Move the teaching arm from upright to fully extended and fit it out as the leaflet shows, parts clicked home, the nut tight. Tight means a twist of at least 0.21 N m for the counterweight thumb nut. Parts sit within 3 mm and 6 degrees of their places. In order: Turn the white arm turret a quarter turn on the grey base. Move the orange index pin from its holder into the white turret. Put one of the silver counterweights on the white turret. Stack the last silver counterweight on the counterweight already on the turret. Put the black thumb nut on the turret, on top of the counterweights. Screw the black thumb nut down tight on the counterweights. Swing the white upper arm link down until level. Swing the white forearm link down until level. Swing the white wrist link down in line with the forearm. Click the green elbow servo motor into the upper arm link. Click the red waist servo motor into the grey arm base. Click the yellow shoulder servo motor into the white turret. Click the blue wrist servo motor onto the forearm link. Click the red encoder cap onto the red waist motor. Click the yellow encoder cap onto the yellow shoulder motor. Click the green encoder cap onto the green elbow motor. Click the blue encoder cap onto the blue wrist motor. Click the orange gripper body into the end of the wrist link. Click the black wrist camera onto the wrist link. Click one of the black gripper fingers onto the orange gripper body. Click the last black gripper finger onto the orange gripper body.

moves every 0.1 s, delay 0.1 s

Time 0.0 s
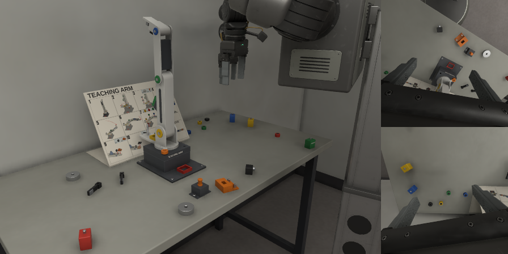C520 R542573608500600500447500415110e596493631 L534553507500600500448500415110e483468478

hold
B499500504
B497500515
B494500530
R499499498 L500500498 B491500545
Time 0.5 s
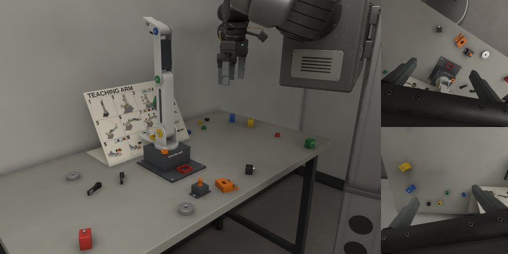C520 R539574607500600500449500414110e594493630 L534553505500600500450500413110e484467476

B488499558
R499499497 L500500496 B486499568
R499499498 B485499575
B485499576
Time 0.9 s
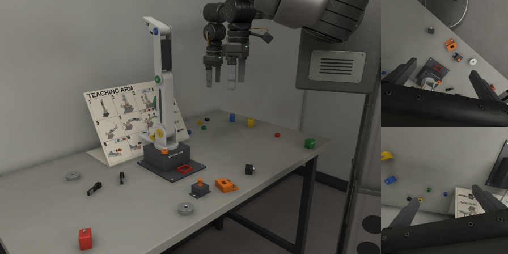C520 R522574590500600500465500406110e574493624 L535553489500600500465500406110e489468455

B484499577
R501500500 B485499572
B487499565
B489499556
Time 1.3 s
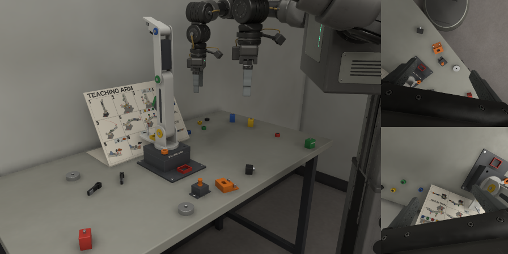C520 R506573567500600500486500401110e549493611 L540553470500600500486500401110e502468427

B491500543
L499500502 B494500528
R501500503 B497500513
hold
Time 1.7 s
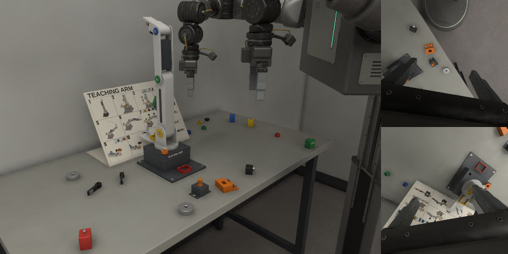C520 R500573553500600500497500400110e535493600 L544553461500600500497500400110e513468412

hold
hold
hold
hold
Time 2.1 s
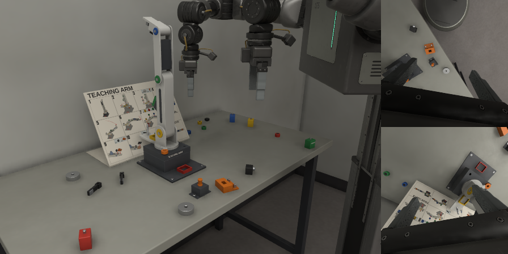C520 R500573554500600500497500400110e535493600 L543553462500600500497500400110e514468411

R501495499501494500460e500492500
R502490499501487500460e500481497
R504484497501478500460e500468493
R509482493502471500460e501460491
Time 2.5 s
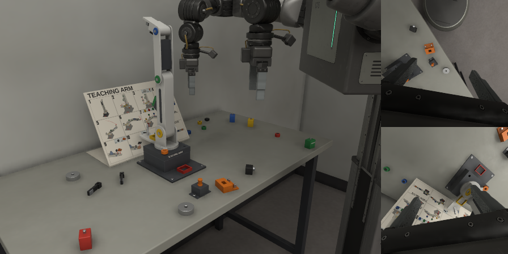C520 R500571553500600501507501400097e535490599 L543553462500600500497500400110e514468411

R516484487502464499460e500454485
R522490482503460498468e498460482
R525496480503458498500e495474481
R525502479503457498500e492488483
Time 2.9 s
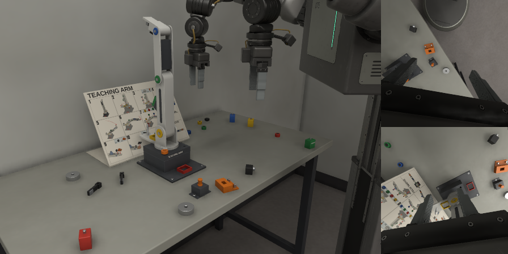C520 R506566548500600504553503415044e535474595 L544553462500600500497500400110e513468412

R524507479503457497500e488496481
R521511479502458497500e486501479
R519513477502458496500
R516516476503457496500
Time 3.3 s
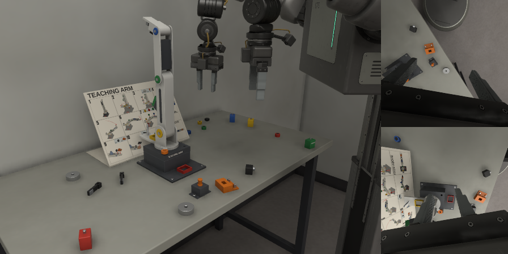C520 R515569540500600508591503458044e531471587 L543553462500600500497500400110e514468411

R512518475503457496500
R509520475503458495500
R505521475502458495500e482512465
R502522476502458495500
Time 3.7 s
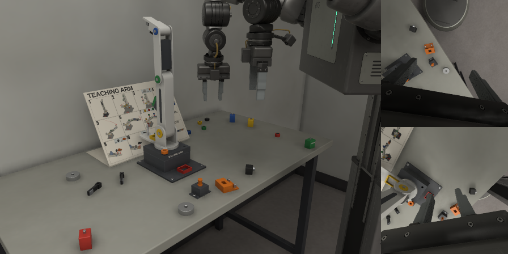C520 R520576530501599512599498513044e523475576 L544553462500600500497500400110e513468412

R499522477502457494500
R495522477503457494500
R490521478503458494500
R486520479503458493500e490512467
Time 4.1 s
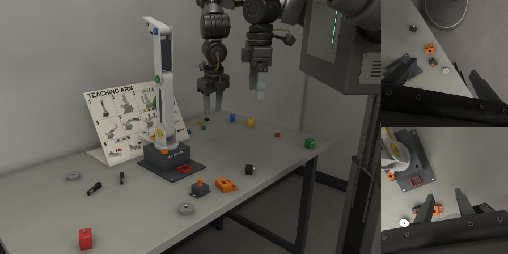C520 R518584522501599516576489565044e517481562 L544553462500600500497500400110e514468412

R481516480502458493500e493512471
R478514482502458493500e495510472
R475511484502458492500e496508474
R472508486502458492500
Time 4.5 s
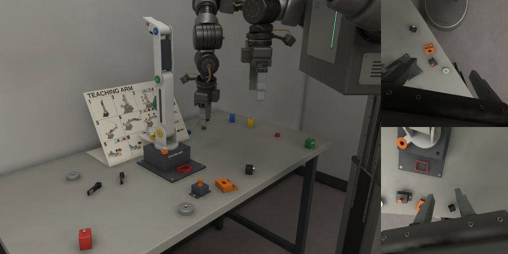C520 R511591514501598519528481594044e514486550 L543553462500600500497500400110e514468412

R470506487502458491500
R470505489503458491500
R469504490503458491500
R468502491502458491500e500505475
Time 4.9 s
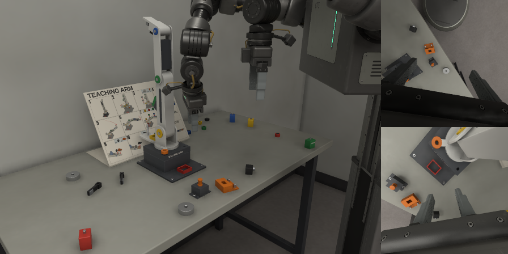C520 R499593510501597523471478593044e513487540 L543553462500600500497500400110e513468412

R468503491502458490500e500509477
R468504492502458489500e500514477
R468506493502458489500e501516475
R469508494503459489500e502518473
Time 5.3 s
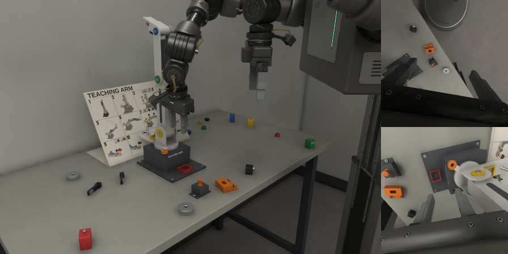C520 R487595506501596526424484563044e513490530 L544553462500600500497500400110e513467412

R473511496503461489500e502521474
R477513497502465490500e504523477
R485514500501472492500e501522486
R491514502501479494500e502520492
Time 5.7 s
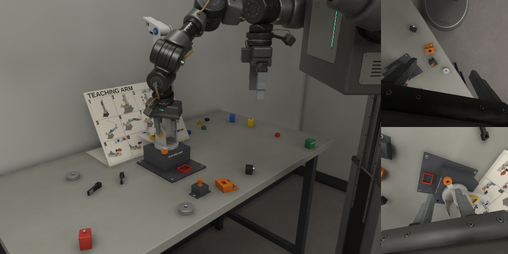C520 R477599505501595530402496519044e514498520 L543553461500600500497500400110e514467412

R497515505501488497500e501518500
R499517506501494498500
R499510504
R500505501
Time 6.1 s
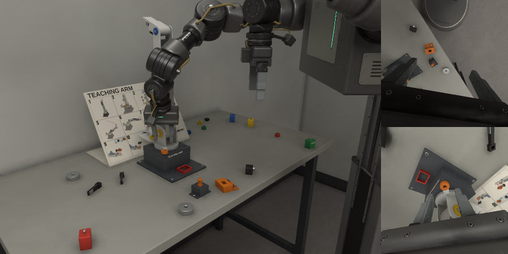C520 R475605507501595531400500503044e514505518 L543553462500600500497500400110e514468411

hold
hold
hold
R500514505499500501500
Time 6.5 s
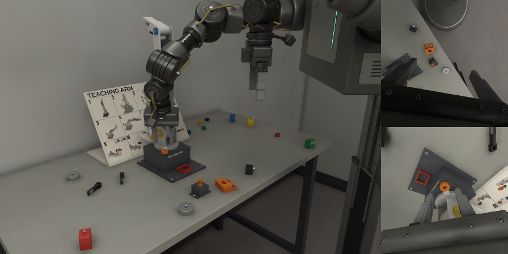C520 R475606507501595531400500503044e514506518 L543553461500600500497500400110e514468411

R500528510e500525508
R501534512e502530507
R500526509500500500480e503524503
R500514505
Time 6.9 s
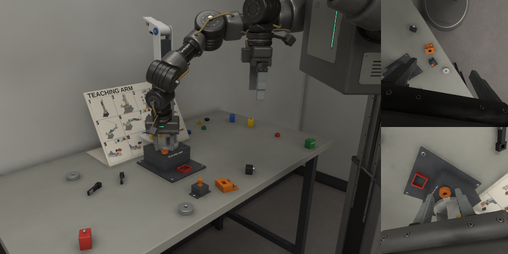C520 R476615510501595530400500503044e515514520 L543553462500600500497500400110e514468411

hold
hold
R501500499
R504500499500496500500
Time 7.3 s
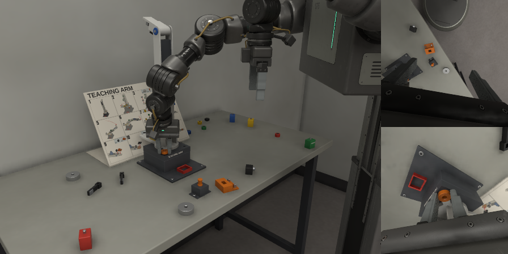C520 R476618511501595531400500503025e515517520 L543553461500600500497500400110e514468411

R509500499500491500500
R514500500500486500500
R518500502500483500500
R521500504500480500500e496491527
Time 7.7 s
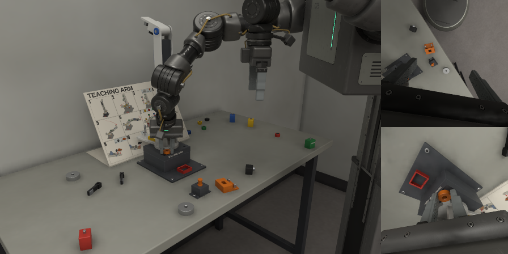C520 R478618511496595531400499490025e514514524 L543553462500600500497500400110e514468411

R522500507500478499500e497498532
R522500510500476499497e498500535
R521500513500475499500e498497531
R520500516500475499500e499493531
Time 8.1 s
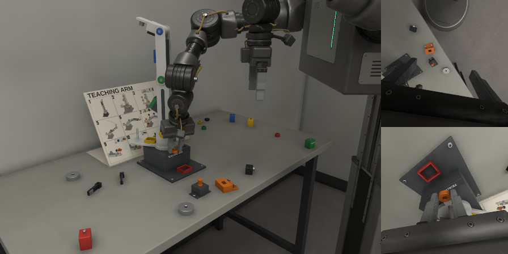C520 R485618513487595528408499461026e513512534 L543553461500600500497500400110e513468411

R519500519500475499500e500495532
R516500521501476499500e502500535
R513500523501477499500e503500534
R510501522501479499500e504499532
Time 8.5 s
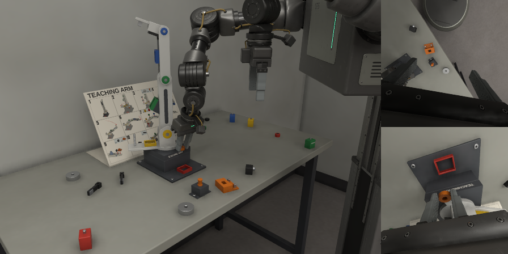C520 R491617519478595522427499432026e513510547 L543553461500600500497500400110e514468411

R507501521501481500500e504496527
R504501518501484500500
R503501516501487500500
hold
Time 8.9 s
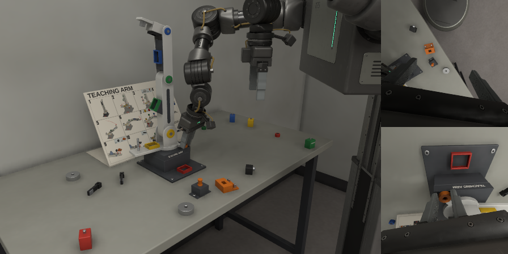C520 R494618525473595516445499416025e514509557 L544553461500600500497500400110e514468411

R501500506500497499500
hold
hold
hold
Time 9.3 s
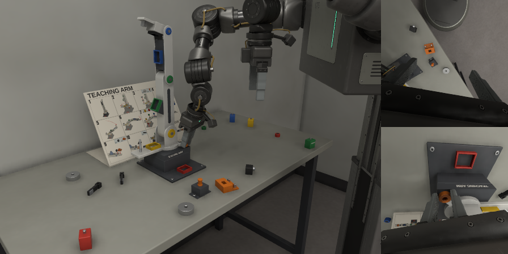C520 R494618527473595515450499414025e515508561 L543553461500600500497500400110e514468412

R500501503501501500512
hold
hold
hold
hold
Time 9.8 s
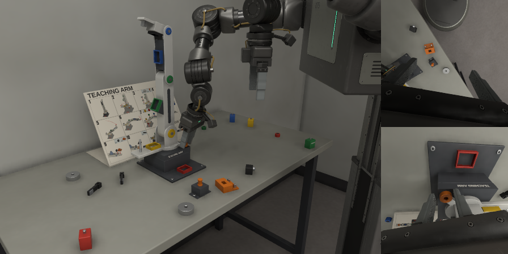C520 R494618527473595516449500414037e515508560 L543553462500600500497500400110e514468412

hold
R503492498 L500492500e505488498
R506481494 L500479500e514467493
R510472483500500500507 L500462500e523451487
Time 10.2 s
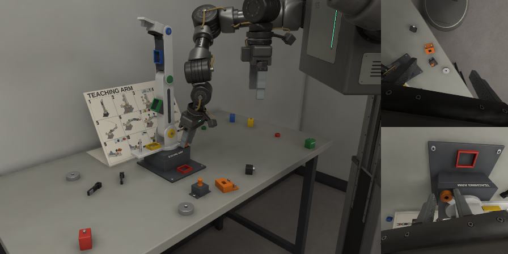C520 R494616527473595516449500414037e515508560 L543551462500600500497500400110e514466411

R514470467 L501448499e527449482
R515474451 L502443499
R514482443 L501446499
R512490440500500500500 L500456499e523470486
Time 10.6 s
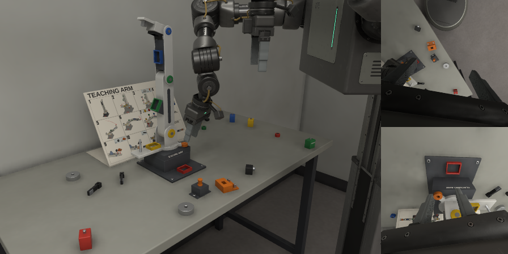C520 R499606514473595515449500414044e513501552 L544532462499600500497500400110e523448405

R511495440 L499468500e523472490
R511498440 L499480501e519478493
R512500440 L500491501
R511506444
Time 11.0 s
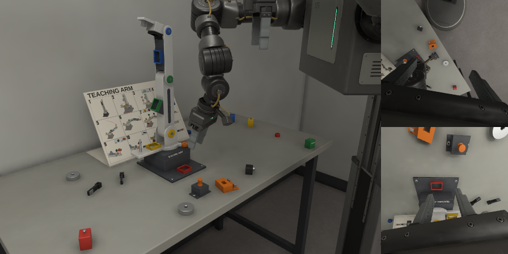C520 R503604491473595516449500414044e512501530 L543521462500600500497500400110e532438401

R508514452
R505520467
R502522484
R501517496
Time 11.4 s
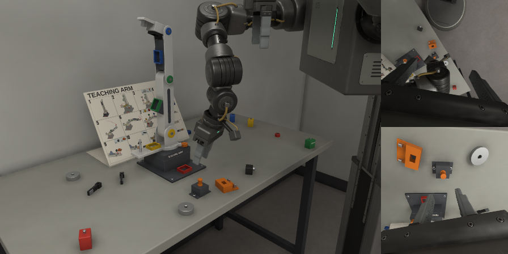C520 R506609474473595516449500414044e516507512 L543520461500600500497500400110e532437401

hold
hold
hold
hold
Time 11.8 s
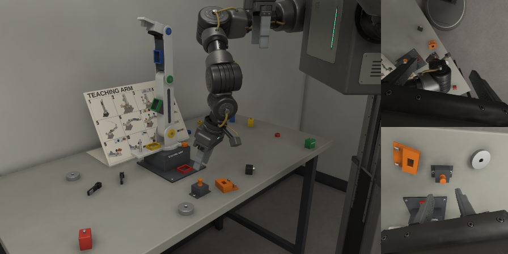C520 R506613474473595515449500414044e517510510 L543520462500600500497500400110e532437401

hold
hold
R500513501
R500525501
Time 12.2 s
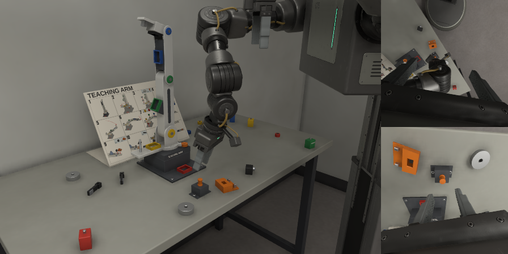C520 R506613473473595515449499414044e517510510 L543520461500600500497500400110e532437401

R500533501e505531500
R500531501e506533501
R500527501
R500519500500500500460
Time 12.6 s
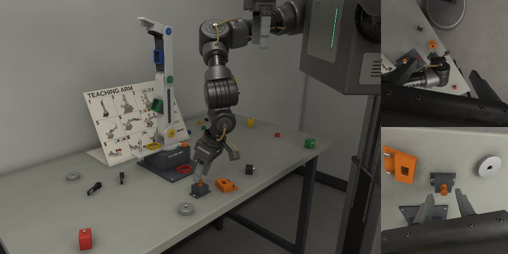C520 R506625474473595516449500414044e518520510 L543520461500600500497500400110e532437401

R500511500500500500460
R501505499500499500460
R500501500500500500466
R500500500500500500500
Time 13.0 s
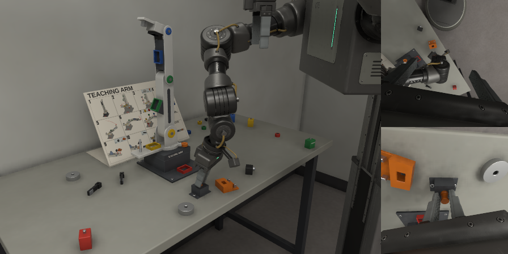C520 R506629474473595516449500414015e520525510 L543520461500600500497500400110e532437401

hold
hold
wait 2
R500488500 L499494493500494500465
R500474502 L498490485500487499500
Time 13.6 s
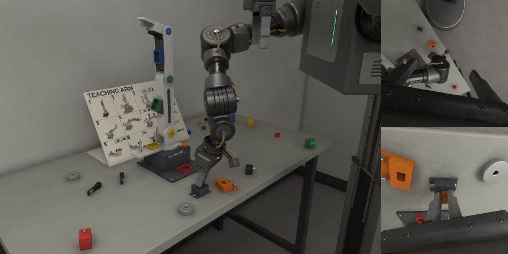C520 R506629474473595516449500414014e520525510 L543520461500600500497500400110e532437401

R497462510 L495494471500479499500
R495459521 L492503459499473499500
R491462534 L488516452499467499500
R488469544500501500500 L483526454498464498500e497520458
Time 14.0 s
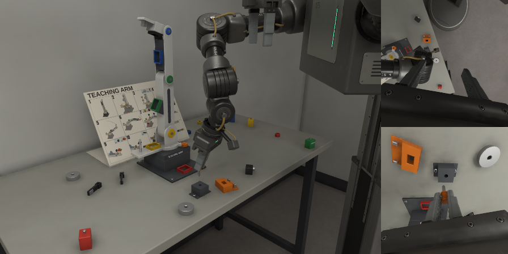C520 R505615479473595515449500414014e516515515 L541519450501600500527500404075e534438390

R487476551 L474535467498463498500e496518473
R486480554 L465538482498463498500e489519490
R486482555 L458538497498463499500e480524505
R486484556501501499500 L454537506498463499500e475529514
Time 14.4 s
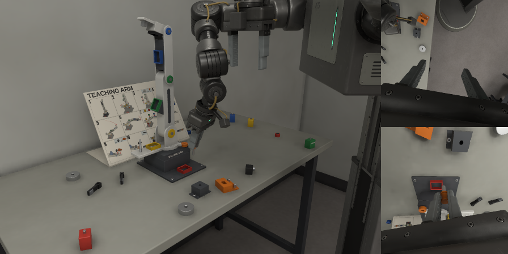C520 R500605498473595515448499414014e512505533 L530533438504600499569496428075e531445378

R487487555 L453536512497463500500
R486490553 L453537514497462500500
R488498547500501500500 L458540515497462500500
R490505539 L462544514497463500500
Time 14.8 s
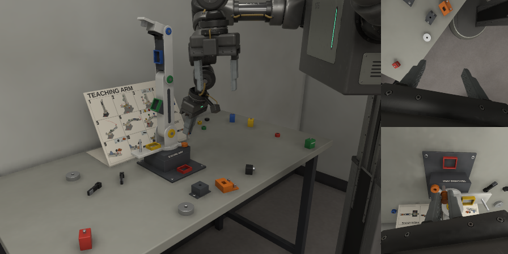C520 R495601519474595516448500415014e513499554 L513547442507600498595493471075e522456385

R495513524 L469549512497463500500
R497515511 L473553510497463500500
R499511502 L479557508497463500500
L483558506496463500500
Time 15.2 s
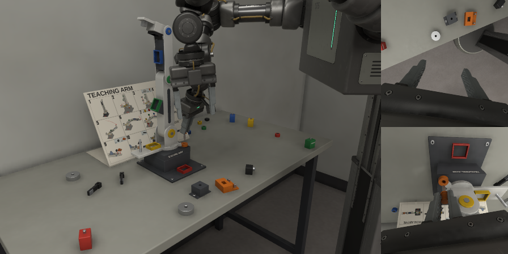C520 R493605527474595516447500415014e515501563 L501566446509600497598491520075e513472393

L488559506496463500500
L490559506496463501500e492546516
L493559505496463501500
L495559504495463501500
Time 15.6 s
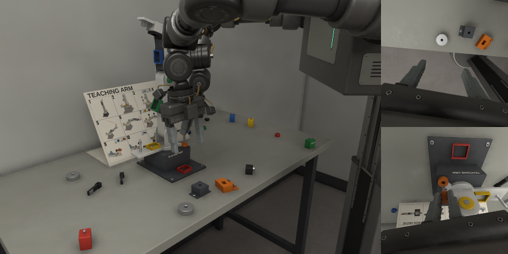C520 R493606527474595517447500415014e515502563 L496589448511599496576494565075e509490399

L497556503496465500500
L498552502496469500500
L499543502497475500500
L500534502497482501500
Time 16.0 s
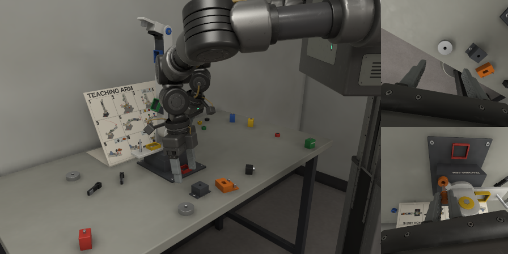C520 R493606527474595517447500415014e515502564 L495610448514599496540498592075e508508403

L500526501499490501500
L500521500
L500513500
L500505501
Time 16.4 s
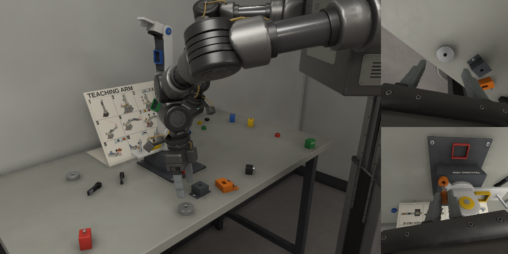C520 R493606527474595516447500415014e515502563 L495620448514599496528500596075e509517406

hold
hold
hold
hold
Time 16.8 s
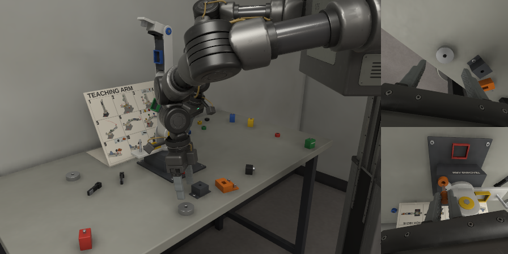C520 R493606527474595517447500415014e515502563 L495620449513599496529500596075e509518406

R500501500
R501507499
R501513499
R501518499
R500518500
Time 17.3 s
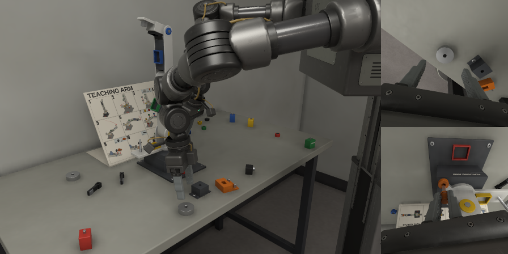C520 R493608527474595517447500415014e515504563 L495620449513599496529500596075e509518406

R501516500
R500510500
R500504500
hold
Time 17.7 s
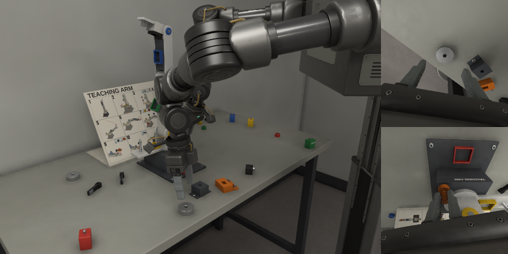C520 R493613527473595517447500415014e515508562 L495620449513599496529500596075e509518406

hold
R500504500
hold
R501504500
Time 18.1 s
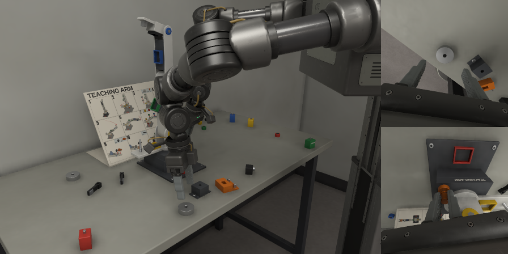C520 R493613527474595517447500415014e515508562 L495620449513599496529500596075e509518406

hold
R500504500
hold
hold
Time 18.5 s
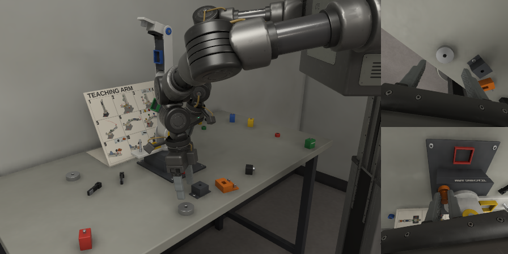C520 R493614527473595517447500415014e515509562 L495620449513599496529500596075e509518406

hold
R501501500 L500506499500495500500
R501500500500500500515 L499512499500489500500
L499518499500484500500
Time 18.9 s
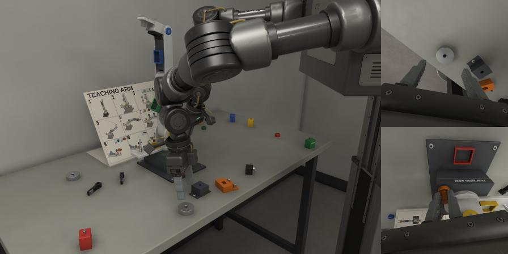C520 R493614527473595517447500415014e515509562 L495622449513599497525500597075e509519406

L499520500500482500500
R500500500 L501523500500486500500
L501523500500491500500
L500523500
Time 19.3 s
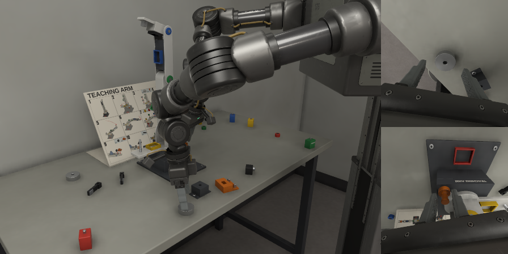C520 R493614527474595517447500415029e515509562 L495630448514599499505500600075e511526405

L500520500500499500462
L500514500
L500506500
L500501500
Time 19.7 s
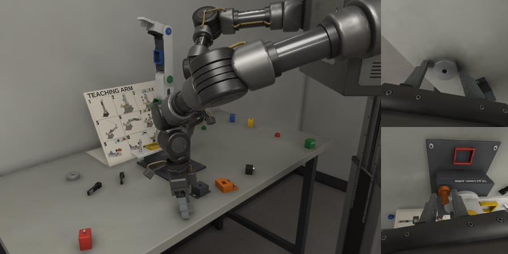C520 R493615527474595517447500415029e515509562 L495636448514599500503500600059e513531408

L500500500
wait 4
R501488500 L500491500499497501500
R501477501499502500500 L501482500499494501500
R505472504497506500500 L503471499500488501500
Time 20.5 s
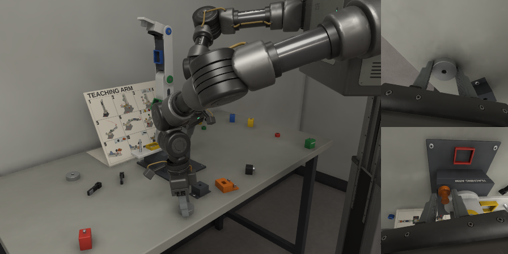C520 R493613527474595517447500415029e515508562 L495636448514599499502500600047e513531408

R511476511495512500500 L509466497500481501500
R521481521493519499500 L515457496500471501500e498479465
R529485532492525499500 L521451495500465501500
R537491540491528498500 L525446493501460500500
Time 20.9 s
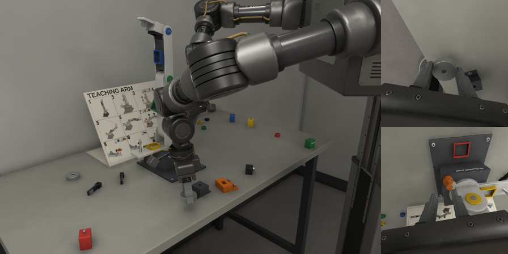C520 R497604531476596515436495424029e517501570 L498624448512599502478500598047e511525398

R540495543490530498500 L528446492501460499500e503472461
R540499543491530498500 L527451492501463499500e502467470
R540501543492531498500 L525457493501467498500e501462478
R540503543492531497500 L520468495501474498500e502472483
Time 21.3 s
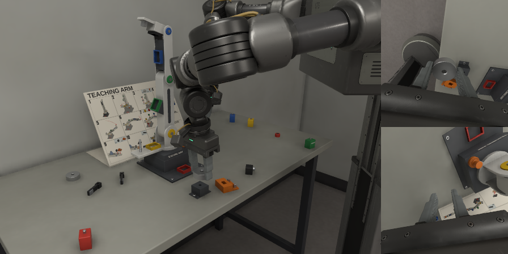C520 R511601546483598510411489455029e527500590 L507603445508599509433499574047e512514383

R540503543493530497500 L514477496501482498500
R540503543493530496500 L508488498500490498500
R540503542494531496500 L504495499500496499500
R540502542494532496500e561506545 L501499500
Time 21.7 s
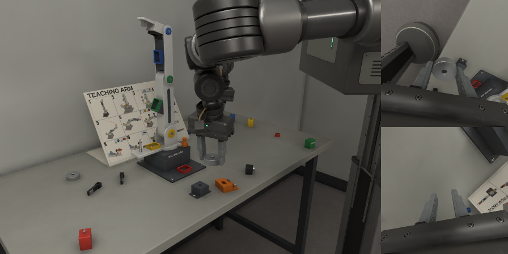C520 R527602563490599506401490495029e544502610 L513594443507599512415499553047e513506377

R540502542495530496500e564507539
R536502539496527496500
R531502533497524496500
R523501524498518497500
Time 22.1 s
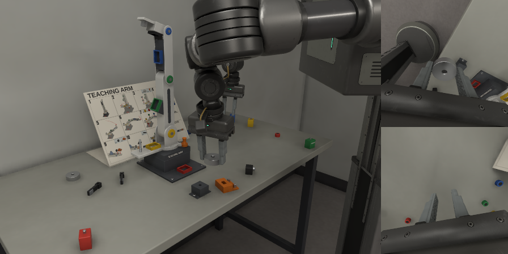C520 R542603579497600502406496535029e568504625 L513594443507599512415500552047e513507377

R517501517499513497500
R509501509
R503500504500503499500
hold
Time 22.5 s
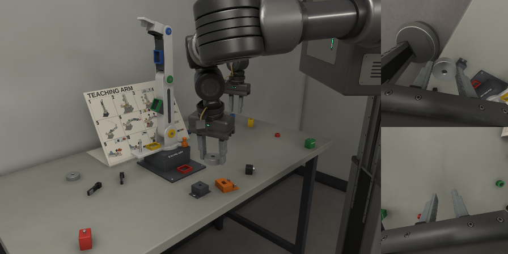C520 R549604586500600500415500553029e580504629 L513594443507599512415500552047e513507377

hold
hold
B503500505
B513500519
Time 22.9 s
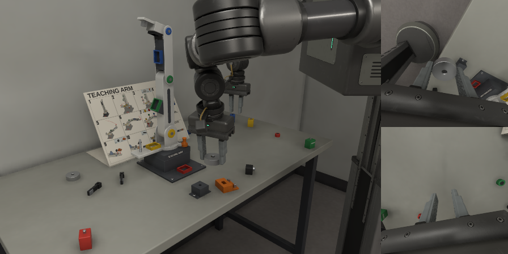C520 R549603586501600500415501553029e580504629 L513594443507599512415500553047e513507377

R499500499 B525501538
R495501498 B535502553
R493501496 L495503496 B539502558
B536502551
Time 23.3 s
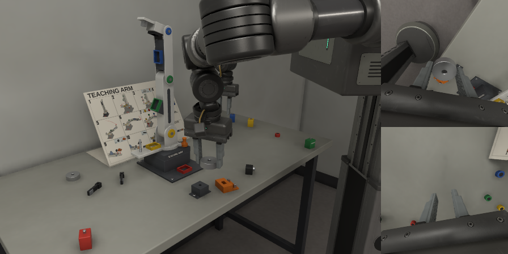C520 R531603579500600499411500545029e557504624 L509593433505599512410499544047e514507367

B526501537
R506498502 L505496502
R508498505 L506495505 B504500496
R508499505 B505500483
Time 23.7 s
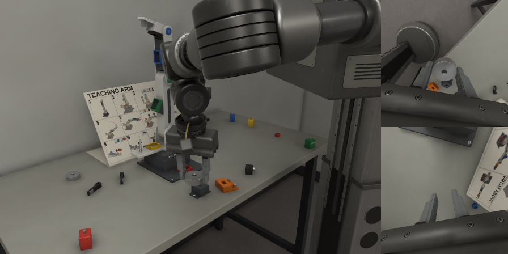C520 R506604566502600500406501535029e529504616 L501595419505599514406500534047e515507355

B511500471
R496502500 B516499459
R495502499 B520499447
L497501500 B524499437
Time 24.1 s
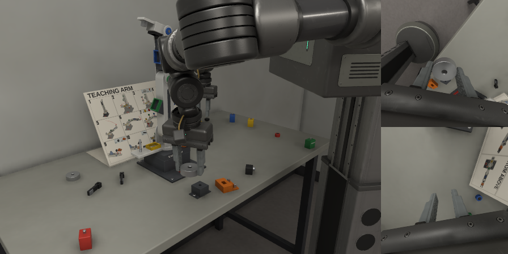C520 R513603574500600500409500542029e537504621 L496593427505599513409499541047e503507362

B526498431
B529498423
R502500502 L501499502 B530498419
B531498418
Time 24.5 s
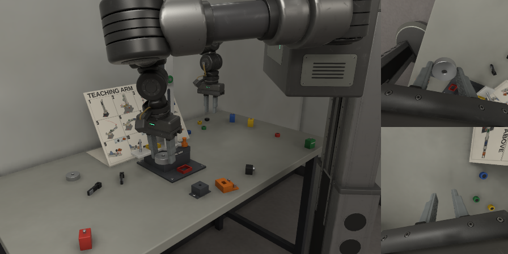C520 R524603589500600500419501559029e557504630 L478593448508599512419499558047e473507383

B531498417
L500499500500501500500 B531498419
B529498423
B527498429
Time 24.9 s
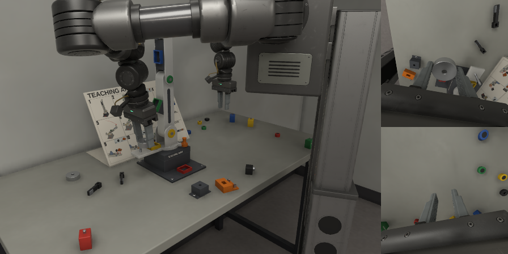C520 R540604603501600500435501576029e582504635 L463594477510599509434500575047e444507415

B524498437
L501499498 B520499447
R499499498 L500499497 B516499458
B512499470
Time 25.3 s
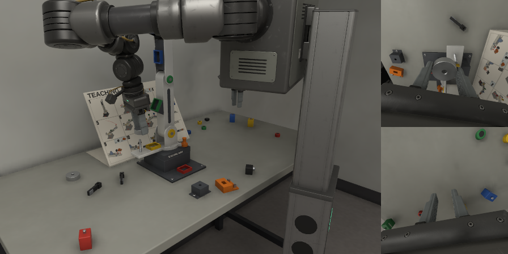C520 R556604612500600499450501586029e603504635 L457594502512599507450500587047e426507445

L501499498500499500500 B507499482
R500499499
R499499499 L500499498
hold
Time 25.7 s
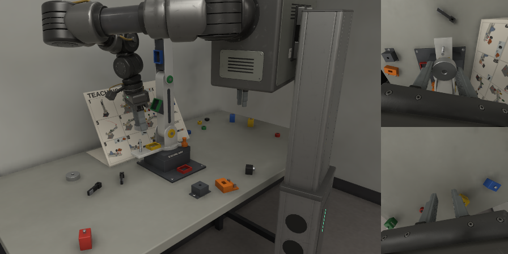C520 R561604614500600499455501589029e609504635 L456594510512599506455500589047e421507455

hold
hold
hold
hold
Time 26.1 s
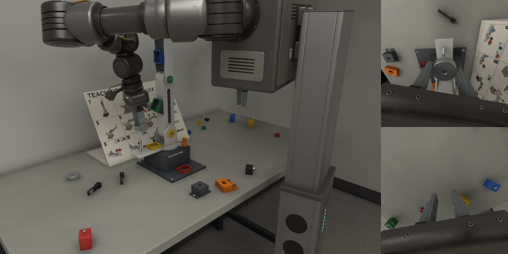C520 R560603614500600500455501589029e609504635 L455594510512599506454500589047e421507454

hold
hold
L499505498 B500500500
L498510497
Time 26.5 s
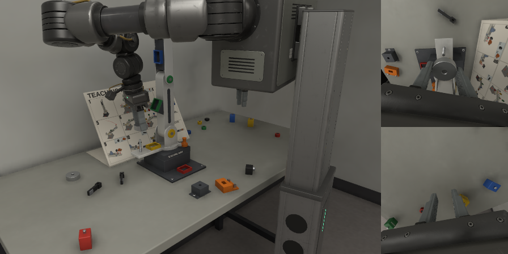C520 R560603614500600499455501589029e609504635 L455594510512599506454500589047e421507454

L498513495
L498512495
L498511495
L498510496
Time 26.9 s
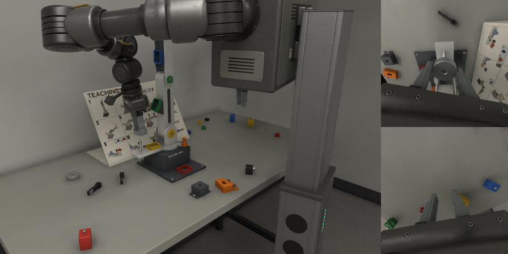C520 R560604614500600499455501589029e609504635 L455598508512599506454500589047e421510453

L498508497
L499507499
L500506500
L500507500
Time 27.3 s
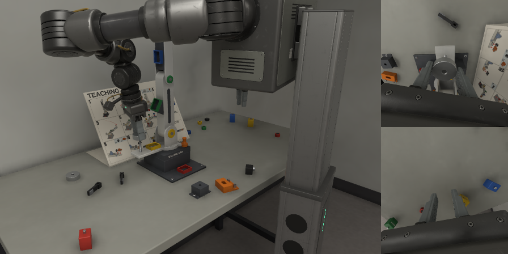C520 R560603614500600499455501589029e609504635 L454602507512599506454500589047e421512452

L500512500
L500518499
L500522499
L500520499
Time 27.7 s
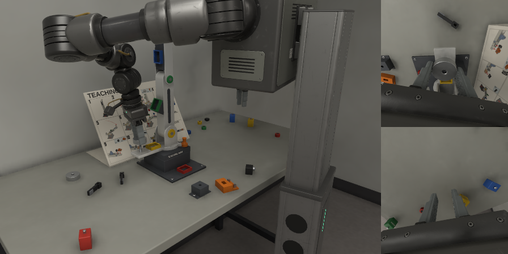C520 R560604614500600499455501589029e609504635 L454607507512599506454500589047e422516452

L500518499500500500500
L500514499
L500508499
L500503499
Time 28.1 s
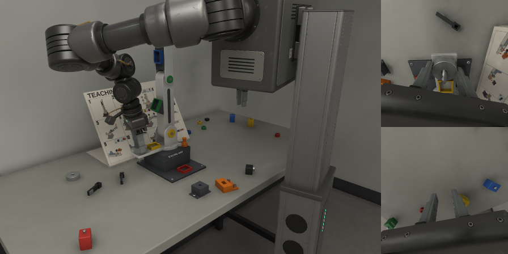C520 R560604614500600499455501589029e609504635 L454614507513599507454500589047e423521452

hold
hold
hold
L500500499500500500514
hold
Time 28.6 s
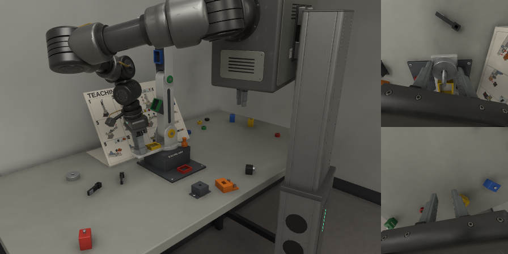C520 R560604614500600499455501589029e609504635 L454615507512599507454500589047e423522452

hold
hold
hold
hold
R495500506500500500526 L500493501
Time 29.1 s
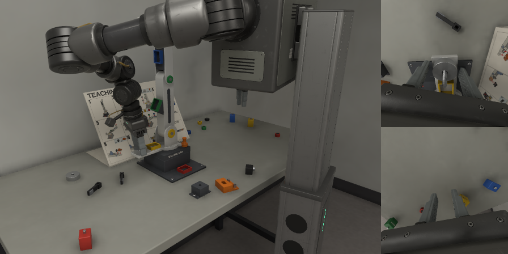C520 R560603614500600499455501589029e609504635 L454615507513599507454500589061e423522452

R487501515 L500481500
R476503527 L498469500500499500500e495476498
R467504538 L495463499500497500500
R461505544 L483468498500493500500
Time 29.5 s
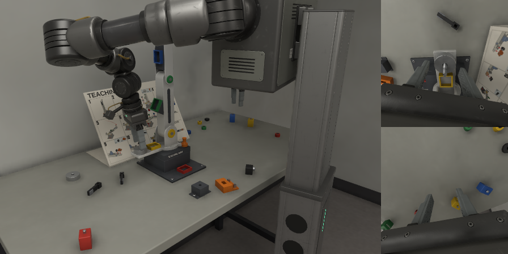C520 R554604621500600499455501589054e605504636 L454607507512599507454499589061e422518451

R460505546 L467483496499488500500
R459505545 L453497494499484500514
R459505546e458499502 L445507492499481500500
R459508546 L444511492500480500500
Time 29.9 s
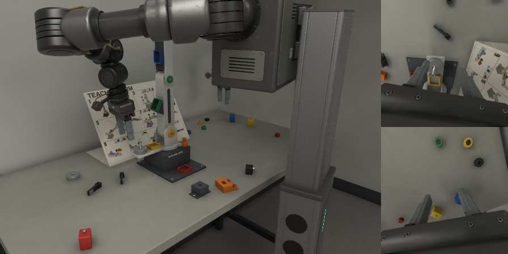C520 R539606639501600499455501589055e592504638 L441601506511599508440500580065e420511446

R460511546 L444514492500480500500
R465518540 L444514493500480501500
R473525531 L445515493500480501500
R484529520 L445516493500480501500
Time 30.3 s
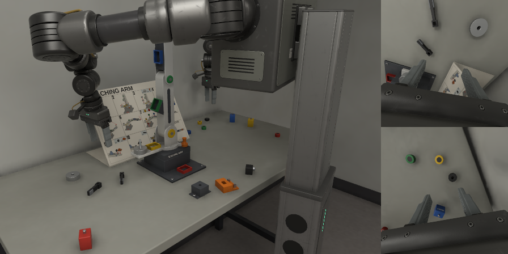C520 R524612655501600499455501589055e573507637 L419606503509599510421501561075e420513441

R494526509 L447518493500480500500
R499519502 L452520494501481501500
R501509500501500501500 L460521495501484501500
L473521496500489501500
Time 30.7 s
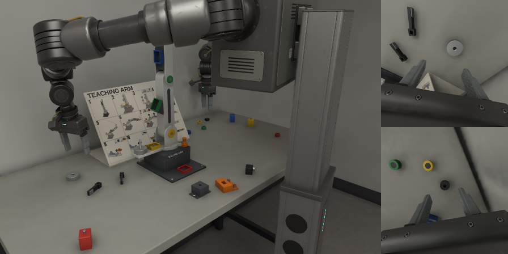C520 R521621659501600499455501589055e565514635 L399613501506599513408500538075e421518443

L486520499500494500500
L496515500
L500508500500499501500
Le499498500
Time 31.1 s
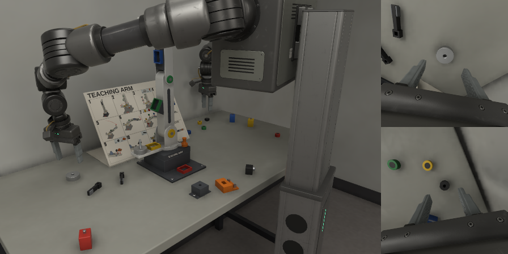C520 R522621659500600500455500589055e565514635 L394620500505599513405501531075e423523447

R500500499 L501500500
hold
hold
L500512501
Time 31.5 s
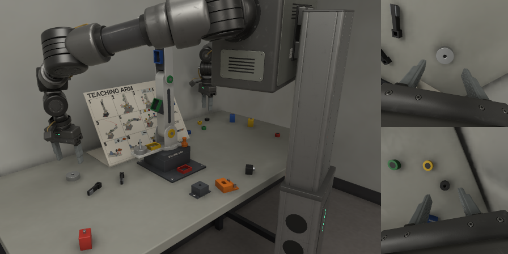C520 R522621659500600500455500589055e565514635 L394620500504599513405500530075e422522447

L501525501
L502534500
L501532500501500500500
L500527500
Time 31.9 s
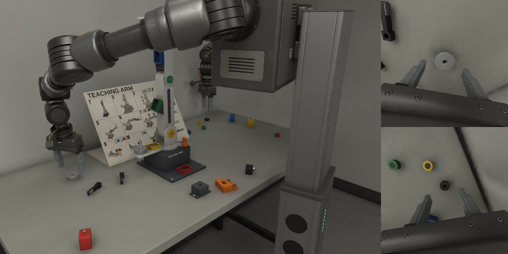C520 R522621659500600500455500589055e565514635 L394629500504599513405500531075e424527450

L500519500501500500462
L500511500500500500500
L500505500
hold
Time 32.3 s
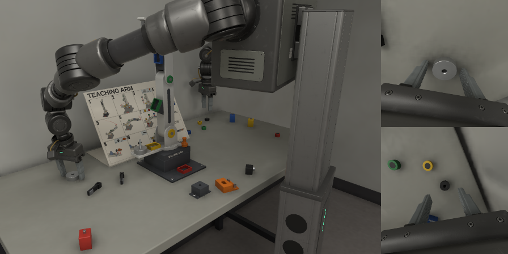C520 R522621659500600500455500589055e565514635 L394636500505599514405500531059e427533453

hold
hold
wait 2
L501486500500501500500
L504471500500502500500
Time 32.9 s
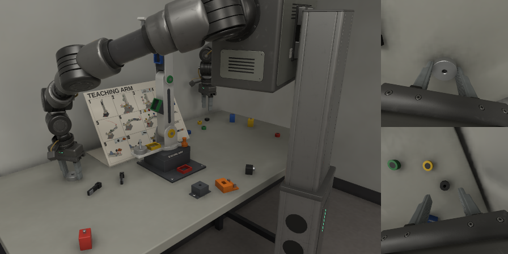C520 R522621659500600500455500589055e565514635 L394637500505599514405500531046e427533454

L511454502500503500500
L522448502500505500500e486465473
L533447504500506500500e489465472
L541451505500506500500e492471477
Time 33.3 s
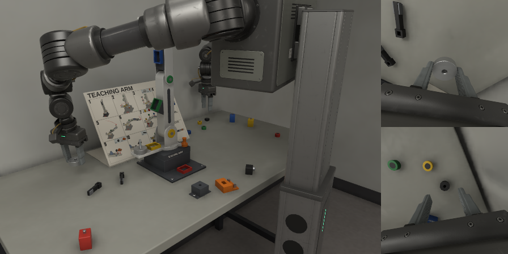C520 R521621659500600500455500589055e565514635 L399620501504599513406499535046e423524446

L547456506500506499500e494477485
L550460507500506499500e496480491
L554468506500506499500e498486495
L557474507500506499500e499491502
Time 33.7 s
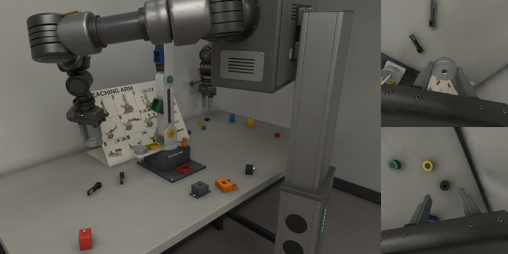C520 R522621659500600500455500589055e565514635 L417604503505599513409499542046e420514438

L560483508500505499500e500496511
L561491508500505499500e501500518
L558499508500505499500
L550504506500505499500
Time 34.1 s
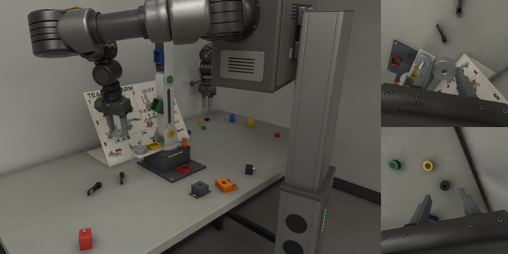C520 R522621659500600500455500589055e565514635 L440598506506599513413499548046e420512441

L539506505500504499500
L527505503500503500500
L514503501
L507501500
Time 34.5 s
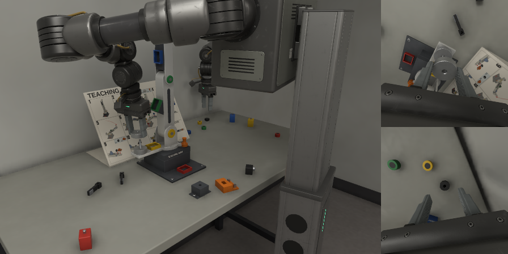C520 R522621659500600500455500589055e565514635 L454600508507599513415499553046e421515447

hold
L500499500
hold
L500501500
L500505500499500499500
L500508499
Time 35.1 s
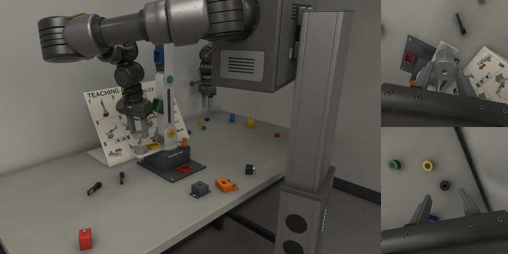C520 R522621659500600500455500589055e565514635 L454600508507599512415500553046e421516448

L500509499
L500510499
L500515499
L500518499
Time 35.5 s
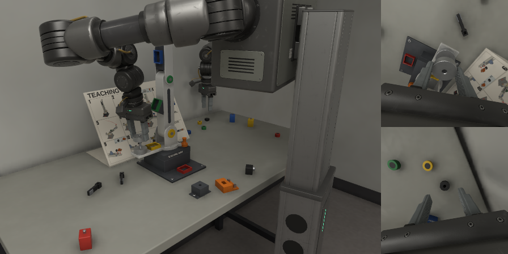C520 R522621659500600500455500589055e565514635 L454604508508599511415501553046e422518449

L500517499
L500512499
hold
hold
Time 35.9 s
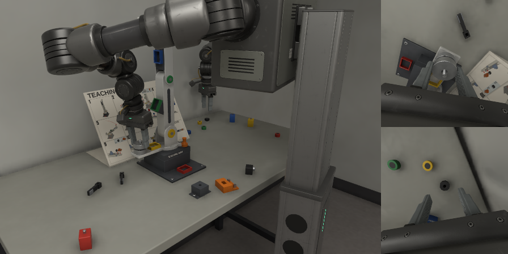C520 R522621659500600500455500589055e565514635 L454610508508599512415501553046e423523448

hold
R501512500
R501524501501500500500 L500500499500500500514
R502533501
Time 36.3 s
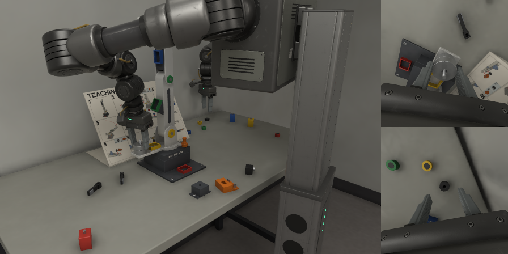C520 R522624659500600500455500589055e565515635 L454611508508599512415501553046e423523448

R501532501
R500527500
R500520500500500500461
R500511500
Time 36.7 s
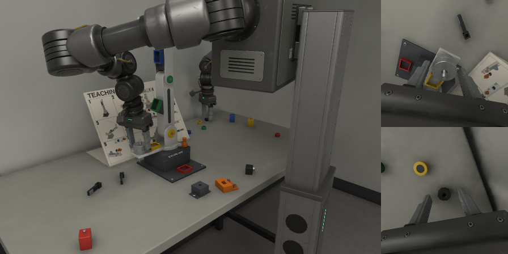C520 R522635659500600500455500589055e561524632 L454611507508599512415501553060e423523448

R501505500
hold
hold
hold
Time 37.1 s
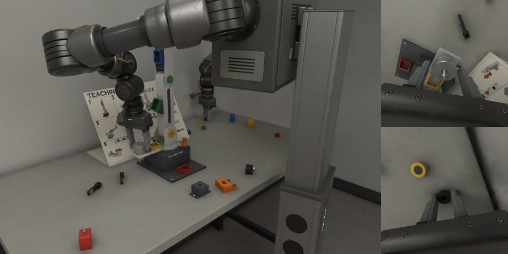C520 R522637659500600500455500589027e559526631 L454611507508599512415501553060e423523448

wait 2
R500488499 L501486500
R501474496 L500474498
R501459489500501500500 L498466486498498501500e493467495
R503453480 L498472468496496502500e493463488
R503451472500501500500 L497485452494495503500e494470479
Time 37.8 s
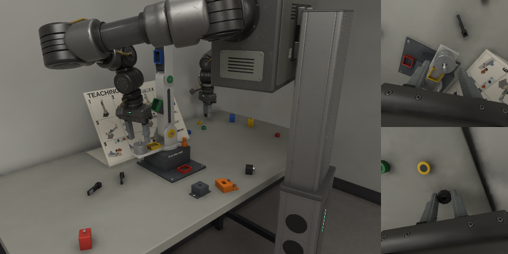C520 R522629658500600500455500589027e564519634 L454603506508599511415501552060e421517447

R503453469500501500500 L496499444493495503500e496479475
R502459469499502499500 L496508446494495503500e498490474
R502465473 L496509453495496503500
R502475479 L497508464496497502500
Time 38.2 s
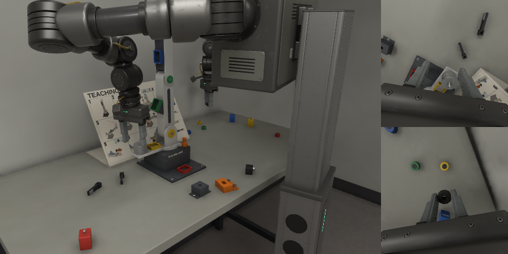C520 R523611647499600501457499590027e573508637 L453600487503600504411501546060e419508438

R502483486 L498506476497498501500
R501492492 L499504488498499501500
L500502495
hold
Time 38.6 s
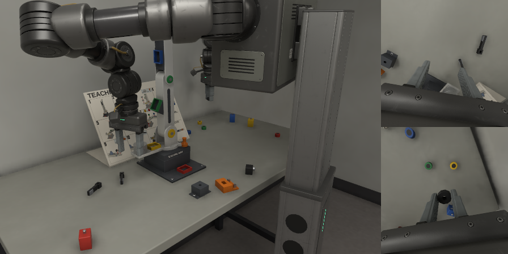C520 R524603641500600500457500590027e576504638 L452603476500600500410500543060e419509431

R499500500
hold
hold
hold
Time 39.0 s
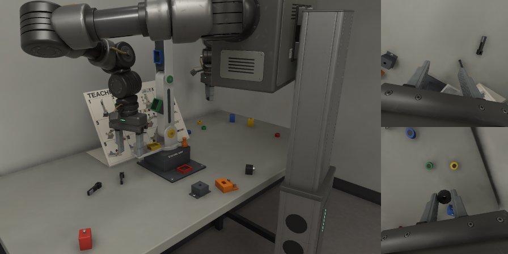C520 R523603641500600500457500590027e576504638 L452603476500600500410500543060e419509432

hold
hold
B498500503
R500499499 B491500512
B481500525
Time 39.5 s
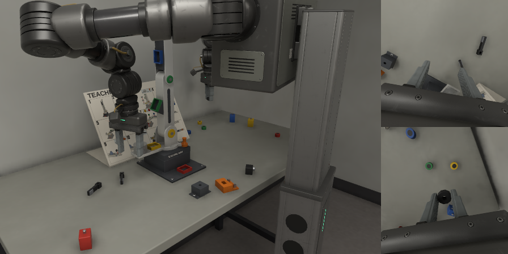C520 R523603640500600500457500590027e576504637 L452603476500600500410500543060e420509431

B470499539
R502497496 L503498496 B461498551
L503499496500499500500 B453497561
R500498498 L502499497 B447497568
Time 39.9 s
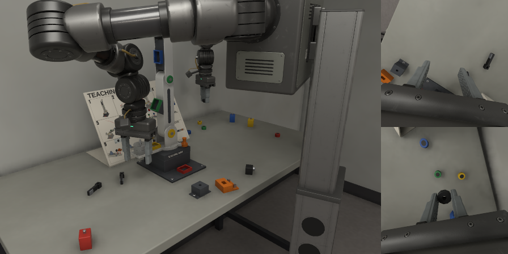C520 R516604630501600500448501586027e569504632 L462603459500600499406501534060e435509411

B442496574
B438496579
R501500500 B437495580
R502499499500500501500 B438496579
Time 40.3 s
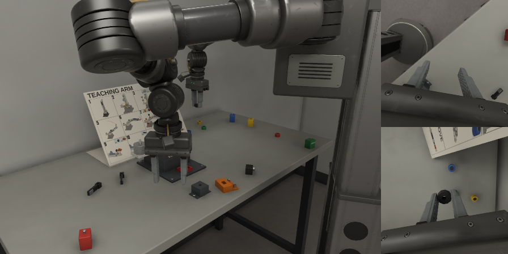C520 R506603606501600500432500573027e557504619 L489603427501600499401501513060e472509375

R500500500 B441496577
B446496570
R499502502 B452497563
B460498550
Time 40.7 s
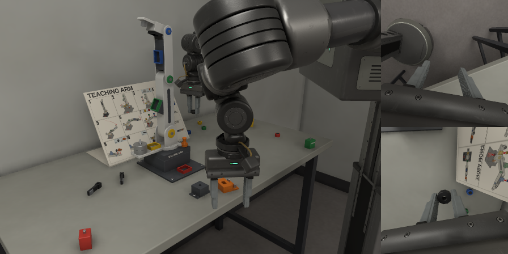C520 R502603579500600500417500556027e549504604 L525603401501600500400501491060e519509347

B468498539
R500501502 B479499527
L497501501 B489499513
R499501502 L496501502
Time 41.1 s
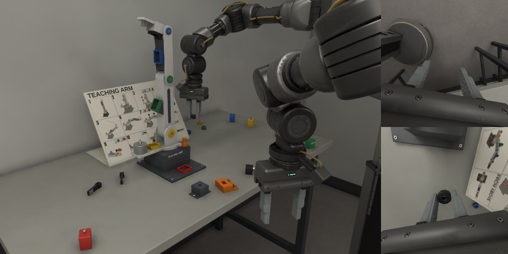C520 R503603564500600500411500546027e546504594 L547603390500600500402500478060e547509335

hold
hold
hold
hold
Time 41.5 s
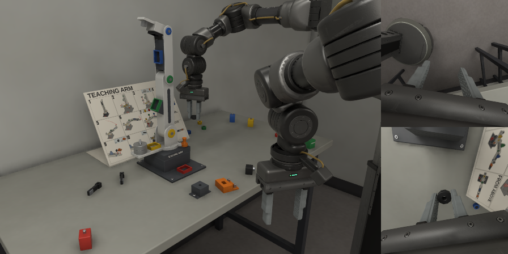C520 R503604565500600500411500545027e547504595 L546603391501600500402501478060e548509336

hold
hold
R499501501
L500500500
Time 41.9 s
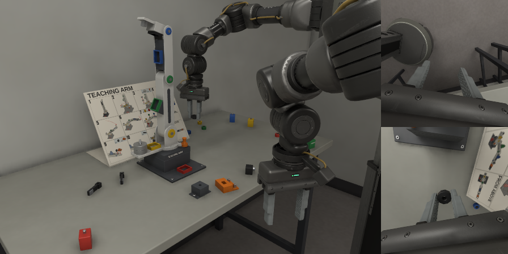C520 R503603564500600500411500545027e546504594 L547603390501600500402501478060e548509336

hold
R501499499
R504493492 L500500500
R508486482
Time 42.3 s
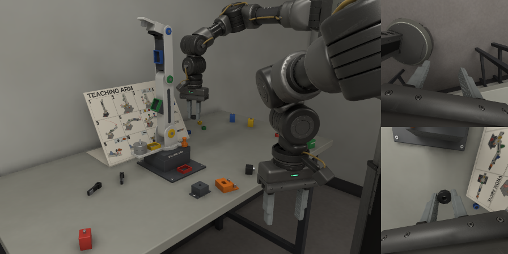C520 R503603564500600500411500545027e546504594 L547603390501600500402501478060e549509335

R515480468
R521478456
R525479446
R524481443
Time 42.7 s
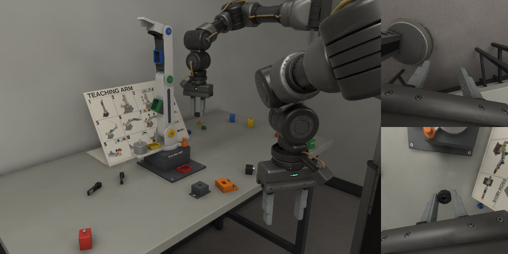C520 R508597554499600500411499545027e545501593 L547603390501600500402501478060e548509336

R516483441e472487467
R507485439e466480456
R495489439e465483450
R485492440e468491448
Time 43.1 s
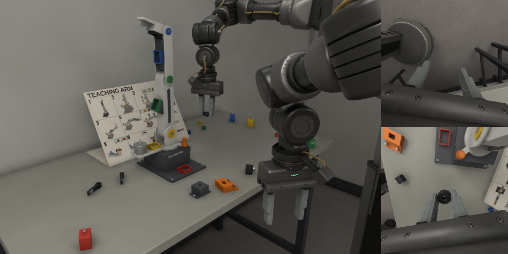C520 R514590531499600500411499545027e535496582 L547603390501600500402501478060e548509336

R475494443e472496447
R467496446e475497446
R462499451
R457500453
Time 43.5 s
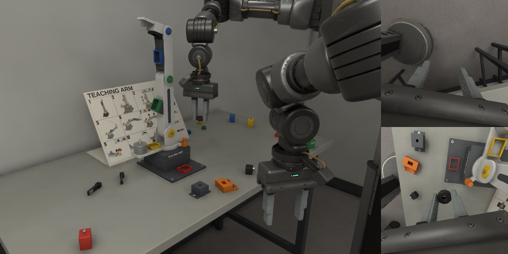C520 R506588509500600500411500545027e523494561 L547603390501600500402501478060e548509336

R453503458
R449505463
R446509476
R442513489
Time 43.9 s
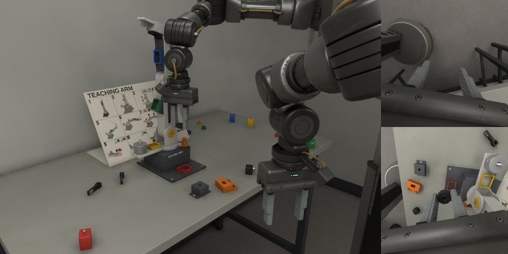C520 R488588492501600500411501545027e517495540 L547603390501600500402501478060e548509336

R442516507
R446519524
R455519535
R464518540
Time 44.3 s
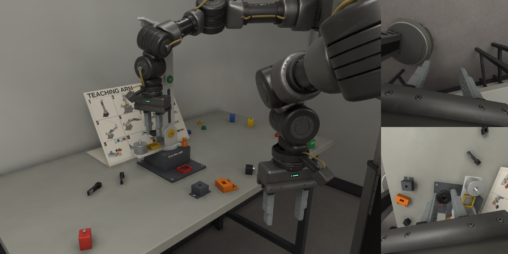C520 R467594492501600500411501545027e516502522 L547603390501600500402501478060e548509336

R474514535
R481510528
R489505517
R495502509501499500500
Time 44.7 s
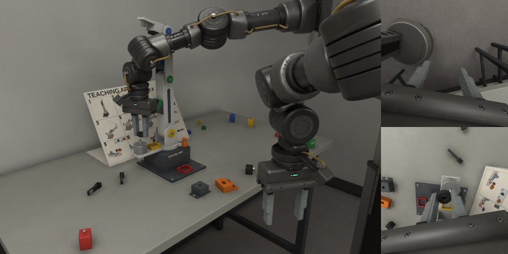C520 R456600505500600500411500545027e517513513 L547603390501600500402501478060e548509336

hold
hold
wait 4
R501500501
hold
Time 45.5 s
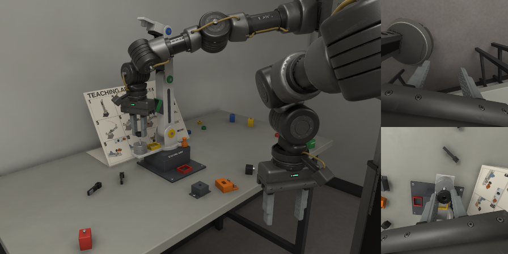C520 R454600507500600500410500544027e518514512 L547603390501600500402501478060e548509336

hold
R500500500
hold
R500502500
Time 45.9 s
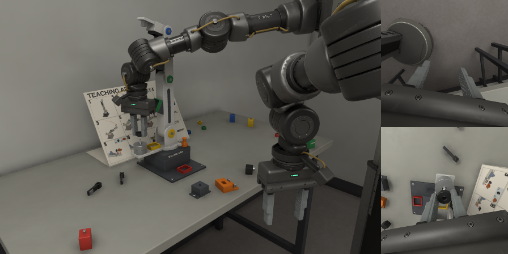C520 R455600508500600500410500545027e518514512 L547603390501600500402501478060e548509336

R500506500
R500510500
R499510500
R499509500
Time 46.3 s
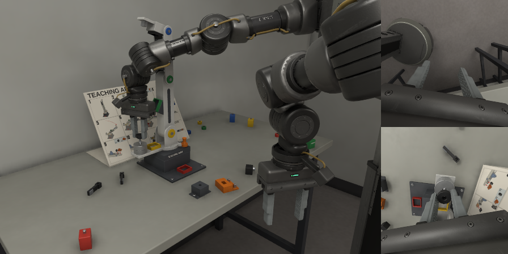C520 R455603508500600500410500545027e518516511 L547603390501600500402501478060e548509336

R499509500
R500509500
R500510500
hold
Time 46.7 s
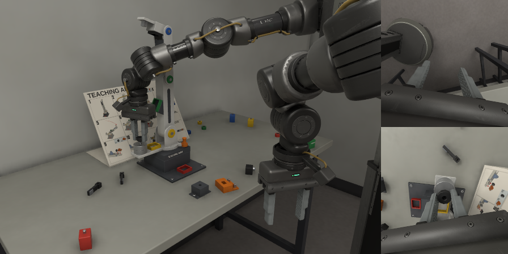C520 R455605508500600501410500544027e519519511 L547603390501600500402501478060e548509336

hold
hold
R501500499500517500504e499496503
R502500498500521500500
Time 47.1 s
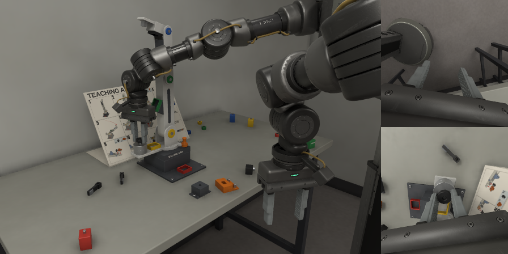C520 R455606508500600501411500545027e519520511 L547603390501600500402501478060e548509336

hold
hold
hold
hold
hold
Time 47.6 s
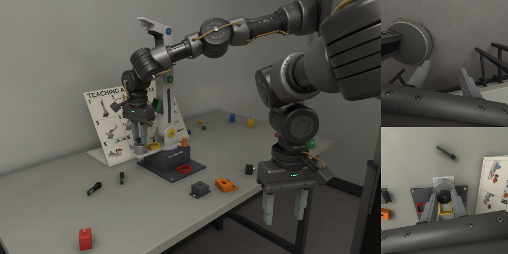C520 R455606508500600501420500560027e519519511 L547603390501600500402501478060e548509336

R501501499499477499514e499498502
R501501499499455499507e499499501
R501501499499439500500e500500502
R500500500500439500500e500500500
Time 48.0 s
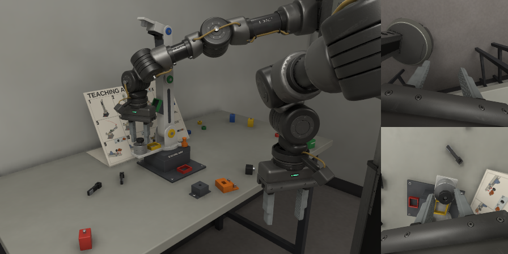C520 R455607507501600500404501527037e518518512 L547603390501600500402501478060e549509336

R500500500500439500500e500500500
R500500500500438500500e500500499
R500499500499445500500
R501499501500466500500
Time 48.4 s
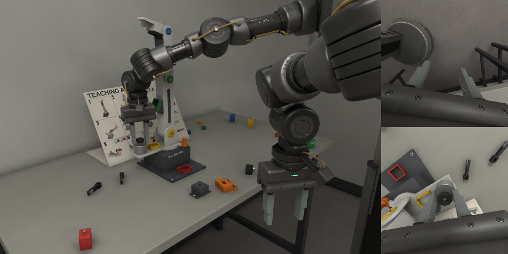C520 R455607507500600500414500449034e518519511 L547603390501600500402501478060e549509336

hold
R500500499500498500500
R500500500
hold
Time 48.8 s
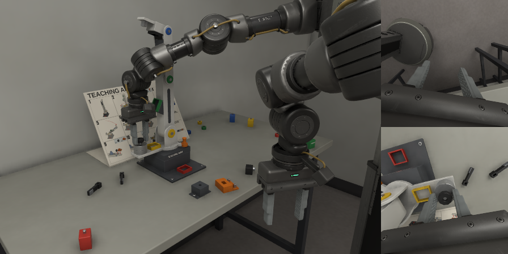C520 R455607507500600501426501432034e518516513 L547603390501600500402501478060e548509336

hold
R502500500499493500500
hold
hold
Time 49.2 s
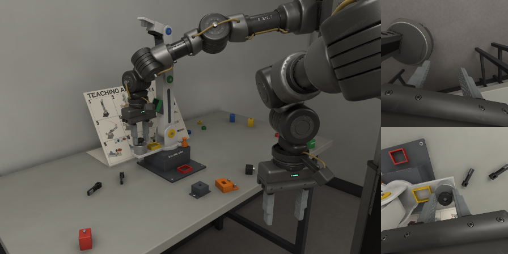C520 R455607507500600500430500429034e518516514 L547603390501600500402501478060e548509336

R500499500
hold
hold
hold
hold
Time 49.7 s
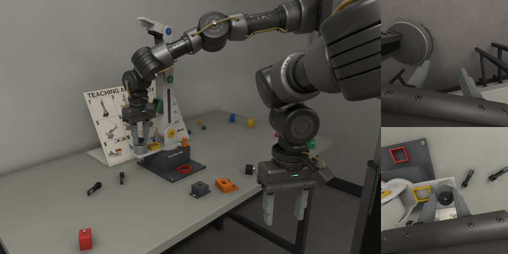C520 R455606507500600500431500428034e517514515 L547603390501600500402501478060e548509336

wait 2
R499501500501514500489
R499501500501526500500e505517486
R500501500501523500500
hold
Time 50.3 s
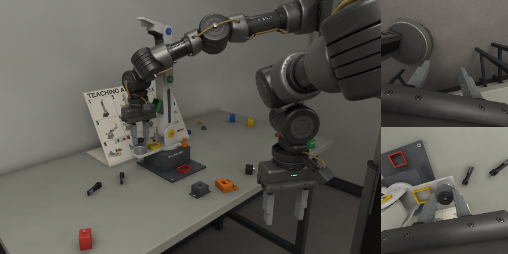C520 R455607507500600500420501440033e518517513 L547603390501600500402501478060e548509336

R502500500500502499500
hold
R502500500500500499494
R502500500501500500500
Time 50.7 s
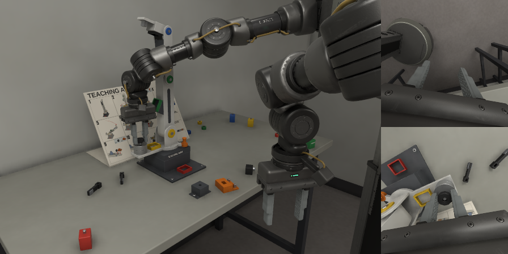C520 R455607507501600500415501448027e519519511 L547603390501600500402501478060e549509336

hold
hold
hold
R502501500500481499515
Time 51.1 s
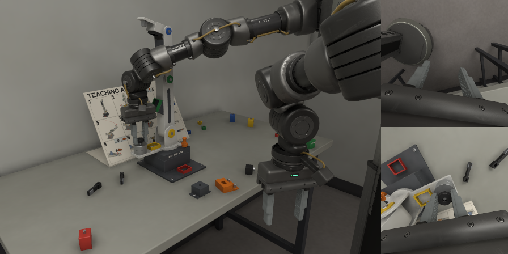C520 R455607507500600501415501448027e519519511 L547603390501600500402501478060e548509336

R502501500500477499507
hold
R502501500
R500500500500499500500
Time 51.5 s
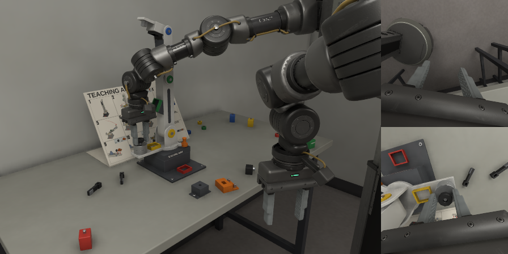C520 R455607507501600501427501432034e518517512 L547603390501600500402501478060e549509336

R500499500
hold
hold
hold
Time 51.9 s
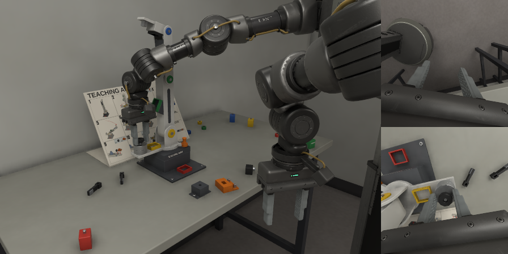C520 R455607507501600501427501431034e518517513 L547603390501600500402501478060e548509336

hold
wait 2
R501500500500518500485
R501500500500522500500
hold
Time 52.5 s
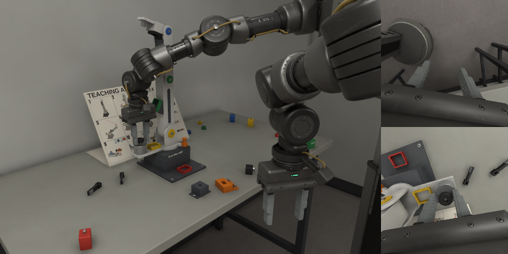C520 R455607507501600501419501441029e518517512 L547603390501600500402501478060e548509336

hold
hold
hold
R501501501500500499490
hold
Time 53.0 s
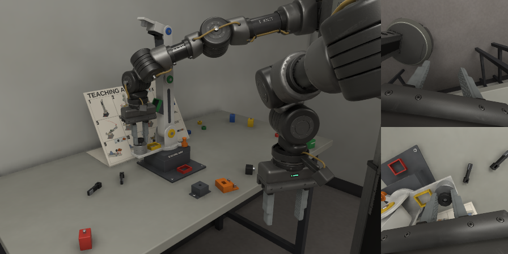C520 R455607507501600501416501446027e519518511 L547603390501600500402501478060e549509336

hold
R501500501500500500500
hold
hold
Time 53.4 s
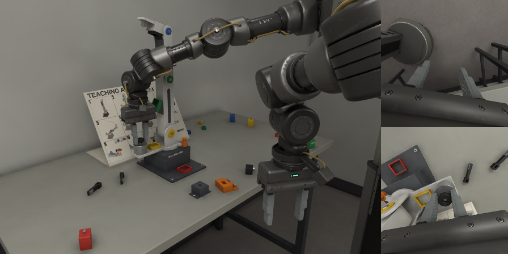C520 R455607507501600501415501447027e519519511 L547603390501600500402501478060e549509336

hold
R501500502500500500514
R501500502500500500507
hold
hold
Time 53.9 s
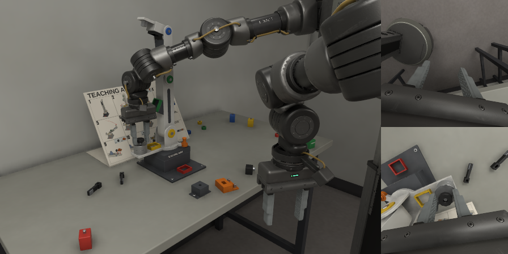C520 R455607507501600500415501447040e519519511 L547603390501600500402501478060e548509336

R500500500
hold
hold
hold
R500500500500517500485
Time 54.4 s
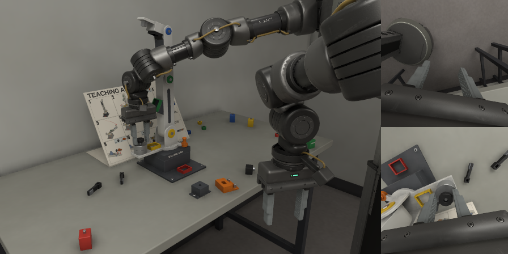C520 R455607507501600501415501447034e519519511 L547603390501600500402501478060e548509336

R500500500500523500500
R502501501500517500500
hold
hold
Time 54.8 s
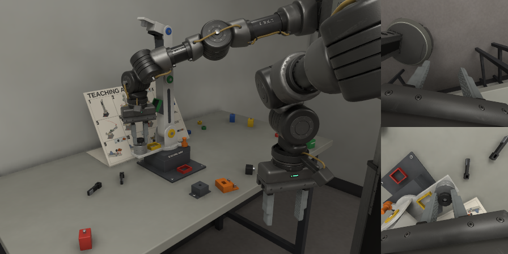C520 R455607507501600500407501464027e519521510 L547603390501600500402501478060e549509336

hold
R501499501500500500500 B500500500
hold
hold
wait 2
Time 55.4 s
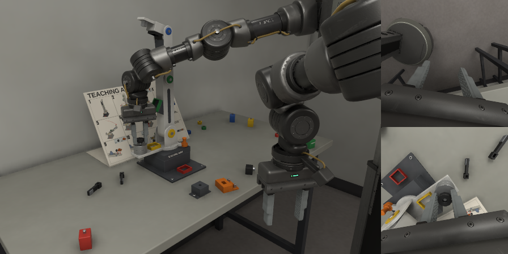C520 R455607507501600500406501465027e519520510 L547603390501600500402501478060e549509336

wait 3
R501500501500500500515
R501500501500500500507
hold
R500499500
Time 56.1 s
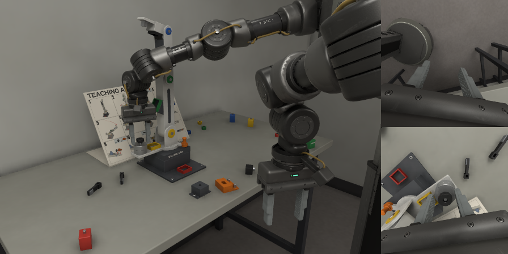C520 R455607507501600500406501465038e519520510 L547603390501600500402501478060e549509336

R500499500500501500500
R500499501500508500500e499498502
R500500502500515500500e498496504
R500500502500520501500
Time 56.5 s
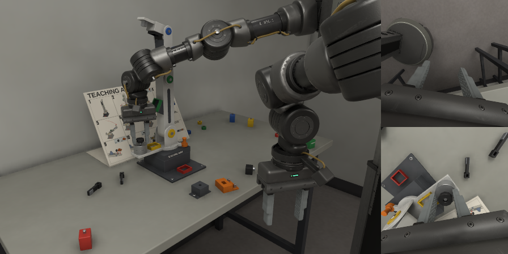C520 R455607507502600500405502470034e519520510 L547603390501600500402501478060e549509336

R500500502500521501500
R499499502500521502500
R499499502500520501500
R499499500500513501500
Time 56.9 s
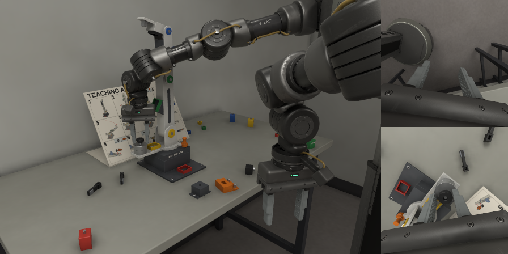C520 R455607508501600500400501497034e519520510 L547603390501600500402501478060e549509336

R499500500500506501500
hold
hold
hold
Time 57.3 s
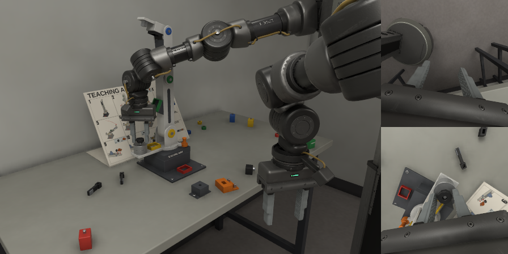C520 R455607508500600500400500506034e519521510 L547603390501600500402501478060e549509336

R500500500500522500489e499497502
R499500499500545500500e499497502
R499499499500561500500e500499501
R500500500500561500500
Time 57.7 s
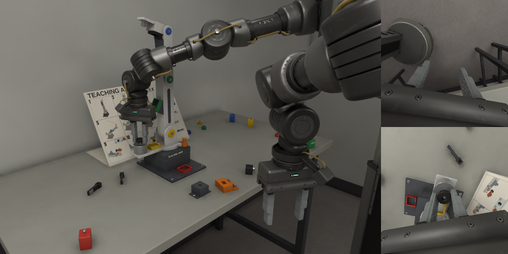C520 R455607508500600500409500541027e519520510 L547603390501600500402501478060e549509336

R500499500500562500500e501503498
R499499500500562500494e501501500
R499499500500561500500e500499501
R499499500500554500515e500499501
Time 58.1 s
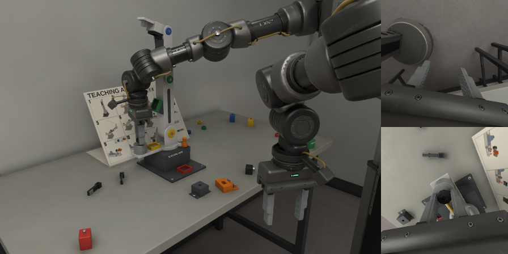C520 R455607508501600500468500595027e519521510 L547603390501600500402501478060e549509336

R499499500500515500507
R500499500500470501500
R501500500500441500500e496487510
R500499500499434500500e498494505
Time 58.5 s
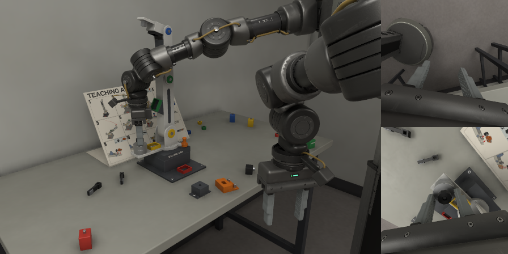C520 R455607508500600500473500596034e519519512 L547603390501600500402501478060e549509336

R501500500500434500500e500501499
R500500500500434500500e500500499
R500500500500434500500e501501500
R500500500500441500489e501502499
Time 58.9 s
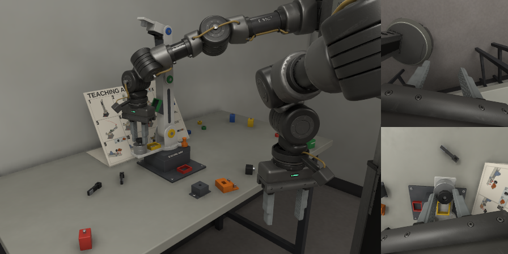C520 R455607508500600500409500541034e518517513 L547603390501600500402501478060e549509336

R500500500499483500500
R501500500500529500500
R501501500500559500500e504512491
R501500500500565500500e502506495
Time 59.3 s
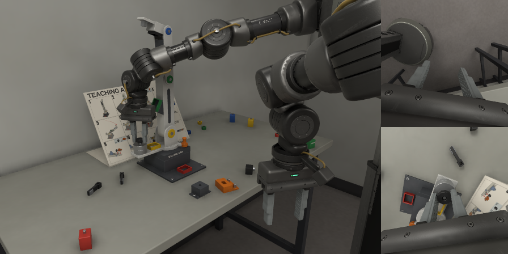C520 R454606508500600500405500532027e519520511 L547603390501600500402501478060e549509336

R501500500500567500500e501502499
R501500500500567499495e500500500
R501500500500567499500e500500500
R501500500500558500515e499499500
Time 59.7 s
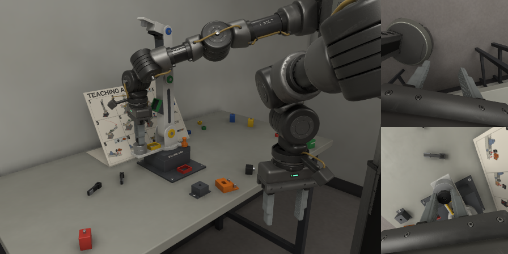C520 R454607508500600500465500594026e519521510 L547603390501600500402501478060e549509336

R501500500500517500508
R500500500500471500500
R500500501500442500500e495488509
R500499501500435500500e498494504
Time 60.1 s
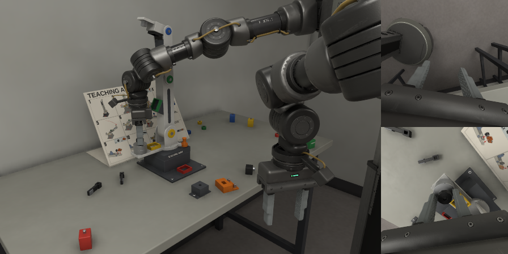C520 R454607508500600500472500596034e519519512 L547603390501600500402501478060e549509336

R501500500500434500500e500500500
R500499499500433500500e501500500
R500500499500434500500e500500500
R500500500500442500489e501502499
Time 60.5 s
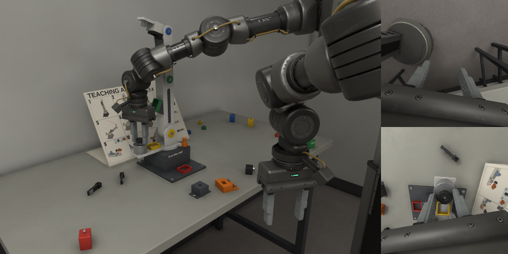C520 R455607508500600500408500540034e518518513 L547603390501600500402501478060e549509336

R500500501500483500500
R500500500500529500500
R501500500500559500500e504511492
R501500499500566500494e502505496
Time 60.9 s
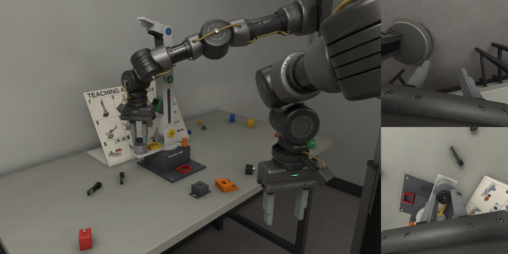C520 R454607508500600500405500532027e519520511 L547603390501600500402501478060e549509336

R501500499500566500500e500500500
R501500500500567500500e500500500
R501500500500566500500e500500500
R500500500500558499514e500499501
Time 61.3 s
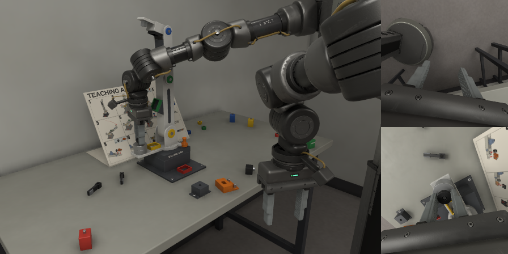C520 R454607508500600500465500594027e519521510 L547603390501600500402501478060e549509336

R500500500500517500507
R500500500500471500500e496488509
R500500500500442500500e497490507
R500500501500435500500e499496503
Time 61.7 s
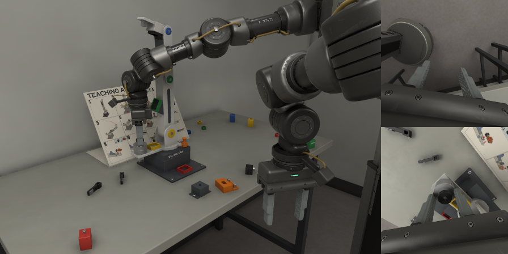C520 R454607508500600500472500596034e518519512 L547603390501600500402501478060e549509336

R501500500499434500500e499500500
R500499500499434500500e500500501
R500500500500434500500e500501499
R500500500500442500489e500501498
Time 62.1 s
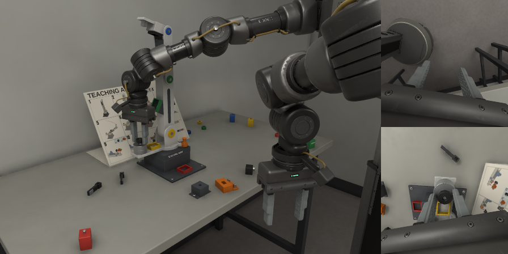C520 R455607508500600500408501540034e518518513 L547603390501600500402501478060e549509336

R500500500500482500500e503509493
R501500500500529500500
R501500500500559500500e503509494
R501500500500566500500e501502500
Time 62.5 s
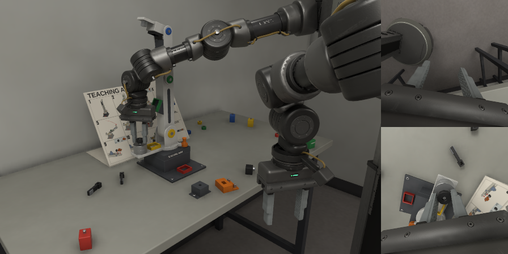C520 R454607508500600500405500532027e519521510 L547603390501600500402501478060e549509336

R501500500500567500494e500499502
R501500500500567500500e500500500
R501500500500566500500e500500500
R500500500500558500515e499498501
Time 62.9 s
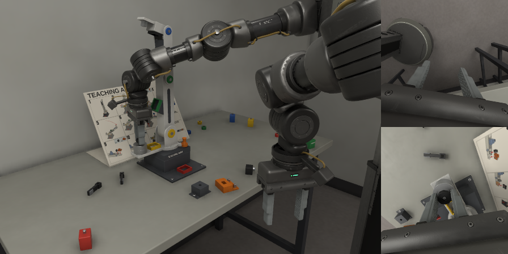C520 R454607508500600499465500594027e519521510 L547603390501600500402501478060e549509336

R500500500500518500507
R500500500500472500500e497490508
R500500501500441500500e497492506
R500500501500434500500e499497502
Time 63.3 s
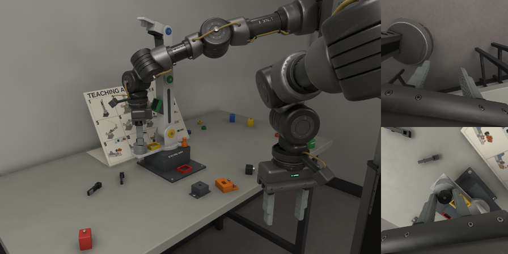C520 R455607508500600499473500596034e519519512 L547603390501600500402501478060e549509336

R500500500500434500500e500500500
R500500499500434500500e500500499
R500500499500434500500e501499500
R501499500500441500489e501501499
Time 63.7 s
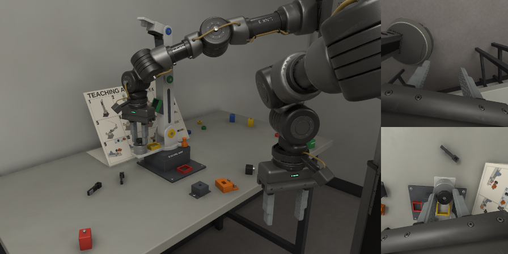C520 R455607508500600500409500541034e518518512 L547603390501600500402501478060e549509336

R500499501500480500500
R500500500500525500500
R501501500500554500500e502508494
R501500500500561500500e501503499
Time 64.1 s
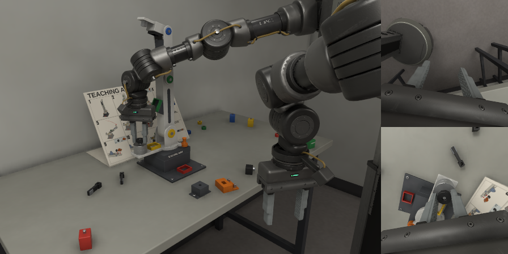C520 R454607508500600500404500529027e519520511 L547603390501600500402501478060e549509336

R500500500500562500494e500500500
R500500500500561500500e500500500
R500500500500561500500e500500500
R500500500500557500500e500500500
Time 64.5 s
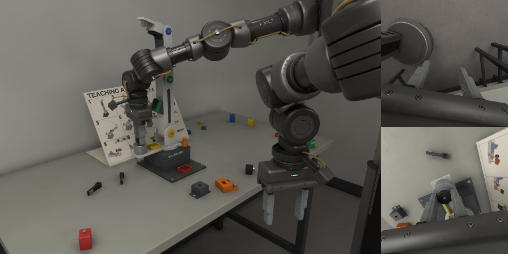C520 R455607508500600500455500590027e519521510 L547603390501600500402501478060e549509336

R500500500500538500500
R500500500500517500500
hold
hold
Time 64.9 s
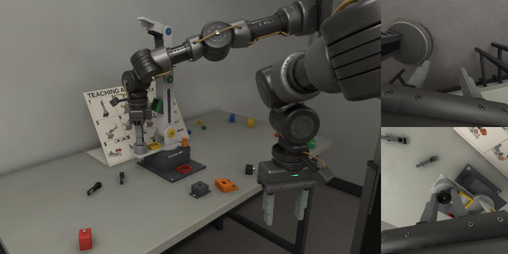C520 R455607508500600500498500600027e519521510 L547603390501600500402501478060e549509336

hold
R500500500500478500514
R500500500500455500507e496488509
R500500500500441500500e497490508
R500500501500439500500e499496504
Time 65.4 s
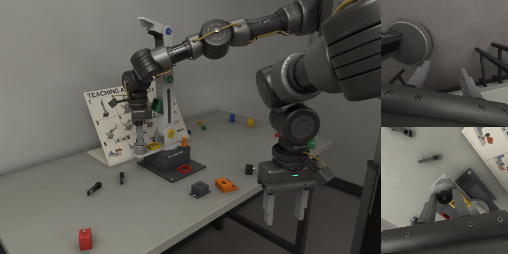C520 R455607507500600500472500596040e519519512 L547603390501600500402501478060e549509336

R500500500500439500500e500500500
R500500500500439500500e500500500
R501500500500439500500e500501499
R501500500500448500489e501502499
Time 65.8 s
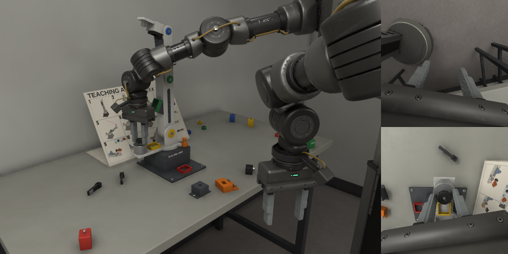C520 R454607508500600500411500546034e518518512 L547603390501600500402501478060e549509336

R500500500500486500500
R500500500500530500500
R500500500500558500500e502507495
R500500500500566500495e500501500
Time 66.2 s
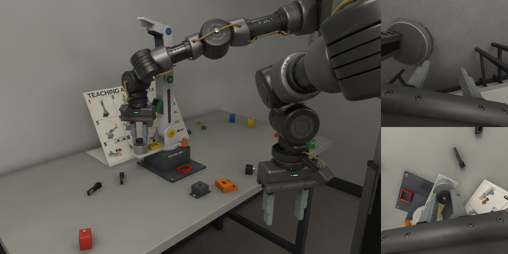C520 R455607508500600500402500522027e519520510 L547603390501600500402501478060e549509336

R500500500500567500500e499498501
R500500500500567500500e500500499
R500500500500566500500e500500500
R500500500500558500514e499498502
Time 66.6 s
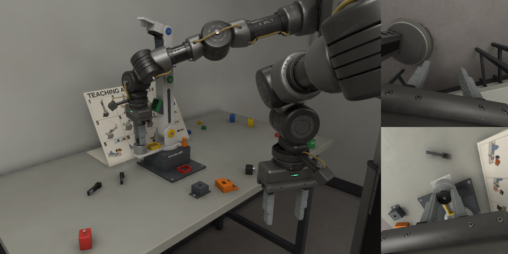C520 R455607508500600500455500589026e519521510 L547603390501600500402501478060e549509336

R500500501500517500508
R500500501500471500500e498492507
R500500501499442500500e499496505
R500500500499434500500e500500501
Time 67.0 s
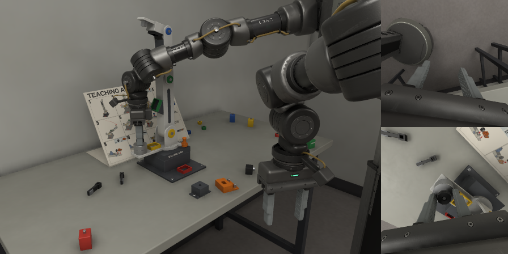C520 R455607508500600500483500599034e518519512 L547603390501600500402501478060e549509336

R500500500500434500500e500500500
R500499499500434500500e501500499
R501499499500434500500e501500500
R500500500500442500489e501502498
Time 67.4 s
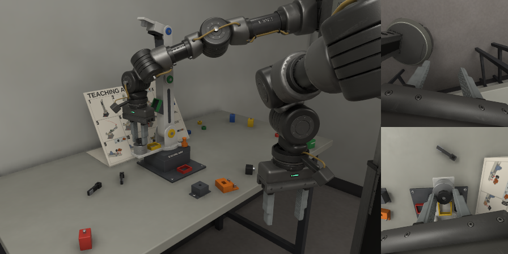C520 R454607508500600500414500550034e518519512 L547603390501600500402501478060e549509336

R500500501500483500500
R500500500500528500500e503508494
R501500500500558500500e502505497
R500500500500566500494e500501499
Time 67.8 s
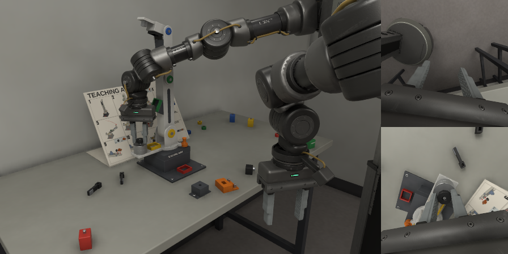C520 R455607508500600500403500522027e519520511 L547603390501600500402501478060e549509336

R500500500500567500500e500500501
R500500500500566500500e500500500
R500500500500566500500e500500500
R500500500500558500515e499498501
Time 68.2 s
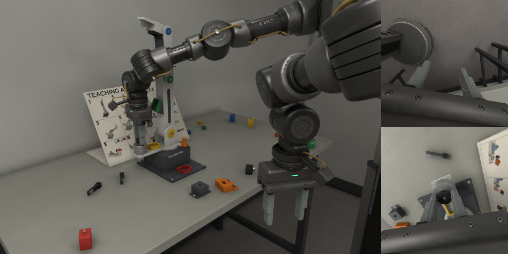C520 R455607508500600500455500589027e519521511 L547603390501600500402501478060e549509336

R500500500500517500507
R500500500500472500500e498493506
R500500501500442500500e499496504
R500500500500434500500e500500500
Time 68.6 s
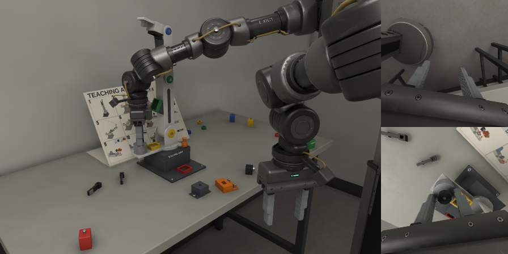C520 R455607508500600500484500599034e518519512 L547603390501600500402501478060e549509336

R500500500500434500500e500501499
R501499499500434500500e501501499
R501500500500434500500e500500500
R500500500500442500489e501502499
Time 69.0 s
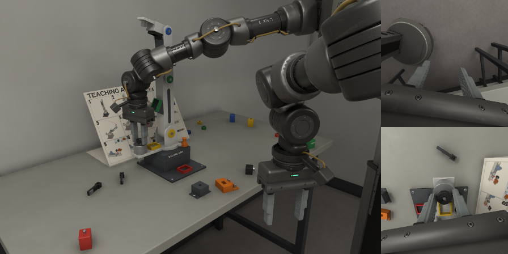C520 R454607508500600500414500550034e518519512 L547603390501600500402501478060e549509336

R500500501500482500500
R500500500500528500500e502506495
R501500500500558500500e501504496
R500500500500566500500e500501499
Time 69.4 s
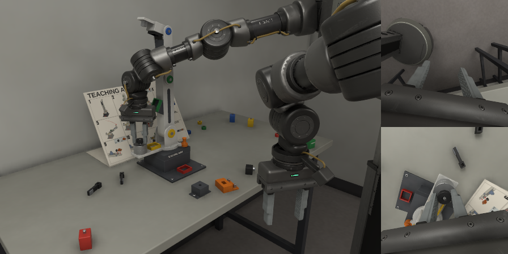C520 R455607508500600500403500522027e519520511 L547603390501600500402501478060e549509336

R500500500500567500500e500500500
R500500500500567500494e500499501
R500500500500566500500e500500500
R500500500500557500514e499498501
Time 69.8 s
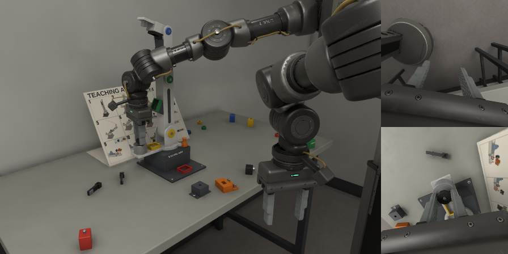C520 R455607508500600500455500589027e519521511 L547603390501600500402501478060e549509336

R500500500500517500507
R500500500500472500500e498495503
R500500501500442500500e499498502
R501500500500434500500e500501499
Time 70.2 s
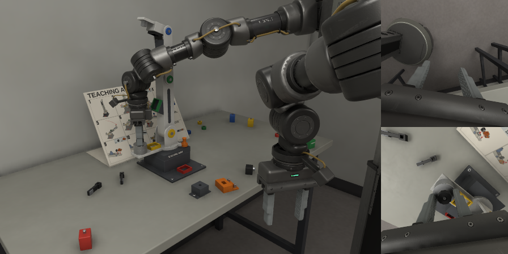C520 R455607508500600500483500599034e519519512 L547603390501600500402501478060e549509336

R500500500500434500500e500500500
R500499500500434500500e500500499
R501500500500434500500e500500500
R501500500499442500489e500502499
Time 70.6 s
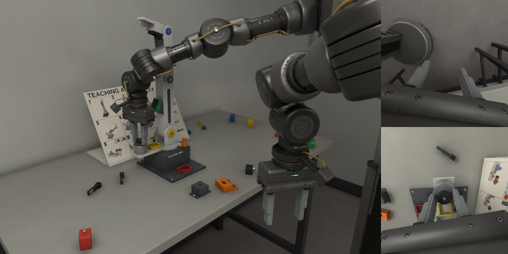C520 R454607508500600500413500550034e519519512 L547603390501600500402501478060e549509336

R500500500500482500500
R500500500500526500500e502506496
R500500500500554500500e501503498
R500500500500561500500e499499500
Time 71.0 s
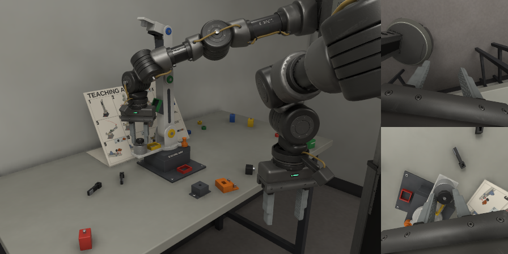C520 R455607508500600500402500521034e519521510 L547603390501600500402501478060e549509336

R500500500500562500500e499499499
R500500500500562500500e500499501
R500500500500563500500e500500500
R500500501500558500494e499500499
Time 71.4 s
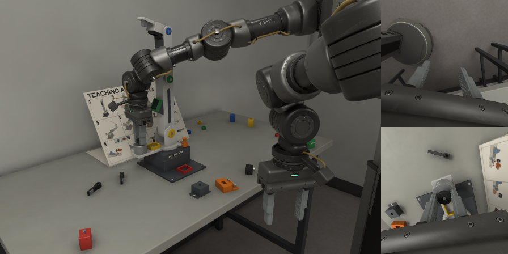C520 R455607508500600500449500586027e519521511 L547603390501600500402501478060e549509336

R500499501500539500500
hold
R500499501500504500500
hold
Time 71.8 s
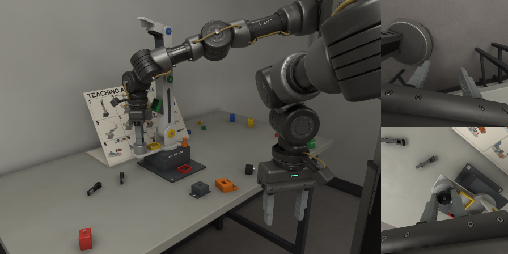C520 R455607508500600500502500600027e519521510 L547603390501600500402501478060e549509336

hold
R500499500500477500515
R500498500500454500507e497489508
R500498500500439500500e498492506
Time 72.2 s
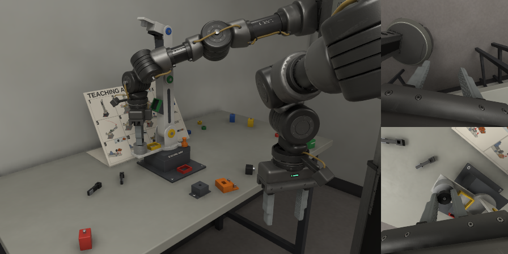C520 R455607508500600500495500600027e519520511 L547603390501600500402501478060e549509336

R500499500500438500500e499497501
R501500500500438500500e500500500
R501500500500438500500e500500500
R501500500500437500500e500501500
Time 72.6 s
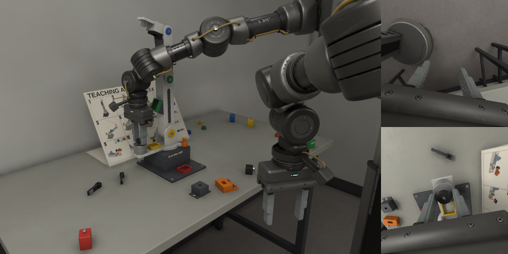C520 R454607508500600500424500565034e518518512 L547603390501600500402501478060e549509336

R500500500500445500489e500502498
R500500500500485500500
R500500500500529500500
R500500500500559500500e503508494
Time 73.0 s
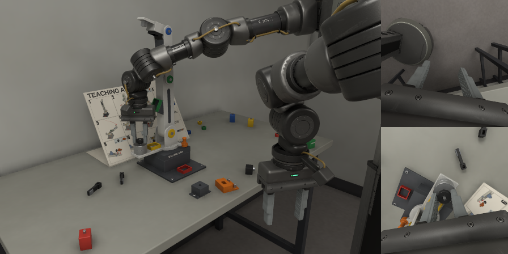C520 R455607508500600500400500507027e519519512 L547603390501600500402501478060e549509336

R500500500500566500495e501502499
R500500500500567500500e500499501
R500500500500566500500e500500500
R500500500500566500500e500500500
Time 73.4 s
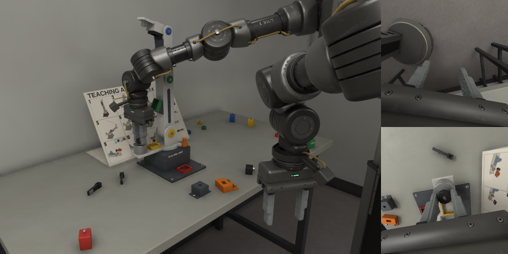C520 R455607508500600500437500577027e519521510 L547603390501600500402501478060e549509336

R500500500500558500515e499498502
R500500500500517500507
R500500500500472500500e498492507
R500500500500442500500e498494504
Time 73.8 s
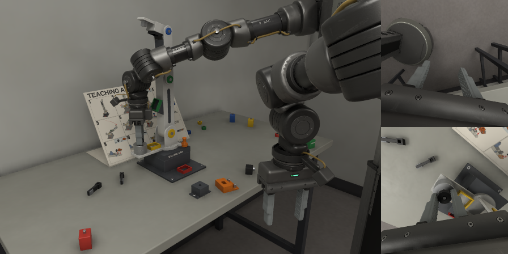C520 R455607508500600500499500600031e519520511 L547603390501600500402501478060e549509336

R500500500500434500500e500498502
R500500500500434500500e500500500
R500499500500433500500e500500499
R500500500500434500500e500501499
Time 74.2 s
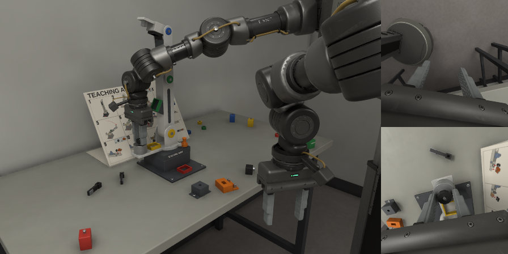C520 R455607508500600500427500568034e518518512 L547603390501600500402501478060e549509336

R500500500500442500489e501502499
R500500500500483500500
R501500500500529500500e503508494
R501500500500558500500e502506496
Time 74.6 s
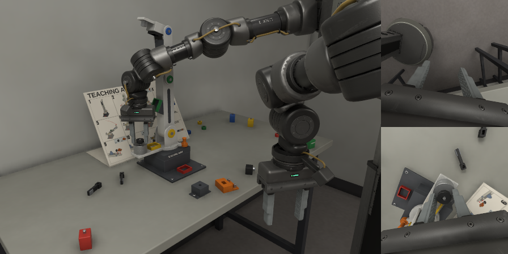C520 R454607508500600500400500507028e519519511 L547603390501600500402501478060e549509336

R501500500500565500500e501502499
R501500500500567500500e500500500
R501500500500567500495e500499501
R501500500500567500500e500500500
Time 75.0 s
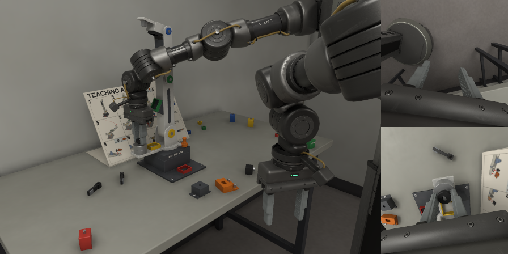C520 R454607508500600500436500577027e519521510 L547603390501600500402501478060e549509336

R500500500500558500514e499498502
R500500500500517500508
R500500500500471500500e498494505
R500500501500442500500e499497502
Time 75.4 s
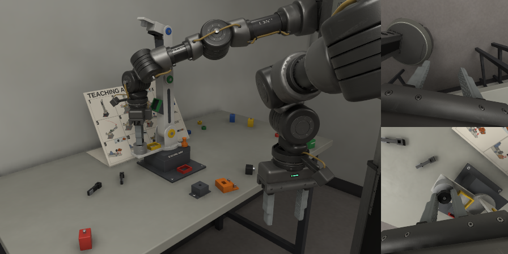C520 R455607508500600500498500600031e519520511 L547603390501600500402501478060e549509336

R500501500500435500500e500500500
R500500500500434500500e500500500
R500500500500434500500e500500500
R500499500500434500500e500500499
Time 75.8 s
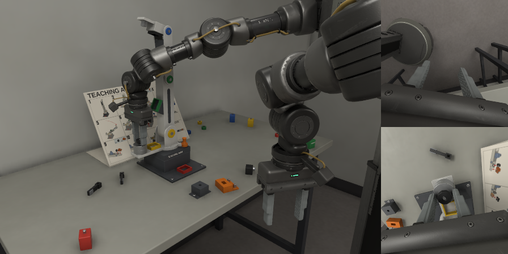C520 R455607508500600500427500568034e518519512 L547603390501600500402501478060e549509336

R501500500500442500489e501502499
R501500500500483500500
R501500500500529500500e503507496
R501500500500558500494e502504498
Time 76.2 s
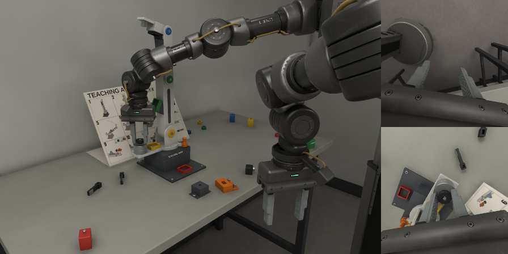C520 R454607508500600500400500507027e519520511 L547603390501600500402501478060e549509336

R501500500500566500500e500500500
R500500500500567500500e500500500
R500500500500567500500e500500500
R500500500500566500500e500500500
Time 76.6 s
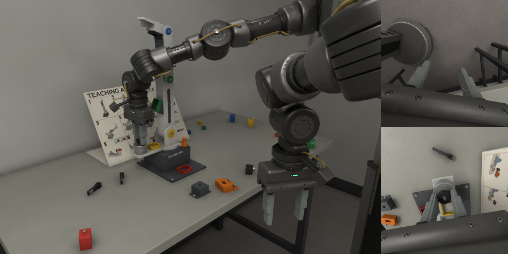C520 R455607508500600500437500577026e519520511 L547603390501600500402501478060e549509336

R500500500500558500514e499497502
R500500500500517500508e499495505
R500500500500471500500e498495503
R500500500499441500500e499498502
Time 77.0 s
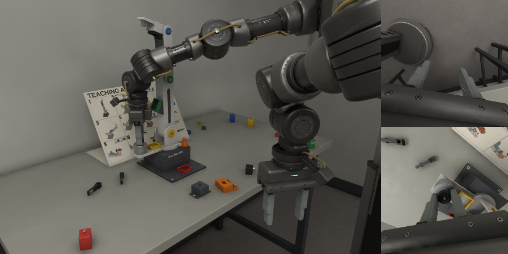C520 R455607508500600500499500600026e519520511 L547603390501600500402501478060e549509336

R500500500500434500500e500499501
R500500500500433500500e500500500
R500500500500434500500e500500500
R500500500499435500500e500501501
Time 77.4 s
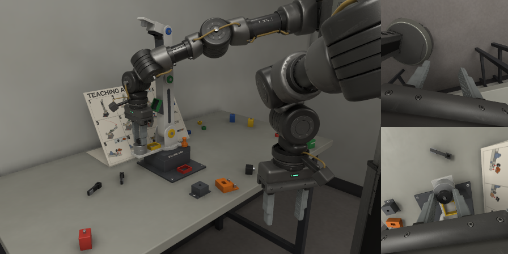C520 R455607508500600500426500567034e519519512 L547603390501600500402501478060e549509336

R501500500500442500489e500502498
R501500501500480500500
R501500501500524500493e502505497
R500500500500553500500e501503498
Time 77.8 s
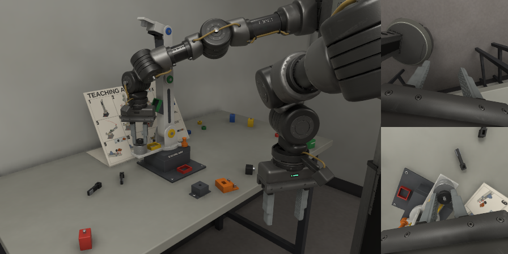C520 R455607508500600500400500506027e519520511 L547603390501600500402501478060e549509336

R500500500500561500500e500500500
R500499500500562500500e501500501
R501499500500562500500e500500499
R501499500500562500500e501500501
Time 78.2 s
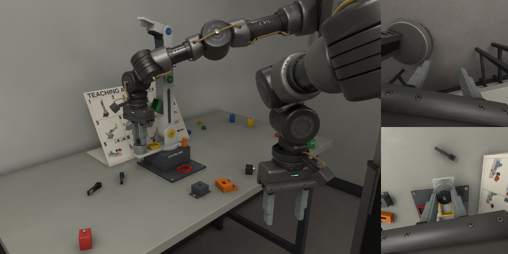C520 R454607508500600500430500572027e519521511 L547603390501600500402501478060e549509336

R501499501500558500500e500500500
R501499501500538500500
hold
R501499500500503500500
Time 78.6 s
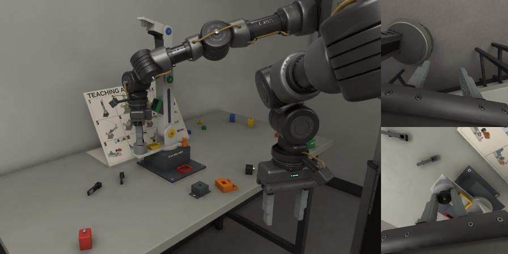C520 R454607508500600500495500600027e519521510 L547603390501600500402501478060e549509336

hold
hold
R501499500500477500515
R501499500500455500507e497491507
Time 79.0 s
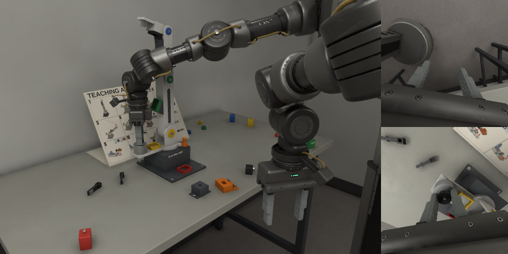C520 R454607508500600500497500600027e519521510 L547603390501600500402501478060e549509336

R500499501500440500500e497493505
R500499500500438500500e499498501
R500499500500439500500e500500500
R500500500500439500500e500500500
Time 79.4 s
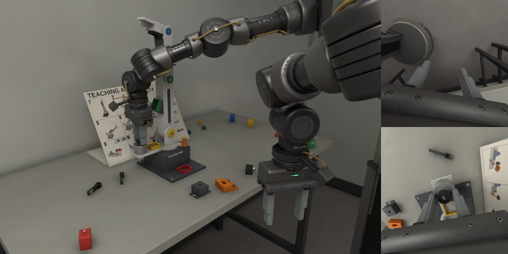C520 R455607508500600500429500570034e518519512 L547603390501600500402501478060e549509336

R500500500500440500500e500500500
R501500500500447500489e501502499
R501500500500486500500
R500500500500530500500e503508494
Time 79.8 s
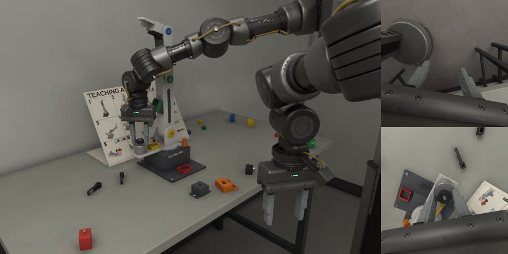C520 R455607508500600500400500505034e518519512 L547603390501600500402501478060e549509336

R500500500500559499500e502505497
R500500500500566499500e501501499
R500500500500566500500e500500500
R500500500500566500495e500499501
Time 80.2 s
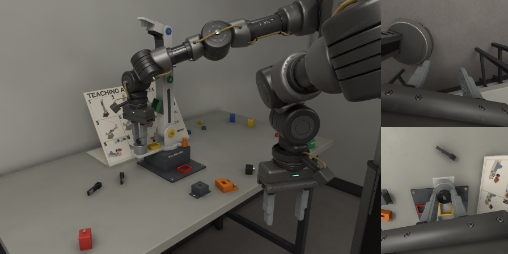C520 R455607508500600500428500570027e519521510 L547603390501600500402501478060e549509336

R500500500500566500500e500499501
R500500500500558500514e499498501
R500500500500517500508
R500500501500471500500e498494505
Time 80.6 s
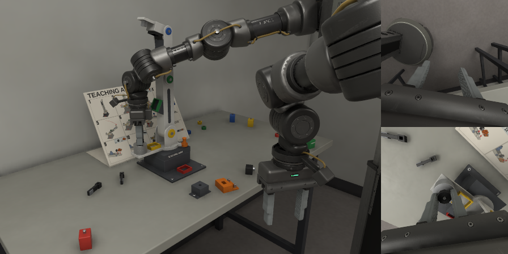C520 R455607508500600500500500600026e519520511 L547603390501600500402501478060e549509336

R500500501500442500500e499497503
R500500500500435500500e501501500
R500500499500434500500e500500500
R500499499500434500500e501500500
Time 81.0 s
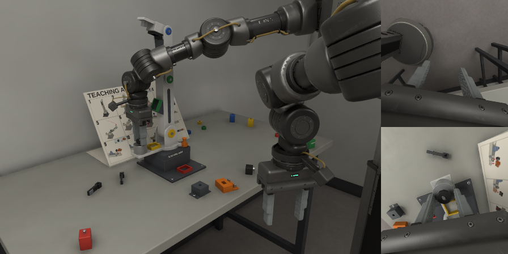C520 R455607508500600500435500576035e519519512 L547603390501600500402501478060e549509336

R501500500500433500500e500500500
R500500500500442500489e501502499
R500501501500482500500
R500500500500529500493e502506496
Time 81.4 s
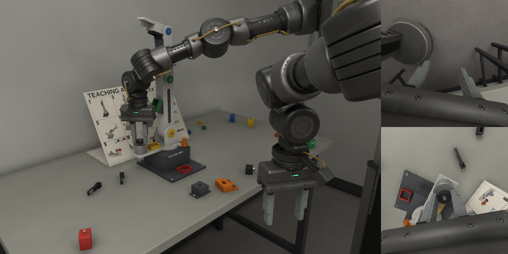C520 R455607508500600500400500505027e518519512 L547603390501600500402501478060e549509336

R500500500500559500500e501503497
R500500500500566500490e501501500
R500500501500566500490e500500500
R500500501500566500490e500500501
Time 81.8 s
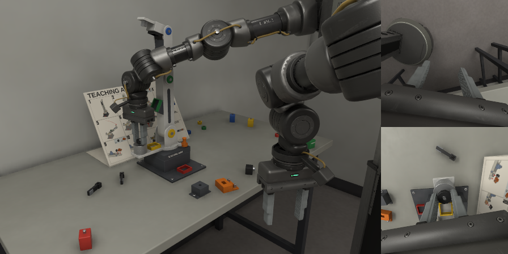C520 R455607508500600500428500570027e519520511 L547603390501600500402501478060e549509336

R500500501500566500500e500500501
R500500500500558500515e499498501
R500500500500518500507e499496503
R500500500500472500500e499496503
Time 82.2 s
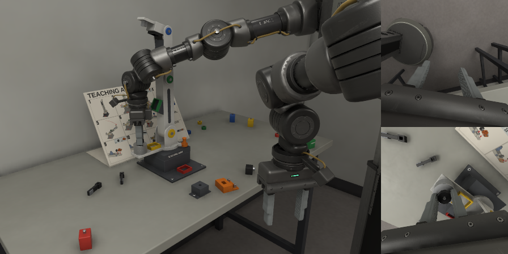C520 R455607508500600500500500600031e519520511 L547603390501600500402501478060e549509336

R500500501500442500500e499498502
R501500500500434500500e500499501
R501500500500433500500e500500500
R500500500500434500500e500500500
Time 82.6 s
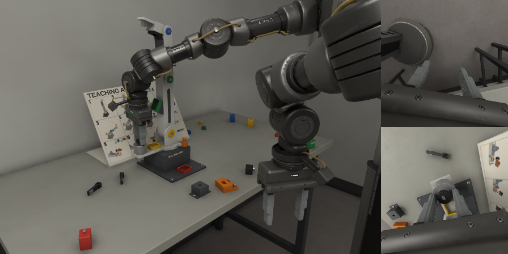C520 R455607508500600500434500576034e519519512 L547603390501600500402501478060e549509336

R500500500500434500500e500501499
R500500500500441500485e501502499
R500500500499483500500
R501500500500529500500e501503498
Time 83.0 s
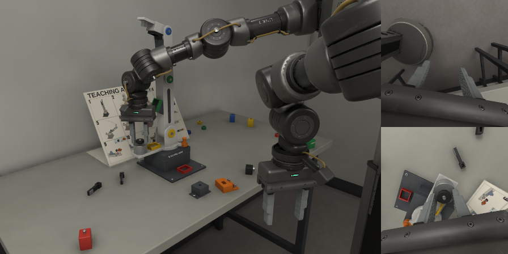C520 R455607508500600500400500505034e519519511 L547603390501600500402501478060e549509336

R500499500500559500500e500501498
R500499500500566500500e500499500
R500499500500566500500e500500500
R500499500500566500500e500499501
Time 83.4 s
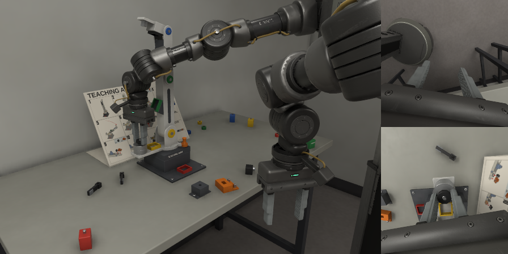C520 R455607508500600500428500570027e519521511 L547603390501600500402501478060e549509336

R500499500500566500500e500499501
R500499500500558500515e499497501
R500499500500517500507e499496503
R500499500500472500500e499497502
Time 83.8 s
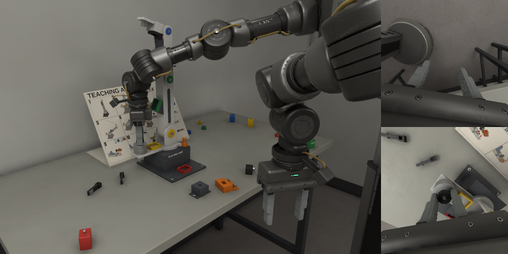C520 R455607508500600500500500600031e519520511 L547603390501600500402501478060e549509336

R500500500500442500500e500499502
R500500500500435500500e500500500
R500500500500434500500e500500500
R500500500500434500500e500500500
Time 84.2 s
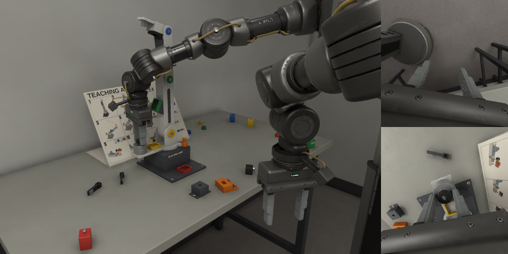C520 R454607508500600500435500576034e519519512 L547603390501600500402501478060e549509336

R501501500500433500500e500500501
R501500500500442500485e501502499
R501500500500482500500
R500500500500526500500e502504498
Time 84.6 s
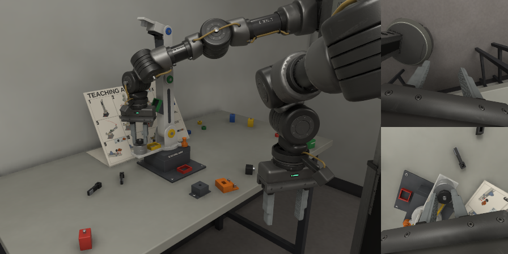C520 R455607508500600500400500505027e519519512 L547603390501600500402501478060e549509336

R500500500500555500500e500501499
R500500500500562500500e500500500
R500500500500563499500e501499500
R500500500500563500490e500500500
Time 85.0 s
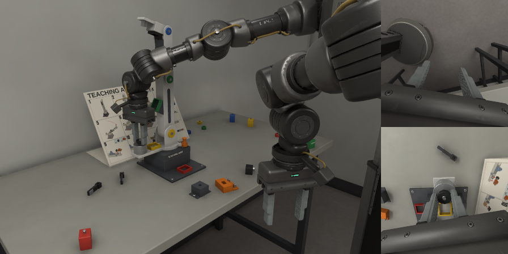C520 R455607508500600500425500566026e519521511 L547603390501600500402501478060e549509336

R500500500500562500500e500499501
R500500500499558500500e500501500
R500500500499539500500
hold
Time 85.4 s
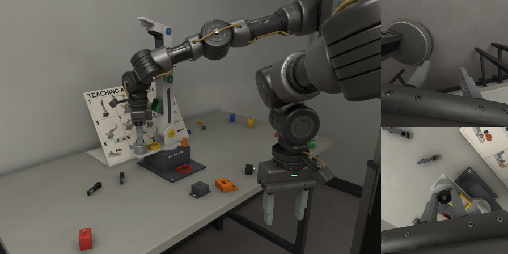C520 R455607508500600500494500600026e519520511 L547603390501600500402501478060e549509336

hold
R500500500500500500500
hold
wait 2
R500499500500477500515
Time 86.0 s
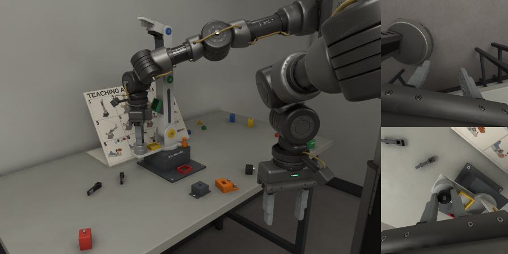C520 R455607508500600500502500600026e519521510 L547603390501600500402501478060e549509336

R500499500500454500508e497492506
R500499501500439500500e498495504
R500500500500438500500e500501499
R500500500500438500500e500500500
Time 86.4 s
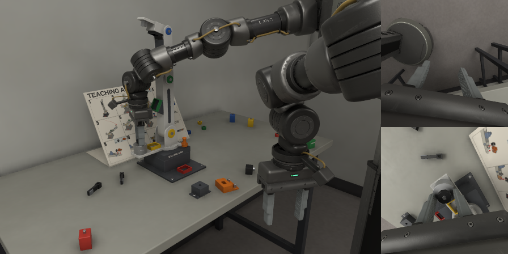C520 R455607508500600500456500590034e519519512 L547603390501600500402501478060e549509336

R501500499500438500500e500500500
R500500500500438500500e500500500
R500500500500446500484e501502499
R500500500500485499500
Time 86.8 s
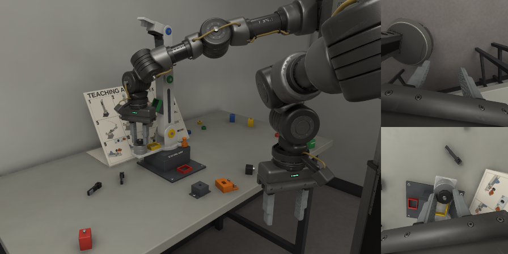C520 R455607508500600500404500528034e519519512 L547603390501600500402501478060e549509336

R500500500500529500500e502505497
R500500500500559500500e501502499
R500500500500567500500e500499501
R500500501500566500500e500500500
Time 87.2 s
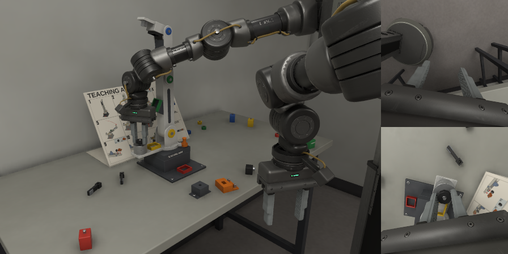C520 R455607508500600500410500543027e519520511 L547603390501600500402501478060e549509336

R500500501500566500500e499500499
R500500501500566500500e500500501
R500500500500558500514e499497502
R500500500500518500507e499496503
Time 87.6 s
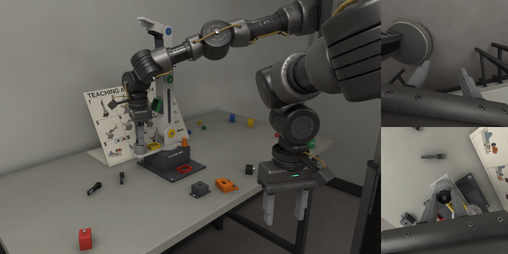C520 R455607508500600500475500597027e519521511 L547603390501600500402501478060e549509336

R500500500499471500500e499497504
R500499500500442500500e500498502
R500499500500435500500e500499501
R501499500500434500500e500500499
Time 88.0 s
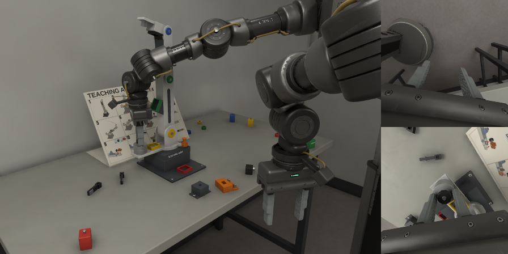C520 R454607508500600500463500593034e519519512 L547603390501600500402501478060e549509336

R501500500500433500500e500501499
R501500500500434500500e500500500
R500500500500442500485e501502499
R500500501500483500500
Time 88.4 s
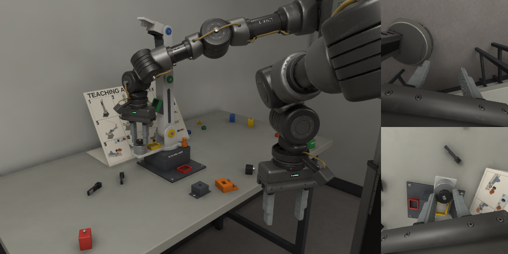C520 R455607508500600500404500530034e519519512 L547603390501600500402501478060e549509336

R500500500500528500500e501504496
R500500500500559500500e501502499
R500500500500566500500e500499501
R500500500500566500500e500500500
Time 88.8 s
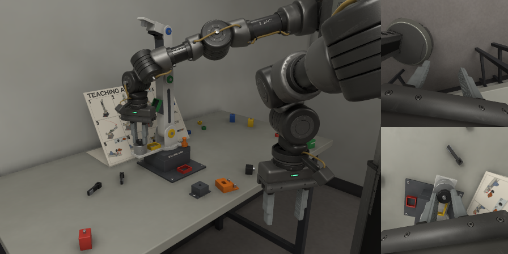C520 R455607508500600500410500543027e519520511 L547603390501600500402501478060e549509336

R500500500500566500500e500500500
R500500500500567500500e500500500
R500500500500490500500e500500500
hold
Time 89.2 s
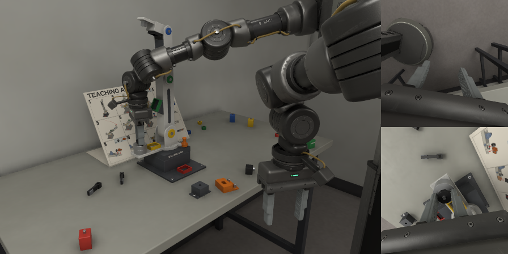C520 R455607508500600500475500597027e519520511 L547603390501600500402501478060e549509336

R500500500500463500490
hold
hold
R500500500500507500500
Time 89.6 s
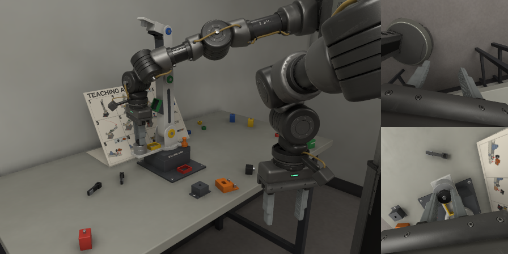C520 R455607508500600500446500584026e519521511 L547603390501600500402501478060e549509336

R501500500500515500500
R501500500500519500500
R501500500500520500500
R501500500500520500500e500501499
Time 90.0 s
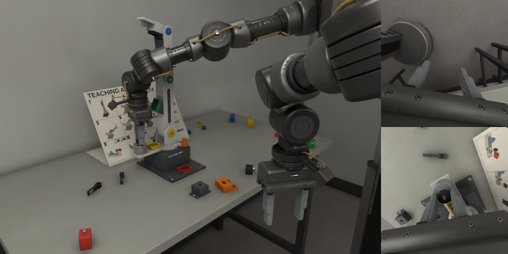C520 R455607508500600500459500591026e519521510 L547603390501600500402501478060e549509336

R500500500500519500500
R500500500500513500500
hold
R501500500
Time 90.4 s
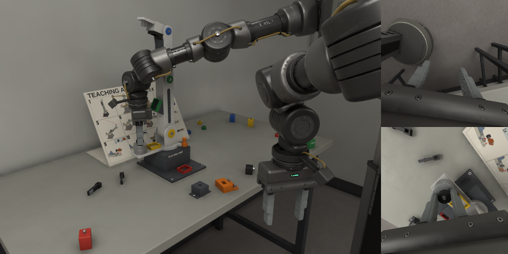C520 R454607508500600500480500598026e520522510 L547603390501600500402501478060e549509336

hold
hold
hold
R501500500500506500500e500499501
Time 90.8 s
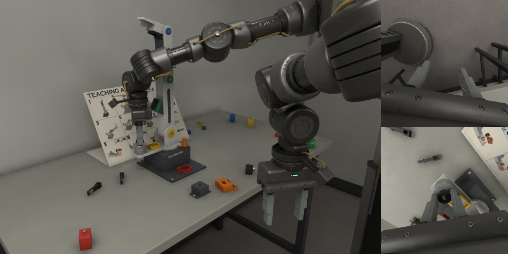C520 R454607508500600500482500598026e520522510 L547603390501600500402501478060e549509336

R501500500500511500500
R501500500500515500500
R501500500500515500500e500500501
R501500500500510500500
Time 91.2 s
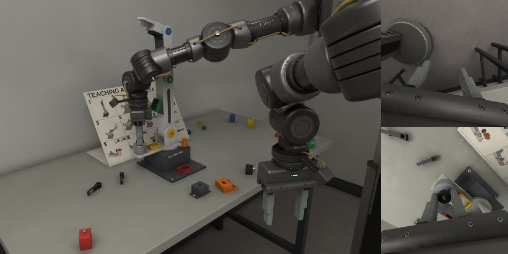C520 R454607508500600500492500600026e520522510 L547603390501600500402501478060e549509336

hold
hold
R501500500500502499514
hold
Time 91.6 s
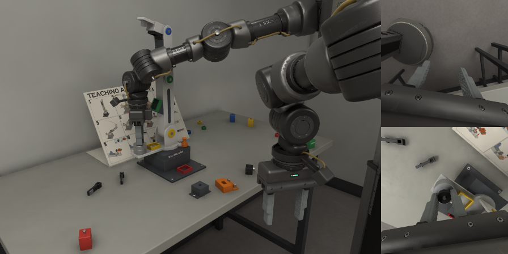C520 R454607508500600500500500600026e519522510 L547603390501600500402501478060e549509336

hold
hold
R500498500
R500487500e496484506
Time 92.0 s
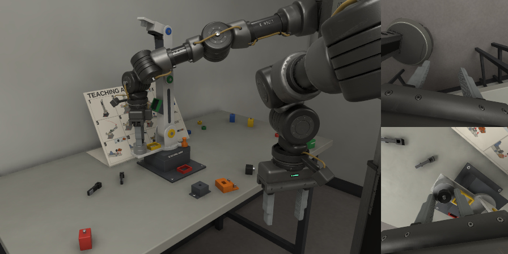C520 R455607508500600500501500600040e519522510 L547603390501600500402501478060e549509336

R500474497
R501460488500499501500
R504455476
R506454465500498500500
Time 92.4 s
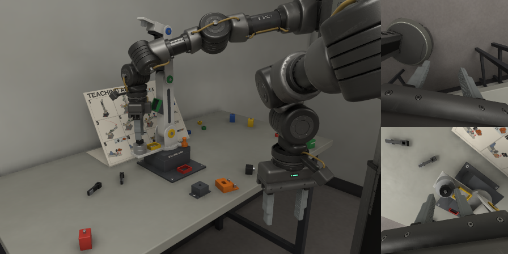C520 R455599506500600500501500600040e518513512 L547603390501600500402501478060e549509336

R510458460
R517459463
R524458470500499499500
R532456480e500450534
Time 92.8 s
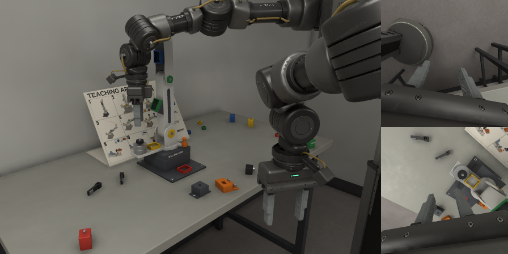C520 R458583492500600500499500600040e517499510 L547603390501600500402501478060e549509336

R538457488500498500500e503448539
R544459495e506450540
R547462496e509456535
R550466495499499499500e511460529
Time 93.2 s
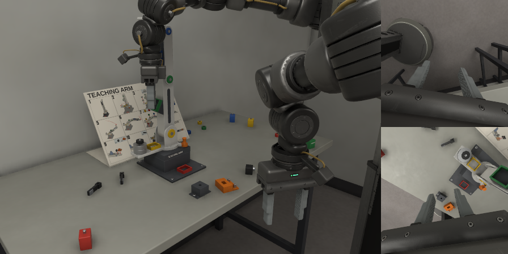C520 R471566486499600500497500600040e518480523 L547603390501600500402501478060e549509335

R551469494e513463524
R552472493500499498500e514465517
R553474492500499498500e514469512
R555476490e512475509
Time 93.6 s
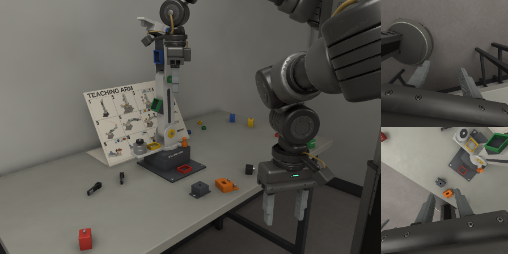C520 R490554483499600500496500600040e523466533 L547603390501600500402501478060e549509335

R555479489500499499500e510480507
R555480488500499499500e509482503
R554483488500499499500e508484500
R551488489500499498500e507488496
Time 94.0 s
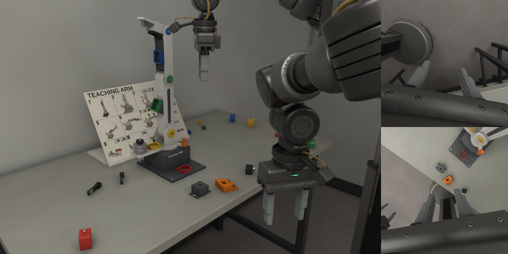C520 R511545479498600500494500600040e527457536 L547603390501600500402501478060e549509335

R544493490500499498500
R533501493
R521507495
R511508498
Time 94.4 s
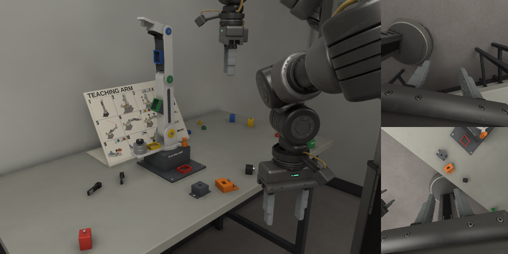C520 R527541475499600500493500600040e529453534 L547603390501600500402501478060e549509336

hold
hold
hold
hold
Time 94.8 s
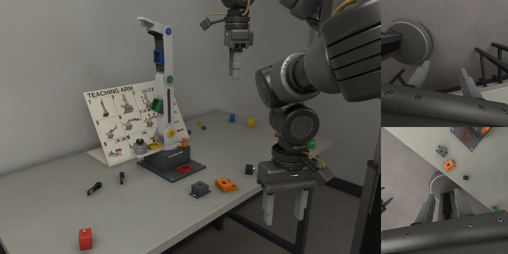C520 R530543474500600500493500600040e529454533 L547603390501600500402501478060e549509336

B501500495
B502500487
B503500476
B504500466
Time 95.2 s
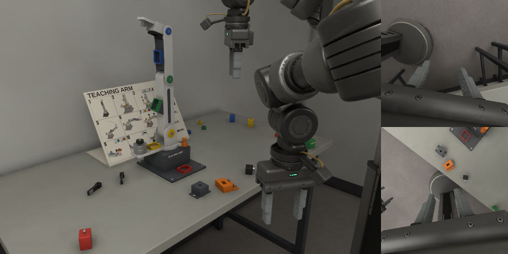C520 R530543476500600500494500600040e529454535 L546603391501600500402501479060e546509337

L499500502 B505500456
R500500502 B506500448
R500500502 B508500440
B509499433
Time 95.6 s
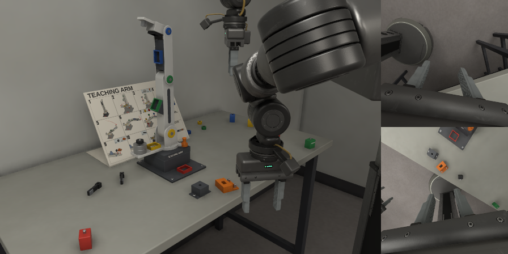C520 R530543488500600500506500600040e537454546 L536603402501600500400501491060e530509348

R500500501 L500500501 B509499426
B509499422
B510499419
L501499501 B511499417
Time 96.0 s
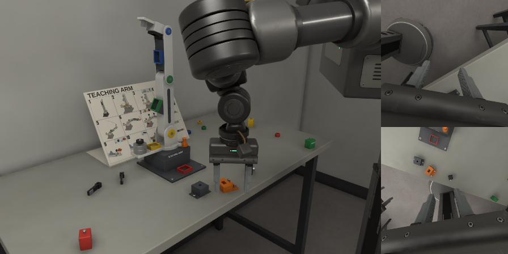C520 R534543509500600500526500596040e552454565 L522603424501600500401501512060e506509372

B511499415
B511499415
B511499415
B510499418
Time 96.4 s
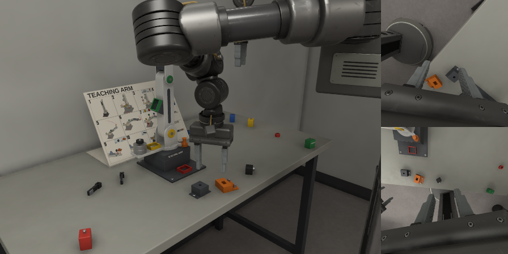C520 R544543531500600500549500587040e575454581 L512603452501600499406501535060e483509405

B510499422
B509499427
B509499431
B508499439
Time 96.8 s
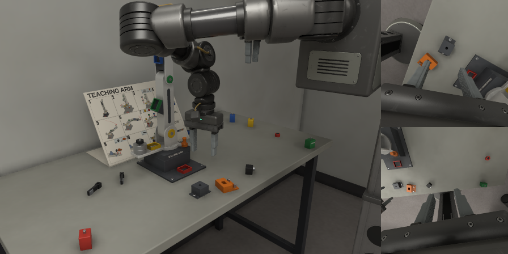C520 R558543550500600500567500574040e600454592 L509603480500600499417501555060e470509441

B507499446
L500500499 B505500456
B504500463
B503500473
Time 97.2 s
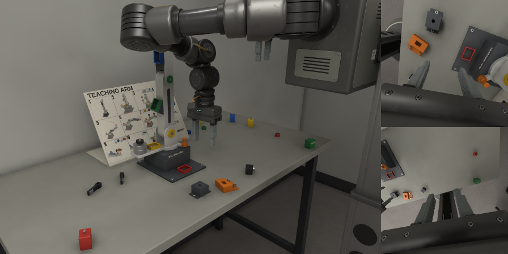C520 R570543561500600500578500562040e618454595 L510603500500600499427501568060e466509467

B502500483
R498500499 L499500498
hold
hold
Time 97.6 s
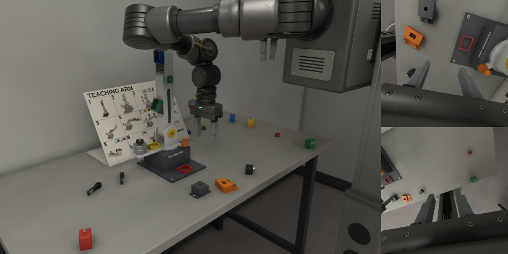C520 R575543564500600500582500558040e624454596 L512603506500600499430501572060e466509476

hold
hold
hold
L496490494503500497460
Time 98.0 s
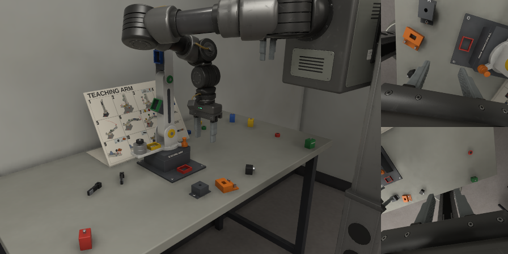C520 R574543564500600500581500558040e624454596 L511603505500600499430501572060e466509476

L490479488506500494460
L481467482510500490460
L475461482513500487460
L467458486514500486500
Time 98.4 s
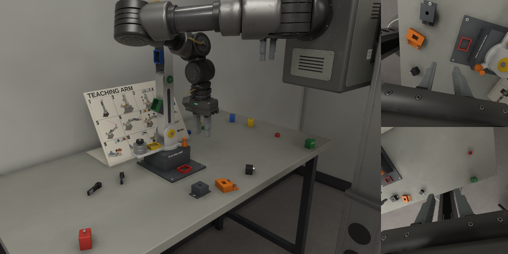C520 R574543564500600500581500558040e624454596 L508597502507600506430501572027e461505460

L462458494514501486500
L459461503514501486500
L456464510514500485500
L454467515514500486500
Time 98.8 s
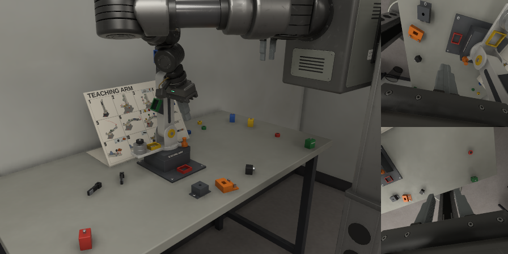C520 R574543563500600500581500558040e624454596 L494581499525594523431501573000e462500426

L452469518514500486500
L453471520514500486500
L454472524514500486500e496495511
L463475530513500487500
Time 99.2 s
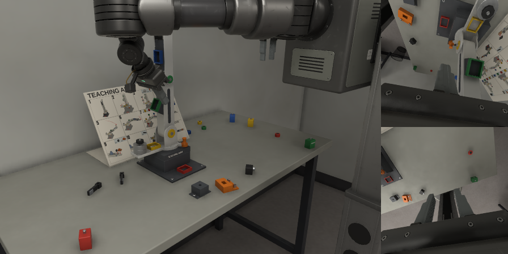C520 R574543564500600500581500558040e624454596 L476568505543581540431501573000e464499418

L473477535512500488500
L493486532508500491500
L508493526505500495500
L516498518
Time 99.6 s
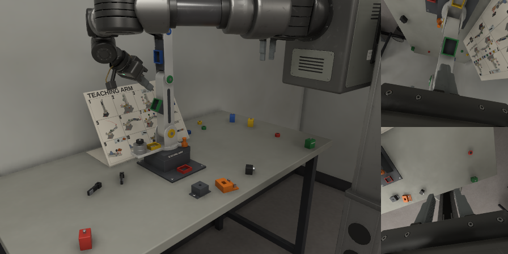C520 R574543564500600500581500558040e624454596 L465560517555566551432500573000e462499427

L515499513
L513499510500500501500
L512499511498500502500
L516498515497500503500
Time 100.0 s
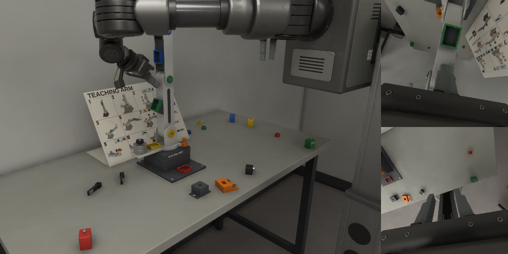C520 R574543564500600500581500558040e624454596 L470559523555565552431500573000e461500429

L521499519497500504500
L525500524497500504500
L527502525496501504500
L528504526495501504500
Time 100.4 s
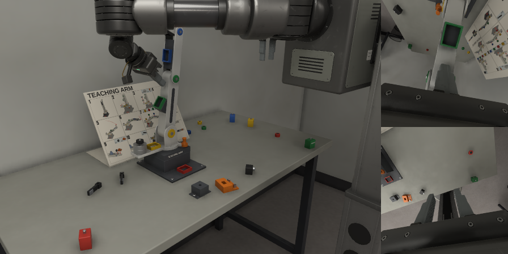C520 R574543563500600500581500558040e624454596 L476559528552569550431500572000e461499433

L527507526495500505500e499496529
L527510526495500505500e498497531
L527513526495500505500e500497534
L527516525495500505500
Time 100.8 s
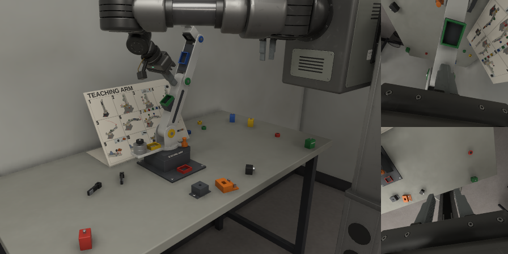C520 R574543564500600500581500558040e624454596 L486561537547576545431500573000e460498444

L525518524495500506500
L523519521495500505500
L520519518495500505500
L518519516496500504500
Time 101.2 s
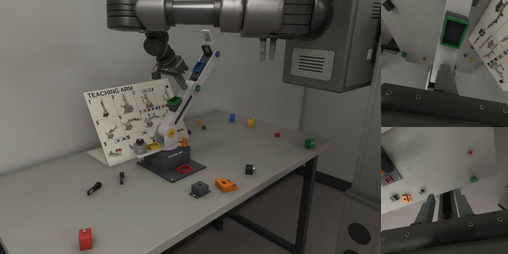C520 R574543564500600500581500558040e624454596 L495568546542582539431500573000e461498457

L515519514497501504500
L512518511497500503500
L509514508497500503500
L505509505
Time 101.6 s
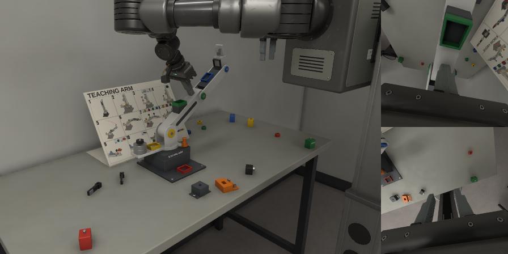C520 R574543564500600500581500558040e624454596 L501575551538586535432500573000e463501467

hold
hold
hold
hold
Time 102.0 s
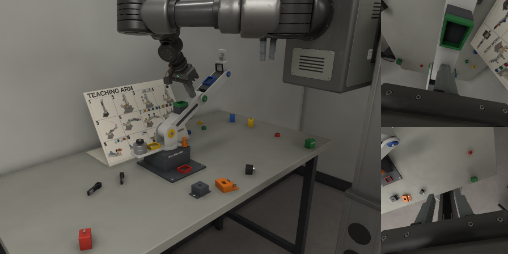C520 R574543564500600500581500558040e624454596 L502576552536587534431500573000e463501470

L498492497
L495481494
L497467497499500501500
L505460504499500502500
L517460516498500502500e508470521
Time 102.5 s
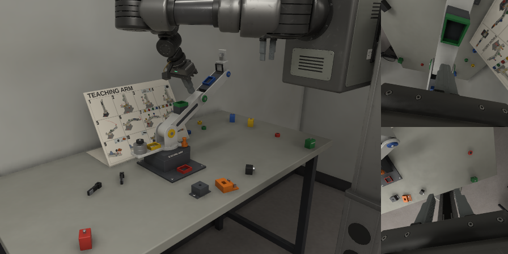C520 R574543564500600500581500558040e624454596 L500570551536587534431500573000e463498468

L527465525497500502500e512472532
L533472532497500502500
L535478534497500502500
L534488533498500502500
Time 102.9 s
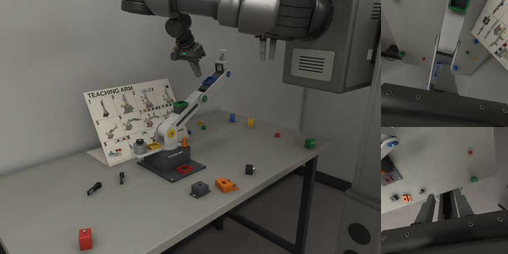C520 R574543564500600500581500558040e624454596 L509556559534589531431500573000e467488478

L531497529498500502500
L524509522499500502500
L516516515
L509518509
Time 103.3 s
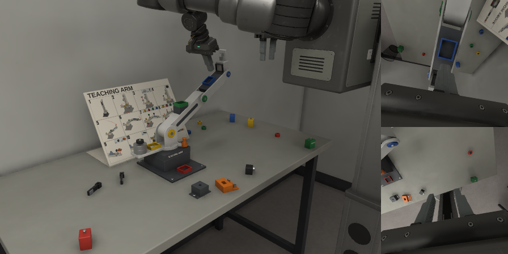C520 R574543564500600500581500558040e624454596 L521554570531591529431501573000e475485494

L506515506
L505513504
L505511504
L506513505
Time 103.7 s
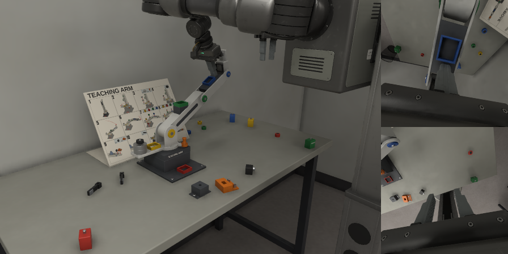C520 R574543564500600500581500558040e624454596 L524560573531591529431500573000e477489498

L507515506e505506508
L507517506
L506517506
L506518505
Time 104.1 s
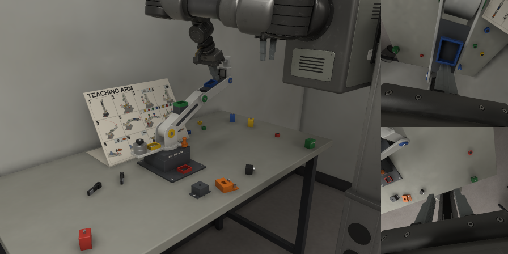C520 R574543564500600500581500558040e624454596 L526566575531591529431500573000e479492500

L505517504
L504515503
L502511503
L501507502
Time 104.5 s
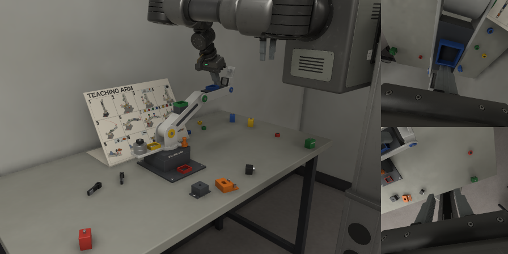C520 R574543564500600500581500558040e624454596 L528572577531591529431500573000e480496503

hold
hold
L501503500
hold
R500507503500500500524 L501497500
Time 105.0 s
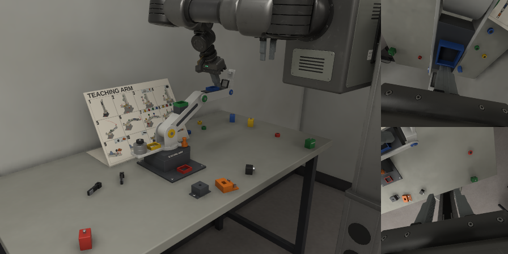C520 R574543564500600500581500558040e624454596 L528573577531591529431500573000e481497503

R500519508 L501487500
R502534514 L502476502503500497500
R504545519 L503471504507500493500
R507553520 L507473507510500489500
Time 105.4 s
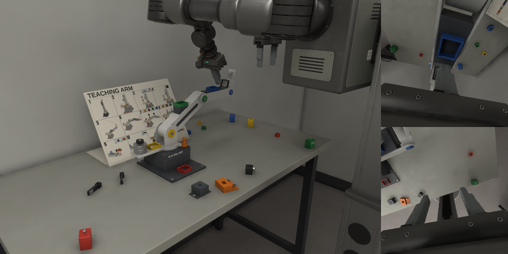C520 R575552567500600500581500558064e623459598 L529568578533589531431500573000e480495502

R509556520e501539517 L512475511512500487500
R515556518 L515482514510500489500
R521554515 L516493515507500493500
R530550510 L516502515504500496500e505507508
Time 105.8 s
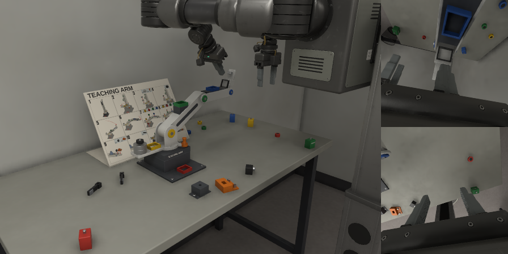C520 R579573575500600500581500558064e623474605 L533559582545579542431500573000e476498497

R539546505 L515506513
R545538499 L511504511500500500500
R551534493 L509505507498500501500
R553524489 L508502507498500502500
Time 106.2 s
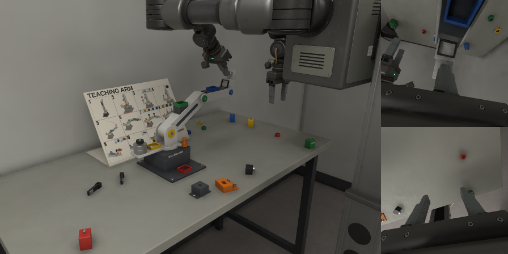C520 R594591576500600500581500558064e630488611 L538561587547577544431500573000e478500500

R556518486 L510503508498500503500
R557515484500501500500 L512504510497500504500
R557516482e527522504 L514505513496500504500
R549520484e523526503 L515507514496500504500
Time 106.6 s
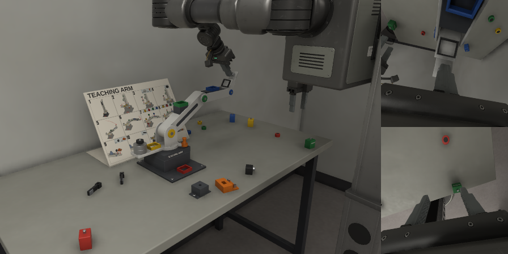C520 R615598570500600500582500557064e643497615 L542562590543580541431500573000e483499506

R536527488e521534502 L515509514496500504500
R520529493e521540500 L514510514496500505500
R510529496e517538498 L513513512496500505500
R503519500e510523497 L512514511496500505500
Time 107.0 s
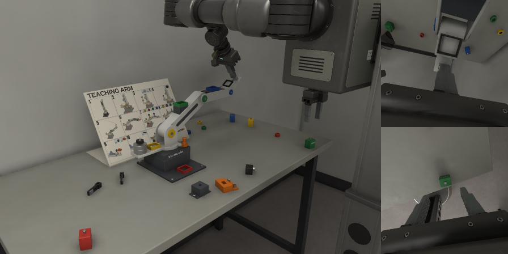C520 R628608566500600500582500557064e652510616 L547566595539585536431500573000e491498514

R500509500 L510515510496500505500
R499502500 L509515508496500504500
L507515506496500504500
L506514505497500503500
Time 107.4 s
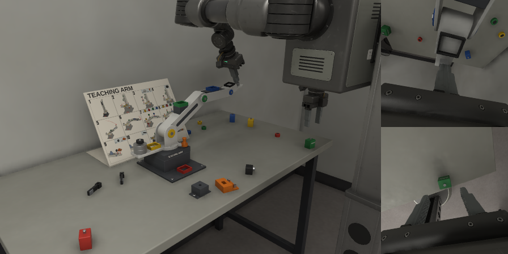C520 R628611566500600500582500557064e654516615 L551571598533589531432500573000e500498521

L504512504498500502500
L502509502499500501500
R500500500
hold
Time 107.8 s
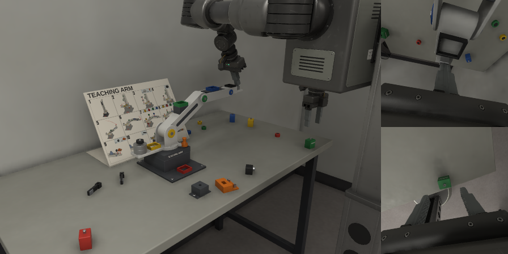C520 R628611566500600500582500557064e654516615 L552575599531591529432500573000e505499525

hold
hold
R500516500
R501532500500499500500
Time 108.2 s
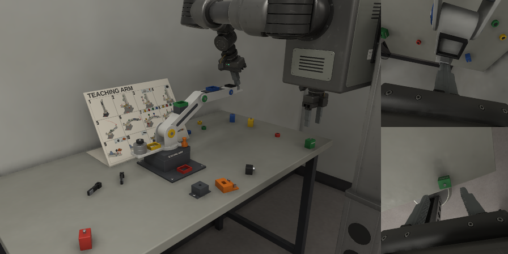C520 R628612566500600500582500557064e654516615 L552575599531591529432500573000e505499525

R501544500 L500503500
R501543501
R500535500
R500525500500500500461
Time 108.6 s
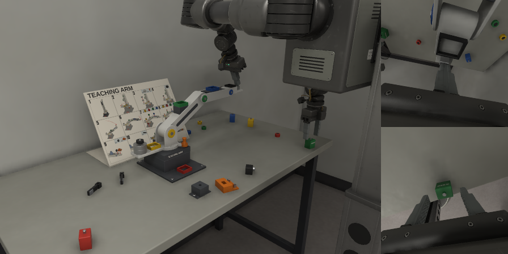C520 R628627566500600500581500558064e658528612 L552575599531591529432500573000e505499525

R499514500
R499507500
hold
hold
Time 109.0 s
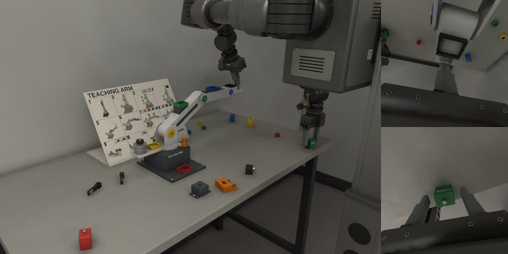C520 R628633565500600500581500558064e659533611 L552575599531590529432500573000e505499525

hold
hold
hold
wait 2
R499488500500502500500 L499490499499501501500e500487500
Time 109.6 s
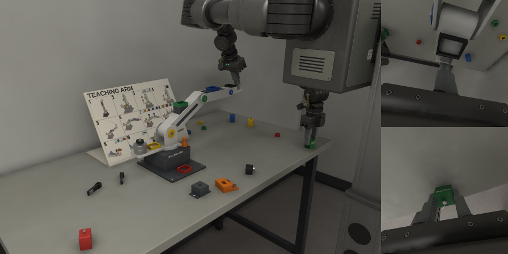C520 R628633565500600500581500558035e660533611 L552575599531590529432500573000e505499525

R496474499500504500500 L496477498500502502500
R488460497500508501500e474470507 L482468492500505504500
R479454493500511500500e459465505 L465471482500509505540
R470451490500513500500e448460502 L449480475500511506540
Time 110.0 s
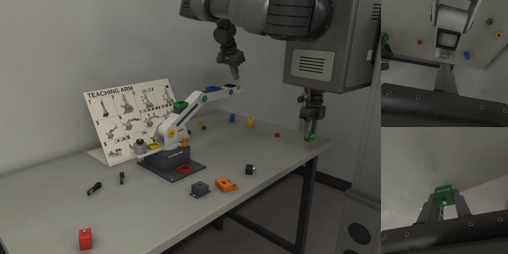C520 R626622565499600500585501552035e656527613 L549567598529592527435498576000e504493524

R465453488500514499500 L443490473500512506540
R462455488500514499500 L442498471500512507540
R462457488500514499500 L445501469500513507540
R463458488500514500500 L449502466499513507527
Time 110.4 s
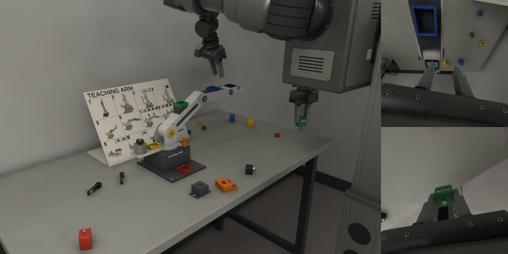C520 R612604561500600500593500536035e636512613 L527563587525594524448492585044e493485514

R463459488500514500500 L450503464499513507500
R466463489500513500500 L451505461499512507500
R469468490500511500500 L450507460499512506500e478491469
R477475492500508500500 L452508459499512506500
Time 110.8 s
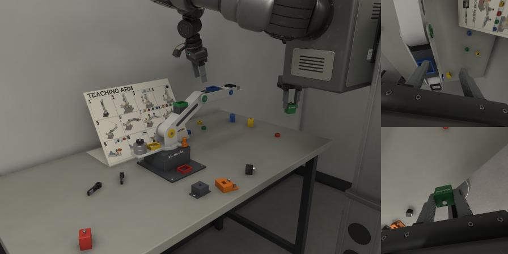C520 R599589557500600500598500518035e620495607 L507565574520596519464489593063e483483503

R484482495500506500500 L453508459499513506500
R492491498 L456510459498513506500
L456512459498513506500
L456516459498513506500
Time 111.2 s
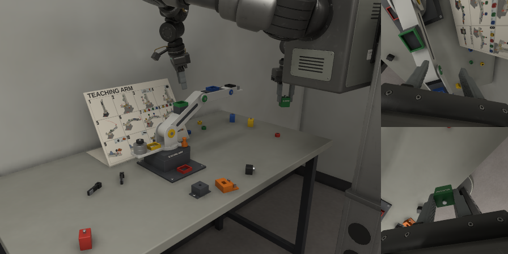C520 R593583555500600501599500511035e615488604 L489568558516598514482488598063e474481490

L456518459498513505500
L456522459498513505500e489503476
L457525460498512505500e490506478
L460528461498512506500e489515478
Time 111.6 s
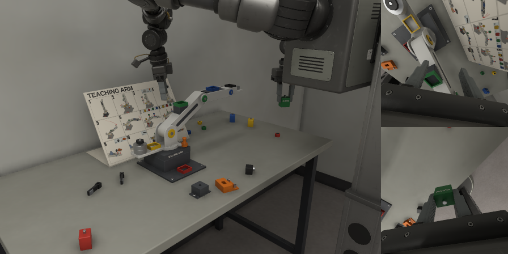C520 R593583555500600500599500511035e615488604 L472576542511599510500490600063e469482479

L462531462497513505500e489522479
L462533463497513505500e490526480
L463536465497513505500e492527483
L464538465497513505500e493529484
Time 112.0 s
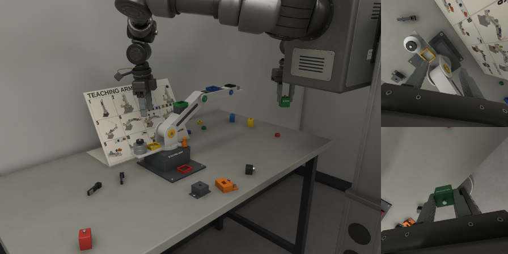C520 R593583555500600500599500511035e615488604 L457588528506600505518494598063e465489471

L466539466497513504500e495527488
L471539472497511504500
L478537479498510504500
L488532489
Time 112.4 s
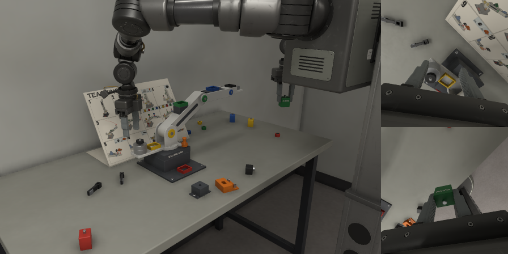C520 R593583555500600501599500511035e615488604 L444603516501600501533499594063e463499467

L496525496
L500515500
L501505500500500500500
hold
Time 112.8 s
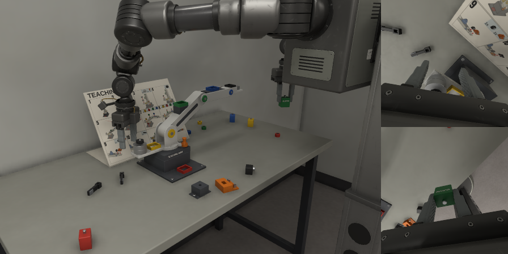C520 R593583555500600500599500511035e615488604 L442612514500600500537500593063e463506468

hold
hold
B501500503
B503500512
B506500525
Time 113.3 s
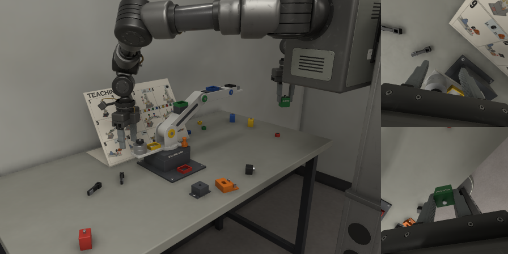C520 R593583555500600500599500512035e615488604 L442611514500600500537500593063e463506468

L499501499 B509500539
R498499499 L498501498 B512501551
B515501562
R498500499 L499501498 B517501569
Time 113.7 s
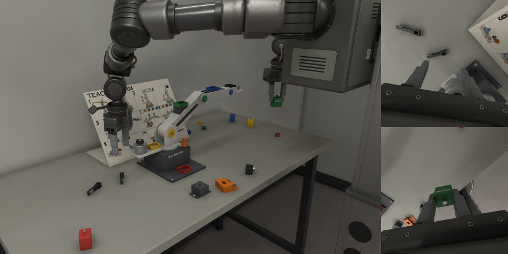C520 R582583555500600500598500521035e599488606 L437611499500600500527500596063e462506455

R499500499 L500500499 B518501575
B519501580
B519502581
L500500499 B519501579
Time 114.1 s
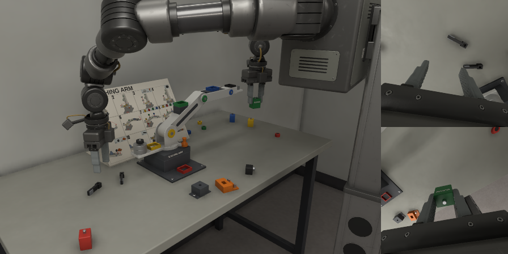C520 R560583551500600500591500541035e566488604 L429611465500600500507500600063e463506428

B518501575
B516501568
B514501561
L501499501 B512501549
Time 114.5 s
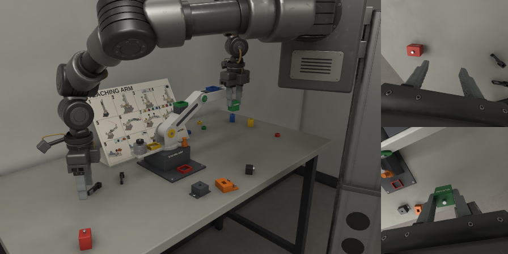C520 R538583541500600500580500560035e533488595 L429612430500600500485500599063e471506401

B509501537
L501499502 B506501524
L500499502 B502500510
R502500502 L500499503
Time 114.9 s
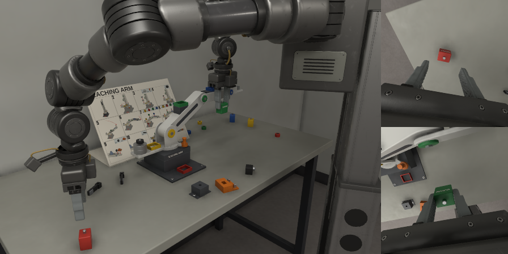C520 R528583535500600501573500569035e516488588 L432612412500600500474500597063e477506388

hold
L501499501
hold
hold
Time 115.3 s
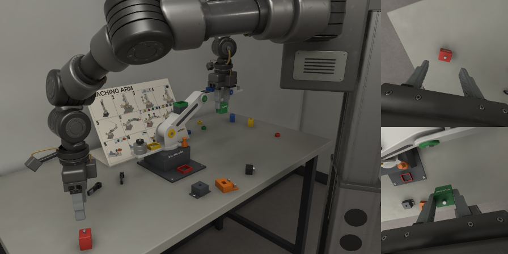C520 R528583535500600500572500569035e516488588 L433611412500600500474500596063e477506388

R496488500
R491476501
R477467504 L501499501
R465468505
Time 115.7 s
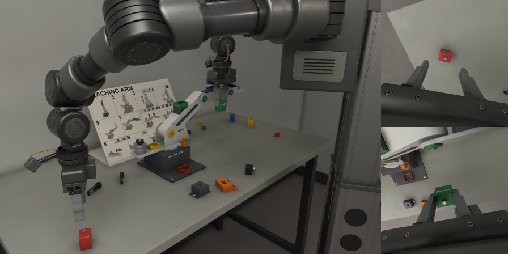C520 R527579535500600500572500569035e517484589 L433612412500600500474500596063e477506388

R453472506500501500500
R448478506
R445483507500501500500e503489499
R447489507e499493494
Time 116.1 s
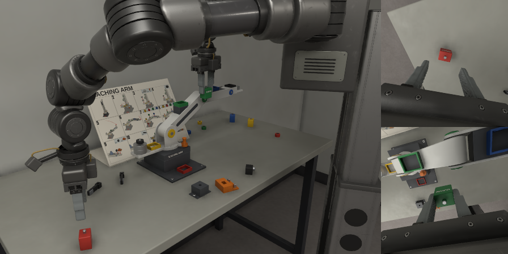C520 R511568538500600500573500568035e521476592 L433611412500600500474500596063e477506388

R452498506e496498492
R462507505
R477515503500500500500
R490517501
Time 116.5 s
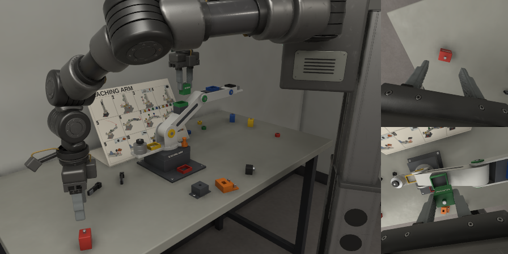C520 R492567540501600500573499568035e520475589 L433611412500600500474500596063e477506388

R498512500
R501505500
hold
hold
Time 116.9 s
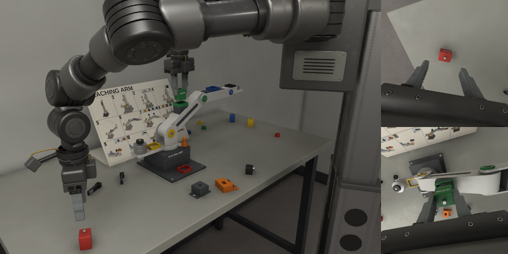C520 R489571540501600500573499568035e518478588 L433611412500600500474500596063e477506388

hold
R500503500
R501509501500499501500
R501512501
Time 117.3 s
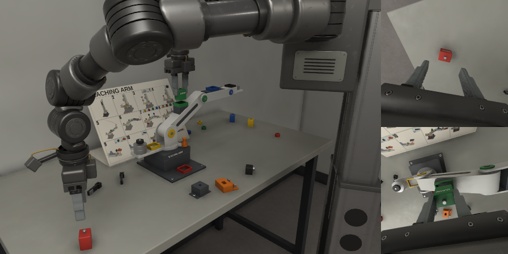C520 R490572540501600500573499568035e518479588 L433611412500600500474500596063e477506388

R501511501
R501507500
R500506500
R500505500
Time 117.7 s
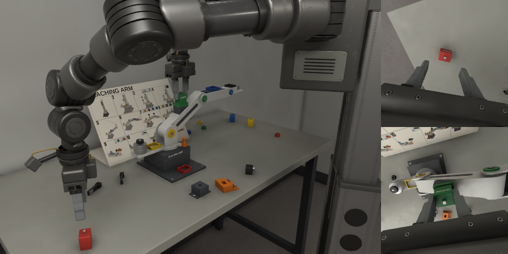C520 R490576541500600500573500569035e518482589 L433611412500600500474500596063e477506388

R500506500
R501505500
R501506500
hold
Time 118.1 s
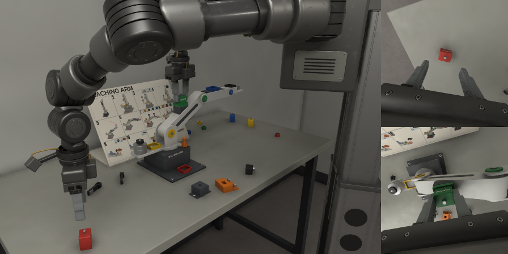C520 R490577540500600500573500569035e517483589 L433611412500600500474500596063e477506388

hold
hold
hold
R500503500 L499516501
R500501501500500500514 L499532501
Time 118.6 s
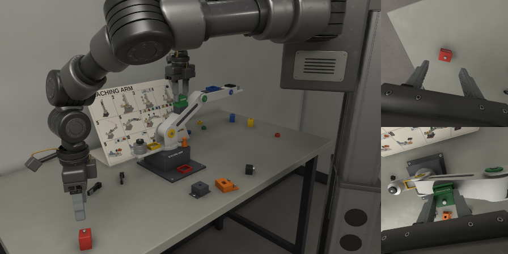C520 R490577540500600500573500569035e517483589 L433611412500600500474500596063e477506388

L500544501
L499542501500501500500
L500536501e502531512
L500526500500500501462
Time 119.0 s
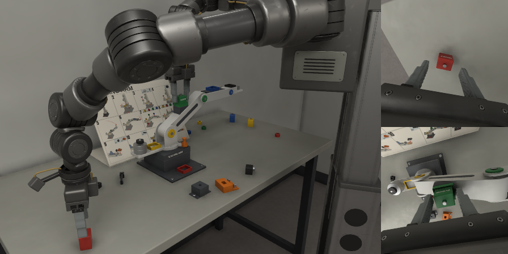C520 R490578541500600500573500569049e517483589 L432625413501600500474500597063e476516393

L501514500
L500506500
hold
hold
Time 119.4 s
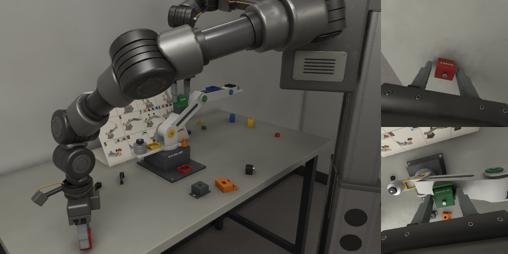C520 R490578541500600500573500569049e517483589 L433633413500600500474500596043e477523395

hold
hold
hold
R500486500 L501489501500498500500
R501473502500499500500 L503479505500494500500
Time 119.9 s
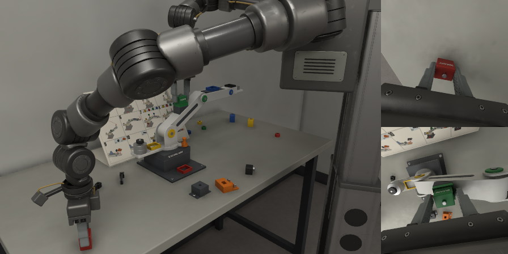C520 R490578541500600500573500569049e517483589 L433633413500600500474500596035e477523395

R507467516500497500500 L510472516500487500500
R514473532500496500515 L519474528500480500500
R519486548499495500500 L526478541500474500500
R522499555499494500500e531496544 L530484550500471499500
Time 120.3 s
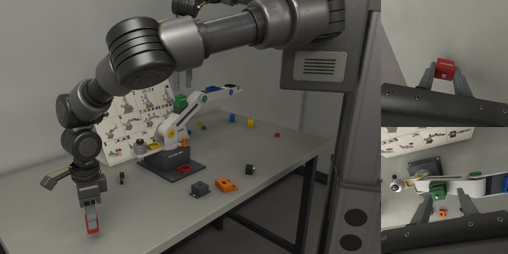C520 R493566548500600500570500571059e522476594 L437623420499600500455500589035e477517391

R524508558500494499500 L533490554500469499500
R524511556500494499500 L534494555500469499500
R525512553500494500500 L534496552500469499500e494508522
R528513551500493500500 L534497552500469499500e493508528
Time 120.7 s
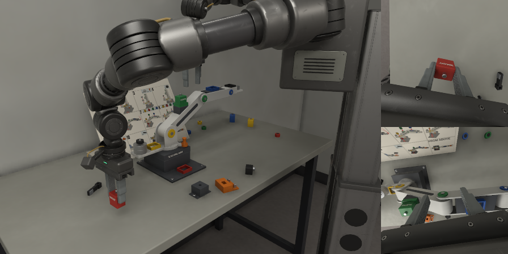C520 R502569570500600499564500577064e535476612 L450619440500600500424500565035e476518394

R530515551501493500500 L534496553500469500500
R530516551500494500500 L533496554500469500500
R530518551500494500500 L533497554500469500500
R531518549500494500500e546513529 L533497554500469500500e495507543
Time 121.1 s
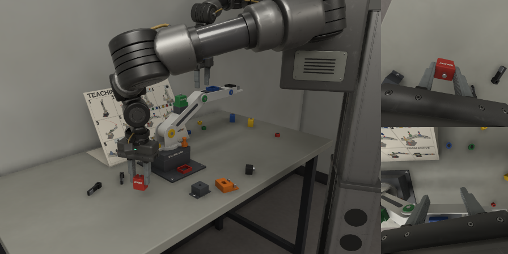C520 R513575589500600499557501582064e551481626 L463618460500600500404500528035e474522405

R533519546501494500500e545513525 L534497553500469500500e495500548
R535519545501494500500e548514523 L534496553501469499500e495492553
R539520543500494500500e550517520 L534497553501469499500e499496554
R541521541500494500500 L533497553500469499500e502495555
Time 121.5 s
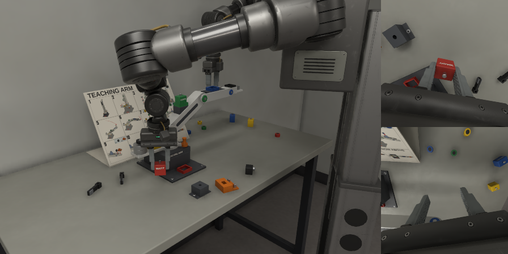C520 R526583607500600500550500587064e569486637 L476617481500600500401500488035e472523423

R543522538500494500500 L534500554500469500500e508504558
R544523534501494500500e554524511 L532503552500469500500e511504556
R546523531501494500500 L530509546500472500500e514507551
R549522528500494500500 L524514537500476500500e514509540
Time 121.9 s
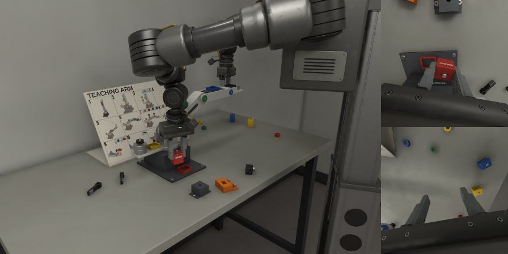C520 R543591621500600499542500591064e590494643 L488618501500600500414500449035e475523445

R550523525500494500500 L515518523501483500500
R550524523500494500500 L506518510501490500500
R550525521501494500500 L501512502
R547526520501494500500 L500505500500499500500
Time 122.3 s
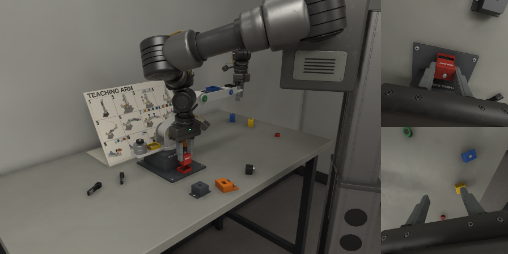C520 R562600631500600499535501594064e612501643 L494624509500600500426500432035e480528456

R541529518500494500500
R531531514500495500500
R518528509
R507523503
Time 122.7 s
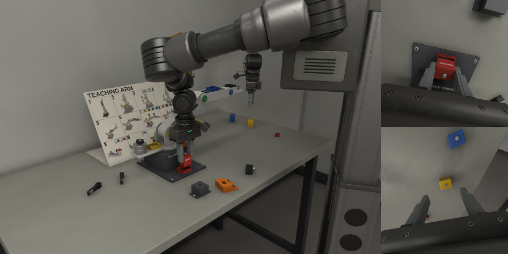C520 R577612637500600499528501596064e625505640 L494625509500600500426500432035e480529457

R500513500
hold
L500499499
hold
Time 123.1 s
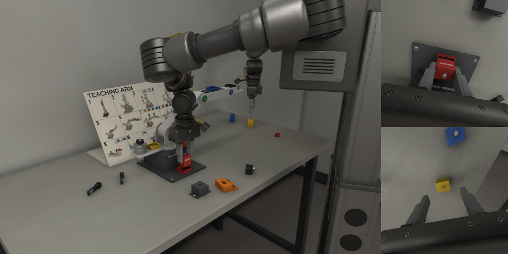C520 R578617638500600500528500596064e623506641 L494625509500600500426500432035e480529457

hold
L499504500
L497511500500499500500
L497515500
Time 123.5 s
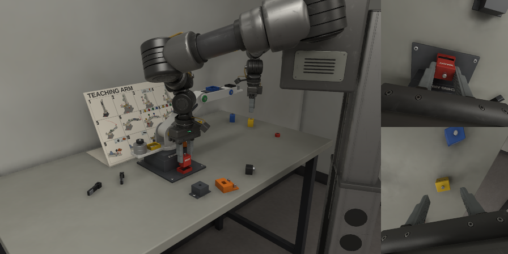C520 R578617638500600500528500596064e623506641 L493626509500600500426500432035e480529457

L498512501
L500507500
L500505500
L500506500
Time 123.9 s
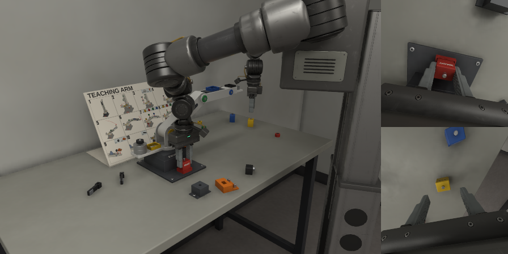C520 R578616638500600500528500596064e623506641 L493630509500600500427500432035e481532457

L500506500
L500506500
hold
hold
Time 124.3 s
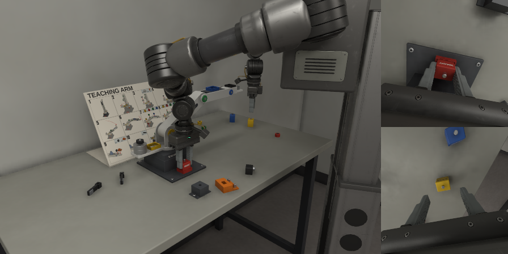C520 R578616637500600500528500596064e623506641 L493631509500600500427500432035e482533457

hold
hold
hold
R498512499500502500500 L500503500
R497525498500503500500 L500501499500500499514
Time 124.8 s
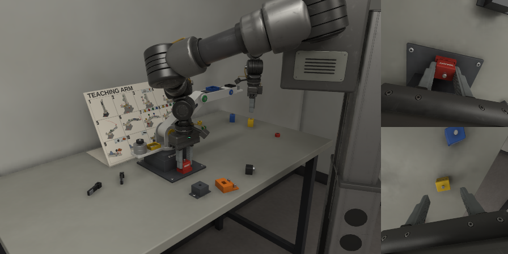C520 R578617637500600500528500596064e623506641 L493631509500600500427500432035e482533457

R498533498500503500500e476508503 L500500499
R499531499500502500500e480513501
R501525499e485512501
R501518499500501501462
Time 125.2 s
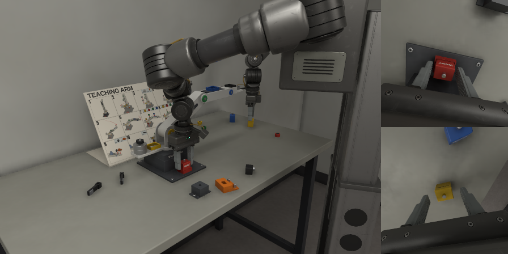C520 R577629637501600500531500595064e615509642 L493631509501600500427500432049e482533457

R500510500
R500505499
hold
R500500500
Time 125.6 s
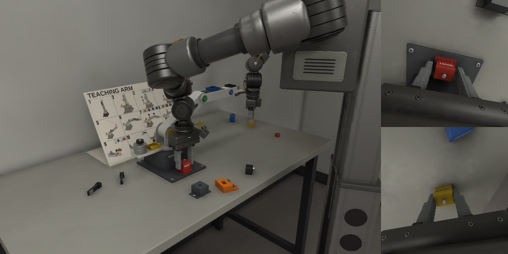C520 R577632637500600500532500595035e612511642 L493631509501600500427500432049e482533457

L500500500
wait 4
R497487499e509497499 L500487500
R491474497500501500500e514493499 L500476500
R478464491500502500500e506493500 L500471499500504501500
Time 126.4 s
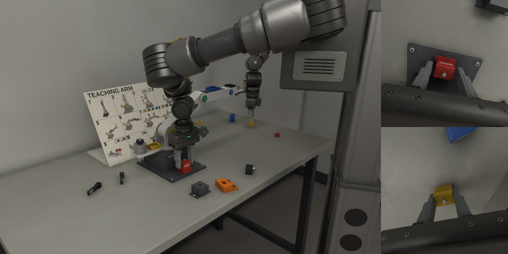C520 R576630637500600500532500595035e613511642 L493628509501600500427500432049e481532457

R465465485500504500500 L501477496500510500500
R452468481500504500500 L501479491500518500500
R447473481500504499500 L500481485500524500500
R444477480500504499500 L503481477500531500500
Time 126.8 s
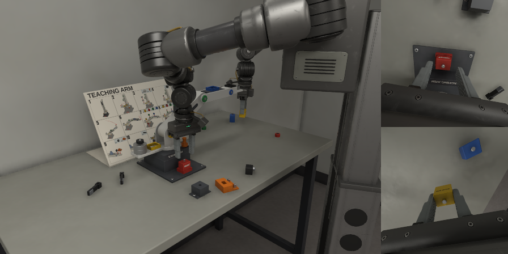C520 R563617631499600500536501593035e611508643 L493619507500600500417500444049e478525455

R445478479500504499500 L504482470500536500500e489479478
R447480477500504500500 L506483465500539499500e489479474
R446481476500504500500 L506485463500540499500e490479473
R447484474500504500500 L506487463500541499500
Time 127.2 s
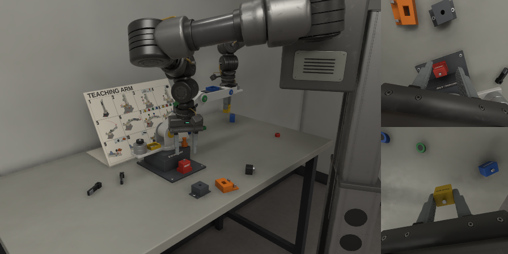C520 R542609624500600500542500591035e593508643 L495612496500600500401500489049e474518447

R446485472500504500500e443494487 L506489462500541500500
R448487470501504500500 L506490462500541500500
R449488468501505500500 L506490462500540500500
R451490465500505500500 L506490462500540500500
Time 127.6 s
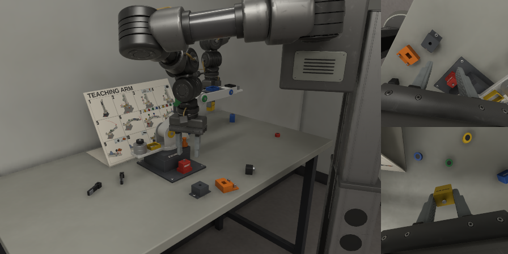C520 R521604613500600500547500589035e572507638 L497608482500600500409500542049e471511436

R451491463500504501500 L506491462500539500500
R453493463500504501500 L506492466500535500500
R453495461500504501500 L505494471500531500500e500489477
R454496459500504500500 L503495477499525500500e499491481
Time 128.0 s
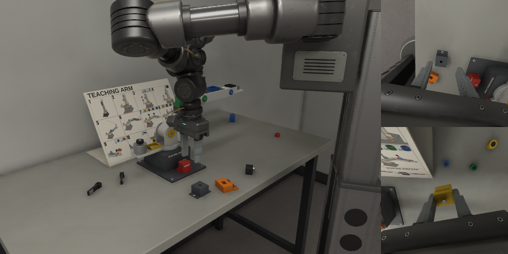C520 R502600599500600500552500585035e552507629 L499604468500600501441500581049e470508423

R456497458500504500500 L502496484499517500500e500495487
R458498456500504500500 L502498491500509500500e500498491
R459497454500504501500 Le500498497
R462496452500504501500e459491453
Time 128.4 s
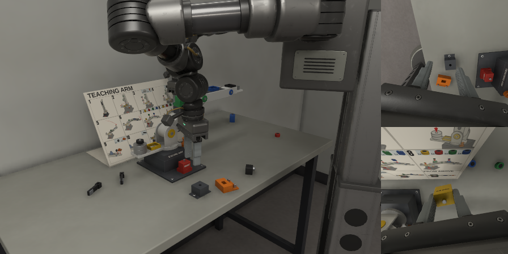C520 R485600583500600500557500583035e534507615 L500603462500600500459500591049e470505418

R464493452500504500500e462486450
R466489450500504500500e467487449
R470487447500505500500e472492449
R476484446500505501500e476486452
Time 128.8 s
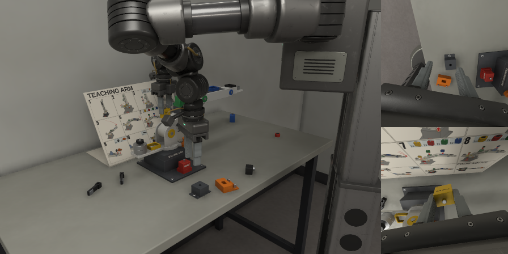C520 R471597564500600500561500579035e520504596 L500603462500600500459500591049e470505417

R482481445500504501500e480483453
R489477446500504501500e485479457
R494475445500504500500e488480457
R499479444500504500500e490483458
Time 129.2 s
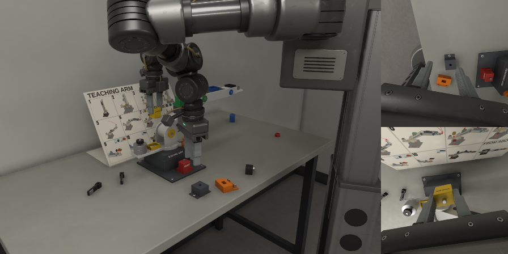C520 R464589543499600500566500575035e511498578 L500603462500600500459500591049e470505418

R502487444500504500500e492494459
R502506448500504500500
R502529458500504500500
R501541473500504500500
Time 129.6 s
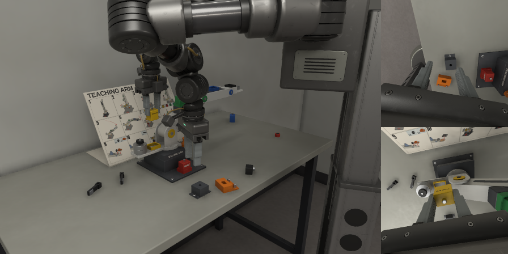C520 R465588522500600500570500572035e508495562 L500603462500600500459500591049e470505418

R500544486499504500500
R500537495
R501528499
R501514500
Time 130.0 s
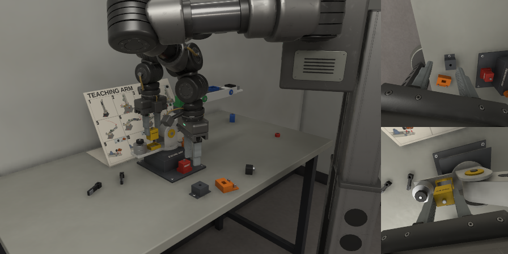C520 R464603517500600500573500569035e507507553 L500603462500600500459500591049e470505417

hold
hold
hold
hold
R500502501500501500500
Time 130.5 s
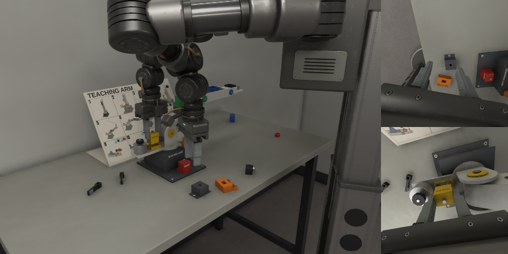C520 R465605517500600500573500569035e507510552 L500603462500600500459500591049e470505417

R500507502
R500510502500502500500
R500509501
R500507500
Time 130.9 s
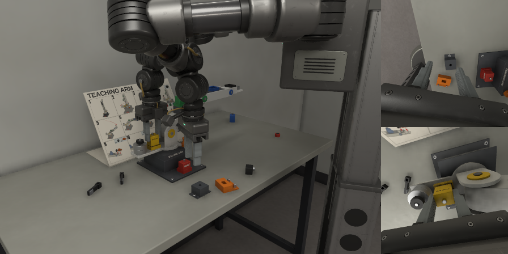C520 R465608517500600500574500567035e508512552 L500603462500600500459500591049e470505417

R500507500
L499500500
R499503500
R500500500
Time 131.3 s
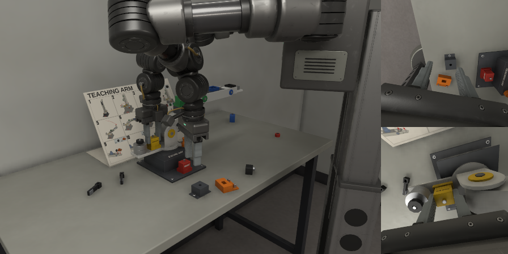C520 R465610517500600500574500567035e508513551 L500603462500600500459500591049e470505417

R500501500
R500503500
R500504500
R500505500
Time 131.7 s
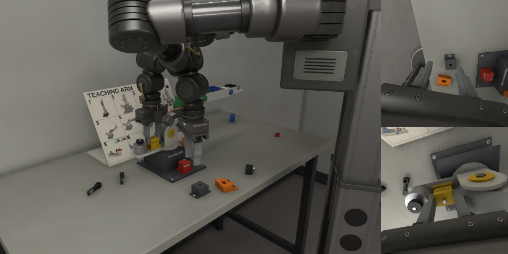C520 R465611517500600500574500567035e508514551 L500603462500600500459500591049e470505417

hold
hold
hold
R499500500
R500501501500500500514
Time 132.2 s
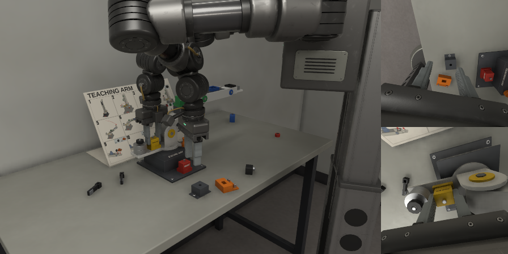C520 R465611517500600500574500567035e508514551 L500603462500600500459500591049e470505417

hold
hold
hold
R500497500
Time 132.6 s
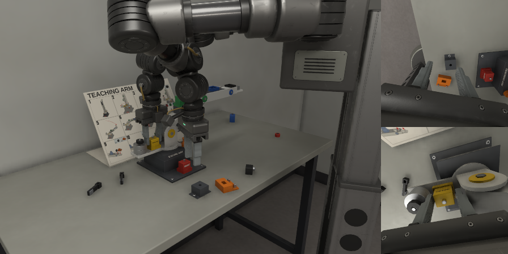C520 R465611517500600500574500567047e508514551 L500603462500600500459500591049e470505417

R500485500
R500470502500499500500
R500454513500497501500
R501449527499495502516
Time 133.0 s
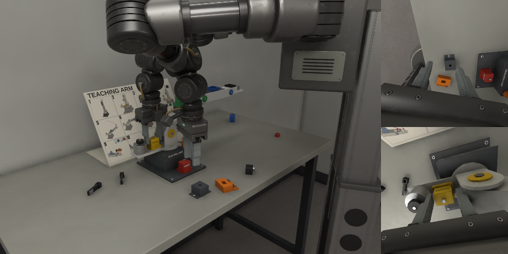C520 R465608518501600501574499567048e507512552 L499603462500600500459500591049e470505417

R504465546499494501500
R503481557499494500500
R502495564500494499500
R503501565500493499500
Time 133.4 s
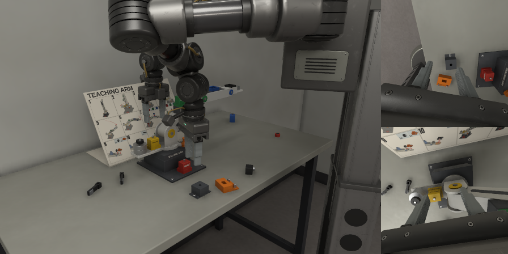C520 R466593532499600500569501573064e509500569 L500603462500600501459500591049e470505417

R508503563500493499500e515495546
R513503561500493500500e518494547
R519504560500493500500e521493548
R524505559500493500500
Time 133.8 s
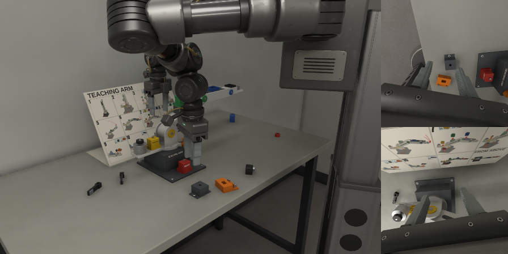C520 R468594557500600500562500579064e515498587 L500603462500600500459500591049e470505417

R530505557500494500500
R534505554501494500500
R538504551501493500500
R541504548500493500500
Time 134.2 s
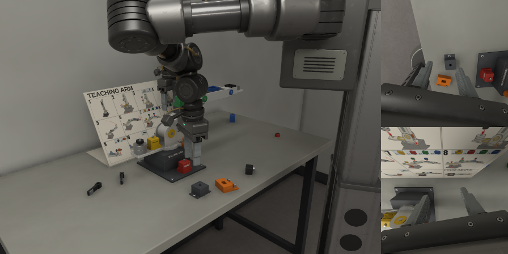C520 R479596578499600500555501584064e526497606 L500603462500600500459500591049e470505417

R544504546500493500500
R546505545500494499500
R546504544500493499500e543495534
R546504544500494499500e546496533
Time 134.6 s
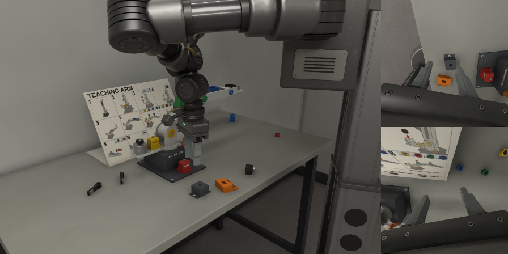C520 R496597596499600500547500589064e542496622 L500603462500600500459500591049e470505417

R546504544500493500500e552504533
R546504544500494500500e554508530
R546505545500493500500e554509525
R545504545500493500500e556510522
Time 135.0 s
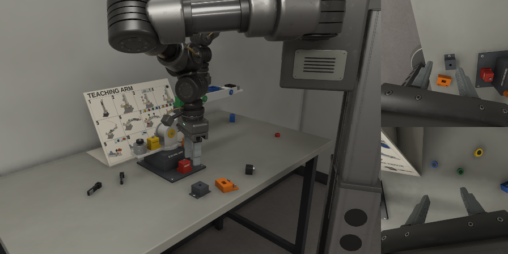C520 R514599613500600500538500592064e561497634 L500603462500600500459500591049e470505417

R545504545500493500500
R545504544500494499500
R544504545501494500500
R544506544501494500500
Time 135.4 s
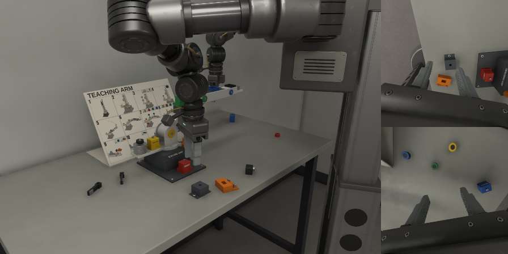C520 R531601631500600500530501595064e583500642 L500603462500600500459500591049e470505417

R544510544500493500500
R542515543500493500500
R536523537500494500500
R528529529501495500500
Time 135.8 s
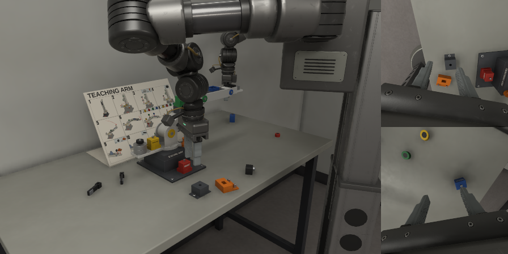C520 R548604647499600500521501598064e600502643 L500603462500600500459500591049e470505417

R515529516501496500500
R507524506
R500514500500499500500
hold
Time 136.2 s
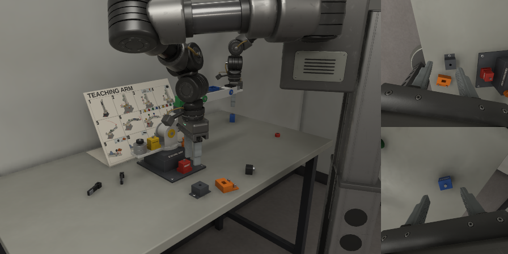C520 R556615655500600500516500599064e602506643 L500603462500600500459500591049e470505417

hold
R501500500
hold
R500506501
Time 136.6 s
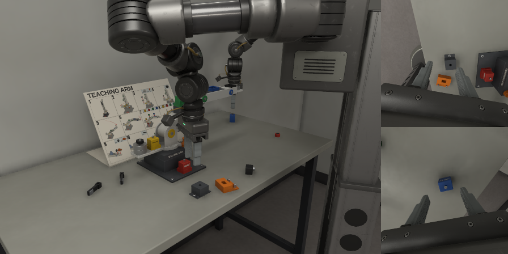C520 R556616655500600500515500599064e601506643 L500603462500600500459500591049e470505417

R500518502500501500500
R500528503e488516498
R501533502
R500530501500501500500
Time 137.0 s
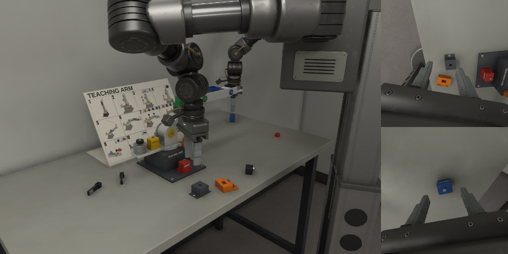C520 R556622656500600500516500599064e598509643 L500603462500600500459500591049e470505417

R500523500
R500514500501500500461
R500507500
hold
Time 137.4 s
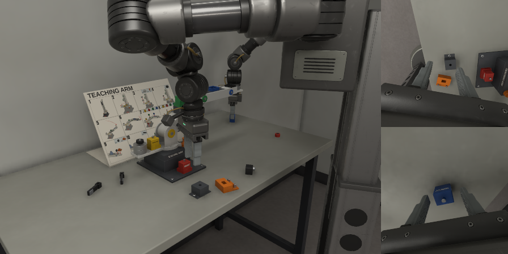C520 R556632656500600500517500599064e594515642 L500603462500600500459500591049e470505417

R500500500
hold
hold
hold
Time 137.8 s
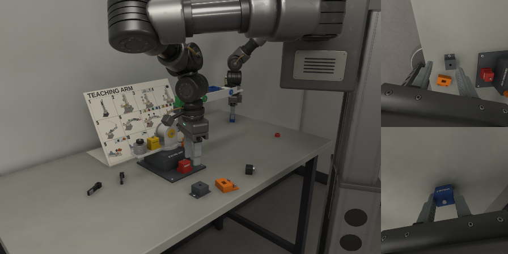C520 R556632656500600500517500599035e593515642 L500603462500600500459500591049e470505417

hold
R500487500500501500500
R499472499500503500500
R496456496500506500500
R492449492500507500500
R485446486500508500500
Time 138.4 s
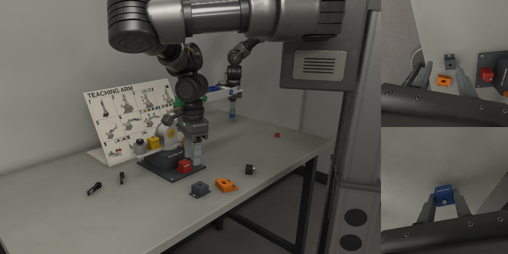C520 R556624656500600501520499598035e598511643 L500603462500600500459500591049e470505417

R479449480499508500500
R472455473499509499500
R468461469499509499500
R467465464500509499500
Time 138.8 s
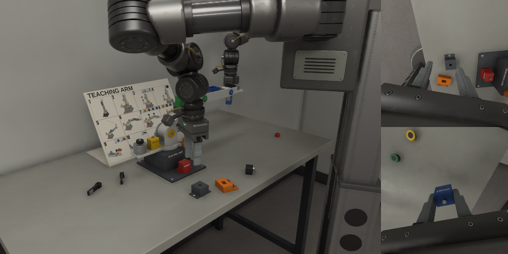C520 R548604649499600500531500595035e601504643 L500603462500600500459500591049e470505417

R469466460500509500500e474487498 Le500501500
R472467457500508500500
R475467455499508500500e472483496
R478468454499509499500e468476494
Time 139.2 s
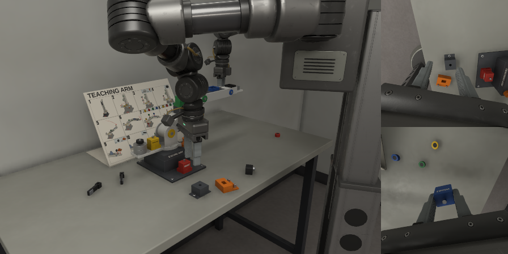C520 R536591635500600501542500591035e592500643 L500603462500600500459500591049e470505417

R480468453500509500500e467471492
R482469452500509500500e466468489
R485470451499508500500e467470487
R487470450499509499500e466466484
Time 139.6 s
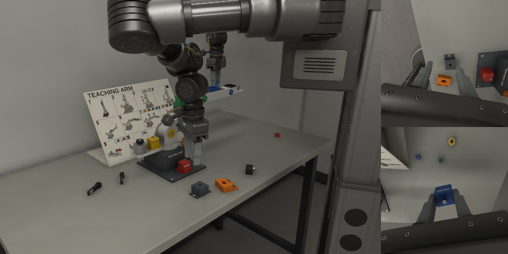C520 R528579617500600501552500585035e580490640 L500603462500600500459500591049e470505417

R490470449499509499500e466469482
R492471448500509500500e467471480
R494472447500508500500e468473479
R495474446499508500500e467466472
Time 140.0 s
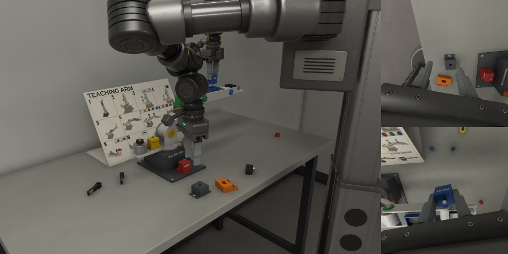C520 R524567598500600500562500578035e567478634 L500603462500600500459500591049e470505417

R497477446499508500500e467467470
R498487450499508500500e468477471
R499498458499507500500
R499509473499505499500
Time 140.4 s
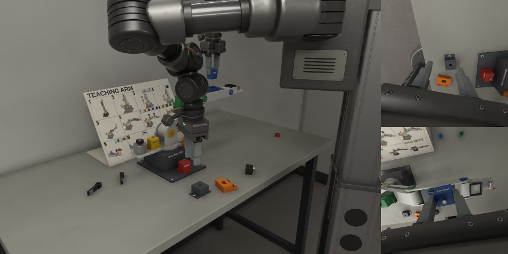C520 R522559577500600501570500571035e554466623 L500603462500600500459500591049e470505417

R499514488
R499512498
R500506500
hold
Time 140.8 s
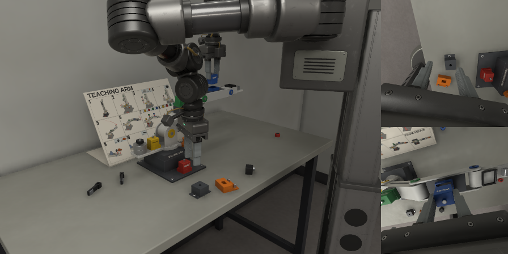C520 R522563570501600500573499568035e547468619 L500603462500600500459500591049e470505417

R501499499
hold
hold
R500501501500501500500
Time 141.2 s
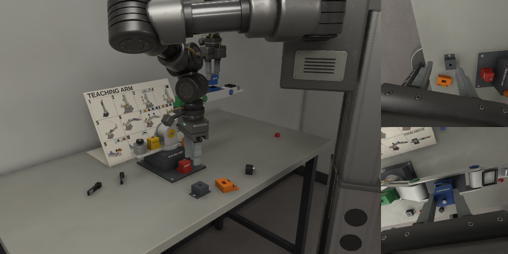C520 R522563570500600500573500568035e547468619 L500603462500600500459500591049e470505417

R501506500
R501511499501501500500
R501511499
R500508500
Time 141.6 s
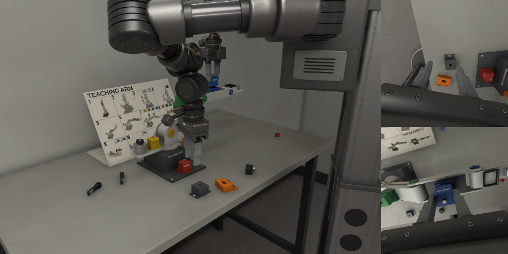C520 R522565570501600500574500568035e546470619 L500603462500600500459500591049e470505417

R500505500
R500505500
R500505500
R500505500
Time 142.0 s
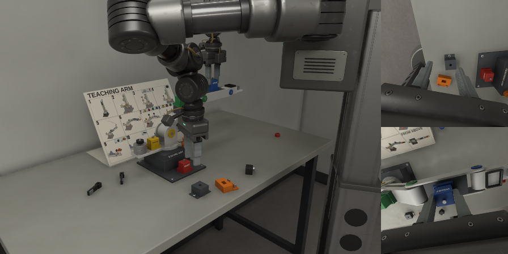C520 R522568570501600501574499567035e545472619 L500603462500600500459500591049e470505417

R500504500
R500505500
hold
R500504500
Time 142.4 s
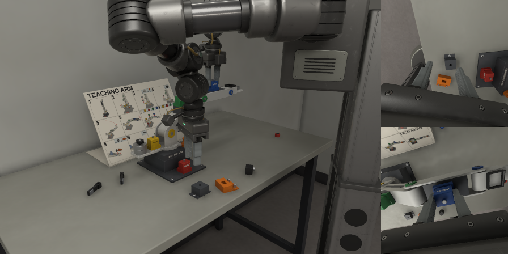C520 R522569570500600500574500567035e545473619 L500603462500600500459500591049e470505417

R500504500500500500500
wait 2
R499500501
R499500502500500500514
hold
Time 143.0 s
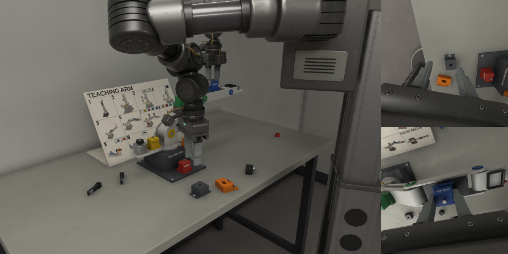C520 R522569570500600500574500567035e545473619 L500603462500600500459500591049e470505417

hold
hold
hold
R500500500
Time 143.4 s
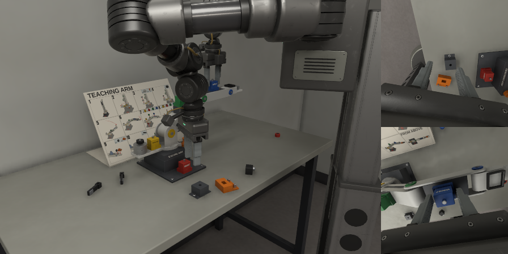C520 R522569571500600500574500567049e545473620 L500603462500600500459500591049e470505417

R500498500
R500486500
R501472502
R504464512
R509469525500500500503
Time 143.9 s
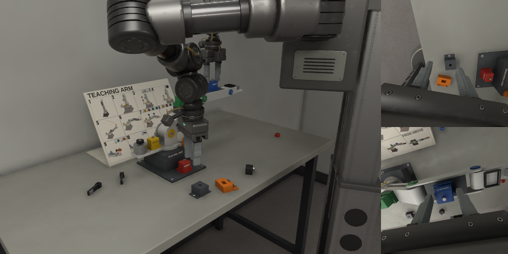C520 R522564571500600500574500567049e547470620 L500603462500600500459500591049e470505417

R513489540
R516512549e541516530
R520527552e541526530
R525531549e544528529
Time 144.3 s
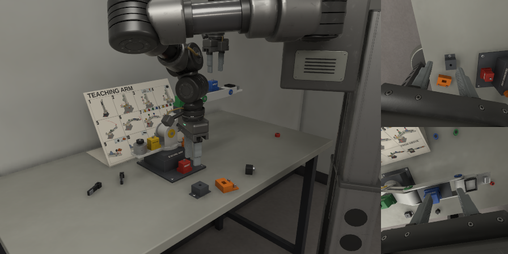C520 R526559584500600500574500567052e561469629 L500603462500600501459500591049e470505417

R530530545e547531526
R535528542e553530524
R538527540e556529520
R540526539
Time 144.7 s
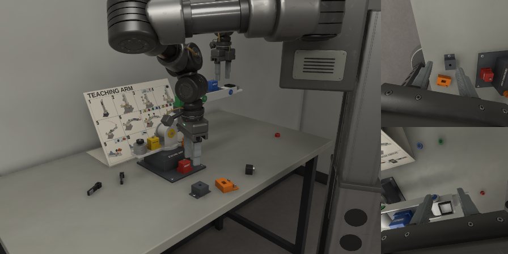C520 R537571602500600500574500567052e580480639 L500603462500600500459500591049e470505417

R542526538
R543526536
R545527532
R547528527
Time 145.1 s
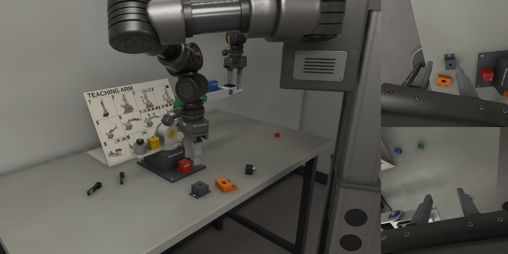C520 R553581616500600500574500567052e603493643 L500603462500600500459500591049e470505417

R550529518500501500500
R551531509e557522488 Le499500500
R550531496e548510487 Le499500500
R549530484501500500500e540500489
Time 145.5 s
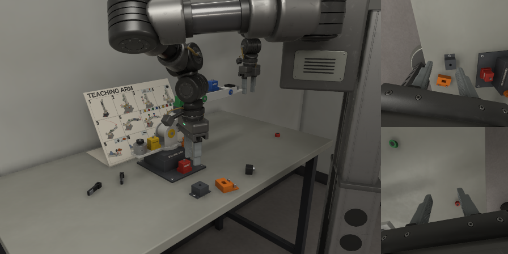C520 R572592624500600499574501567052e626504640 L500603462500600500459500591049e470505417

R544528471
R540527463
R536527458e506496499
R534528458e494495503
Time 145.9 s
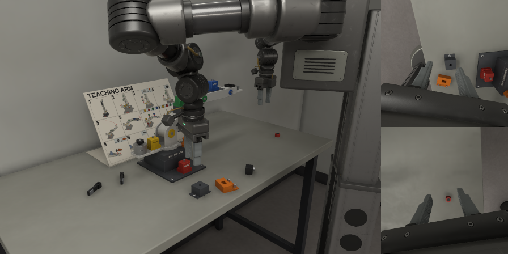C520 R589603615500600500574500567052e638505636 L500603462500600500459500591049e470505417

R530529462e485498507
R524528469e480504507
R515526482e479508507
R507522492
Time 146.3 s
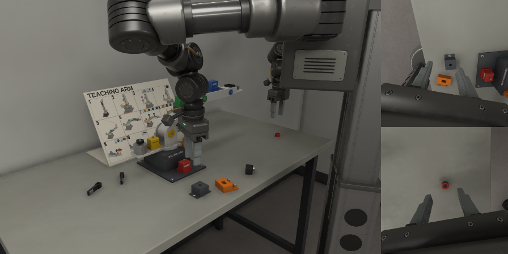C520 R601615600500600500574500567052e633504638 L500603462500600500459500591049e470505417

R501514498
hold
hold
hold
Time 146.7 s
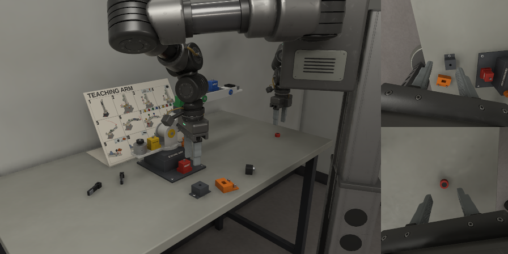C520 R603621598500600500574500567052e628507640 L500603462500600500459500591049e470505417

hold
R499512501
R498524502e483514502
R498532502e479523502
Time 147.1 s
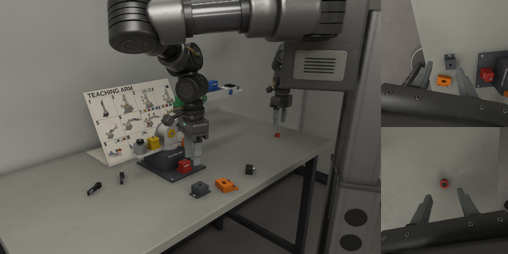C520 R603622598500600500574500567052e627507640 L500603462500600500459500591049e470505417

R500532501
R499526500500500501500
R500518500500500501462
R500510499
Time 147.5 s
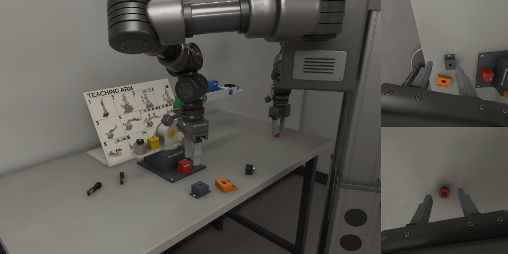C520 R602634599500600500574500567052e619516641 L500603462500600500459500591049e470505417

R500505500
R500502500
hold
hold
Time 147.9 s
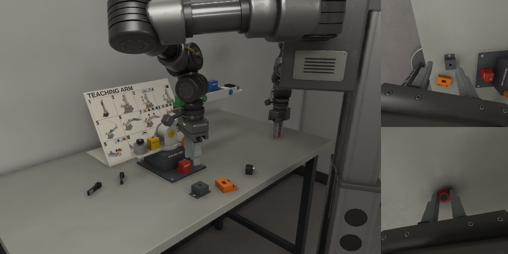C520 R602636599499600500574500567023e618518640 L500603462500600500459500591049e470505417

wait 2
R498488496
R493476491
R481472477
R470477464
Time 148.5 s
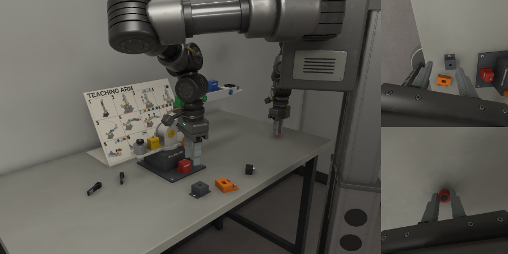C520 R601632597499600500574501567023e619516641 L500603462500600500459500591049e470505417

R463484457500503499500
R463490459500506499500
R461494459500511499500
R459494459500514500500e388531472
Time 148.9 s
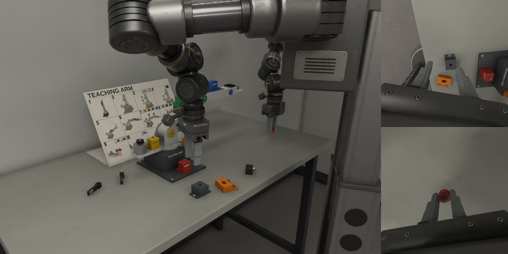C520 R589625583500600499577501564023e603525640 L500603462500600500459500591049e470505417

R456494458501517500500e373522457
R454494459501518499500
R453494458501518499500
R453495458501518499500
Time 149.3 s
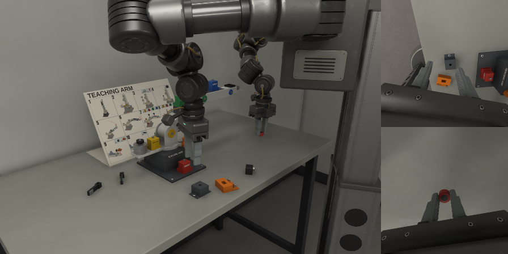C520 R573623567499600499588501547023e560534627 L500603462500600500459500591049e470505417

R454495458501518500500
R453495458501519500500
R453495458500518500500
R452495458500518500500e465484457
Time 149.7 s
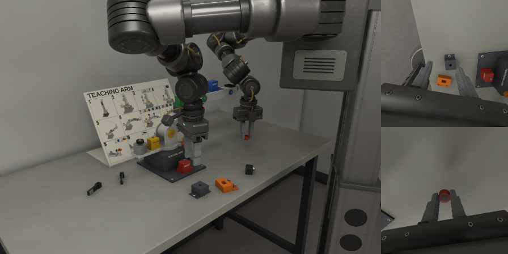C520 R554621551499600500597500524023e531531604 L500603462500600500459500591049e470505417

R452495459500518500500e471484461
R451494461500518500500e476485463
R452494462499516500500e482488468
R454494465499514501500
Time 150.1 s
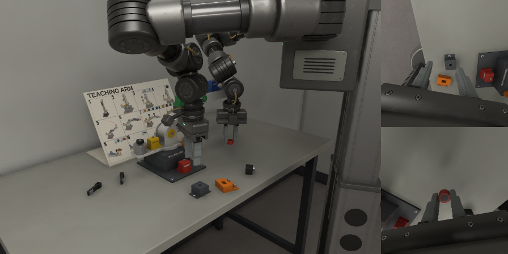C520 R536619536500600501600500500023e519525588 L500603462500600500459500591049e470505417

R453494466500509501500
R450494466
R447494467
R447494469
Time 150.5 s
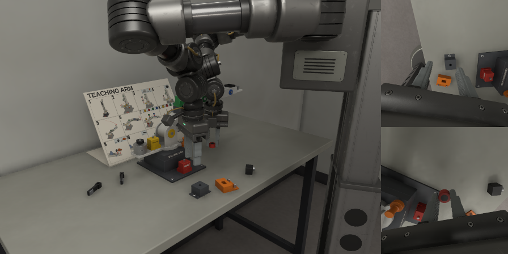C520 R517617522500600501599500487023e513521576 L500603462500600500459500591049e470505417

R450497472
R456502476
R469510484
R483515491e499505483
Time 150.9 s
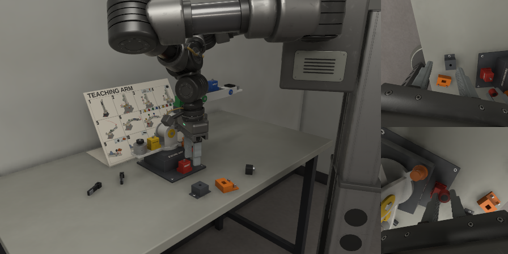C520 R498616512500600501599500487023e510519563 L500603462500600500459500591049e470505417

R494513497e501505494
hold
hold
hold
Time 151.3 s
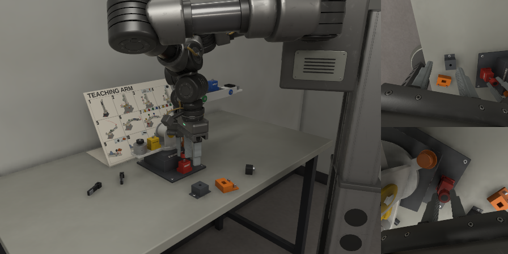C520 R493620509500600501599501487023e510521559 L500603462500600500459500591049e470505417

hold
R501503500
R501508501
R502512501
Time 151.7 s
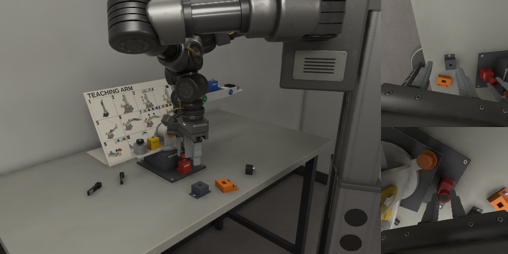C520 R493621509499600501599501487023e510521559 L500603462500600500459500591049e470505417

R501511501
R501508500
R500507500
R500506500
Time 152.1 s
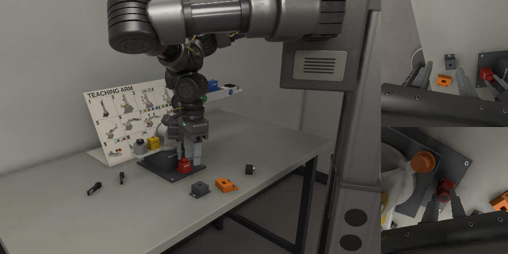C520 R493625509499600501599501487023e510524559 L500603462500600500459500591049e470505417

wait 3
R501505500
hold
hold
R501503501
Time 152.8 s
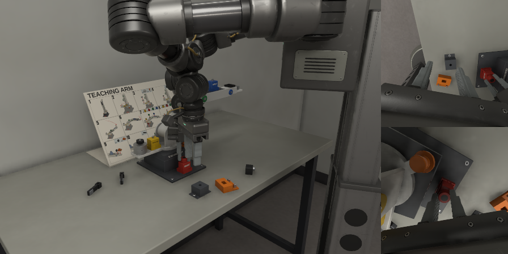C520 R493625509499600501599501487023e510524558 L500603462500600500459500591049e470505417

R500502501499500499514
hold
R500501501500500500500
hold
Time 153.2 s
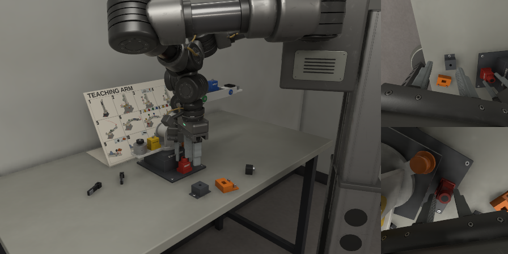C520 R493626510500600500599500487037e511525559 L500603462500600500459500591049e470505417

R501496500 L500500498
R501485499 L496500489
R500470499500500500515 L491500478
R498455498 L487499470499501500500
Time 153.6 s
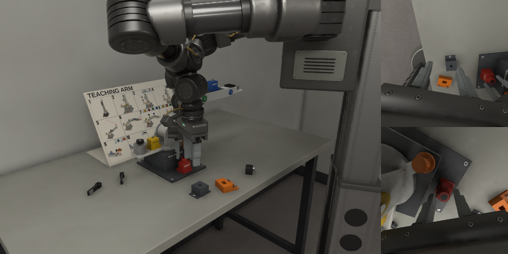C520 R493622510500600500599500487044e510524559 L499603460500600500459500591049e470505416

R498445496 L486499467
R496439493e494450500 L488499472
R495439491e494442492 L492500480
R494439488e497435486 L496500489
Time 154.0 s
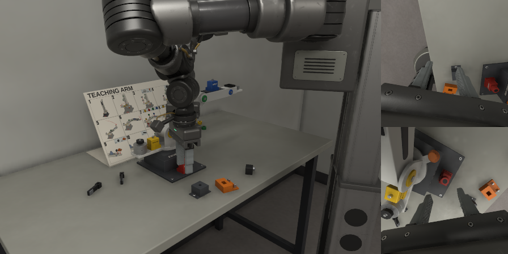C520 R492601508499600500599501487052e508510561 L494603448500600500460500592049e472504401

R493440485e501441484
R491442481
R490444479e506454479
R488444477e509451475
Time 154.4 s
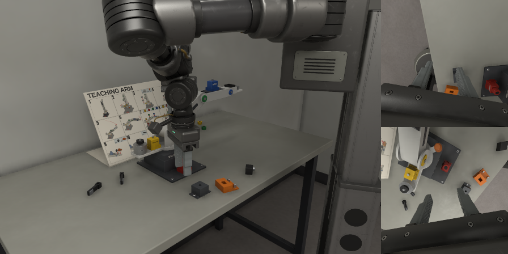C520 R489578502499600500599501487052e508488556 L493603447500600500460501592049e473504398

R487443477
R488443482
R489444493e516457487
R492454516e516460508
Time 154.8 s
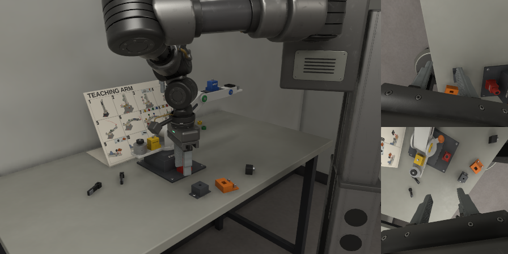C520 R484556494500600500599500487052e512470547 L493603446500600500460501592049e473504398

R496467539e513469530
R502485555e508485549
R505498561e508494555
R508508562e508501556
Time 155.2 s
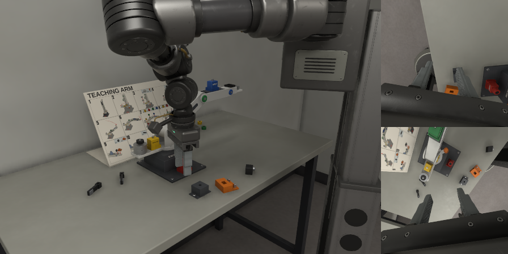C520 R483545508500600500599501487052e517458555 L493603446500600500460500592049e473504398

R509513560e510505555
R510517559e511508553
R510519557e512511550
R510521558e514512548
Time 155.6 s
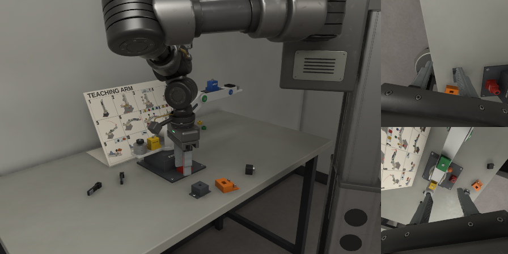C520 R487550531500600500599500487052e521460577 L493603446500600500460501592049e473504398

R510523558e516513546
R511525557
R511525556
R511525554
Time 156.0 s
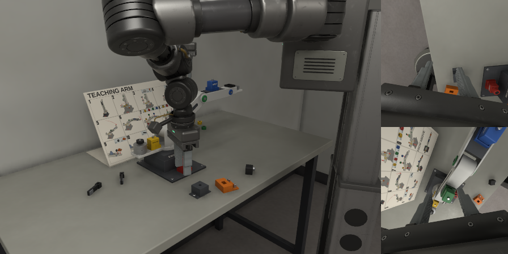C520 R491559554500600500599500487052e527465595 L493603447500600499460501592049e473504398

R511526554
R511528554
R511528554500500500500
R511529554
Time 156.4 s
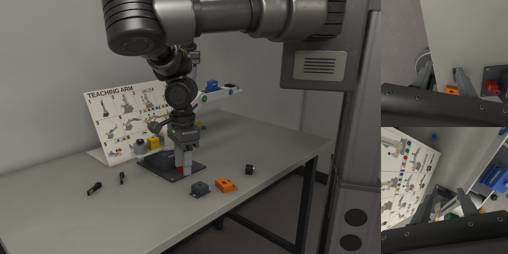C520 R495570574500600500599500487052e535473610 L493603447500600500460501592049e473504398

R512529553
R512529553
R511529553
R511530553e524528523
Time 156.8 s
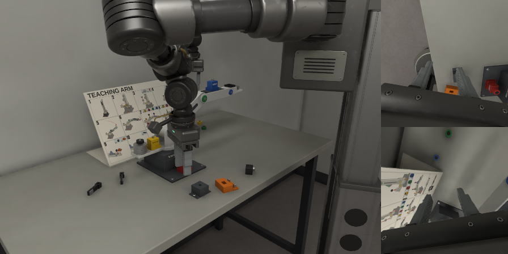C520 R500581595500600500599500488052e545481622 L493603447500600500460501592049e473504398

R511530553500500500500e524526521
R512530553e524527519
R511530553e521526515
R511531552
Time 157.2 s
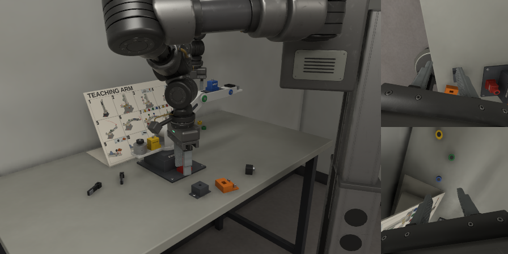C520 R505593616500600499599499488052e554491630 L493603447500600499460501592049e473504398

R511531551
R511532551
R511535549e507525503
R509536542e502530501
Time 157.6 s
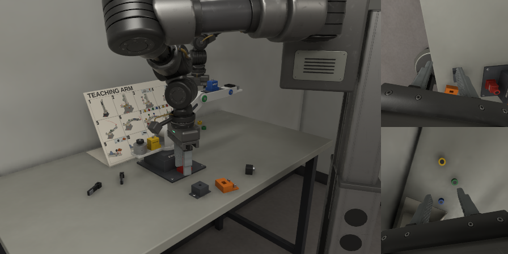C520 R509605635501600499599499488052e559500634 L493603447500600500460501592049e473504398

R507536532e498529498
R504532519e495522495
R501525508
R499514501
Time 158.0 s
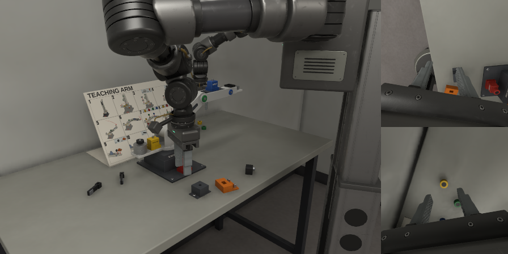C520 R512618647500600499599499488052e559511633 L493603447500600499460501592049e473504398

R500506499
hold
hold
hold
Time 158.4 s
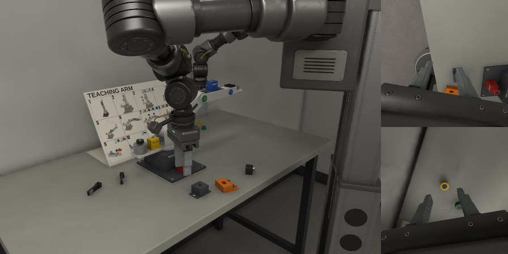C520 R512621647500600500599500488052e558513632 L493603447500600499460501592049e473504398

R500512499
R500524498
R500533498
R499531499
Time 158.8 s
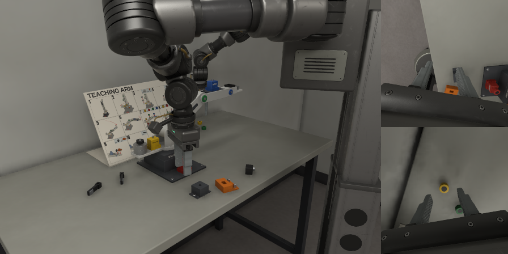C520 R512627646500600500599500488052e557516631 L493603447500600499460501592049e473504398

R500525500
R501518500501500500462
R500510500
R500505500
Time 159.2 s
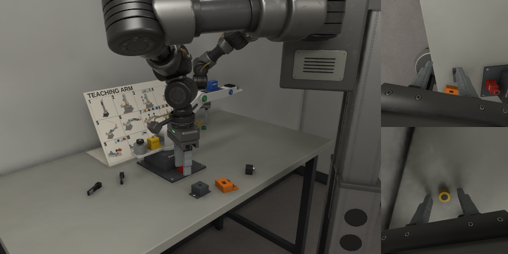C520 R512636646501600500599499488046e554524627 L493603447500600499460501592049e473504398

hold
hold
hold
hold
R500487499
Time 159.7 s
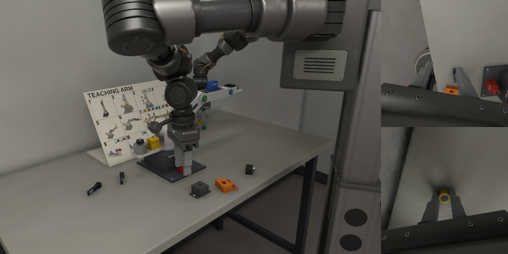C520 R512637646500600500599500488023e554525627 L493603447500600499460501592049e473504398

R499472498
R496456493
R494449486499500500500
R489447477
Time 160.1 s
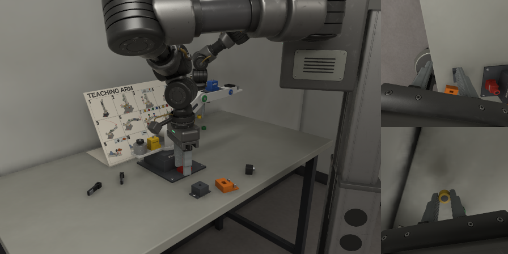C520 R511625645500600500599500488023e556518630 L493603447500600499460501592049e473504398

R485451470e498467503
R481457463
R479462459
R477466455
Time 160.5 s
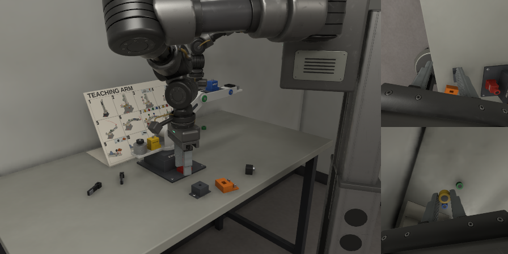C520 R505607633500600500599500488023e557505632 L493603447500600499460501592049e473504398

R477470453
R477473451
R477475450e474486482
R478477449e473485480
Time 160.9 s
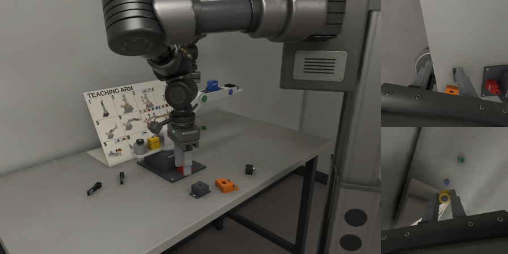C520 R496596615500600500599500487023e550499628 L493603447500600499460501592049e473504398

R478478447
R479481446
R479483446
R480486445e470490469
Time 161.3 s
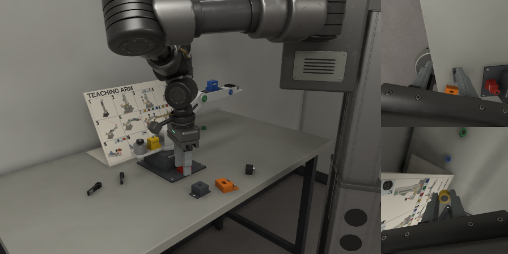C520 R487587595500600500599500487023e539495620 L493603447500600499460501592049e473504398

R480488444e469485464
R481490443e470487462
R482492444e472492461
R482494443
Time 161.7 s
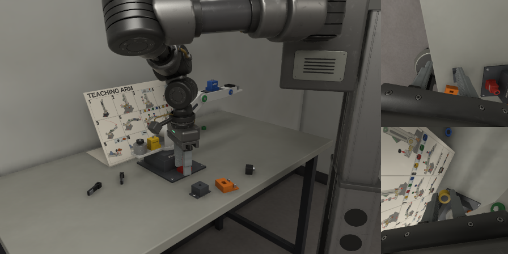C520 R479583574500600500599500487023e527490607 L493603447500600499460501592049e473504398

R483497442
R484501442
R485504442
R486508442
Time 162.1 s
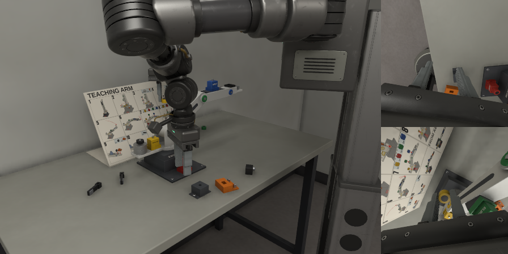C520 R473582552500600500599499487023e517490590 L493603447500600499460501592049e473504398

R488511443
R488515444
R489520446e487515448
R491526454
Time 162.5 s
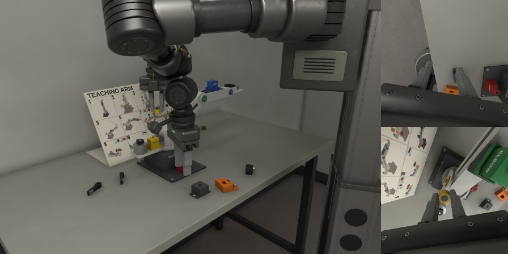C520 R468587530501600500599499488023e510495571 L493603447500600499460501592049e473504398

R493529465
R496527481
R498522492500500501500
R499513499
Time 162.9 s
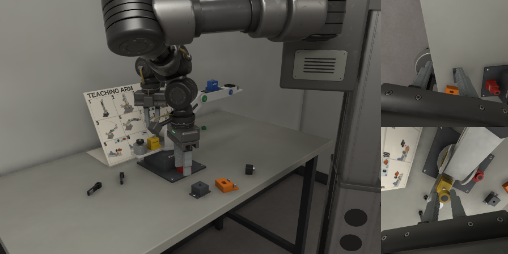C520 R465597517501600500599499487023e507503555 L493603446500600500460501592049e473504398

R500506500
hold
hold
hold
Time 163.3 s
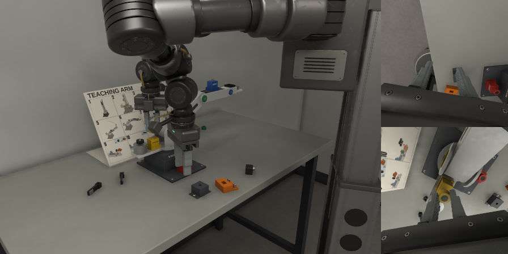C520 R465600517500600500599500488023e507505554 L493603447500600499460501592049e473504398

R500504500
R500511500
R501515500500500499500
R500513500
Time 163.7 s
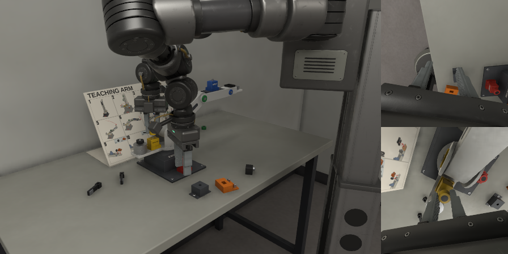C520 R465603517500600500599500488023e507507553 L493603447500600499460501592049e473504398

R500509500
R500508500
R500505500
R500505500
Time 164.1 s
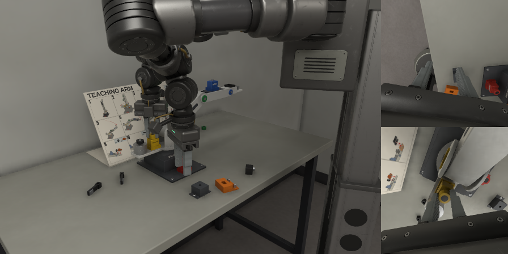C520 R465605517501600500599499487023e507509552 L493603447500600500460501592049e473504398

hold
R500506500
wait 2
R500501500
R501502500500500500515
R501502500500500500514
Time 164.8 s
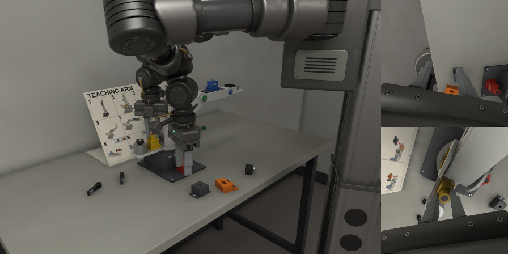C520 R465605517500600500599500487023e507510552 L493603447500600499460500592049e473504398

hold
hold
R501496501
R500485501
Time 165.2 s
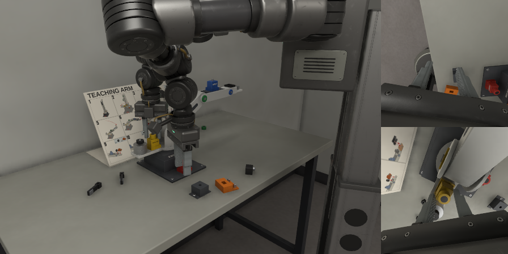C520 R465606517501600500599499487037e507510552 L493603447500600499460501592049e473504398

R499471503500500500515
R499458513
R501451524
R502455539e505465538
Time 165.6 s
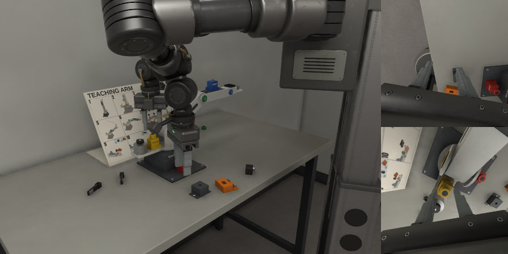C520 R465597519500600500599500488046e507503556 L493603446500600500460501592049e473504398

R502463548e508463539
R504473557e511469543
R507480558e514476545
R512488559
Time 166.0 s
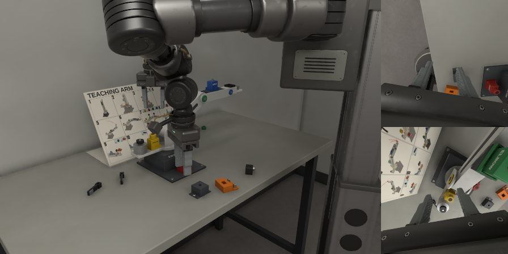C520 R466581536500600500599500488052e510490571 L493603447500600500460501592049e473504398

R517494560
R522501559
R525506558
R527510556
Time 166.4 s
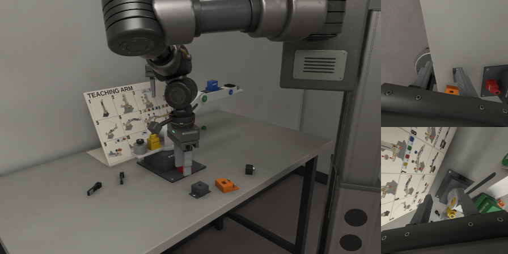C520 R472578559500600500599500488052e518486591 L493603447500600500460501592049e473504398

R529513554
R530516552
R531518551
R532520550
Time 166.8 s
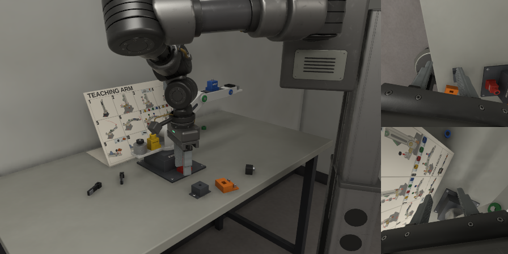C520 R483583580500600500599500488052e530488609 L493603447500600500460501592049e473504398

R533522550
R533524548
R533525547
R533527545e534511526
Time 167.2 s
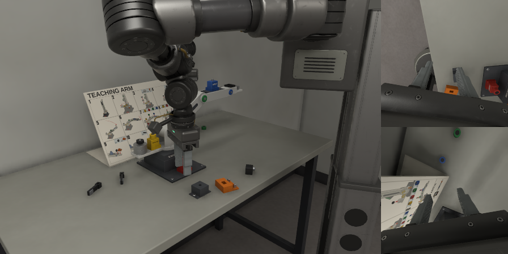C520 R495591599500600500599500488052e543493623 L493603447500600499460501592049e473504398

R534529544
R533532543
R531535540
R525537533
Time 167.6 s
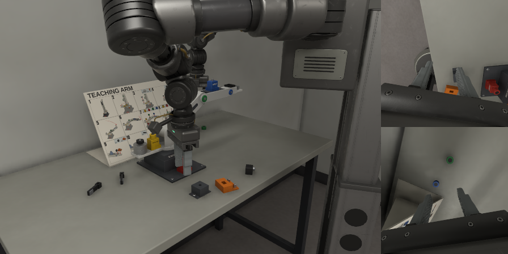C520 R508603616501600500599499488052e556499632 L493603447500600499460501592049e473504398

R519537525e517527507
R511532514e511527503
R505525506
R501514501
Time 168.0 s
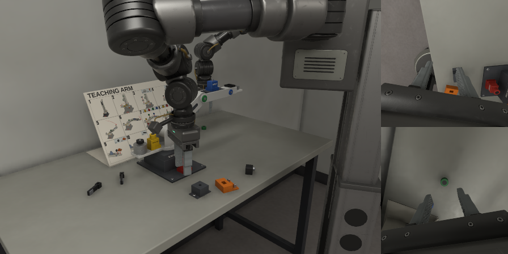C520 R516617626501600500599499488052e563509635 L493603447500600499460501592049e473504398

R500506500
hold
hold
hold
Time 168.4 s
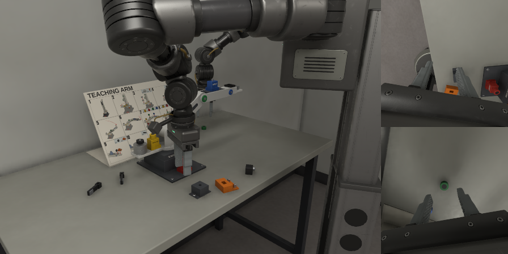C520 R517620626501600500599499488052e563511634 L493603447500600499460501592049e473504398

R499512498500500501500
R499525498
R500533498
R499532499
R499526499
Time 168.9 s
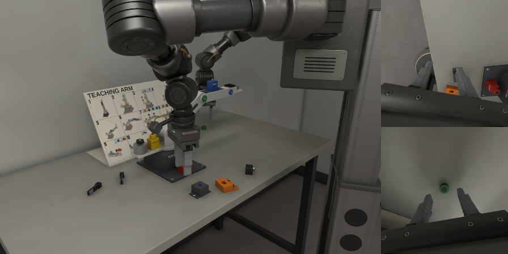C520 R516628626500600500599500488052e561516633 L493603447500600499460501592049e473504398

R500520499500500501462
R500510500
R500505500
hold
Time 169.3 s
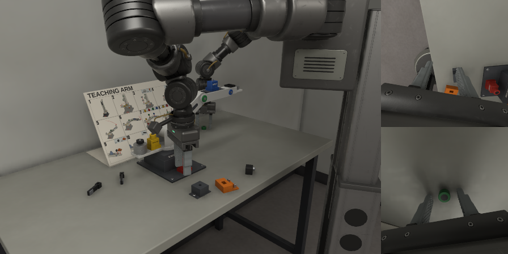C520 R516636626499600500599501488043e559522630 L493603447500600499460501592049e473504398

hold
hold
hold
hold
R499486499
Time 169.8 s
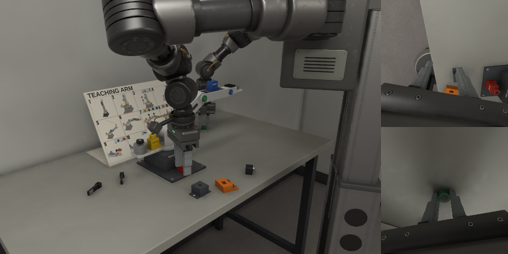C520 R516637626499600500599501488023e559522630 L493603447500600499460501592049e473504398

R497472496
R489458488
R482455478500500499500e488473499
R473456470
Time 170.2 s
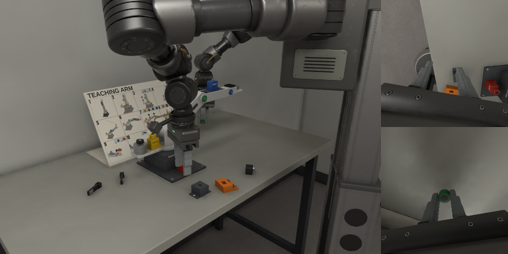C520 R514626623499600500599501487023e560517632 L493603447500600499460501592049e473504398

R469460464
R469463461
R470463459
R474463458
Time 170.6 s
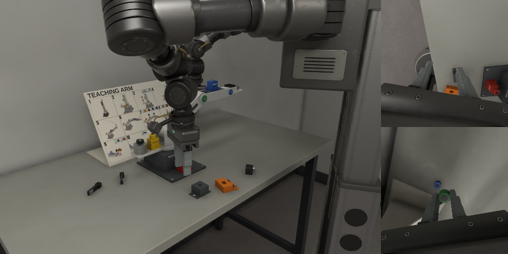C520 R502610610499600500599501488023e552508629 L493603447500600499460501592049e473504398

R477463456e472479480 Le500500501
R480463454e473478480
R482462453e474477477
R485463453e476477477
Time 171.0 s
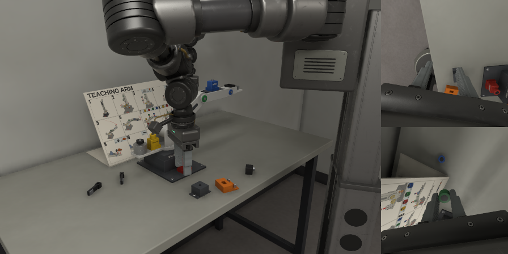C520 R493596593499600500599501487023e541501622 L493603447500600499460501592049e473504398

R487463452e475470473
R490463452e477469472
R493463451e479466470
R496464450e482465469
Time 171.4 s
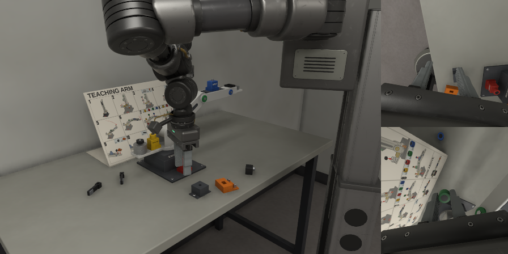C520 R488581574499600500599501488023e532490612 L493603447500600499460501592049e473503398

R499464449
R502466449e486468467
R505468449e488468466
R506477452e488475466
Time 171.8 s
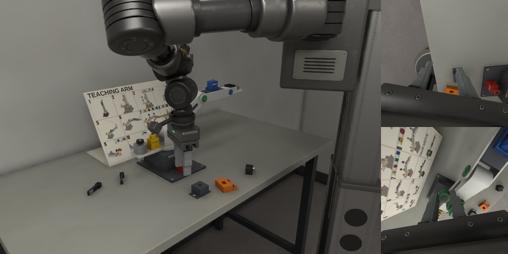C520 R488568555499600500599501487023e525477600 L493603447500600499460501592049e473504398

R507489458
R504504472
R502513488
R500513498
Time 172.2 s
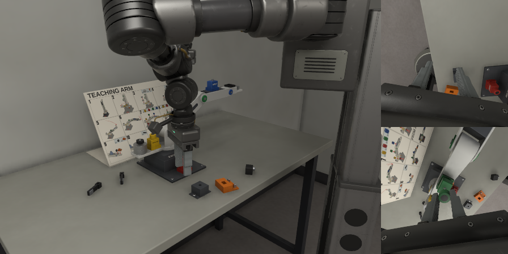C520 R490565540500600500599500488023e520471589 L493603446500600500460500592049e473503398

R500506501
hold
hold
hold
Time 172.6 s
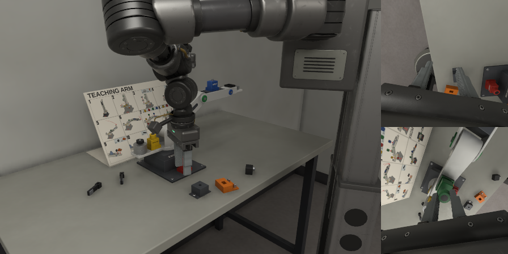C520 R490567540500600500599500488023e519474588 L493603447500600499460501592049e473503398

hold
R500501501
R500507501
R500512501
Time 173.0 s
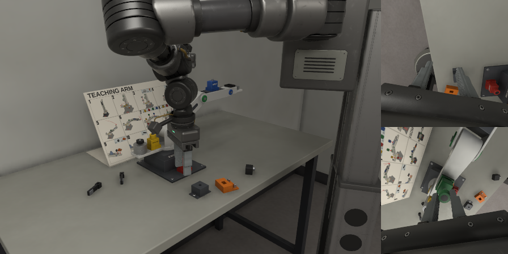C520 R490567540500600500599500488023e519474588 L493603447500600499460501592049e473503398

R500513500500500501500
R500509500
R500508500
R500506500
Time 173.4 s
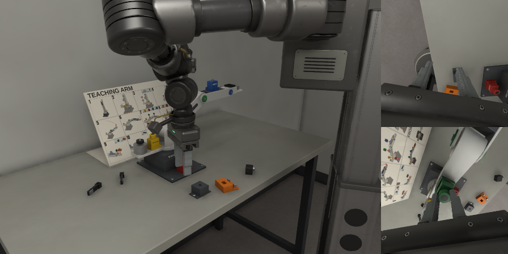C520 R490572540499600500599501488023e519477588 L493603447500600499460501592049e473503398

R500507500
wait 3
R500505500
hold
hold
R500503500
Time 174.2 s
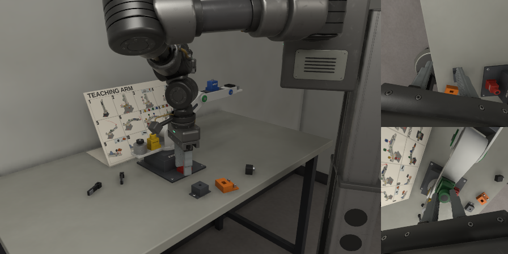C520 R490572540498600500599502487023e519477588 L493603447500600499460501592049e473504398

R500502500500499499514
R500501500
R500501500500500500500
hold
hold
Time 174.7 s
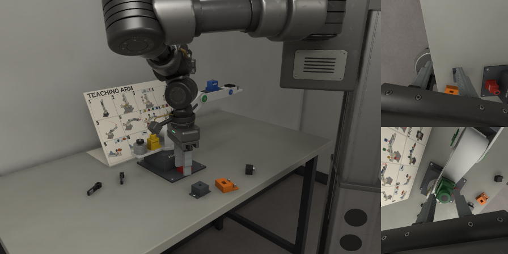C520 R490572540499600500599501488037e519477588 L493603447500600499460501592049e473504398

hold
R500497500 L502500502500500500535
R500487501 L510501510
R499475504 L519503521
R495472518 L530505533
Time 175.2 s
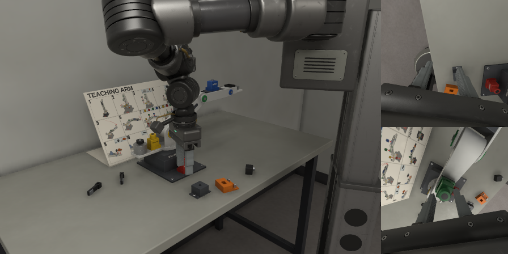C520 R489569540499600500599501488037e519476589 L495603449500600500460501592056e473504400

R490478535500500500515 L538505541
R487495548 L542506546
R486511553 L542508547500499500500
R490525553e512514526 L541512545e508518577
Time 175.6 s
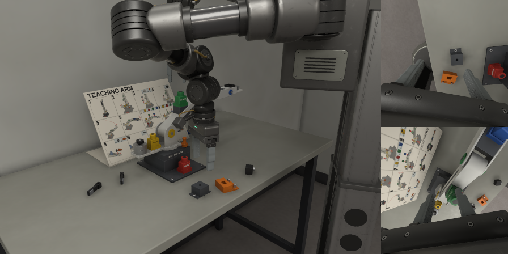C520 R486563554499600500599501488051e524471595 L510605464500600500460500592084e470509422

R494528552500500500500 L539516541
R502530550 L533522533
R509531548 L524527524
R516532546 L513527513
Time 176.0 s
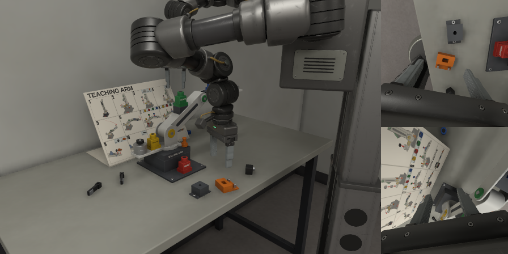C520 R485574574499600500599501488052e529478606 L524612479500600499459501591084e475518450

R520533545 L505523505
R524533543e525516529 L500514500
R527533542
R530531540
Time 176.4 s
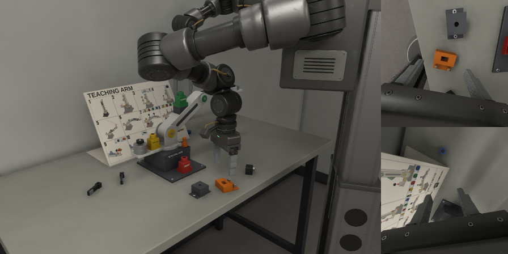C520 R493587591499600500599501488052e538486617 L526620481500600499459501591084e478526453

R532532540e533528530
R532533540e535530529
R531534539e535531526
R528536538500500499500e530529518
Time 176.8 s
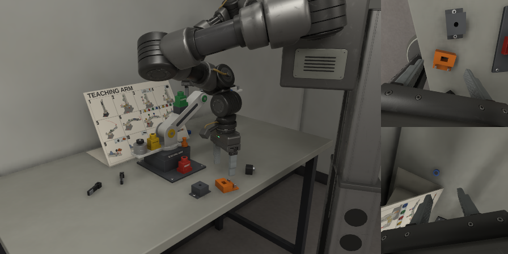C520 R505599606499600500599501488052e550495628 L526620481500600500459500591084e478526452

R522537533e523526512
R498529515e498519498
R476520496e476514485
R463516481e462513476
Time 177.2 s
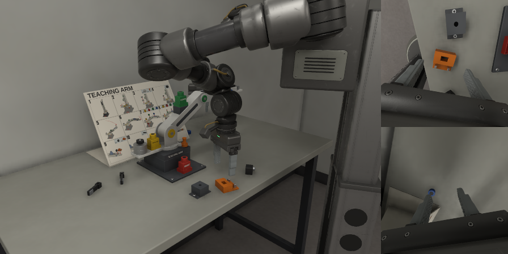C520 R509612616500600499599500488052e557505632 L526620481500600500459500591084e478526452

R464515479
R477517485
R491517494500500500500
R500512500
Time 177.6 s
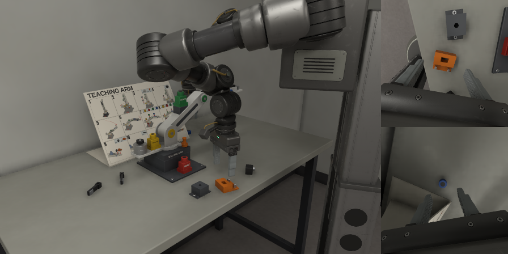C520 R498618610500600500599499488052e545510624 L525620481500600500459500591084e478526452

R501506500
hold
hold
hold
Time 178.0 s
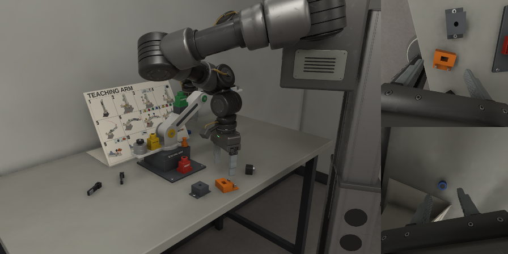C520 R498621610500600499599500488052e544512623 L526620481500600500459500591084e478526452

hold
R499512501
R497524502
R497533501501500500500
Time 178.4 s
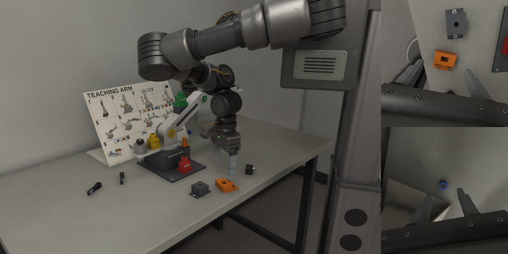C520 R498623610500600499599500488052e544513623 L526620481500600500459500591084e478526452

R497531501
R499526500
R501519500500500500462
R501511500
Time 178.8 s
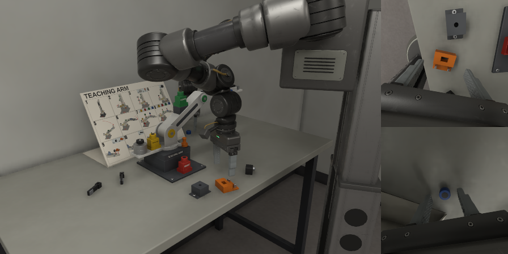C520 R497634610500600500599500488052e541522618 L525620481500600500459500591084e478526452

hold
R500501500
hold
hold
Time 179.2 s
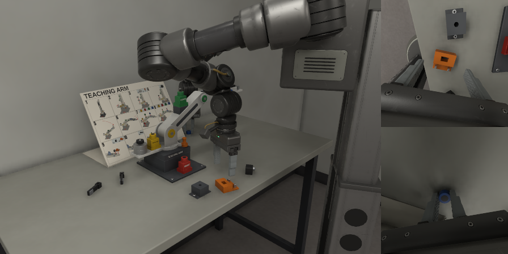C520 R497636610500600500599500488023e541524617 L526620481500600500459500591084e478526452

hold
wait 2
R501489505
R502480512
R505485530
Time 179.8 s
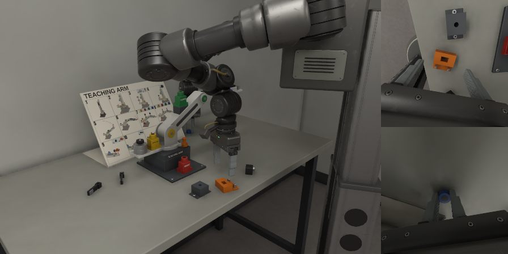C520 R497634612500600500599500488023e541523618 L526620481500600500459500591084e478526452

R510496541
R513487532e513486514
R511466509
R508450485
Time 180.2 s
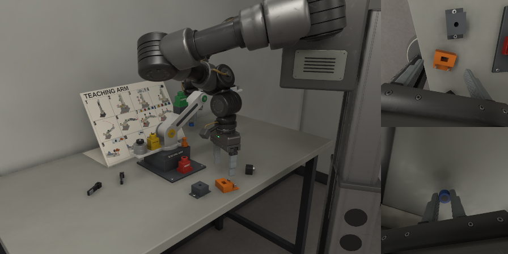C520 R501629623500600500599500488023e546519623 L526620481500600500459500591084e478526452

R507447472500501500500
R505448465
R504449465
R504450465e500468501
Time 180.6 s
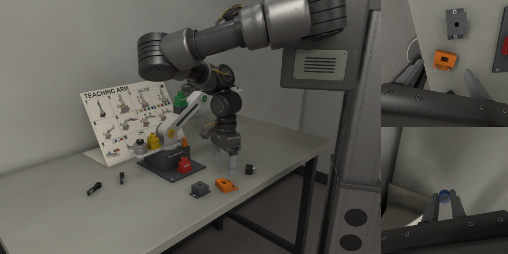C520 R503609613499600500599501487023e551506629 L526620481500600500459500591084e478526452

R506451465
R508450464
R510450463
R512449464
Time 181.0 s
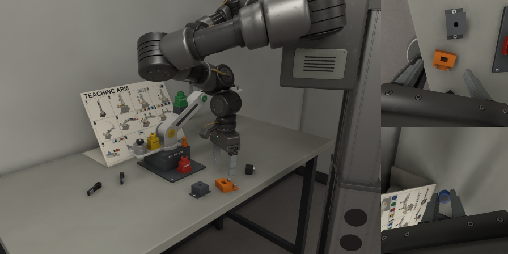C520 R506590600499600500599501487023e552494629 L526620481500600500459500591084e478526452

R513450465e496461490
R516451466e497456488
R519451466e499458488
R522452466e502458488
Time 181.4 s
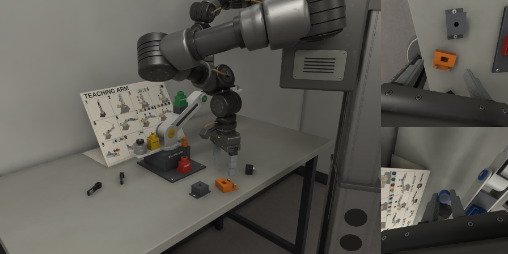C520 R511571587499600500599501487023e551480627 L526620481500600500459501591084e478527452

R523456466e502457485
R523468467e499465484
R522483470
R514501480
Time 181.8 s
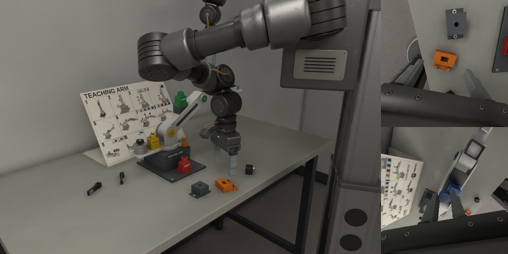C520 R519556574499600501599501487023e552465622 L526620481500600500459500591084e478526452

R506512490
R501513498
hold
hold
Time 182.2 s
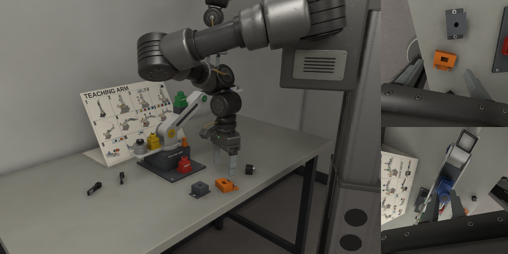C520 R522559571500600500599500487023e549466620 L526620481500600500459500591084e478526452

hold
hold
hold
L500500500
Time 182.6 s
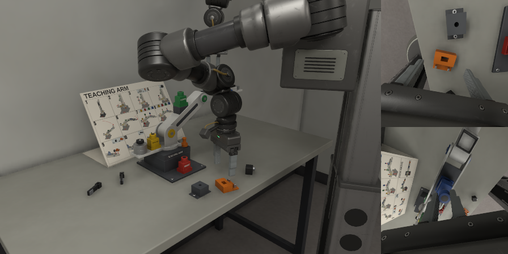C520 R522559570500600500599500487023e549466620 L526620481500600500459500591084e478526452

R499500500
hold
hold
hold
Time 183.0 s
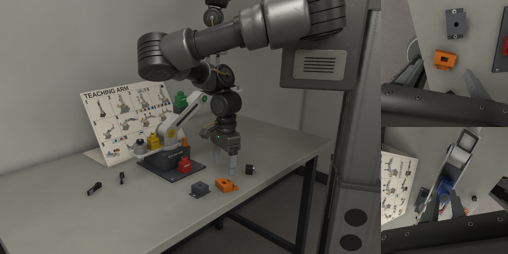C520 R522559571500600500599500487023e549466620 L526620481500600500459500591084e478526452

R500503500
R500510500
R500513500500500499500
R500511500
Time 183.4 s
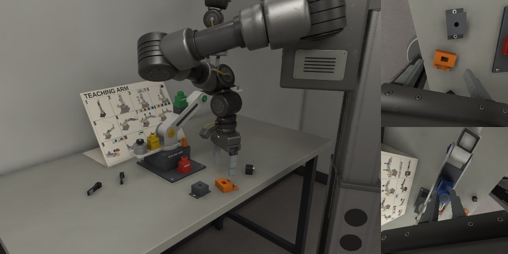C520 R522561570500600500599500487023e548467620 L526620481500600500459500591084e478526452

R500507500
R500506499
R500506499
R500507499
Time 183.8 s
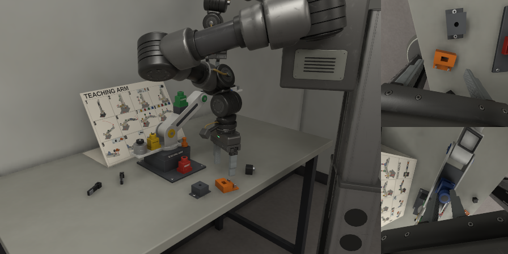C520 R522563570500600500599500487023e547469620 L526620481500600500459500591084e478526452

hold
R500505500
hold
hold
hold
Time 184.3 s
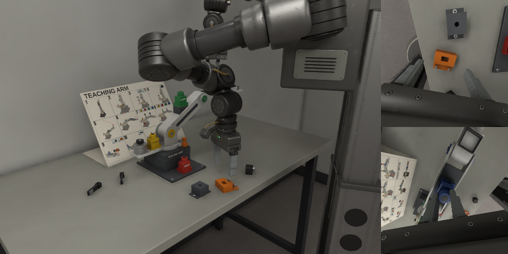C520 R522564570500600500599500487023e547469620 L526620481500600500459500591084e478527452

R499503501 L500512501
R499501502500500500515 L500525501501500500500
R499501502500500500514 L500533500
L499531500
L500526500e506517496
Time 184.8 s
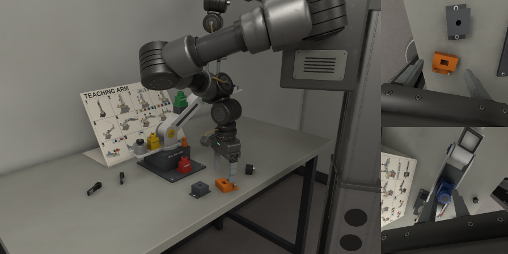C520 R521564571500600500599500487038e547470620 L526627481500600500459500591084e479533450

L500519500500500500462
R501499500 L500511500
hold
hold
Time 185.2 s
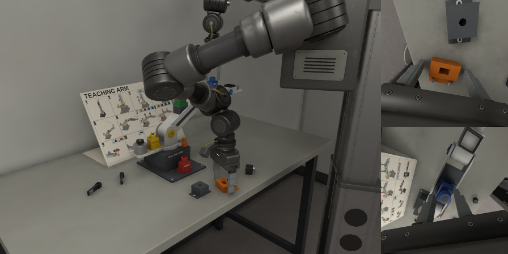C520 R522564571500600500599500487037e547470620 L526635481500600500459500591074e481538449

L500500500
hold
hold
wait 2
R500486500 L500488500
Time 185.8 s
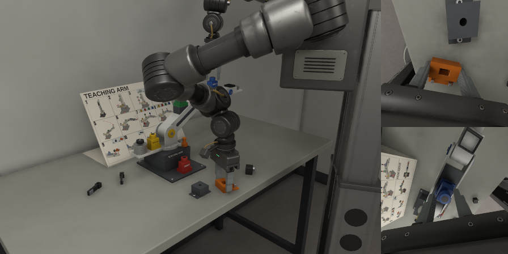C520 R522564571500600500599500487037e547470620 L526636481500600500459500591055e481538449

R500472500 L500475500
R500460500 L500463500
R501459499 L501461499
R501465499 L501467500
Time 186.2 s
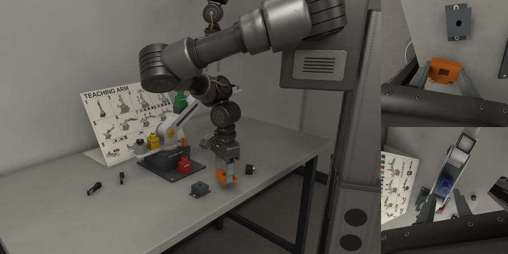C520 R522553571500600500599500487037e551464620 L526626481500600501459500591055e479533450

R500476500e510482496 L500477500
R499487500 L499488500
hold
hold
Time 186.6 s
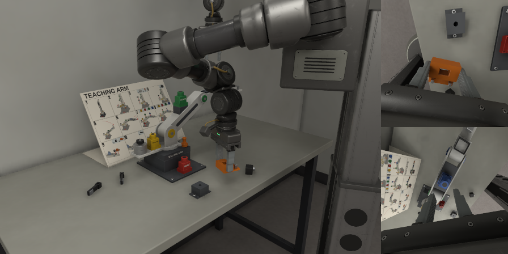C520 R522544571500600500599500487037e555457619 L526618481500600500459500591055e478525452

hold
L501500500
hold
hold
R501500500
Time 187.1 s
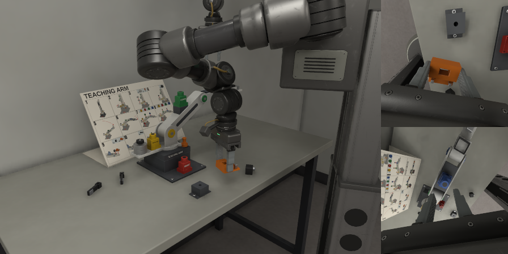C520 R522544571500600500599500487037e555457619 L526618481500600500459500591055e478525453

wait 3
B500500498
B498500491
B496500480
B494500468
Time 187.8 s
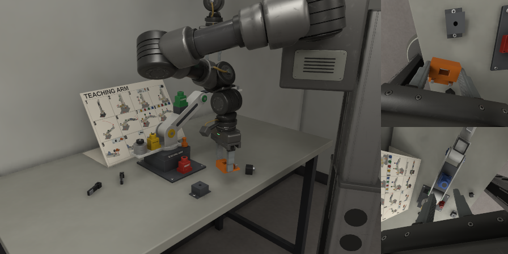C520 R522544571500600500599500486037e557457619 L526618482500600500460500592055e478525454

R503500501 B493500458
B491500448
R502500501 L501500501 B489501440
B488501432
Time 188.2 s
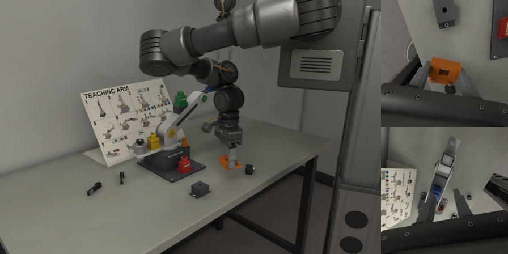C520 R536545579500600500597500475037e575457622 L529618489500600500470500595055e478525466

B486501426
R502499500 L501499500 B486501422
B485501418
B485501414
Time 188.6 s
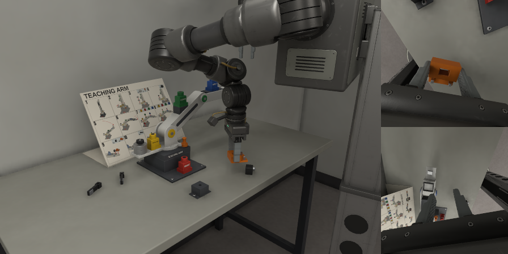C520 R562545588500600500590500456037e609457623 L537618501500600500490500600055e483525489

B484501415
B484501416
B485501418
B486501422
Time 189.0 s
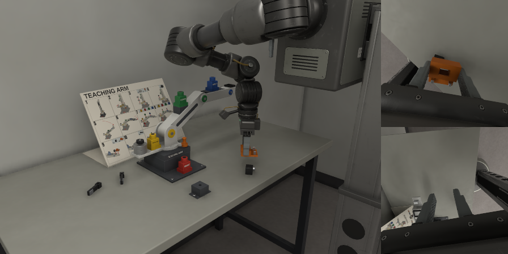C520 R595545591500600500577500436037e649457614 L550618513500600500514500599055e494525515

B487501427
B488501433
B489501442
B491501451
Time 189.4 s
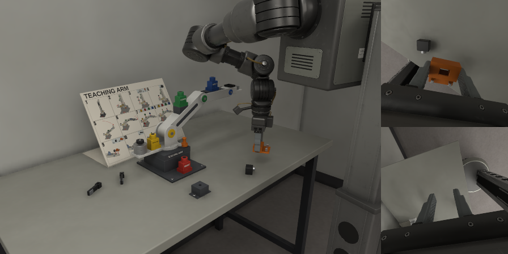C520 R624544588500600500561500421037e681457598 L563618521500600500535500594055e508525535

R498500499 B493501460
B495500471
B496500482
R498500501 L498500500
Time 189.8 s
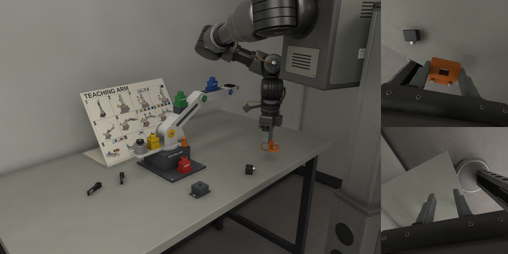C520 R639544583500600500552500414037e697457587 L571618524500600500546500589055e518525544

hold
R498500500
hold
hold
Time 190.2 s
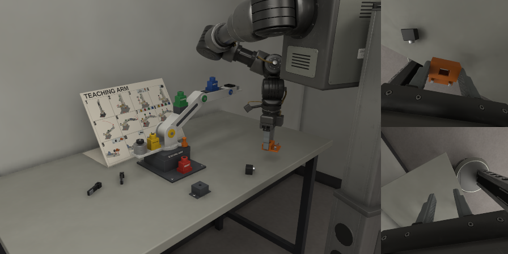C520 R640544582500600500550500414037e699457585 L572618524500600500547500588055e519525545

hold
L498489508500495500500
L495477517500490500500
L492464528500484500500
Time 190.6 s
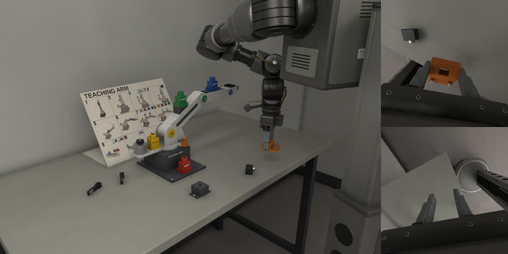C520 R640545582500600500550500414037e698457585 L571617525500600500546500589055e519524545

L490458533500481500500e488448504
L489454538500479500500e489440502
Re500499500 L489454539500479500500e488442498
L489454540500478500500
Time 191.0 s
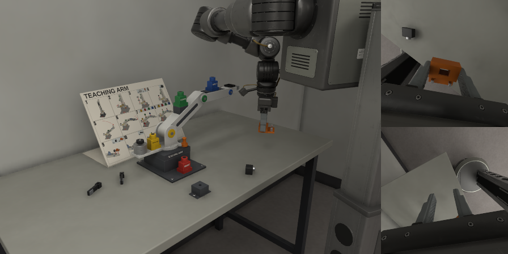C520 R640545582500600500550500414037e698457585 L568602537500600500524500597055e515506546

L489456540500478500500
L488457543500478500500
L488459545500479500500
L487462546500479500500e498471494
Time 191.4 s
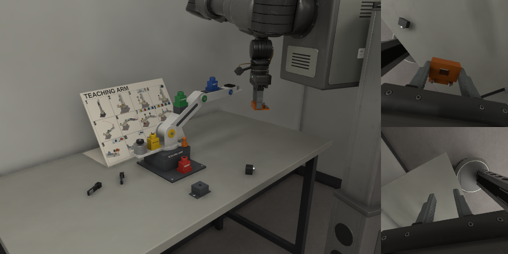C520 R640544582500600500550500414037e698456585 L564585553500600500494500600055e510489544

L487465548500478500500e505465495
L486468550500478500500e510469497
L485471552501478500500e513478500
L485477554501479500500e515490504
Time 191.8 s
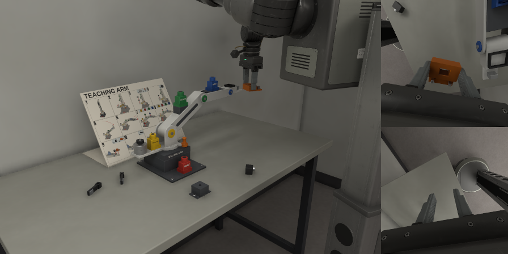C520 R640545582500600500550500414037e698457585 L559571571500600500466500594055e511477542

L484485554501479500500e521498509
L486499549500481500500
L489511539500483501500
L494520524501488501500
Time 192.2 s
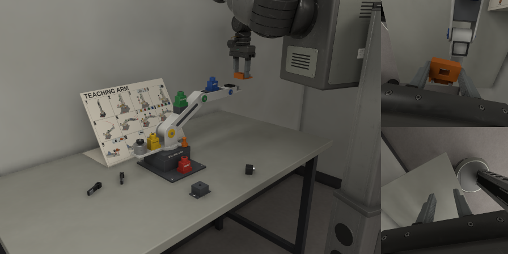C520 R640544582500600500550500414037e698456585 L553564591501600500441501581055e518476544

L497520510501493501500
L499514501
L499506499
hold
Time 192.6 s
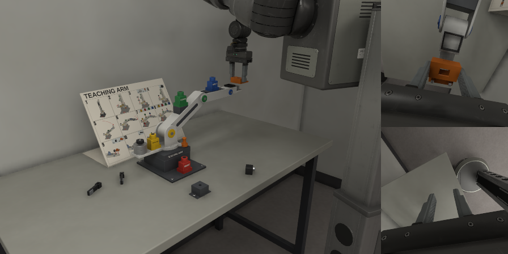C520 R640545582500600500550500414037e698456585 L552571598500600500432500573055e522482547

hold
hold
L500504500
L498510500
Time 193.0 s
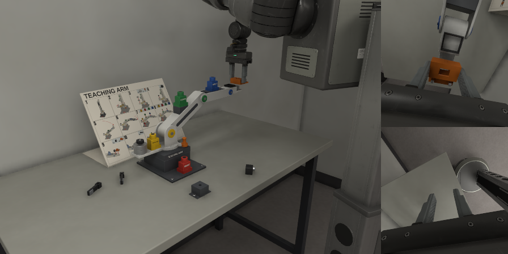C520 R640545582500600500550500414037e698456585 L552571598500600500432500573055e522482547

L498514500
L498512500
L499508501
L500507500
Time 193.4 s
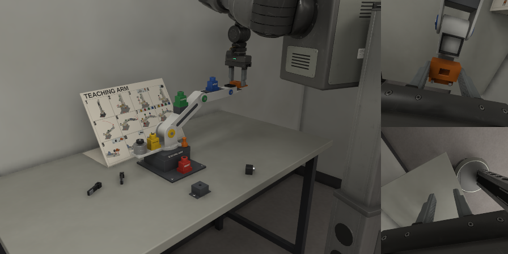C520 R640545582500600500550500414037e698456585 L551576598500600500432500573055e522485548

L500506500
L500506499
L500506500
L500507500
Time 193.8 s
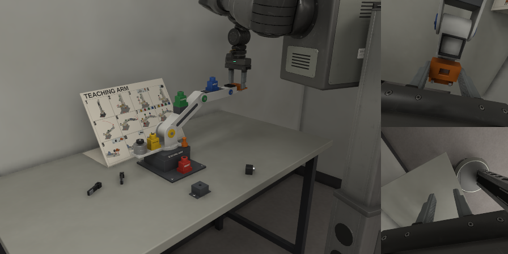C520 R640545582500600500550500414037e698456585 L551578598500600500432500573055e522487548

L500508500
hold
L500507500
hold
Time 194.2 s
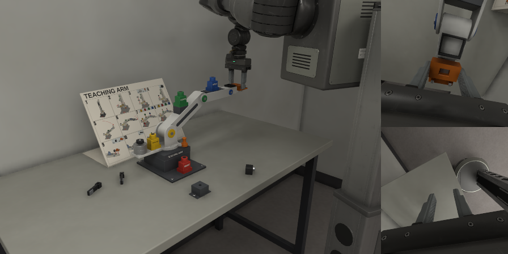C520 R640544582500600500550500414037e698456585 L551578598500600500432500573055e522487548

hold
hold
L499501501
L499502501499500500515
L499502501500500500514
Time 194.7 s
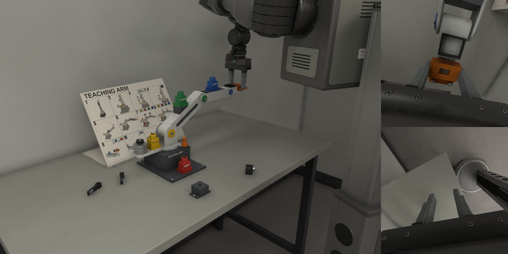C520 R640544582500600500550500414037e698457585 L551578598500600500432500574055e522487548

hold
L500499499500500500500
L500497499
L500486499
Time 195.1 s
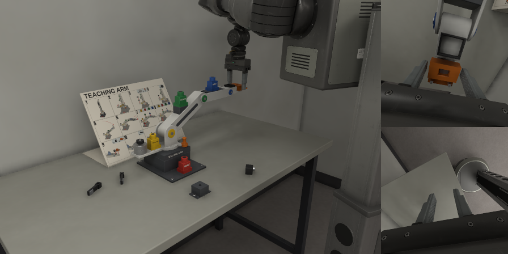C520 R640545582500600500550500414037e698456585 L551579598500600500432500573069e522487548

L500475498500502500500
L500466486500506500500
L500467470500511500500
L500477453500514500500
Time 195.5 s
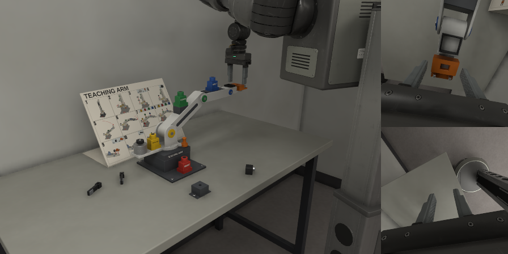C520 R640545582500600500550500414037e698456585 L551571597500600500434500575069e520482547

L500491443500515500489e465485480
L500504439499515500500e467493482
L501510440499515499500e471499484
L501517441499515499500e475506487
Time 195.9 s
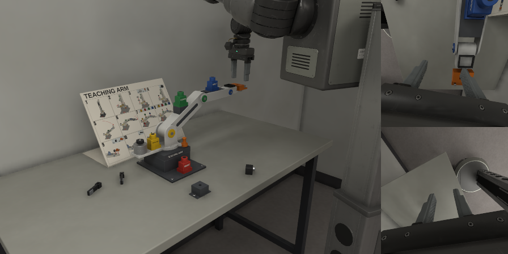C520 R640544582500600500550500414037e699457585 L551566577500600501450499587069e507475540

L502521442499515500500
L501524443499515500500
L501525445499515500500
L501528446499515500500
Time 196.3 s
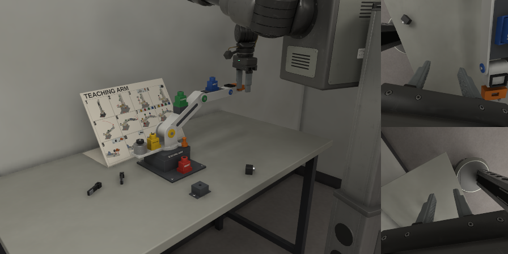C520 R640545582500600500550500414037e698457585 L551573555500600500468500595058e499479536

L502530447500515500500
L502533449500515500500
L501535451499515500500
L501537453499515500500e507540508
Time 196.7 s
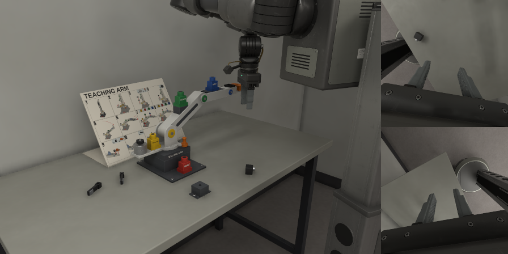C520 R640544582500600500550500414037e698456585 L552584535500600500488500599058e497489537

L501539454499515499500
L502541457500515499500
L501543460500515500500
L501543469500513500500
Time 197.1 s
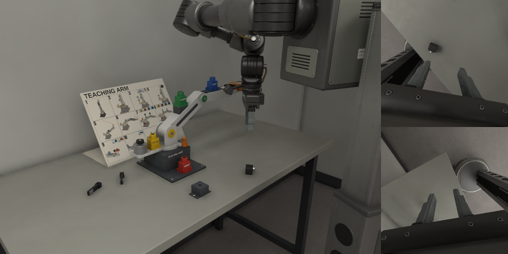C520 R640545582500600500550500414037e698457585 L552600517501600499508501600058e500507539

L500540478500511500500
L500533488500507500500
L500525495500504500500
L500513499
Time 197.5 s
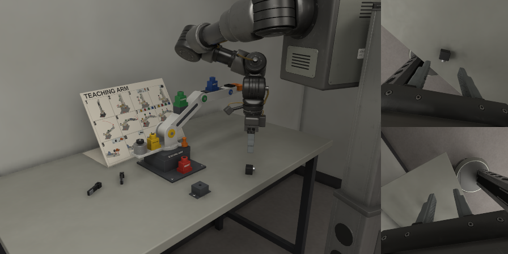C520 R640545582500600500550500414037e698457585 L552615507501600499523501597058e500527535

L500505500
hold
L500500500
hold
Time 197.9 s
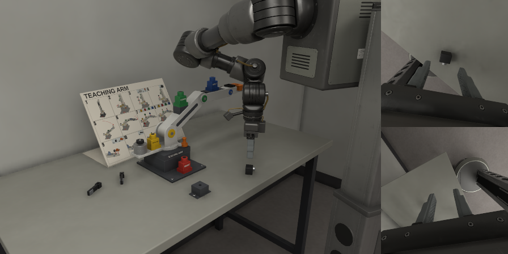C520 R640545582500600500550500414037e698457585 L552618507501600499524501597058e499530533

L500507500501500500500
L500519501501500501500
L499529502
L499533502501499501500e494523485
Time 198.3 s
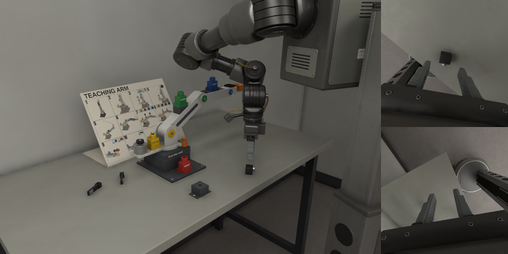C520 R640545582500600500550500414037e698457585 L552621507500600500524500597058e499532532

L499529501
L500523500
L500515500500500500462
L500508500
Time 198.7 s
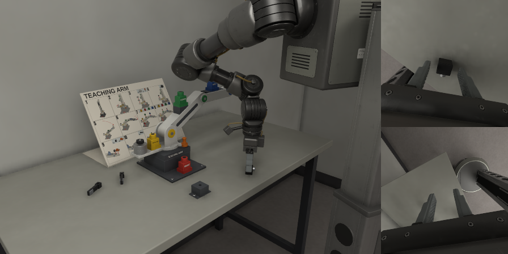C520 R640544582500600500550500414037e698456585 L552633508499600500523500597058e497540527

hold
hold
hold
hold
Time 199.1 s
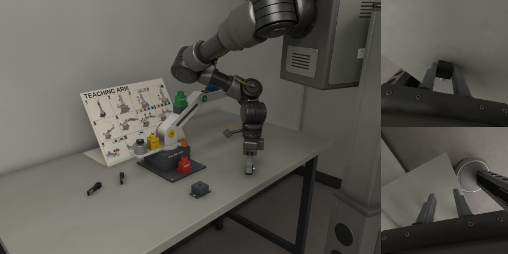C520 R640545582500600500550500414037e698456585 L552635508499600500524500597029e497542525

hold
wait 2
L500487500500498500500
L500473501500496500500
L499458506500492500500
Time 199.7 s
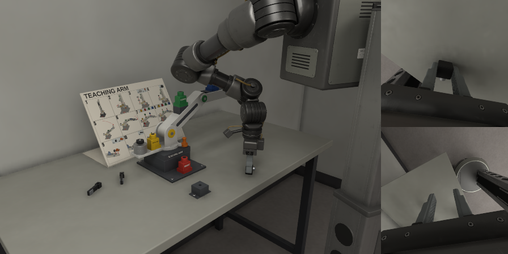C520 R640545582500600500550500414037e698456585 L552634508499600500523500597029e497541526

L497451511500489500500
L495447519500487500500e500444523
L494448525499486500500
L493451532499485500500
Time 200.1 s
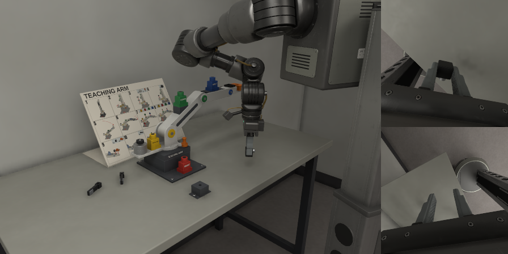C520 R640545582500600500550500414037e698456585 L551616512500600501510499599029e498526534

L493454536499485500500
L493458540500485500500
L494460543500486500500
L494462545500486500500
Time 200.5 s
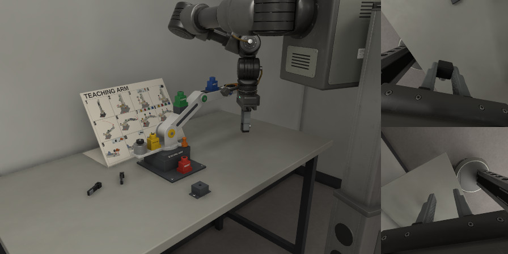C520 R640545582500600500550500414037e698456585 L548598525500600500490500600029e495504536

L494463547500486500500
L494465548500486500500
L494467548500486500500e502468497
L494468549500485500500
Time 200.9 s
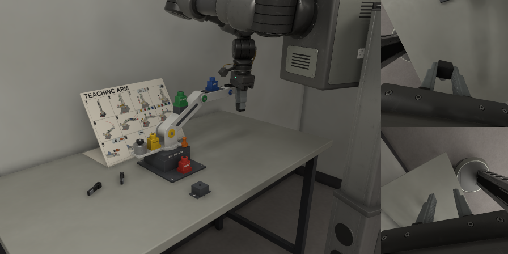C520 R640545582500600500550500414037e698456585 L546583543500600500472500596029e492489533

L494470550500485500500e512470502
L495471551500486500500e518471505
L495472552501486500500e521475507
L495474553501486500500e522483509
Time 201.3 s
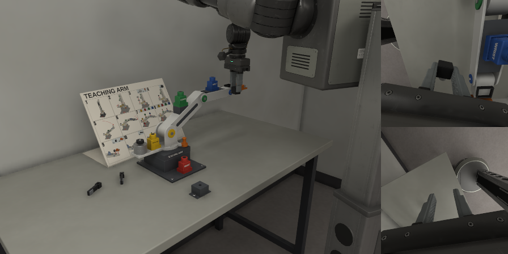C520 R640544582500600500550500414037e698456585 L544572562500600499453501588029e497478534

L494478553501486500500
L495488548500487501500
L495498542500489501500
L498509526500492500500
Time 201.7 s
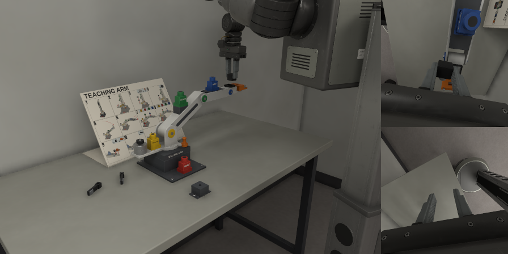C520 R640545582500600500550500414037e698457585 L542563582500600499438501578029e505473538

L499515512501496500500
L500512502
hold
hold
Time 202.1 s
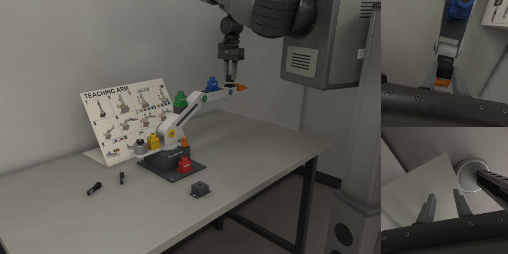C520 R640545582500600500550500414037e698457585 L542567589500600499432500574029e510477541

L500500499
hold
L500504500500499500500
L500511501500498501500
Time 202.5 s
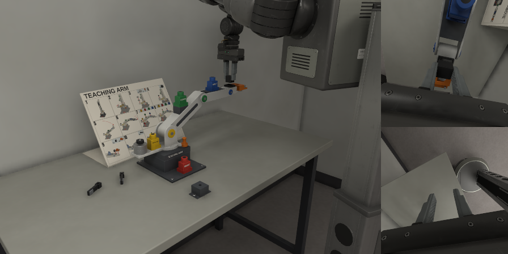C520 R640545582500600500550500414037e698457585 L542567589500600500432500574029e509477541

L500514501
L500512500
L500509500500499500500
L500507499
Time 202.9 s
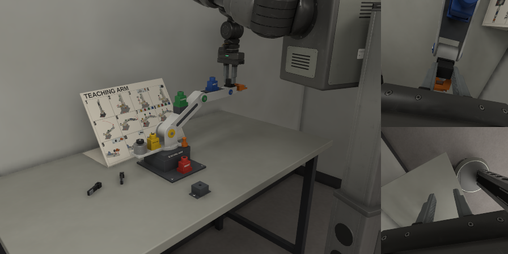C520 R640545582500600500550500414037e698457585 L542572590499600500431500573029e510480542

L500507499
L500508499
L499507500
L499507500
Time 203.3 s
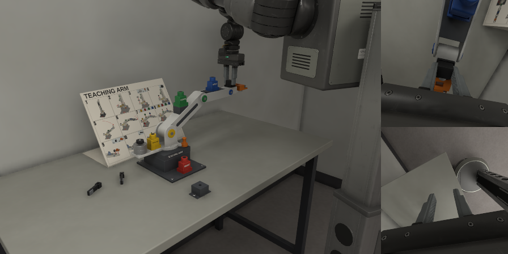C520 R640544582500600500550500414037e698457585 L542572589499600500431500573029e510481543

L499507500499500500500
hold
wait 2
L498501501500500500500
L498502501500500500514
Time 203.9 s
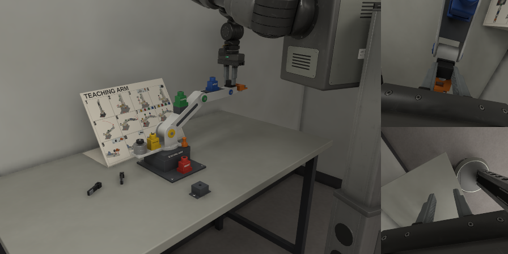C520 R640544582500600500550500414037e698457585 L542572589499600500431500573029e510481543

hold
L499502500
hold
L500497500
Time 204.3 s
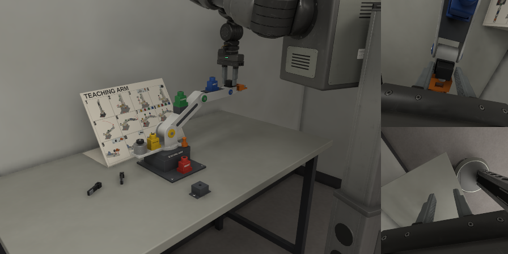C520 R640545582500600500550500414037e698457585 L541573590499600500431500573043e510481543

L500486500
L497473498500499500500
L484465492500498500500e489471486
L469465484500496500500e478466477
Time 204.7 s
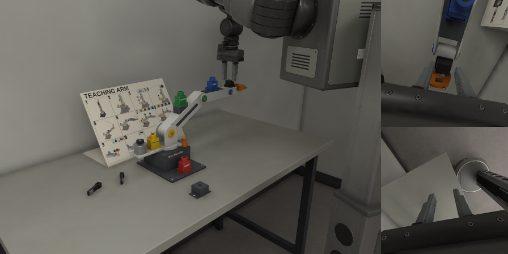C520 R640545582500600500550500414037e698457585 L541566590499600500431500572043e510478542

L456473477500495500500e468473471
L449482473500495500500e462483468
L446490471499496500500
L446494472499496500500
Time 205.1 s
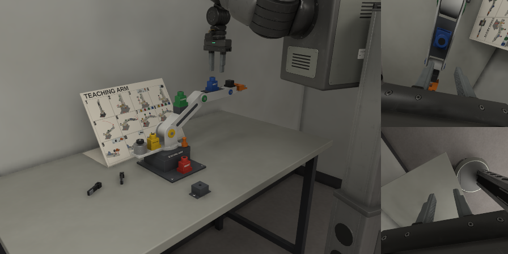C520 R640544582500600500550500414037e699457585 L524557581499600500427499568043e498468531

L448498471500496500500
L449501469500495500500
L450504466500495500500e467502462
L450506465499495500500e470503462
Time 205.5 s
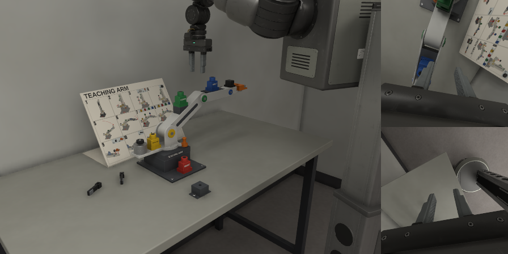C520 R640545582500600500550500414037e699457585 L504556570499600500423500563043e483468518

L452509465500496500500e471506461
L453511464500496500500e473509461
L454513463500496500500
L455515462500495500500
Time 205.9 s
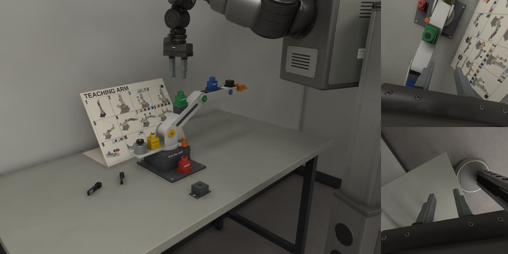C520 R640545582500600500550500414037e698456585 L485560556500600500419500559043e471470502

L457517462500495500500
L457519461500495500500
L458520461500496500500
L458521460499495501500
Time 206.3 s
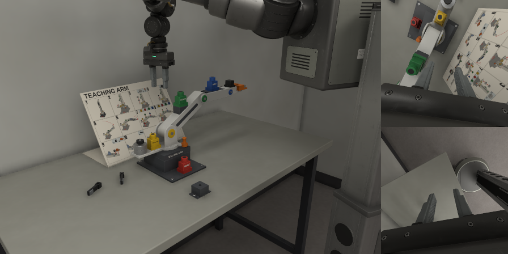C520 R640544582500600500550500414037e699457585 L468566541500600500416500554043e463476487

L460523460499495501500
L462524460500496501500
L464526460500496500500
L465527460500495500500
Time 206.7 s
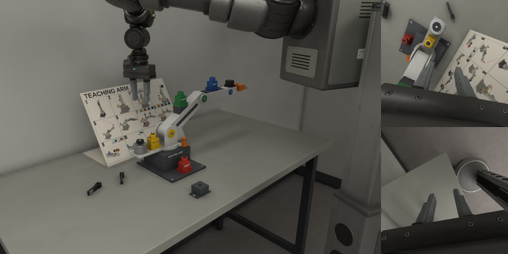C520 R640545582500600500550500414037e699457585 L452576526500600499413500549043e457483472

L466529459500495500500e495526466
L467530458500495501500
L470532458500496501500
L471533459500496501500e499521473
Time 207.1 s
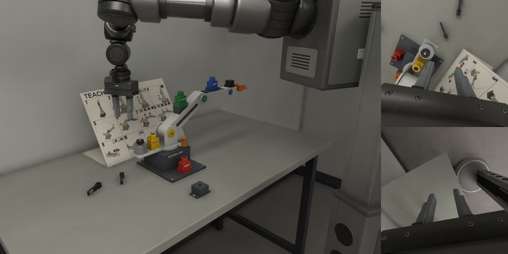C520 R640544582500600500550500414037e699457585 L439587510500600499410500543043e455493459

Re500500500 L472534460500495500500e501523476
L473535460500495500500
L474538461500495500500
L476539464501496501500
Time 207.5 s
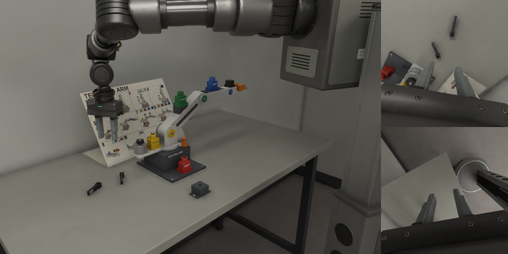C520 R640544582500600500550500414037e699457585 L428600495501600499407501537043e455501450

L480539469500496501500
L485537475500496501500
L491532486
L496525494
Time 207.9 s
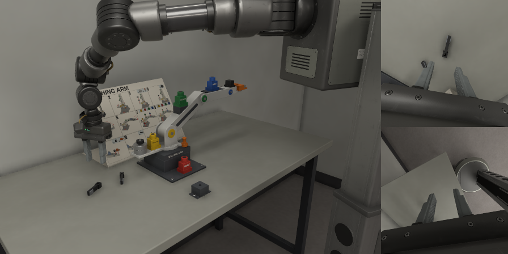C520 R640544582500600500550500414037e699457585 L421615483500600499405500532043e456506450

L500514500
hold
hold
hold
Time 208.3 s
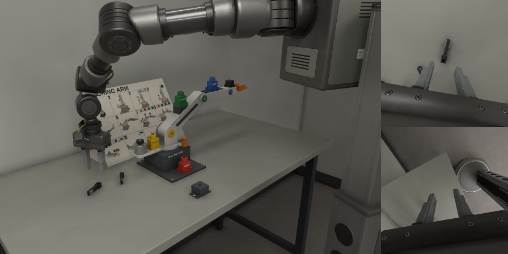C520 R640545582500600500550500414037e698457585 L420621483500600499405500532043e456509452

hold
L501512501
L501525502501500499500
L502534501
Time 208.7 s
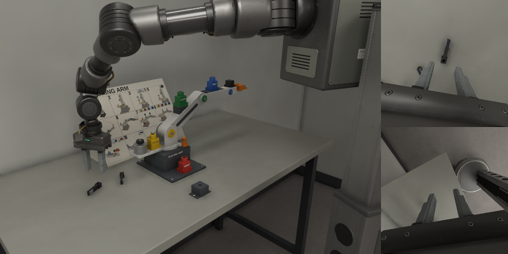C520 R640544582500600500550500414037e698457585 L421623483500600499405500532043e456510453

L500532500
L500526500
L501519500500500501460
L501511500500500501460
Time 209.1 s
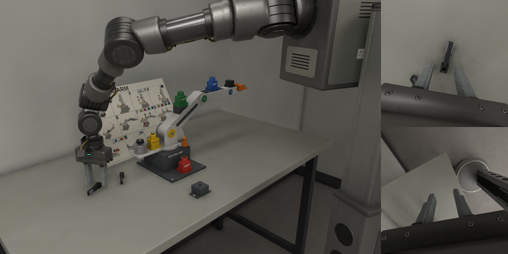C520 R640545582500600500550500414037e698457585 L421635483501600500405501532043e457518459

L500505500500500500460
L500501500501500500466
hold
hold
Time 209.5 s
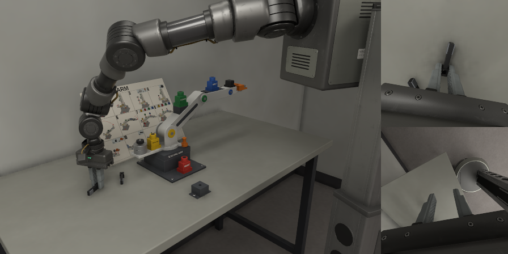C520 R640545582500600500550500414037e698457585 L421637483500600501405500532014e457520460

hold
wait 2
L501489501500503500500
L503476502500507500500
L508462507500514500500e496476480
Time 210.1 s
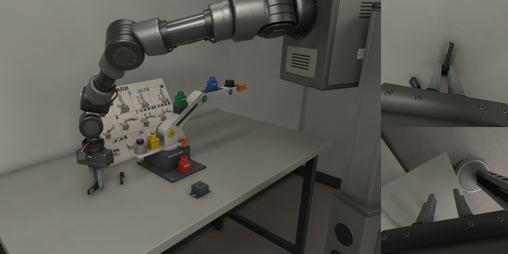C520 R640545582500600500550500414037e698457585 L421634484500600501406500534014e457519460

L516457513500521500500
L523452520500527500500
L528452524499529500500
L531453527499530500500
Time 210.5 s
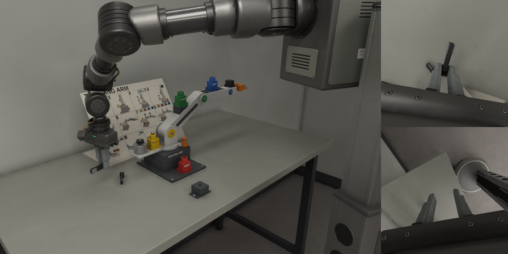C520 R640544582500600500550500414037e698456585 L428618489500600501420499560014e456509451

L533454529499530499500
L534455530500530499500
L535455530500530499500
L536457530499530500500e499485511
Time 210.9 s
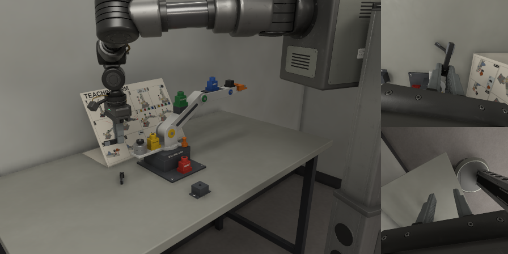C520 R640545582500600500550500414037e698456585 L440600499500600501449499586014e456503448

L536458531499531500500e499483519
L537459533499531500500e498481523
L539461533499531499500e499482528
L540464534500530499500e501475532
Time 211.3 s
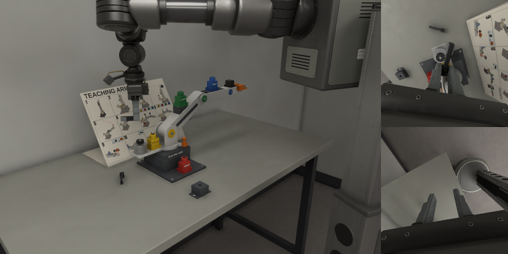C520 R640545582500600500550500414037e698457585 L454584511499600500487500599014e455497453

L541466535500530499500e503471537
L541467536500530500500e506467541
L542468536499530500500e509466544
L543471536500530500500e512470545
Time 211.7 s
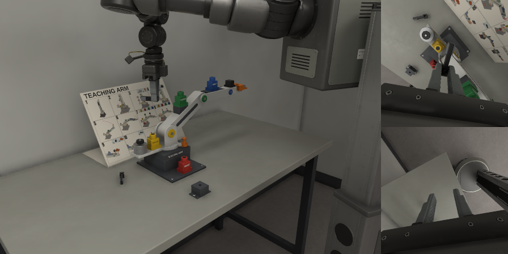C520 R640544582500600500550500414037e698457585 L470571524499600500527500596014e456487466

L544473536500530499500e515472545
L545475537500530499500e519468545
L545477538500530499500e524467548
L545479538500530500500
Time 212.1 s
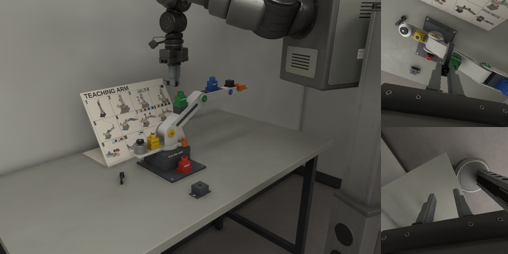C520 R640545582500600500550500414037e698457585 L487561538500600500563500578014e462475484

L546481539500530500500
L547484540500530500500
L546487540500529499500
L547490540500530499500e537487545
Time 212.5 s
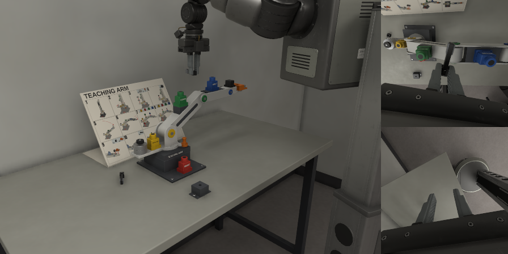C520 R640545582500600500550500414037e698456585 L504554553499600499588501547014e473466502

L548492540500530499500e540488544
L548496540500530500500e542492543
L548500540500529500500e543497541
L547505540501529500500e545501540
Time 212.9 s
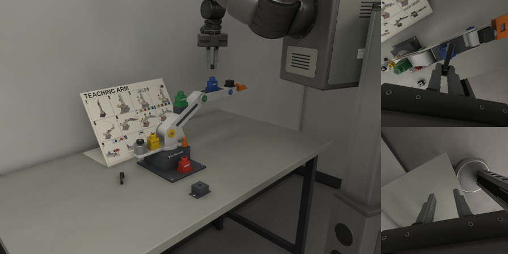C520 R640544582500600500550500414037e698456585 L523551569500600499600501509014e488461519

L547508540501530500500e546506538
L547513539501530499500e547512537
L545517538500530499500
L544521538500529500500
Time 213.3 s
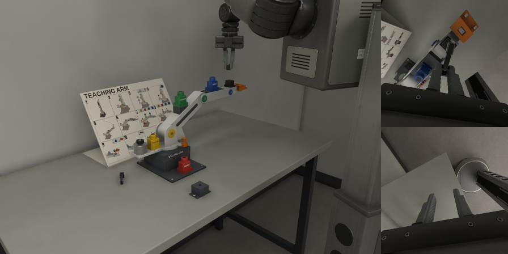C520 R640545582500600500550500414037e698457585 L541555584500600499595500469014e507463534

L543523537501529500500
L538527532501527500500
L530528526501524500500
L518527516501517500500
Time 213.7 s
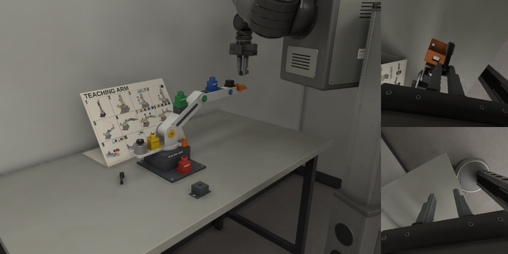C520 R640545582500600500550500414037e698457585 L557564597499600499577500436014e527470546

L508523507501510500500
L500514501
L499506499500501499500
hold
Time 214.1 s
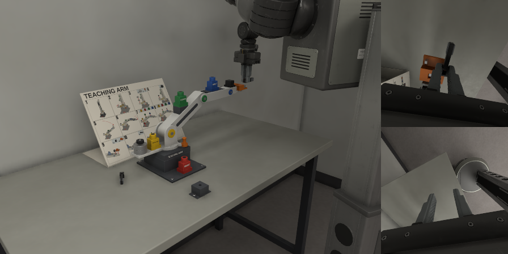C520 R640545582500600500550500414037e698457585 L561572600499600500568500427014e534477549

hold
hold
L499503501
L498509501500500501500
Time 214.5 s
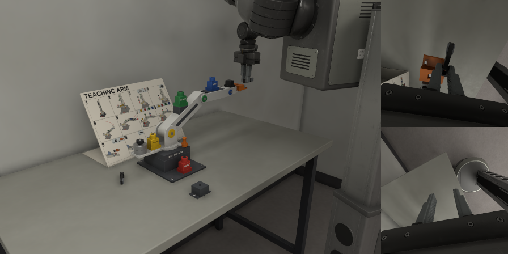C520 R640545582500600500550500414037e698457585 L561572600500600499568500427014e534477549

L497513501
L498511500
L499508500
L500507500
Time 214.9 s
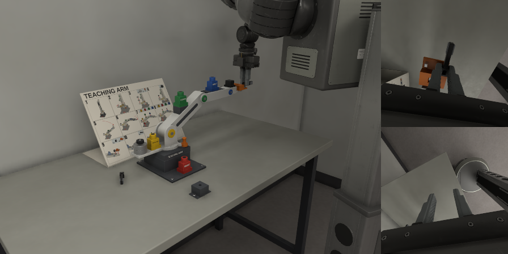C520 R640545582500600500550500414037e698457585 L560576600499600499568500427014e534480550

L500507500
L500507500
L499509500
L499510500
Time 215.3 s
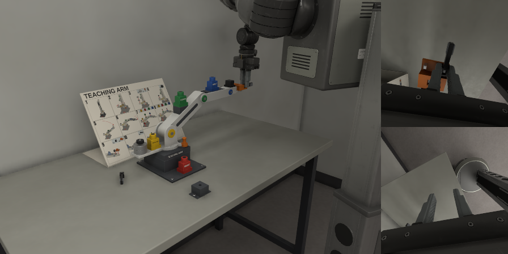C520 R640544582500600500550500414037e698457585 L560578600499600500568500427014e534481550

L499509500
L499508500
hold
hold
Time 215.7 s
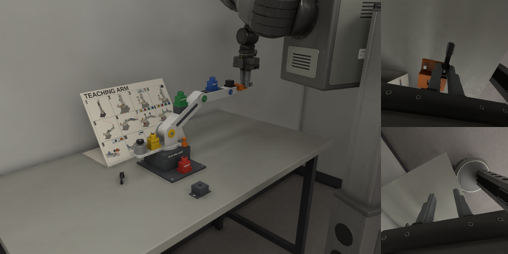C520 R640544582500600500550500414037e698457585 L560578600499600500568500427014e534481550

hold
L499502501
L498502501500500500514
hold
hold
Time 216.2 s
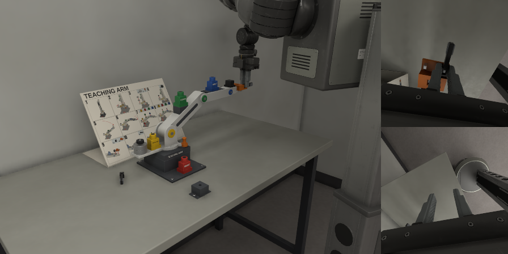C520 R640545582500600500550500414037e698457585 L560578600500600500568500427016e534481550

L500502500
L501498499
L500486499
L498471499500499500500
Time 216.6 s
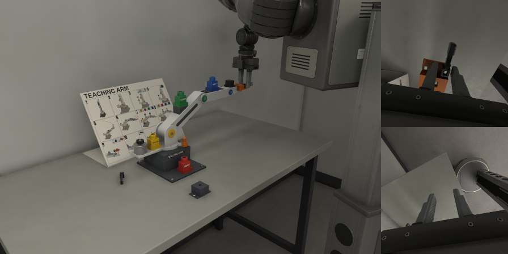C520 R640544582500600500550500414037e698457585 L560578601499600500568500427028e534481550

L490457497500496500500
L481451493500493500515
L465458488500491500500
L453472484500491500500
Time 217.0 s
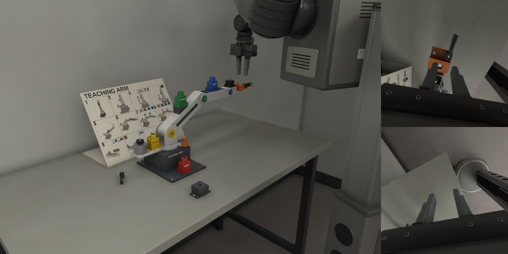C520 R640545582500600500550500414037e698457585 L555562599499600500573501431033e530471547

L444489482499490500500
L442499482499490500500
L442507481499490500500
L443510481500490500500
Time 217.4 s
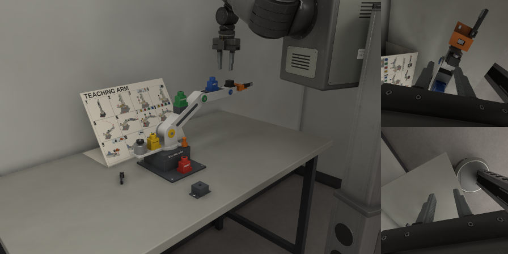C520 R640544582500600500550500414037e699457585 L534558593499600500581500441043e514466540

L442512480500490500500
L443513480500490500500
L443514478500490500500e460514476
L444515478500490500500
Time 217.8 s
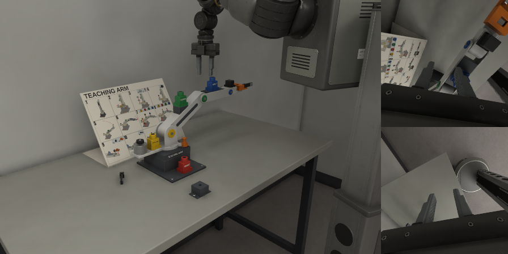C520 R640544582500600500550500414037e699457585 L512562585500600500588500453043e498468531

L445517477500490500500
L446519476500490501500e467518474
L449520474500490501500e467522472
L449521472500490500500e469521471
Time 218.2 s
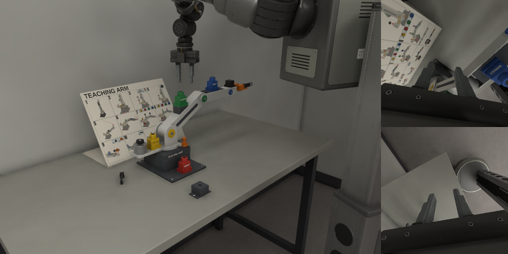C520 R640545582500600500550500414037e699457585 L491569577499600500594500465043e484474522

L451523470500490500500
L453526468500490500500
L455528467500490500500e475525469
L458528466500490500500
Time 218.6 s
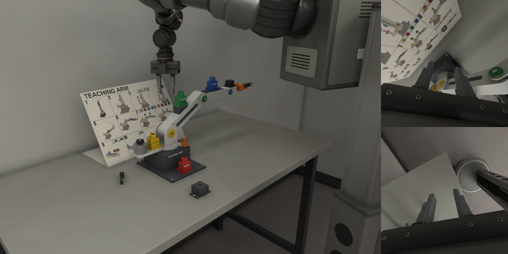C520 R640544582500600500550500414037e699457585 L472578565500600499597500478043e473482511

L460530465500490501500
L462531464501490501500
L464533462500490500500
L466533461500490500500e484526468
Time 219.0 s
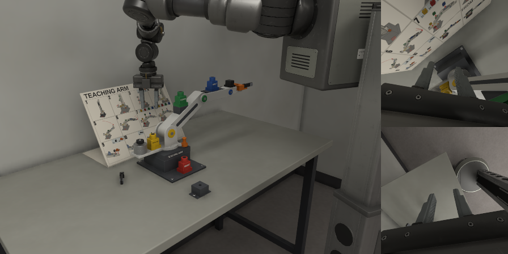C520 R640545582500600500550500414037e699457585 L456590552500600500600500491043e465491499

L468534460500490500500
L469535459501490500500
L470534458501490500500
L471533456500490500500
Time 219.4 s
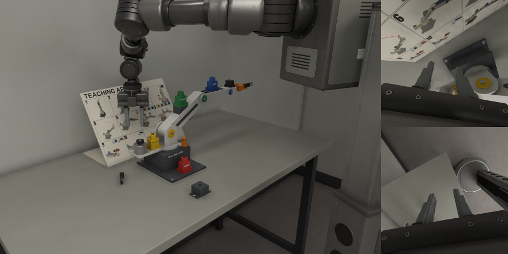C520 R640544582500600500550500414037e699457585 L444603536500600500600500504043e460501487

L473530454500490501500
L476526452500490501500
L486515448500491500500
L497505447500493500500
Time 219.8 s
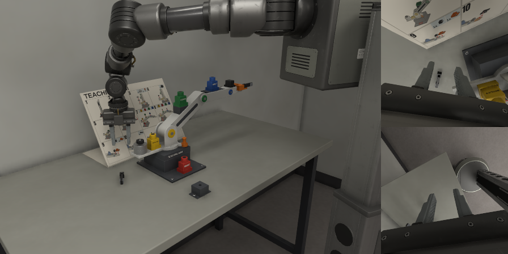C520 R640545582500600500550500414037e698457585 L434615518500600499598501518043e457507476

L509501454
L515504464
L513512480
L506518492
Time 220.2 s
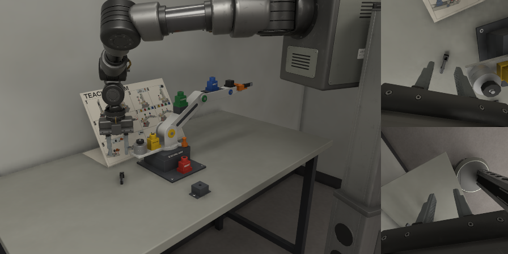C520 R640544582500600500550500414037e698457585 L437616501499600500597501522043e455507460

L501515499
hold
hold
hold
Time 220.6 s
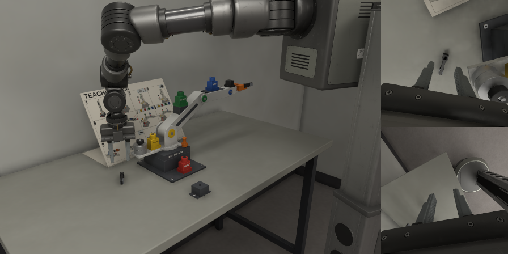C520 R640545583500600500550500414037e698457585 L437621501500600499598500522043e455509459

hold
hold
L500513502501502500500
L500525503501504499500
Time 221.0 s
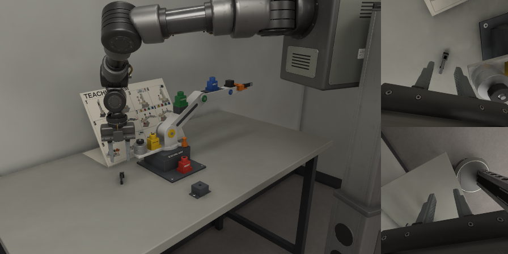C520 R640544582500600500550500414037e698456585 L437621500500600500598500522043e455509459

L501533502
L500531501500502500500
L501526500
L500527498499501502460
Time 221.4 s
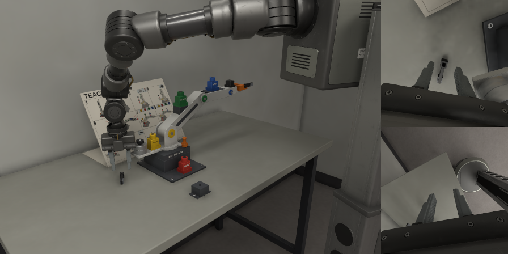C520 R641544582500600500550500414037e698456585 L438629502502600502598498518043e456514464

L499529497498501503460
L497528496497501505460
L495528496496501507464
hold
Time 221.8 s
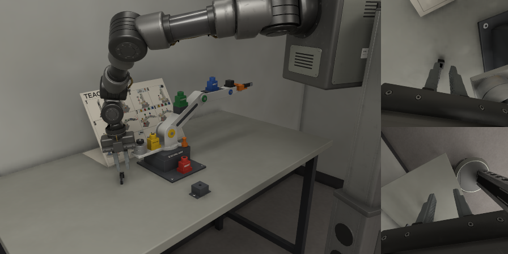C520 R642545582500600500550500414037e698457585 L439630502508600504598491518014e457516465

L494527495
hold
hold
hold
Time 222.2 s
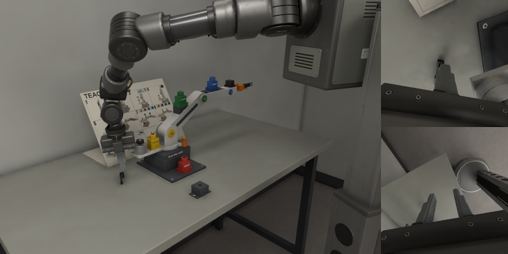C520 R642545582500600500550500414037e698457585 L439630502509600505598491518000e457516465

hold
L494512495
L494498495495501510540
L494488496
L496480497498500507500
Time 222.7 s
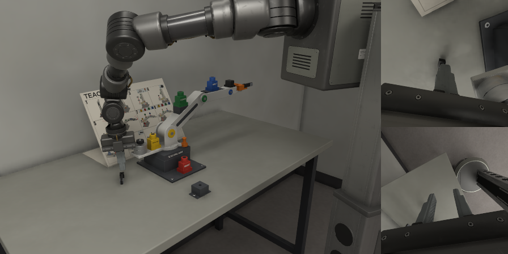C520 R640545582500600500550500414037e699457585 L438629502505600502598495518000e456515464

L500478498505500505500
L502481498512500504500
L501488499517500504500
L499494500520500504500
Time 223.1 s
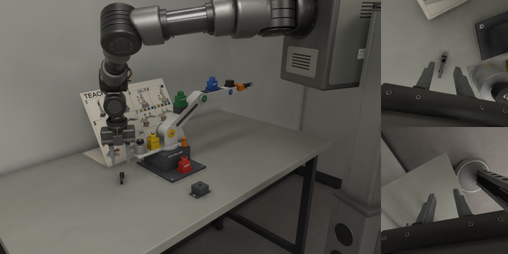C520 R641544582500600500550500414037e698456585 L438622501499599511598499518040e456510455

L498499499521500504500
L499501498521500504500
L501502499520500504500
L502502499519500503500
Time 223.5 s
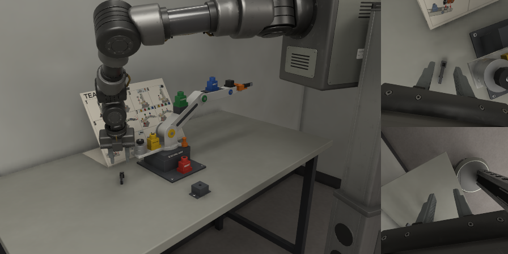C520 R640544582500600500550500414037e698456585 L437622501494593537598500518040e457509439

L501501499513500502500
hold
hold
hold
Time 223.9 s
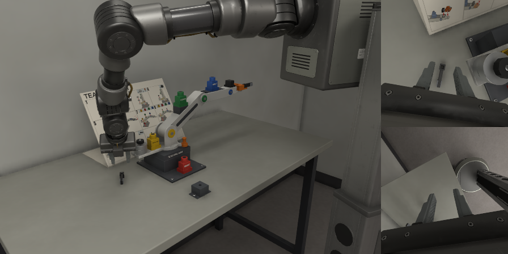C520 R640544582500600500550500414037e699456585 L437622501492586549598500518040e459509434

hold
L501511500
L500522501
L500529501
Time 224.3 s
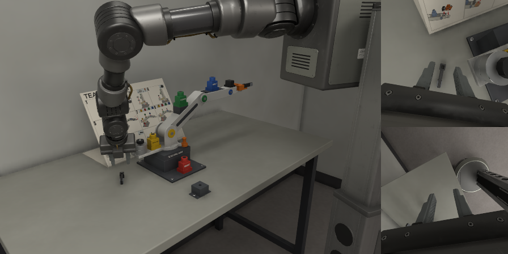C520 R640544582500600500550500414037e698456585 L438624500492587549598500518040e458510435

L499528501
L500523500
L501516499500500500460
L501509499
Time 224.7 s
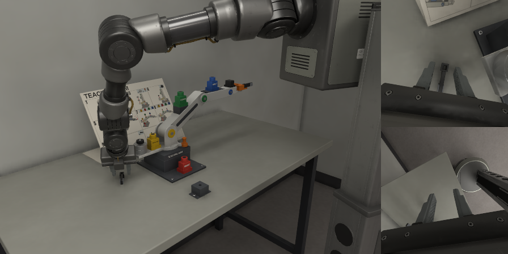C520 R640544582500600500550500414037e698456585 L437634501492587549598499517040e458516443

hold
hold
hold
hold
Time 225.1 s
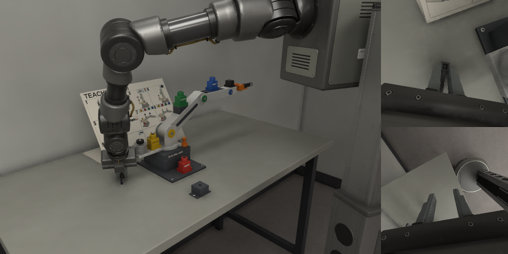C520 R640544582500600500550500414037e698456585 L437636501492587549598499517014e458518444

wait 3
L500486500
L500472500500498500500
L500459500498494498500
L502454501496489496500
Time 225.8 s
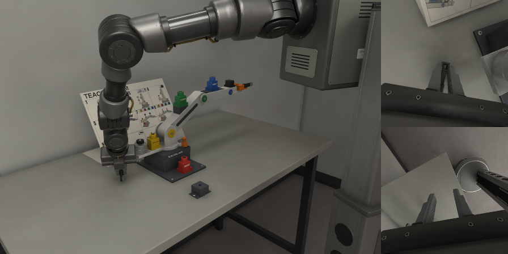C520 R640545582500600500550500414037e698456585 L437631501491587549598500518014e458514441

L502448504495484494500
L503444508494481493500
L504442513494480493500
L506443518494480494500
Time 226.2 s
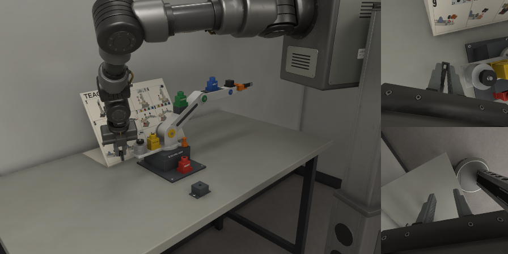C520 R640544582500600500550500414037e698456585 L438612502488590543593495536014e460505430

L508447525494479495500
L511451532494479495500
L513457540494478495500
L515464545494478496500
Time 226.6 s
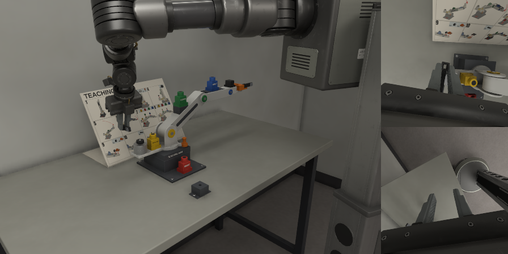C520 R640544582500600500550500414037e698456585 L441591511485593533579492561014e459503432

L518469549494478497500
L522472550494478498500
Re500501500 L527474548495478498500e498483575
L532475546495478498500e504471574
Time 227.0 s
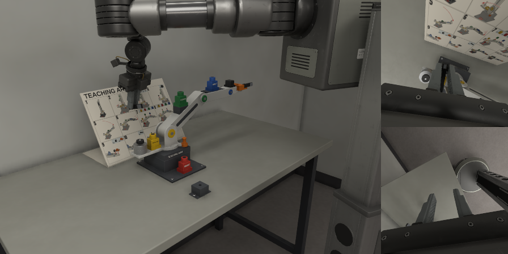C520 R640544582500600500550500414037e698456585 L448578528481596521558494581014e455501455

L536473542496478499500e511464574
L539473538495478500500e518461572
L543474534496478501500e525456568
L545474531496478501500e532455566
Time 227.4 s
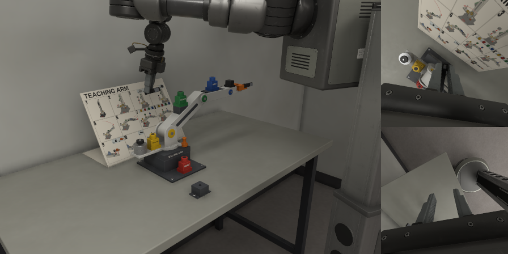C520 R640544582500600500550500414037e698457585 L461568544478597510532498595014e459489482

L548475527496478502500e537457560
L550476524496478502500e543458557
L552478523497478502500e550457553
L553479522497478503500e556458549
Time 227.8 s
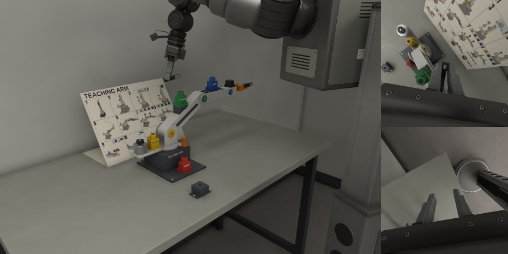C520 R640545582500600500550500414037e698457585 L479559555474597498503503600014e472472506

L555482521497478504500e561463546
L556484520497478504500e566469543
L557488518497478505500e568476539
L557492517497478505500e566487536
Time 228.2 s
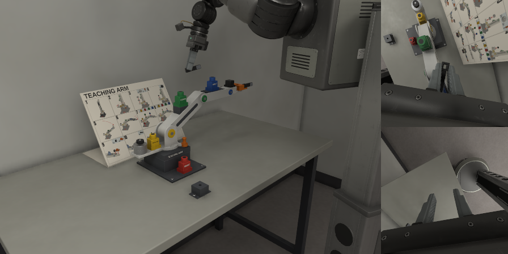C520 R640544582500600500550500414037e698457585 L500551563472595486474506596014e496458524

L558497515498479506500e565495533
L559502513498480506500e566501530
L559507511498480507500e566508528
L557511510498480508500e561519526
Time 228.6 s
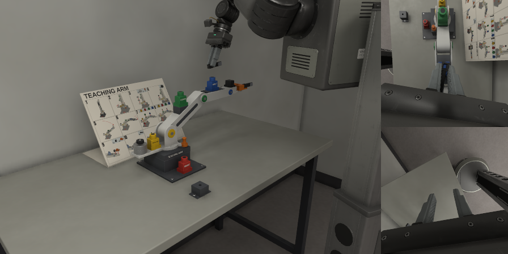C520 R640545582500600500550500414037e698457585 L522550569470592475447506585014e522454537

L551517509498481508500e555526523
L541522507498483507500e549527518
L526524504499487505500e535524513
L514521502500491504500
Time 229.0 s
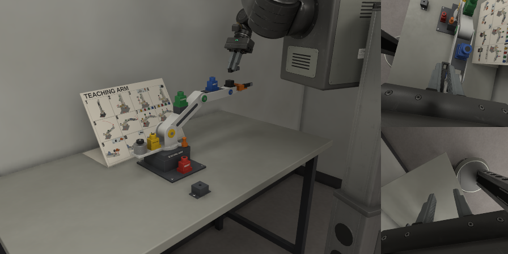C520 R640545582500600500550500414037e698457585 L542555573468588464427501569014e544463546

L505513500
L500505499
L499501499500500500500
hold
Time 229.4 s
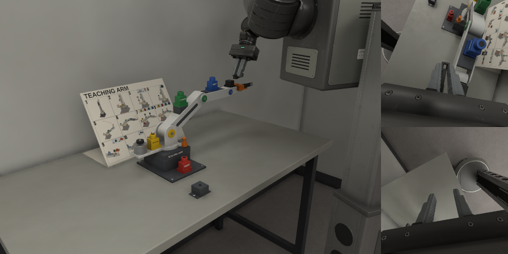C520 R640545582500600500550500414037e699457585 L546561573468587462422499562014e550468548

hold
B504500497
B516500488
B532499476
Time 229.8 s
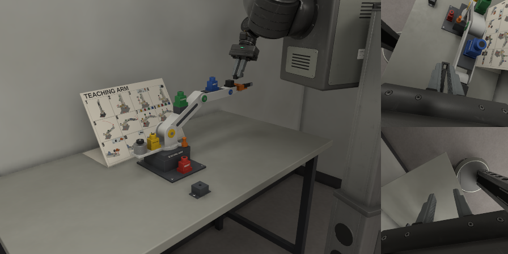C520 R640544582500600500550500414037e699457585 L546561573468586462422499563014e550468548

L500501505 B545499466
R500503508 B551498463
B549499465
B539499472
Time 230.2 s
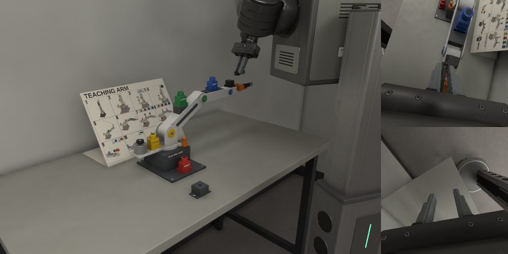C520 R645544595500600500542500409037e704457593 L551561595465587465428499569014e552468569

B523500483
R499497490 L499497491
hold
hold
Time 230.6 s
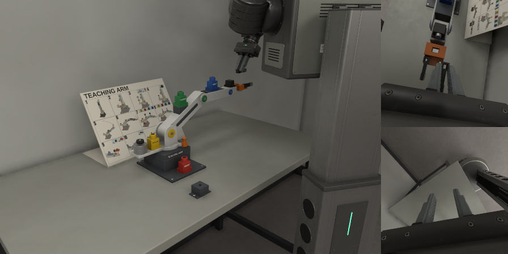C520 R649545607500600499537499407037e707457598 L554562611462586466432499573014e554468583

R500498497 L500498496
hold
hold
hold
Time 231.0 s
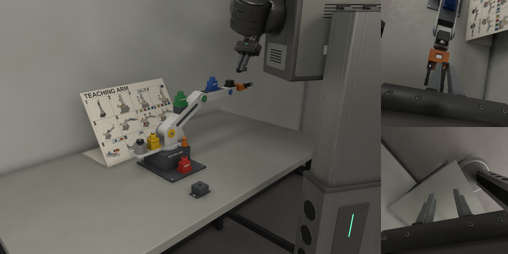C520 R649544602500600500537500407037e707457598 L554561607463587467432498573014e554468583

hold
hold
hold
hold
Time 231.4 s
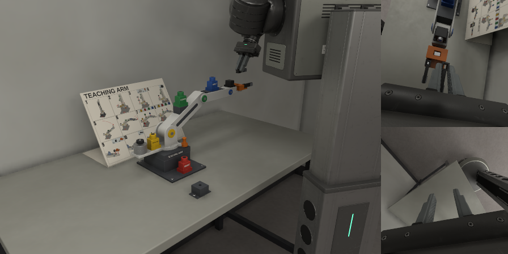C520 R649545604500600500537500407037e707457598 L554561608463586466432499573014e554468583

L500507502
L500516501
L499522498
L499522497
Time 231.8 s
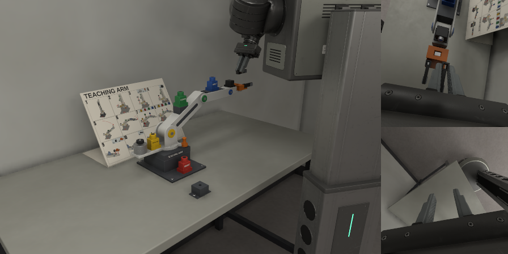C520 R649545604500600500537500407037e707457598 L554564608463586466432499573014e554470583

L499520498
L500519499
L500516500
L501511500
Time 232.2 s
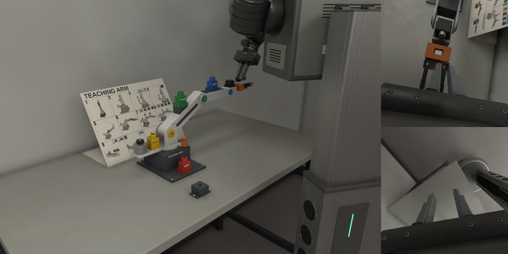C520 R649544604500600500537500407037e707457598 L554572607463586466432499573014e553476585

L500507500
L500506499
L500505499
L500505500
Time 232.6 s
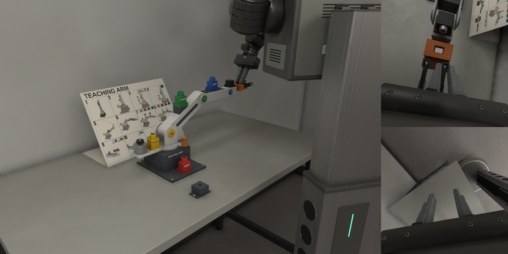C520 R649545604500600500537500407037e707457598 L554575608463586466432499573014e553479586

L500505500
L500506500
L499506500
hold
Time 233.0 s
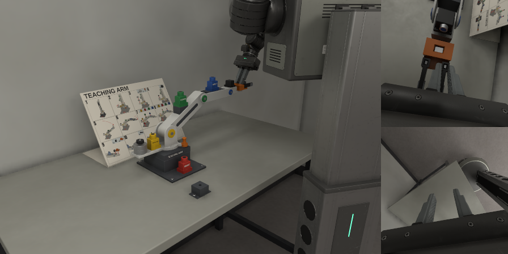C520 R649545604500600500537500407037e707457598 L554576608462586466432499573014e554480586

L499506500
hold
L499505500
L499505500500500499500
hold
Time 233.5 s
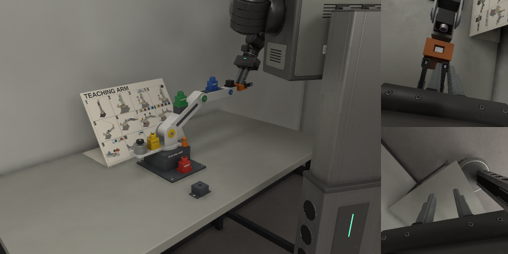C520 R649545603500600500537500407037e707457598 L554576608462586466432499573014e554480586

hold
L499501501500500500500
L498501502
hold
hold
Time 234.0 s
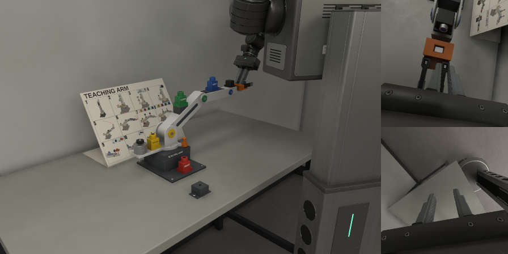C520 R649545604500600500537500407037e707457598 L554576608463586466432499573014e554480586

hold
L500500500500500500500
hold
hold
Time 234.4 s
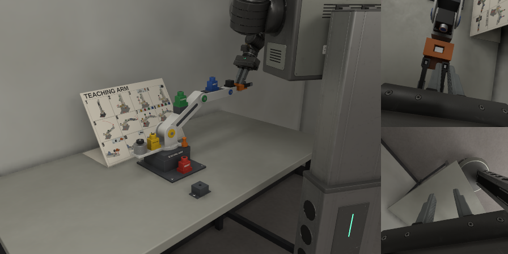C520 R649544604500600500537500407037e707457598 L554576608463586466432500573014e554480586

hold
hold
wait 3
L500500500500500500514
hold
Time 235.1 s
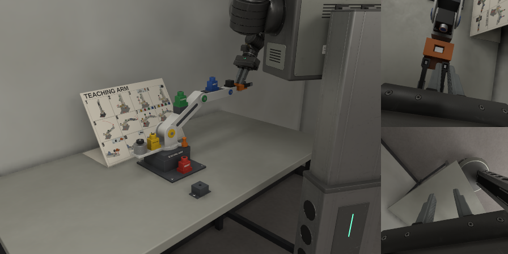C520 R649545604500600500537500407037e707457598 L554576608463586466432500573014e553480586

hold
hold
L500497499
L500486499
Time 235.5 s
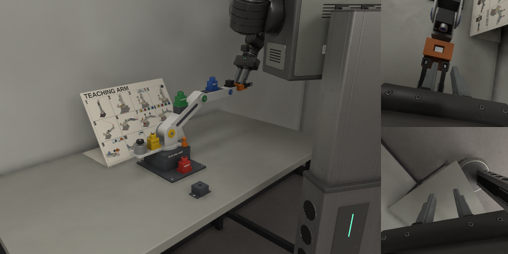C520 R649545604500600500537500407037e707457598 L554576608463586466432500573028e553480586

L503473496500500500540
L513464486500500500540
L523462475500500500528
L527466471e506463486
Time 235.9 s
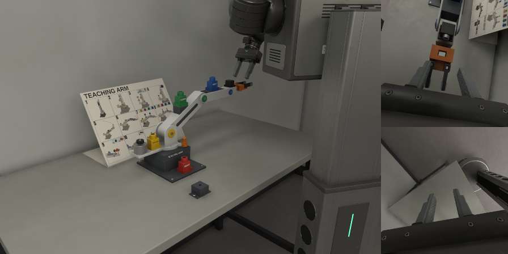C520 R649545604500600500537500407037e707457598 L557566605463586466432500573063e553473585

L526472472e509468486
L521481477
L515488483
L507495492
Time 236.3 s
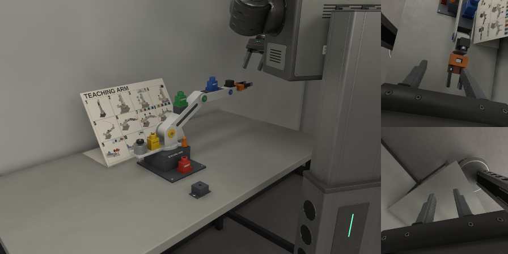C520 R649545604500600500537500407037e707457598 L566556595463586466432499573070e555462580

hold
hold
hold
hold
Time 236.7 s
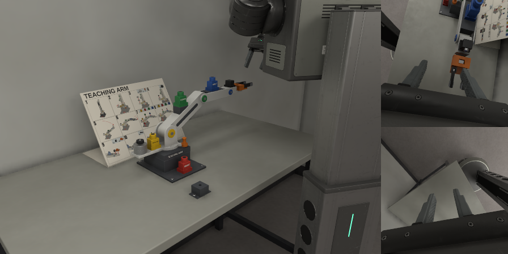C520 R649545604500600500537500407037e707457598 L567556593463586466432500573070e555460579

hold
hold
hold
hold
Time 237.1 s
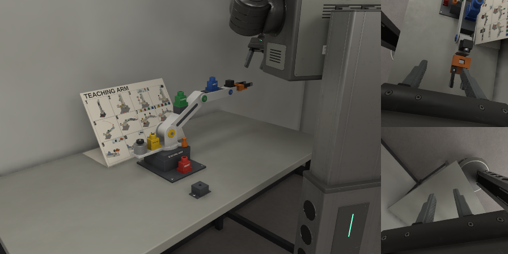C520 R649545604500600500537500407037e707457598 L567556593463586466432500573070e555461579

hold
hold
hold
hold
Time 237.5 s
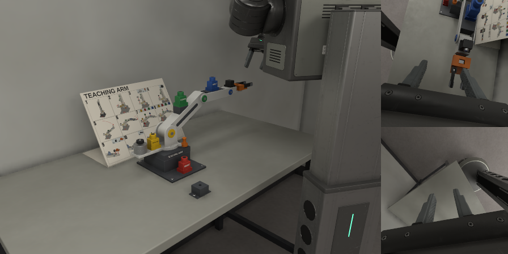C520 R649545604500600500537500407037e707457598 L567556593463586466432500573070e555461579

done
